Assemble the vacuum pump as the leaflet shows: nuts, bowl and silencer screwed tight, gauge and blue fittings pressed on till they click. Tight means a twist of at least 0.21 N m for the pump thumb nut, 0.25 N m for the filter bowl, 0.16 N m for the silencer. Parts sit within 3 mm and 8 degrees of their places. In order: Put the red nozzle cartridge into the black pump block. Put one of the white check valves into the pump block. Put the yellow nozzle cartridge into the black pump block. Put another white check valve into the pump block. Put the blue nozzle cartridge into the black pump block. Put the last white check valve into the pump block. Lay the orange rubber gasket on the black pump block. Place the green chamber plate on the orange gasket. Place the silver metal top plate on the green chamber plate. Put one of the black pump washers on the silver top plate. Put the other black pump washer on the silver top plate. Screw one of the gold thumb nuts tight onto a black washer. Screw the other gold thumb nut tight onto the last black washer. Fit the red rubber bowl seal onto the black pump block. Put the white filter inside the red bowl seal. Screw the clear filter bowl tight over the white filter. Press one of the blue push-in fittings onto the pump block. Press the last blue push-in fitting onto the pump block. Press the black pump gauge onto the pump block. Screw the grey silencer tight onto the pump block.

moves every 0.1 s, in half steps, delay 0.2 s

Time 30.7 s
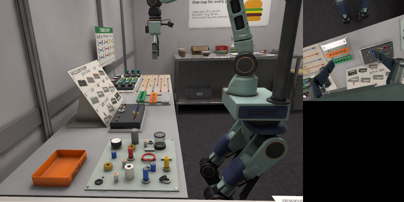C518 R510533536501600500490500400138e592450507

hold
B501502500
B503507501
B506514502
B508521503
B510526503
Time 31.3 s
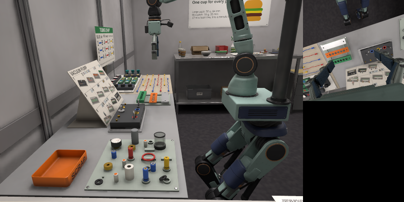C518 R509532534500600500491500400138e591450506

B512530504
B513533504
B514534504
B514533504
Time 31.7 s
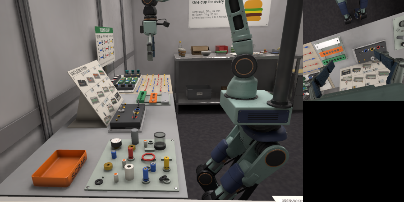C518 R503533521501600500492500400138e586450495

B512530504
B510526503
B508521502
B506515502
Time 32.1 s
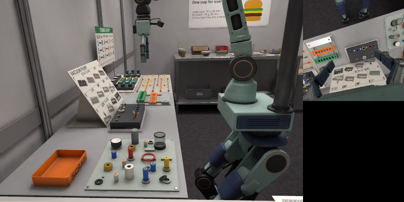C518 R495533506501600500493500400138e579450481

B503508501
hold
hold
hold
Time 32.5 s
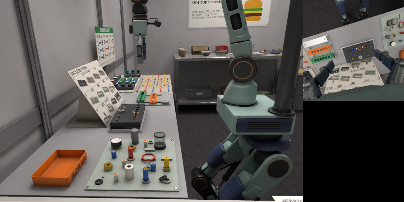C518 R493533500501600500493500400138e576450474

hold
hold
R499500494500502500460
R498500484500504500460
R497500458500508500460
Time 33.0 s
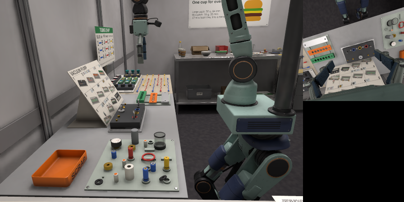C518 R493533501501600500493500400138e576450474

R496500432500514500460
R493498410500520500460
R492498398500524500460
R493500392500526500460
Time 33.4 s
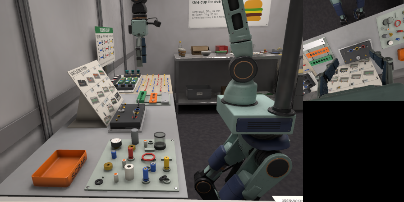C518 R492533492501600500487500401105e577450472

R493502390498524500460
R491506390498524500467
R491514392498526500500
R491526394498526500500
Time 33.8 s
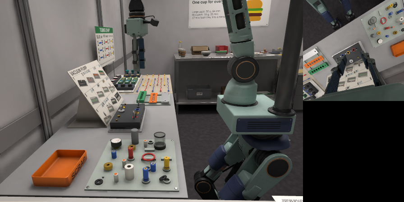C518 R490532469500600501469501405047e577450468

R491536392498524500500
R491548390500524500500
R491556390500524500500
R491556394498524502500
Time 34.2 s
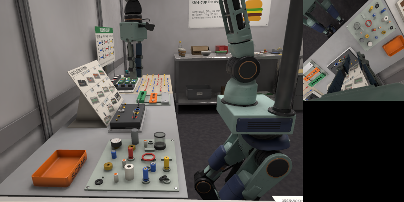C518 R488538446501600500451501413028e572451464

R492554398498524502500
R493548408498522500500
R494544414498520500500
R496536430498516502500
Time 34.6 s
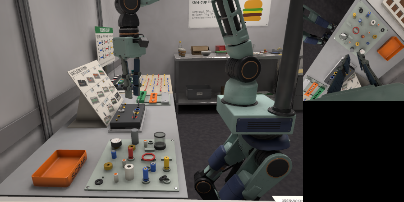C518 R486550423501600501436501423028e562455458

R495528444498512502500
R495518462498510500500
R497514474498506500500
R498506486
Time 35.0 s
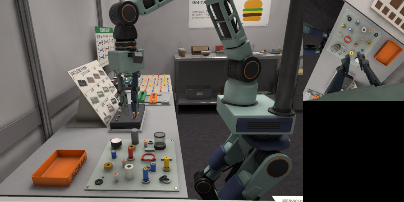C518 R485558407500600501427501432028e555460450

R501502494
hold
hold
hold
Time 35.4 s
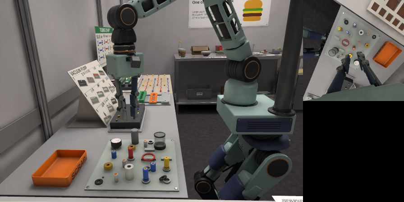C518 R484560403500600500425500434028e554461449

R500504500500504500500
R500512500500510500500
R498530500500522500500
R498548500500536500500
R498560498500544500500
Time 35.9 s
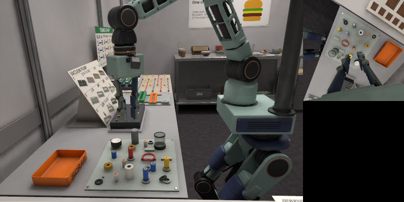C518 R484561403500600500423500436028e554461448

R500564498500548500500
R498558498500546502500
R498552500498540502500
R498538500498530500500
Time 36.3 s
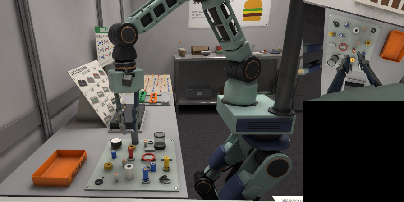C518 R484573403500600500407501463028e550464445

R500528500500522500500
R500516498500512500500
hold
R500500502500502502500
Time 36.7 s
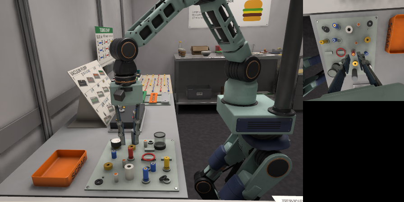C518 R484582403500600500401500487028e548466442

R500500500
R500500498500500500500
hold
R500502500
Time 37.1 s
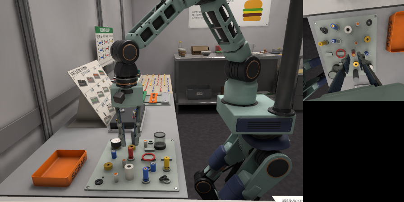C518 R484583402499600500401499489028e548466441

R500506502
R500514504
R500526504
R500536502
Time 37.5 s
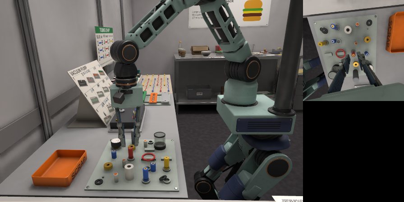C518 R484583402500600500401500489028e548467441

R500532500
R500518500
R500508500
hold
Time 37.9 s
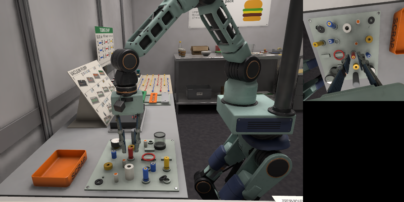C518 R484590403500600500401500489028e546469440

hold
hold
R500500500500498498483
hold
R500500500500500500500
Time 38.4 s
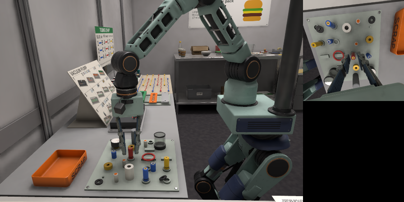C518 R484591403500600500401500489028e545469440

hold
hold
hold
hold
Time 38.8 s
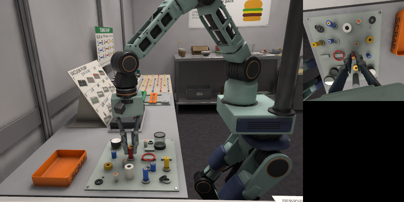C518 R484591403500600500401500488015e545469440

hold
R500494500
R500482500
R500458500
R501438506
R499424524500502500500
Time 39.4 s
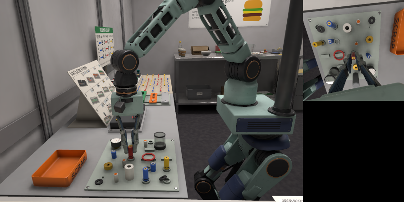C518 R484589403500600500401500488015e546469440

R498422547500504500500
R497436575500506498500
R498456597500506498500
R497478607500508498500
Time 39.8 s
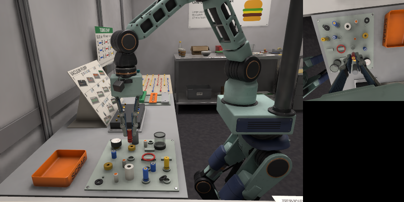C518 R484574408500600500401499490015e552462445

R497492609502508500500
R497498609502508500500
R497500611502508500500
R495500611502508500500
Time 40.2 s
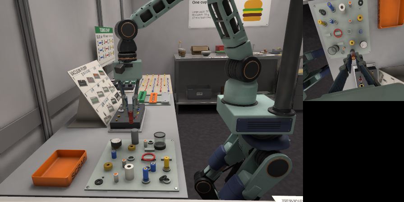C518 R483568430500600499400500495015e558457455

R497500607502506500500
R496500601500506500500e502498536
R497500595500506500500
R498502581502506500500
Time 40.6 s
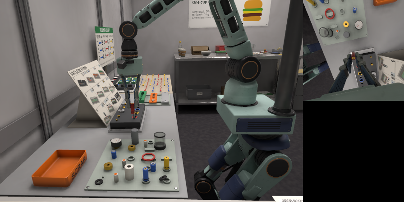C518 R483568454500600500400500501015e560456462

R498504567502506500500
R498516549
R498530534
R498540520502502500500
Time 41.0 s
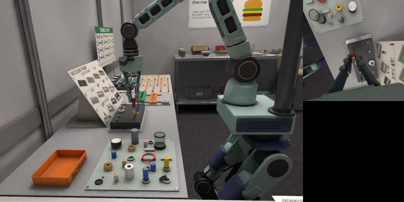C518 R482568472500600500400500505015e560456467

R499544510
R500538504
R500530502
R500518500
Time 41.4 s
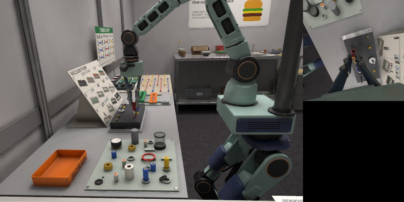C518 R482576478501600500400501507015e556458469

R500508500
R500502500
R500502500
hold
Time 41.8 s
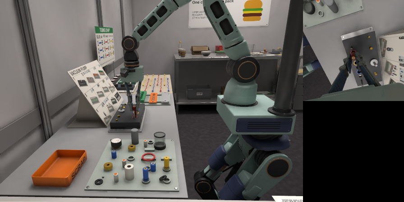C518 R482580478500600500400500507015e553459469

hold
hold
R500502498
R500506498498500500500
R500516498
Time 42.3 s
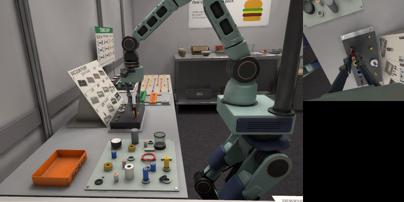C518 R482581478500600500400500507015e553459469

R500524500
R500528500
R500526500
R500518500
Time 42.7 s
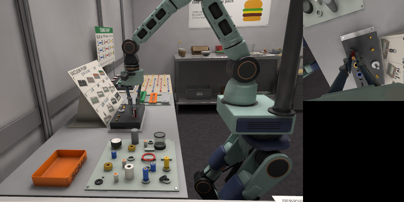C518 R482585477500600499400500507015e552460469

R500508500
hold
R500502500
hold
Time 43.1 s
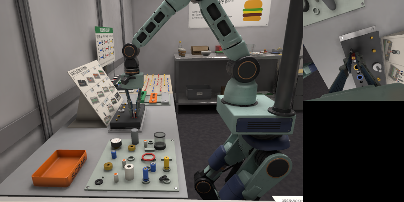C518 R482588477500600499400500507015e550462469

R500500500
R500500500500500500511
hold
hold
hold
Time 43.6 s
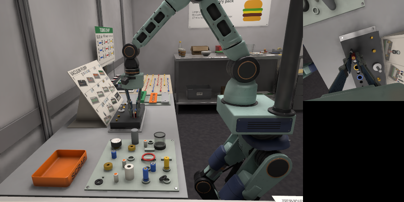C518 R482588477500600499400500507021e549462469

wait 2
R500492500
R500480500
R500460500
R502444498500498500500
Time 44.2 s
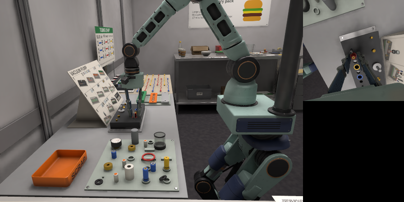C518 R482587477500600499400500507026e550461469

R505444487500492500500
R509458471500484500500
R513478442500468500500
R520492417500454500500
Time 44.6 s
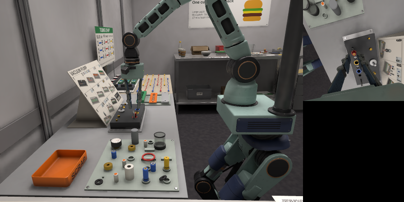C518 R483576476500600499400500502026e556458469

R524498402502446500500
R528500396502442500500
R527502392500442498500
R526506396500444498500
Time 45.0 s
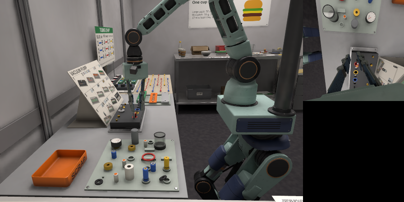C518 R487574457500600500405500468026e560456465

R523516405500448500500
R524530413498452500500
R520542429498460498500
R513544444498468500500
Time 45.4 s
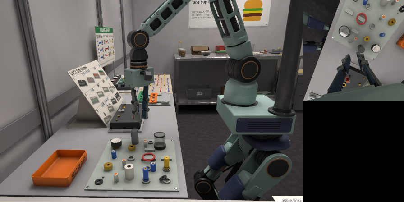C518 R493577435500600501426500432026e561456460

R509540461498478500500
R507530475500486500500
R504518485500492500500
R501508494
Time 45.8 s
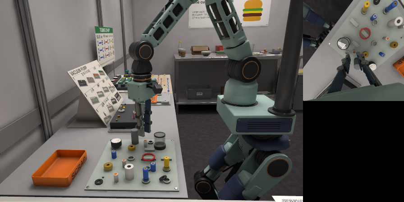C518 R495585424500600500443500418026e556459456

R500502498
hold
hold
hold
R500506502
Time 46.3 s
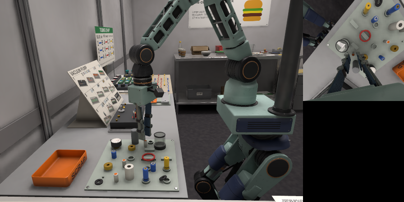C518 R496587423500600500445500417026e554460454

R500512502500498500500
R500524502
R500532500
R500528500
R500516500
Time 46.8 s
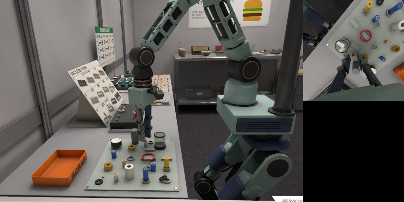C518 R496590423500600500446500416026e553460454

hold
R500502500
hold
hold
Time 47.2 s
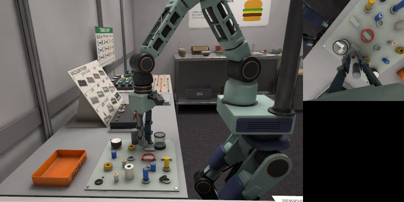C518 R496594423500600500445500416026e550462453

R500500500500500500483
hold
hold
hold
hold
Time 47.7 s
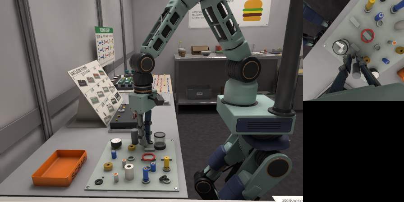C518 R496594423500600500445500416013e550462453

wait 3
R500494500
R500484500
R500460500
R499436506500502500500
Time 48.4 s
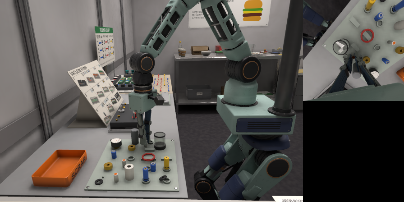C518 R496593423500600500445500416012e551462453

R497422523500512500500
R491424543500522498500
R485438572500536498500
R479456593500546498500
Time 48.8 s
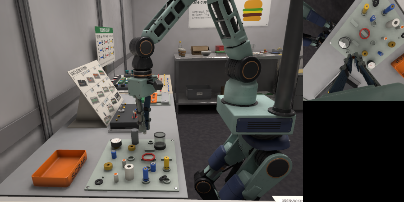C518 R495579426500600500441500420012e558457456

R476476604500550500500
R475490606500552500500
R477500608502554500500
R477502606502552500500e487504528
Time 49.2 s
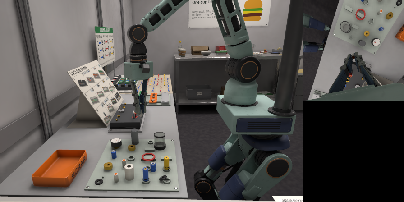C518 R491571447500600499417500444012e564454462

R478502599502550500500
R477504593502546500500
R481516577500538500500
R486530566500532500500
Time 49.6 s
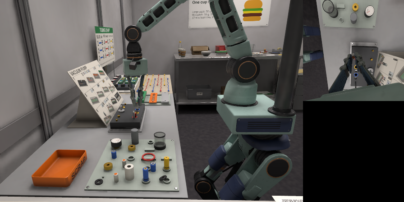C518 R486571469501600500402500480012e561455467

R490540550502524502500
R492544535502518502500
R494540521502510500500
R497530510500506500500
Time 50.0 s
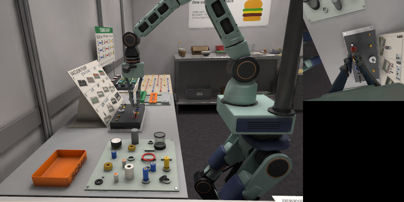C518 R483578482501600500400501502012e556458471

R498518502
R500508500
hold
hold
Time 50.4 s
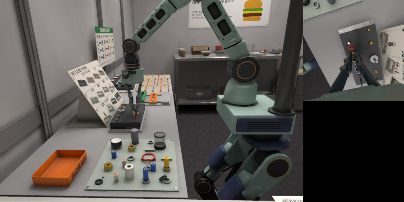C518 R483584484501600500400501506012e552460472

hold
R500502500500498500500
R502506500
R502514500
R500518500502500502500
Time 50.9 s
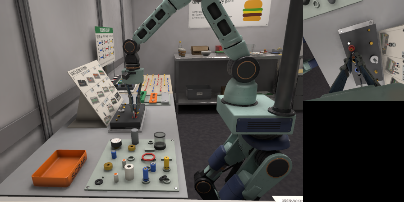C518 R483584484501600500400501505012e551460472

R500514500
R500508500
R500504500
hold
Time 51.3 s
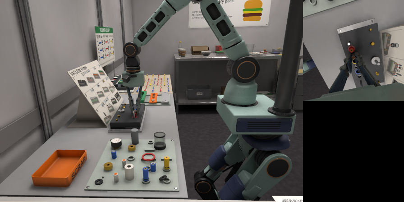C518 R483587484500600501400500505012e550461472

hold
R500502500500500500511
hold
R500500500
hold
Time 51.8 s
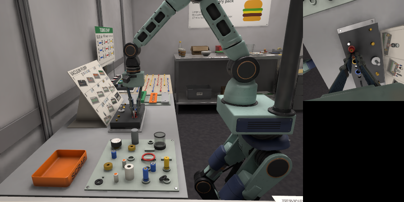C518 R483588484500600501400500505018e550461472

hold
hold
R500492500500500500505
R500480498
R501462494
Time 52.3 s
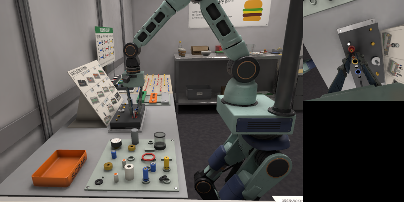C518 R483588484500600501400500505023e550461472

R504450485
R514456462
R522470435
R528486412
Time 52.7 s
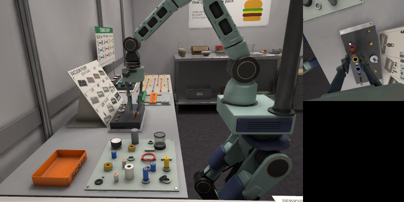C518 R483580482500600501400500505028e554459470

R532496399
R534500395498500498500
R535500393
R535500393
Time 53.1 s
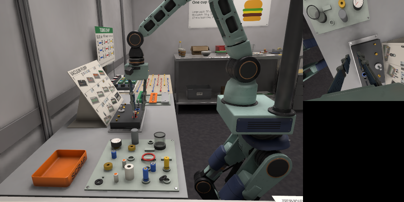C518 R489576465500600501400499505028e561455465

R533502393
R533500393
R535500393
R536500395
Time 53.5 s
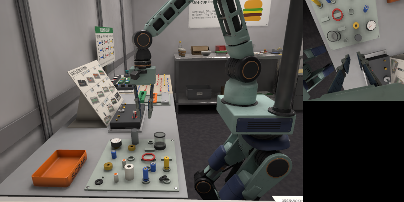C518 R496576442500600501400500505028e565454458

R533500393
R533500393
R532500399
R531500406
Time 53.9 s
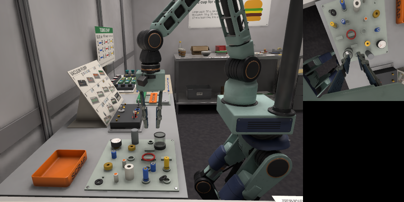C518 R503576418500600501400500505028e566454452

R526502416
R522510429
R519520441
R513526460
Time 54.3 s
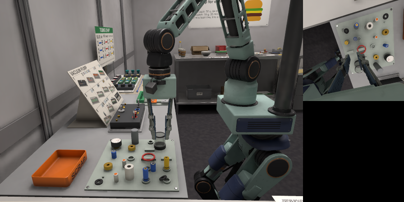C518 R510576398500600501400500505028e565456444

R509528473
R502520486
R501510494
hold
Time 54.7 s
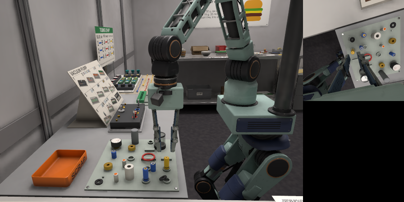C518 R513581388500600501400500505028e563459438

hold
R500500500
R500502500
R500506500
R500514500
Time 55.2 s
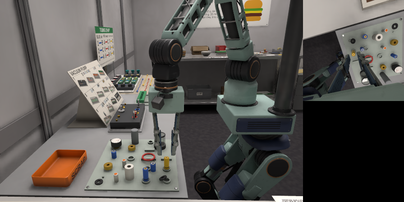C518 R513583387500600500400500505028e562460437

R500528500
R500538500
R500532500
R500518500e486506500
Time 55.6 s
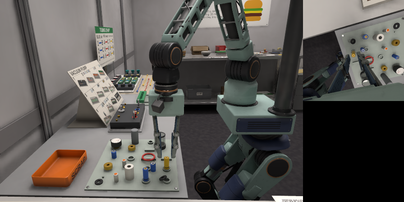C518 R513586387500600500400500505028e561461436

R500508500e490502503
hold
R500500500
hold
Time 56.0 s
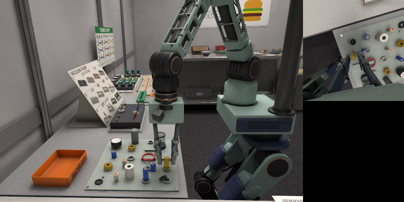C518 R513591387500600500400500505028e558463435

hold
hold
R500500500500500500483
hold
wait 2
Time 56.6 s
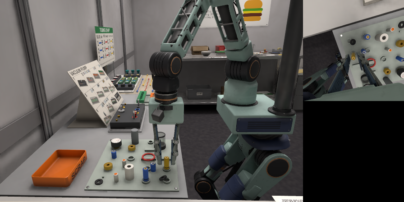C518 R513591387500600500400500505027e558463435

hold
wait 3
R500492500
R500482500
R500462502
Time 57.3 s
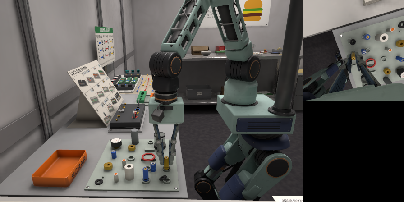C518 R513591387500600500400500505015e558463435

R499444506
R493436525
R487440546
R478458571
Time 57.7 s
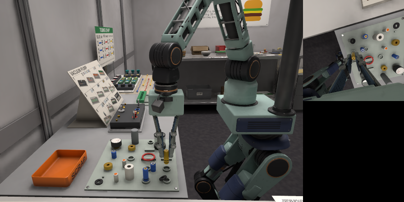C518 R513583388500600500400500505015e562460438

R472476588
R470490598
R470496600
R470500602
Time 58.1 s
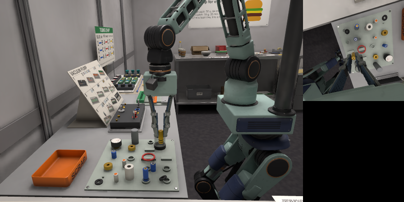C518 R508573402500600500400500505015e567455447

R470500602
R470500602
R470500600
R468502603
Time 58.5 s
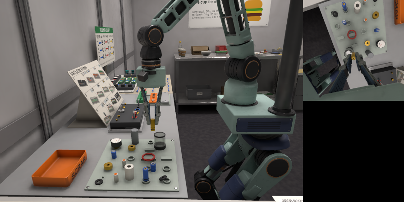C518 R502573424500600500400500505015e568453455

R470500600
R470500602
R470500600
R470500600
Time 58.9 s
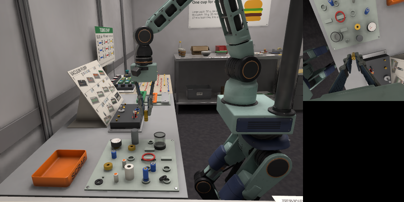C518 R496573446500600499400500505015e567453460

R470500600
R471500594
R474502586
R479502573
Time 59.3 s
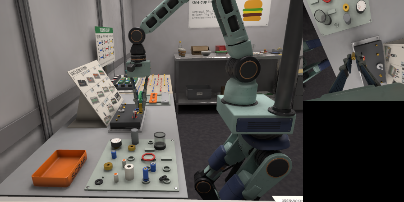C518 R489573468500600499400501505015e563454466

R481504561
R485514546
R490526533
R492530521
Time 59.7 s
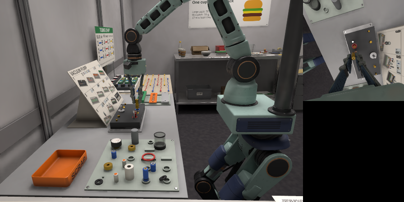C518 R485573485501600499400501505015e558457470

R495526511
R498518504
hold
R500502500
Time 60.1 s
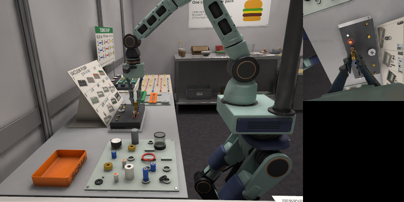C518 R483579490500600500400500505015e553459472

R500502500
hold
hold
hold
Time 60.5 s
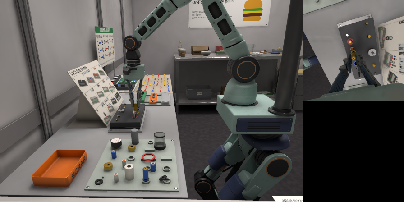C518 R483581490500600500400500505015e553459472

R500502500
R498506500
R500516500
R500524500
R500528500
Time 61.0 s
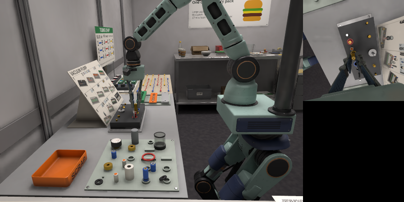C518 R483582490500600500400500505015e552460473

R500526500
R500518500
R500510500
hold
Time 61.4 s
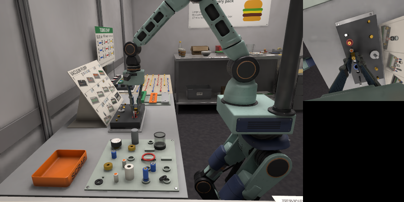C518 R483587490501600500400501505015e549462473

hold
hold
R500500500500500500511
hold
hold
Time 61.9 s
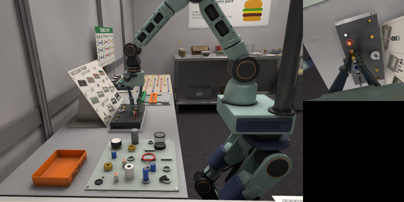C518 R483588490500600500400500505015e549462473

hold
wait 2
R500492500
R500480500
R500462498
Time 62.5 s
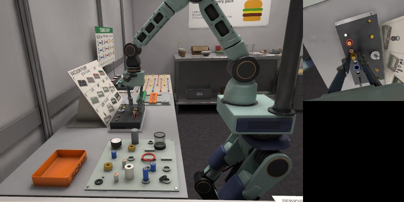C518 R483588490500600500400500505026e549462473

R501448492
R501454472
R498468448
R496486420
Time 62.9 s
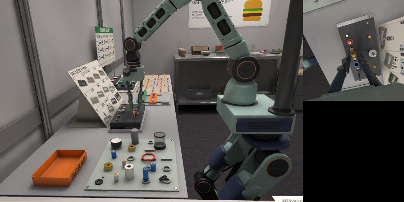C518 R483581489500600500400500505026e553459472

R496496400
R499500389e503500471
R499500389
R496500388
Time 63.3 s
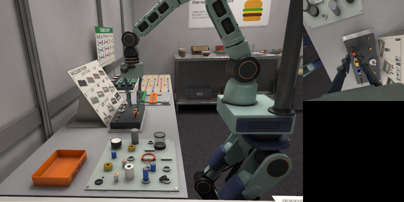C518 R482576474500600500400500505026e556458466

R496502386
R496500388
R498500387
R498500387
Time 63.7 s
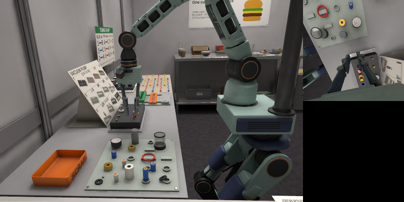C518 R481576449500600501400500505026e555459459

R496500388
R497500392
R497502394
R498508400
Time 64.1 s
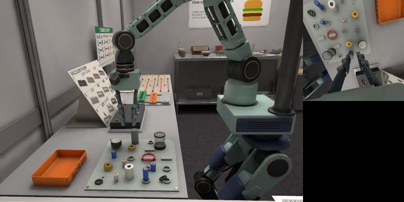C518 R481576425500600501400500505026e552462450

R497518410
R497532426
R499540442
R499538458
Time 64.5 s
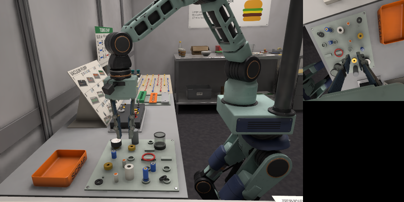C518 R480578403500600501400500505026e548467440

R499530472
R498520486
R499508494
R500502498
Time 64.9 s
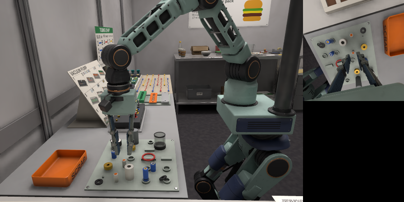C518 R480586393500600501400500505026e544473433

hold
R500500500
hold
hold
R500506500
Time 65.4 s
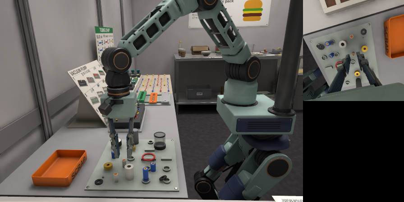C518 R479587392500600500400500505026e544473433

R500512500500502500500
R500524500
R500532500
R500528500
R500518500
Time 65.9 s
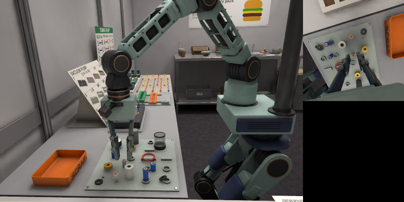C518 R479590392500600500400500506026e543474432

hold
hold
hold
R500500500500500500483
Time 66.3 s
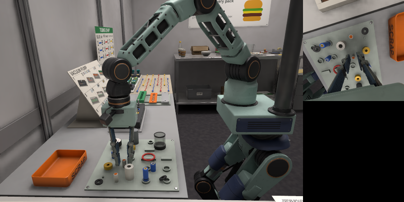C518 R479594392500600500400500506026e542476431

hold
hold
hold
hold
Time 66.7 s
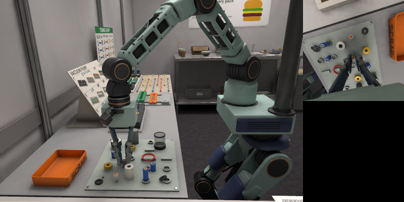C518 R479594392500600500400500506012e542476431

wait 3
R500494500
R500484500
R500462502
R501442506
R502430520e520470530
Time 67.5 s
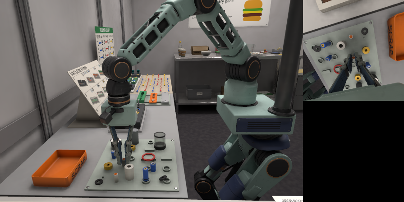C518 R479593392500600500400500506012e542475432

R501428540
R500442570
R503460590
R504480600
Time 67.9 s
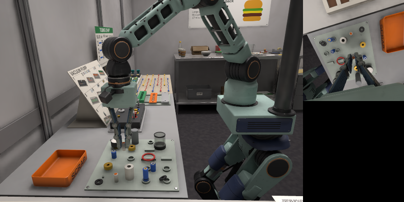C518 R480579397500600500400500506012e547469438

R502494602
R503500606
R503500606
R503500604
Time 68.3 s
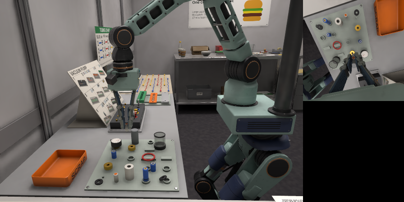C518 R481573417500600500400500506012e553462448

R503500604
R503500608
R503498604
R503500606
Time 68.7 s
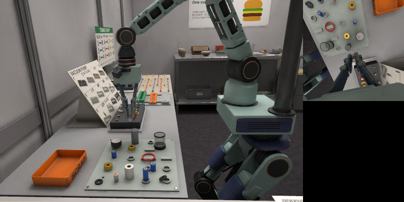C518 R481573441500600500400500506012e556458457

R503500604
R502500602
R503500604
R504500598
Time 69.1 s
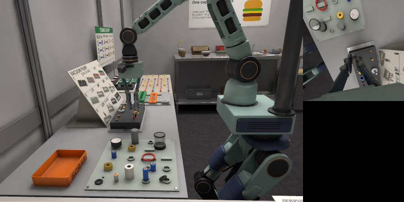C518 R482573464500600499400500506012e558457464

R502502586
R501512574
R501522562
R502532546
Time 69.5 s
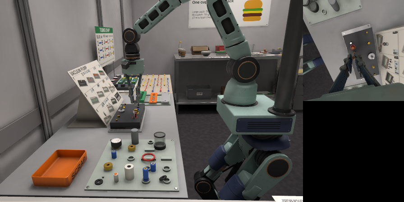C518 R483573485500600499400500506012e557457470

R502538532
R500536520
R499528510
R500516504
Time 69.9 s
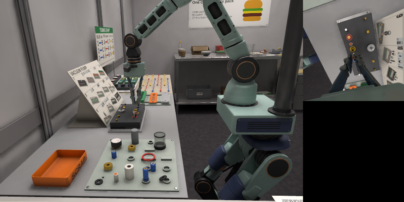C518 R484580495501600499400501506012e553460474

R500508502
hold
R500502500
hold
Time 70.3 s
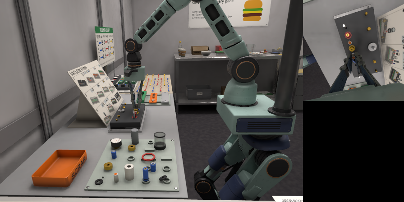C518 R484584497500600500400500506012e551461475

hold
hold
R498502500500498500500
R498506500
R498512500
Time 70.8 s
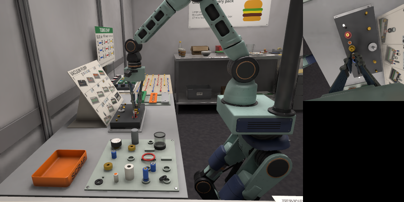C518 R484584497500600500400500506012e551461475

R500516500
R500514500
R500508500
R500504500
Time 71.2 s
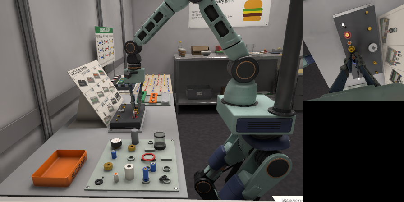C518 R483586497500600500400500505012e549462475

hold
hold
R500500500500500500511
hold
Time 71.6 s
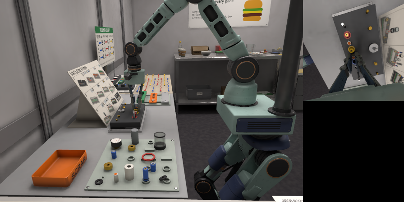C518 R483587497500600500400500505012e549462475

hold
hold
hold
hold
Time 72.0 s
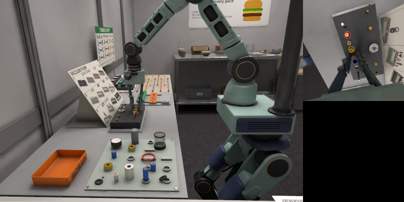C518 R483587497500600500400500505023e549462475

R500492500500500500505
R500480498
R501462494
R502450486
R505456461500502500500
R508470435
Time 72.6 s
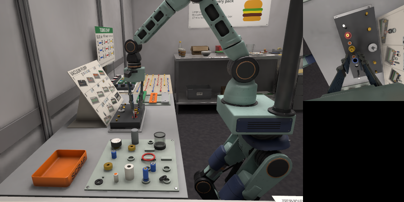C518 R483583496500600500400500505028e551461474

R511486410500504500500
R512496396500504500500
R513500390500504498500
R515502389500506498500
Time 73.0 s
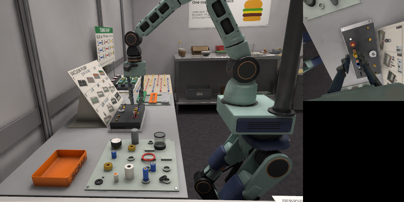C518 R485576483500600500400500507028e557457469

R513502392
R513500392500504500500e507498475
R513500390498506500500
R513500392
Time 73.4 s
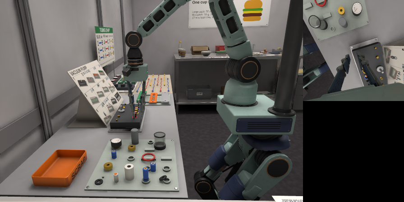C518 R488576460500600501401500511028e560456461

R513500392498504500500
R513500390500504500500
R515500387500504500500
R515500389498504500500
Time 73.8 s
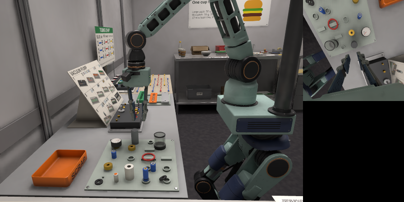C518 R490576436500600501401500514028e560456455

R513500392498506500500
R513500392
R513500392498504500500
R512500396498504500500
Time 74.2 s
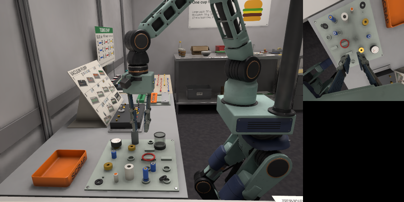C518 R493576411500600501402500518028e559459446

R511500406500504500500
R510502414500504500500
R509510428
R507520443498502500500
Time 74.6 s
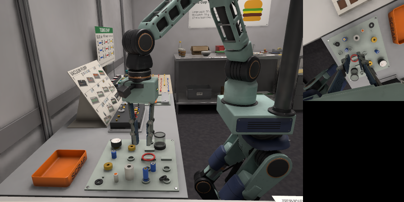C518 R495576389500600501402500521028e556464435

R503528461
R501528474
R502518486
R501510494
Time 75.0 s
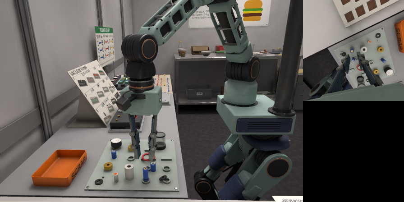C518 R497580376500600501403500523028e554469428

hold
hold
hold
hold
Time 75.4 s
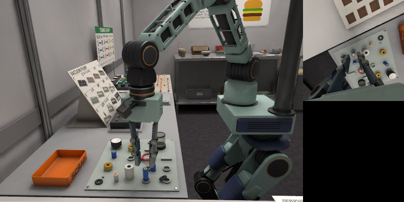C518 R497583374500600501403500523028e553470426

R500506500
R500514500
R500528500
R500536500498502500500
R500530500
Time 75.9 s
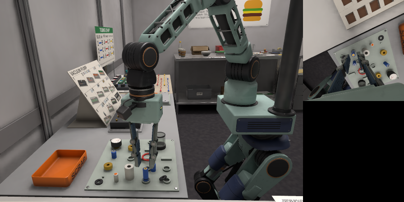C518 R497584374500600501403500523028e553471426

R500518500500500500500
R500508500
hold
hold
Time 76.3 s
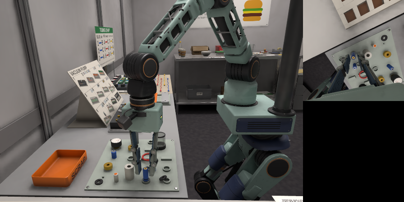C518 R497590374500600500403500523028e551473425

R500500500500500500483
R500500500
hold
hold
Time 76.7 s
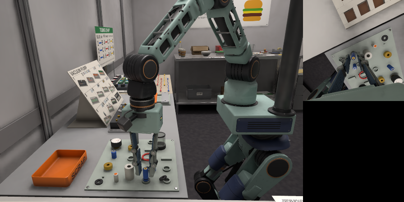C518 R497591374500600500403500523022e551473424

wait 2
R500492500
R500480500
R500458504
R499438510
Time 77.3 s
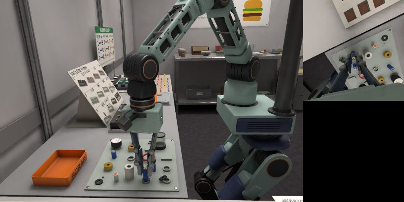C518 R497590374500600500403500523015e551473425

R496430531500498500500
R493438555
R492458582500498498500
R490478602500496498500e513468561
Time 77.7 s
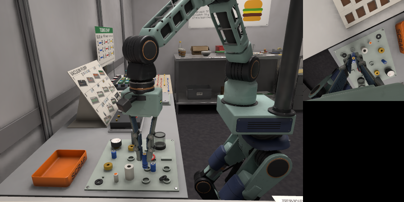C518 R497578377500600500403500523015e555467429

R487492610502496500500e511472559
R487498610502496500500
R487500612502496500500
R487500612502496500500
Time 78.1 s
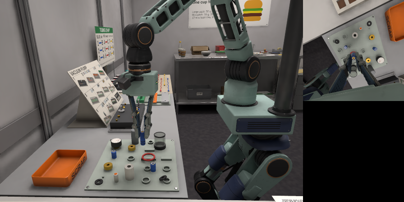C518 R494572398500600499402500520015e559460442

R487500612502496500500
R487500612502496500500
R487500612500496500500
R487500612500496500500
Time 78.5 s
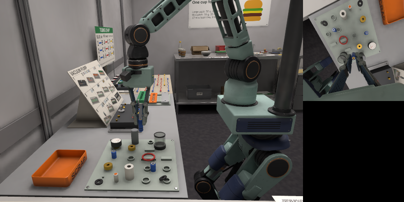C518 R492572422500600500401500517015e562456451

R487500612502494500500
R487500612
R487500612502496500500
R487500612502496500500
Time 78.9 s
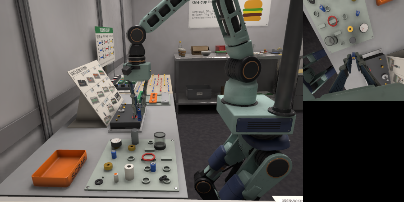C518 R490572447500600499401500513015e563455459

R487500612502496500500
R487500610500496500500
R489500606500496500500
R490500600502496500500
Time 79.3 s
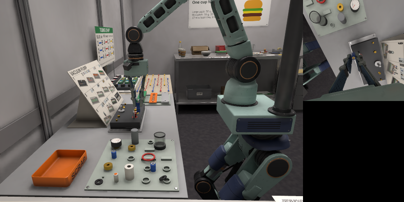C518 R487572471500600500401500510015e562455466

R490502588502496500500
R491506574
R493518557
R495528541502498502500
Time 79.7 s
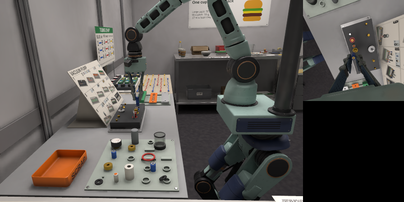C518 R485572493501600499400501507015e558457472

R497532527
R498528514
R499520506500500500500
R500510502
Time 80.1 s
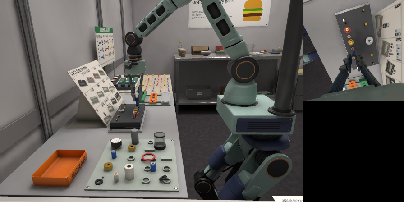C518 R484577502500600500400500506015e553460476

hold
hold
R500500498
hold
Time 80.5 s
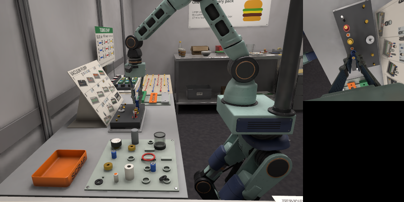C518 R484580503500600500400500506015e552461476

hold
hold
R498504502
R498508502
R498516502
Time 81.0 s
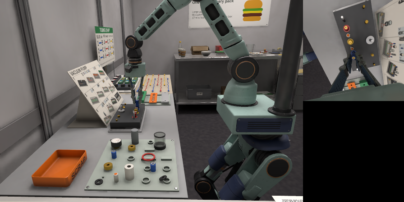C518 R484580503500600500400500506015e552461476

R500524500
R500528500
R500526500
R500520500
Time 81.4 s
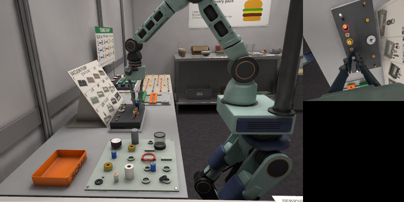C518 R484585503501600500400501506015e550462477

R500510500
hold
R500504500500498500500
hold
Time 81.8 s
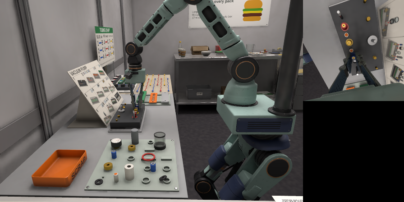C518 R484588503500600500400500506015e548463477

hold
R502504500500500500510
hold
hold
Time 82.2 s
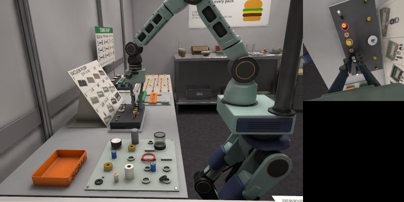C518 R484588503500600500400500505015e548463477

hold
hold
hold
R498490500
R500480498
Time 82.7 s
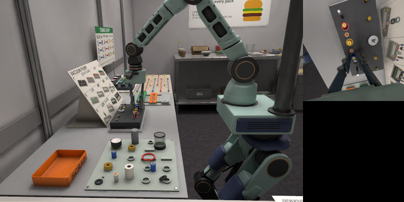C518 R484588503500600500400500505025e548463477

R500462498
R499450492
R499454474500504500500
R498468450500506500500
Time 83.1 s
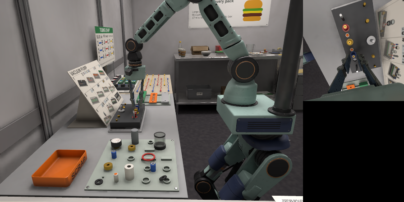C518 R484582503500600500400500505025e550462477

R497486422500508498500
R494496402500512498500
R493500394500514500500
R495500390500514500500
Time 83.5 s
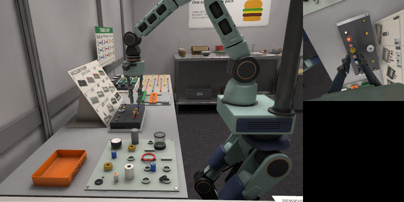C518 R483576490500600500401500511025e554459472

R495500390500512500500
R493500390498512500500
R493500390498512500500
R495500390500514500500
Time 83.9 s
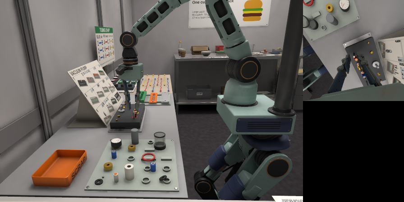C518 R481576466500600501402500521025e555458463

R495502390500514500500e492508467
R494500388498512500500
R493500390498512500500
R493500390498512500500
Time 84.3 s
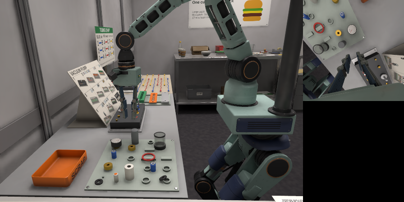C518 R480576442500600501405500531025e554460455

R495500390498512500500
R495500390500514500500
R495500390500514500500
R493502388498512500500
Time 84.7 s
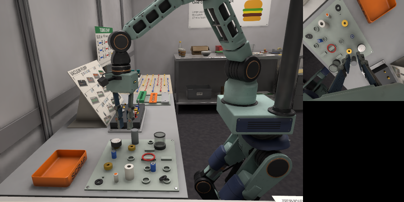C518 R478576418500600500408500539025e551463445

R493500396498512500500
R496500400498512500500
R497510408498510502500
R494520420500508502500
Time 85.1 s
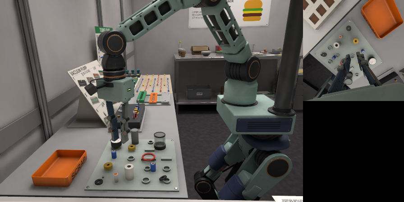C518 R477576395501600501412500548025e548470434

R495532438500508500500
R496540454498506500500
R498538470
R500530480498502502500
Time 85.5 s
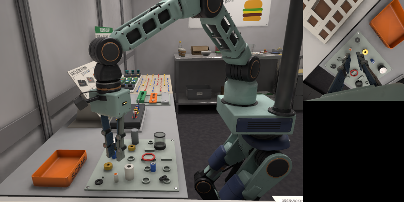C518 R476582379501600501416500554025e544479424

R499518490
R500508498
R500502500
hold
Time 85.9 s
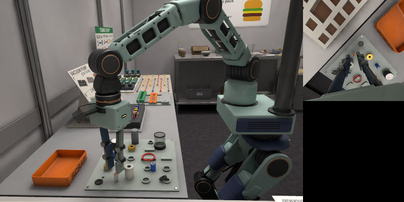C518 R475587375500600501417500555025e543483420

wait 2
R500506500500500498500
R500512502
R500524502
R500532500
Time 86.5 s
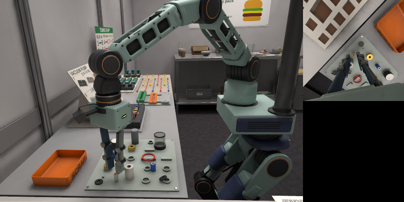C518 R475588375500600500417500555025e543483420

R500528500
R500518500
hold
hold
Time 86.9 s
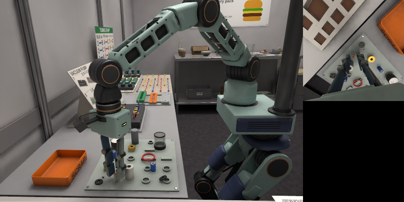C518 R475594375501600500417501555025e541486419

R500500500
hold
R500500500500500500484
hold
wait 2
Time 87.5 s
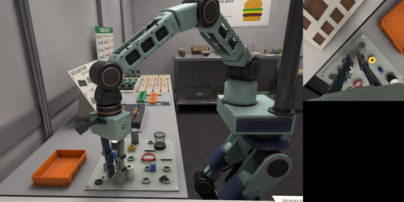C518 R476594375501600500417500555025e541486419

hold
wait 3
R500494500
R500482500
R500458502
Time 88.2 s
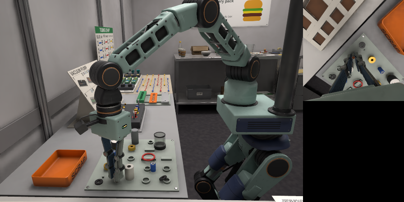C518 R476594375501600500417500555012e541486419

R501436508500498500500
R501424528500496500500
R502428552500494500500
R503446578500492498500
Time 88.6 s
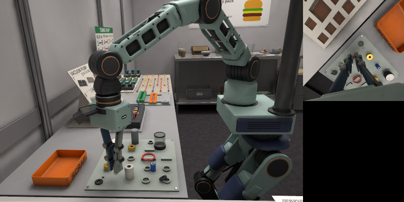C518 R476586376500600500416500554012e543482421

R506464598500490498500
R505484610502488500500e516456563
R508496612502488500500
R506500612502488500500
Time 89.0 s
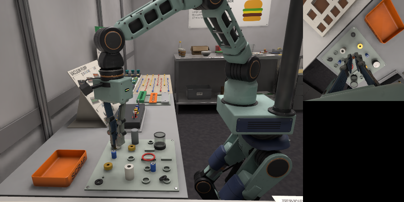C518 R477574392500600499413501549012e548471431

R506500612500488498500
R506500612502488498500
R505500610502488500500
R506500612502488500500
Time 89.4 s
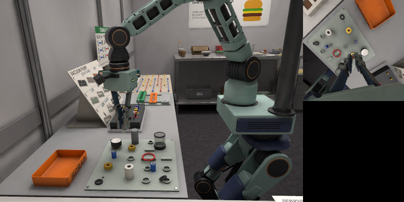C518 R478573416500600500409501541012e552463444

R506500612500488500500
R506500612500488500500
R505500610502488500500
R507500610502488500500
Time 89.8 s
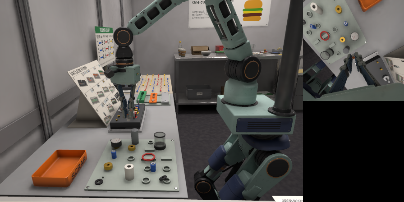C518 R480573440501600500405501532012e555459454

R507500612502488500500
R506500614500488500500
R506500612500488500500
R505500608502488500500
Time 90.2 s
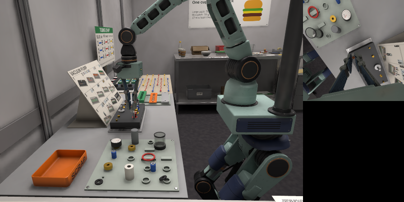C518 R481573464500600500403500523012e557457462

R505500606502488500500
R506500600502488500500
R505502592502490500500
R503508574502492500500
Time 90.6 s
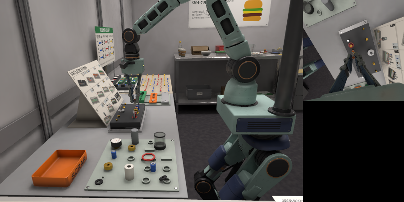C518 R483573488500600500401501514012e556458470

R503516560500494500500
R501530544500496500500
R502540530502496500500
R500538516
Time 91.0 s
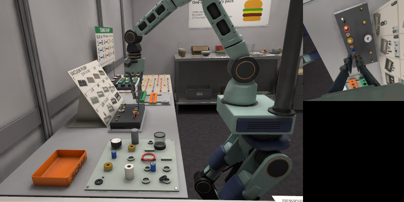C518 R484575505501600499400501508012e553460476

R501530508
R500518502
R500510500
hold
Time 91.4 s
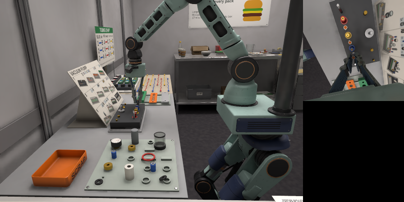C518 R484583510501600500400501506012e549463479

hold
R500500500
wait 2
R500502500498500502500
R500506502
R500512502
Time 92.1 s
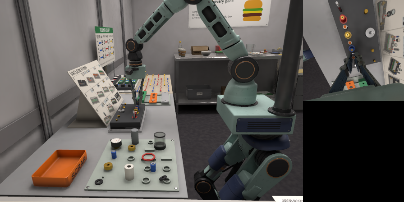C518 R484584510501600500400501506012e549463479

R500518498
R500516498
R500510500
hold
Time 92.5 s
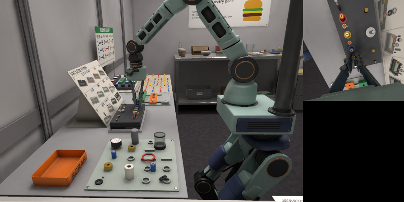C518 R484586510500600499400500506012e548464479

hold
R500502500500500500511
hold
hold
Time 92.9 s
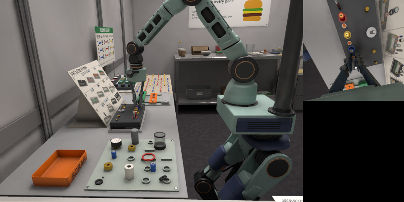C518 R484588510500600499400500506012e547464480

hold
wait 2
R498492500500500500535
R500482500
R500462502
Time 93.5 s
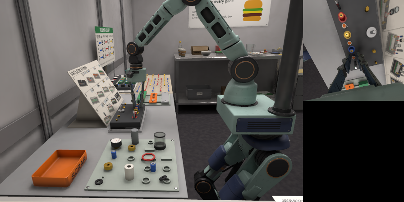C518 R484588510500600499400500506023e547464480

R503446508
R509440525
R516444546
R523462572
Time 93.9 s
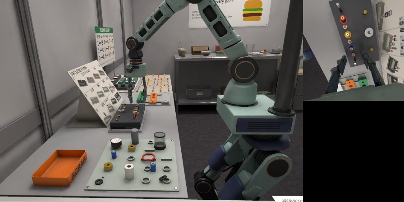C518 R484580510500600500400500506058e551461479

R527482591
R530494599
R533498603e500510546
R532502601e500514548
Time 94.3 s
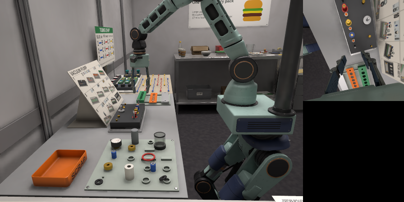C518 R489572525500600499400500506058e555460483

R533506603
R530518597
R529528593502500500500
R527544587
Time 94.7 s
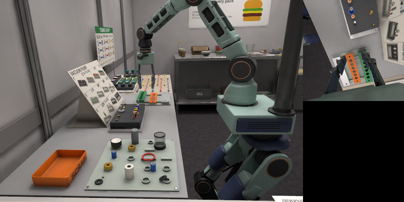C518 R496572547500600499400500506058e554463493

R524552578
R520554564
R516546550502500500500
R510536535
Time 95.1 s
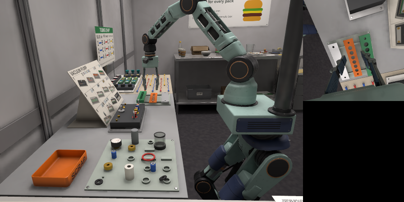C518 R503581566500600499400501506058e551471505

R507524521
R503514512
R501506506
R500502502
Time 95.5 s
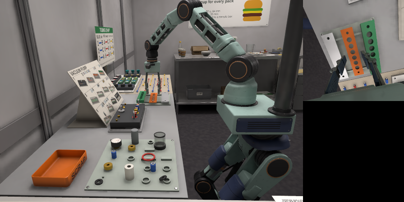C518 R505589574501600499400501506058e549476511

hold
hold
R500502500
R500506502
R500514502
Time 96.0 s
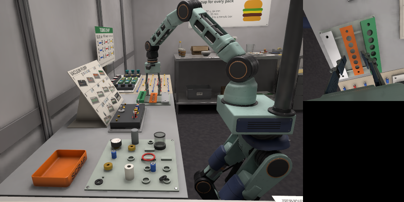C518 R505590575500600500400500506058e549477512

R500520500
R500524498
R500522500
R500514500
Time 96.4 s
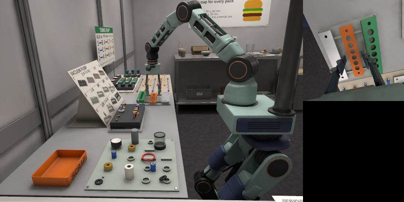C518 R505592575501600499400501506058e548478512

R500508500
hold
hold
hold
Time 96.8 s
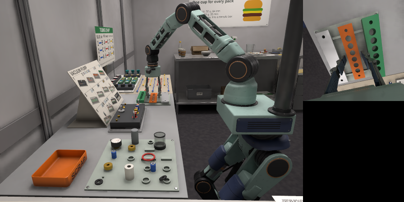C518 R506596575501600500400501506058e548479513

R500500500500500500483
hold
hold
hold
hold
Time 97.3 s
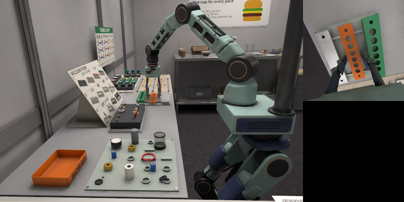C518 R506596575501600499400501506050e547479513

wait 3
R500494500
R500484498
R497462488
R493444473
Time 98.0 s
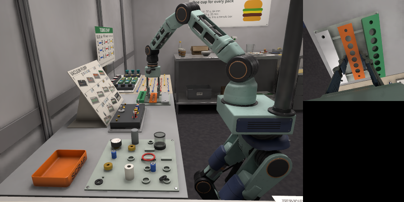C518 R505596575501600499400501506045e548479513

R488432449
R483434426
R477448410
R474466402
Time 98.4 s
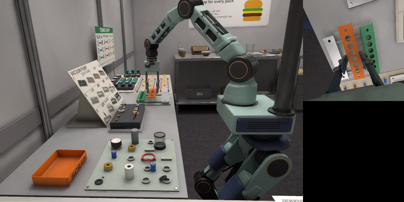C518 R504585569500600500400500506045e550472507

R474484398
R474494400
R474498400
R474500398
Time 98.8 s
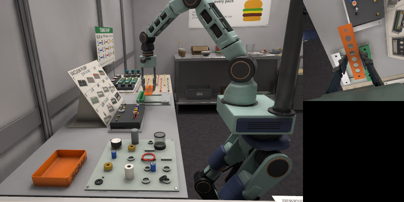C518 R498576548500600500400500506045e553464494

R474500398
R474500398
R474500402
R475500408
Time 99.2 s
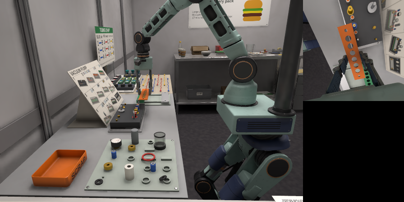C518 R492576526501600500400501506045e554460484

R478500416
R481500424
R484500437
R488500451
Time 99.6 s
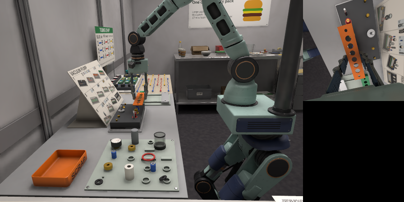C518 R487576506501600500400501506045e555459476

R490500467
R493500479
R496504486
R499506494
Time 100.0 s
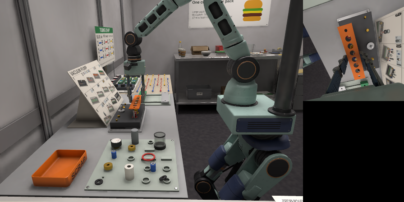C518 R484576495501600500400501506045e554459472

hold
R500502500
hold
hold
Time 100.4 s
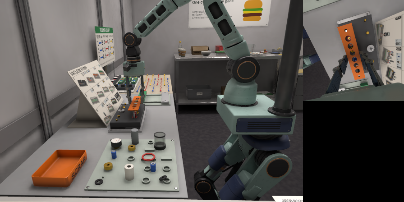C518 R483577494501600500400501506045e554459472

hold
R500502502
R500506502
R500516502
R500524500
R500532500
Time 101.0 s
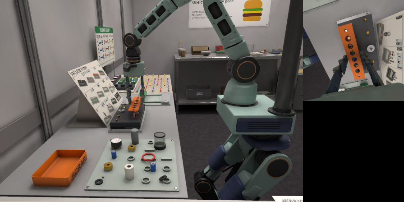C518 R483578494501600500400501506045e553459472

R500536500
R500536500e485510510
R500528500
R500516502
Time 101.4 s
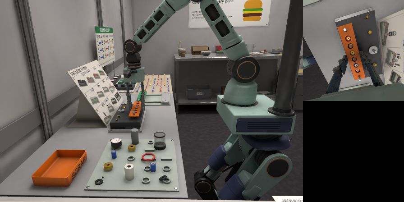C518 R483586494501600500400501506045e550461472

R500508500
R500504500
hold
hold
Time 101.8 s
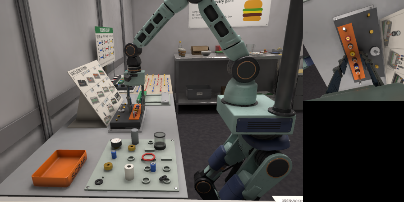C518 R483588494500600500400500506045e548463474

R500504500500500500510
R500504500500500500508
hold
hold
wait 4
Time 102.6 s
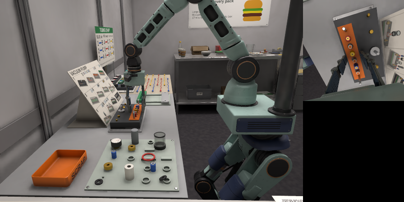C518 R483589494500600500400500506053e548463474

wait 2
R500494500500500500504
R500486502
R501478508
R500476520
R501484544
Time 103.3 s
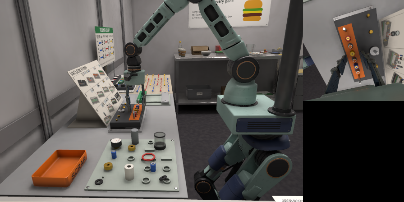C518 R483587494500600500400500506058e549462473

R500494568
R503500588
R504500600
R505500604
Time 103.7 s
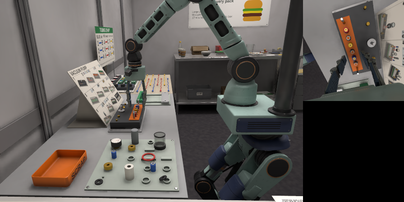C518 R484584503500600500400500506058e550462477

R503500604
R503500604
R503500604
R504500602
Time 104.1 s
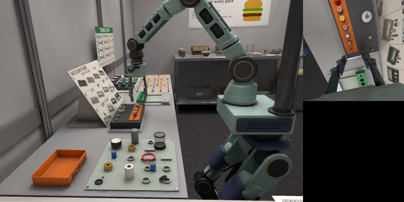C518 R485584525500600500400501506058e547466486

R504502602
R502502600
R502500597
R502500586
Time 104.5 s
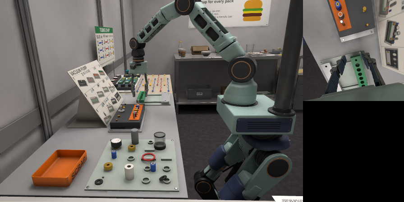C518 R486584548501600499400501506058e544472497

R503500578
R501502562
R502504548
R500510534
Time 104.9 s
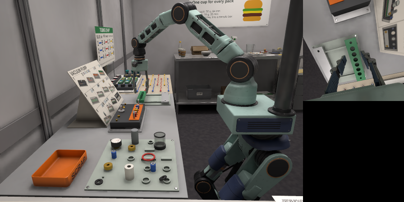C518 R487584567501600499400501506058e542480508

R501516524
R499514512
R501510506
hold
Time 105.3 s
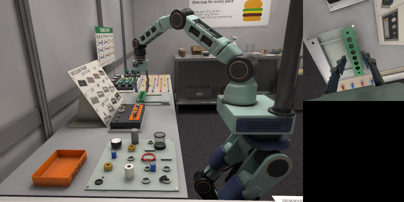C518 R487586575500600499400500506058e541486513

R500502500
hold
hold
R500502500
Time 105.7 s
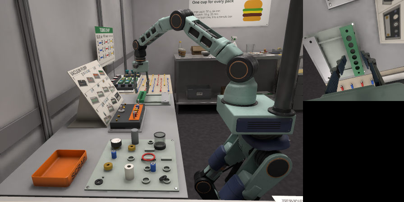C518 R487587576500600500400500506058e541486514

R498506500
R498514500
R500522500
R500526500
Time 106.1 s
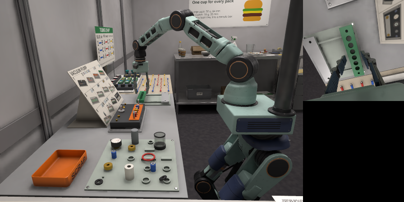C518 R487588576500600500400500506058e541487514

R500524500
R500518500
R500510500
hold
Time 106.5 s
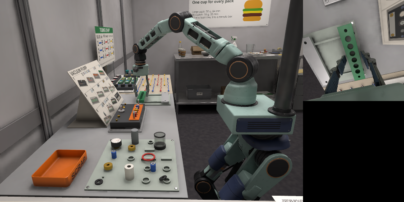C518 R487594576500600499400500506058e540488515

hold
hold
R500500500500500500483
hold
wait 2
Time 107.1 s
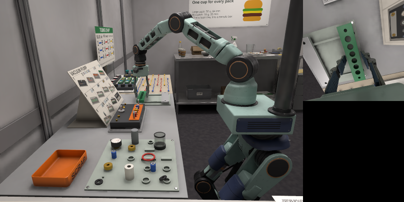C518 R487594576500600500400500506057e539489515

hold
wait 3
R500492498
R499482492
R499458474
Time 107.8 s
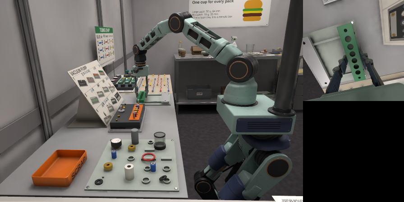C518 R487594576500600500400500506046e539489515

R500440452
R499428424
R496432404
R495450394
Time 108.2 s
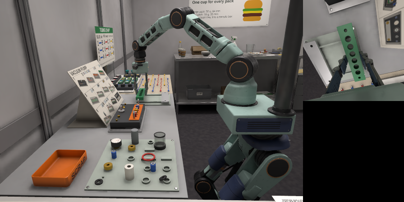C518 R486586570500600500400500506046e541482510

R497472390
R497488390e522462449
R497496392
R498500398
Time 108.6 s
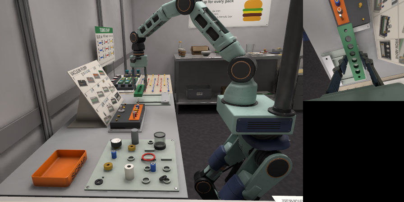C518 R485575548500600500400500506041e547469495

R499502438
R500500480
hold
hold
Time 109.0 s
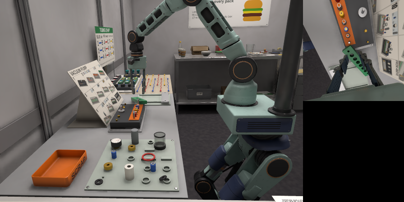C518 R485575528500600501400500506041e550463486

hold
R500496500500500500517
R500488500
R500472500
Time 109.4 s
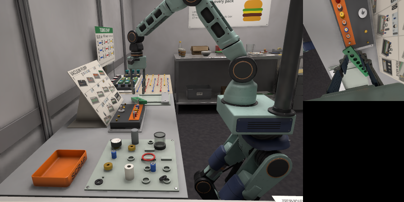C518 R485575528500600500400500506041e550464486

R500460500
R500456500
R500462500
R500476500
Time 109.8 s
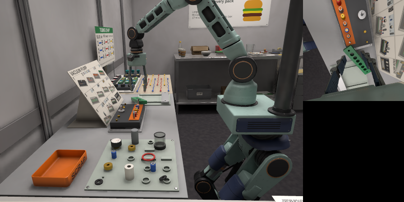C518 R485569528500600500400500506058e552462485

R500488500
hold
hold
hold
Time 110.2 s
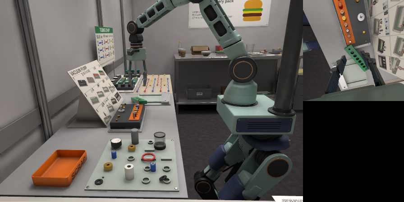C518 R485564528500600500400500506058e554461485

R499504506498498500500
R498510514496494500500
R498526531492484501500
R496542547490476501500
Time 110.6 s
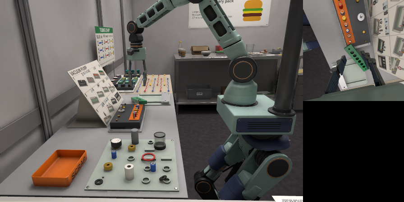C518 R485564529500600499400500505058e554461485

R493554557486472502500
R493558557486472502500
R496554549488476503500
R497546541490480503500
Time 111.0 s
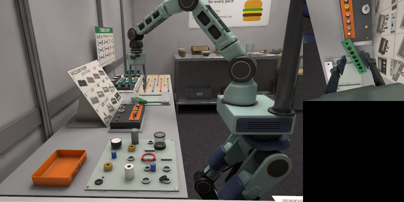C518 R484574539501600490401499487058e548468495

R498534532492484503500
R497524523494488503500
R497514510
R498506504500498502500
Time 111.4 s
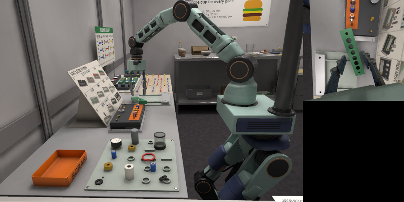C518 R483583548501599483404496473058e544477506

hold
hold
R502502502
R502508500
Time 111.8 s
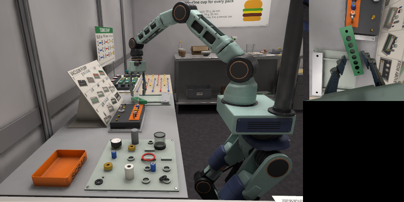C518 R483584549500598482404495471058e543479508

R502516498
R500526496
R499530494
R499528494
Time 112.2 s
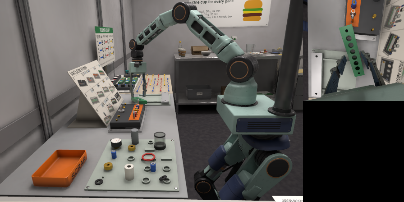C518 R483586548500598482404495471058e543479508

R500516496
R500508498
R500504500
hold
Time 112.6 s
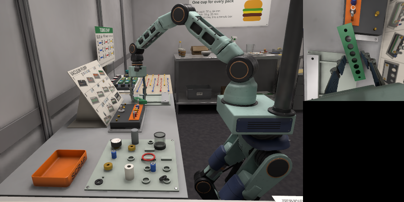C518 R483591547500598482404495471058e542481509

hold
hold
R500500500500500500481
hold
hold
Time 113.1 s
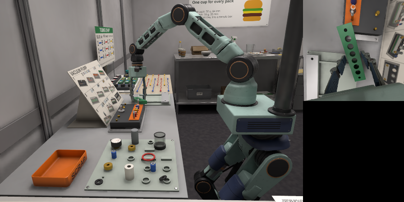C518 R483592547500598482404495471057e542481509

hold
hold
hold
R500500500500500500504
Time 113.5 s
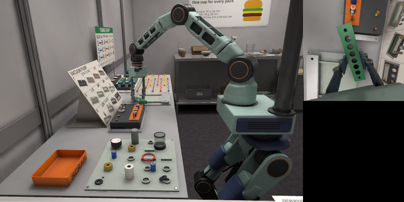C518 R483592547500598482404495471045e542481509

hold
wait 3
R500494500
R500482500
R500458500
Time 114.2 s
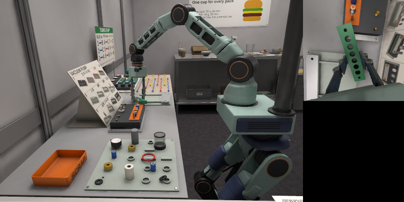C518 R483592547500598482404495471045e542481509

R500438498
R501426494
R500426486500502500500
R501444462502508498500
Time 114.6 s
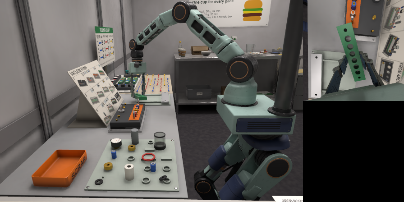C518 R483584547500598483404495471045e544478507

R500464436506512497500
R501482411510516497500
R502492397510518497500
R503498393508520497500
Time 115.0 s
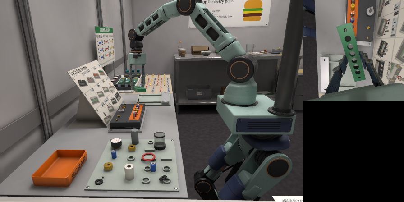C518 R483572539500599485403496476045e548470499

R501498393508520497500
R502498399508520497500
R503500409508518497500
R503500423506514499500
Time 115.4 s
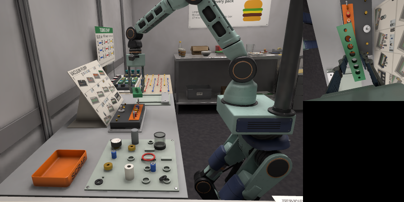C518 R483571517500600493400499490045e553462484

R500498434504512500500
R500498450504510500500
R500500466502506500500
R502504480500504500500
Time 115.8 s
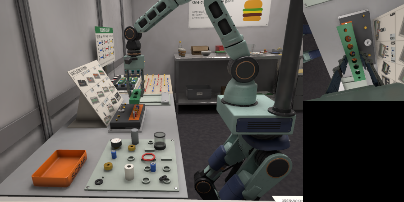C518 R483571499500600498400500502045e556458475

R501508490
R500516496
R500522500
R500518500
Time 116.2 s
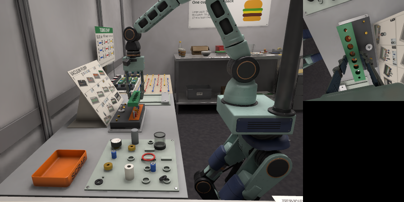C518 R483572494500600500400500506045e556458472

R500510500
hold
R500500500502500500500
hold
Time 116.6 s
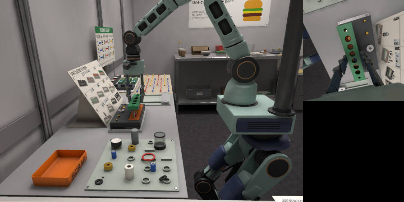C518 R483576494501600499400501506045e555459473

hold
hold
R500500502
R500504502
R500514502
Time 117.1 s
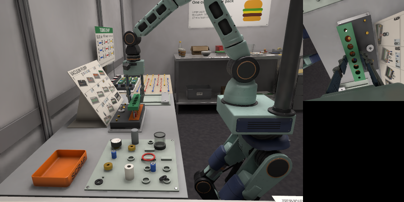C518 R483576494501600500400501506045e555459472

R500524500
R500532500
R500534500
R502532500
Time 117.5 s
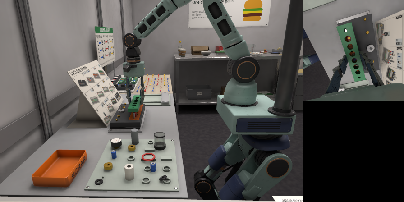C518 R483579494501600500400501506045e553460473

R500526500
R500516500
R500508500
hold
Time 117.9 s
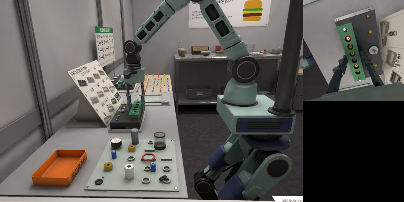C518 R483586494501600500400501506045e550462473

hold
R500500500498500500500
hold
hold
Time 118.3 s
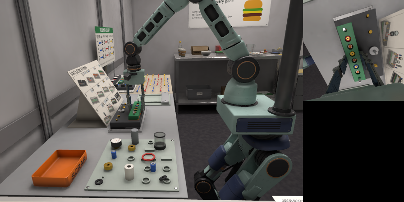C518 R483587494501600501400501506045e549462473

R500500500500500500510
R500500500500500500508
hold
hold
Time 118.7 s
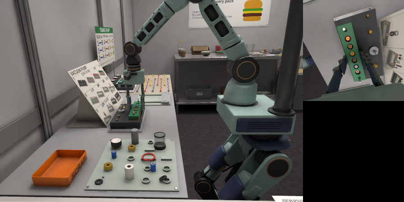C518 R483587494501600500400501506048e549462473

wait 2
R500492500500500500504
R502482500
R502466502
R503454506
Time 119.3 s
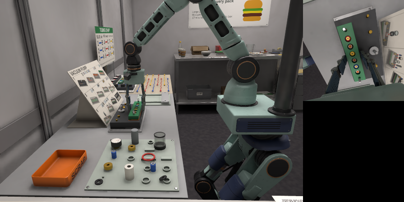C518 R483586494501600500400501506054e549462473

R510458519
R519470540
R530486565
R538496582
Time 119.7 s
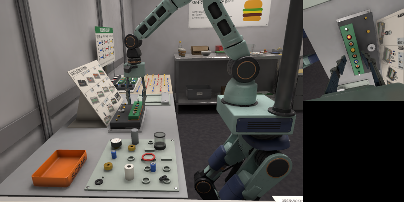C518 R484578496500600500400500506058e554459473

R545500591
R548502593
R548502593
R548500593e513502539
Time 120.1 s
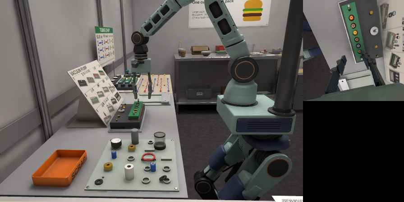C518 R492576512500600500400500506058e558458478

R548500593
R548500595
R546500595
R546500595
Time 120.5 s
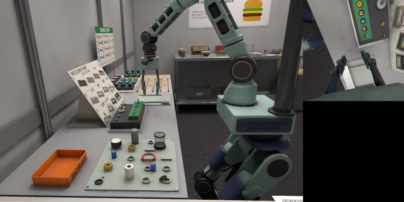C518 R503576532500600500400500506058e560458486

R545504591
R545508589
R540522582
R535536570
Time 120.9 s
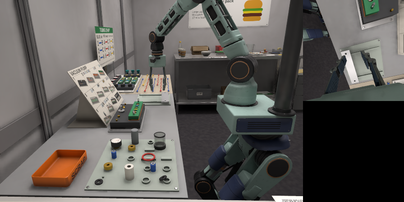C518 R513577553501600499400501506058e561460495

R529544557
R522542546
R516534532
R511526521
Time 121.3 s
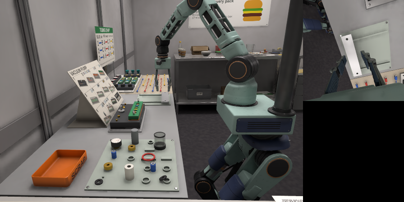C518 R521583568501600499400501506058e559466505

R505516509
R502508504
hold
R500500500
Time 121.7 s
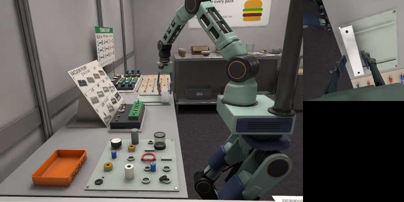C518 R524589573500600499400500506058e558469510

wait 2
R500502502
R500504502
R498512500
R498518500
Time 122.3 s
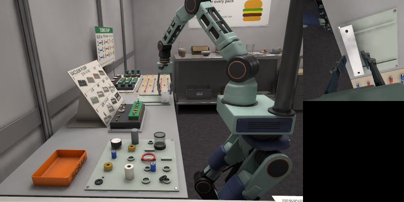C518 R524590574500600500400500506058e558469510

R500520500
R502518500
R500514500
R500508500
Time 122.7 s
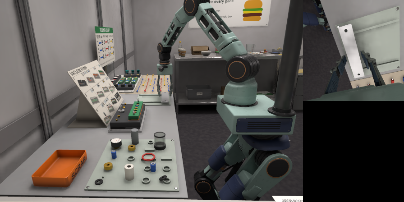C518 R524593574501600500400501506058e557471511

hold
R500500500
hold
hold
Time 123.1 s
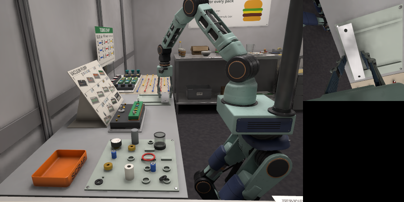C518 R524595574501600500400501506058e556472512

R500500500500500500483
hold
hold
hold
hold
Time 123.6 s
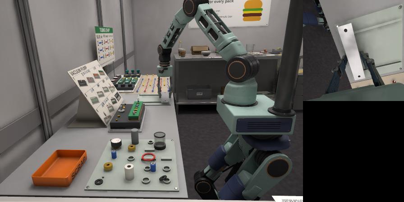C518 R524595574500600500400501506046e556472512

hold
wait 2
R500494498
R497484494
R489460479
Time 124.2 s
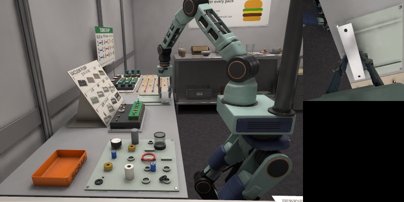C518 R524595574501600500400501506045e556472512

R479440460
R468430435
R460432416
R455448409
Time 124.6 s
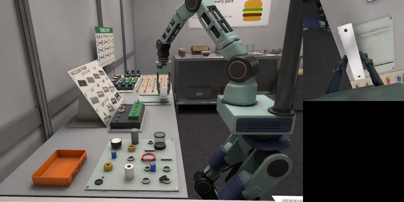C518 R521586568500600500400500506045e558467506

R454468405
R454486405
R452494405
R452498407
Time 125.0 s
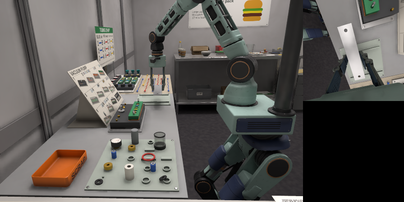C518 R511576548501600500400501506045e560460493

R452498407
R452498405
R454500405
R455500409
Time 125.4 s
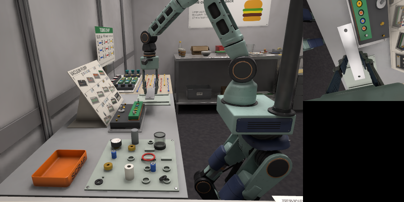C518 R500576527501600500400501506045e560458484

R455498411
R460498420
R465498428
R473498441
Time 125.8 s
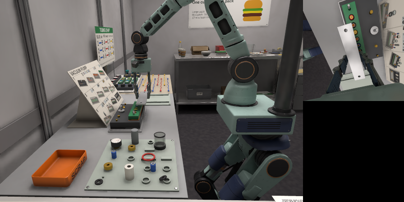C518 R490576508501600501400501506045e557458477

R478498454
R484500468
R489500479
R495500489
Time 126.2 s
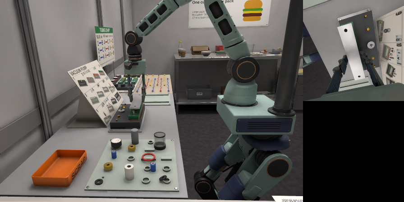C518 R484576496501600500400501506045e555458473

R498500496
hold
R500500500
R500500500
hold
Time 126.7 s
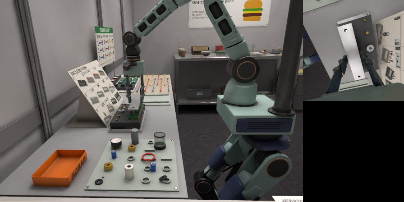C518 R483576494501600500400501506045e554459472

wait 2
R500500500
R500504500
R502514500
R502522500
R500524500
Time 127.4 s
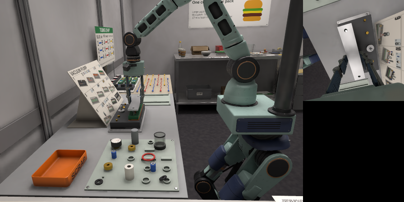C518 R483577494501600500400501506045e554459472

R500522500
R500514500
R500508500
hold
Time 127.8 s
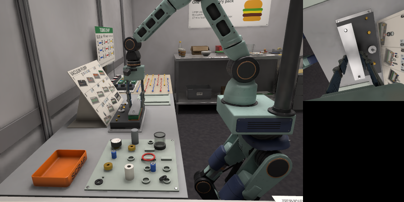C518 R483582494501600500400501506045e551461472

hold
R500500500500500500510
R500500500500500500509
hold
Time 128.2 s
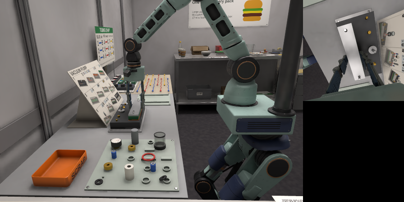C518 R483583494501600500400501506045e551461473

hold
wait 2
R500492500
R500482500
R502466496
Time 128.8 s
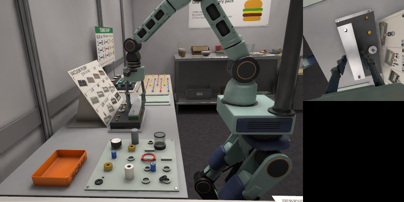C518 R483583494501600500400501506055e551461473

R502458486498496500500
R508464463496490497500
R513478440495486493500
R516490415493480491500
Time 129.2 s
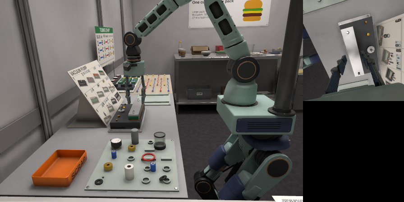C518 R484576491501600499400501504055e555459472

R520498401493476491500e505496487
R522500397491474491500
R520500397489474491500
R522500395489474489500
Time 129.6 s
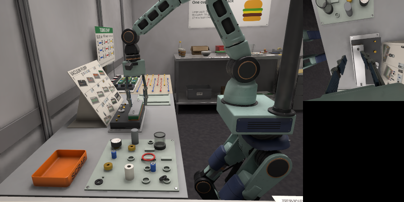C518 R487574473507600495401507488054e557457469

R520500395489474491500
R522500395487476492500
R522500395487476492500
R522500397487476492500
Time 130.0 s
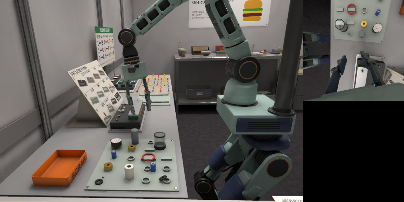C518 R491573450515598489406511468055e556458465

R520500395485474494500
R521500395485474494500
R520500397485476494500
R522500397483478494500
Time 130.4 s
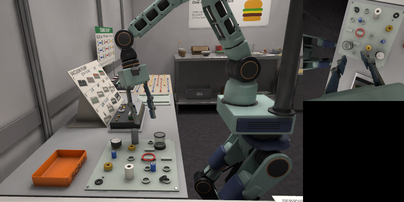C518 R496574427523596484415512449055e552460460

R520502397483476494500
R520510399483476496500
R520520401483478496500
R517534411485482496500
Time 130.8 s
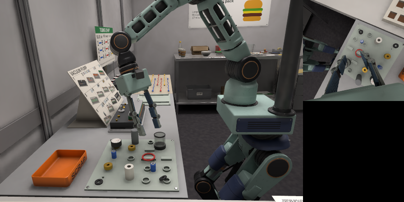C518 R500574404531592478426509434054e547464455

R515546422486484498500
R512550434488486497500
R510546448490490499500
R506536465492494501500
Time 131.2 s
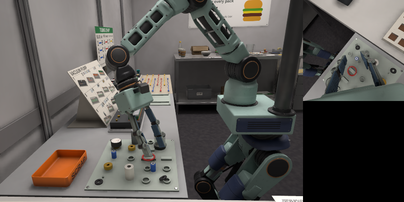C518 R504582385537589474436504423055e539471448

R505526477496496500500
R503514488498498500500
R499508494
R500502500498500500500
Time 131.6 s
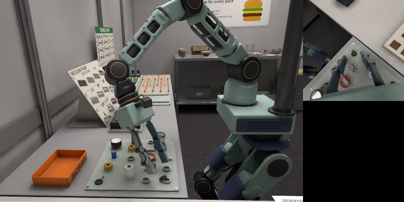C518 R505589378539588472440501420055e534478444

hold
hold
hold
R502502498502498500482
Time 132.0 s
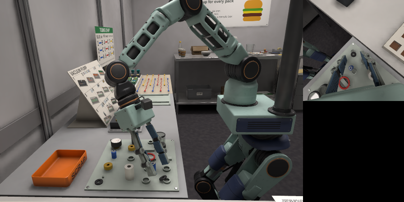C518 R505590378539587471440500420055e534478444

R504504498
R507514495
R511524495
R513528490
R511524491
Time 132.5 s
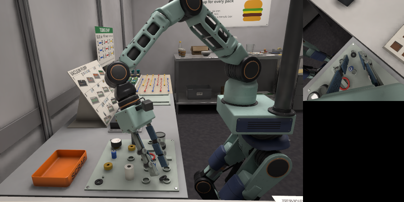C518 R506591377539588472441501419036e533479443

R507516495
R504510498
hold
hold
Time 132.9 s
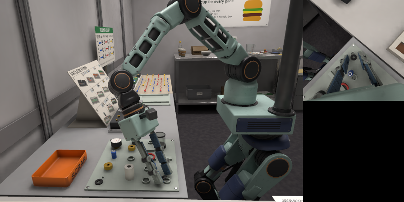C518 R508596376540588472441501419037e532481442

R502502500500500500482
hold
hold
hold
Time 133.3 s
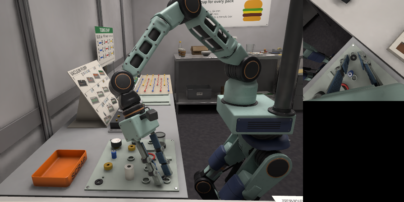C518 R509596375539588472441501419034e532481442

hold
hold
R500494500
R500484500
R500462500
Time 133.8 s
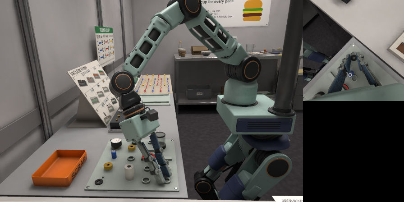C518 R509596375539588472441501419022e532481442

R498442504
R494430521502500502500
R489428540504500503500
R482440567505498507500
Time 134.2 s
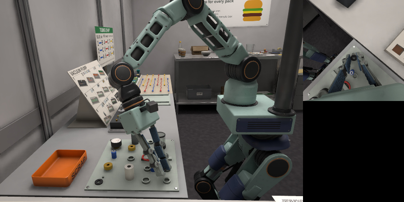C518 R509589376539588472441501419022e535477443

R476460587507498511500
R472480598509498511500e527470541
R472492600509498511500
R470500602509498511500
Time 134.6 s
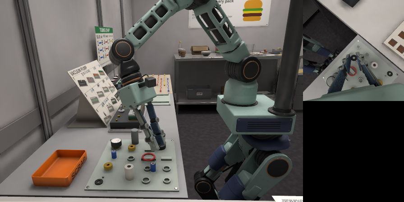C518 R505576389534591476441500419022e544467450

R470500604510498513500
R470500604510498515500
R472500602510498513500
R470502602512498513500
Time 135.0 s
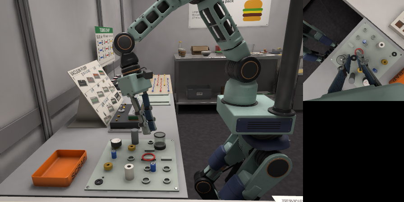C518 R499575412525595482442500418022e549463458

R470502602512498513500
R472500602510500513500
R472498600510500513500
R472500598510498513500
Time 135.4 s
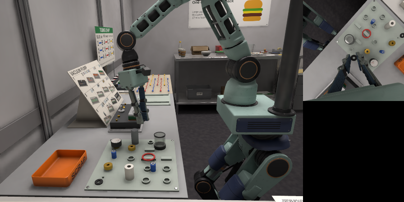C518 R493576434516598489444500417022e553459463

R473500592510498513500
R478500581507498511500
R482500569507500509500
R484500554507500507500
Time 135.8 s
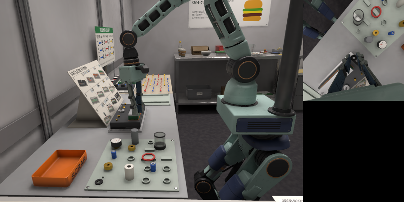C518 R487575456507600495444500417022e556458467

R489500542
R491504527502500504500
R494506515
R499508506502500502500
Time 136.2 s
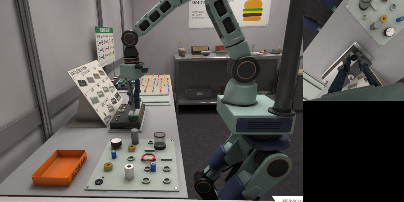C518 R484575468502600499445500417022e557457470

R500508502
R500506500
hold
hold
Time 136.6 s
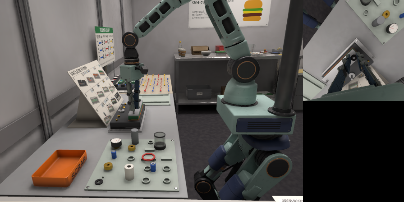C518 R483577470500600500445500417022e556458470

hold
R500502500500498500500
R500504500
R500510500
R500514500
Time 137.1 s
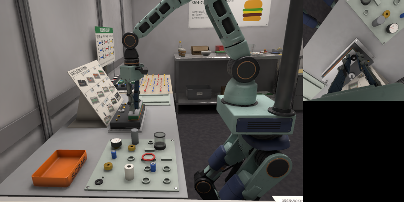C518 R483577470500600500445500416022e556458470

R500516500
R500514500
R500510500
hold
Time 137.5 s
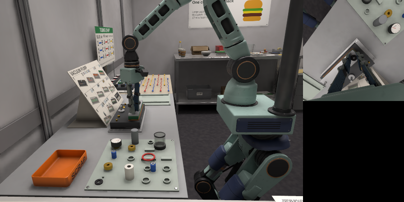C518 R483580470501600500445500416022e554459470

R502502500
hold
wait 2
R500502500500500500510
hold
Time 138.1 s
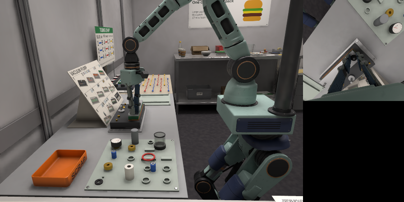C518 R483581470500600500445500416022e554459470

hold
R500502500
hold
hold
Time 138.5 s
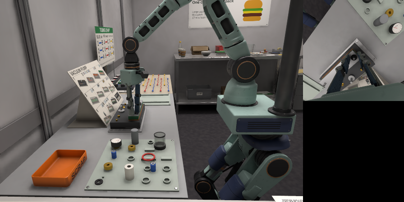C518 R483581470500600500445500416032e554459470

R500494500500500500504
R500484498
R497474490500504500500
R495474478500510500500
R490484453500520500500
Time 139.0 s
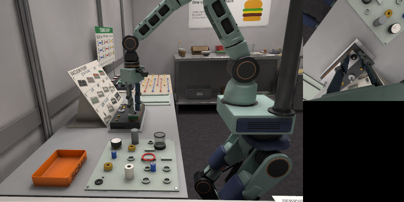C518 R483579470500600500445501416036e555458470

R485494427500530500500
R481500410500536500500
R480500400500542500500
R479500394498544500500
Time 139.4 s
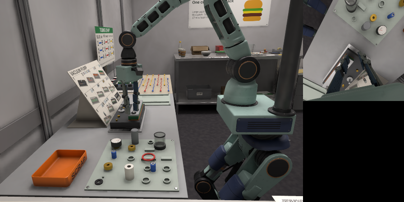C518 R480576458501600501431501427036e555458466

R479502394498544500500
R479502396500544500500
R479500394500544500500
R479500394498544502500
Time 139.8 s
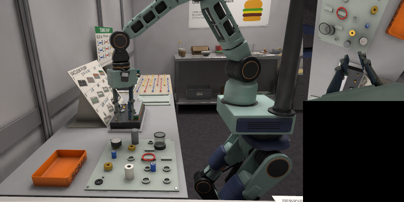C518 R476576435501600500412501453036e550462456

R478500398498544502500
R479500396500544500500
R479502394500544500500
R479508396498544502500e477544446
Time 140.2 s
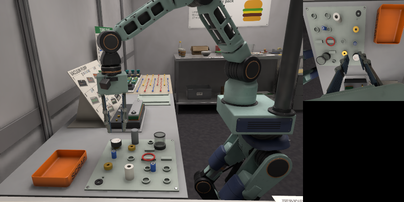C518 R471576412501600501401501485036e545468444

R480516402498542502500e476550449
R481534410500538502500
R484546419500534502500
R488550433498528500500
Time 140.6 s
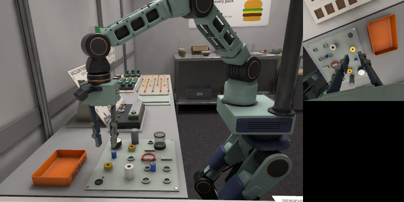C518 R466579391501600501401501517036e539478432

R488546449498522502500
R491538463498516502500
R495528474498510502500
R497516488
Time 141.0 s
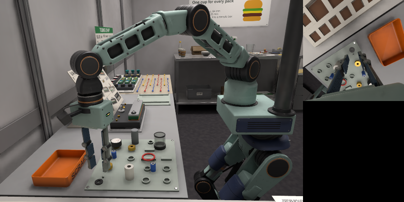C518 R463589377501600501407500536036e535492421

R497506494498502500500
hold
R500502500500500500500
hold
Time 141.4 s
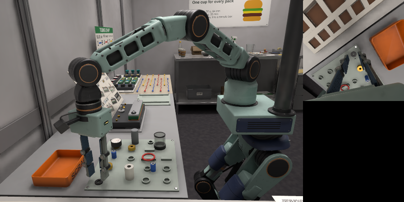C518 R463592374500600500408500540036e534496419

R500500500
hold
R500502502
R500506504
R500512502
R498518500
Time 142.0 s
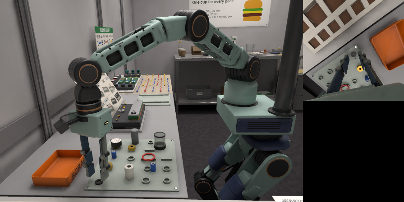C518 R463592374500600500408500540036e534496419

R500522500
R500520500
R500514500
hold
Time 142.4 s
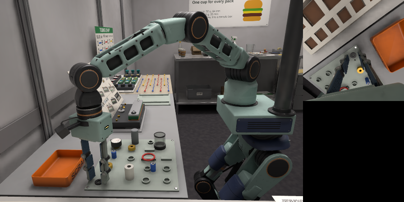C518 R463596375500600501408500540036e533497419

R500504500
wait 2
R500504500500500500490
R500504500500500500490
R500504500500500500490
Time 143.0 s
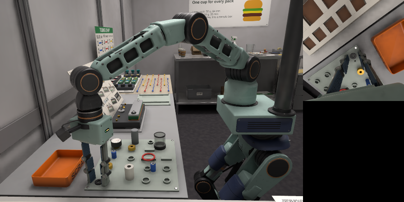C518 R463597375500600500408500540036e533497418

R500504500500500500490
hold
R498502500500500500497
hold
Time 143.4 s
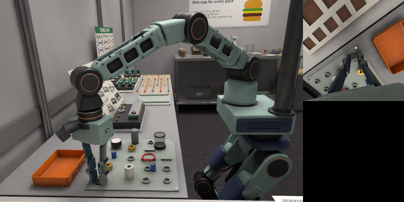C518 R463598375500600500408500540022e533497418

hold
R500502500
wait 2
R500496500
R500486500
R500460502
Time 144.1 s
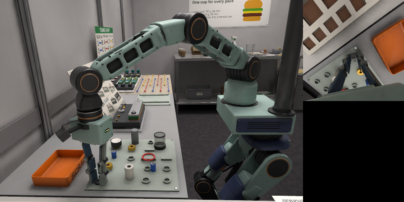C518 R463598375500600500408500540022e533498418

R501436506
R505424524
R506426548
R511442575
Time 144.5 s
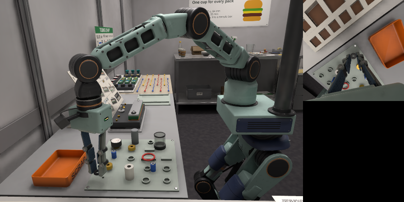C518 R463588376500600500408500540022e534494420

R514462595
R515482605
R515494609
R515500609
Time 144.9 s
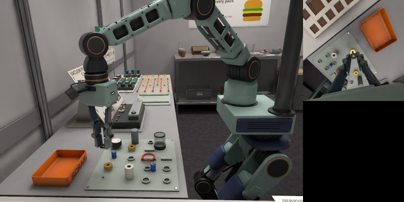C518 R466577393500600500408500540022e540480429

R515500609
R515500609
R515500609
R515500607
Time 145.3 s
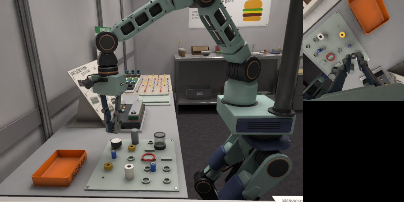C518 R469576417500600500408500540022e545470440

R515500609
R515500611
R515498609
R515500607
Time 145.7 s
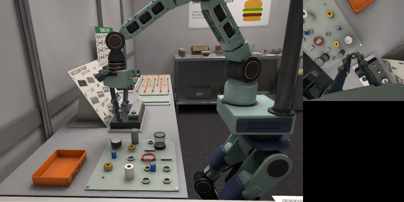C518 R473576441500600500408500540022e549464450

R517500607
R515500609e507490543
R515500609
R515500609
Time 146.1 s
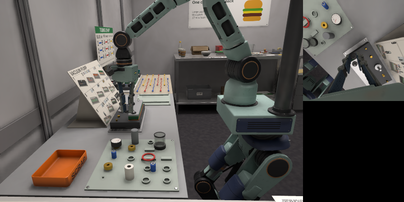C518 R477576464500600500408500539022e552461459

R515500609
R515500607
R514500603
R514500595
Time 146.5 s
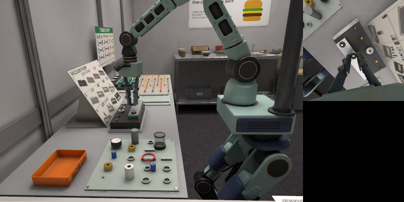C518 R480576488500600500408501540022e552460468

R513500587
R511500571
R509500555502500500500
R505500540
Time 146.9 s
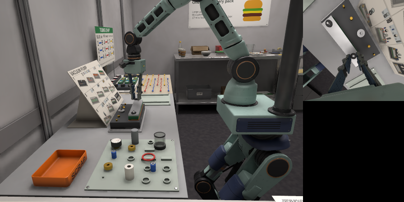C518 R483576508500600499408501540022e552461475

R503500528
R502502514
R501502506
R500502502
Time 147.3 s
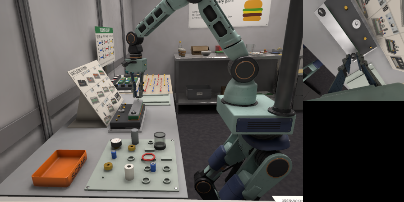C518 R485576516501600500408501540022e551462479

hold
R500502500
hold
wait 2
R502502500
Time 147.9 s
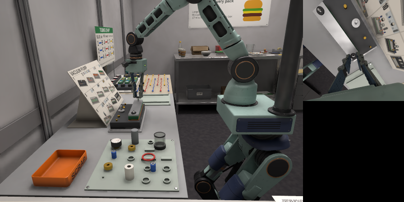C518 R484577516501600500408500540022e550462479

R502504500
R500510502
R500514502
R500518500
R500516498
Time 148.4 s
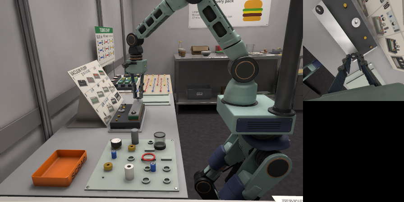C518 R485578517501600500408500540022e550462479

R500512500
R500506500
hold
hold
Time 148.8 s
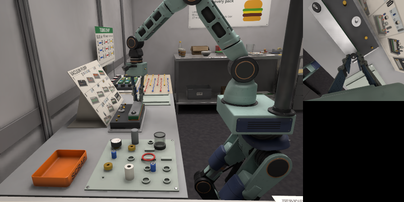C518 R485581516501600500408501540022e549463479

R500500500498500500510
hold
R500500500500500500500
hold
hold
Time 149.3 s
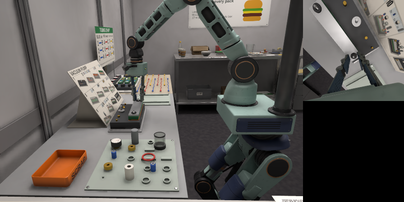C518 R485581516500600499408501540032e549463480

hold
R500492500500500500508
R500482498500498500500
R499474490500488500500
R499476478500474500500
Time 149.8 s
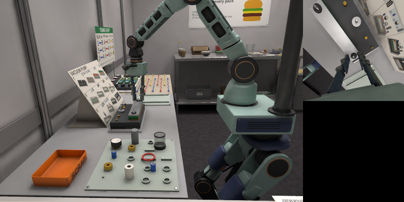C518 R485580516501600500408501539035e549463479

R500486454500450500500
R500494432500426500500
R500498417500410500500
R500500413500402500500
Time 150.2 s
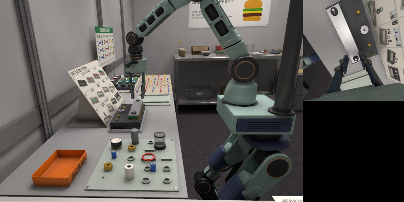C518 R485576509500600500401500512040e552461478

R500502413500402500500
R500500413500402500500
R500500413500402500500
R499500411500402498500
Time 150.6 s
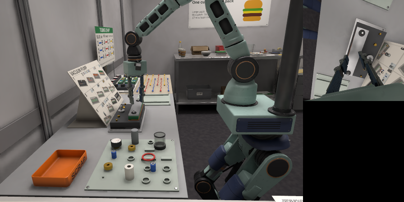C518 R484576490500600500418500443040e556458475

R500500413500402498500
R499500411498400500500
R499500411498402500500
R500500413500402500500e492504499
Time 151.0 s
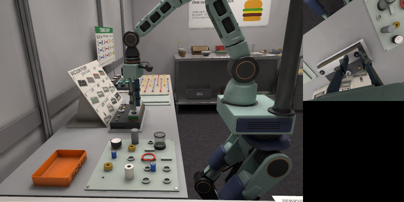C518 R484576471501600501479501402040e557457472

R499500411500402500500
R500500413498402500500
R499500411498402498500
R500502413500404500500
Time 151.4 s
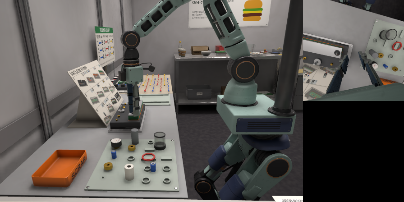C518 R484576452500600501551500414040e556458471

R500504413500404500500
R500508415500404500500
R499522422498412500500
R500536434498426500500
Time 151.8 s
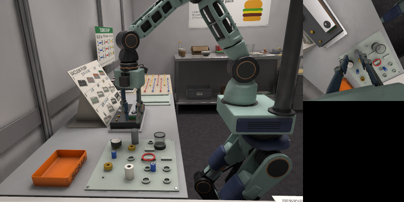C518 R483576433500600501596500471040e551461468

R500544450498444500500
R500546464500460500500
R500538480500478500500
R499528492498492502500
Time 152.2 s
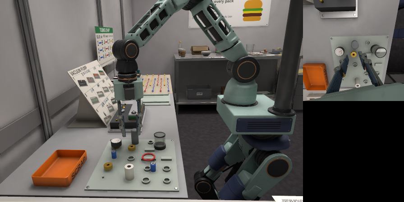C518 R483584420501600500598499522040e542466466

R500516500498498502500
hold
R500502500
hold
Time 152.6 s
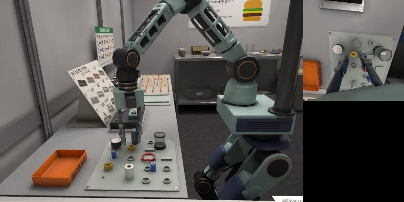C518 R483590418500600500596500529040e539470465

hold
R502506500
R502512500500500498500
R502524500
R500532500
R500528500
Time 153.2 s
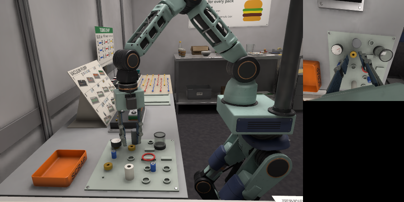C518 R483591418500600500596500529040e538470465

R500516500
R500506500
R500502500
hold
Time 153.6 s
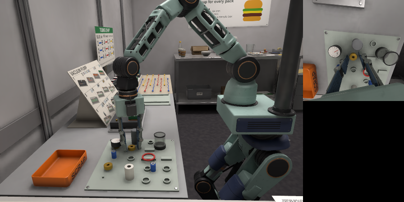C518 R483596418501600500596499529040e535473464

hold
R500498500500500500480
hold
R500500500
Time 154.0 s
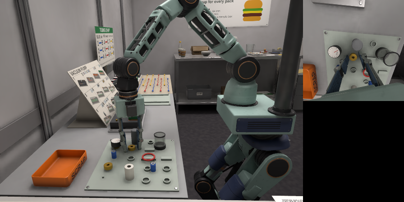C518 R483597418501600500596499529040e535473464

hold
hold
hold
R500500500500500500493
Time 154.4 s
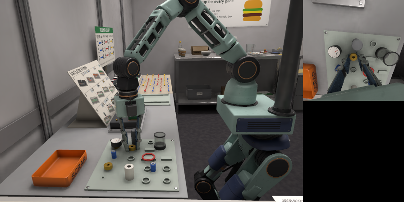C518 R484597418501600500596499529026e535473464

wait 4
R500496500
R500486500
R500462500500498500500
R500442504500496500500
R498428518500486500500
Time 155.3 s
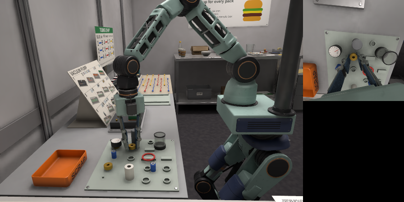C518 R484594418501600500596499529026e536472464

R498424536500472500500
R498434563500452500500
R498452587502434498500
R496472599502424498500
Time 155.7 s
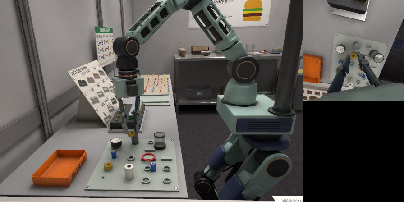C518 R483579423500600500590500544027e543466469

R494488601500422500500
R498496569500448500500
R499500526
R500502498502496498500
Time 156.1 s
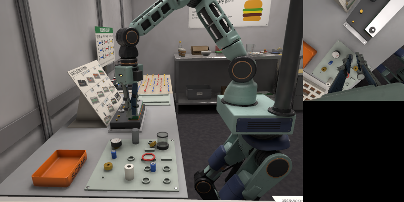C518 R483573444500600500555500583020e550462481

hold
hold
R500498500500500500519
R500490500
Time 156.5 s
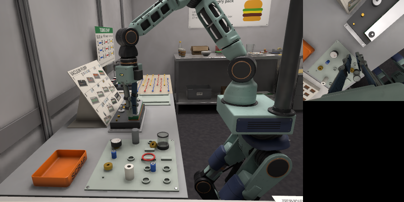C518 R483573445501600500551500586020e550463483

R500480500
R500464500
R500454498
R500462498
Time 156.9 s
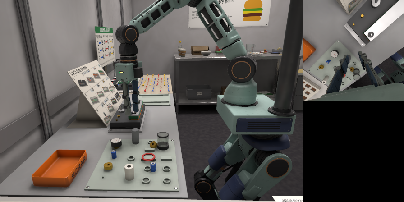C518 R483570445501600500551500586039e551462483

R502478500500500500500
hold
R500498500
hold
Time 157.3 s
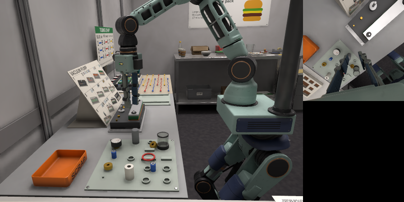C518 R483563445500600500551500586039e555460482

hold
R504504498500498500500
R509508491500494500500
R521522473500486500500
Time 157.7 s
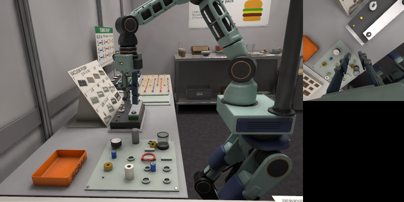C518 R483563445500600500551500586039e555460482

R531536458500476500500
R542550447500468500500
R545558442500466502500
R545558442500468500500
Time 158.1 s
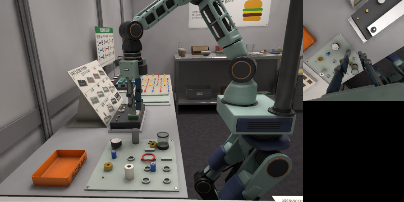C518 R488569438501600500539500592039e554460481

R542554447500470500500
R533548458498474500500
R528540466498480500500
R519528476498486500500
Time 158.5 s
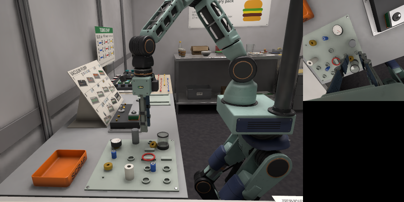C518 R497582426500600501516499599039e550462477

R514518482500490500500
R507510491
R503504496
hold
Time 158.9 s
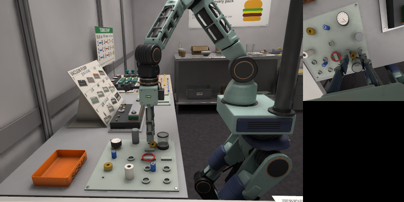C518 R501587421500600500506500600039e546464475

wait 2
R502502502
R504502502500498500500
R506502499
R504504500
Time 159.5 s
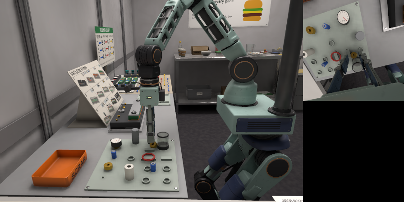C518 R501588421500600500506500600039e546464475

R502514500
R502524500
R500528498498500500500
R500526500
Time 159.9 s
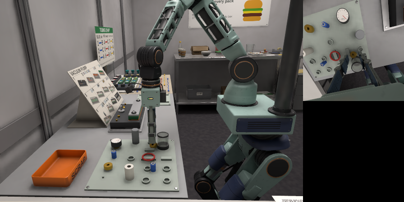C518 R502589421500600500505500600039e545465475

R500518502
R500510500
hold
hold
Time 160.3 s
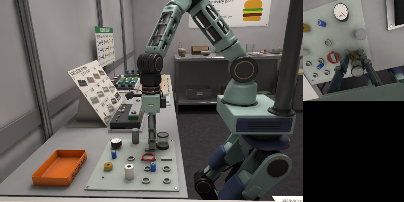C518 R502595421500600499505501600039e543467474

R500500500500500500485
hold
hold
hold
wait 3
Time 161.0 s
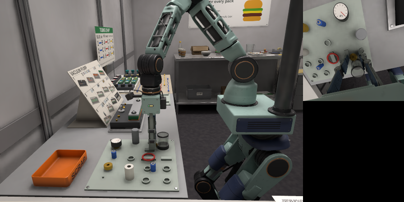C518 R502595421500600499505501600039e542467474

hold
hold
hold
hold
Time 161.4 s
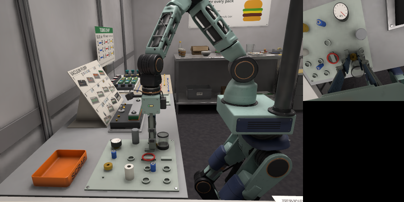C518 R502595421500600499505501600027e542467474

R500496500
R496490498
R485478494
R474472489
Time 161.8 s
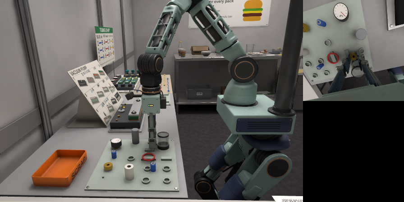C518 R502594421500600499505501600026e542467474

R458476483502502500500
R447488480
R445502478500500500500
R453510481
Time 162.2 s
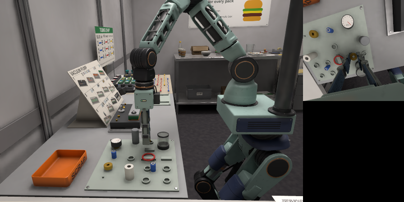C518 R495589418500600500506500600026e541467474

R466516486
R477520491
R487520495
R494516499
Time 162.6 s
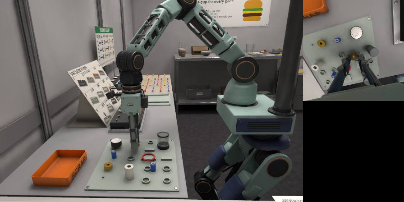C518 R486592415501600500506500600026e534474471

hold
R500502500
hold
hold
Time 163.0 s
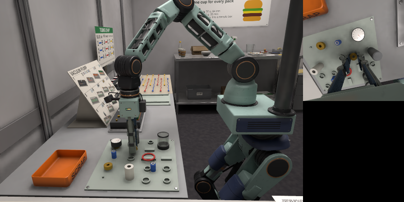C518 R485595414500600500506500600026e532476471

hold
R500500500500500500514
hold
hold
hold
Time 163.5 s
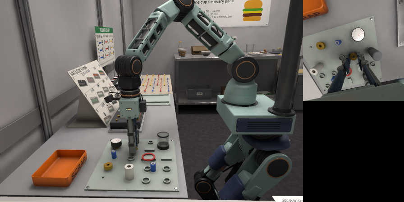C518 R485595414500600500506500600027e532476471

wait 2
R502500500
R506500501
R508502501
R508506501
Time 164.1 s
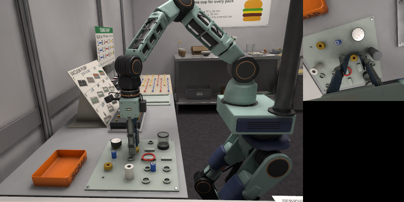C518 R485595414500600500506500600040e532476471

R504508500
R502508500
hold
hold
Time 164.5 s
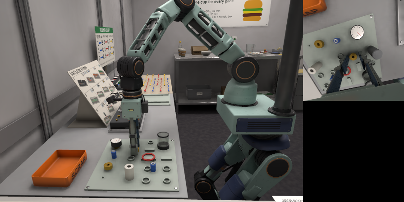C518 R487596414500600500506500600040e532476470

hold
R500500498500500498480
hold
R500500500
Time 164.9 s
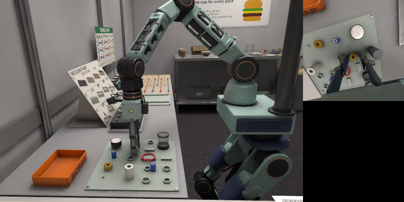C518 R487596414500600500506500600040e532476470

hold
hold
hold
R500500500500500500494
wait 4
R500494500
R500484500
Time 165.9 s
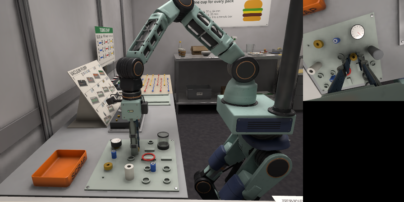C518 R487596414501600500506500600025e532476471

R498462504
R499444512500498500500
R498428532500496500500
R495424555500496500500
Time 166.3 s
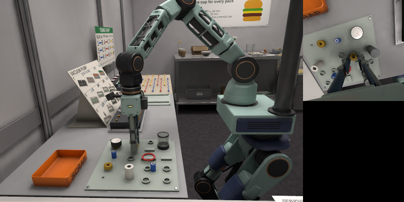C518 R487591415501600500506500600025e534474471

R493434577500494500500
R491452594500494498500
R490472602500492498500
R488488604502492500500
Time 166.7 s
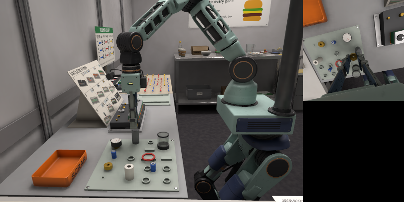C518 R486576428500600499502501600025e544467479

R490496600502492500500
R489498596502494500500
R490500588500494500500
R491500578500494500500
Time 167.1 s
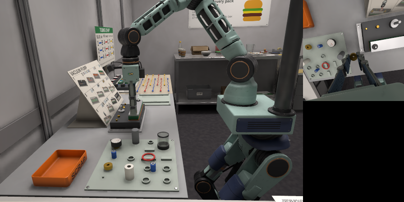C518 R484573451500600499496501600025e551464489

R494500563502496500500
R494500551502496500500
R496506535
R499512522
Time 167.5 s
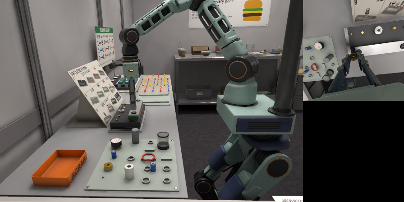C518 R482573466500600499492501600025e555464496

R499512512
R499508506
R498504502
R500502500
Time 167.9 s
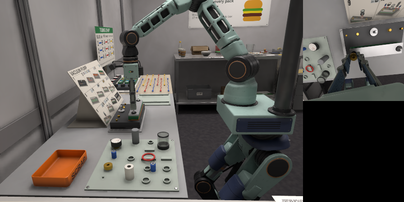C518 R482575471500600500491500600025e555465498

hold
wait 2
R500502500500498500500
R500504498500496502500
R500510498
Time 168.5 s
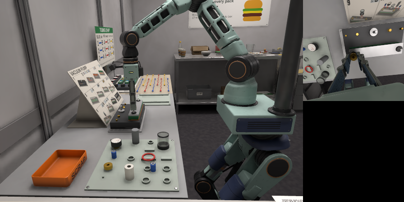C518 R482576471500600500491500600025e555465499

R502514500500500500500
R502512500
R500506500
hold
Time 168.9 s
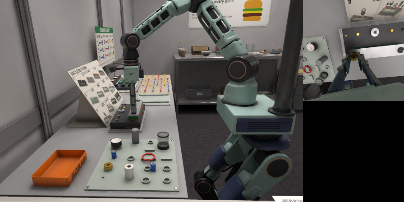C518 R482578471500600500490500599025e554466499

hold
R500504500500536500500
R500504500500576500500
R500504500500602500500
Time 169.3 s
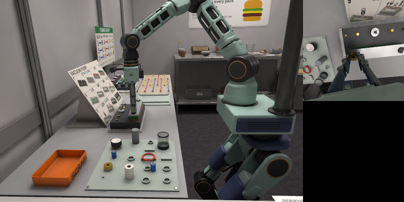C518 R482578471500600500493500600025e554466499

R500504500500614500500
R500502500500618500500
R500502500500620500500
R500502500500620500500
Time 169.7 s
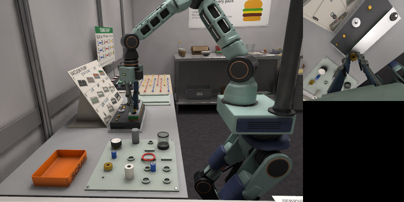C518 R482578471500600500564500577025e554463492

R500502500500620500500
R500502500498620500500
R500502500498618500500
R500502500500618500500
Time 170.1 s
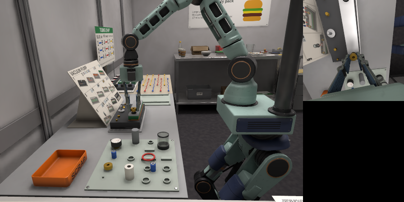C518 R482578471500600500600500497025e554461485

R500502500500620500500e499496478
R500502500500620500500
R500502500500618500500
R500502500500618500500
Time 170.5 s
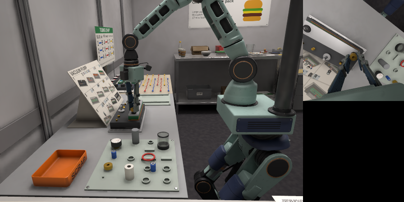C518 R482579471500600500560500420025e555459479

R500502500498618500500
R500502500498618500500
R500502500498618500500
R500502500498618500500
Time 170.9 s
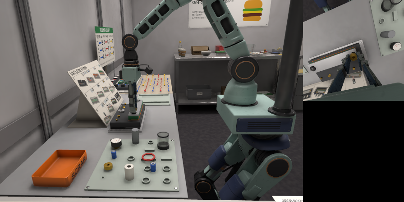C518 R482579471500600500476500403025e555459473

R500500500498618500500
R500500500498618500500
R500500500498618500500
R500500500498618500500
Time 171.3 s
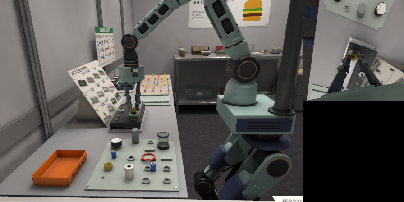C518 R482579471500600500409500458025e555458468

R500500500500618500500
R500500500500618500500
R500500500498618500500
R500500500498616500500
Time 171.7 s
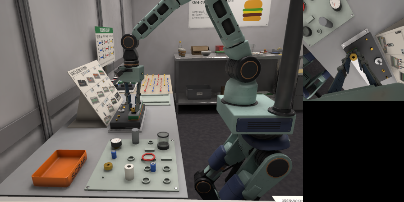C518 R482579471500600500410500544025e554458463

R500500500500614498500
R500500500500594498500
R500500500500564500500e499502494
R500500500500534500500
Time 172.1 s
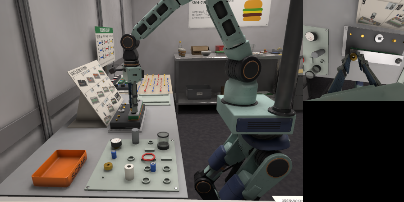C518 R482579471500600500474500597025e554459458

hold
R500500500500502500500
hold
R500500500498500500513
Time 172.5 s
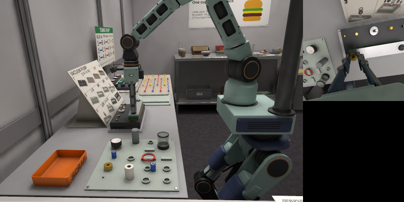C518 R482579471500600500496500600025e554459457

hold
R500500500500500500500
hold
R500500500500494500500
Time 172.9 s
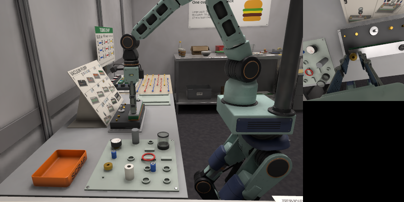C518 R482579471500600499496501600038e554459457

R500500500500466500500
R500500500500432500500
R500500500502410500500
R500500502502396500500
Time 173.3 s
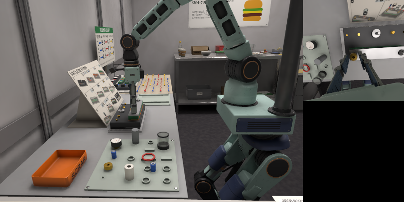C518 R482579471500600500478500598038e554459458

R500500500500390500500
R500500500500390500500
R500500500500390502500
R500500500500390500500
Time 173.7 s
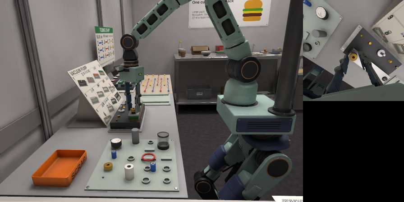C518 R482579471500600500416500554038e554459462

R500500500500392500500
R500500500500392500500
R500500500500390500500
R500500500500390500500
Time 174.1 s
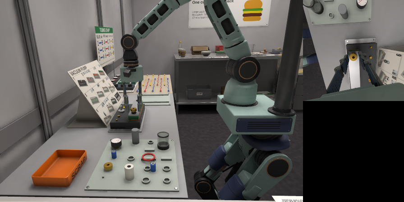C518 R482579471500600500403500475038e554459466

R500500500500390500500
R500500500502390502500
R500500500502392502500
R500500500500392500500
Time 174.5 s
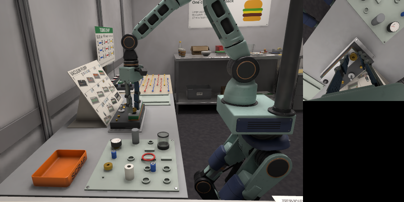C518 R482579471500600500454500411038e555459471

R500500500500390498500
R500500500500390500500e498504531
R500500500500390500500
R500502502502390500500
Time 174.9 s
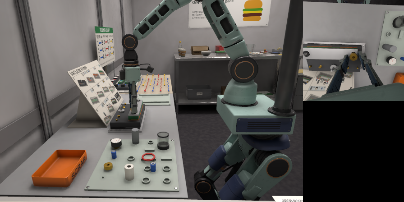C518 R482579471500600500534500406038e555459475

R500502500502390500500
R500500498500392500500
R500500500500392500500
R500500500500390500500
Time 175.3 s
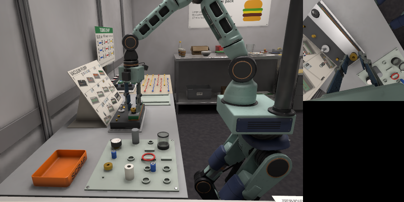C518 R482579471500600500592500461038e554460481

R500500500500390500500
R500500500500394500500
R500500500500412500500
R500500500500438500500
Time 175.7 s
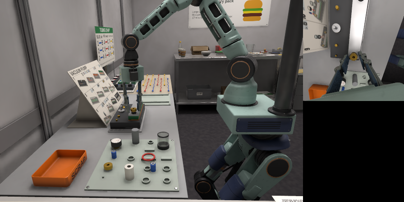C518 R482579471500600500591500542038e554461487

R500500500500468500500
R500502500500490500500
hold
hold
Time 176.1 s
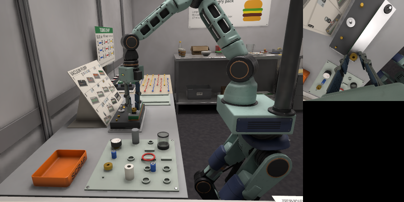C518 R482579471500600500568500573038e554462491

R500500500500500500481
hold
hold
hold
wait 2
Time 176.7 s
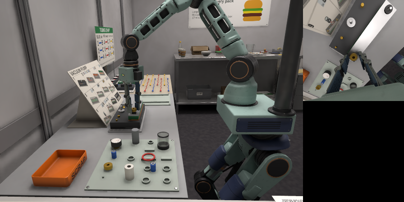C518 R482579471500600500568500574035e554462491

hold
hold
R500500500500506500500
R500500500500536500500
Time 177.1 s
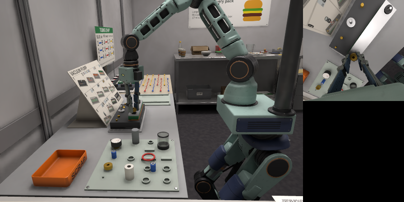C518 R482579471500600500568500574025e554462491

R500500500500568500500
R500500500500590500500
R500500500500604500500
R500500500500608500500
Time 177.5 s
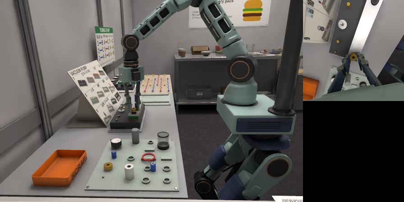C518 R482579471500600500589500546025e554462489

R500500500500610500500
R500500500500610500500
R500500500498612500500
R500500500498612500500e502496484
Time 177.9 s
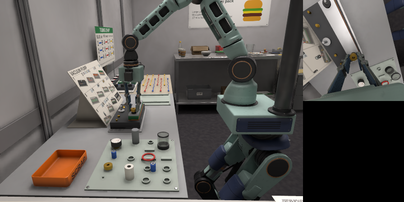C518 R482579471500600500594500467025e554460482

R500498500500610500500
R500498500500610500500
R500498500500610500500
R500498500500610500500
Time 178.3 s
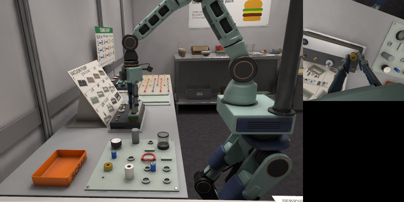C518 R482579471500600500538500408025e554459478

R500498500498610500500
R500498500498610500500
R500498500498610500500
R500498500498610500500
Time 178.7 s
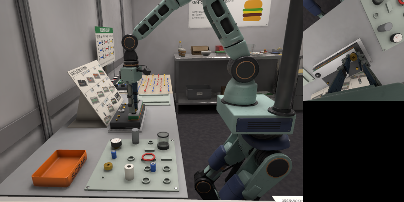C518 R482579471500600500458500409025e554459472

R500498500498610500500
R500498500500610500500
R500498500500610500500
R500498502500612500500
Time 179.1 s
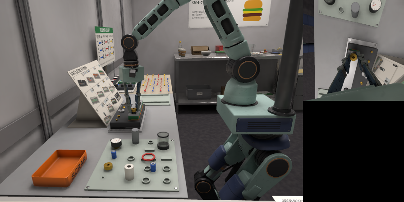C518 R482579471500600500405500470025e554458468

R500498502500610500500
R500498502498610500500
R500498500498610500500
R500498500500610500500
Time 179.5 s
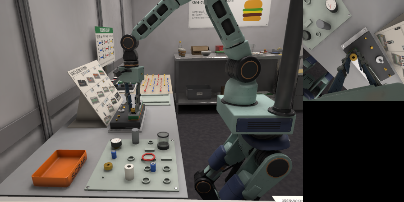C518 R482579471500600500414500551025e554459463

R500498500500606498500
R500498500500586498500
R500496500500562500500e501502494
R500496500500536500500
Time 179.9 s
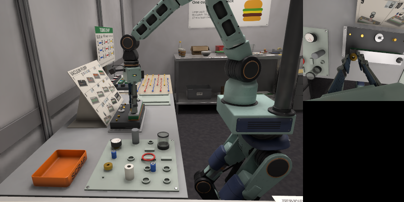C518 R482579471500600500476500597025e554459458

hold
hold
hold
hold
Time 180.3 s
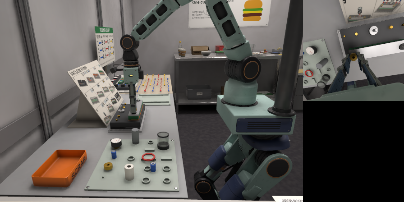C518 R482579471500600500498500600025e554460457

hold
R500494500
hold
hold
R500492500500500500513
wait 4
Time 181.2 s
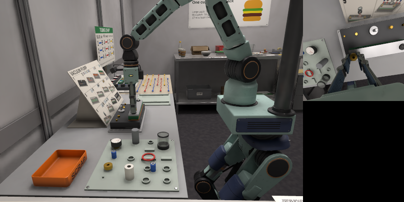C518 R482579471500600500498500600031e554460457

hold
R502502500500480500500
R500502500500448500500
R500500502500418500500
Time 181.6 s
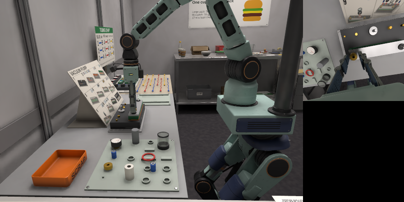C518 R482578471500600500498500600038e554459457

R500500502500400500500
R500500500500392500500
R500500498500390502500
R500500500500390502500
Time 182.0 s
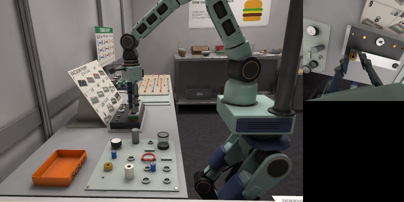C518 R482578471500600500445500584038e554459460

R502500500502388500500
R500500500502388500500
R500500500500390500500
R500500500500390500500
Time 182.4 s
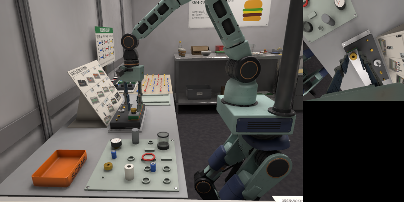C518 R482578471500600500401500515038e555458464

R500500500500390500500
R500500500500390500500
R500500500500390500500
R500500500502390500500
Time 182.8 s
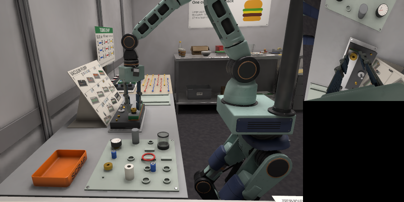C518 R482578471500600500422500437038e555458469

R500500500502390500500
R500500500500390500500e499502528
R500500500500390500500
R500500500500388500500
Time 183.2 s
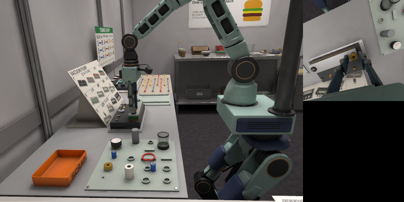C518 R482578471500600500495500400038e555459473

R500500498500388500500
R500500500500390500500
R500500502502390500500
R500500500500402500500
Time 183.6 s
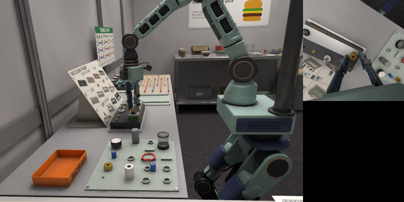C518 R482578471500600500571500430038e555459479

R500502500500424500500
R500502500500452500500
R500502500500480500500
hold
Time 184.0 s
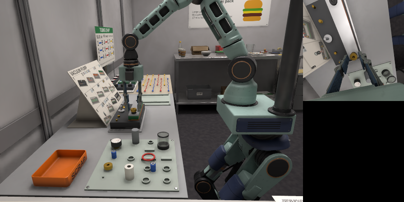C518 R482578471500600500600500493038e555460483

hold
R500500500500500500500
hold
hold
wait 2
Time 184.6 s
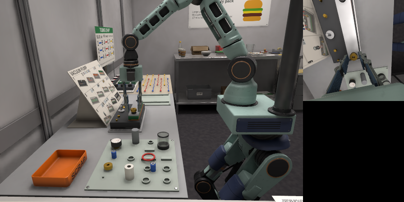C518 R482579471500600500600500503038e554460484

R500502500
R500504500
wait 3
R500500500500500500481
hold
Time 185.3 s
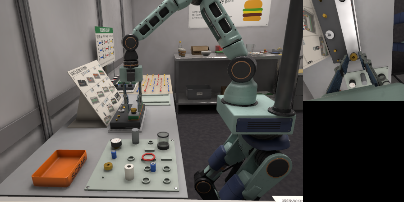C518 R482579471500600500600500503038e554461484

hold
hold
hold
hold
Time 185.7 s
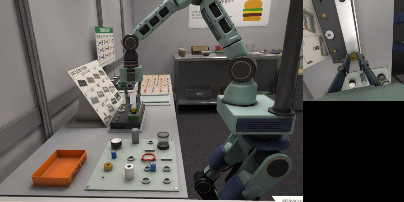C518 R482579471500600500600500503025e554461484

R500500500500518500500
R500500500500552500500
R500500500500582500500
R500500500500600500500
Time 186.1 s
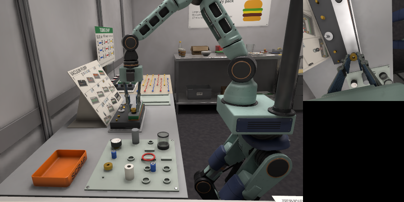C518 R482579471500600500600500492025e554461484

R500500500500608500500
R500498500500610500500
R500498500500612500500
R498498500498612500500
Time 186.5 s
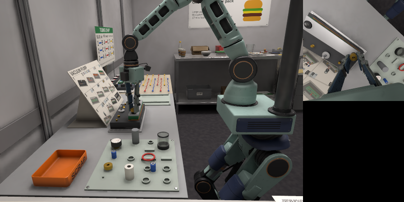C518 R482579471500600500567500426025e554460479

R498498500498612500500
R498498500498612500500
R498498500500610500500
R498498500500610500500
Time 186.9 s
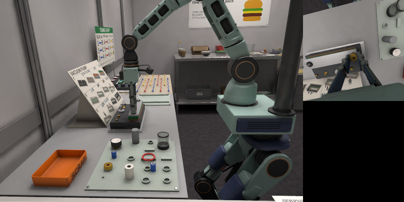C518 R482579471500600500489500401025e554459473

R498498500500612500500e502498486
R498498502498612500500
R498498502498612500500
R500498500500612500500
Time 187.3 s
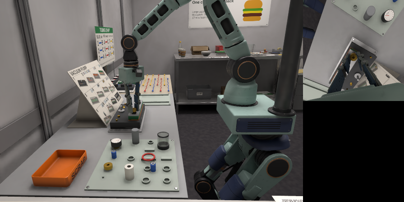C518 R482579471500600500419500442025e554459469

R500498500500612500500
R500498502500610500500
R500498502500610500500
R500498502500612500500
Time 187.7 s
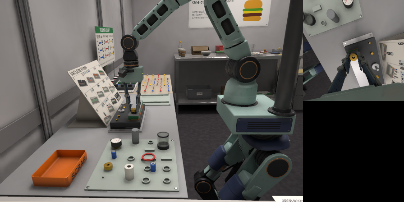C518 R482579471500600499402500521025e554459465

R500498502500612500500
R500498502500610498500
R500498500500600498500
R500496500500578500500
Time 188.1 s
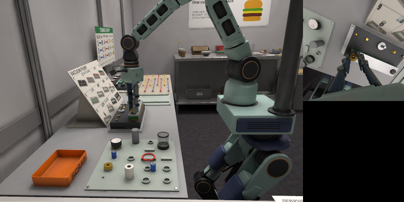C518 R482579471500600500450500587025e554459460

R500496500500550500500
hold
hold
hold
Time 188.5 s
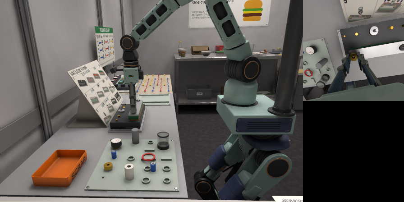C518 R482580471500600500498500600025e553460456

hold
hold
R500494500
hold
hold
R500492500500500500513
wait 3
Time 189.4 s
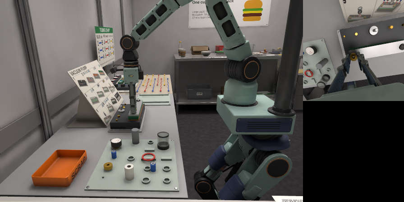C518 R482579471500600500498500600026e554460456

R500504500500482500500
R502502502500448500500
R502500502500418500500
R500500500500400500500
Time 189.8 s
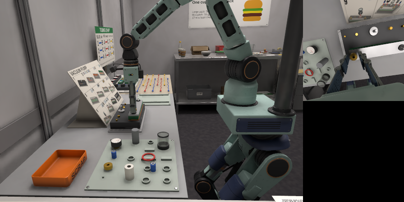C518 R482579471500600500493500600038e554459456

R500502498500392500500
R500500500500390500500
R500500500500388500500
R500500500502388500500
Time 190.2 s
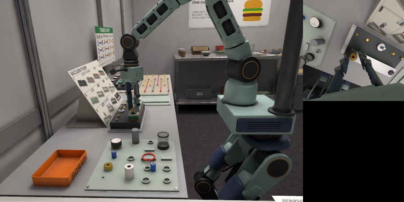C518 R482579471500600500430500572038e554459460

R500500500502388502500
R500500500500390500500
R500500500500390500500
R500500500500390500500
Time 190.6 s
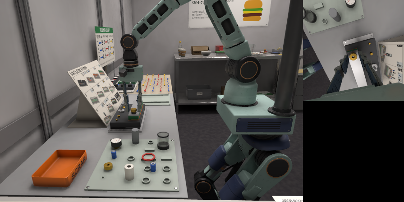C518 R482579471500600500400500495038e554458465

R502500500500390500500e501500528
R500500500500390500500
R500500500500388500500
R500500500500390500500
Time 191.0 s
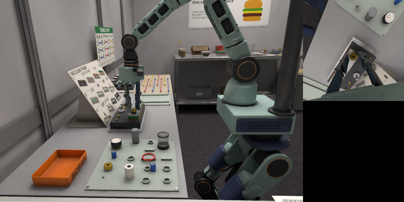C518 R482579471500600500436500423038e555458470

R500500500502390500500
R500500500502390500500
R500500500500390500500
R500500500500390500500
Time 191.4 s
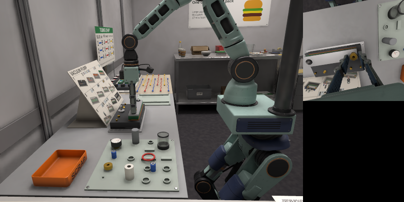C518 R482579471500600500515500401038e555459475

R500500500500390500500
R500500498500390500500
R500500500500402500500
R500502500500424500500
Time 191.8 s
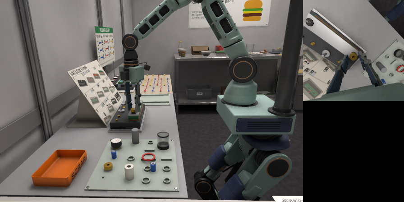C518 R482579471500600500584500445038e555459480

R500502500500452500500e498504518
R500502500500480500500
hold
R500500500500500500500
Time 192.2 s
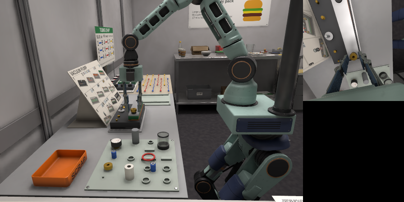C518 R482579471500600500600500500038e554460484

hold
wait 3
R500502500
R500504500
hold
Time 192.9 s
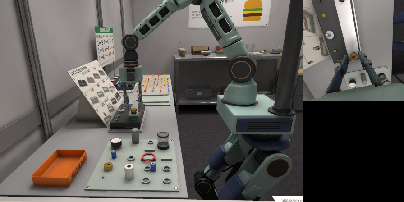C518 R482579471500600500600500502038e554461484

hold
hold
R500500500500500500481
hold
hold
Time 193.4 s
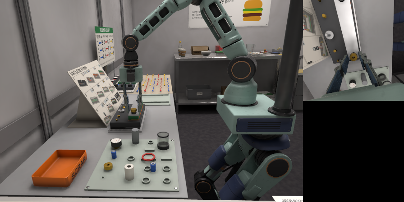C518 R482579471500600500600500502038e554461485

hold
hold
hold
R500500500500518500500
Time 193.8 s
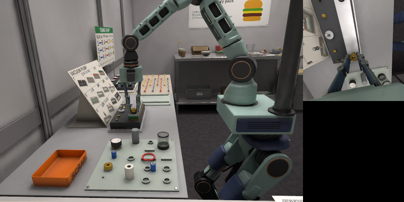C518 R482579471500600500600500502025e554461485

R500500500500552500500
R500500500500582500500
R500500500500600500500
R500500500500608500500
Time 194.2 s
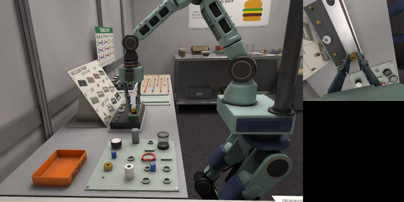C518 R482579471500600500597500476025e554460483

R500500500500610500500
R500500500500610500500
R498498500500612500500
R498498500498612500500
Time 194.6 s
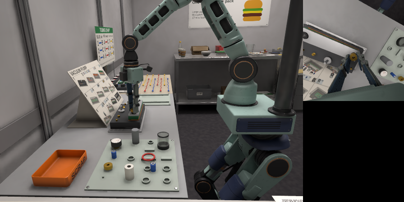C518 R482579471500600500550500413025e554459478

R498498500498612500500
R498498500500612500500
R498498500500612500500
R498498500500610500500
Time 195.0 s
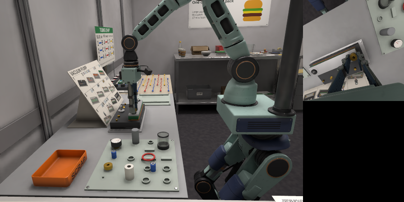C518 R482580471500600500469500405025e554459472

R498498500498612500500
R498498500498610500500
R498498500500612500500
R500498500500612500500
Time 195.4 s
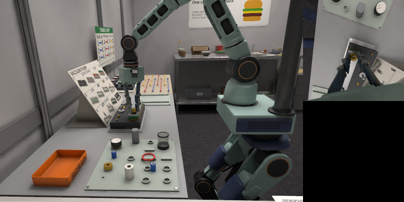C518 R482580471500600499408500460025e554459467

R500498502500610500500
R500498502500612500500
R500498502500612500500
R500498500500612500500e500502484
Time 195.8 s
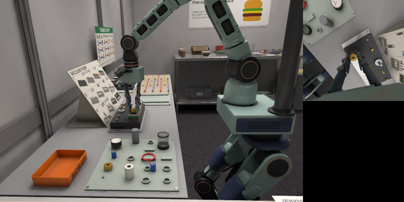C518 R482580471500600500409500540025e554459463

R500498500500610500500
R500498500498598500500
R500498500498576500500
R500498500498548500500
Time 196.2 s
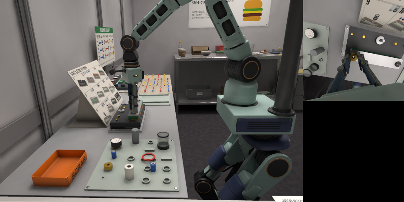C518 R482580471500600500468500595025e554459458

R500496500500522500500
hold
hold
hold
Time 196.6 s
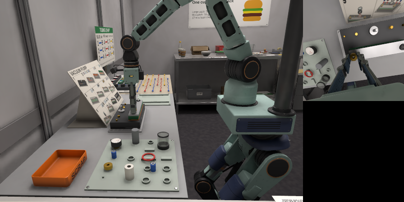C518 R482580471500600500498500600025e554460456

hold
hold
R500494500
hold
hold
R500494500500500500513
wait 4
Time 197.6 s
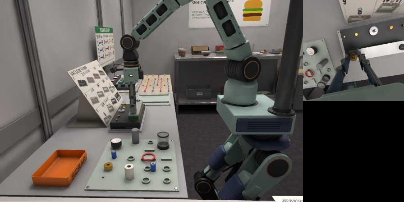C518 R482579471499600500498500600037e554460456

hold
R500500502500482498500
R500500502500448500500
R500500500500418500500
R502500500500402500500
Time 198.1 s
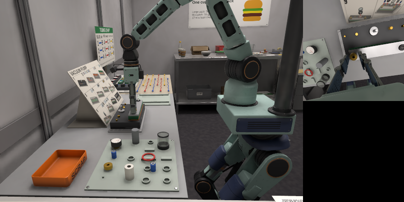C518 R482579471500600500493500600038e554460456

R500500500500394500500
R500500500500390500500
R500500500500390500500
R500500500500390500500
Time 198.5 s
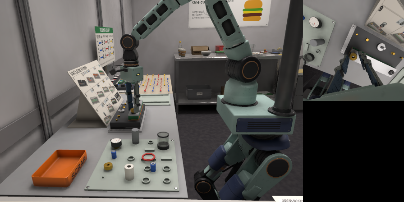C518 R482579471500600500430500572038e554459460

R500500500500390502500
R500500500500392502500
R500500500502390500500
R500500500502390500500
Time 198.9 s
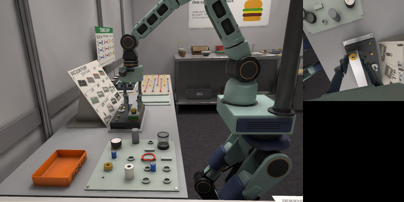C518 R482579471500600500400500497038e554459465

R500500500500390500500
R500500500500390500500
R500500500500390500500
R500500498500390500500
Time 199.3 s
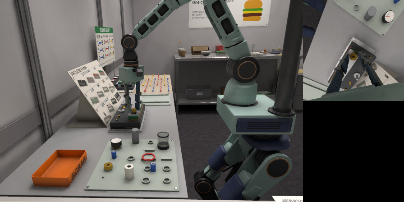C518 R482579471500600500435500424038e554458469

R500500500500390500500
R500500500502390500500
R500500500502390500500e499504528
R500500500500392500500
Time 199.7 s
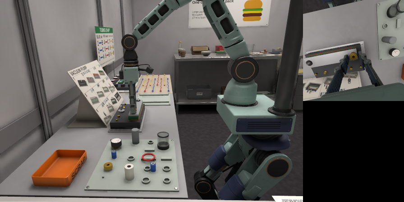C518 R482579471500600500512500401038e554459474

R500500502500392500500
R500500500500390500500
R500500498500390500500
R500500500500390500500
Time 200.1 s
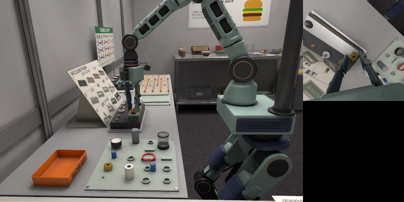C518 R482579471500600500581500442038e555460480

R500502500500390500500
R500502500500390500500
R500500500500404500500
R500500500500424500500
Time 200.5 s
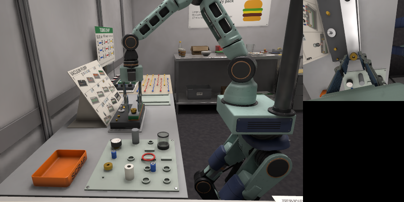C518 R482579471500600500598500521038e554461485

R500502500500452500500
R500502500500480500500
R502500500500496500500
R500500500
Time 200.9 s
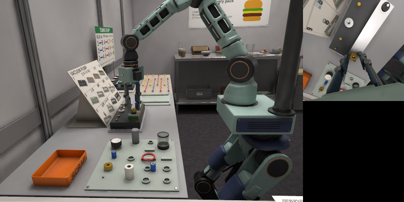C518 R482579471500600500570500571038e554462490

hold
hold
hold
R500504500
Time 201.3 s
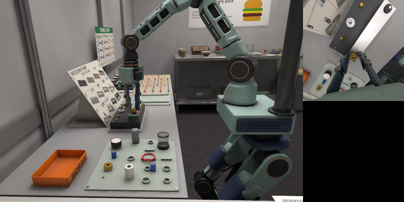C518 R482579471500600500569500572038e554462490

hold
hold
hold
R500500500500500500481
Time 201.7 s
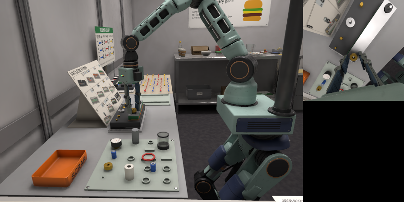C518 R482580471500600500569500572038e554463490

hold
hold
hold
hold
hold
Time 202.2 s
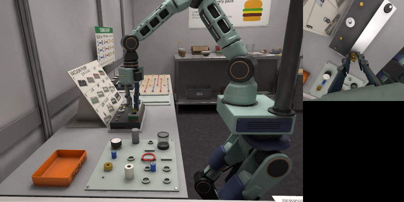C518 R482580471500600500569500572025e554463490

R500500500500516500500
R500500500500546500500
R500500500500576500500
R500500500500596500500
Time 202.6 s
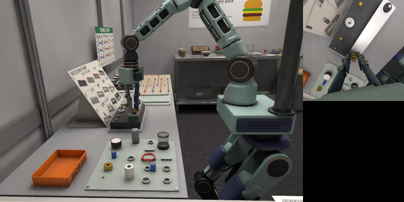C518 R482580471500600500573500569025e554462490

R500500498500606500500
R500500498500608500500
R500500498500608500500
R500500498500606500500
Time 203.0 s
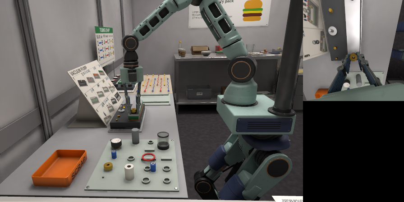C518 R482580471500600500600500509025e554461484

R498500500500608500500
R498500500500608500500
R498500500500608500500
R498500500500608500500
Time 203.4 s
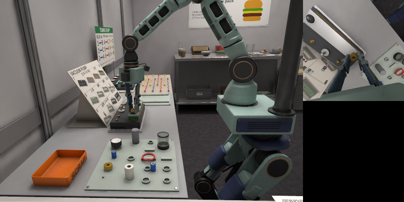C518 R482580471500600500575500434025e554460478

R498500500498608500500
R498498500498608500500
R498498500500608500500
R498498500500608502500
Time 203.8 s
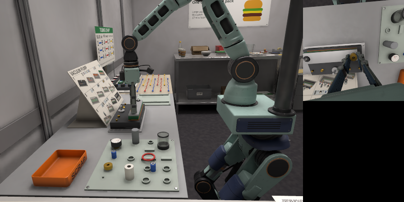C518 R482580471500600500503500400025e554459473

R498498500500608502500
R498498500500608500500
R498498502498608500500
R498498502498608500500e501498488
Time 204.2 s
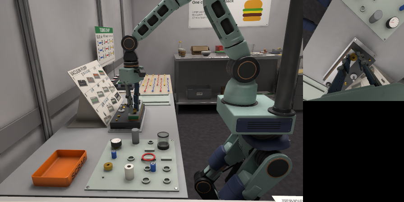C518 R482580471500600500430500429025e554459468

R498498502500610500500
R498498502500608500500
R498498502500598500500
R500498502500578500500
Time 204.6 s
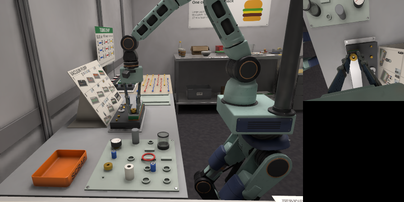C518 R482580471500600499400500502025e554459465

R500498500500554500500
R498498500500526500500
hold
hold
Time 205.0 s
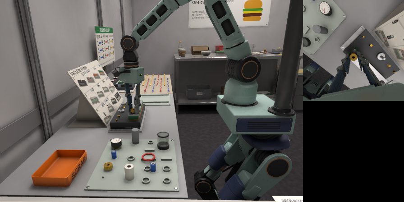C518 R482580471500600499417500556027e553459461

R498496500500502502511
hold
R500496500
hold
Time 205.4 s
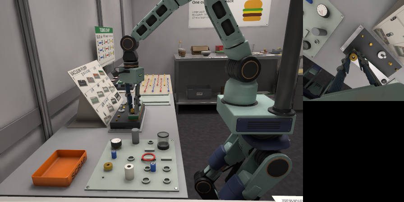C518 R482580471500600500419500559028e553459461

hold
hold
R500492500
R500482500500500498503
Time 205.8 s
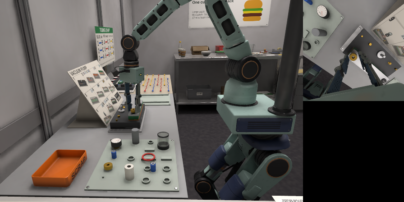C518 R482580471499600500419500559038e554459461

R500470498
R501466494500498500500
R497474476500494500500
R492490453500490500500
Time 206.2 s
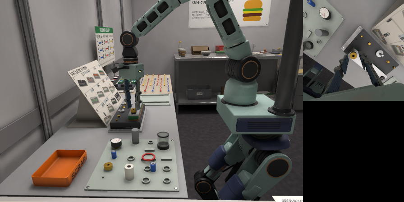C518 R482575471500600499419500559041e555458461

R485498425502486500500
R483500407502482500500
R482500397500478500500
R481502394500478500500
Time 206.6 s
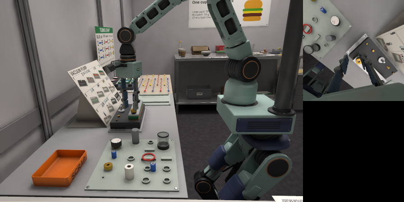C518 R479572459500600500415500552041e556458458

R481500392500478500500
R483500391500478500500
R481500394498478500500
R481504395498478500500
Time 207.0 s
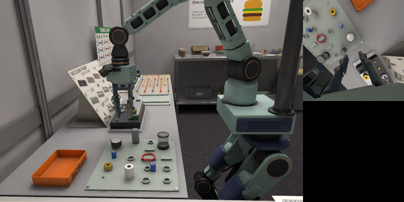C518 R475572436500600501407500537041e553461450

R481512395500478500500
R484524397500480500500
R482538403498482500500
R484550415498482500500
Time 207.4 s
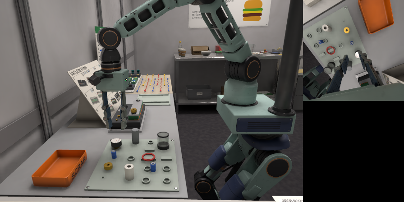C518 R471574413501600501402500521041e547467441

R486554433498486502500
R489550445498490502500
R493538461498492502500
R495526474498494500500
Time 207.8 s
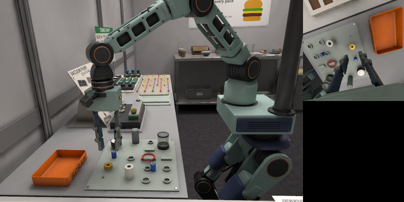C518 R468585396501600501400501510041e540478432

R498514486
R497506494
R500502500
hold
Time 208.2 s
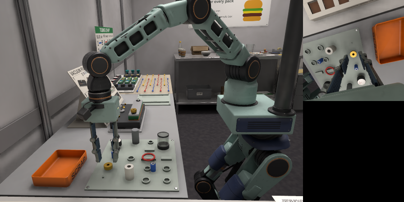C518 R467590391501600500400501506041e537483428

hold
hold
R500506500502498502500
R500512500
R502524500
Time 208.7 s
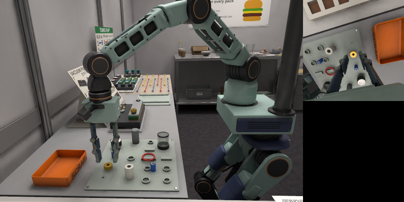C518 R467590391501600500400501506041e537483428

R500532502
R500528500
R500516500
R500506500
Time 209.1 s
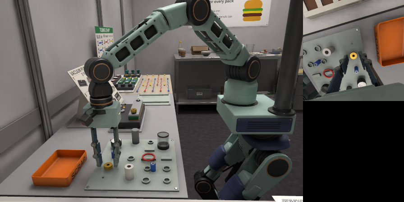C518 R467595391500600501400500505041e536485427

hold
hold
hold
R500500500500500500479
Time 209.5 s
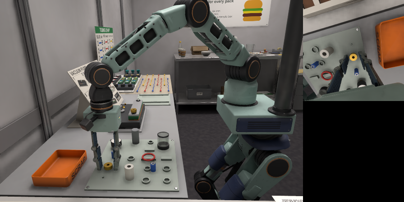C518 R467597391500600501400500505041e536485427

hold
hold
hold
hold
hold
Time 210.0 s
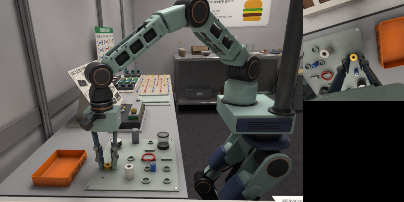C518 R467597391500600501400500505027e536485427

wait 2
R500494500
R500482500
R500458502500498500500
R501436508500494500500e511472523
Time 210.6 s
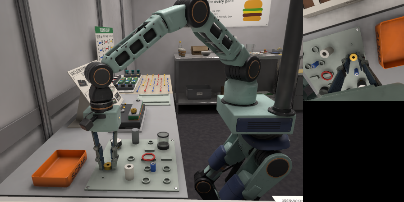C518 R467597391500600501400500505026e536485427

R503422526500474500500e515460539
R508422547500452498500
R511438571500428498500
R511456589500412498500
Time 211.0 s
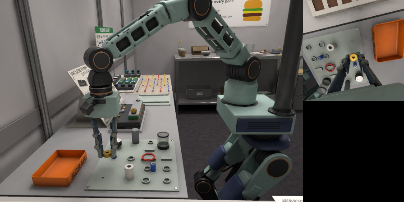C518 R467584393499600501400499497026e538479432

R512478597502404498500
R512490599502400500500
R514498595502400498500
R512498597502400498500
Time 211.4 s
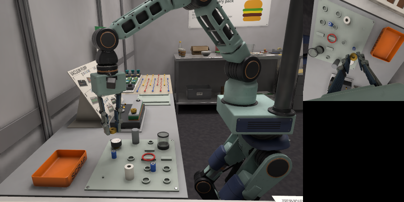C518 R470574411499600500421500439026e543469446

R512500599502400498500
R514500597500400500500
R514500597500400500500
R512500597502400500500
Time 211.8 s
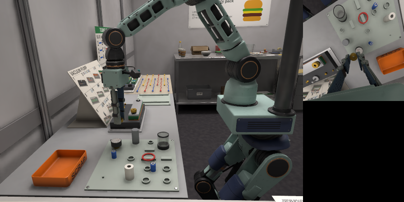C518 R473574432500600500484500401026e546464460

R512500599502400498500
R512500597502400498500
R512500597502400500500
R512498597502400500500
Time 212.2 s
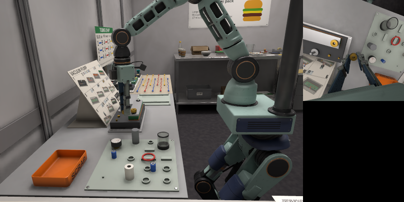C518 R476574454500600500556500417025e551461472

R514500597502400500500e519502560
R514500597502400498500e518504562
R514500599500400498500e517506558
R512500597500400500500
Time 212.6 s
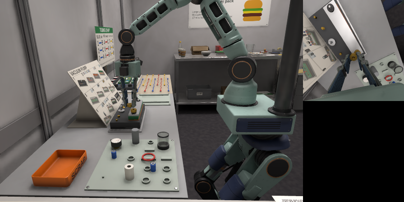C518 R478574475500600500597500478025e555460485

R512500595500402500500
R511500593502402500500
R511500589502408500500
R511500577500420500500
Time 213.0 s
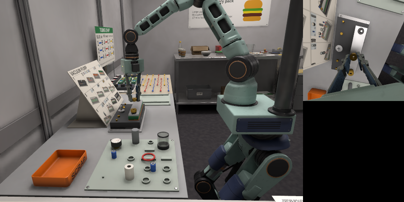C518 R482574496500600500587500550025e559462497

R507504560500438500500
R505508544500456500500
R503508524502474500500
R503508510502488500500
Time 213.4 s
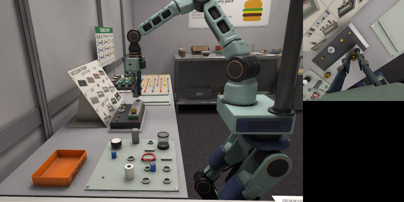C518 R484574513500600499544501590025e563465508

R500506504
R500502502500498500500
hold
hold
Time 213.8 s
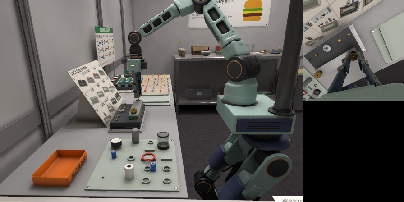C518 R484576516500600500532500595025e563467510

hold
R500502498
R502506498
R502510500498500500500
R500514500
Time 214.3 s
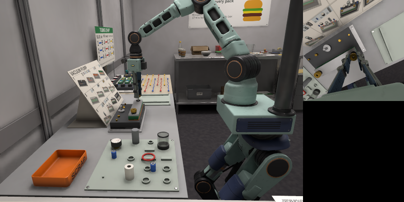C518 R484576516500600500531500595025e563467510

R500512500
R500508498
hold
hold
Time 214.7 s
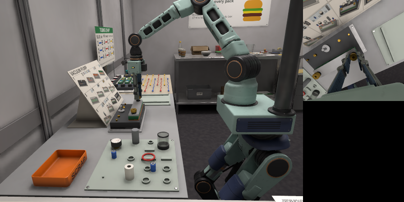C518 R484578516500600499531501595025e562468511

R502504498500534500500
R502504498500572500500
R502504498500596498500
R500502498500606498500
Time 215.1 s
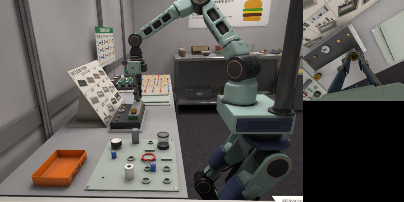C518 R484578516500600500540501592025e562467510

R502502498500612500500
R502502498500612500500
R500502498498614500500
R500502498498614500500
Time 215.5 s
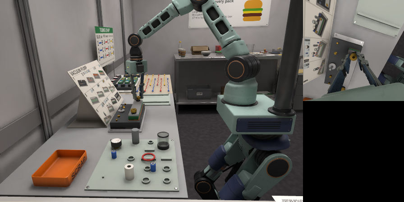C518 R484578516500600500592500538025e560464504

R500502498498612498500
R500502498500612498500
R500502498500612500500
R500502498500612500500
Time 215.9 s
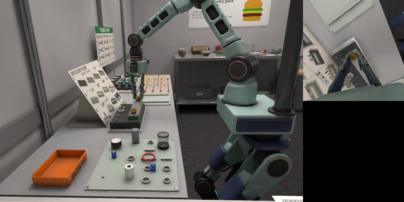C518 R485578516500600499590500456025e558463498

R500502498498610500500
R500502498498610500500
R500502498498612498500e492500485
R500502498498612498500
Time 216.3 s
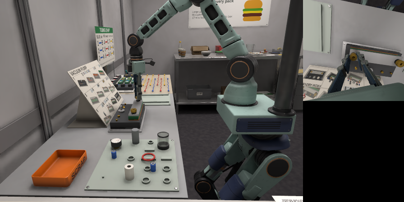C518 R485579516500600500527500404025e556462492

R500502498498612500500
R500502498498610500500
R500502498498612500500
R500502498498612500500
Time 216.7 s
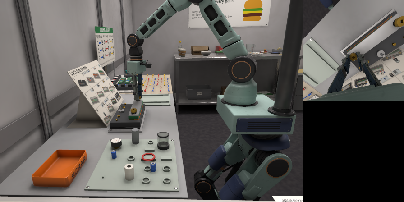C518 R485579516500600500446500416025e554462487

R500502498498612500500
R500502498500612500500
R502502498500612500500
R502500498498612500500
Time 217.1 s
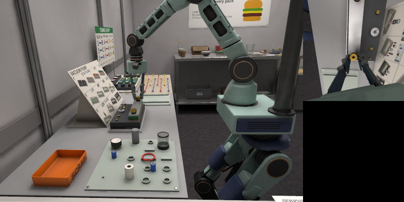C518 R485579516500600499401500484025e551462483

R502500498498612500500
R502500498498612498500
R502500498498612498500
R502500498498612498500
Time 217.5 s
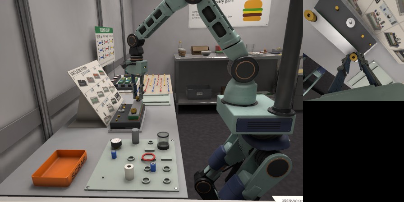C518 R485579516499600500422500563025e549462477

R502500498498610498500
R502500498498608498500
R502500498498590498500
R502500498500564498500
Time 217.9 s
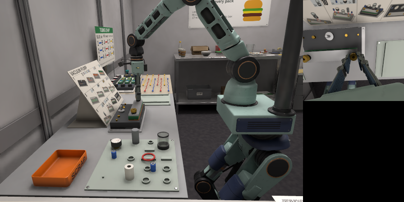C518 R485579516500600500495500600025e546464472

R502500498500534500500
hold
hold
R502500498498498498513
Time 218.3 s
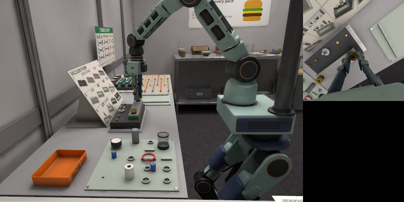C518 R485579516499600500544500590025e545465468

hold
hold
hold
R500500502500494500500
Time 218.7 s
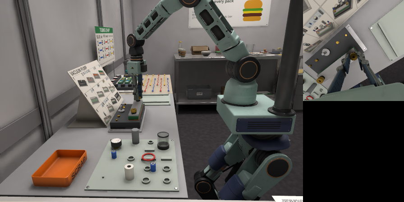C518 R485579516500600499544501590032e544465468

R500500502500466500500
R500500500502432500500
R500500500502408502500e516490528
R500500500500396502500
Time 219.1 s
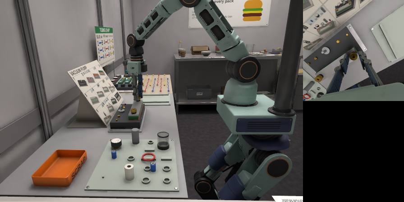C518 R485579516500600499534501594038e545465469

R500500502500390500500
R498500500500390500500
R498500500500390500500
R500500500500392502500
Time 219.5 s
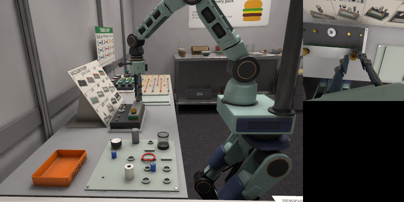C518 R485579516500600500461500592038e548463475

R500500500500390502500
R500500500500388500500
R500500500502390500500
R500500500500390500500
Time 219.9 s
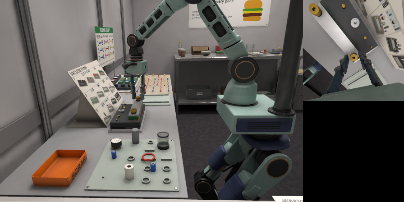C518 R485579516500600499406500533038e550462480

R502500500500390500500
R500500500500390500500
R500500500500390500500
R500500500500390500500
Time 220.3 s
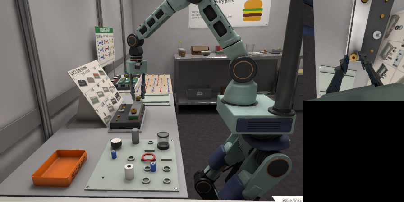C518 R485579516500600500412500453038e552462484

R500500500500390500500
R500500500500390502500
R500500500500390502500
R500500500500392500500
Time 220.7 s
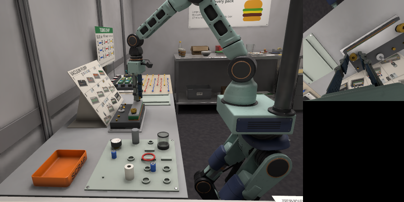C518 R485579516500600499475500403038e554462489

R500500500502392500500e510506529
R500500500500390500500
R500500500500390500500
R500500500500390500500
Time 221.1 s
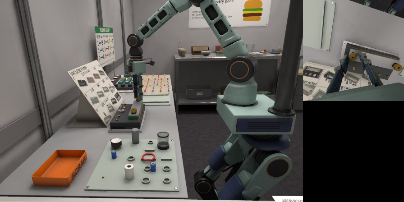C518 R485579516500600500554500416038e556462494

R500500500500390500500
R500500500500396500500
R500502500500414502500
R500502500500438502500
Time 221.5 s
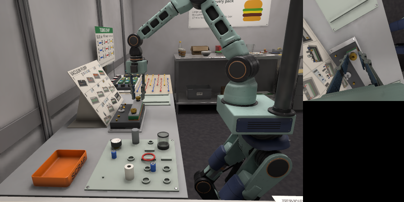C518 R485579516500600499599500484038e559464500

R500500500500466500500
R500500500
hold
hold
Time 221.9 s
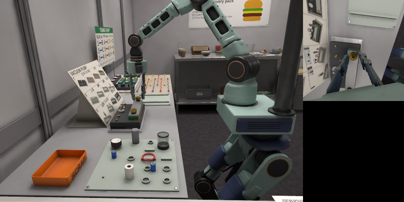C518 R485579516500600499595500532038e560465503

R500500500500500500481
hold
hold
hold
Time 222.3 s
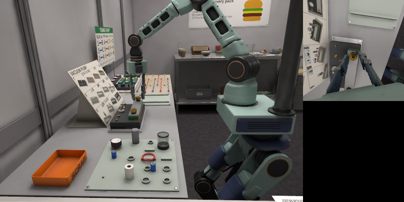C518 R485579516500600499595500533037e560465504

hold
hold
R500500500500520500500
R500500500500552500500
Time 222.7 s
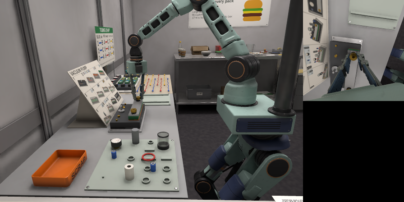C518 R485579516500600499595500533025e560465504

R500500500500580500500
R502500500500600500500
R502500500500608500500
R502500500500610500500
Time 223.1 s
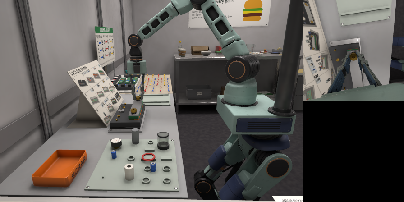C518 R485579516500600500600500499025e559464501

R502500500500610500500
R502500500498610500500
R502500500498608500500
R502500500500610498500
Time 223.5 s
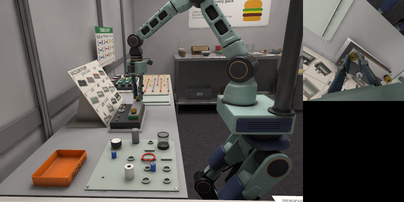C518 R484579516500600500567500426025e557463495

R502500500500612498500
R504500500498610498500
R504500500498610498500
R504500498498610498500
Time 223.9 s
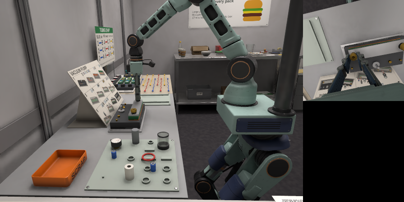C518 R484579516500600500491500400025e555462490

R504498498498610500500
R502498498498610500500e494500485
R502498498498610498500
R502498498498610500500
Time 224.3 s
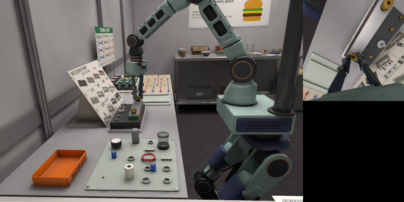C518 R485579516500600500420500440025e552462485

R502498498498610500500
R502498498498608500500
R502498498498610500500
R502498498500610498500
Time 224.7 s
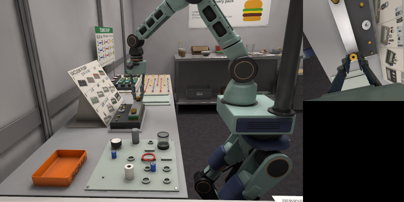C518 R485579517500600500402500518025e551462481

R500498498500610498500
R500498498498610498500
R500498498498610500500
R500498498498610500500
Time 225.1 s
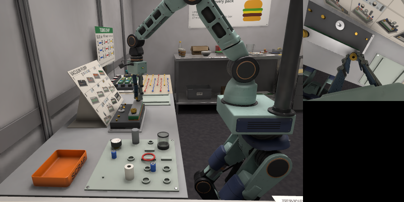C518 R485579516500600500447500585025e548463475

R500498498498596498500
R500498500498574498500
R500498500500548500500
R500498500500522500500
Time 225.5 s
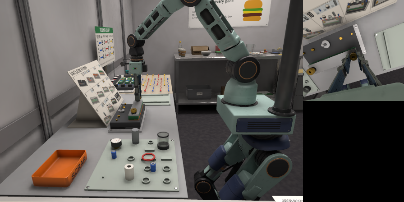C518 R485579516500600500523500597025e545464470

hold
hold
hold
hold
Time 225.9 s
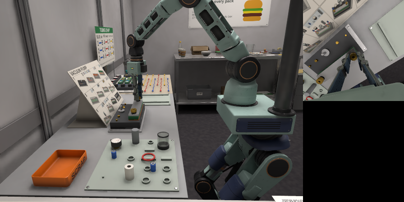C518 R485579516500600500544500590025e544465468

R500496500
hold
hold
R500496500500500500513
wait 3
R502500500500480500500
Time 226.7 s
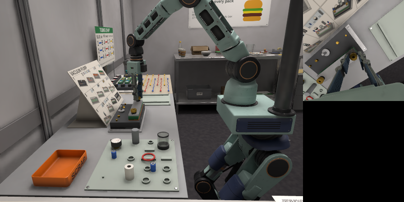C518 R485579516500600500544500590038e544465468

R502500500500446500500
R500500500500418500500
R500500500500400502500
R500500500500392502500
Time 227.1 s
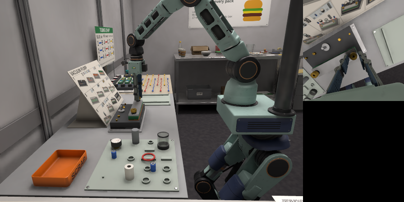C518 R485579516500600500519500598038e545464469

R500500500500390500500
R500500500500390500500
R500500500500388500500e516494530
R500500500500390502500
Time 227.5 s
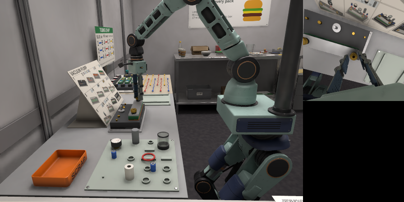C518 R485579516500600499442501581038e548463475

R498500500500390502500
R500500500502390500500
R500500500502388500500
R500500500500388500500
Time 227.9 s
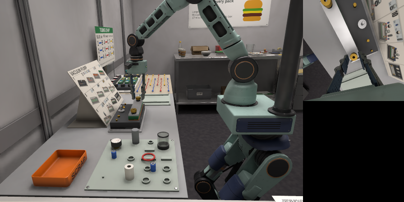C518 R485579516500600500401500512038e551462480

R500500502500390500500
R500500500500392500500
R500500500500390500500
R500500500500388500500
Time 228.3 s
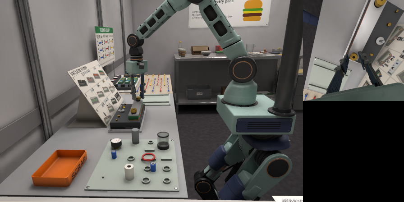C518 R485579516500600500425500434038e553462485

R500500500500390500500
R500500500500388500500
R500500500500390500500
R500500500500390500500
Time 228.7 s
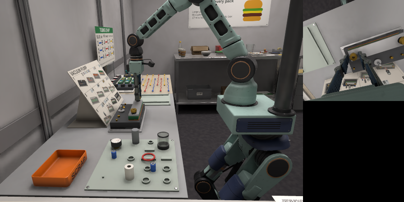C518 R485579516500600499499500400038e555462490

R500500500500388500500e512502531
R500502500500402502500
R500502500500424502500
R500502498500452500500
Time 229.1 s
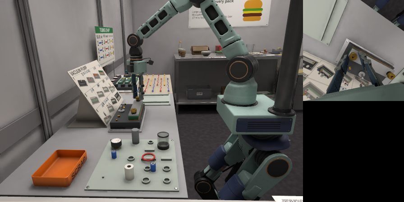C518 R485579516500600499573499432038e557463495

R500500500500480500500
hold
R500500500500500500500
R500500500
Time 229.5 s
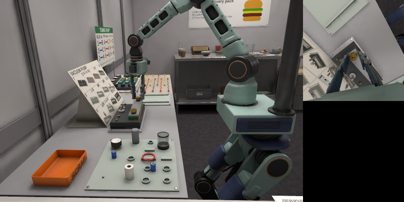C518 R485579516500600499590500456038e558463498

R500500500500500500481
hold
hold
hold
hold
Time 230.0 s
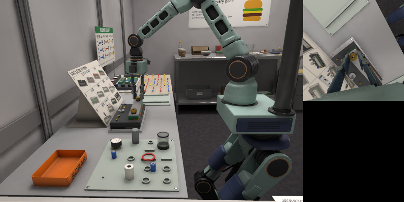C518 R485579516500600500590500456026e558463498

hold
R502500500500520500500
R502500500500552498500
R502500500500582498500
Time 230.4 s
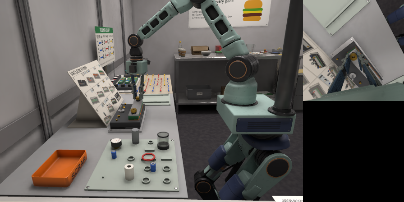C518 R485579516500600499589500455025e558463498

R502500500500600500500
R502500500500608500500
R502500500498612498500
R502500500498612498500
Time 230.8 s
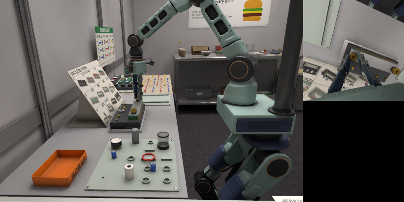C518 R485579516500600500545500411025e556462494

R502500500498612498500
R502500500500612500500
R502500500498612500500
R502500500498612500500
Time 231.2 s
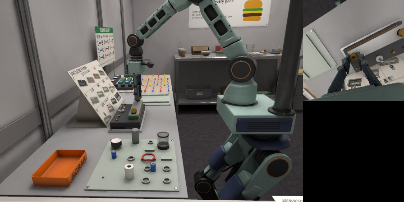C518 R485579516500600500464500407025e554462489

R502500500498612498500
R502500500498612498500
R502500500500610498500
R502500498500612498500
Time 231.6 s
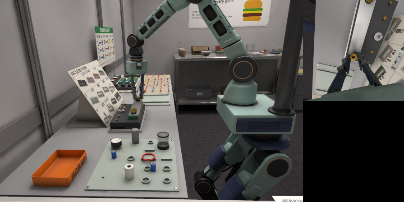C518 R485579516500600499406500465025e552462484

R502500498500612500500
R502500500500612500500
R502500500498612498500e492504483
R502498500498612498500
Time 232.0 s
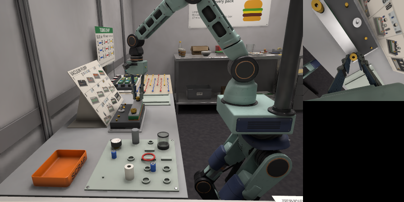C518 R485579516500600500411500546025e550462479

R502498500498610498500
R502498500500610498500
R502498500500610498500
R502498500500598498500
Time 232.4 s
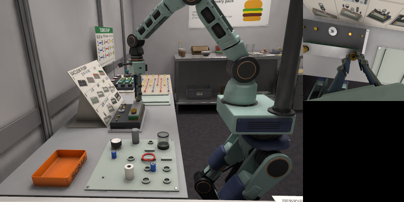C518 R485579516500600499475500597025e548463474

R502498500500576498500
R502498500500548500500
R502498500500522500500
hold
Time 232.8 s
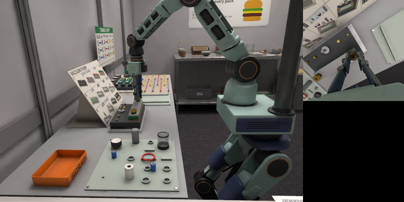C518 R485579516500600500539500592025e545464469

hold
R502498500498498498513
hold
R500500500500498500500
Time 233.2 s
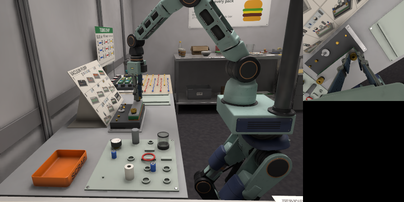C518 R485579516500600500545500589026e545465468

hold
R500500500500494500500
R498500500500466500500
R498500500500432500500
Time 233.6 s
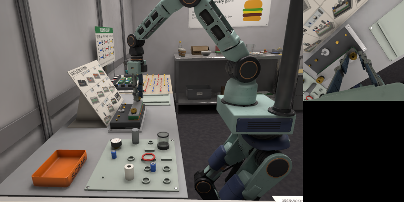C518 R485579516500600499544500590038e545465469

R500500500500408502500
R500500500502394502500
R500498500502388502500
R500500500500390500500
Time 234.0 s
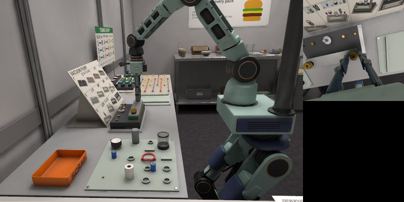C518 R485579516500600499491501600038e546464472

R500500502500390500500
R500500500500390500500
R500498500500388500500
R500500500500390500500
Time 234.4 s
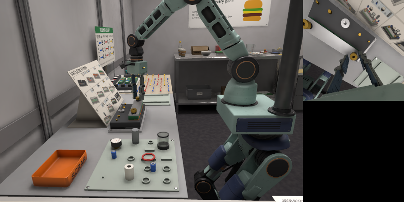C518 R485579516500600500420500559038e549463477

R500500500500390502500
R500500500500390502500
R500500500500390500500e512500529
R500500500500390500500
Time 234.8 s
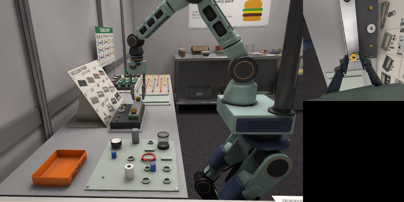C518 R485579516500600500402500480038e551462482

R500500500500388500500
R500500500502390500500
R500500500502390500500
R500500500500390500500
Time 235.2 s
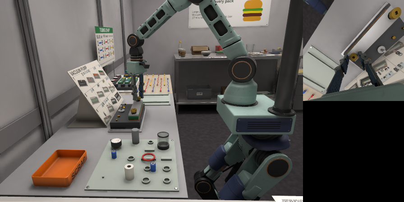C518 R485579516500600499449499414038e554462487

R500500500500390500500
R500502500500390500500
R500502500500390500500
R500500500500392500500
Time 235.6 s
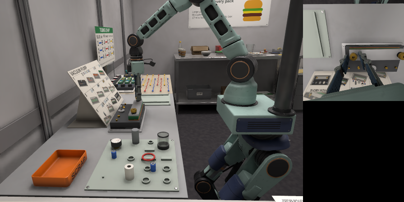C518 R485579516500600500530500404038e555462492

R500500500500410500500
R500500500500438500500
R500500500500466500500
hold
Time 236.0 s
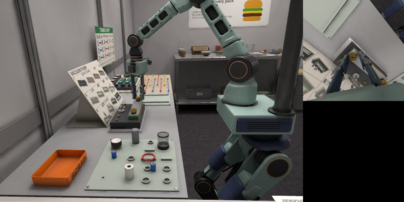C518 R485579516500600500585500448038e557463496

hold
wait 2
R500502500
hold
R500502500
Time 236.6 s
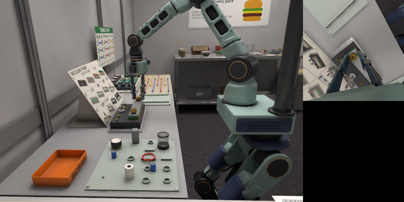C518 R485579516500600500590500456038e557463497

hold
hold
R500500500500500500481
hold
hold
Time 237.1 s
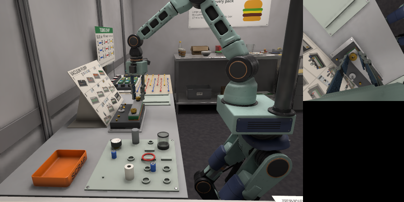C518 R485579516500600500590500456038e557463497

hold
hold
hold
R502500500500518500500
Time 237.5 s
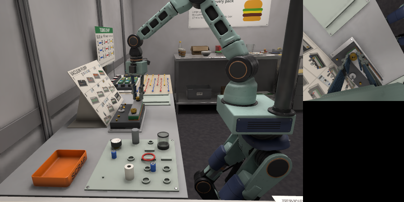C518 R485579516500600500590500456025e557463497

R502500500500552500500
R502500500500582500500
R502500500500602500500
R502500500500610500500
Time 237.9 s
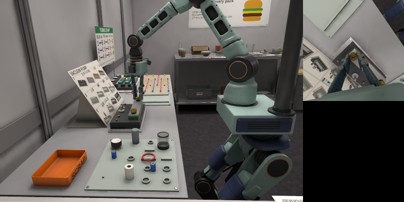C518 R485579516500600500581500441025e557463496

R502500500498614500500e494498483
R502500500498614500500
R502500500500612498500
R502500500500612498500
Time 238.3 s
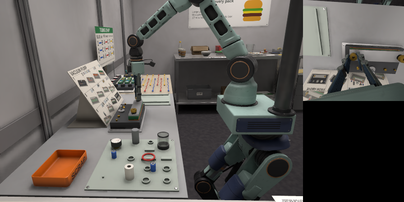C518 R485579516500600500515500401025e555462492

R502500500498612500500
R502500500498612500500
R502500500498612498500
R502500500498612498500
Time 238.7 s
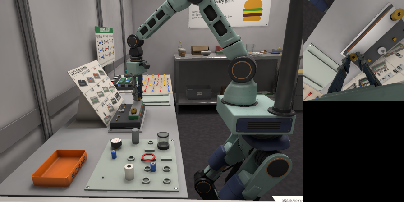C518 R485580516500600500436500423025e553462487

R502500500500610500500
R502500500500612500500
R502500500500610498500
R502500500500612498500
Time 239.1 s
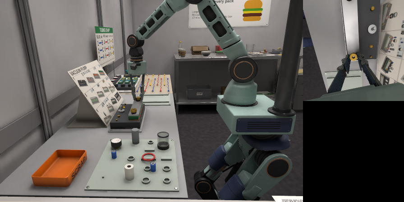C518 R485580516500600499400500497025e551462482

R502500500500612498500
R502500500500610500500
R502500500498610500500
R502500500498610498500
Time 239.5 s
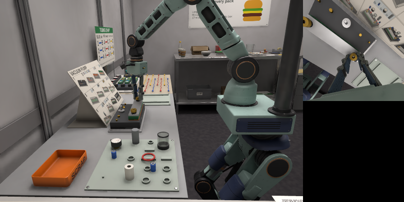C518 R485580516500600500431500572025e548463476

R502498500500612498500e487506479
R502498500500600498500
R502498500500576498500
R502498500500548498500
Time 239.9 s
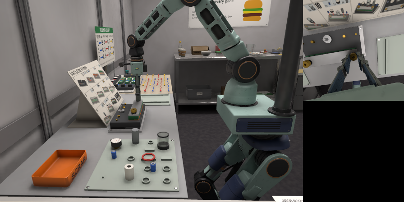C518 R485580516500600500507500600025e546464471

R502498500500522500500
hold
hold
R502498500500498500513
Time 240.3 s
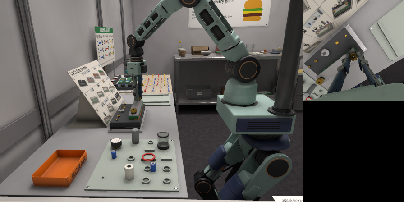C518 R485580516500600500545500589025e544465468

hold
hold
hold
R498502500500494500500
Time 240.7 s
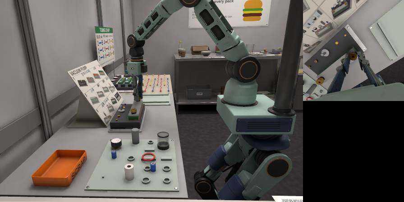C518 R485579516500600500545500589034e545465468

R500500500500464500500
R500500500500432500500
R500500500500410500500
R500500500500396500500
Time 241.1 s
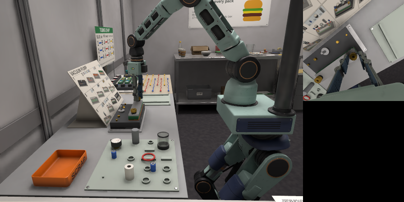C518 R485580516500600500535500594038e545464469

R500498500500390500500
R500498500500388502500
R498500500500390502500
R500500500502392500500
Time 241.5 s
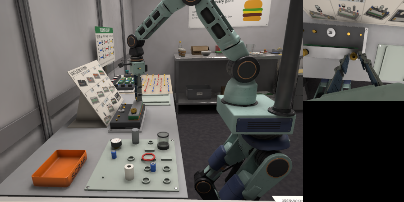C518 R485579516500600499462501593038e547463474

R500500500502390500500
R500500500500390500500
R500500500500390500500
R500500500500390500500
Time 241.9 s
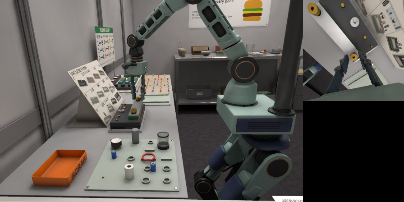C518 R485579516500600500406500535038e550462479

R500500500500392500500
R500500500500392500500
R500500500500390500500
R500500500500390500500
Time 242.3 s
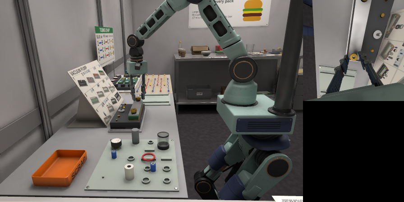C518 R485579516500600500411500454038e552462484

R500500500500390500500
R500500500500390500500e512502531
R500500500500390500500
R500500502500390500500
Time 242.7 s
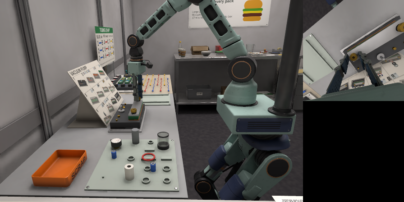C518 R485579516500600500474500403038e554462489

R500502500500390500500
R500500500500390502500
R500500500500390502500
R500500500500390500500
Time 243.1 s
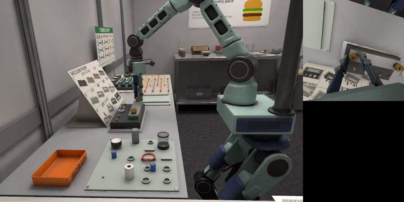C518 R485579516500600499553499415038e556463495

R500500500500390500500
R500500500500394500500
R500502500500414500500
R498502500500436500500
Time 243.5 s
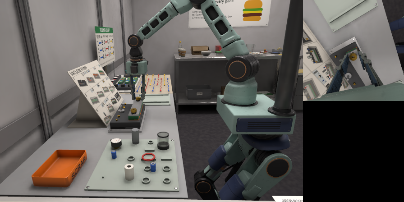C518 R485579516500600499598500483038e558464500

R500502500500464500500
hold
R500500498
hold
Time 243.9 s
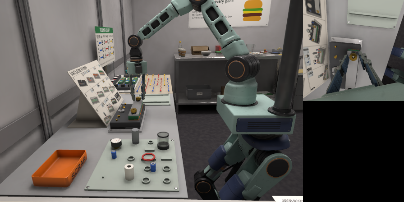C518 R485580516500600499595500531038e559465504

hold
hold
R500500500500500500481
hold
hold
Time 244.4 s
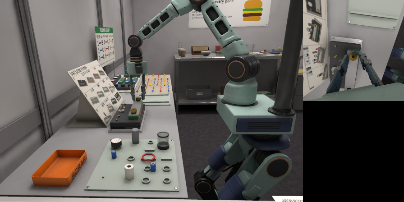C518 R485580516500600499595500532038e559465504

hold
hold
hold
R502500500500520500500
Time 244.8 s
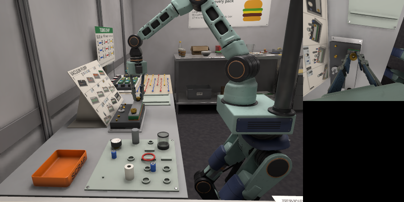C518 R485580516500600499595500532025e559465504

R502500500500556500500
R502500502500586500500
R502500502500606500500
R502500502500614500500
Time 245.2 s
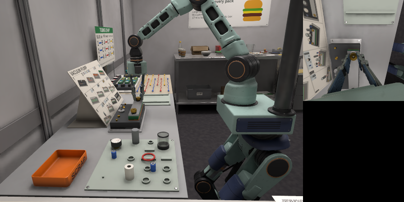C518 R485580516500600499599500513025e559464502

R502500500500618500500
R502500500500620498500
R502500500500618498500
R504500500500620498500
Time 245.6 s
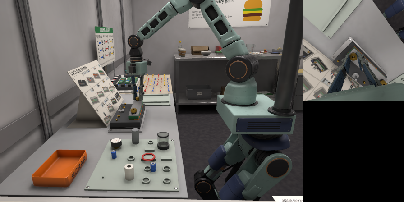C518 R484580516499600499577500436025e557463496

R504500500498618498500
R504500500498616498500
R504500500498618498500e492500483
R504498500498620498500
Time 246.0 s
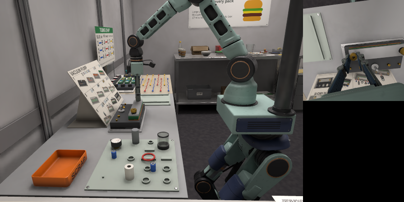C518 R484580516499600500499500400025e554462490

R504498500498620498500
R504498498498618498500
R504498498498618500500
R502498498498618500500
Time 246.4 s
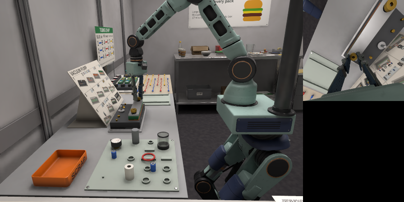C518 R485580516500600500422500437025e552462486

R502498498498618498500
R502498498498618498500
R502498498500620498500
R502498498500604498500
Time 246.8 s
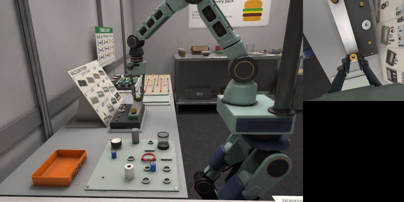C518 R485580517500600499402500519025e550462480

R502498498500580500500
R500498498500552500500
hold
hold
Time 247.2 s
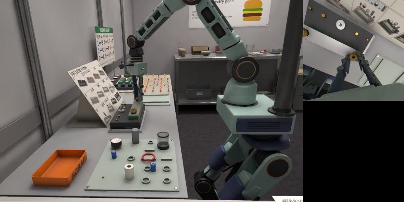C518 R485580516500600500441500581026e548463475

R502496500498502500500
hold
hold
R500496498500502500511
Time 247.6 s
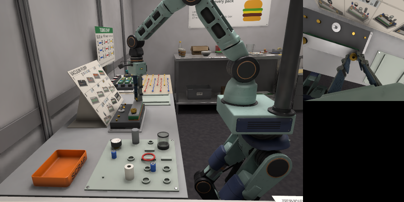C518 R485580516500600500450500586026e547463475

hold
hold
R502500502
hold
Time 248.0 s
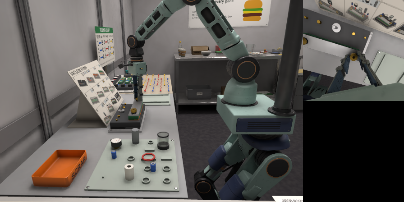C518 R485580516500600500450500587036e547463475

hold
hold
R500492500500500500516
R500482500
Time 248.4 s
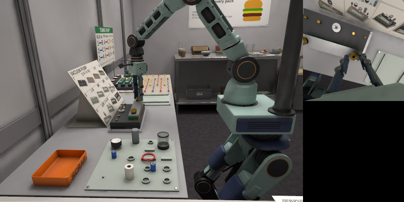C518 R485580516500600499451500587038e548463475

R500466498500498500500
R501454492500494500500
R503460475500484500500
R506476453500470498500
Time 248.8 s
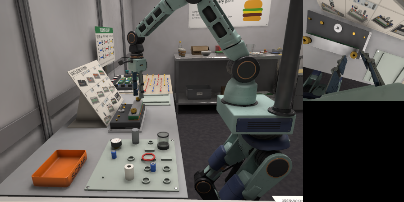C518 R485574516500600500450500586054e549462474

R509490426500454498500
R511496406500440500500
R514498396500434500500
R513500394500432500500
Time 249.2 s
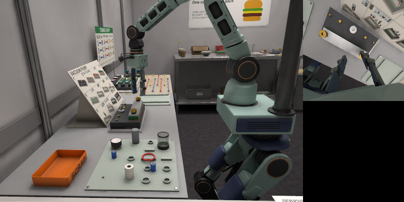C518 R486570504500600500428500570054e555458471

R513500394500432500500
R513500394500432500500
R514500396500432500500
R515500393500432498500
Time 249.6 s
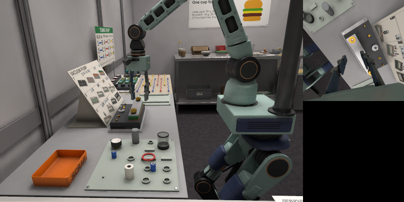C518 R489569481500600500403500525054e563454466

R514500396500434498500
R513500394498432500500
R514500396498432500500
R513500394500432500500
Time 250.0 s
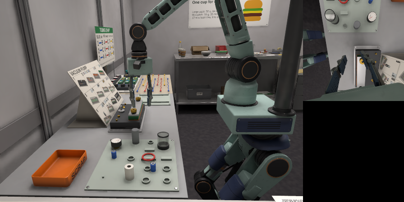C518 R492569458500600501403500474053e567453462

R513504394500434498500
R513508394500434498500
R512522398498434500500
R514538400498436500500
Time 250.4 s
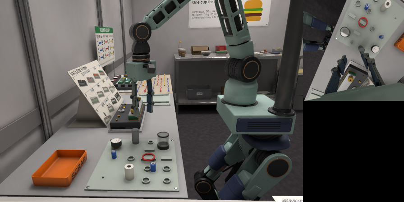C518 R495570434501600501429501430054e566453458

R513552408498442500500
R508556420498448500500
R508554435500458500500
R508546447500466500500
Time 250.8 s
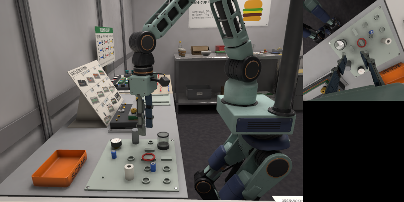C518 R497579413500600501468501405054e560457451

R506534463498476500500
R503524477498486500500
R501514488498492500500
R499506492
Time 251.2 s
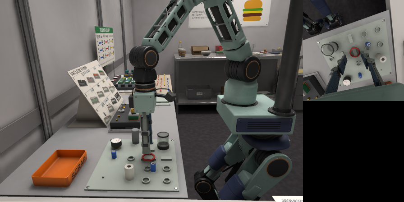C518 R498588403501600501491501400054e553462445

hold
hold
hold
R502506502500498500500
R502512502
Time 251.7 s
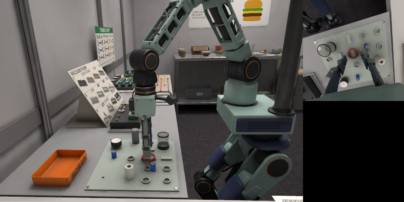C518 R498589402500600500494500400054e551463444

R502524502
R502532500e484512498
R500528500
R500516500500500502500
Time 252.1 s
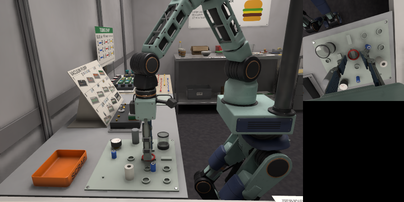C518 R499593402501600500495500400054e550464444

R500508500
hold
hold
hold
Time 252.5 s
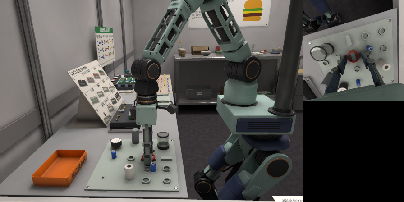C518 R499597402500600500495500400054e548466443

R500500500500500500485
hold
hold
hold
R500500500
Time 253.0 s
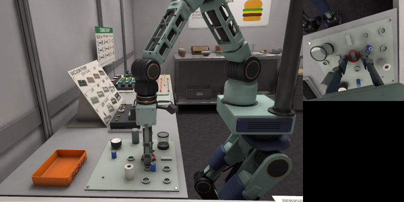C518 R499597402500600500495500400043e548466443

hold
hold
hold
hold
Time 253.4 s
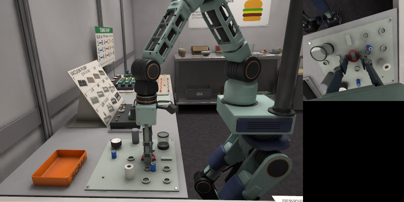C518 R499596402500600500495500400041e548466443

R500492500
R500482500
R498460504
R495440513
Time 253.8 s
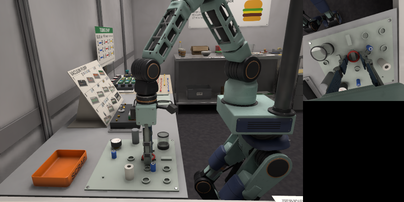C518 R499596402500600500495500400044e549466443

R486426538
R477424563
R468440584500500498500
R463460597
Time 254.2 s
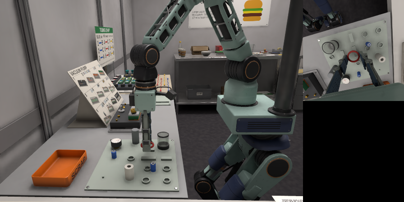C518 R497584406499600500495500400044e554461448

R460482602
R460494602
R460500604
R460500604
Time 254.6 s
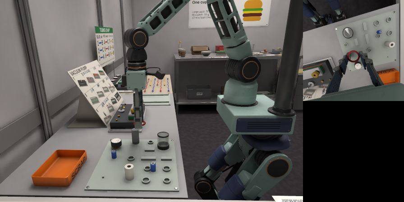C518 R490574426500600500495500400044e558457457

R462500601
R460500602
R460500604
R460500602
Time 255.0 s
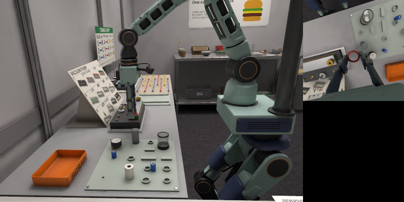C518 R482574448500600500495500400044e555458464

R462502601
R462500599
R465500591
R469500580502502500500
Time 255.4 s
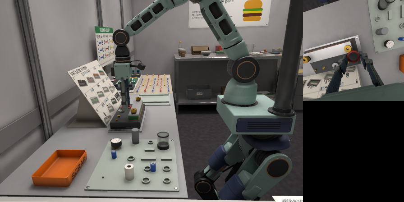C518 R473574470500600500495500400044e550461472

R474500568
R478502553
R486510538
R491520525500500502500
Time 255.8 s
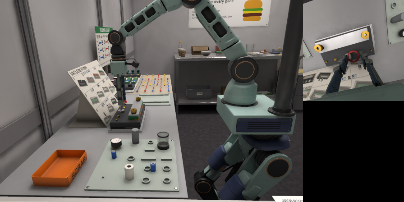C518 R467574488501600500494500400044e545466478

R493532513
R497540506
R498536502
R500528500
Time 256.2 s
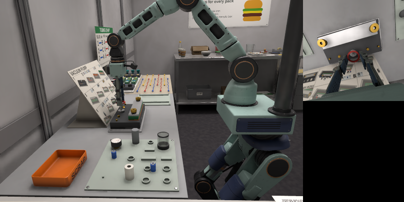C518 R464579494500600500494500400044e542469481

R502518500
R500510500
hold
R500500500
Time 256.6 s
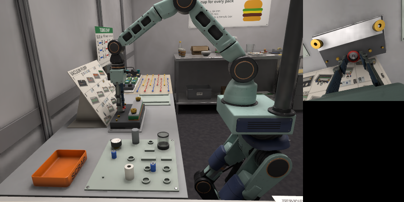C518 R464585495500600500494500400044e539471482

hold
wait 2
R500504500
R500506500
R500512500
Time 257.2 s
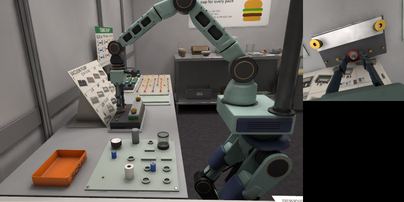C518 R464585495500600500494500400044e539471482

R500516500
R500514500
R500508500500498500500
hold
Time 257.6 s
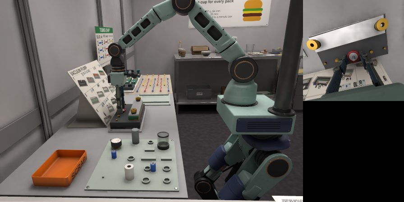C518 R464588495500600500494500400044e538472482

hold
R500504500500500500511
hold
hold
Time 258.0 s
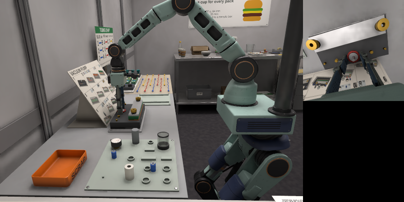C518 R464588495500600500495500400045e538472482

hold
hold
hold
R500496500
R500486498
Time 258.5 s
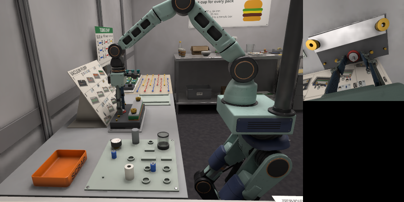C518 R464589495500600500495500400055e538472482

R499462492
R502444484
R509440459
R512448434
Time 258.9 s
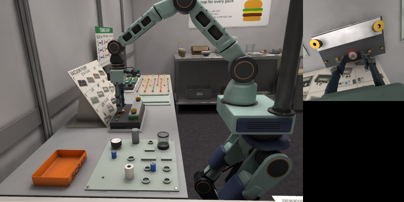C518 R464583494500600500495500400056e540470482

R515464411
R518482401
R520494395
R520498395
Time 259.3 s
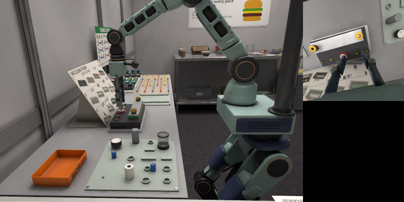C518 R467574478500600500495500400056e545465475

R520500399
R520500399
R520500397
R520502397
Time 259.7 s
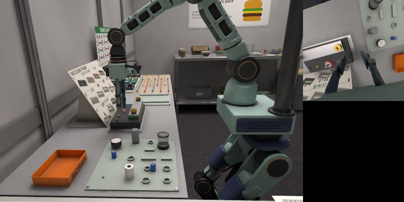C518 R471573456500600501494501400056e548462467

R520502395
R518500395
R518500397
R520500395e494510468
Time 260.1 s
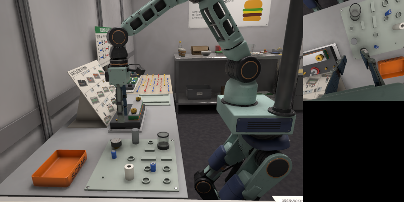C518 R475573433500600501495501400056e549462459

R520500397
R518500399
R520500399
R518502403
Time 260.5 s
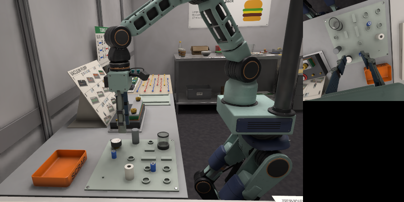C518 R479573410500600501495501400056e548464451

R515510411
R515522422
R512532434
R508538449
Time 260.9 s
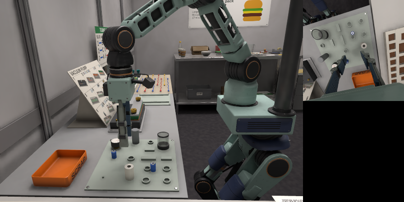C518 R482575390500600501494501400056e546468441

R506536465498502500500
R503528477
R503514488
R501506494
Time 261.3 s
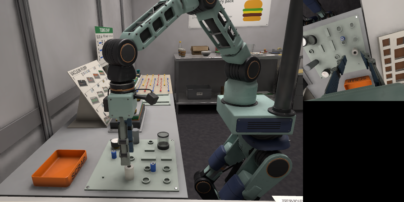C518 R484582380500600501494501400056e543474434

hold
R500502500
hold
hold
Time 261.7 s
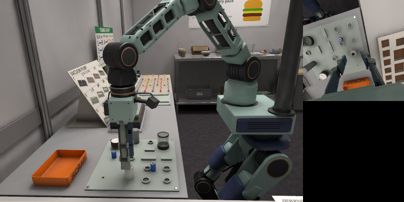C518 R484584379500600500494500400056e543475432

R502502500500498500483
R504508500
R502518500
R500526500
R500530500
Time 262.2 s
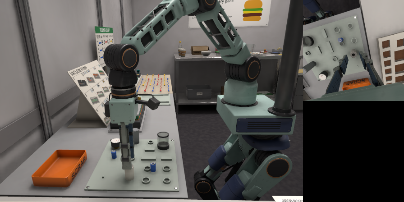C518 R485585379500600500495500400039e543475432

R500528500
R500520500
R500512500
hold
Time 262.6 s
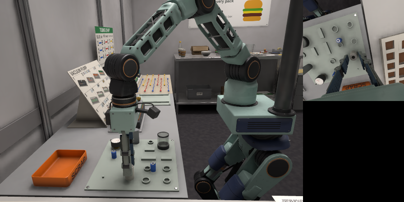C518 R485591379500600500494500400039e541477431

hold
R500500500
hold
R500500500500500500483
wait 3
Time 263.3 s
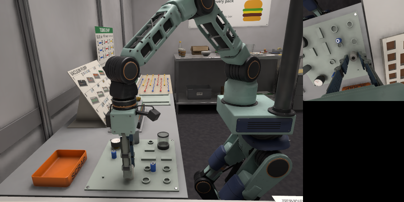C518 R485592379500600500495500400039e540478431

hold
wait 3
R500494500
R500482500
R500460502
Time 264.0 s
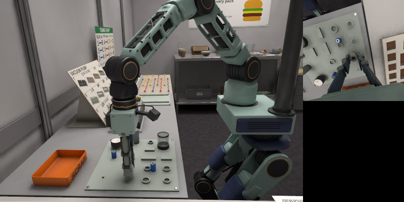C518 R485592379500600500495500400026e540478431

R499440508
R495430525
R492434547
R485452576
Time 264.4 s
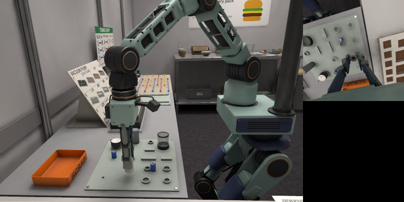C518 R485584379500600500495500400026e543474433

R481472595
R480488605
R481496607
R479500607
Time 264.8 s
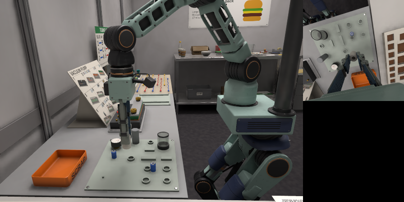C518 R482573394500600500495500400026e547467442

R480500605
R479500607
R479500607
R481500607
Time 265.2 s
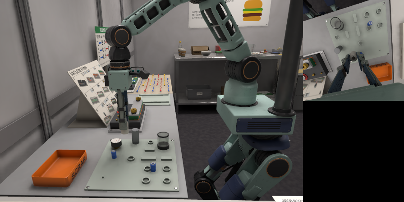C518 R478573418500600500495500400026e549463453

R481500607
R481500607
R479500607
R478500605
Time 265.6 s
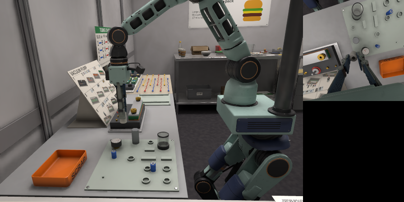C518 R474573441500600500495500400026e549462461

R480500605502502500500
R480500605
R480500601
R481500595
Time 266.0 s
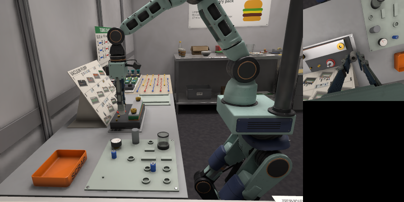C518 R470573464501600500494500400026e548463469

R484500585
R488500568
R490500554
R493500539
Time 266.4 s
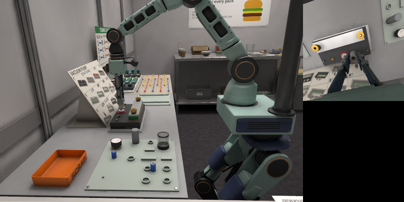C518 R466573485501600500494500400026e545465477

R493500527
R498502514
hold
R500502502
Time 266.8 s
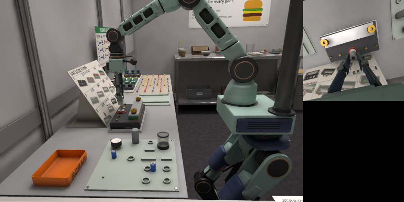C518 R464573494501600500494500400026e544467480

hold
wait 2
R500502498
R500508498500498500500
R500516498
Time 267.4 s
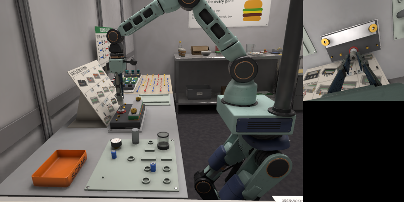C518 R464573495501600500494500400026e543467481

R500524500
R500528500
R500526500
R500518500
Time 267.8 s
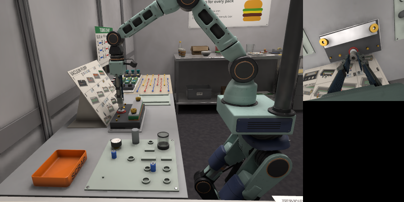C518 R464576495501600500495500400026e542468481

R500510500
R500504500
hold
hold
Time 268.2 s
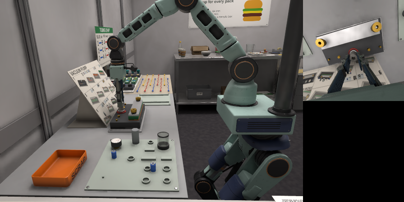C518 R464580495501600500495500400026e541469481

R500500500500500500511
hold
hold
hold
hold
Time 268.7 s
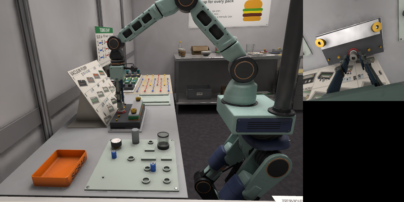C518 R464581495501600500495500400037e541469481

hold
R500492500500500500517
R500480500
R502460498
R505448491
R515454476500498500500
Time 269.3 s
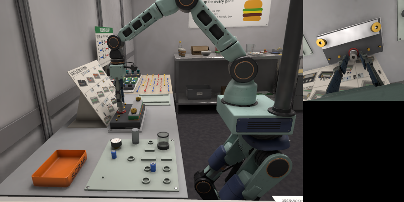C518 R464579495500600500495500400050e542469481

R529470456500496500500
R546484432500496500500
R558494414500494500500
R561500406500494500500
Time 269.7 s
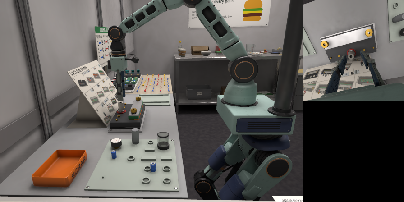C518 R468569490500600500496500400054e548464478

R561500406500494498500
R563500408500494498500
R563500408498494498500
R563500406498494498500
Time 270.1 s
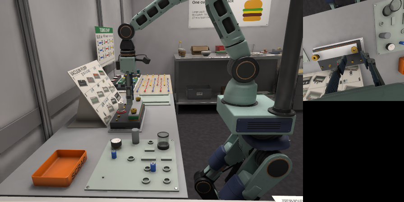C518 R480569470500600501500501400054e558457471

R561500406500494498500
R561500408500494498500
R562502410498494498500
R556508417498494500500
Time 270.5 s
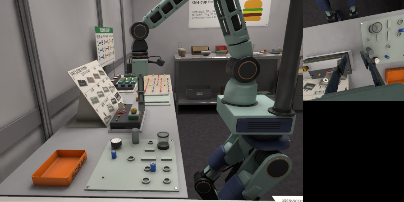C518 R494569449500600501505501400054e568453465

R549518424500494500500
R542532434500496498500
R534542448498496498500
R524540465
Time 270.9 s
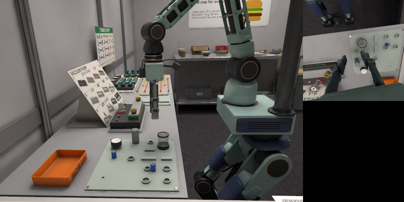C518 R506570431499600501509501400054e573451461

R515530478
R508520487
R503510494500498500500
hold
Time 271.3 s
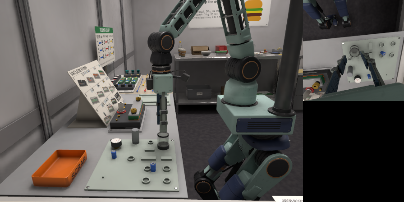C518 R512579422500600500511500401054e570452458

hold
hold
R500506500
R502516498
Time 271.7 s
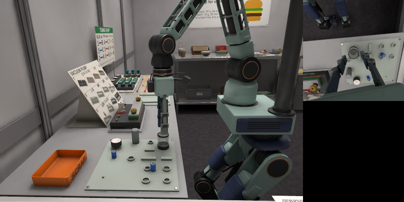C518 R512580422500600500512500401054e569453457

R502530500
R500540500
R500534500
R500522500
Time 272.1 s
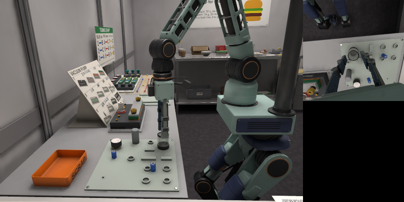C518 R512585422500600500512500401054e567454457

hold
R500502500
hold
hold
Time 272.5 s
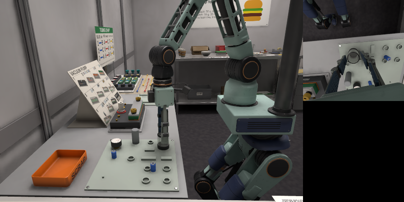C518 R512589421500600500512500401054e563455455

R500500500500500500479
hold
hold
hold
hold
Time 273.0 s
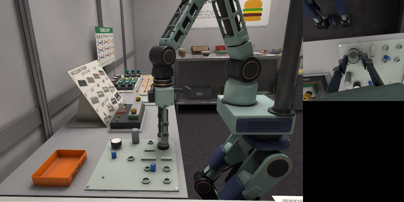C518 R512589421500600500512500401041e563455455

hold
hold
R500500500500500500504
hold
hold
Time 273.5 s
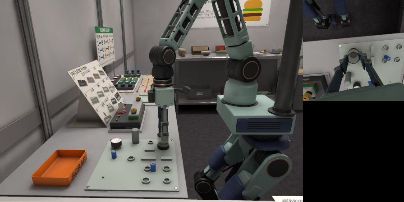C518 R512589421500600500512500401040e563455455

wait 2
R500494500
R500486500
R500464500
R498442504500496498500
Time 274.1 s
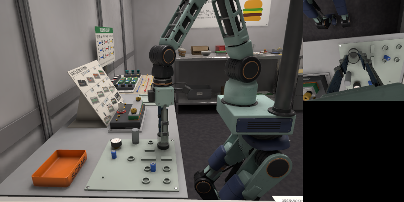C518 R512588421500600500512500401040e564455456

R490426515500482498500
R480424531500466500500
R464434553500442500500
R452450572500420500500
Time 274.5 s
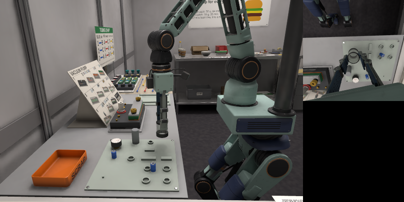C518 R511575424500600500521500402040e571452458

R444470583500408500500
R444486585502402500500
R442496586502400502500e466510532
R440500586502400502500
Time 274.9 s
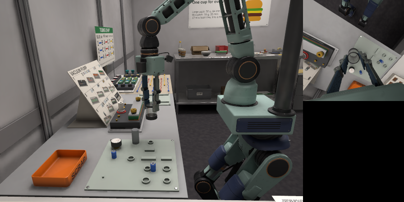C518 R500565440500600499573499432040e573451464

R440500590502400502500
R442500588500400502500
R442500588500400502500
R442500588502400502500
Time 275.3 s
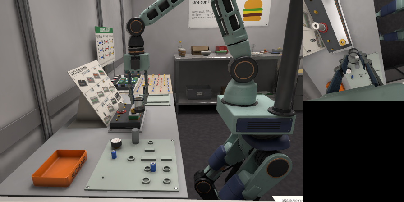C518 R488565459501600499600499500040e565454471

R444500585502402502500
R445500579500408502500
R451500574500416502500
R456502568502424502500
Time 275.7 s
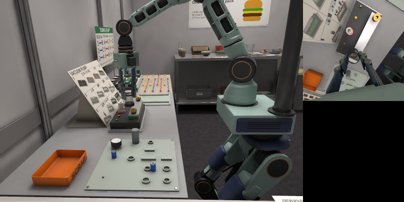C518 R476565478501600500574500567040e557459482

R464500553502438502500
R471500540500450500500
R480500531500464500500
R488502520500478502500
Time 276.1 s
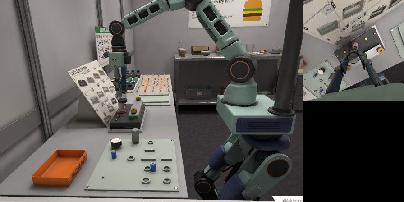C518 R467565491500600500530500595040e550465491

R493502509500488502500
R497502504
R498502502500498500500
hold
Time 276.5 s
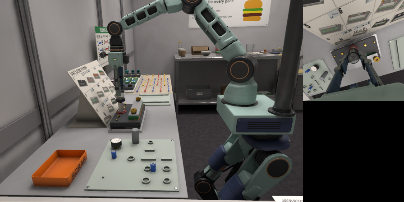C518 R464565495500600500515500599040e548468495

hold
R500502498502500500500
R500506498
R500516500
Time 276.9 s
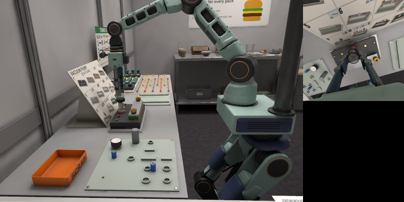C518 R464565495500600500514500599040e548468495

R500528502
R500536500
R500540498
R500538500
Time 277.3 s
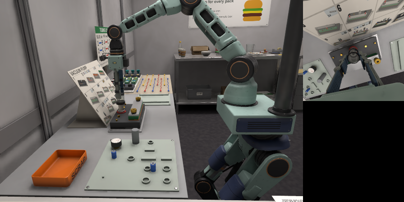C518 R464570495500600500514500599040e547469495

R500530500
R502518500
R500508500
R500504500
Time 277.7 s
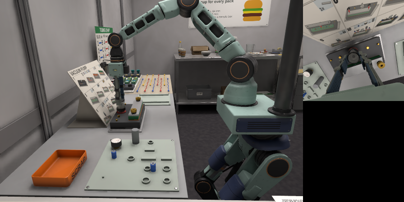C518 R464577495500600500514500599040e545471496

hold
hold
R500504500500536500500
R500504500500572500500
R500504500500596500500
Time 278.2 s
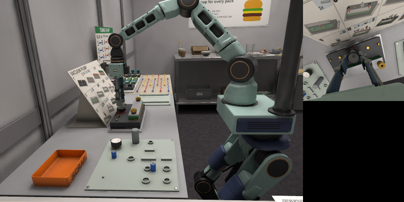C518 R464577495500600500518500598040e545471496

R500504500500610500500
R500504500500614500500
R500504502500614500500
R500504502500616502500
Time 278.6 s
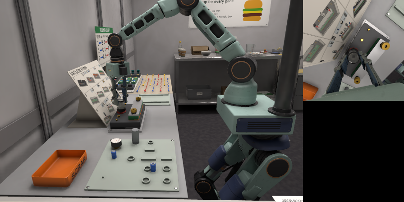C518 R464578495500600501579499561040e544470492

R500504502500616502500
R500504500500616500500
R500504502500614500500
R500504502500614502500
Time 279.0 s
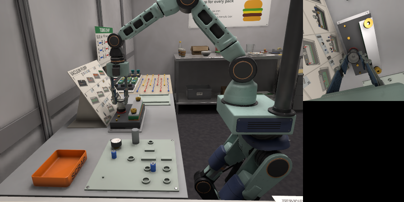C518 R464578495500600500598500481040e543469486

R500504502500614500500
R500504502500616500500
R500504500500616500500
R500504502500614500500
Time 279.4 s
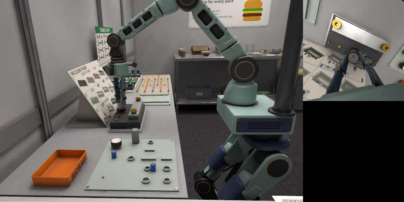C518 R464578495500600500550500413040e542468480

R500504502500614500500
R500504502500614500500
R500504502500616500500
R500502502500614500500
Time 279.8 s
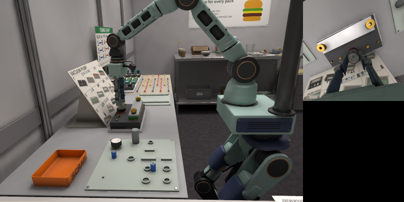C518 R464578495500600500467500405040e540468474

R500502502500616500500
R500502502500614502500
R500502502500614502500
R500502502500616502500
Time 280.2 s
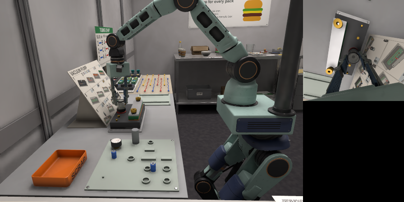C518 R464578495501600500407501463040e539469468

R500502502500616502500
R500502502500614500500
R500502502500612500500
R500502502500614500500
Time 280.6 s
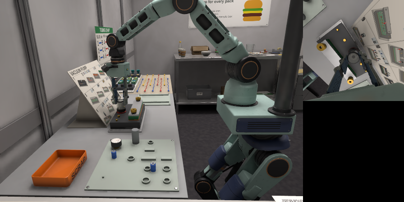C518 R464578495500600500411500546040e537471462

R500502502500614500500
R500502502500614500500
R500502502500610500500
R500502502500588500500
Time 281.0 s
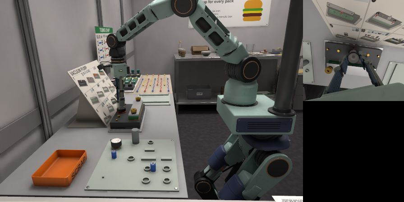C518 R464578495500600500477500597040e536473456

R500502502500564500500
R500502502500534500500
hold
R500502502500502500500
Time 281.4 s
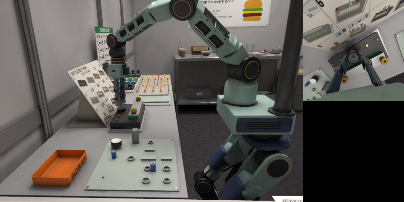C518 R464578495500600500535500594040e534476450

hold
hold
R500502502500498500513
hold
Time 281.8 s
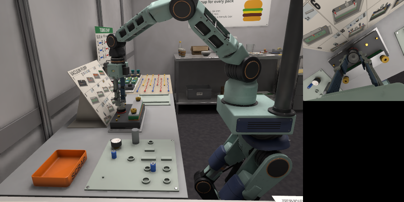C518 R464578495500600500537500593040e534476450

hold
hold
R500500498500494500500
R500500498500464500500
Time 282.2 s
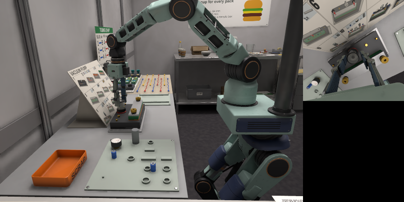C518 R465578495500600500537500593053e534476450

R500500500500432500500e503492512
R500498502500408500500
R500500500500394500500
R500500500500390500500
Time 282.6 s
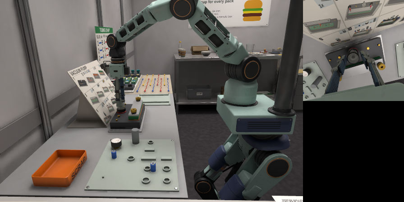C518 R465578495500600500502500600053e534475452

R500500500500388500500
R500500500502388500500
R500498500500388500500
R500498500500390500500
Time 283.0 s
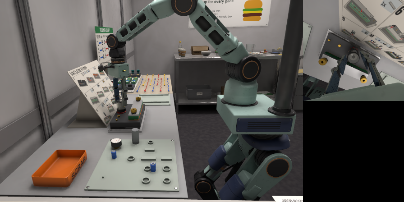C518 R464579495500600500427500569053e536472458

R498500500500390500500
R500500500500388500500
R500500500500388500500
R500500500500390500500
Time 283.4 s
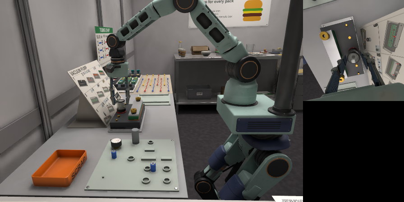C518 R464578495500600500400500492053e538470464

R500500500500390500500
R500500500500388500500
R500500500500388500500
R500500500502388500500
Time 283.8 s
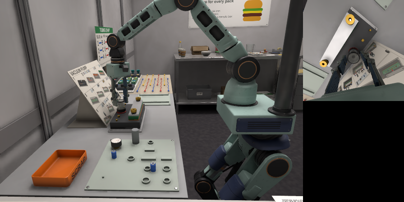C518 R464578495500600500439500420053e540469471

R500500500502390500500
R500500500500388498500
R500500500500388498500
R500500500500388500500
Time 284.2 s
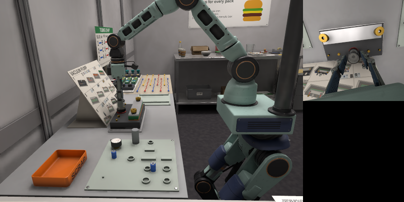C518 R464578495500600501519501402053e541468476

R500500500500390500500
R500500500500390500500
R500500500500388500500
R500500500500388500500
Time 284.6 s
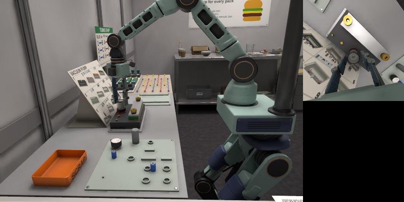C518 R464578495500600500586500449053e542468482

R500500500500388500500
R500500500500388500500
R500500500500390500500
R500500500500390500500
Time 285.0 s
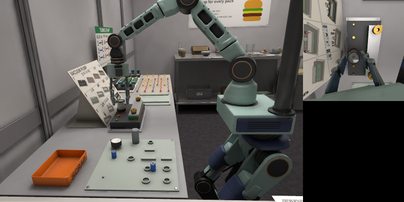C518 R464578495500600500595500531053e543469489

R500500500500392500500
R500502500500412500500
R500504500500436500500
R500502500500466500500
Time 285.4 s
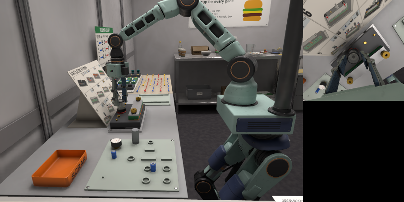C518 R464578495500600500544500590053e544471495

hold
hold
hold
R500500500500500500480
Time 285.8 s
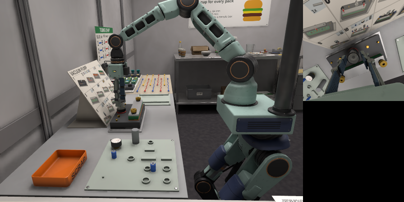C518 R464578495500600500523500597053e544472497

hold
hold
hold
hold
hold
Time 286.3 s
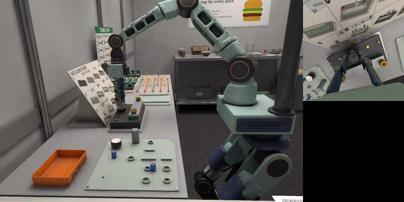C518 R464578495500600500523500597040e544472497

R500500500500520500504
R500500500500554500500
R502500500500582500500
R502500500500600500500
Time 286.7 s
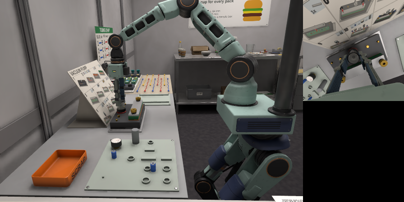C518 R464578495500600500528500596040e544472497

R500500500500610500500
R500500500500612500500
R500500500500612500500
R500500500500610500500
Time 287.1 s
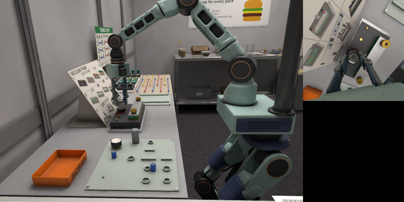C518 R464578495500600500584500554040e543470491

R500500500500612500500
R500500500500612502500
R500500500500614502500
R500500500500612502500
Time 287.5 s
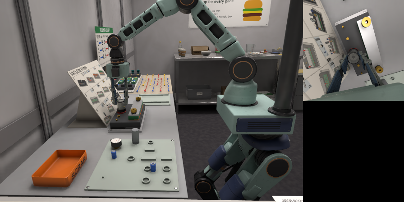C518 R464579495501600500597499474040e542469485

R500500500500612502500
R500500502500612500500
R500500502500612500500
R500500500500612500500
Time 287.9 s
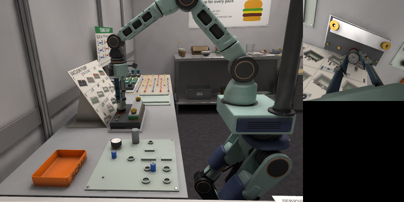C518 R464579495500600500544500410040e541468479

R500500500500612500500
R500500502500612500500
R500500502500612500500e494504465
R500500502500612500500
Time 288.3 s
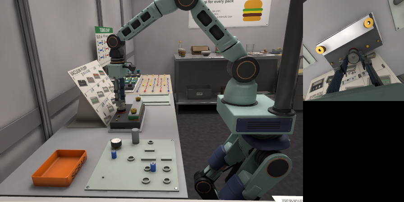C518 R464579495500600500463500407040e540469474

R500500502500612500500
R502500502500612500500
R502500502500612500500
R502500502500612500500
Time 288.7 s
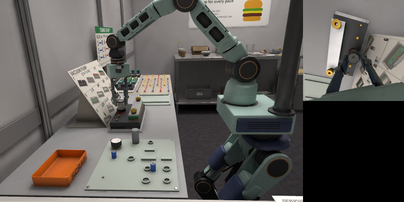C518 R464579495501600500406501466040e538470467

R502500502500612500500
R502500502500612500500
R502498502502612500500
R502498502502612500500
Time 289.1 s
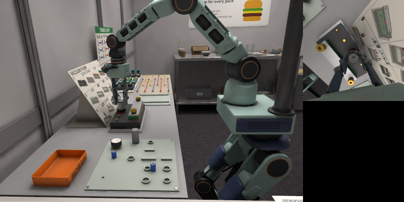C518 R464579495500600500412501548040e537471461

R502498502500612500500
R502498502500612500500
R502498502500598500500
R502498502500578498500
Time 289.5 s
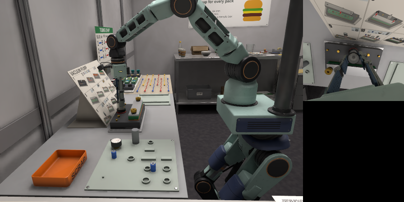C518 R464579495500600500478500597040e535474454

R502498502500548498500
R502498502500520500500
hold
hold
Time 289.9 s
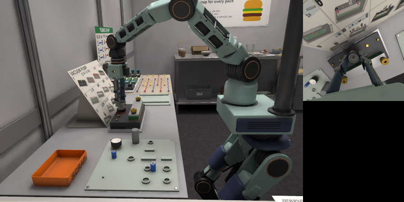C518 R464579495500600500535500594040e533477450

R502498502500500500513
hold
hold
hold
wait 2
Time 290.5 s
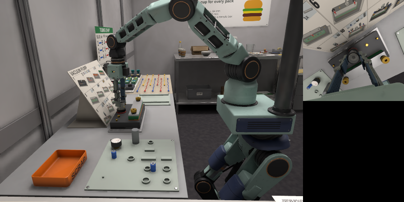C518 R464579495500600500537500593040e533477450

hold
hold
R500500500500494500500
R500500500500464500500
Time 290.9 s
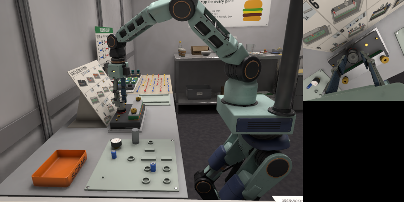C518 R465579495500600500537500593053e534476450

R500500500500432500500
R500500498500408500500
R500500500502394500500
R500500500502388500500
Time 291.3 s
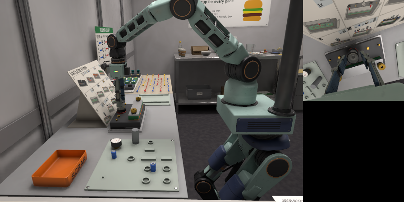C518 R465579495500600500503500600053e534475452

R500500500500388500500
R500500500500388500500
R500498500500390500500
R500500500500390500500
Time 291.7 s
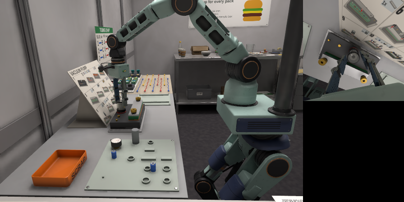C518 R465579495500600500427500569053e536472458

R498500500500390500500
R500500500502388500500
R500498500502388500500
R500498500500388498500
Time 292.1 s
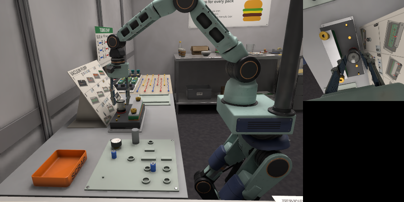C518 R464579495500600500400500492053e538470465

R500500500500390498500
R500502500500388500500
R500500500500388500500
R500500500500390500500
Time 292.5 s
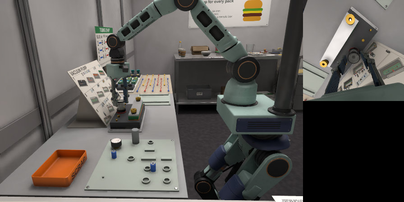C518 R464579495500600500440501420053e539469471

R500500500500388500500
R500500500500390500500
R500500500500390500500
R500500500500388498500
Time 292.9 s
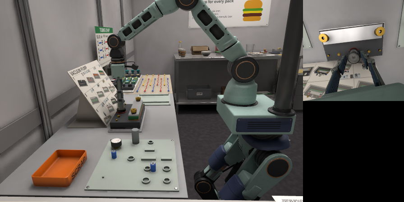C518 R464579495500600500520500402053e541468477

R500500500500388498500
R500500500500390500500
R500500500500390500500
R500500498500388500500e504502520
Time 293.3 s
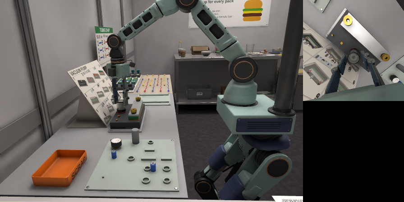C518 R464579495501600500586499449053e542469483

R500500498500388500500
R500500500500388500500
R500500502500390500500
R500500500500390500500
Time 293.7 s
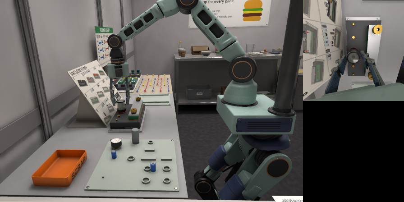C518 R464578495500600500595499531053e543469488

R500500500500392500500
R500502500500410500500
R500504500500438500500
R500502500500468500500
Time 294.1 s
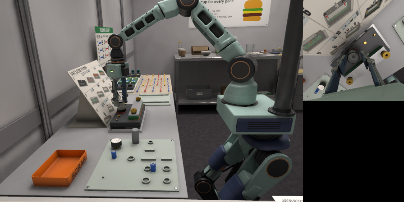C518 R464578495500600500543500590053e544471494

hold
hold
hold
R500500500500500500480
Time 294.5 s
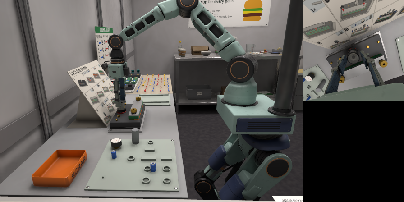C518 R464579495500600500523500597053e544472497

hold
hold
hold
hold
hold
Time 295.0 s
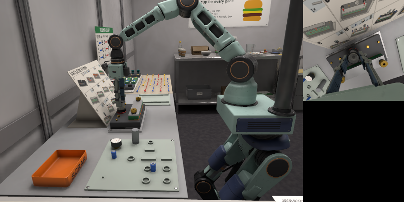C518 R464579495500600500523500597041e544472497

R500500502500520500500
R500500502500552500500
R500500502500582500500
R500500502500600500500
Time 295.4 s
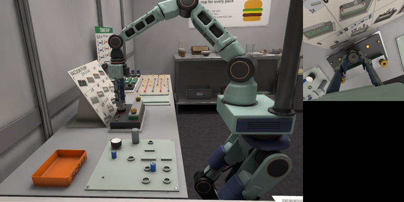C518 R464579495500600500528500596041e544472496

R500500502500610500500
R500500502500612500500
R500500502500612500500
R500500502500610502500
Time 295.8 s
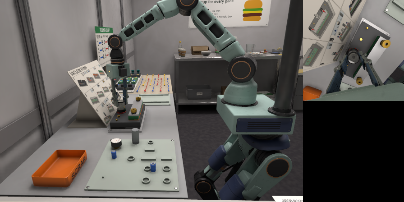C518 R464579495500600500584500555041e543470491

R500500502500612502500
R500500502500612502500
R500500502502612500500
R500500502502610500500
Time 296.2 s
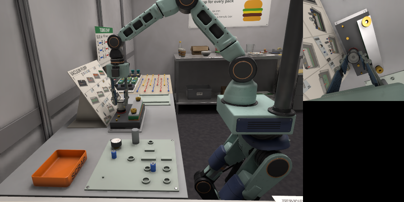C518 R464579495501600500597499474041e542469485

R502500502500612500500
R502500502500612500500
R502500502500612500500
R502500502500612500500
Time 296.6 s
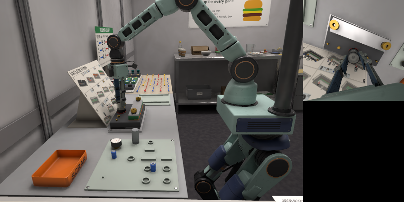C518 R464579495500600500545500411041e541469479

R502500502500610500500
R502500502500612500500
R502500502500614500500
R502500502500612500500
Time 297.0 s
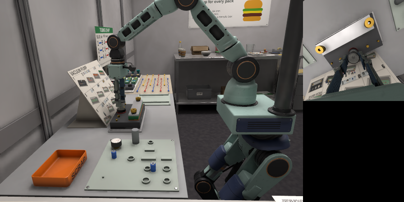C518 R464579495500600500464500407041e540469473

R502500502500610500500
R502500502500612500500
R502500502500612500500
R502500502500612500500
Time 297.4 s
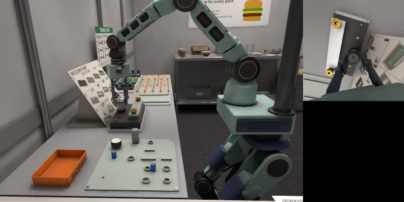C518 R464579495500600500406500465041e538470467

R502500502500612500500e492510465
R502500502500612500500
R502500502500612500500
R500498502500610500500
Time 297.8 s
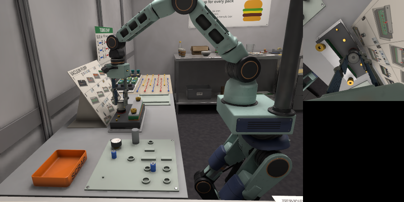C518 R464579495500600500412500547041e536472461

R500498502500612500500
R500498502500612500500
R500498502500598500500
R500498502500576500500
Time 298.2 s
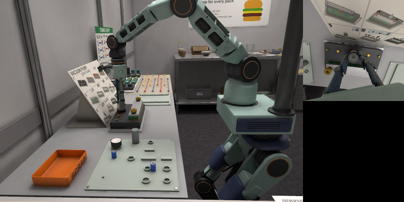C518 R465579495500600500477500597041e535474454

R500498502500550500500
R500500502500524500504
hold
hold
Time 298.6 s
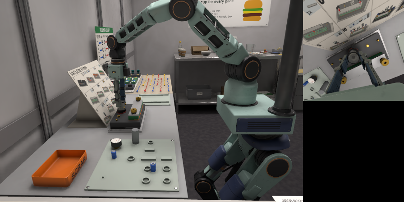C518 R464579495500600500531500595040e533477450

hold
hold
R500500502500504500510
hold
hold
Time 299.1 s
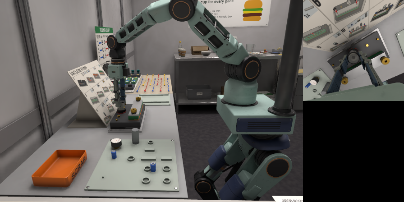C518 R464579495500600500534500594040e533477450

R500500498
hold
hold
R500492500
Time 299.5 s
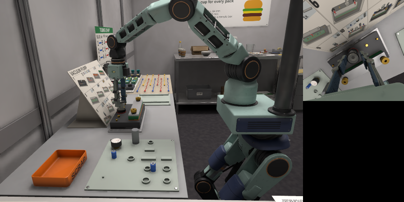C518 R465579495500600500536500593050e533477450

R500480500
R502466500
R502458498
R501466488500496500500
R501480472500490498500
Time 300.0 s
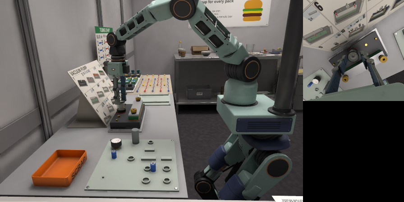C518 R465575495500600500536500593050e535475450

R503492445500482498500
R505498421500474500500
R506502403500468500500
R507500394500466500500
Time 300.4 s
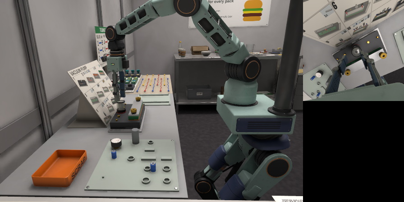C518 R465570489500600500529500596050e538473448

R507500392500466500500
R507500390500466500500
R507500392500466498500
R507500392500464498500
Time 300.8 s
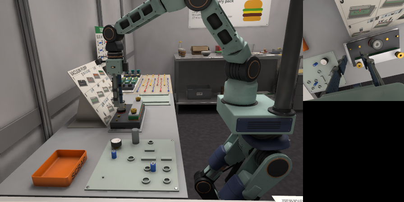C518 R466570467500600500504500600050e545469440

R507500392500464500500e518506464
R507504390498464500500
R505514395498466500500
R506526401500468500500
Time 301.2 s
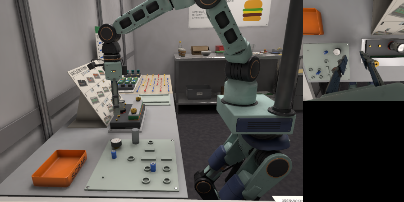C518 R467570443500600501477499597050e550469432

R507540405500470500500
R504550415500472500500
R502554431498478500500
R503550445498482500500
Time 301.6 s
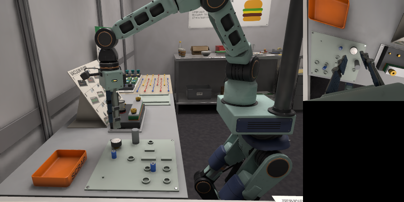C518 R469575421500600501454499589050e550473425

R503538461498488500500
R501524476498492500500
R501514488
R499506494500498500500
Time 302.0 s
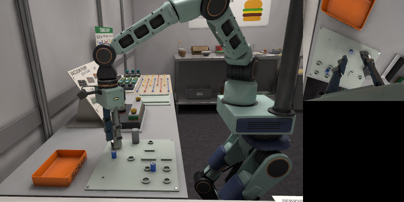C518 R469586408501600501442500581050e548479420

R500502498
hold
hold
hold
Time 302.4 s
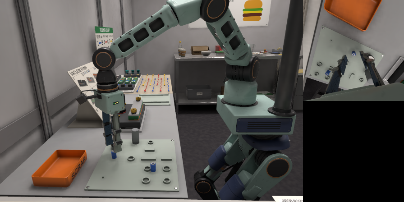C518 R469588406501600501440500580050e547480419

R500502502500500500478
R498506502500500502500
R498514500
R500520500
R500524500
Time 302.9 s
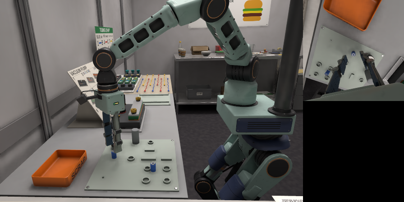C518 R469589407500600501440500580050e547480419

R500524500
R500516500
R500508500
hold
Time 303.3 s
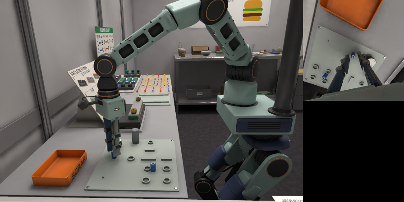C518 R469593407500600501440499580028e546482418

hold
hold
R500500500500500500479
hold
hold
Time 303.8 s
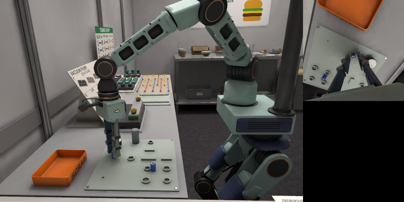C518 R469594407500600501440499580028e546482418

hold
hold
hold
hold
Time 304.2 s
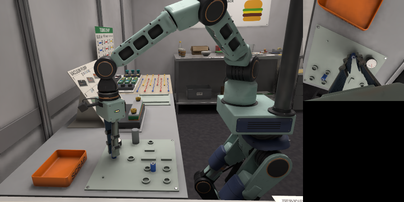C518 R469594407500600501440499580016e546482418

hold
R500492500
R500482500
R500460502
R499444510
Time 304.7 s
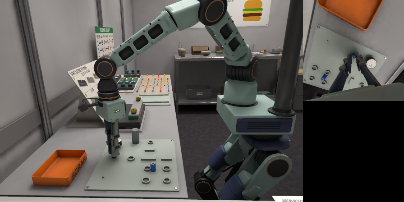C518 R469594407500600501440499580015e546482418

R496440533
R495452557
R492470582
R490488598500500498500
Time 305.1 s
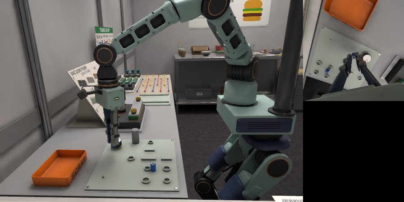C518 R469583410499600501440499580015e549477421

R485496609
R487500610
R489500606
R488500602
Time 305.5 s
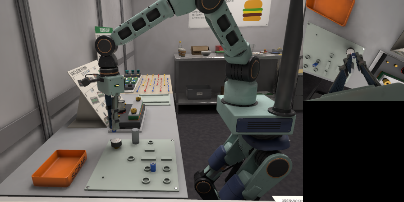C518 R467579430500600500440500580015e547473430

R487500594
R490500586
R492500569
R493502555
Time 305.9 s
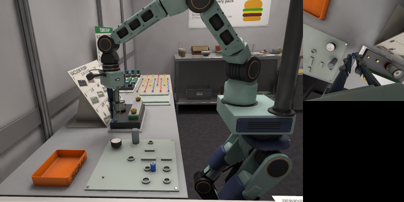C518 R464579452500600500440500580015e543472439

R495506539
R497510525
R497510512
R499510506
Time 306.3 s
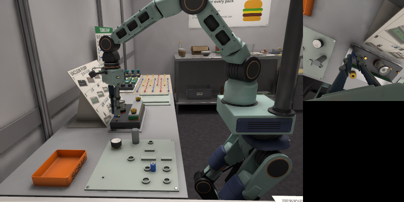C518 R463580465501600500440500580015e540472444

hold
hold
hold
R500502500500512500500
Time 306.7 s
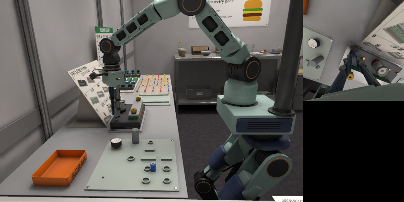C518 R463582467500600500440500580015e539473444

R502504502500522500500
R502508502500526500500
R500512500500528500500
R500516500500528500500
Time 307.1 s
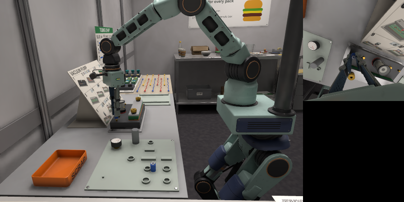C518 R463582467500600500447500585015e539473444

R500514500500528500500
R500512500500528500500
R500506500500526498500
hold
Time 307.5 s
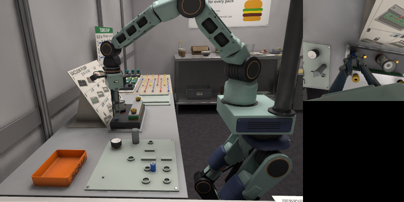C518 R463585467500600500466500594015e538475442

R500504500500504500500
hold
hold
R500506500
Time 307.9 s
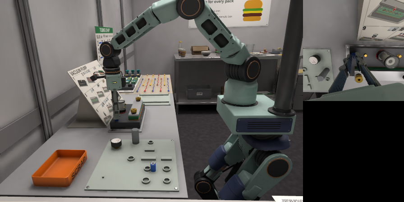C518 R463585467501600500478500597015e537476441

R500510500
R500520500
R502530500
R500534500
R500534500
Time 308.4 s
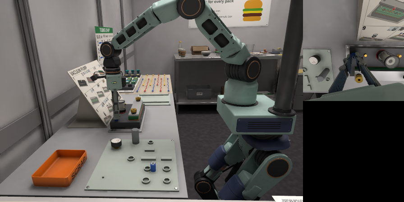C518 R463585467500600500478500598015e537476441

hold
R502530500502500498500
hold
hold
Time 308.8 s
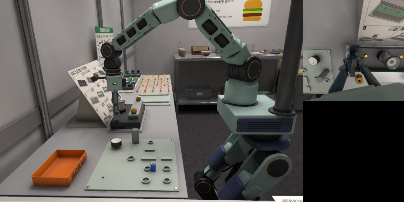C518 R463586467500600500478500597015e537476441

R500526500
R500522500
R500512502
R500502502
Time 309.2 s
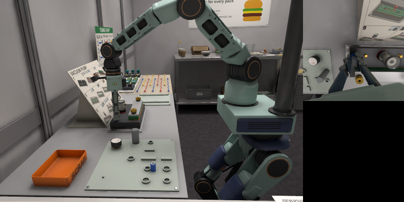C518 R463586467500600500478500598015e537476441

R500498502
R500494502
hold
hold
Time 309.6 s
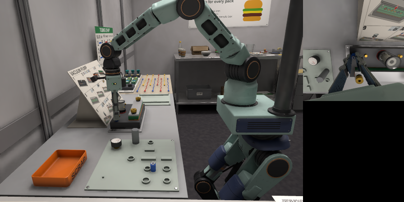C518 R463586467500600500478500598015e537476441

R500494502500500500511
hold
hold
hold
hold
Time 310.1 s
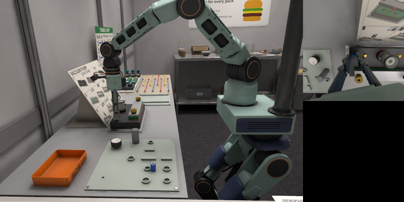C518 R463585467500600500478500598027e537476441

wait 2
R502492500
R502482500500500500503
R502472498
R501468494500498500500
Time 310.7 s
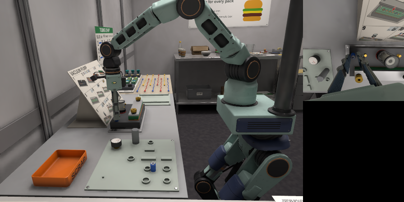C518 R463585467501600500478500598026e537476441

R508476481500496500500
R520488463500492500500
R531498438500486500500
R541498419500482500500
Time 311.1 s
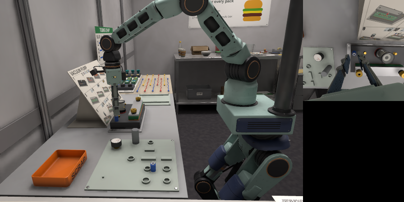C518 R464579465500600500476500597030e541473441

R546500410500482498500
R547500408500482498500
R547500406500480500500
R549500405500480500500
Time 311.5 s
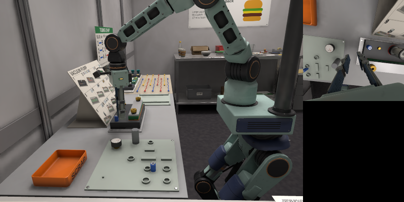C518 R472579449500600500465500594030e549468435

R547500408500480500500e541490471
R547500406500480498500
R549500405500480498500
R549500405500480498500
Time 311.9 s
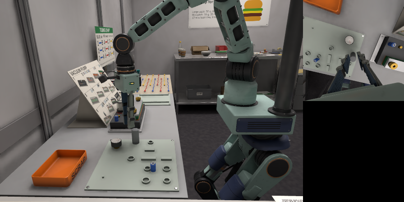C518 R482578429500600501451499587030e559465430

R546500410500480500500
R544502412498482500500
R541506419498482500500
R536512429500484500500
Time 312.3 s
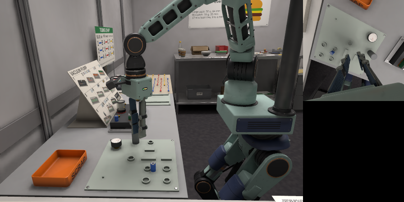C518 R492578408500600501439499579030e566464425

R529526442500488498500
R523536453500490498500
R516534468
R511526478498496500500
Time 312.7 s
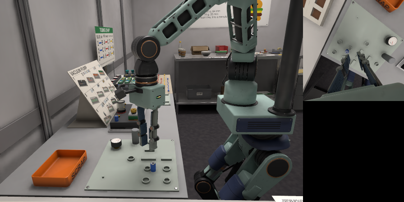C518 R500581392500600501430499571030e570466420

R507516489
R503508496
hold
R500502500
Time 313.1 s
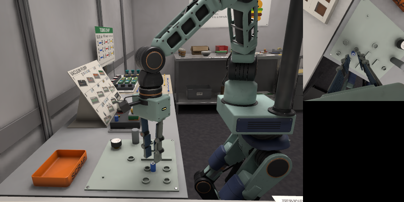C518 R502587387500600501427500569030e569468416

hold
hold
R498504500500498500500
R498512500
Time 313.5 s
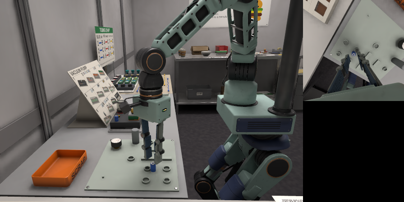C518 R503588387500600500427500569030e569468416

R498522500
R500530502
R500526500
R500516500
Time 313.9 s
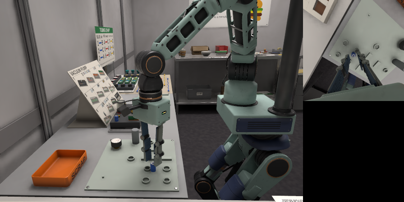C518 R502590387500600500427500568030e568469415

R500506500500500502500
hold
hold
hold
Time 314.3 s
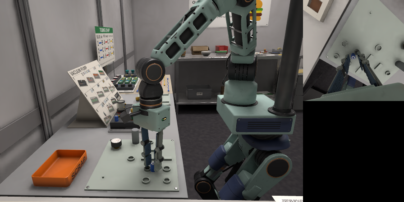C518 R502594387500600501427500568030e567471414

R500500500500500500478
hold
hold
hold
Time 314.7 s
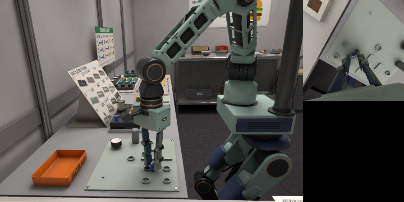C518 R502594387500600501427499568022e567471414

hold
hold
hold
hold
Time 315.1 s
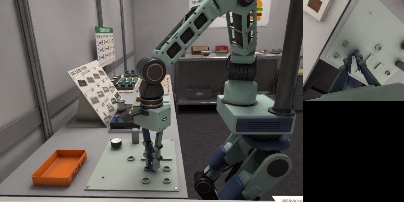C518 R502594387500600501427499568015e567471414

R500494500
R500484500
R498462502
R497440510
R492424531
R486418554
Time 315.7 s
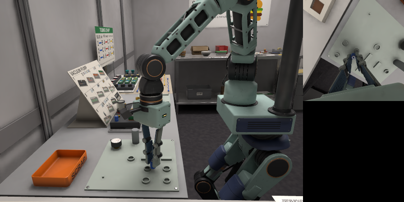C518 R502590387500600501427499568015e569469415

R479426579
R473436596
R472456602
R472476602
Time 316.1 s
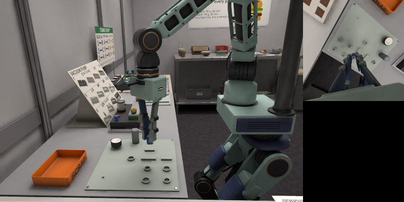C518 R499574398499600500427499568015e572461426

R470492602
R470498604
R470500602
R472500602
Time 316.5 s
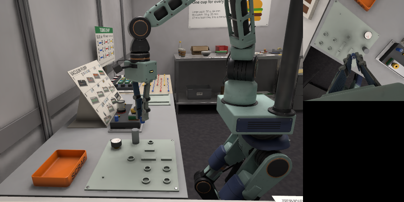C518 R493567421500600500427500568015e571457436

R472502602
R470502602
R470500602
R470500604
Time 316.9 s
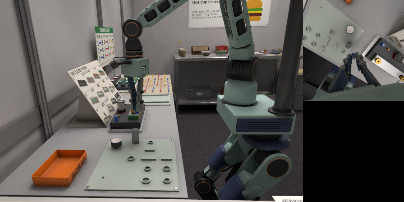C518 R487567443500600500427500568015e566457442

R470500602
R470500604
R472500602
R472500602
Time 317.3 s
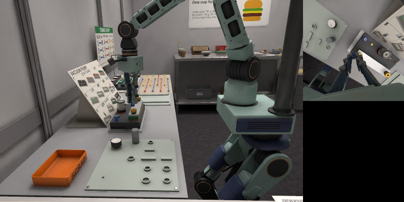C518 R481567466500600500427500568015e558459447

R470500602
R470500604
R470504602
R473512596
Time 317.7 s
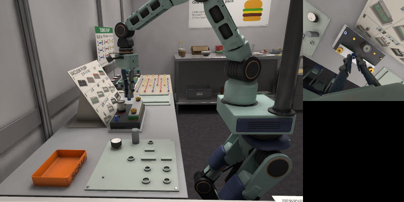C518 R475567488500600500427500568015e549463454

R474528588
R477540579
R482548567
R486546550e464536522
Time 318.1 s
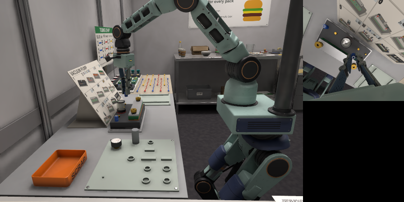C518 R469570509501600500427501568015e538470463

R488536536
R493526523502500500500
R497516512
R498508504
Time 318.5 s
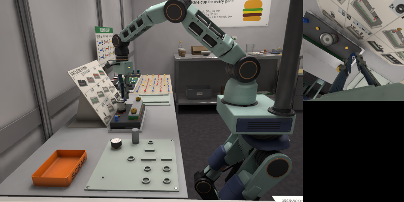C518 R466580521500600500427501568015e530478469

hold
hold
hold
R500502502500512500500
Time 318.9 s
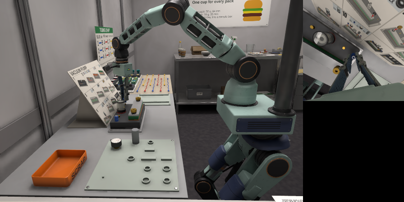C518 R466582523501600500427500568015e529480470

R500504504500524500500
R500508502500528500500
R500512500500528500500
R502514500500528500500
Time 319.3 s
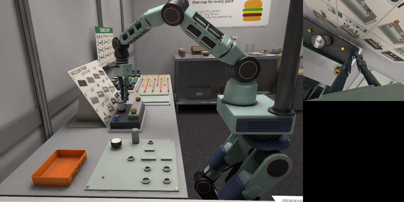C518 R466583523501600500435500576015e528480470

R500514500500528500500
R500514500500528500500
R500506500500524500500
R500504500500514502500
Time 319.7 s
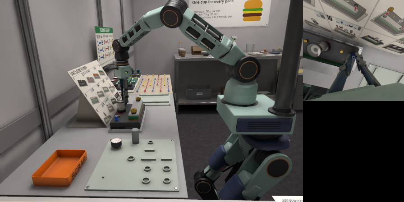C518 R466586523501600500453501588015e527482469

hold
R500504500500502500500
hold
hold
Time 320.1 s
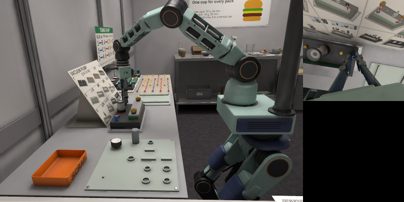C518 R466585523500600500462500592015e527482468

R500506500
R500510500
R500520500
R500528500
R500534500
R500534500
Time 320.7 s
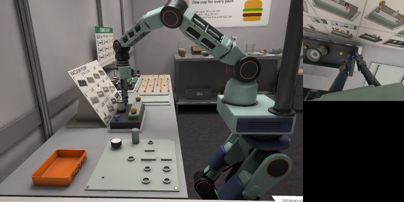C518 R466586523500600500462500593015e526482468

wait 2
R500528500
R500522500
R498512500
R498504502
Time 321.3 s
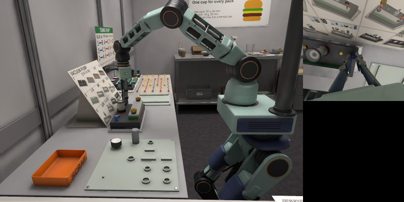C518 R466586523499600500462500593015e526483468

R498498502
R498494502
hold
hold
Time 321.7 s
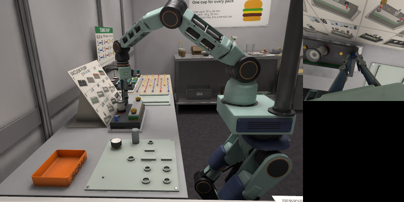C518 R466586523500600500462500593015e526483468

R498494502500498500511
hold
hold
hold
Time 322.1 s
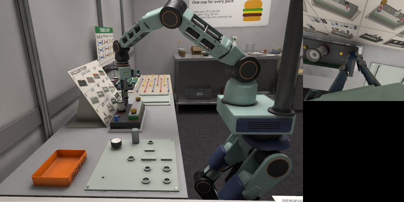C518 R466586523500600500462500592019e526482468

hold
hold
R500492498500500500525
R500482498
R502462496
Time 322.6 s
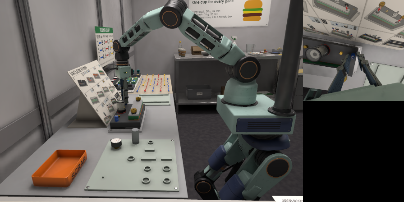C518 R466585523500600500461500592027e527482469

R503446488
R502446464
R502460437
R503478411500498500500
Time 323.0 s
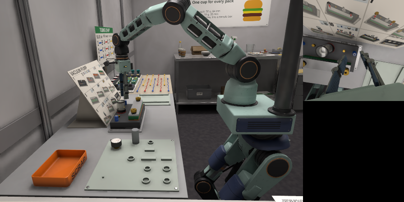C518 R466576521500600500462500592052e529479467

R504492397500496500500
R503500391
R503500389500498498500
R505500391500498498500
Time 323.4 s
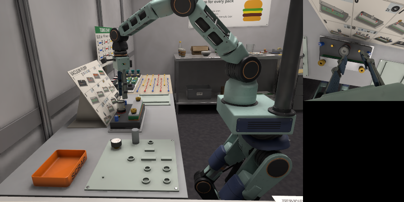C518 R467572501500600500460500592052e536473457

R505500389
R503500391498498500500
R503500389498496500500
R505500391e520502451
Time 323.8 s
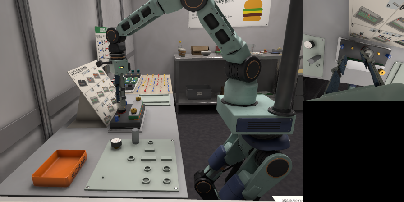C518 R467572477500600500459500591052e542470446

R505500391500498498500e520506451
R505504391
R503510395500498500500
R502522401500496500500
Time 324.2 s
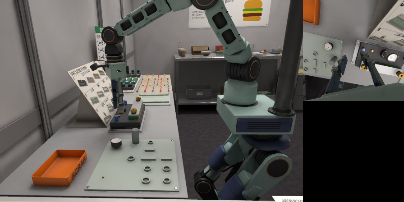C518 R468572453500600501457500590052e547469436

R501536411
R501546427
R503546441498498500500
R501538458
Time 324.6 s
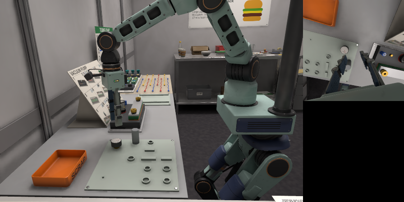C518 R468578432501600501456499590052e549473427

R501528472
R500518486
R499508494
hold
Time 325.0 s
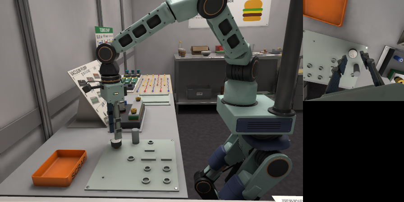C518 R468586424501600501455500589052e548477422

hold
hold
R502506502
R502514502
R500528500
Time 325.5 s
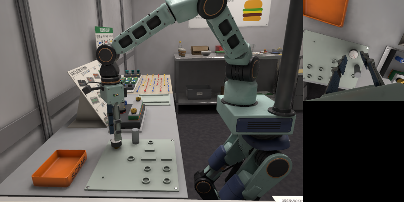C518 R468586424500600500455500589052e547477422

R500536500
R500532500
R500518502
R500508502
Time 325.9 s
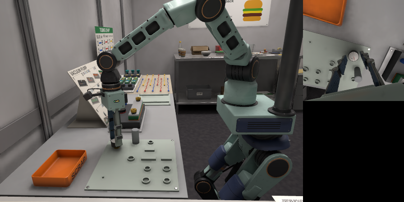C518 R469592424501600500455500589052e546479421

hold
hold
hold
R500500500500500500477
hold
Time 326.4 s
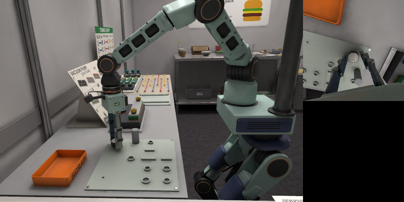C518 R469594424500600500455500589052e545480421

hold
hold
hold
hold
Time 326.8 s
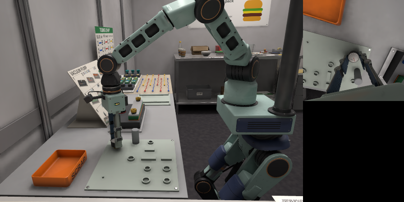C518 R469594424500600500455500589039e545480421

hold
hold
R500492500
R500480500
R499458508500498500500
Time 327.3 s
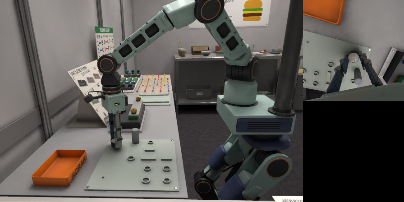C518 R469594424500600500455500589038e545480421

R496438521
R496430547500496500500
R493436575500492500500
R490456598500490498500
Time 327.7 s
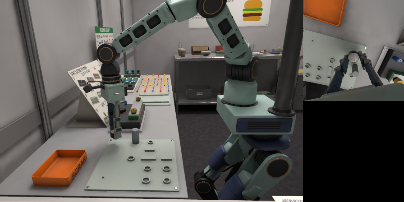C518 R468584427500600500454500589038e547476423

R489478606500488498500
R487492610500488500500
R489498610502488500500
R488498602502488500500
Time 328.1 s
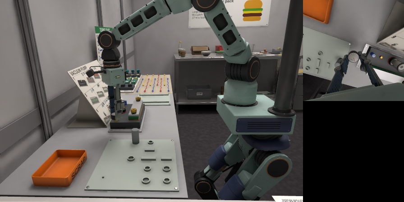C518 R466575448500600500447500585038e547471433

R489500592502490500500
R493508575500492500500
R493518559500494502500
R495526543502496502500
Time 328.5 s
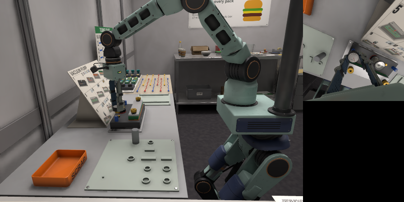C518 R464576470501600500440501580038e541471443

R497526527502496500500
R498518514
R499510506
R500504502
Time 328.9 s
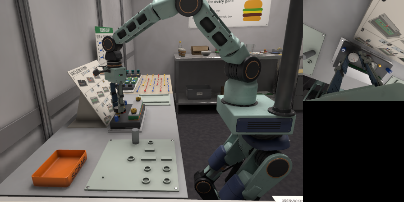C518 R463581478501600500437500578038e538473447

R500502502
hold
hold
hold
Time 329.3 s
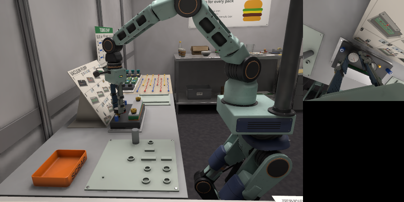C518 R463582479501600501437500578038e537474447

R500502498
R500506498498500502500
R500512500
R500516502
R500516500
R500512498
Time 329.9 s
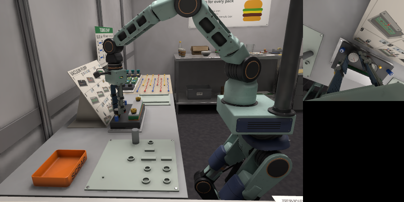C518 R463583478500600500437500578038e537474448

hold
hold
R498506500
R498510500
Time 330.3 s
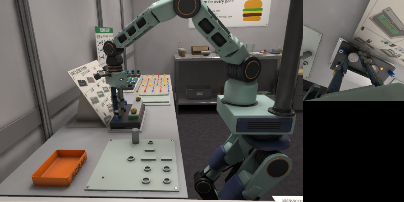C518 R463585479500600500437500578038e536475448

R498518500
R500526500
R500530498
R498530498
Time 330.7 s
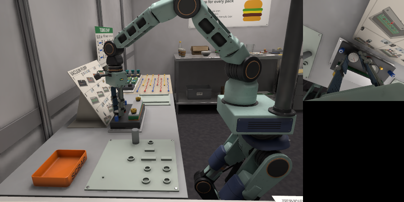C518 R464585479500600500437500578038e535475448

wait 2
R498528500
R498522500
R498512498
R498502498
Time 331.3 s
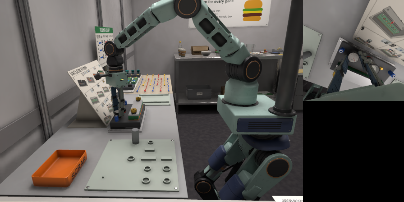C518 R464585479499600500437500578038e535475448

R498498500
R498494500
hold
hold
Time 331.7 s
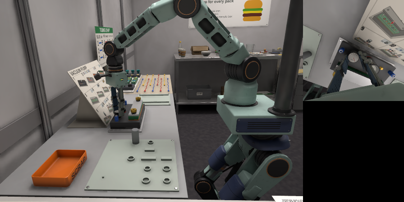C518 R464585479500600500437500578038e536475448

R498494500500500500511
hold
hold
hold
hold
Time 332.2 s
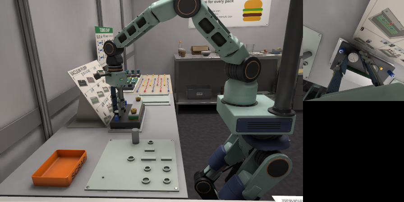C518 R463584479499600500437500578049e536474448

hold
R500494498
R500482498
R502466498500498500500
R505456495500492500500e515486494
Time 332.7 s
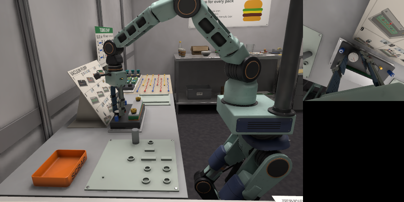C518 R463584478500600500437500578049e536474448

R510460481500474500500e523480493
R518472464500454500500
R528486446502432498500
R532496434502416498500
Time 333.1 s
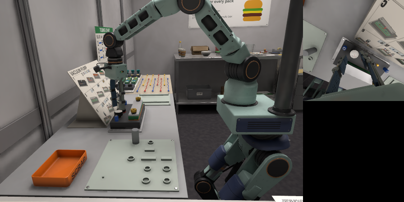C518 R464576476499600500431500572049e540471447

R535500423500408500500
R537500425500406500500
R537498425500406500500
R537500425500406498500
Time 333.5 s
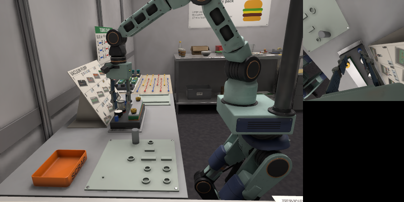C518 R471574463500600500402500521049e548465447

R537500425500406498500
R536502429500408500500
R532506436500418500500
R527512442500428498500
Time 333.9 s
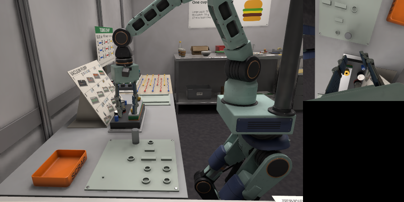C518 R479574446500600500413500451049e555460447

R521520457500444498500
R515522470500462500500
R508518483500478500500
R505510491498490500500
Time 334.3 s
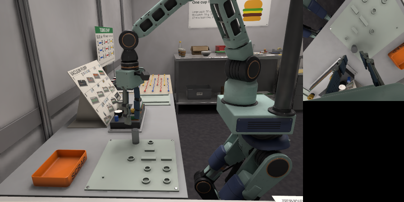C518 R485576434500600501451501413049e558459447

hold
hold
hold
hold
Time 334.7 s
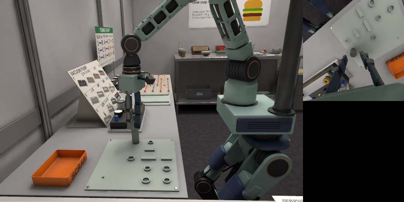C518 R486579431500600500461500408049e558459446

R498504500502500498491
R498508500
R500520500
R500528500
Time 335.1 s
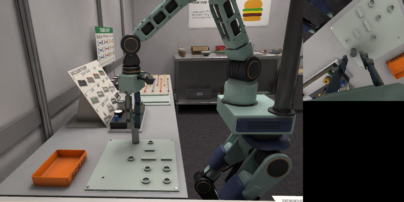C518 R486579431501600501461501408044e557460446

R500534500
R500532500
R502522500
R500512500
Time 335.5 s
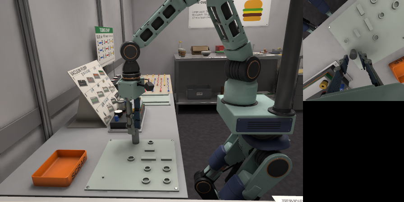C518 R486586431501600501461501408040e554462445

hold
hold
hold
R500500498500500500479
hold
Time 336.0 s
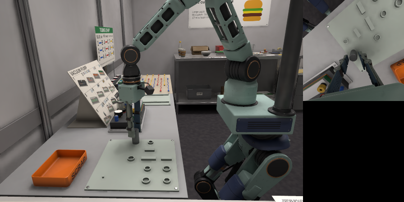C518 R486588432501600501461501408040e553463444

hold
hold
hold
hold
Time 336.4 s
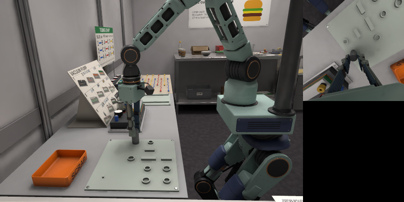C518 R486588431501600501461501408027e553463444

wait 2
R500494500
R500484502
R500462504500496500500
R499440508500490500500
R493424527500470500500
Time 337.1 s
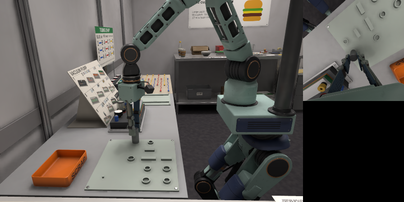C518 R486586431501600501461501408026e554462444

R488416548500448500500
R482418567500426498500
R477426579500410500500
R478446583500404500500
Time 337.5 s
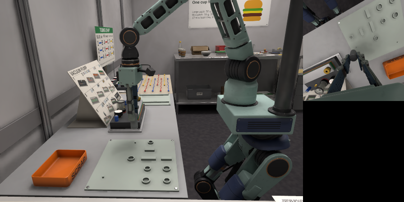C518 R484571437500600500482500402026e560457451

R478464585502402500500
R476482584502404500500
R476494584502404500500
R478500585500402500500
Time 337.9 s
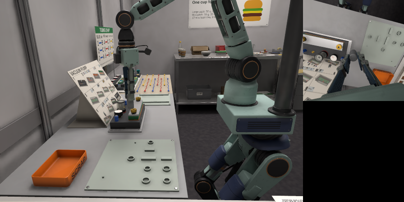C518 R480558455500600500550500413026e561455460

R478500583500404500500
R476500585502404502500e480512531
R476500585502402502500e480512531
R478502585500402500500
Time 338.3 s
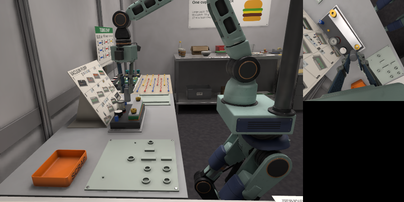C518 R475558473501600500595499468026e557457468

R478504583500404500500
R478514583500404502500
R479526579500408502500
R480542571502418502500
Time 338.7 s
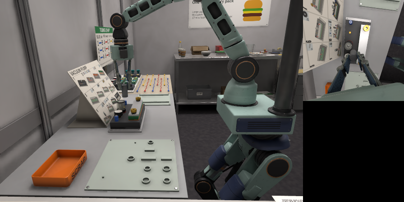C518 R470558492501600500592499539026e552460476

R483552558502432502500
R489552542500450502500
R493548529500466500500
R496536515502482500500e490516521
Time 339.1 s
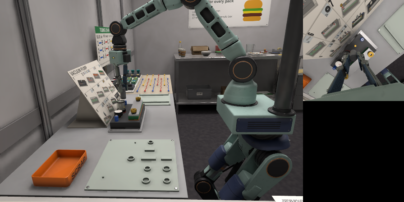C518 R466566507500600500553500585026e546466486

R497526504e496510519
R500514502e502504514
R500506500e503502510
R502502498498500500500e503502510
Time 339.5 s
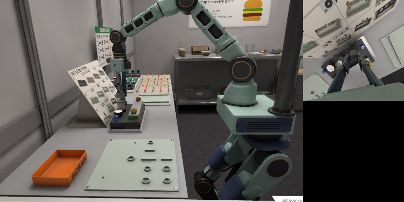C518 R465575511501600500538499592026e544470491

Re503500510
hold
hold
hold
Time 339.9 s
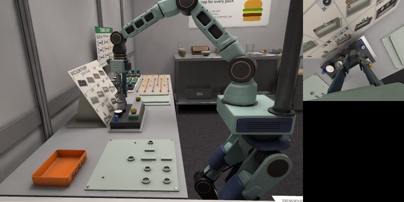C518 R465575511500600500538500592026e544470494

R500502500
R500506500
R500510500
R500512500
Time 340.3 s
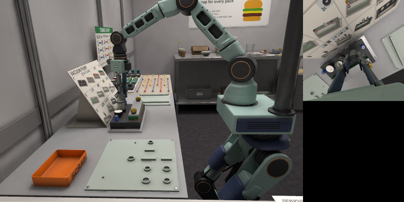C518 R465576511500600500538500592026e544470494

R500510500
R500508500
hold
hold
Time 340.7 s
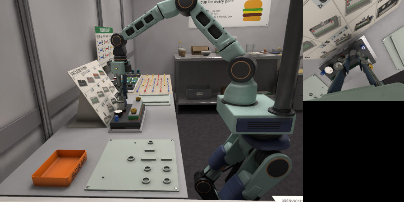C518 R465578511500600500538500592026e543471494

R500504500500534500500
R500504500500572500500
R500504500500596500500
R500504500500608500500
R500504500500614500500
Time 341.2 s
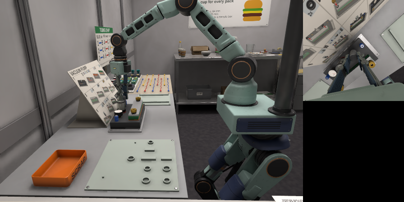C518 R465578511500600500560500580026e543471493

R500504500500616500500
R500504502500614500500
R500504502500614500500
R502504502500614500500
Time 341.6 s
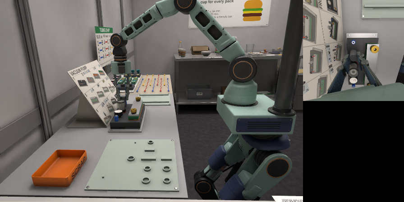C518 R465578511500600500600500510026e541470487

R502504502500614500500
R502504502500616500500e490502465
R502504502500614500500
R504504500500614500500
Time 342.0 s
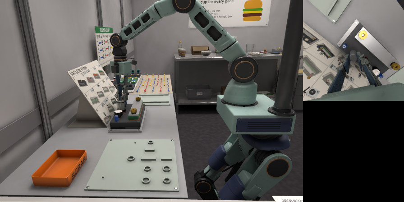C518 R465578511500600500573500431026e539470482

R504504500500616500500
R504504500500616498500
R504502500500614498500
R504502500498614498500
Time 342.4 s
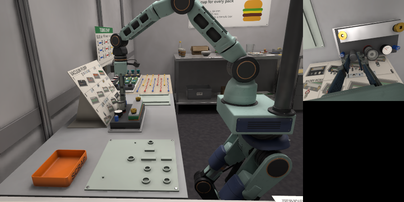C518 R465578511499600500497500400026e537471475

R504502500498616500500
R504502498498614500500
R504502498498616500500e486514467
R502502498498616500500
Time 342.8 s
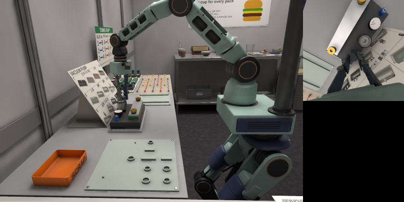C518 R465578511500600501423500437026e535473470

R502502498498616500500
R502502498498614500500
R502502498498614500500
R502502498500612500500
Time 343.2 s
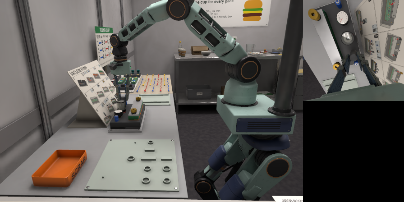C518 R465578512500600500402500518026e532476463

R500502498500612500500
R500502498500614500500e484524468
R500502498500614500500
R500502498500614500500
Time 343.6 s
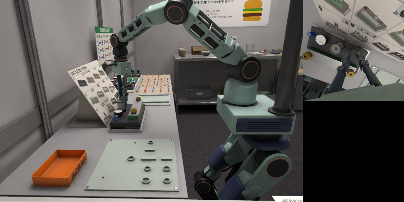C518 R466578511500600500448500586026e530479458

R500502500498608500500
R500500500498590500500
R500500500500564500500e490520483
R500500500500534500500
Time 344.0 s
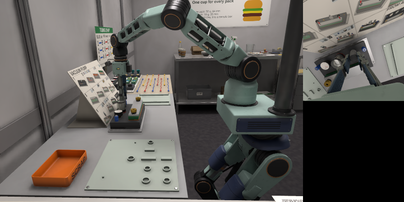C518 R466578511500600500529500596026e527484452

hold
R500500500500502500500
hold
hold
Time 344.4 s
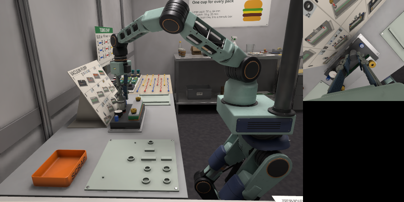C518 R466578511500600500557500582026e525487449

R500500502500500500512
hold
hold
hold
R500500498500494500500
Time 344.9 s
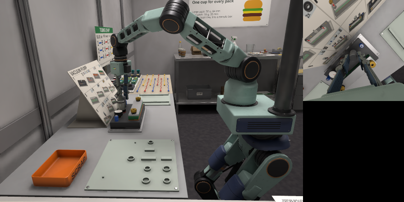C518 R466578511500600500557499582037e525487449

R500500500500462500500
R500500500500428500500
R500500500500402500500
R500500500500388500500
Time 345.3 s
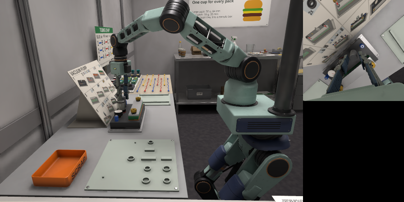C518 R466578511500600500547499588038e526486450

R500500500500384500500
R500500500502384500500
R500500500502380500500e513480523
R500498500500380500500
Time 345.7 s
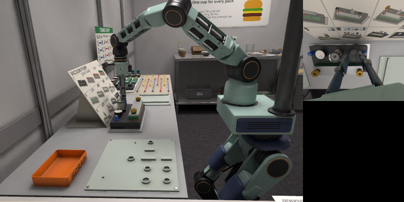C518 R466579511500600500469500595038e529481456

R500500500500384500500
R500500500500382500500
R500500500500382500500
R500500500500382500500
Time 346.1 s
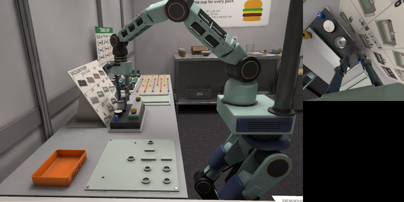C518 R466579511500600500407500535038e532476462

R500500500500382500500
R500500500500384500500e509492523
R500498500502384500500
R500500500502382500500
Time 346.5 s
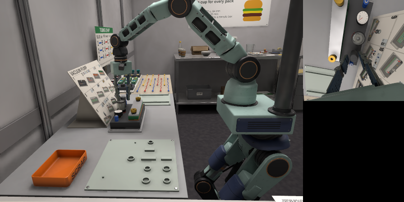C518 R466579511500600500414500449038e535473469

R500500500500382500500
R500500500500382498500
R500498500500382500500
R500500500500382500500
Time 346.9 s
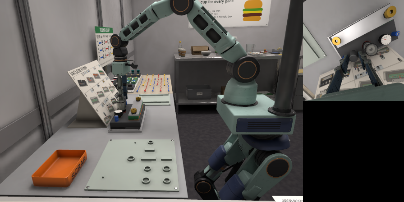C518 R466579511500600500485500401038e537471474

R500500500500384500500
R500500500500384500500
R500500500502382500500
R500500500502382500500
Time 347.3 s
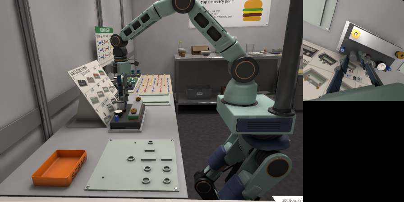C518 R465578511500600500567500426038e539471481

R500500500500382500500
R500500500500382500500e507502523
R500500500500382500500
R500500498500386500500
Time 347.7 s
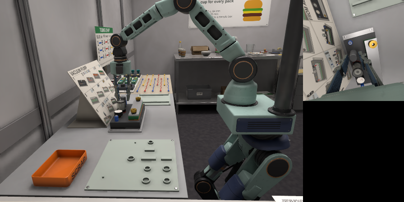C518 R465578511500600500600500506038e541470487

R500502502500408500500
R500504502500436500500
R498502500500466500500
hold
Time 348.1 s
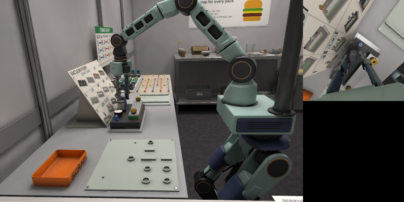C518 R465578511500600500565500576038e543471492

hold
hold
R500500500500500500481
hold
hold
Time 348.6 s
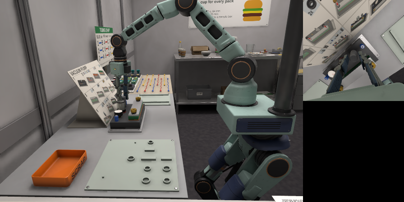C518 R465579511500600500552500585039e543471493

hold
hold
hold
R500500500500520500500
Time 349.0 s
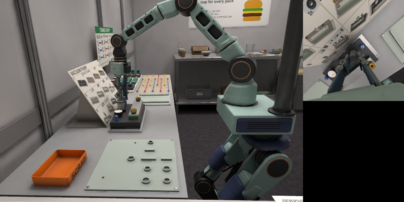C518 R465579511500600500552500585027e543471493

R500500500500556500500
R500500500500588500500
R500500500500606500500
R500500500500614500500
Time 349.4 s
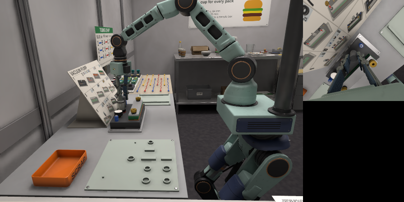C518 R465579511500600500567500574026e543471492

R500500500500620500500
R500500500500618500500e490498467
R500500500500618500500
R500500500500618500500
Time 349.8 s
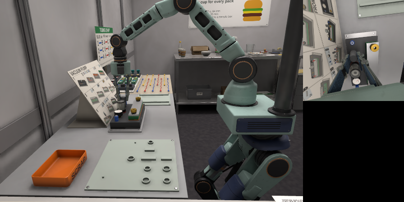C518 R465579511500600500600500499026e541471487

R500500500500620502500
R500500500500620502500
R500500500500618500500
R500500500500618500500
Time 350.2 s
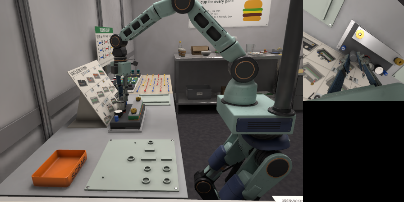C518 R465579511500600500562500422026e539471480

R500500500500616500500e488506465
R500500500500618500500
R500498500500620500500
R500498500500618500500
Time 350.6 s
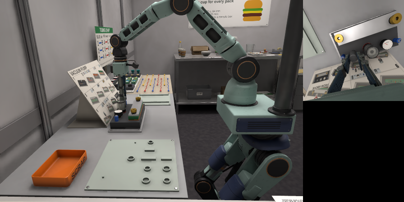C518 R465579511500600500479500402026e536472474

R500498500500616500500
R500498500500620502500
R500498500500620502500
R500498502500618502500e486518467
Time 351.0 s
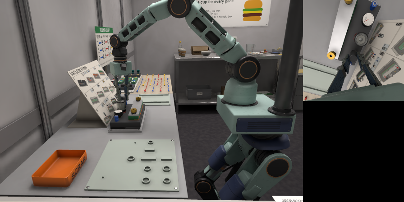C518 R465579511501600500411501455026e534474468

R500498502500618502500
R500498502500620500500
R500498502500618500500
R500498500500618500500
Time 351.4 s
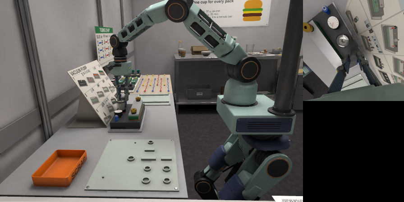C518 R465579511501600500409500542026e531478461

R500498500500618500500
R500498500500618500500
R500498500500620500500e484528468
R500498500500604500500
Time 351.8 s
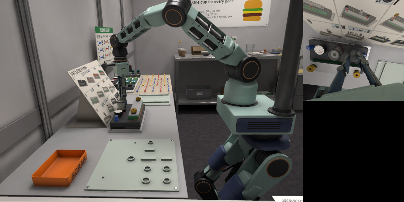C518 R465579511500600500475500597026e528482456

R500498500500580500500
R500496500500548500500
R500496500500520500500
hold
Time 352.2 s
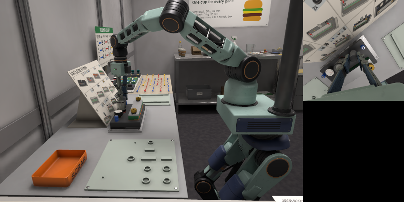C518 R465579511500600500549500587026e525487450

hold
R500496500500500500500
hold
R500496500500500500512
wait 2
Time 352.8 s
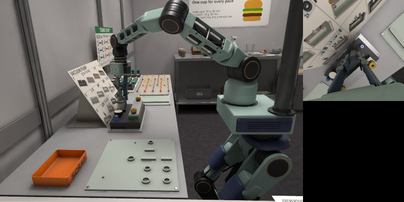C518 R465579511500600500557500582026e525487450

R502502500
R502502500500480500500
R502502500500446500500
R500500500500414500500
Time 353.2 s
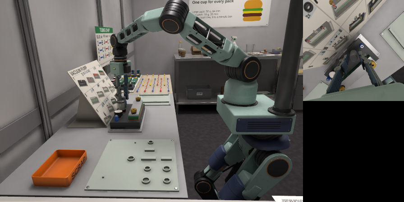C518 R465579511500600500555500583039e525487450

R500500500500394500500
R500500500502384500500e511480521
R500500500502382500500
R500500498500384500500
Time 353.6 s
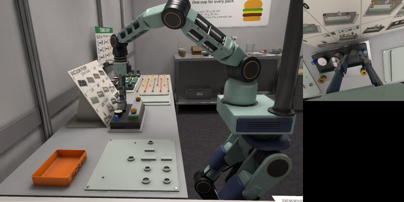C518 R465579511500600500491500600039e527483454

R500498502500384500500
R500498502500382500500
R500500500500382500500
R500500498500382500500
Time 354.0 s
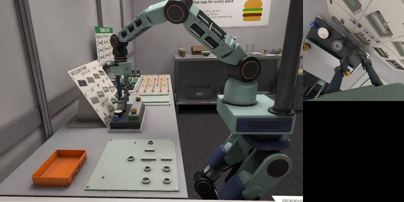C518 R466579511500600500417500556039e530478459

R500500498500382500500
R500500500502382500500e511490523
R500500502502384500500
R500500500500384500500
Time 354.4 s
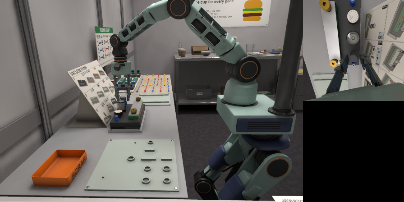C518 R465579511500600500404500470039e533475466

R500500500500382500500
R500498500500382500500
R500500500500382500500
R500500500500382500500
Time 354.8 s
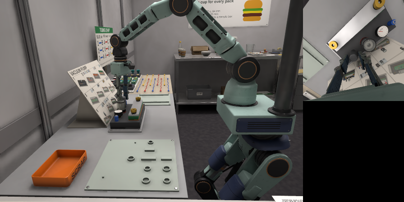C518 R465579511500600500462500407039e536472472

R500500500502384500500
R500500500502384500500
R500500500500382498500e507498523
R500500500500382498500
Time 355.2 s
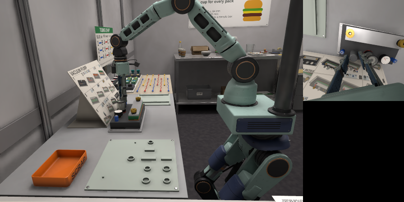C518 R465579511500600501548501412039e538471479

R500500498500382500500
R500500500500384500500
R500500502500382500500
R500500500500384500500
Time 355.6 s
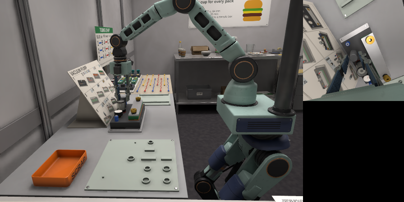C518 R465579511500600500598500482039e540471484

R500500500500382500500
R500500500500396500500
R500502500500422500500
R500504500500452500500
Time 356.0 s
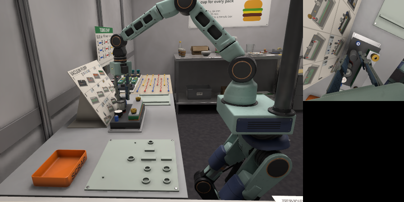C518 R465579511500600500577500564039e542471491

R500502500500480500500
R500500500
hold
hold
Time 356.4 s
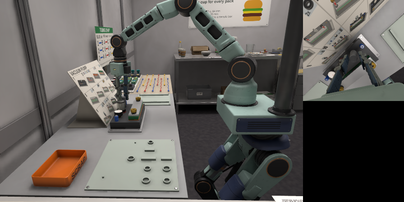C518 R465579511500600500554500584039e543471494

R500500500500500500481
hold
hold
hold
hold
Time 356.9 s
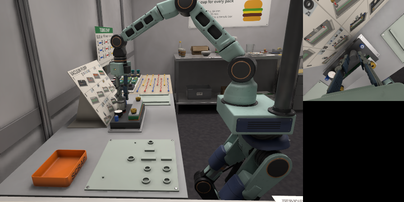C518 R465579511500600500554500584030e543471494

hold
R500500500500520500500
R500500500500556500500
R500500500500586500500e493496473
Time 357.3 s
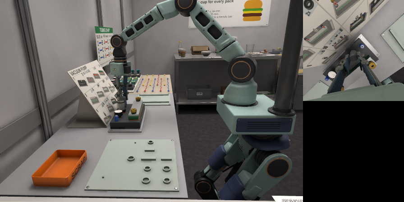C518 R465579511500600500554500584026e543471494

R500500500500604500500
R500500500500614502500
R500500500500618502500
R500500500500618500500
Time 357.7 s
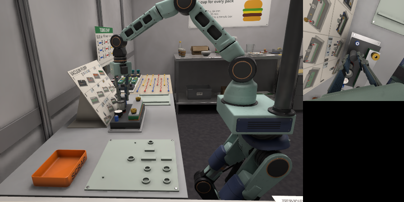C518 R465579511501600500591499541026e541471489

R500500500500618500500
R500500500500618502500
R500500500500616502500
R500500500500618500500
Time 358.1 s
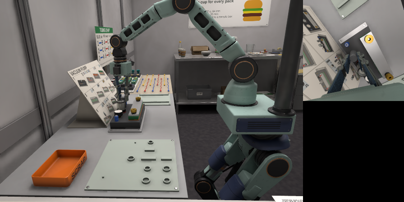C518 R465579511501600500589500454026e539471483

R500500500500618500500e488504465
R500500500500618500500
R500500500500620500500
R500498500500616500500
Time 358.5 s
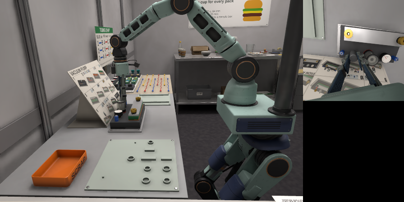C518 R465579511500600500522500402026e537471477

R500498500500616500500
R500498500500616500500
R500498500500618500500
R500498500500618502500e488514467
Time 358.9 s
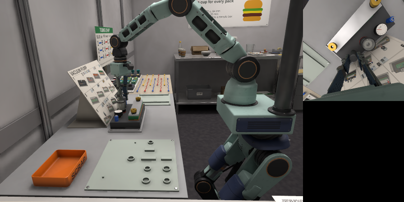C518 R465579511500600500437500422026e535473471

R500498500500616502500
R500498500500618502500
R500498500500618502500
R500498500500618500500
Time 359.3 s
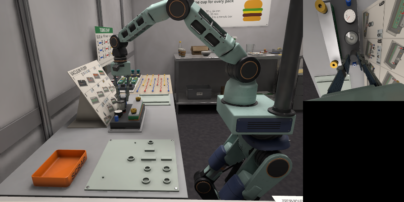C518 R465580511501600500400501499026e532476464

R500498500500618500500
R500498500500618502500e486520465
R500498500500618500500
R500498500500618500500
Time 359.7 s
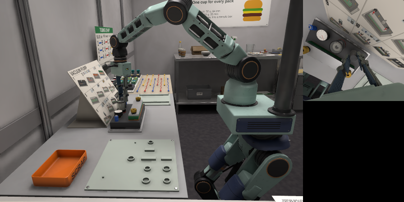C518 R465580511501600500436500577026e529480458

R500498500500618500500
R500498500500604500500
R500498500500580500500
R500498500500552500500
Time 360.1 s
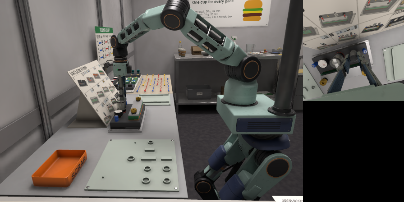C518 R465580511500600500519500598027e526484452

R502498500500524500500
hold
hold
R502498500500502500511
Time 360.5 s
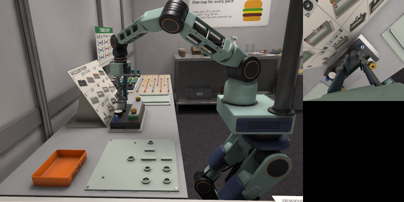C518 R465580512500600500556500583027e525487450

hold
hold
hold
hold
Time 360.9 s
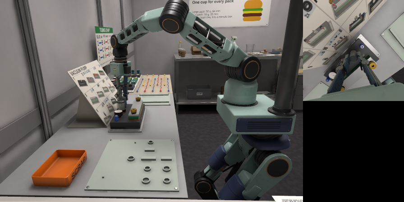C518 R465579511500600501557500582032e525487450

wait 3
R500494500
R500484500
R502464500e506494497
R504444498
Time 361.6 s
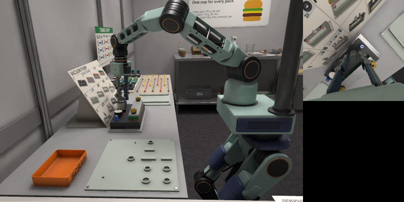C518 R465579511500600500557500582038e525486450

R515426490
R528420482500500498500
R540426477
R541436475
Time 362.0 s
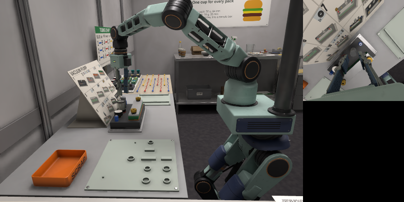C518 R467568511500600501557500582038e529482449

R538456477
R528474484
R515488490
R507496495
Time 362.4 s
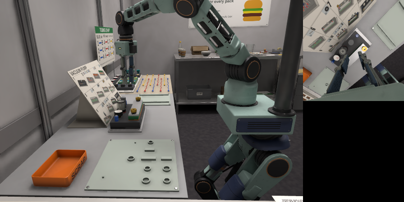C518 R475554506500600501557500582038e539473444

hold
hold
hold
hold
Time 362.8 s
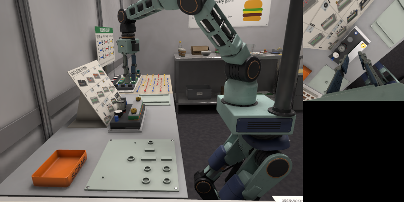C518 R477552504500600501557499582038e541472443

hold
hold
hold
hold
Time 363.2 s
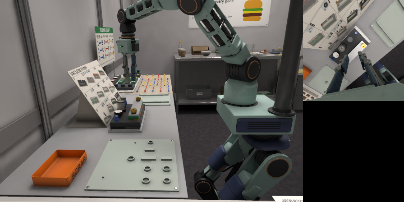C518 R477552504501600500557499582038e541472443

hold
hold
hold
hold
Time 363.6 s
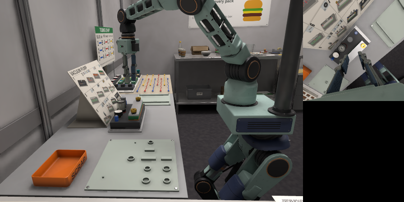C518 R477552504501600500557499582038e541472443

done
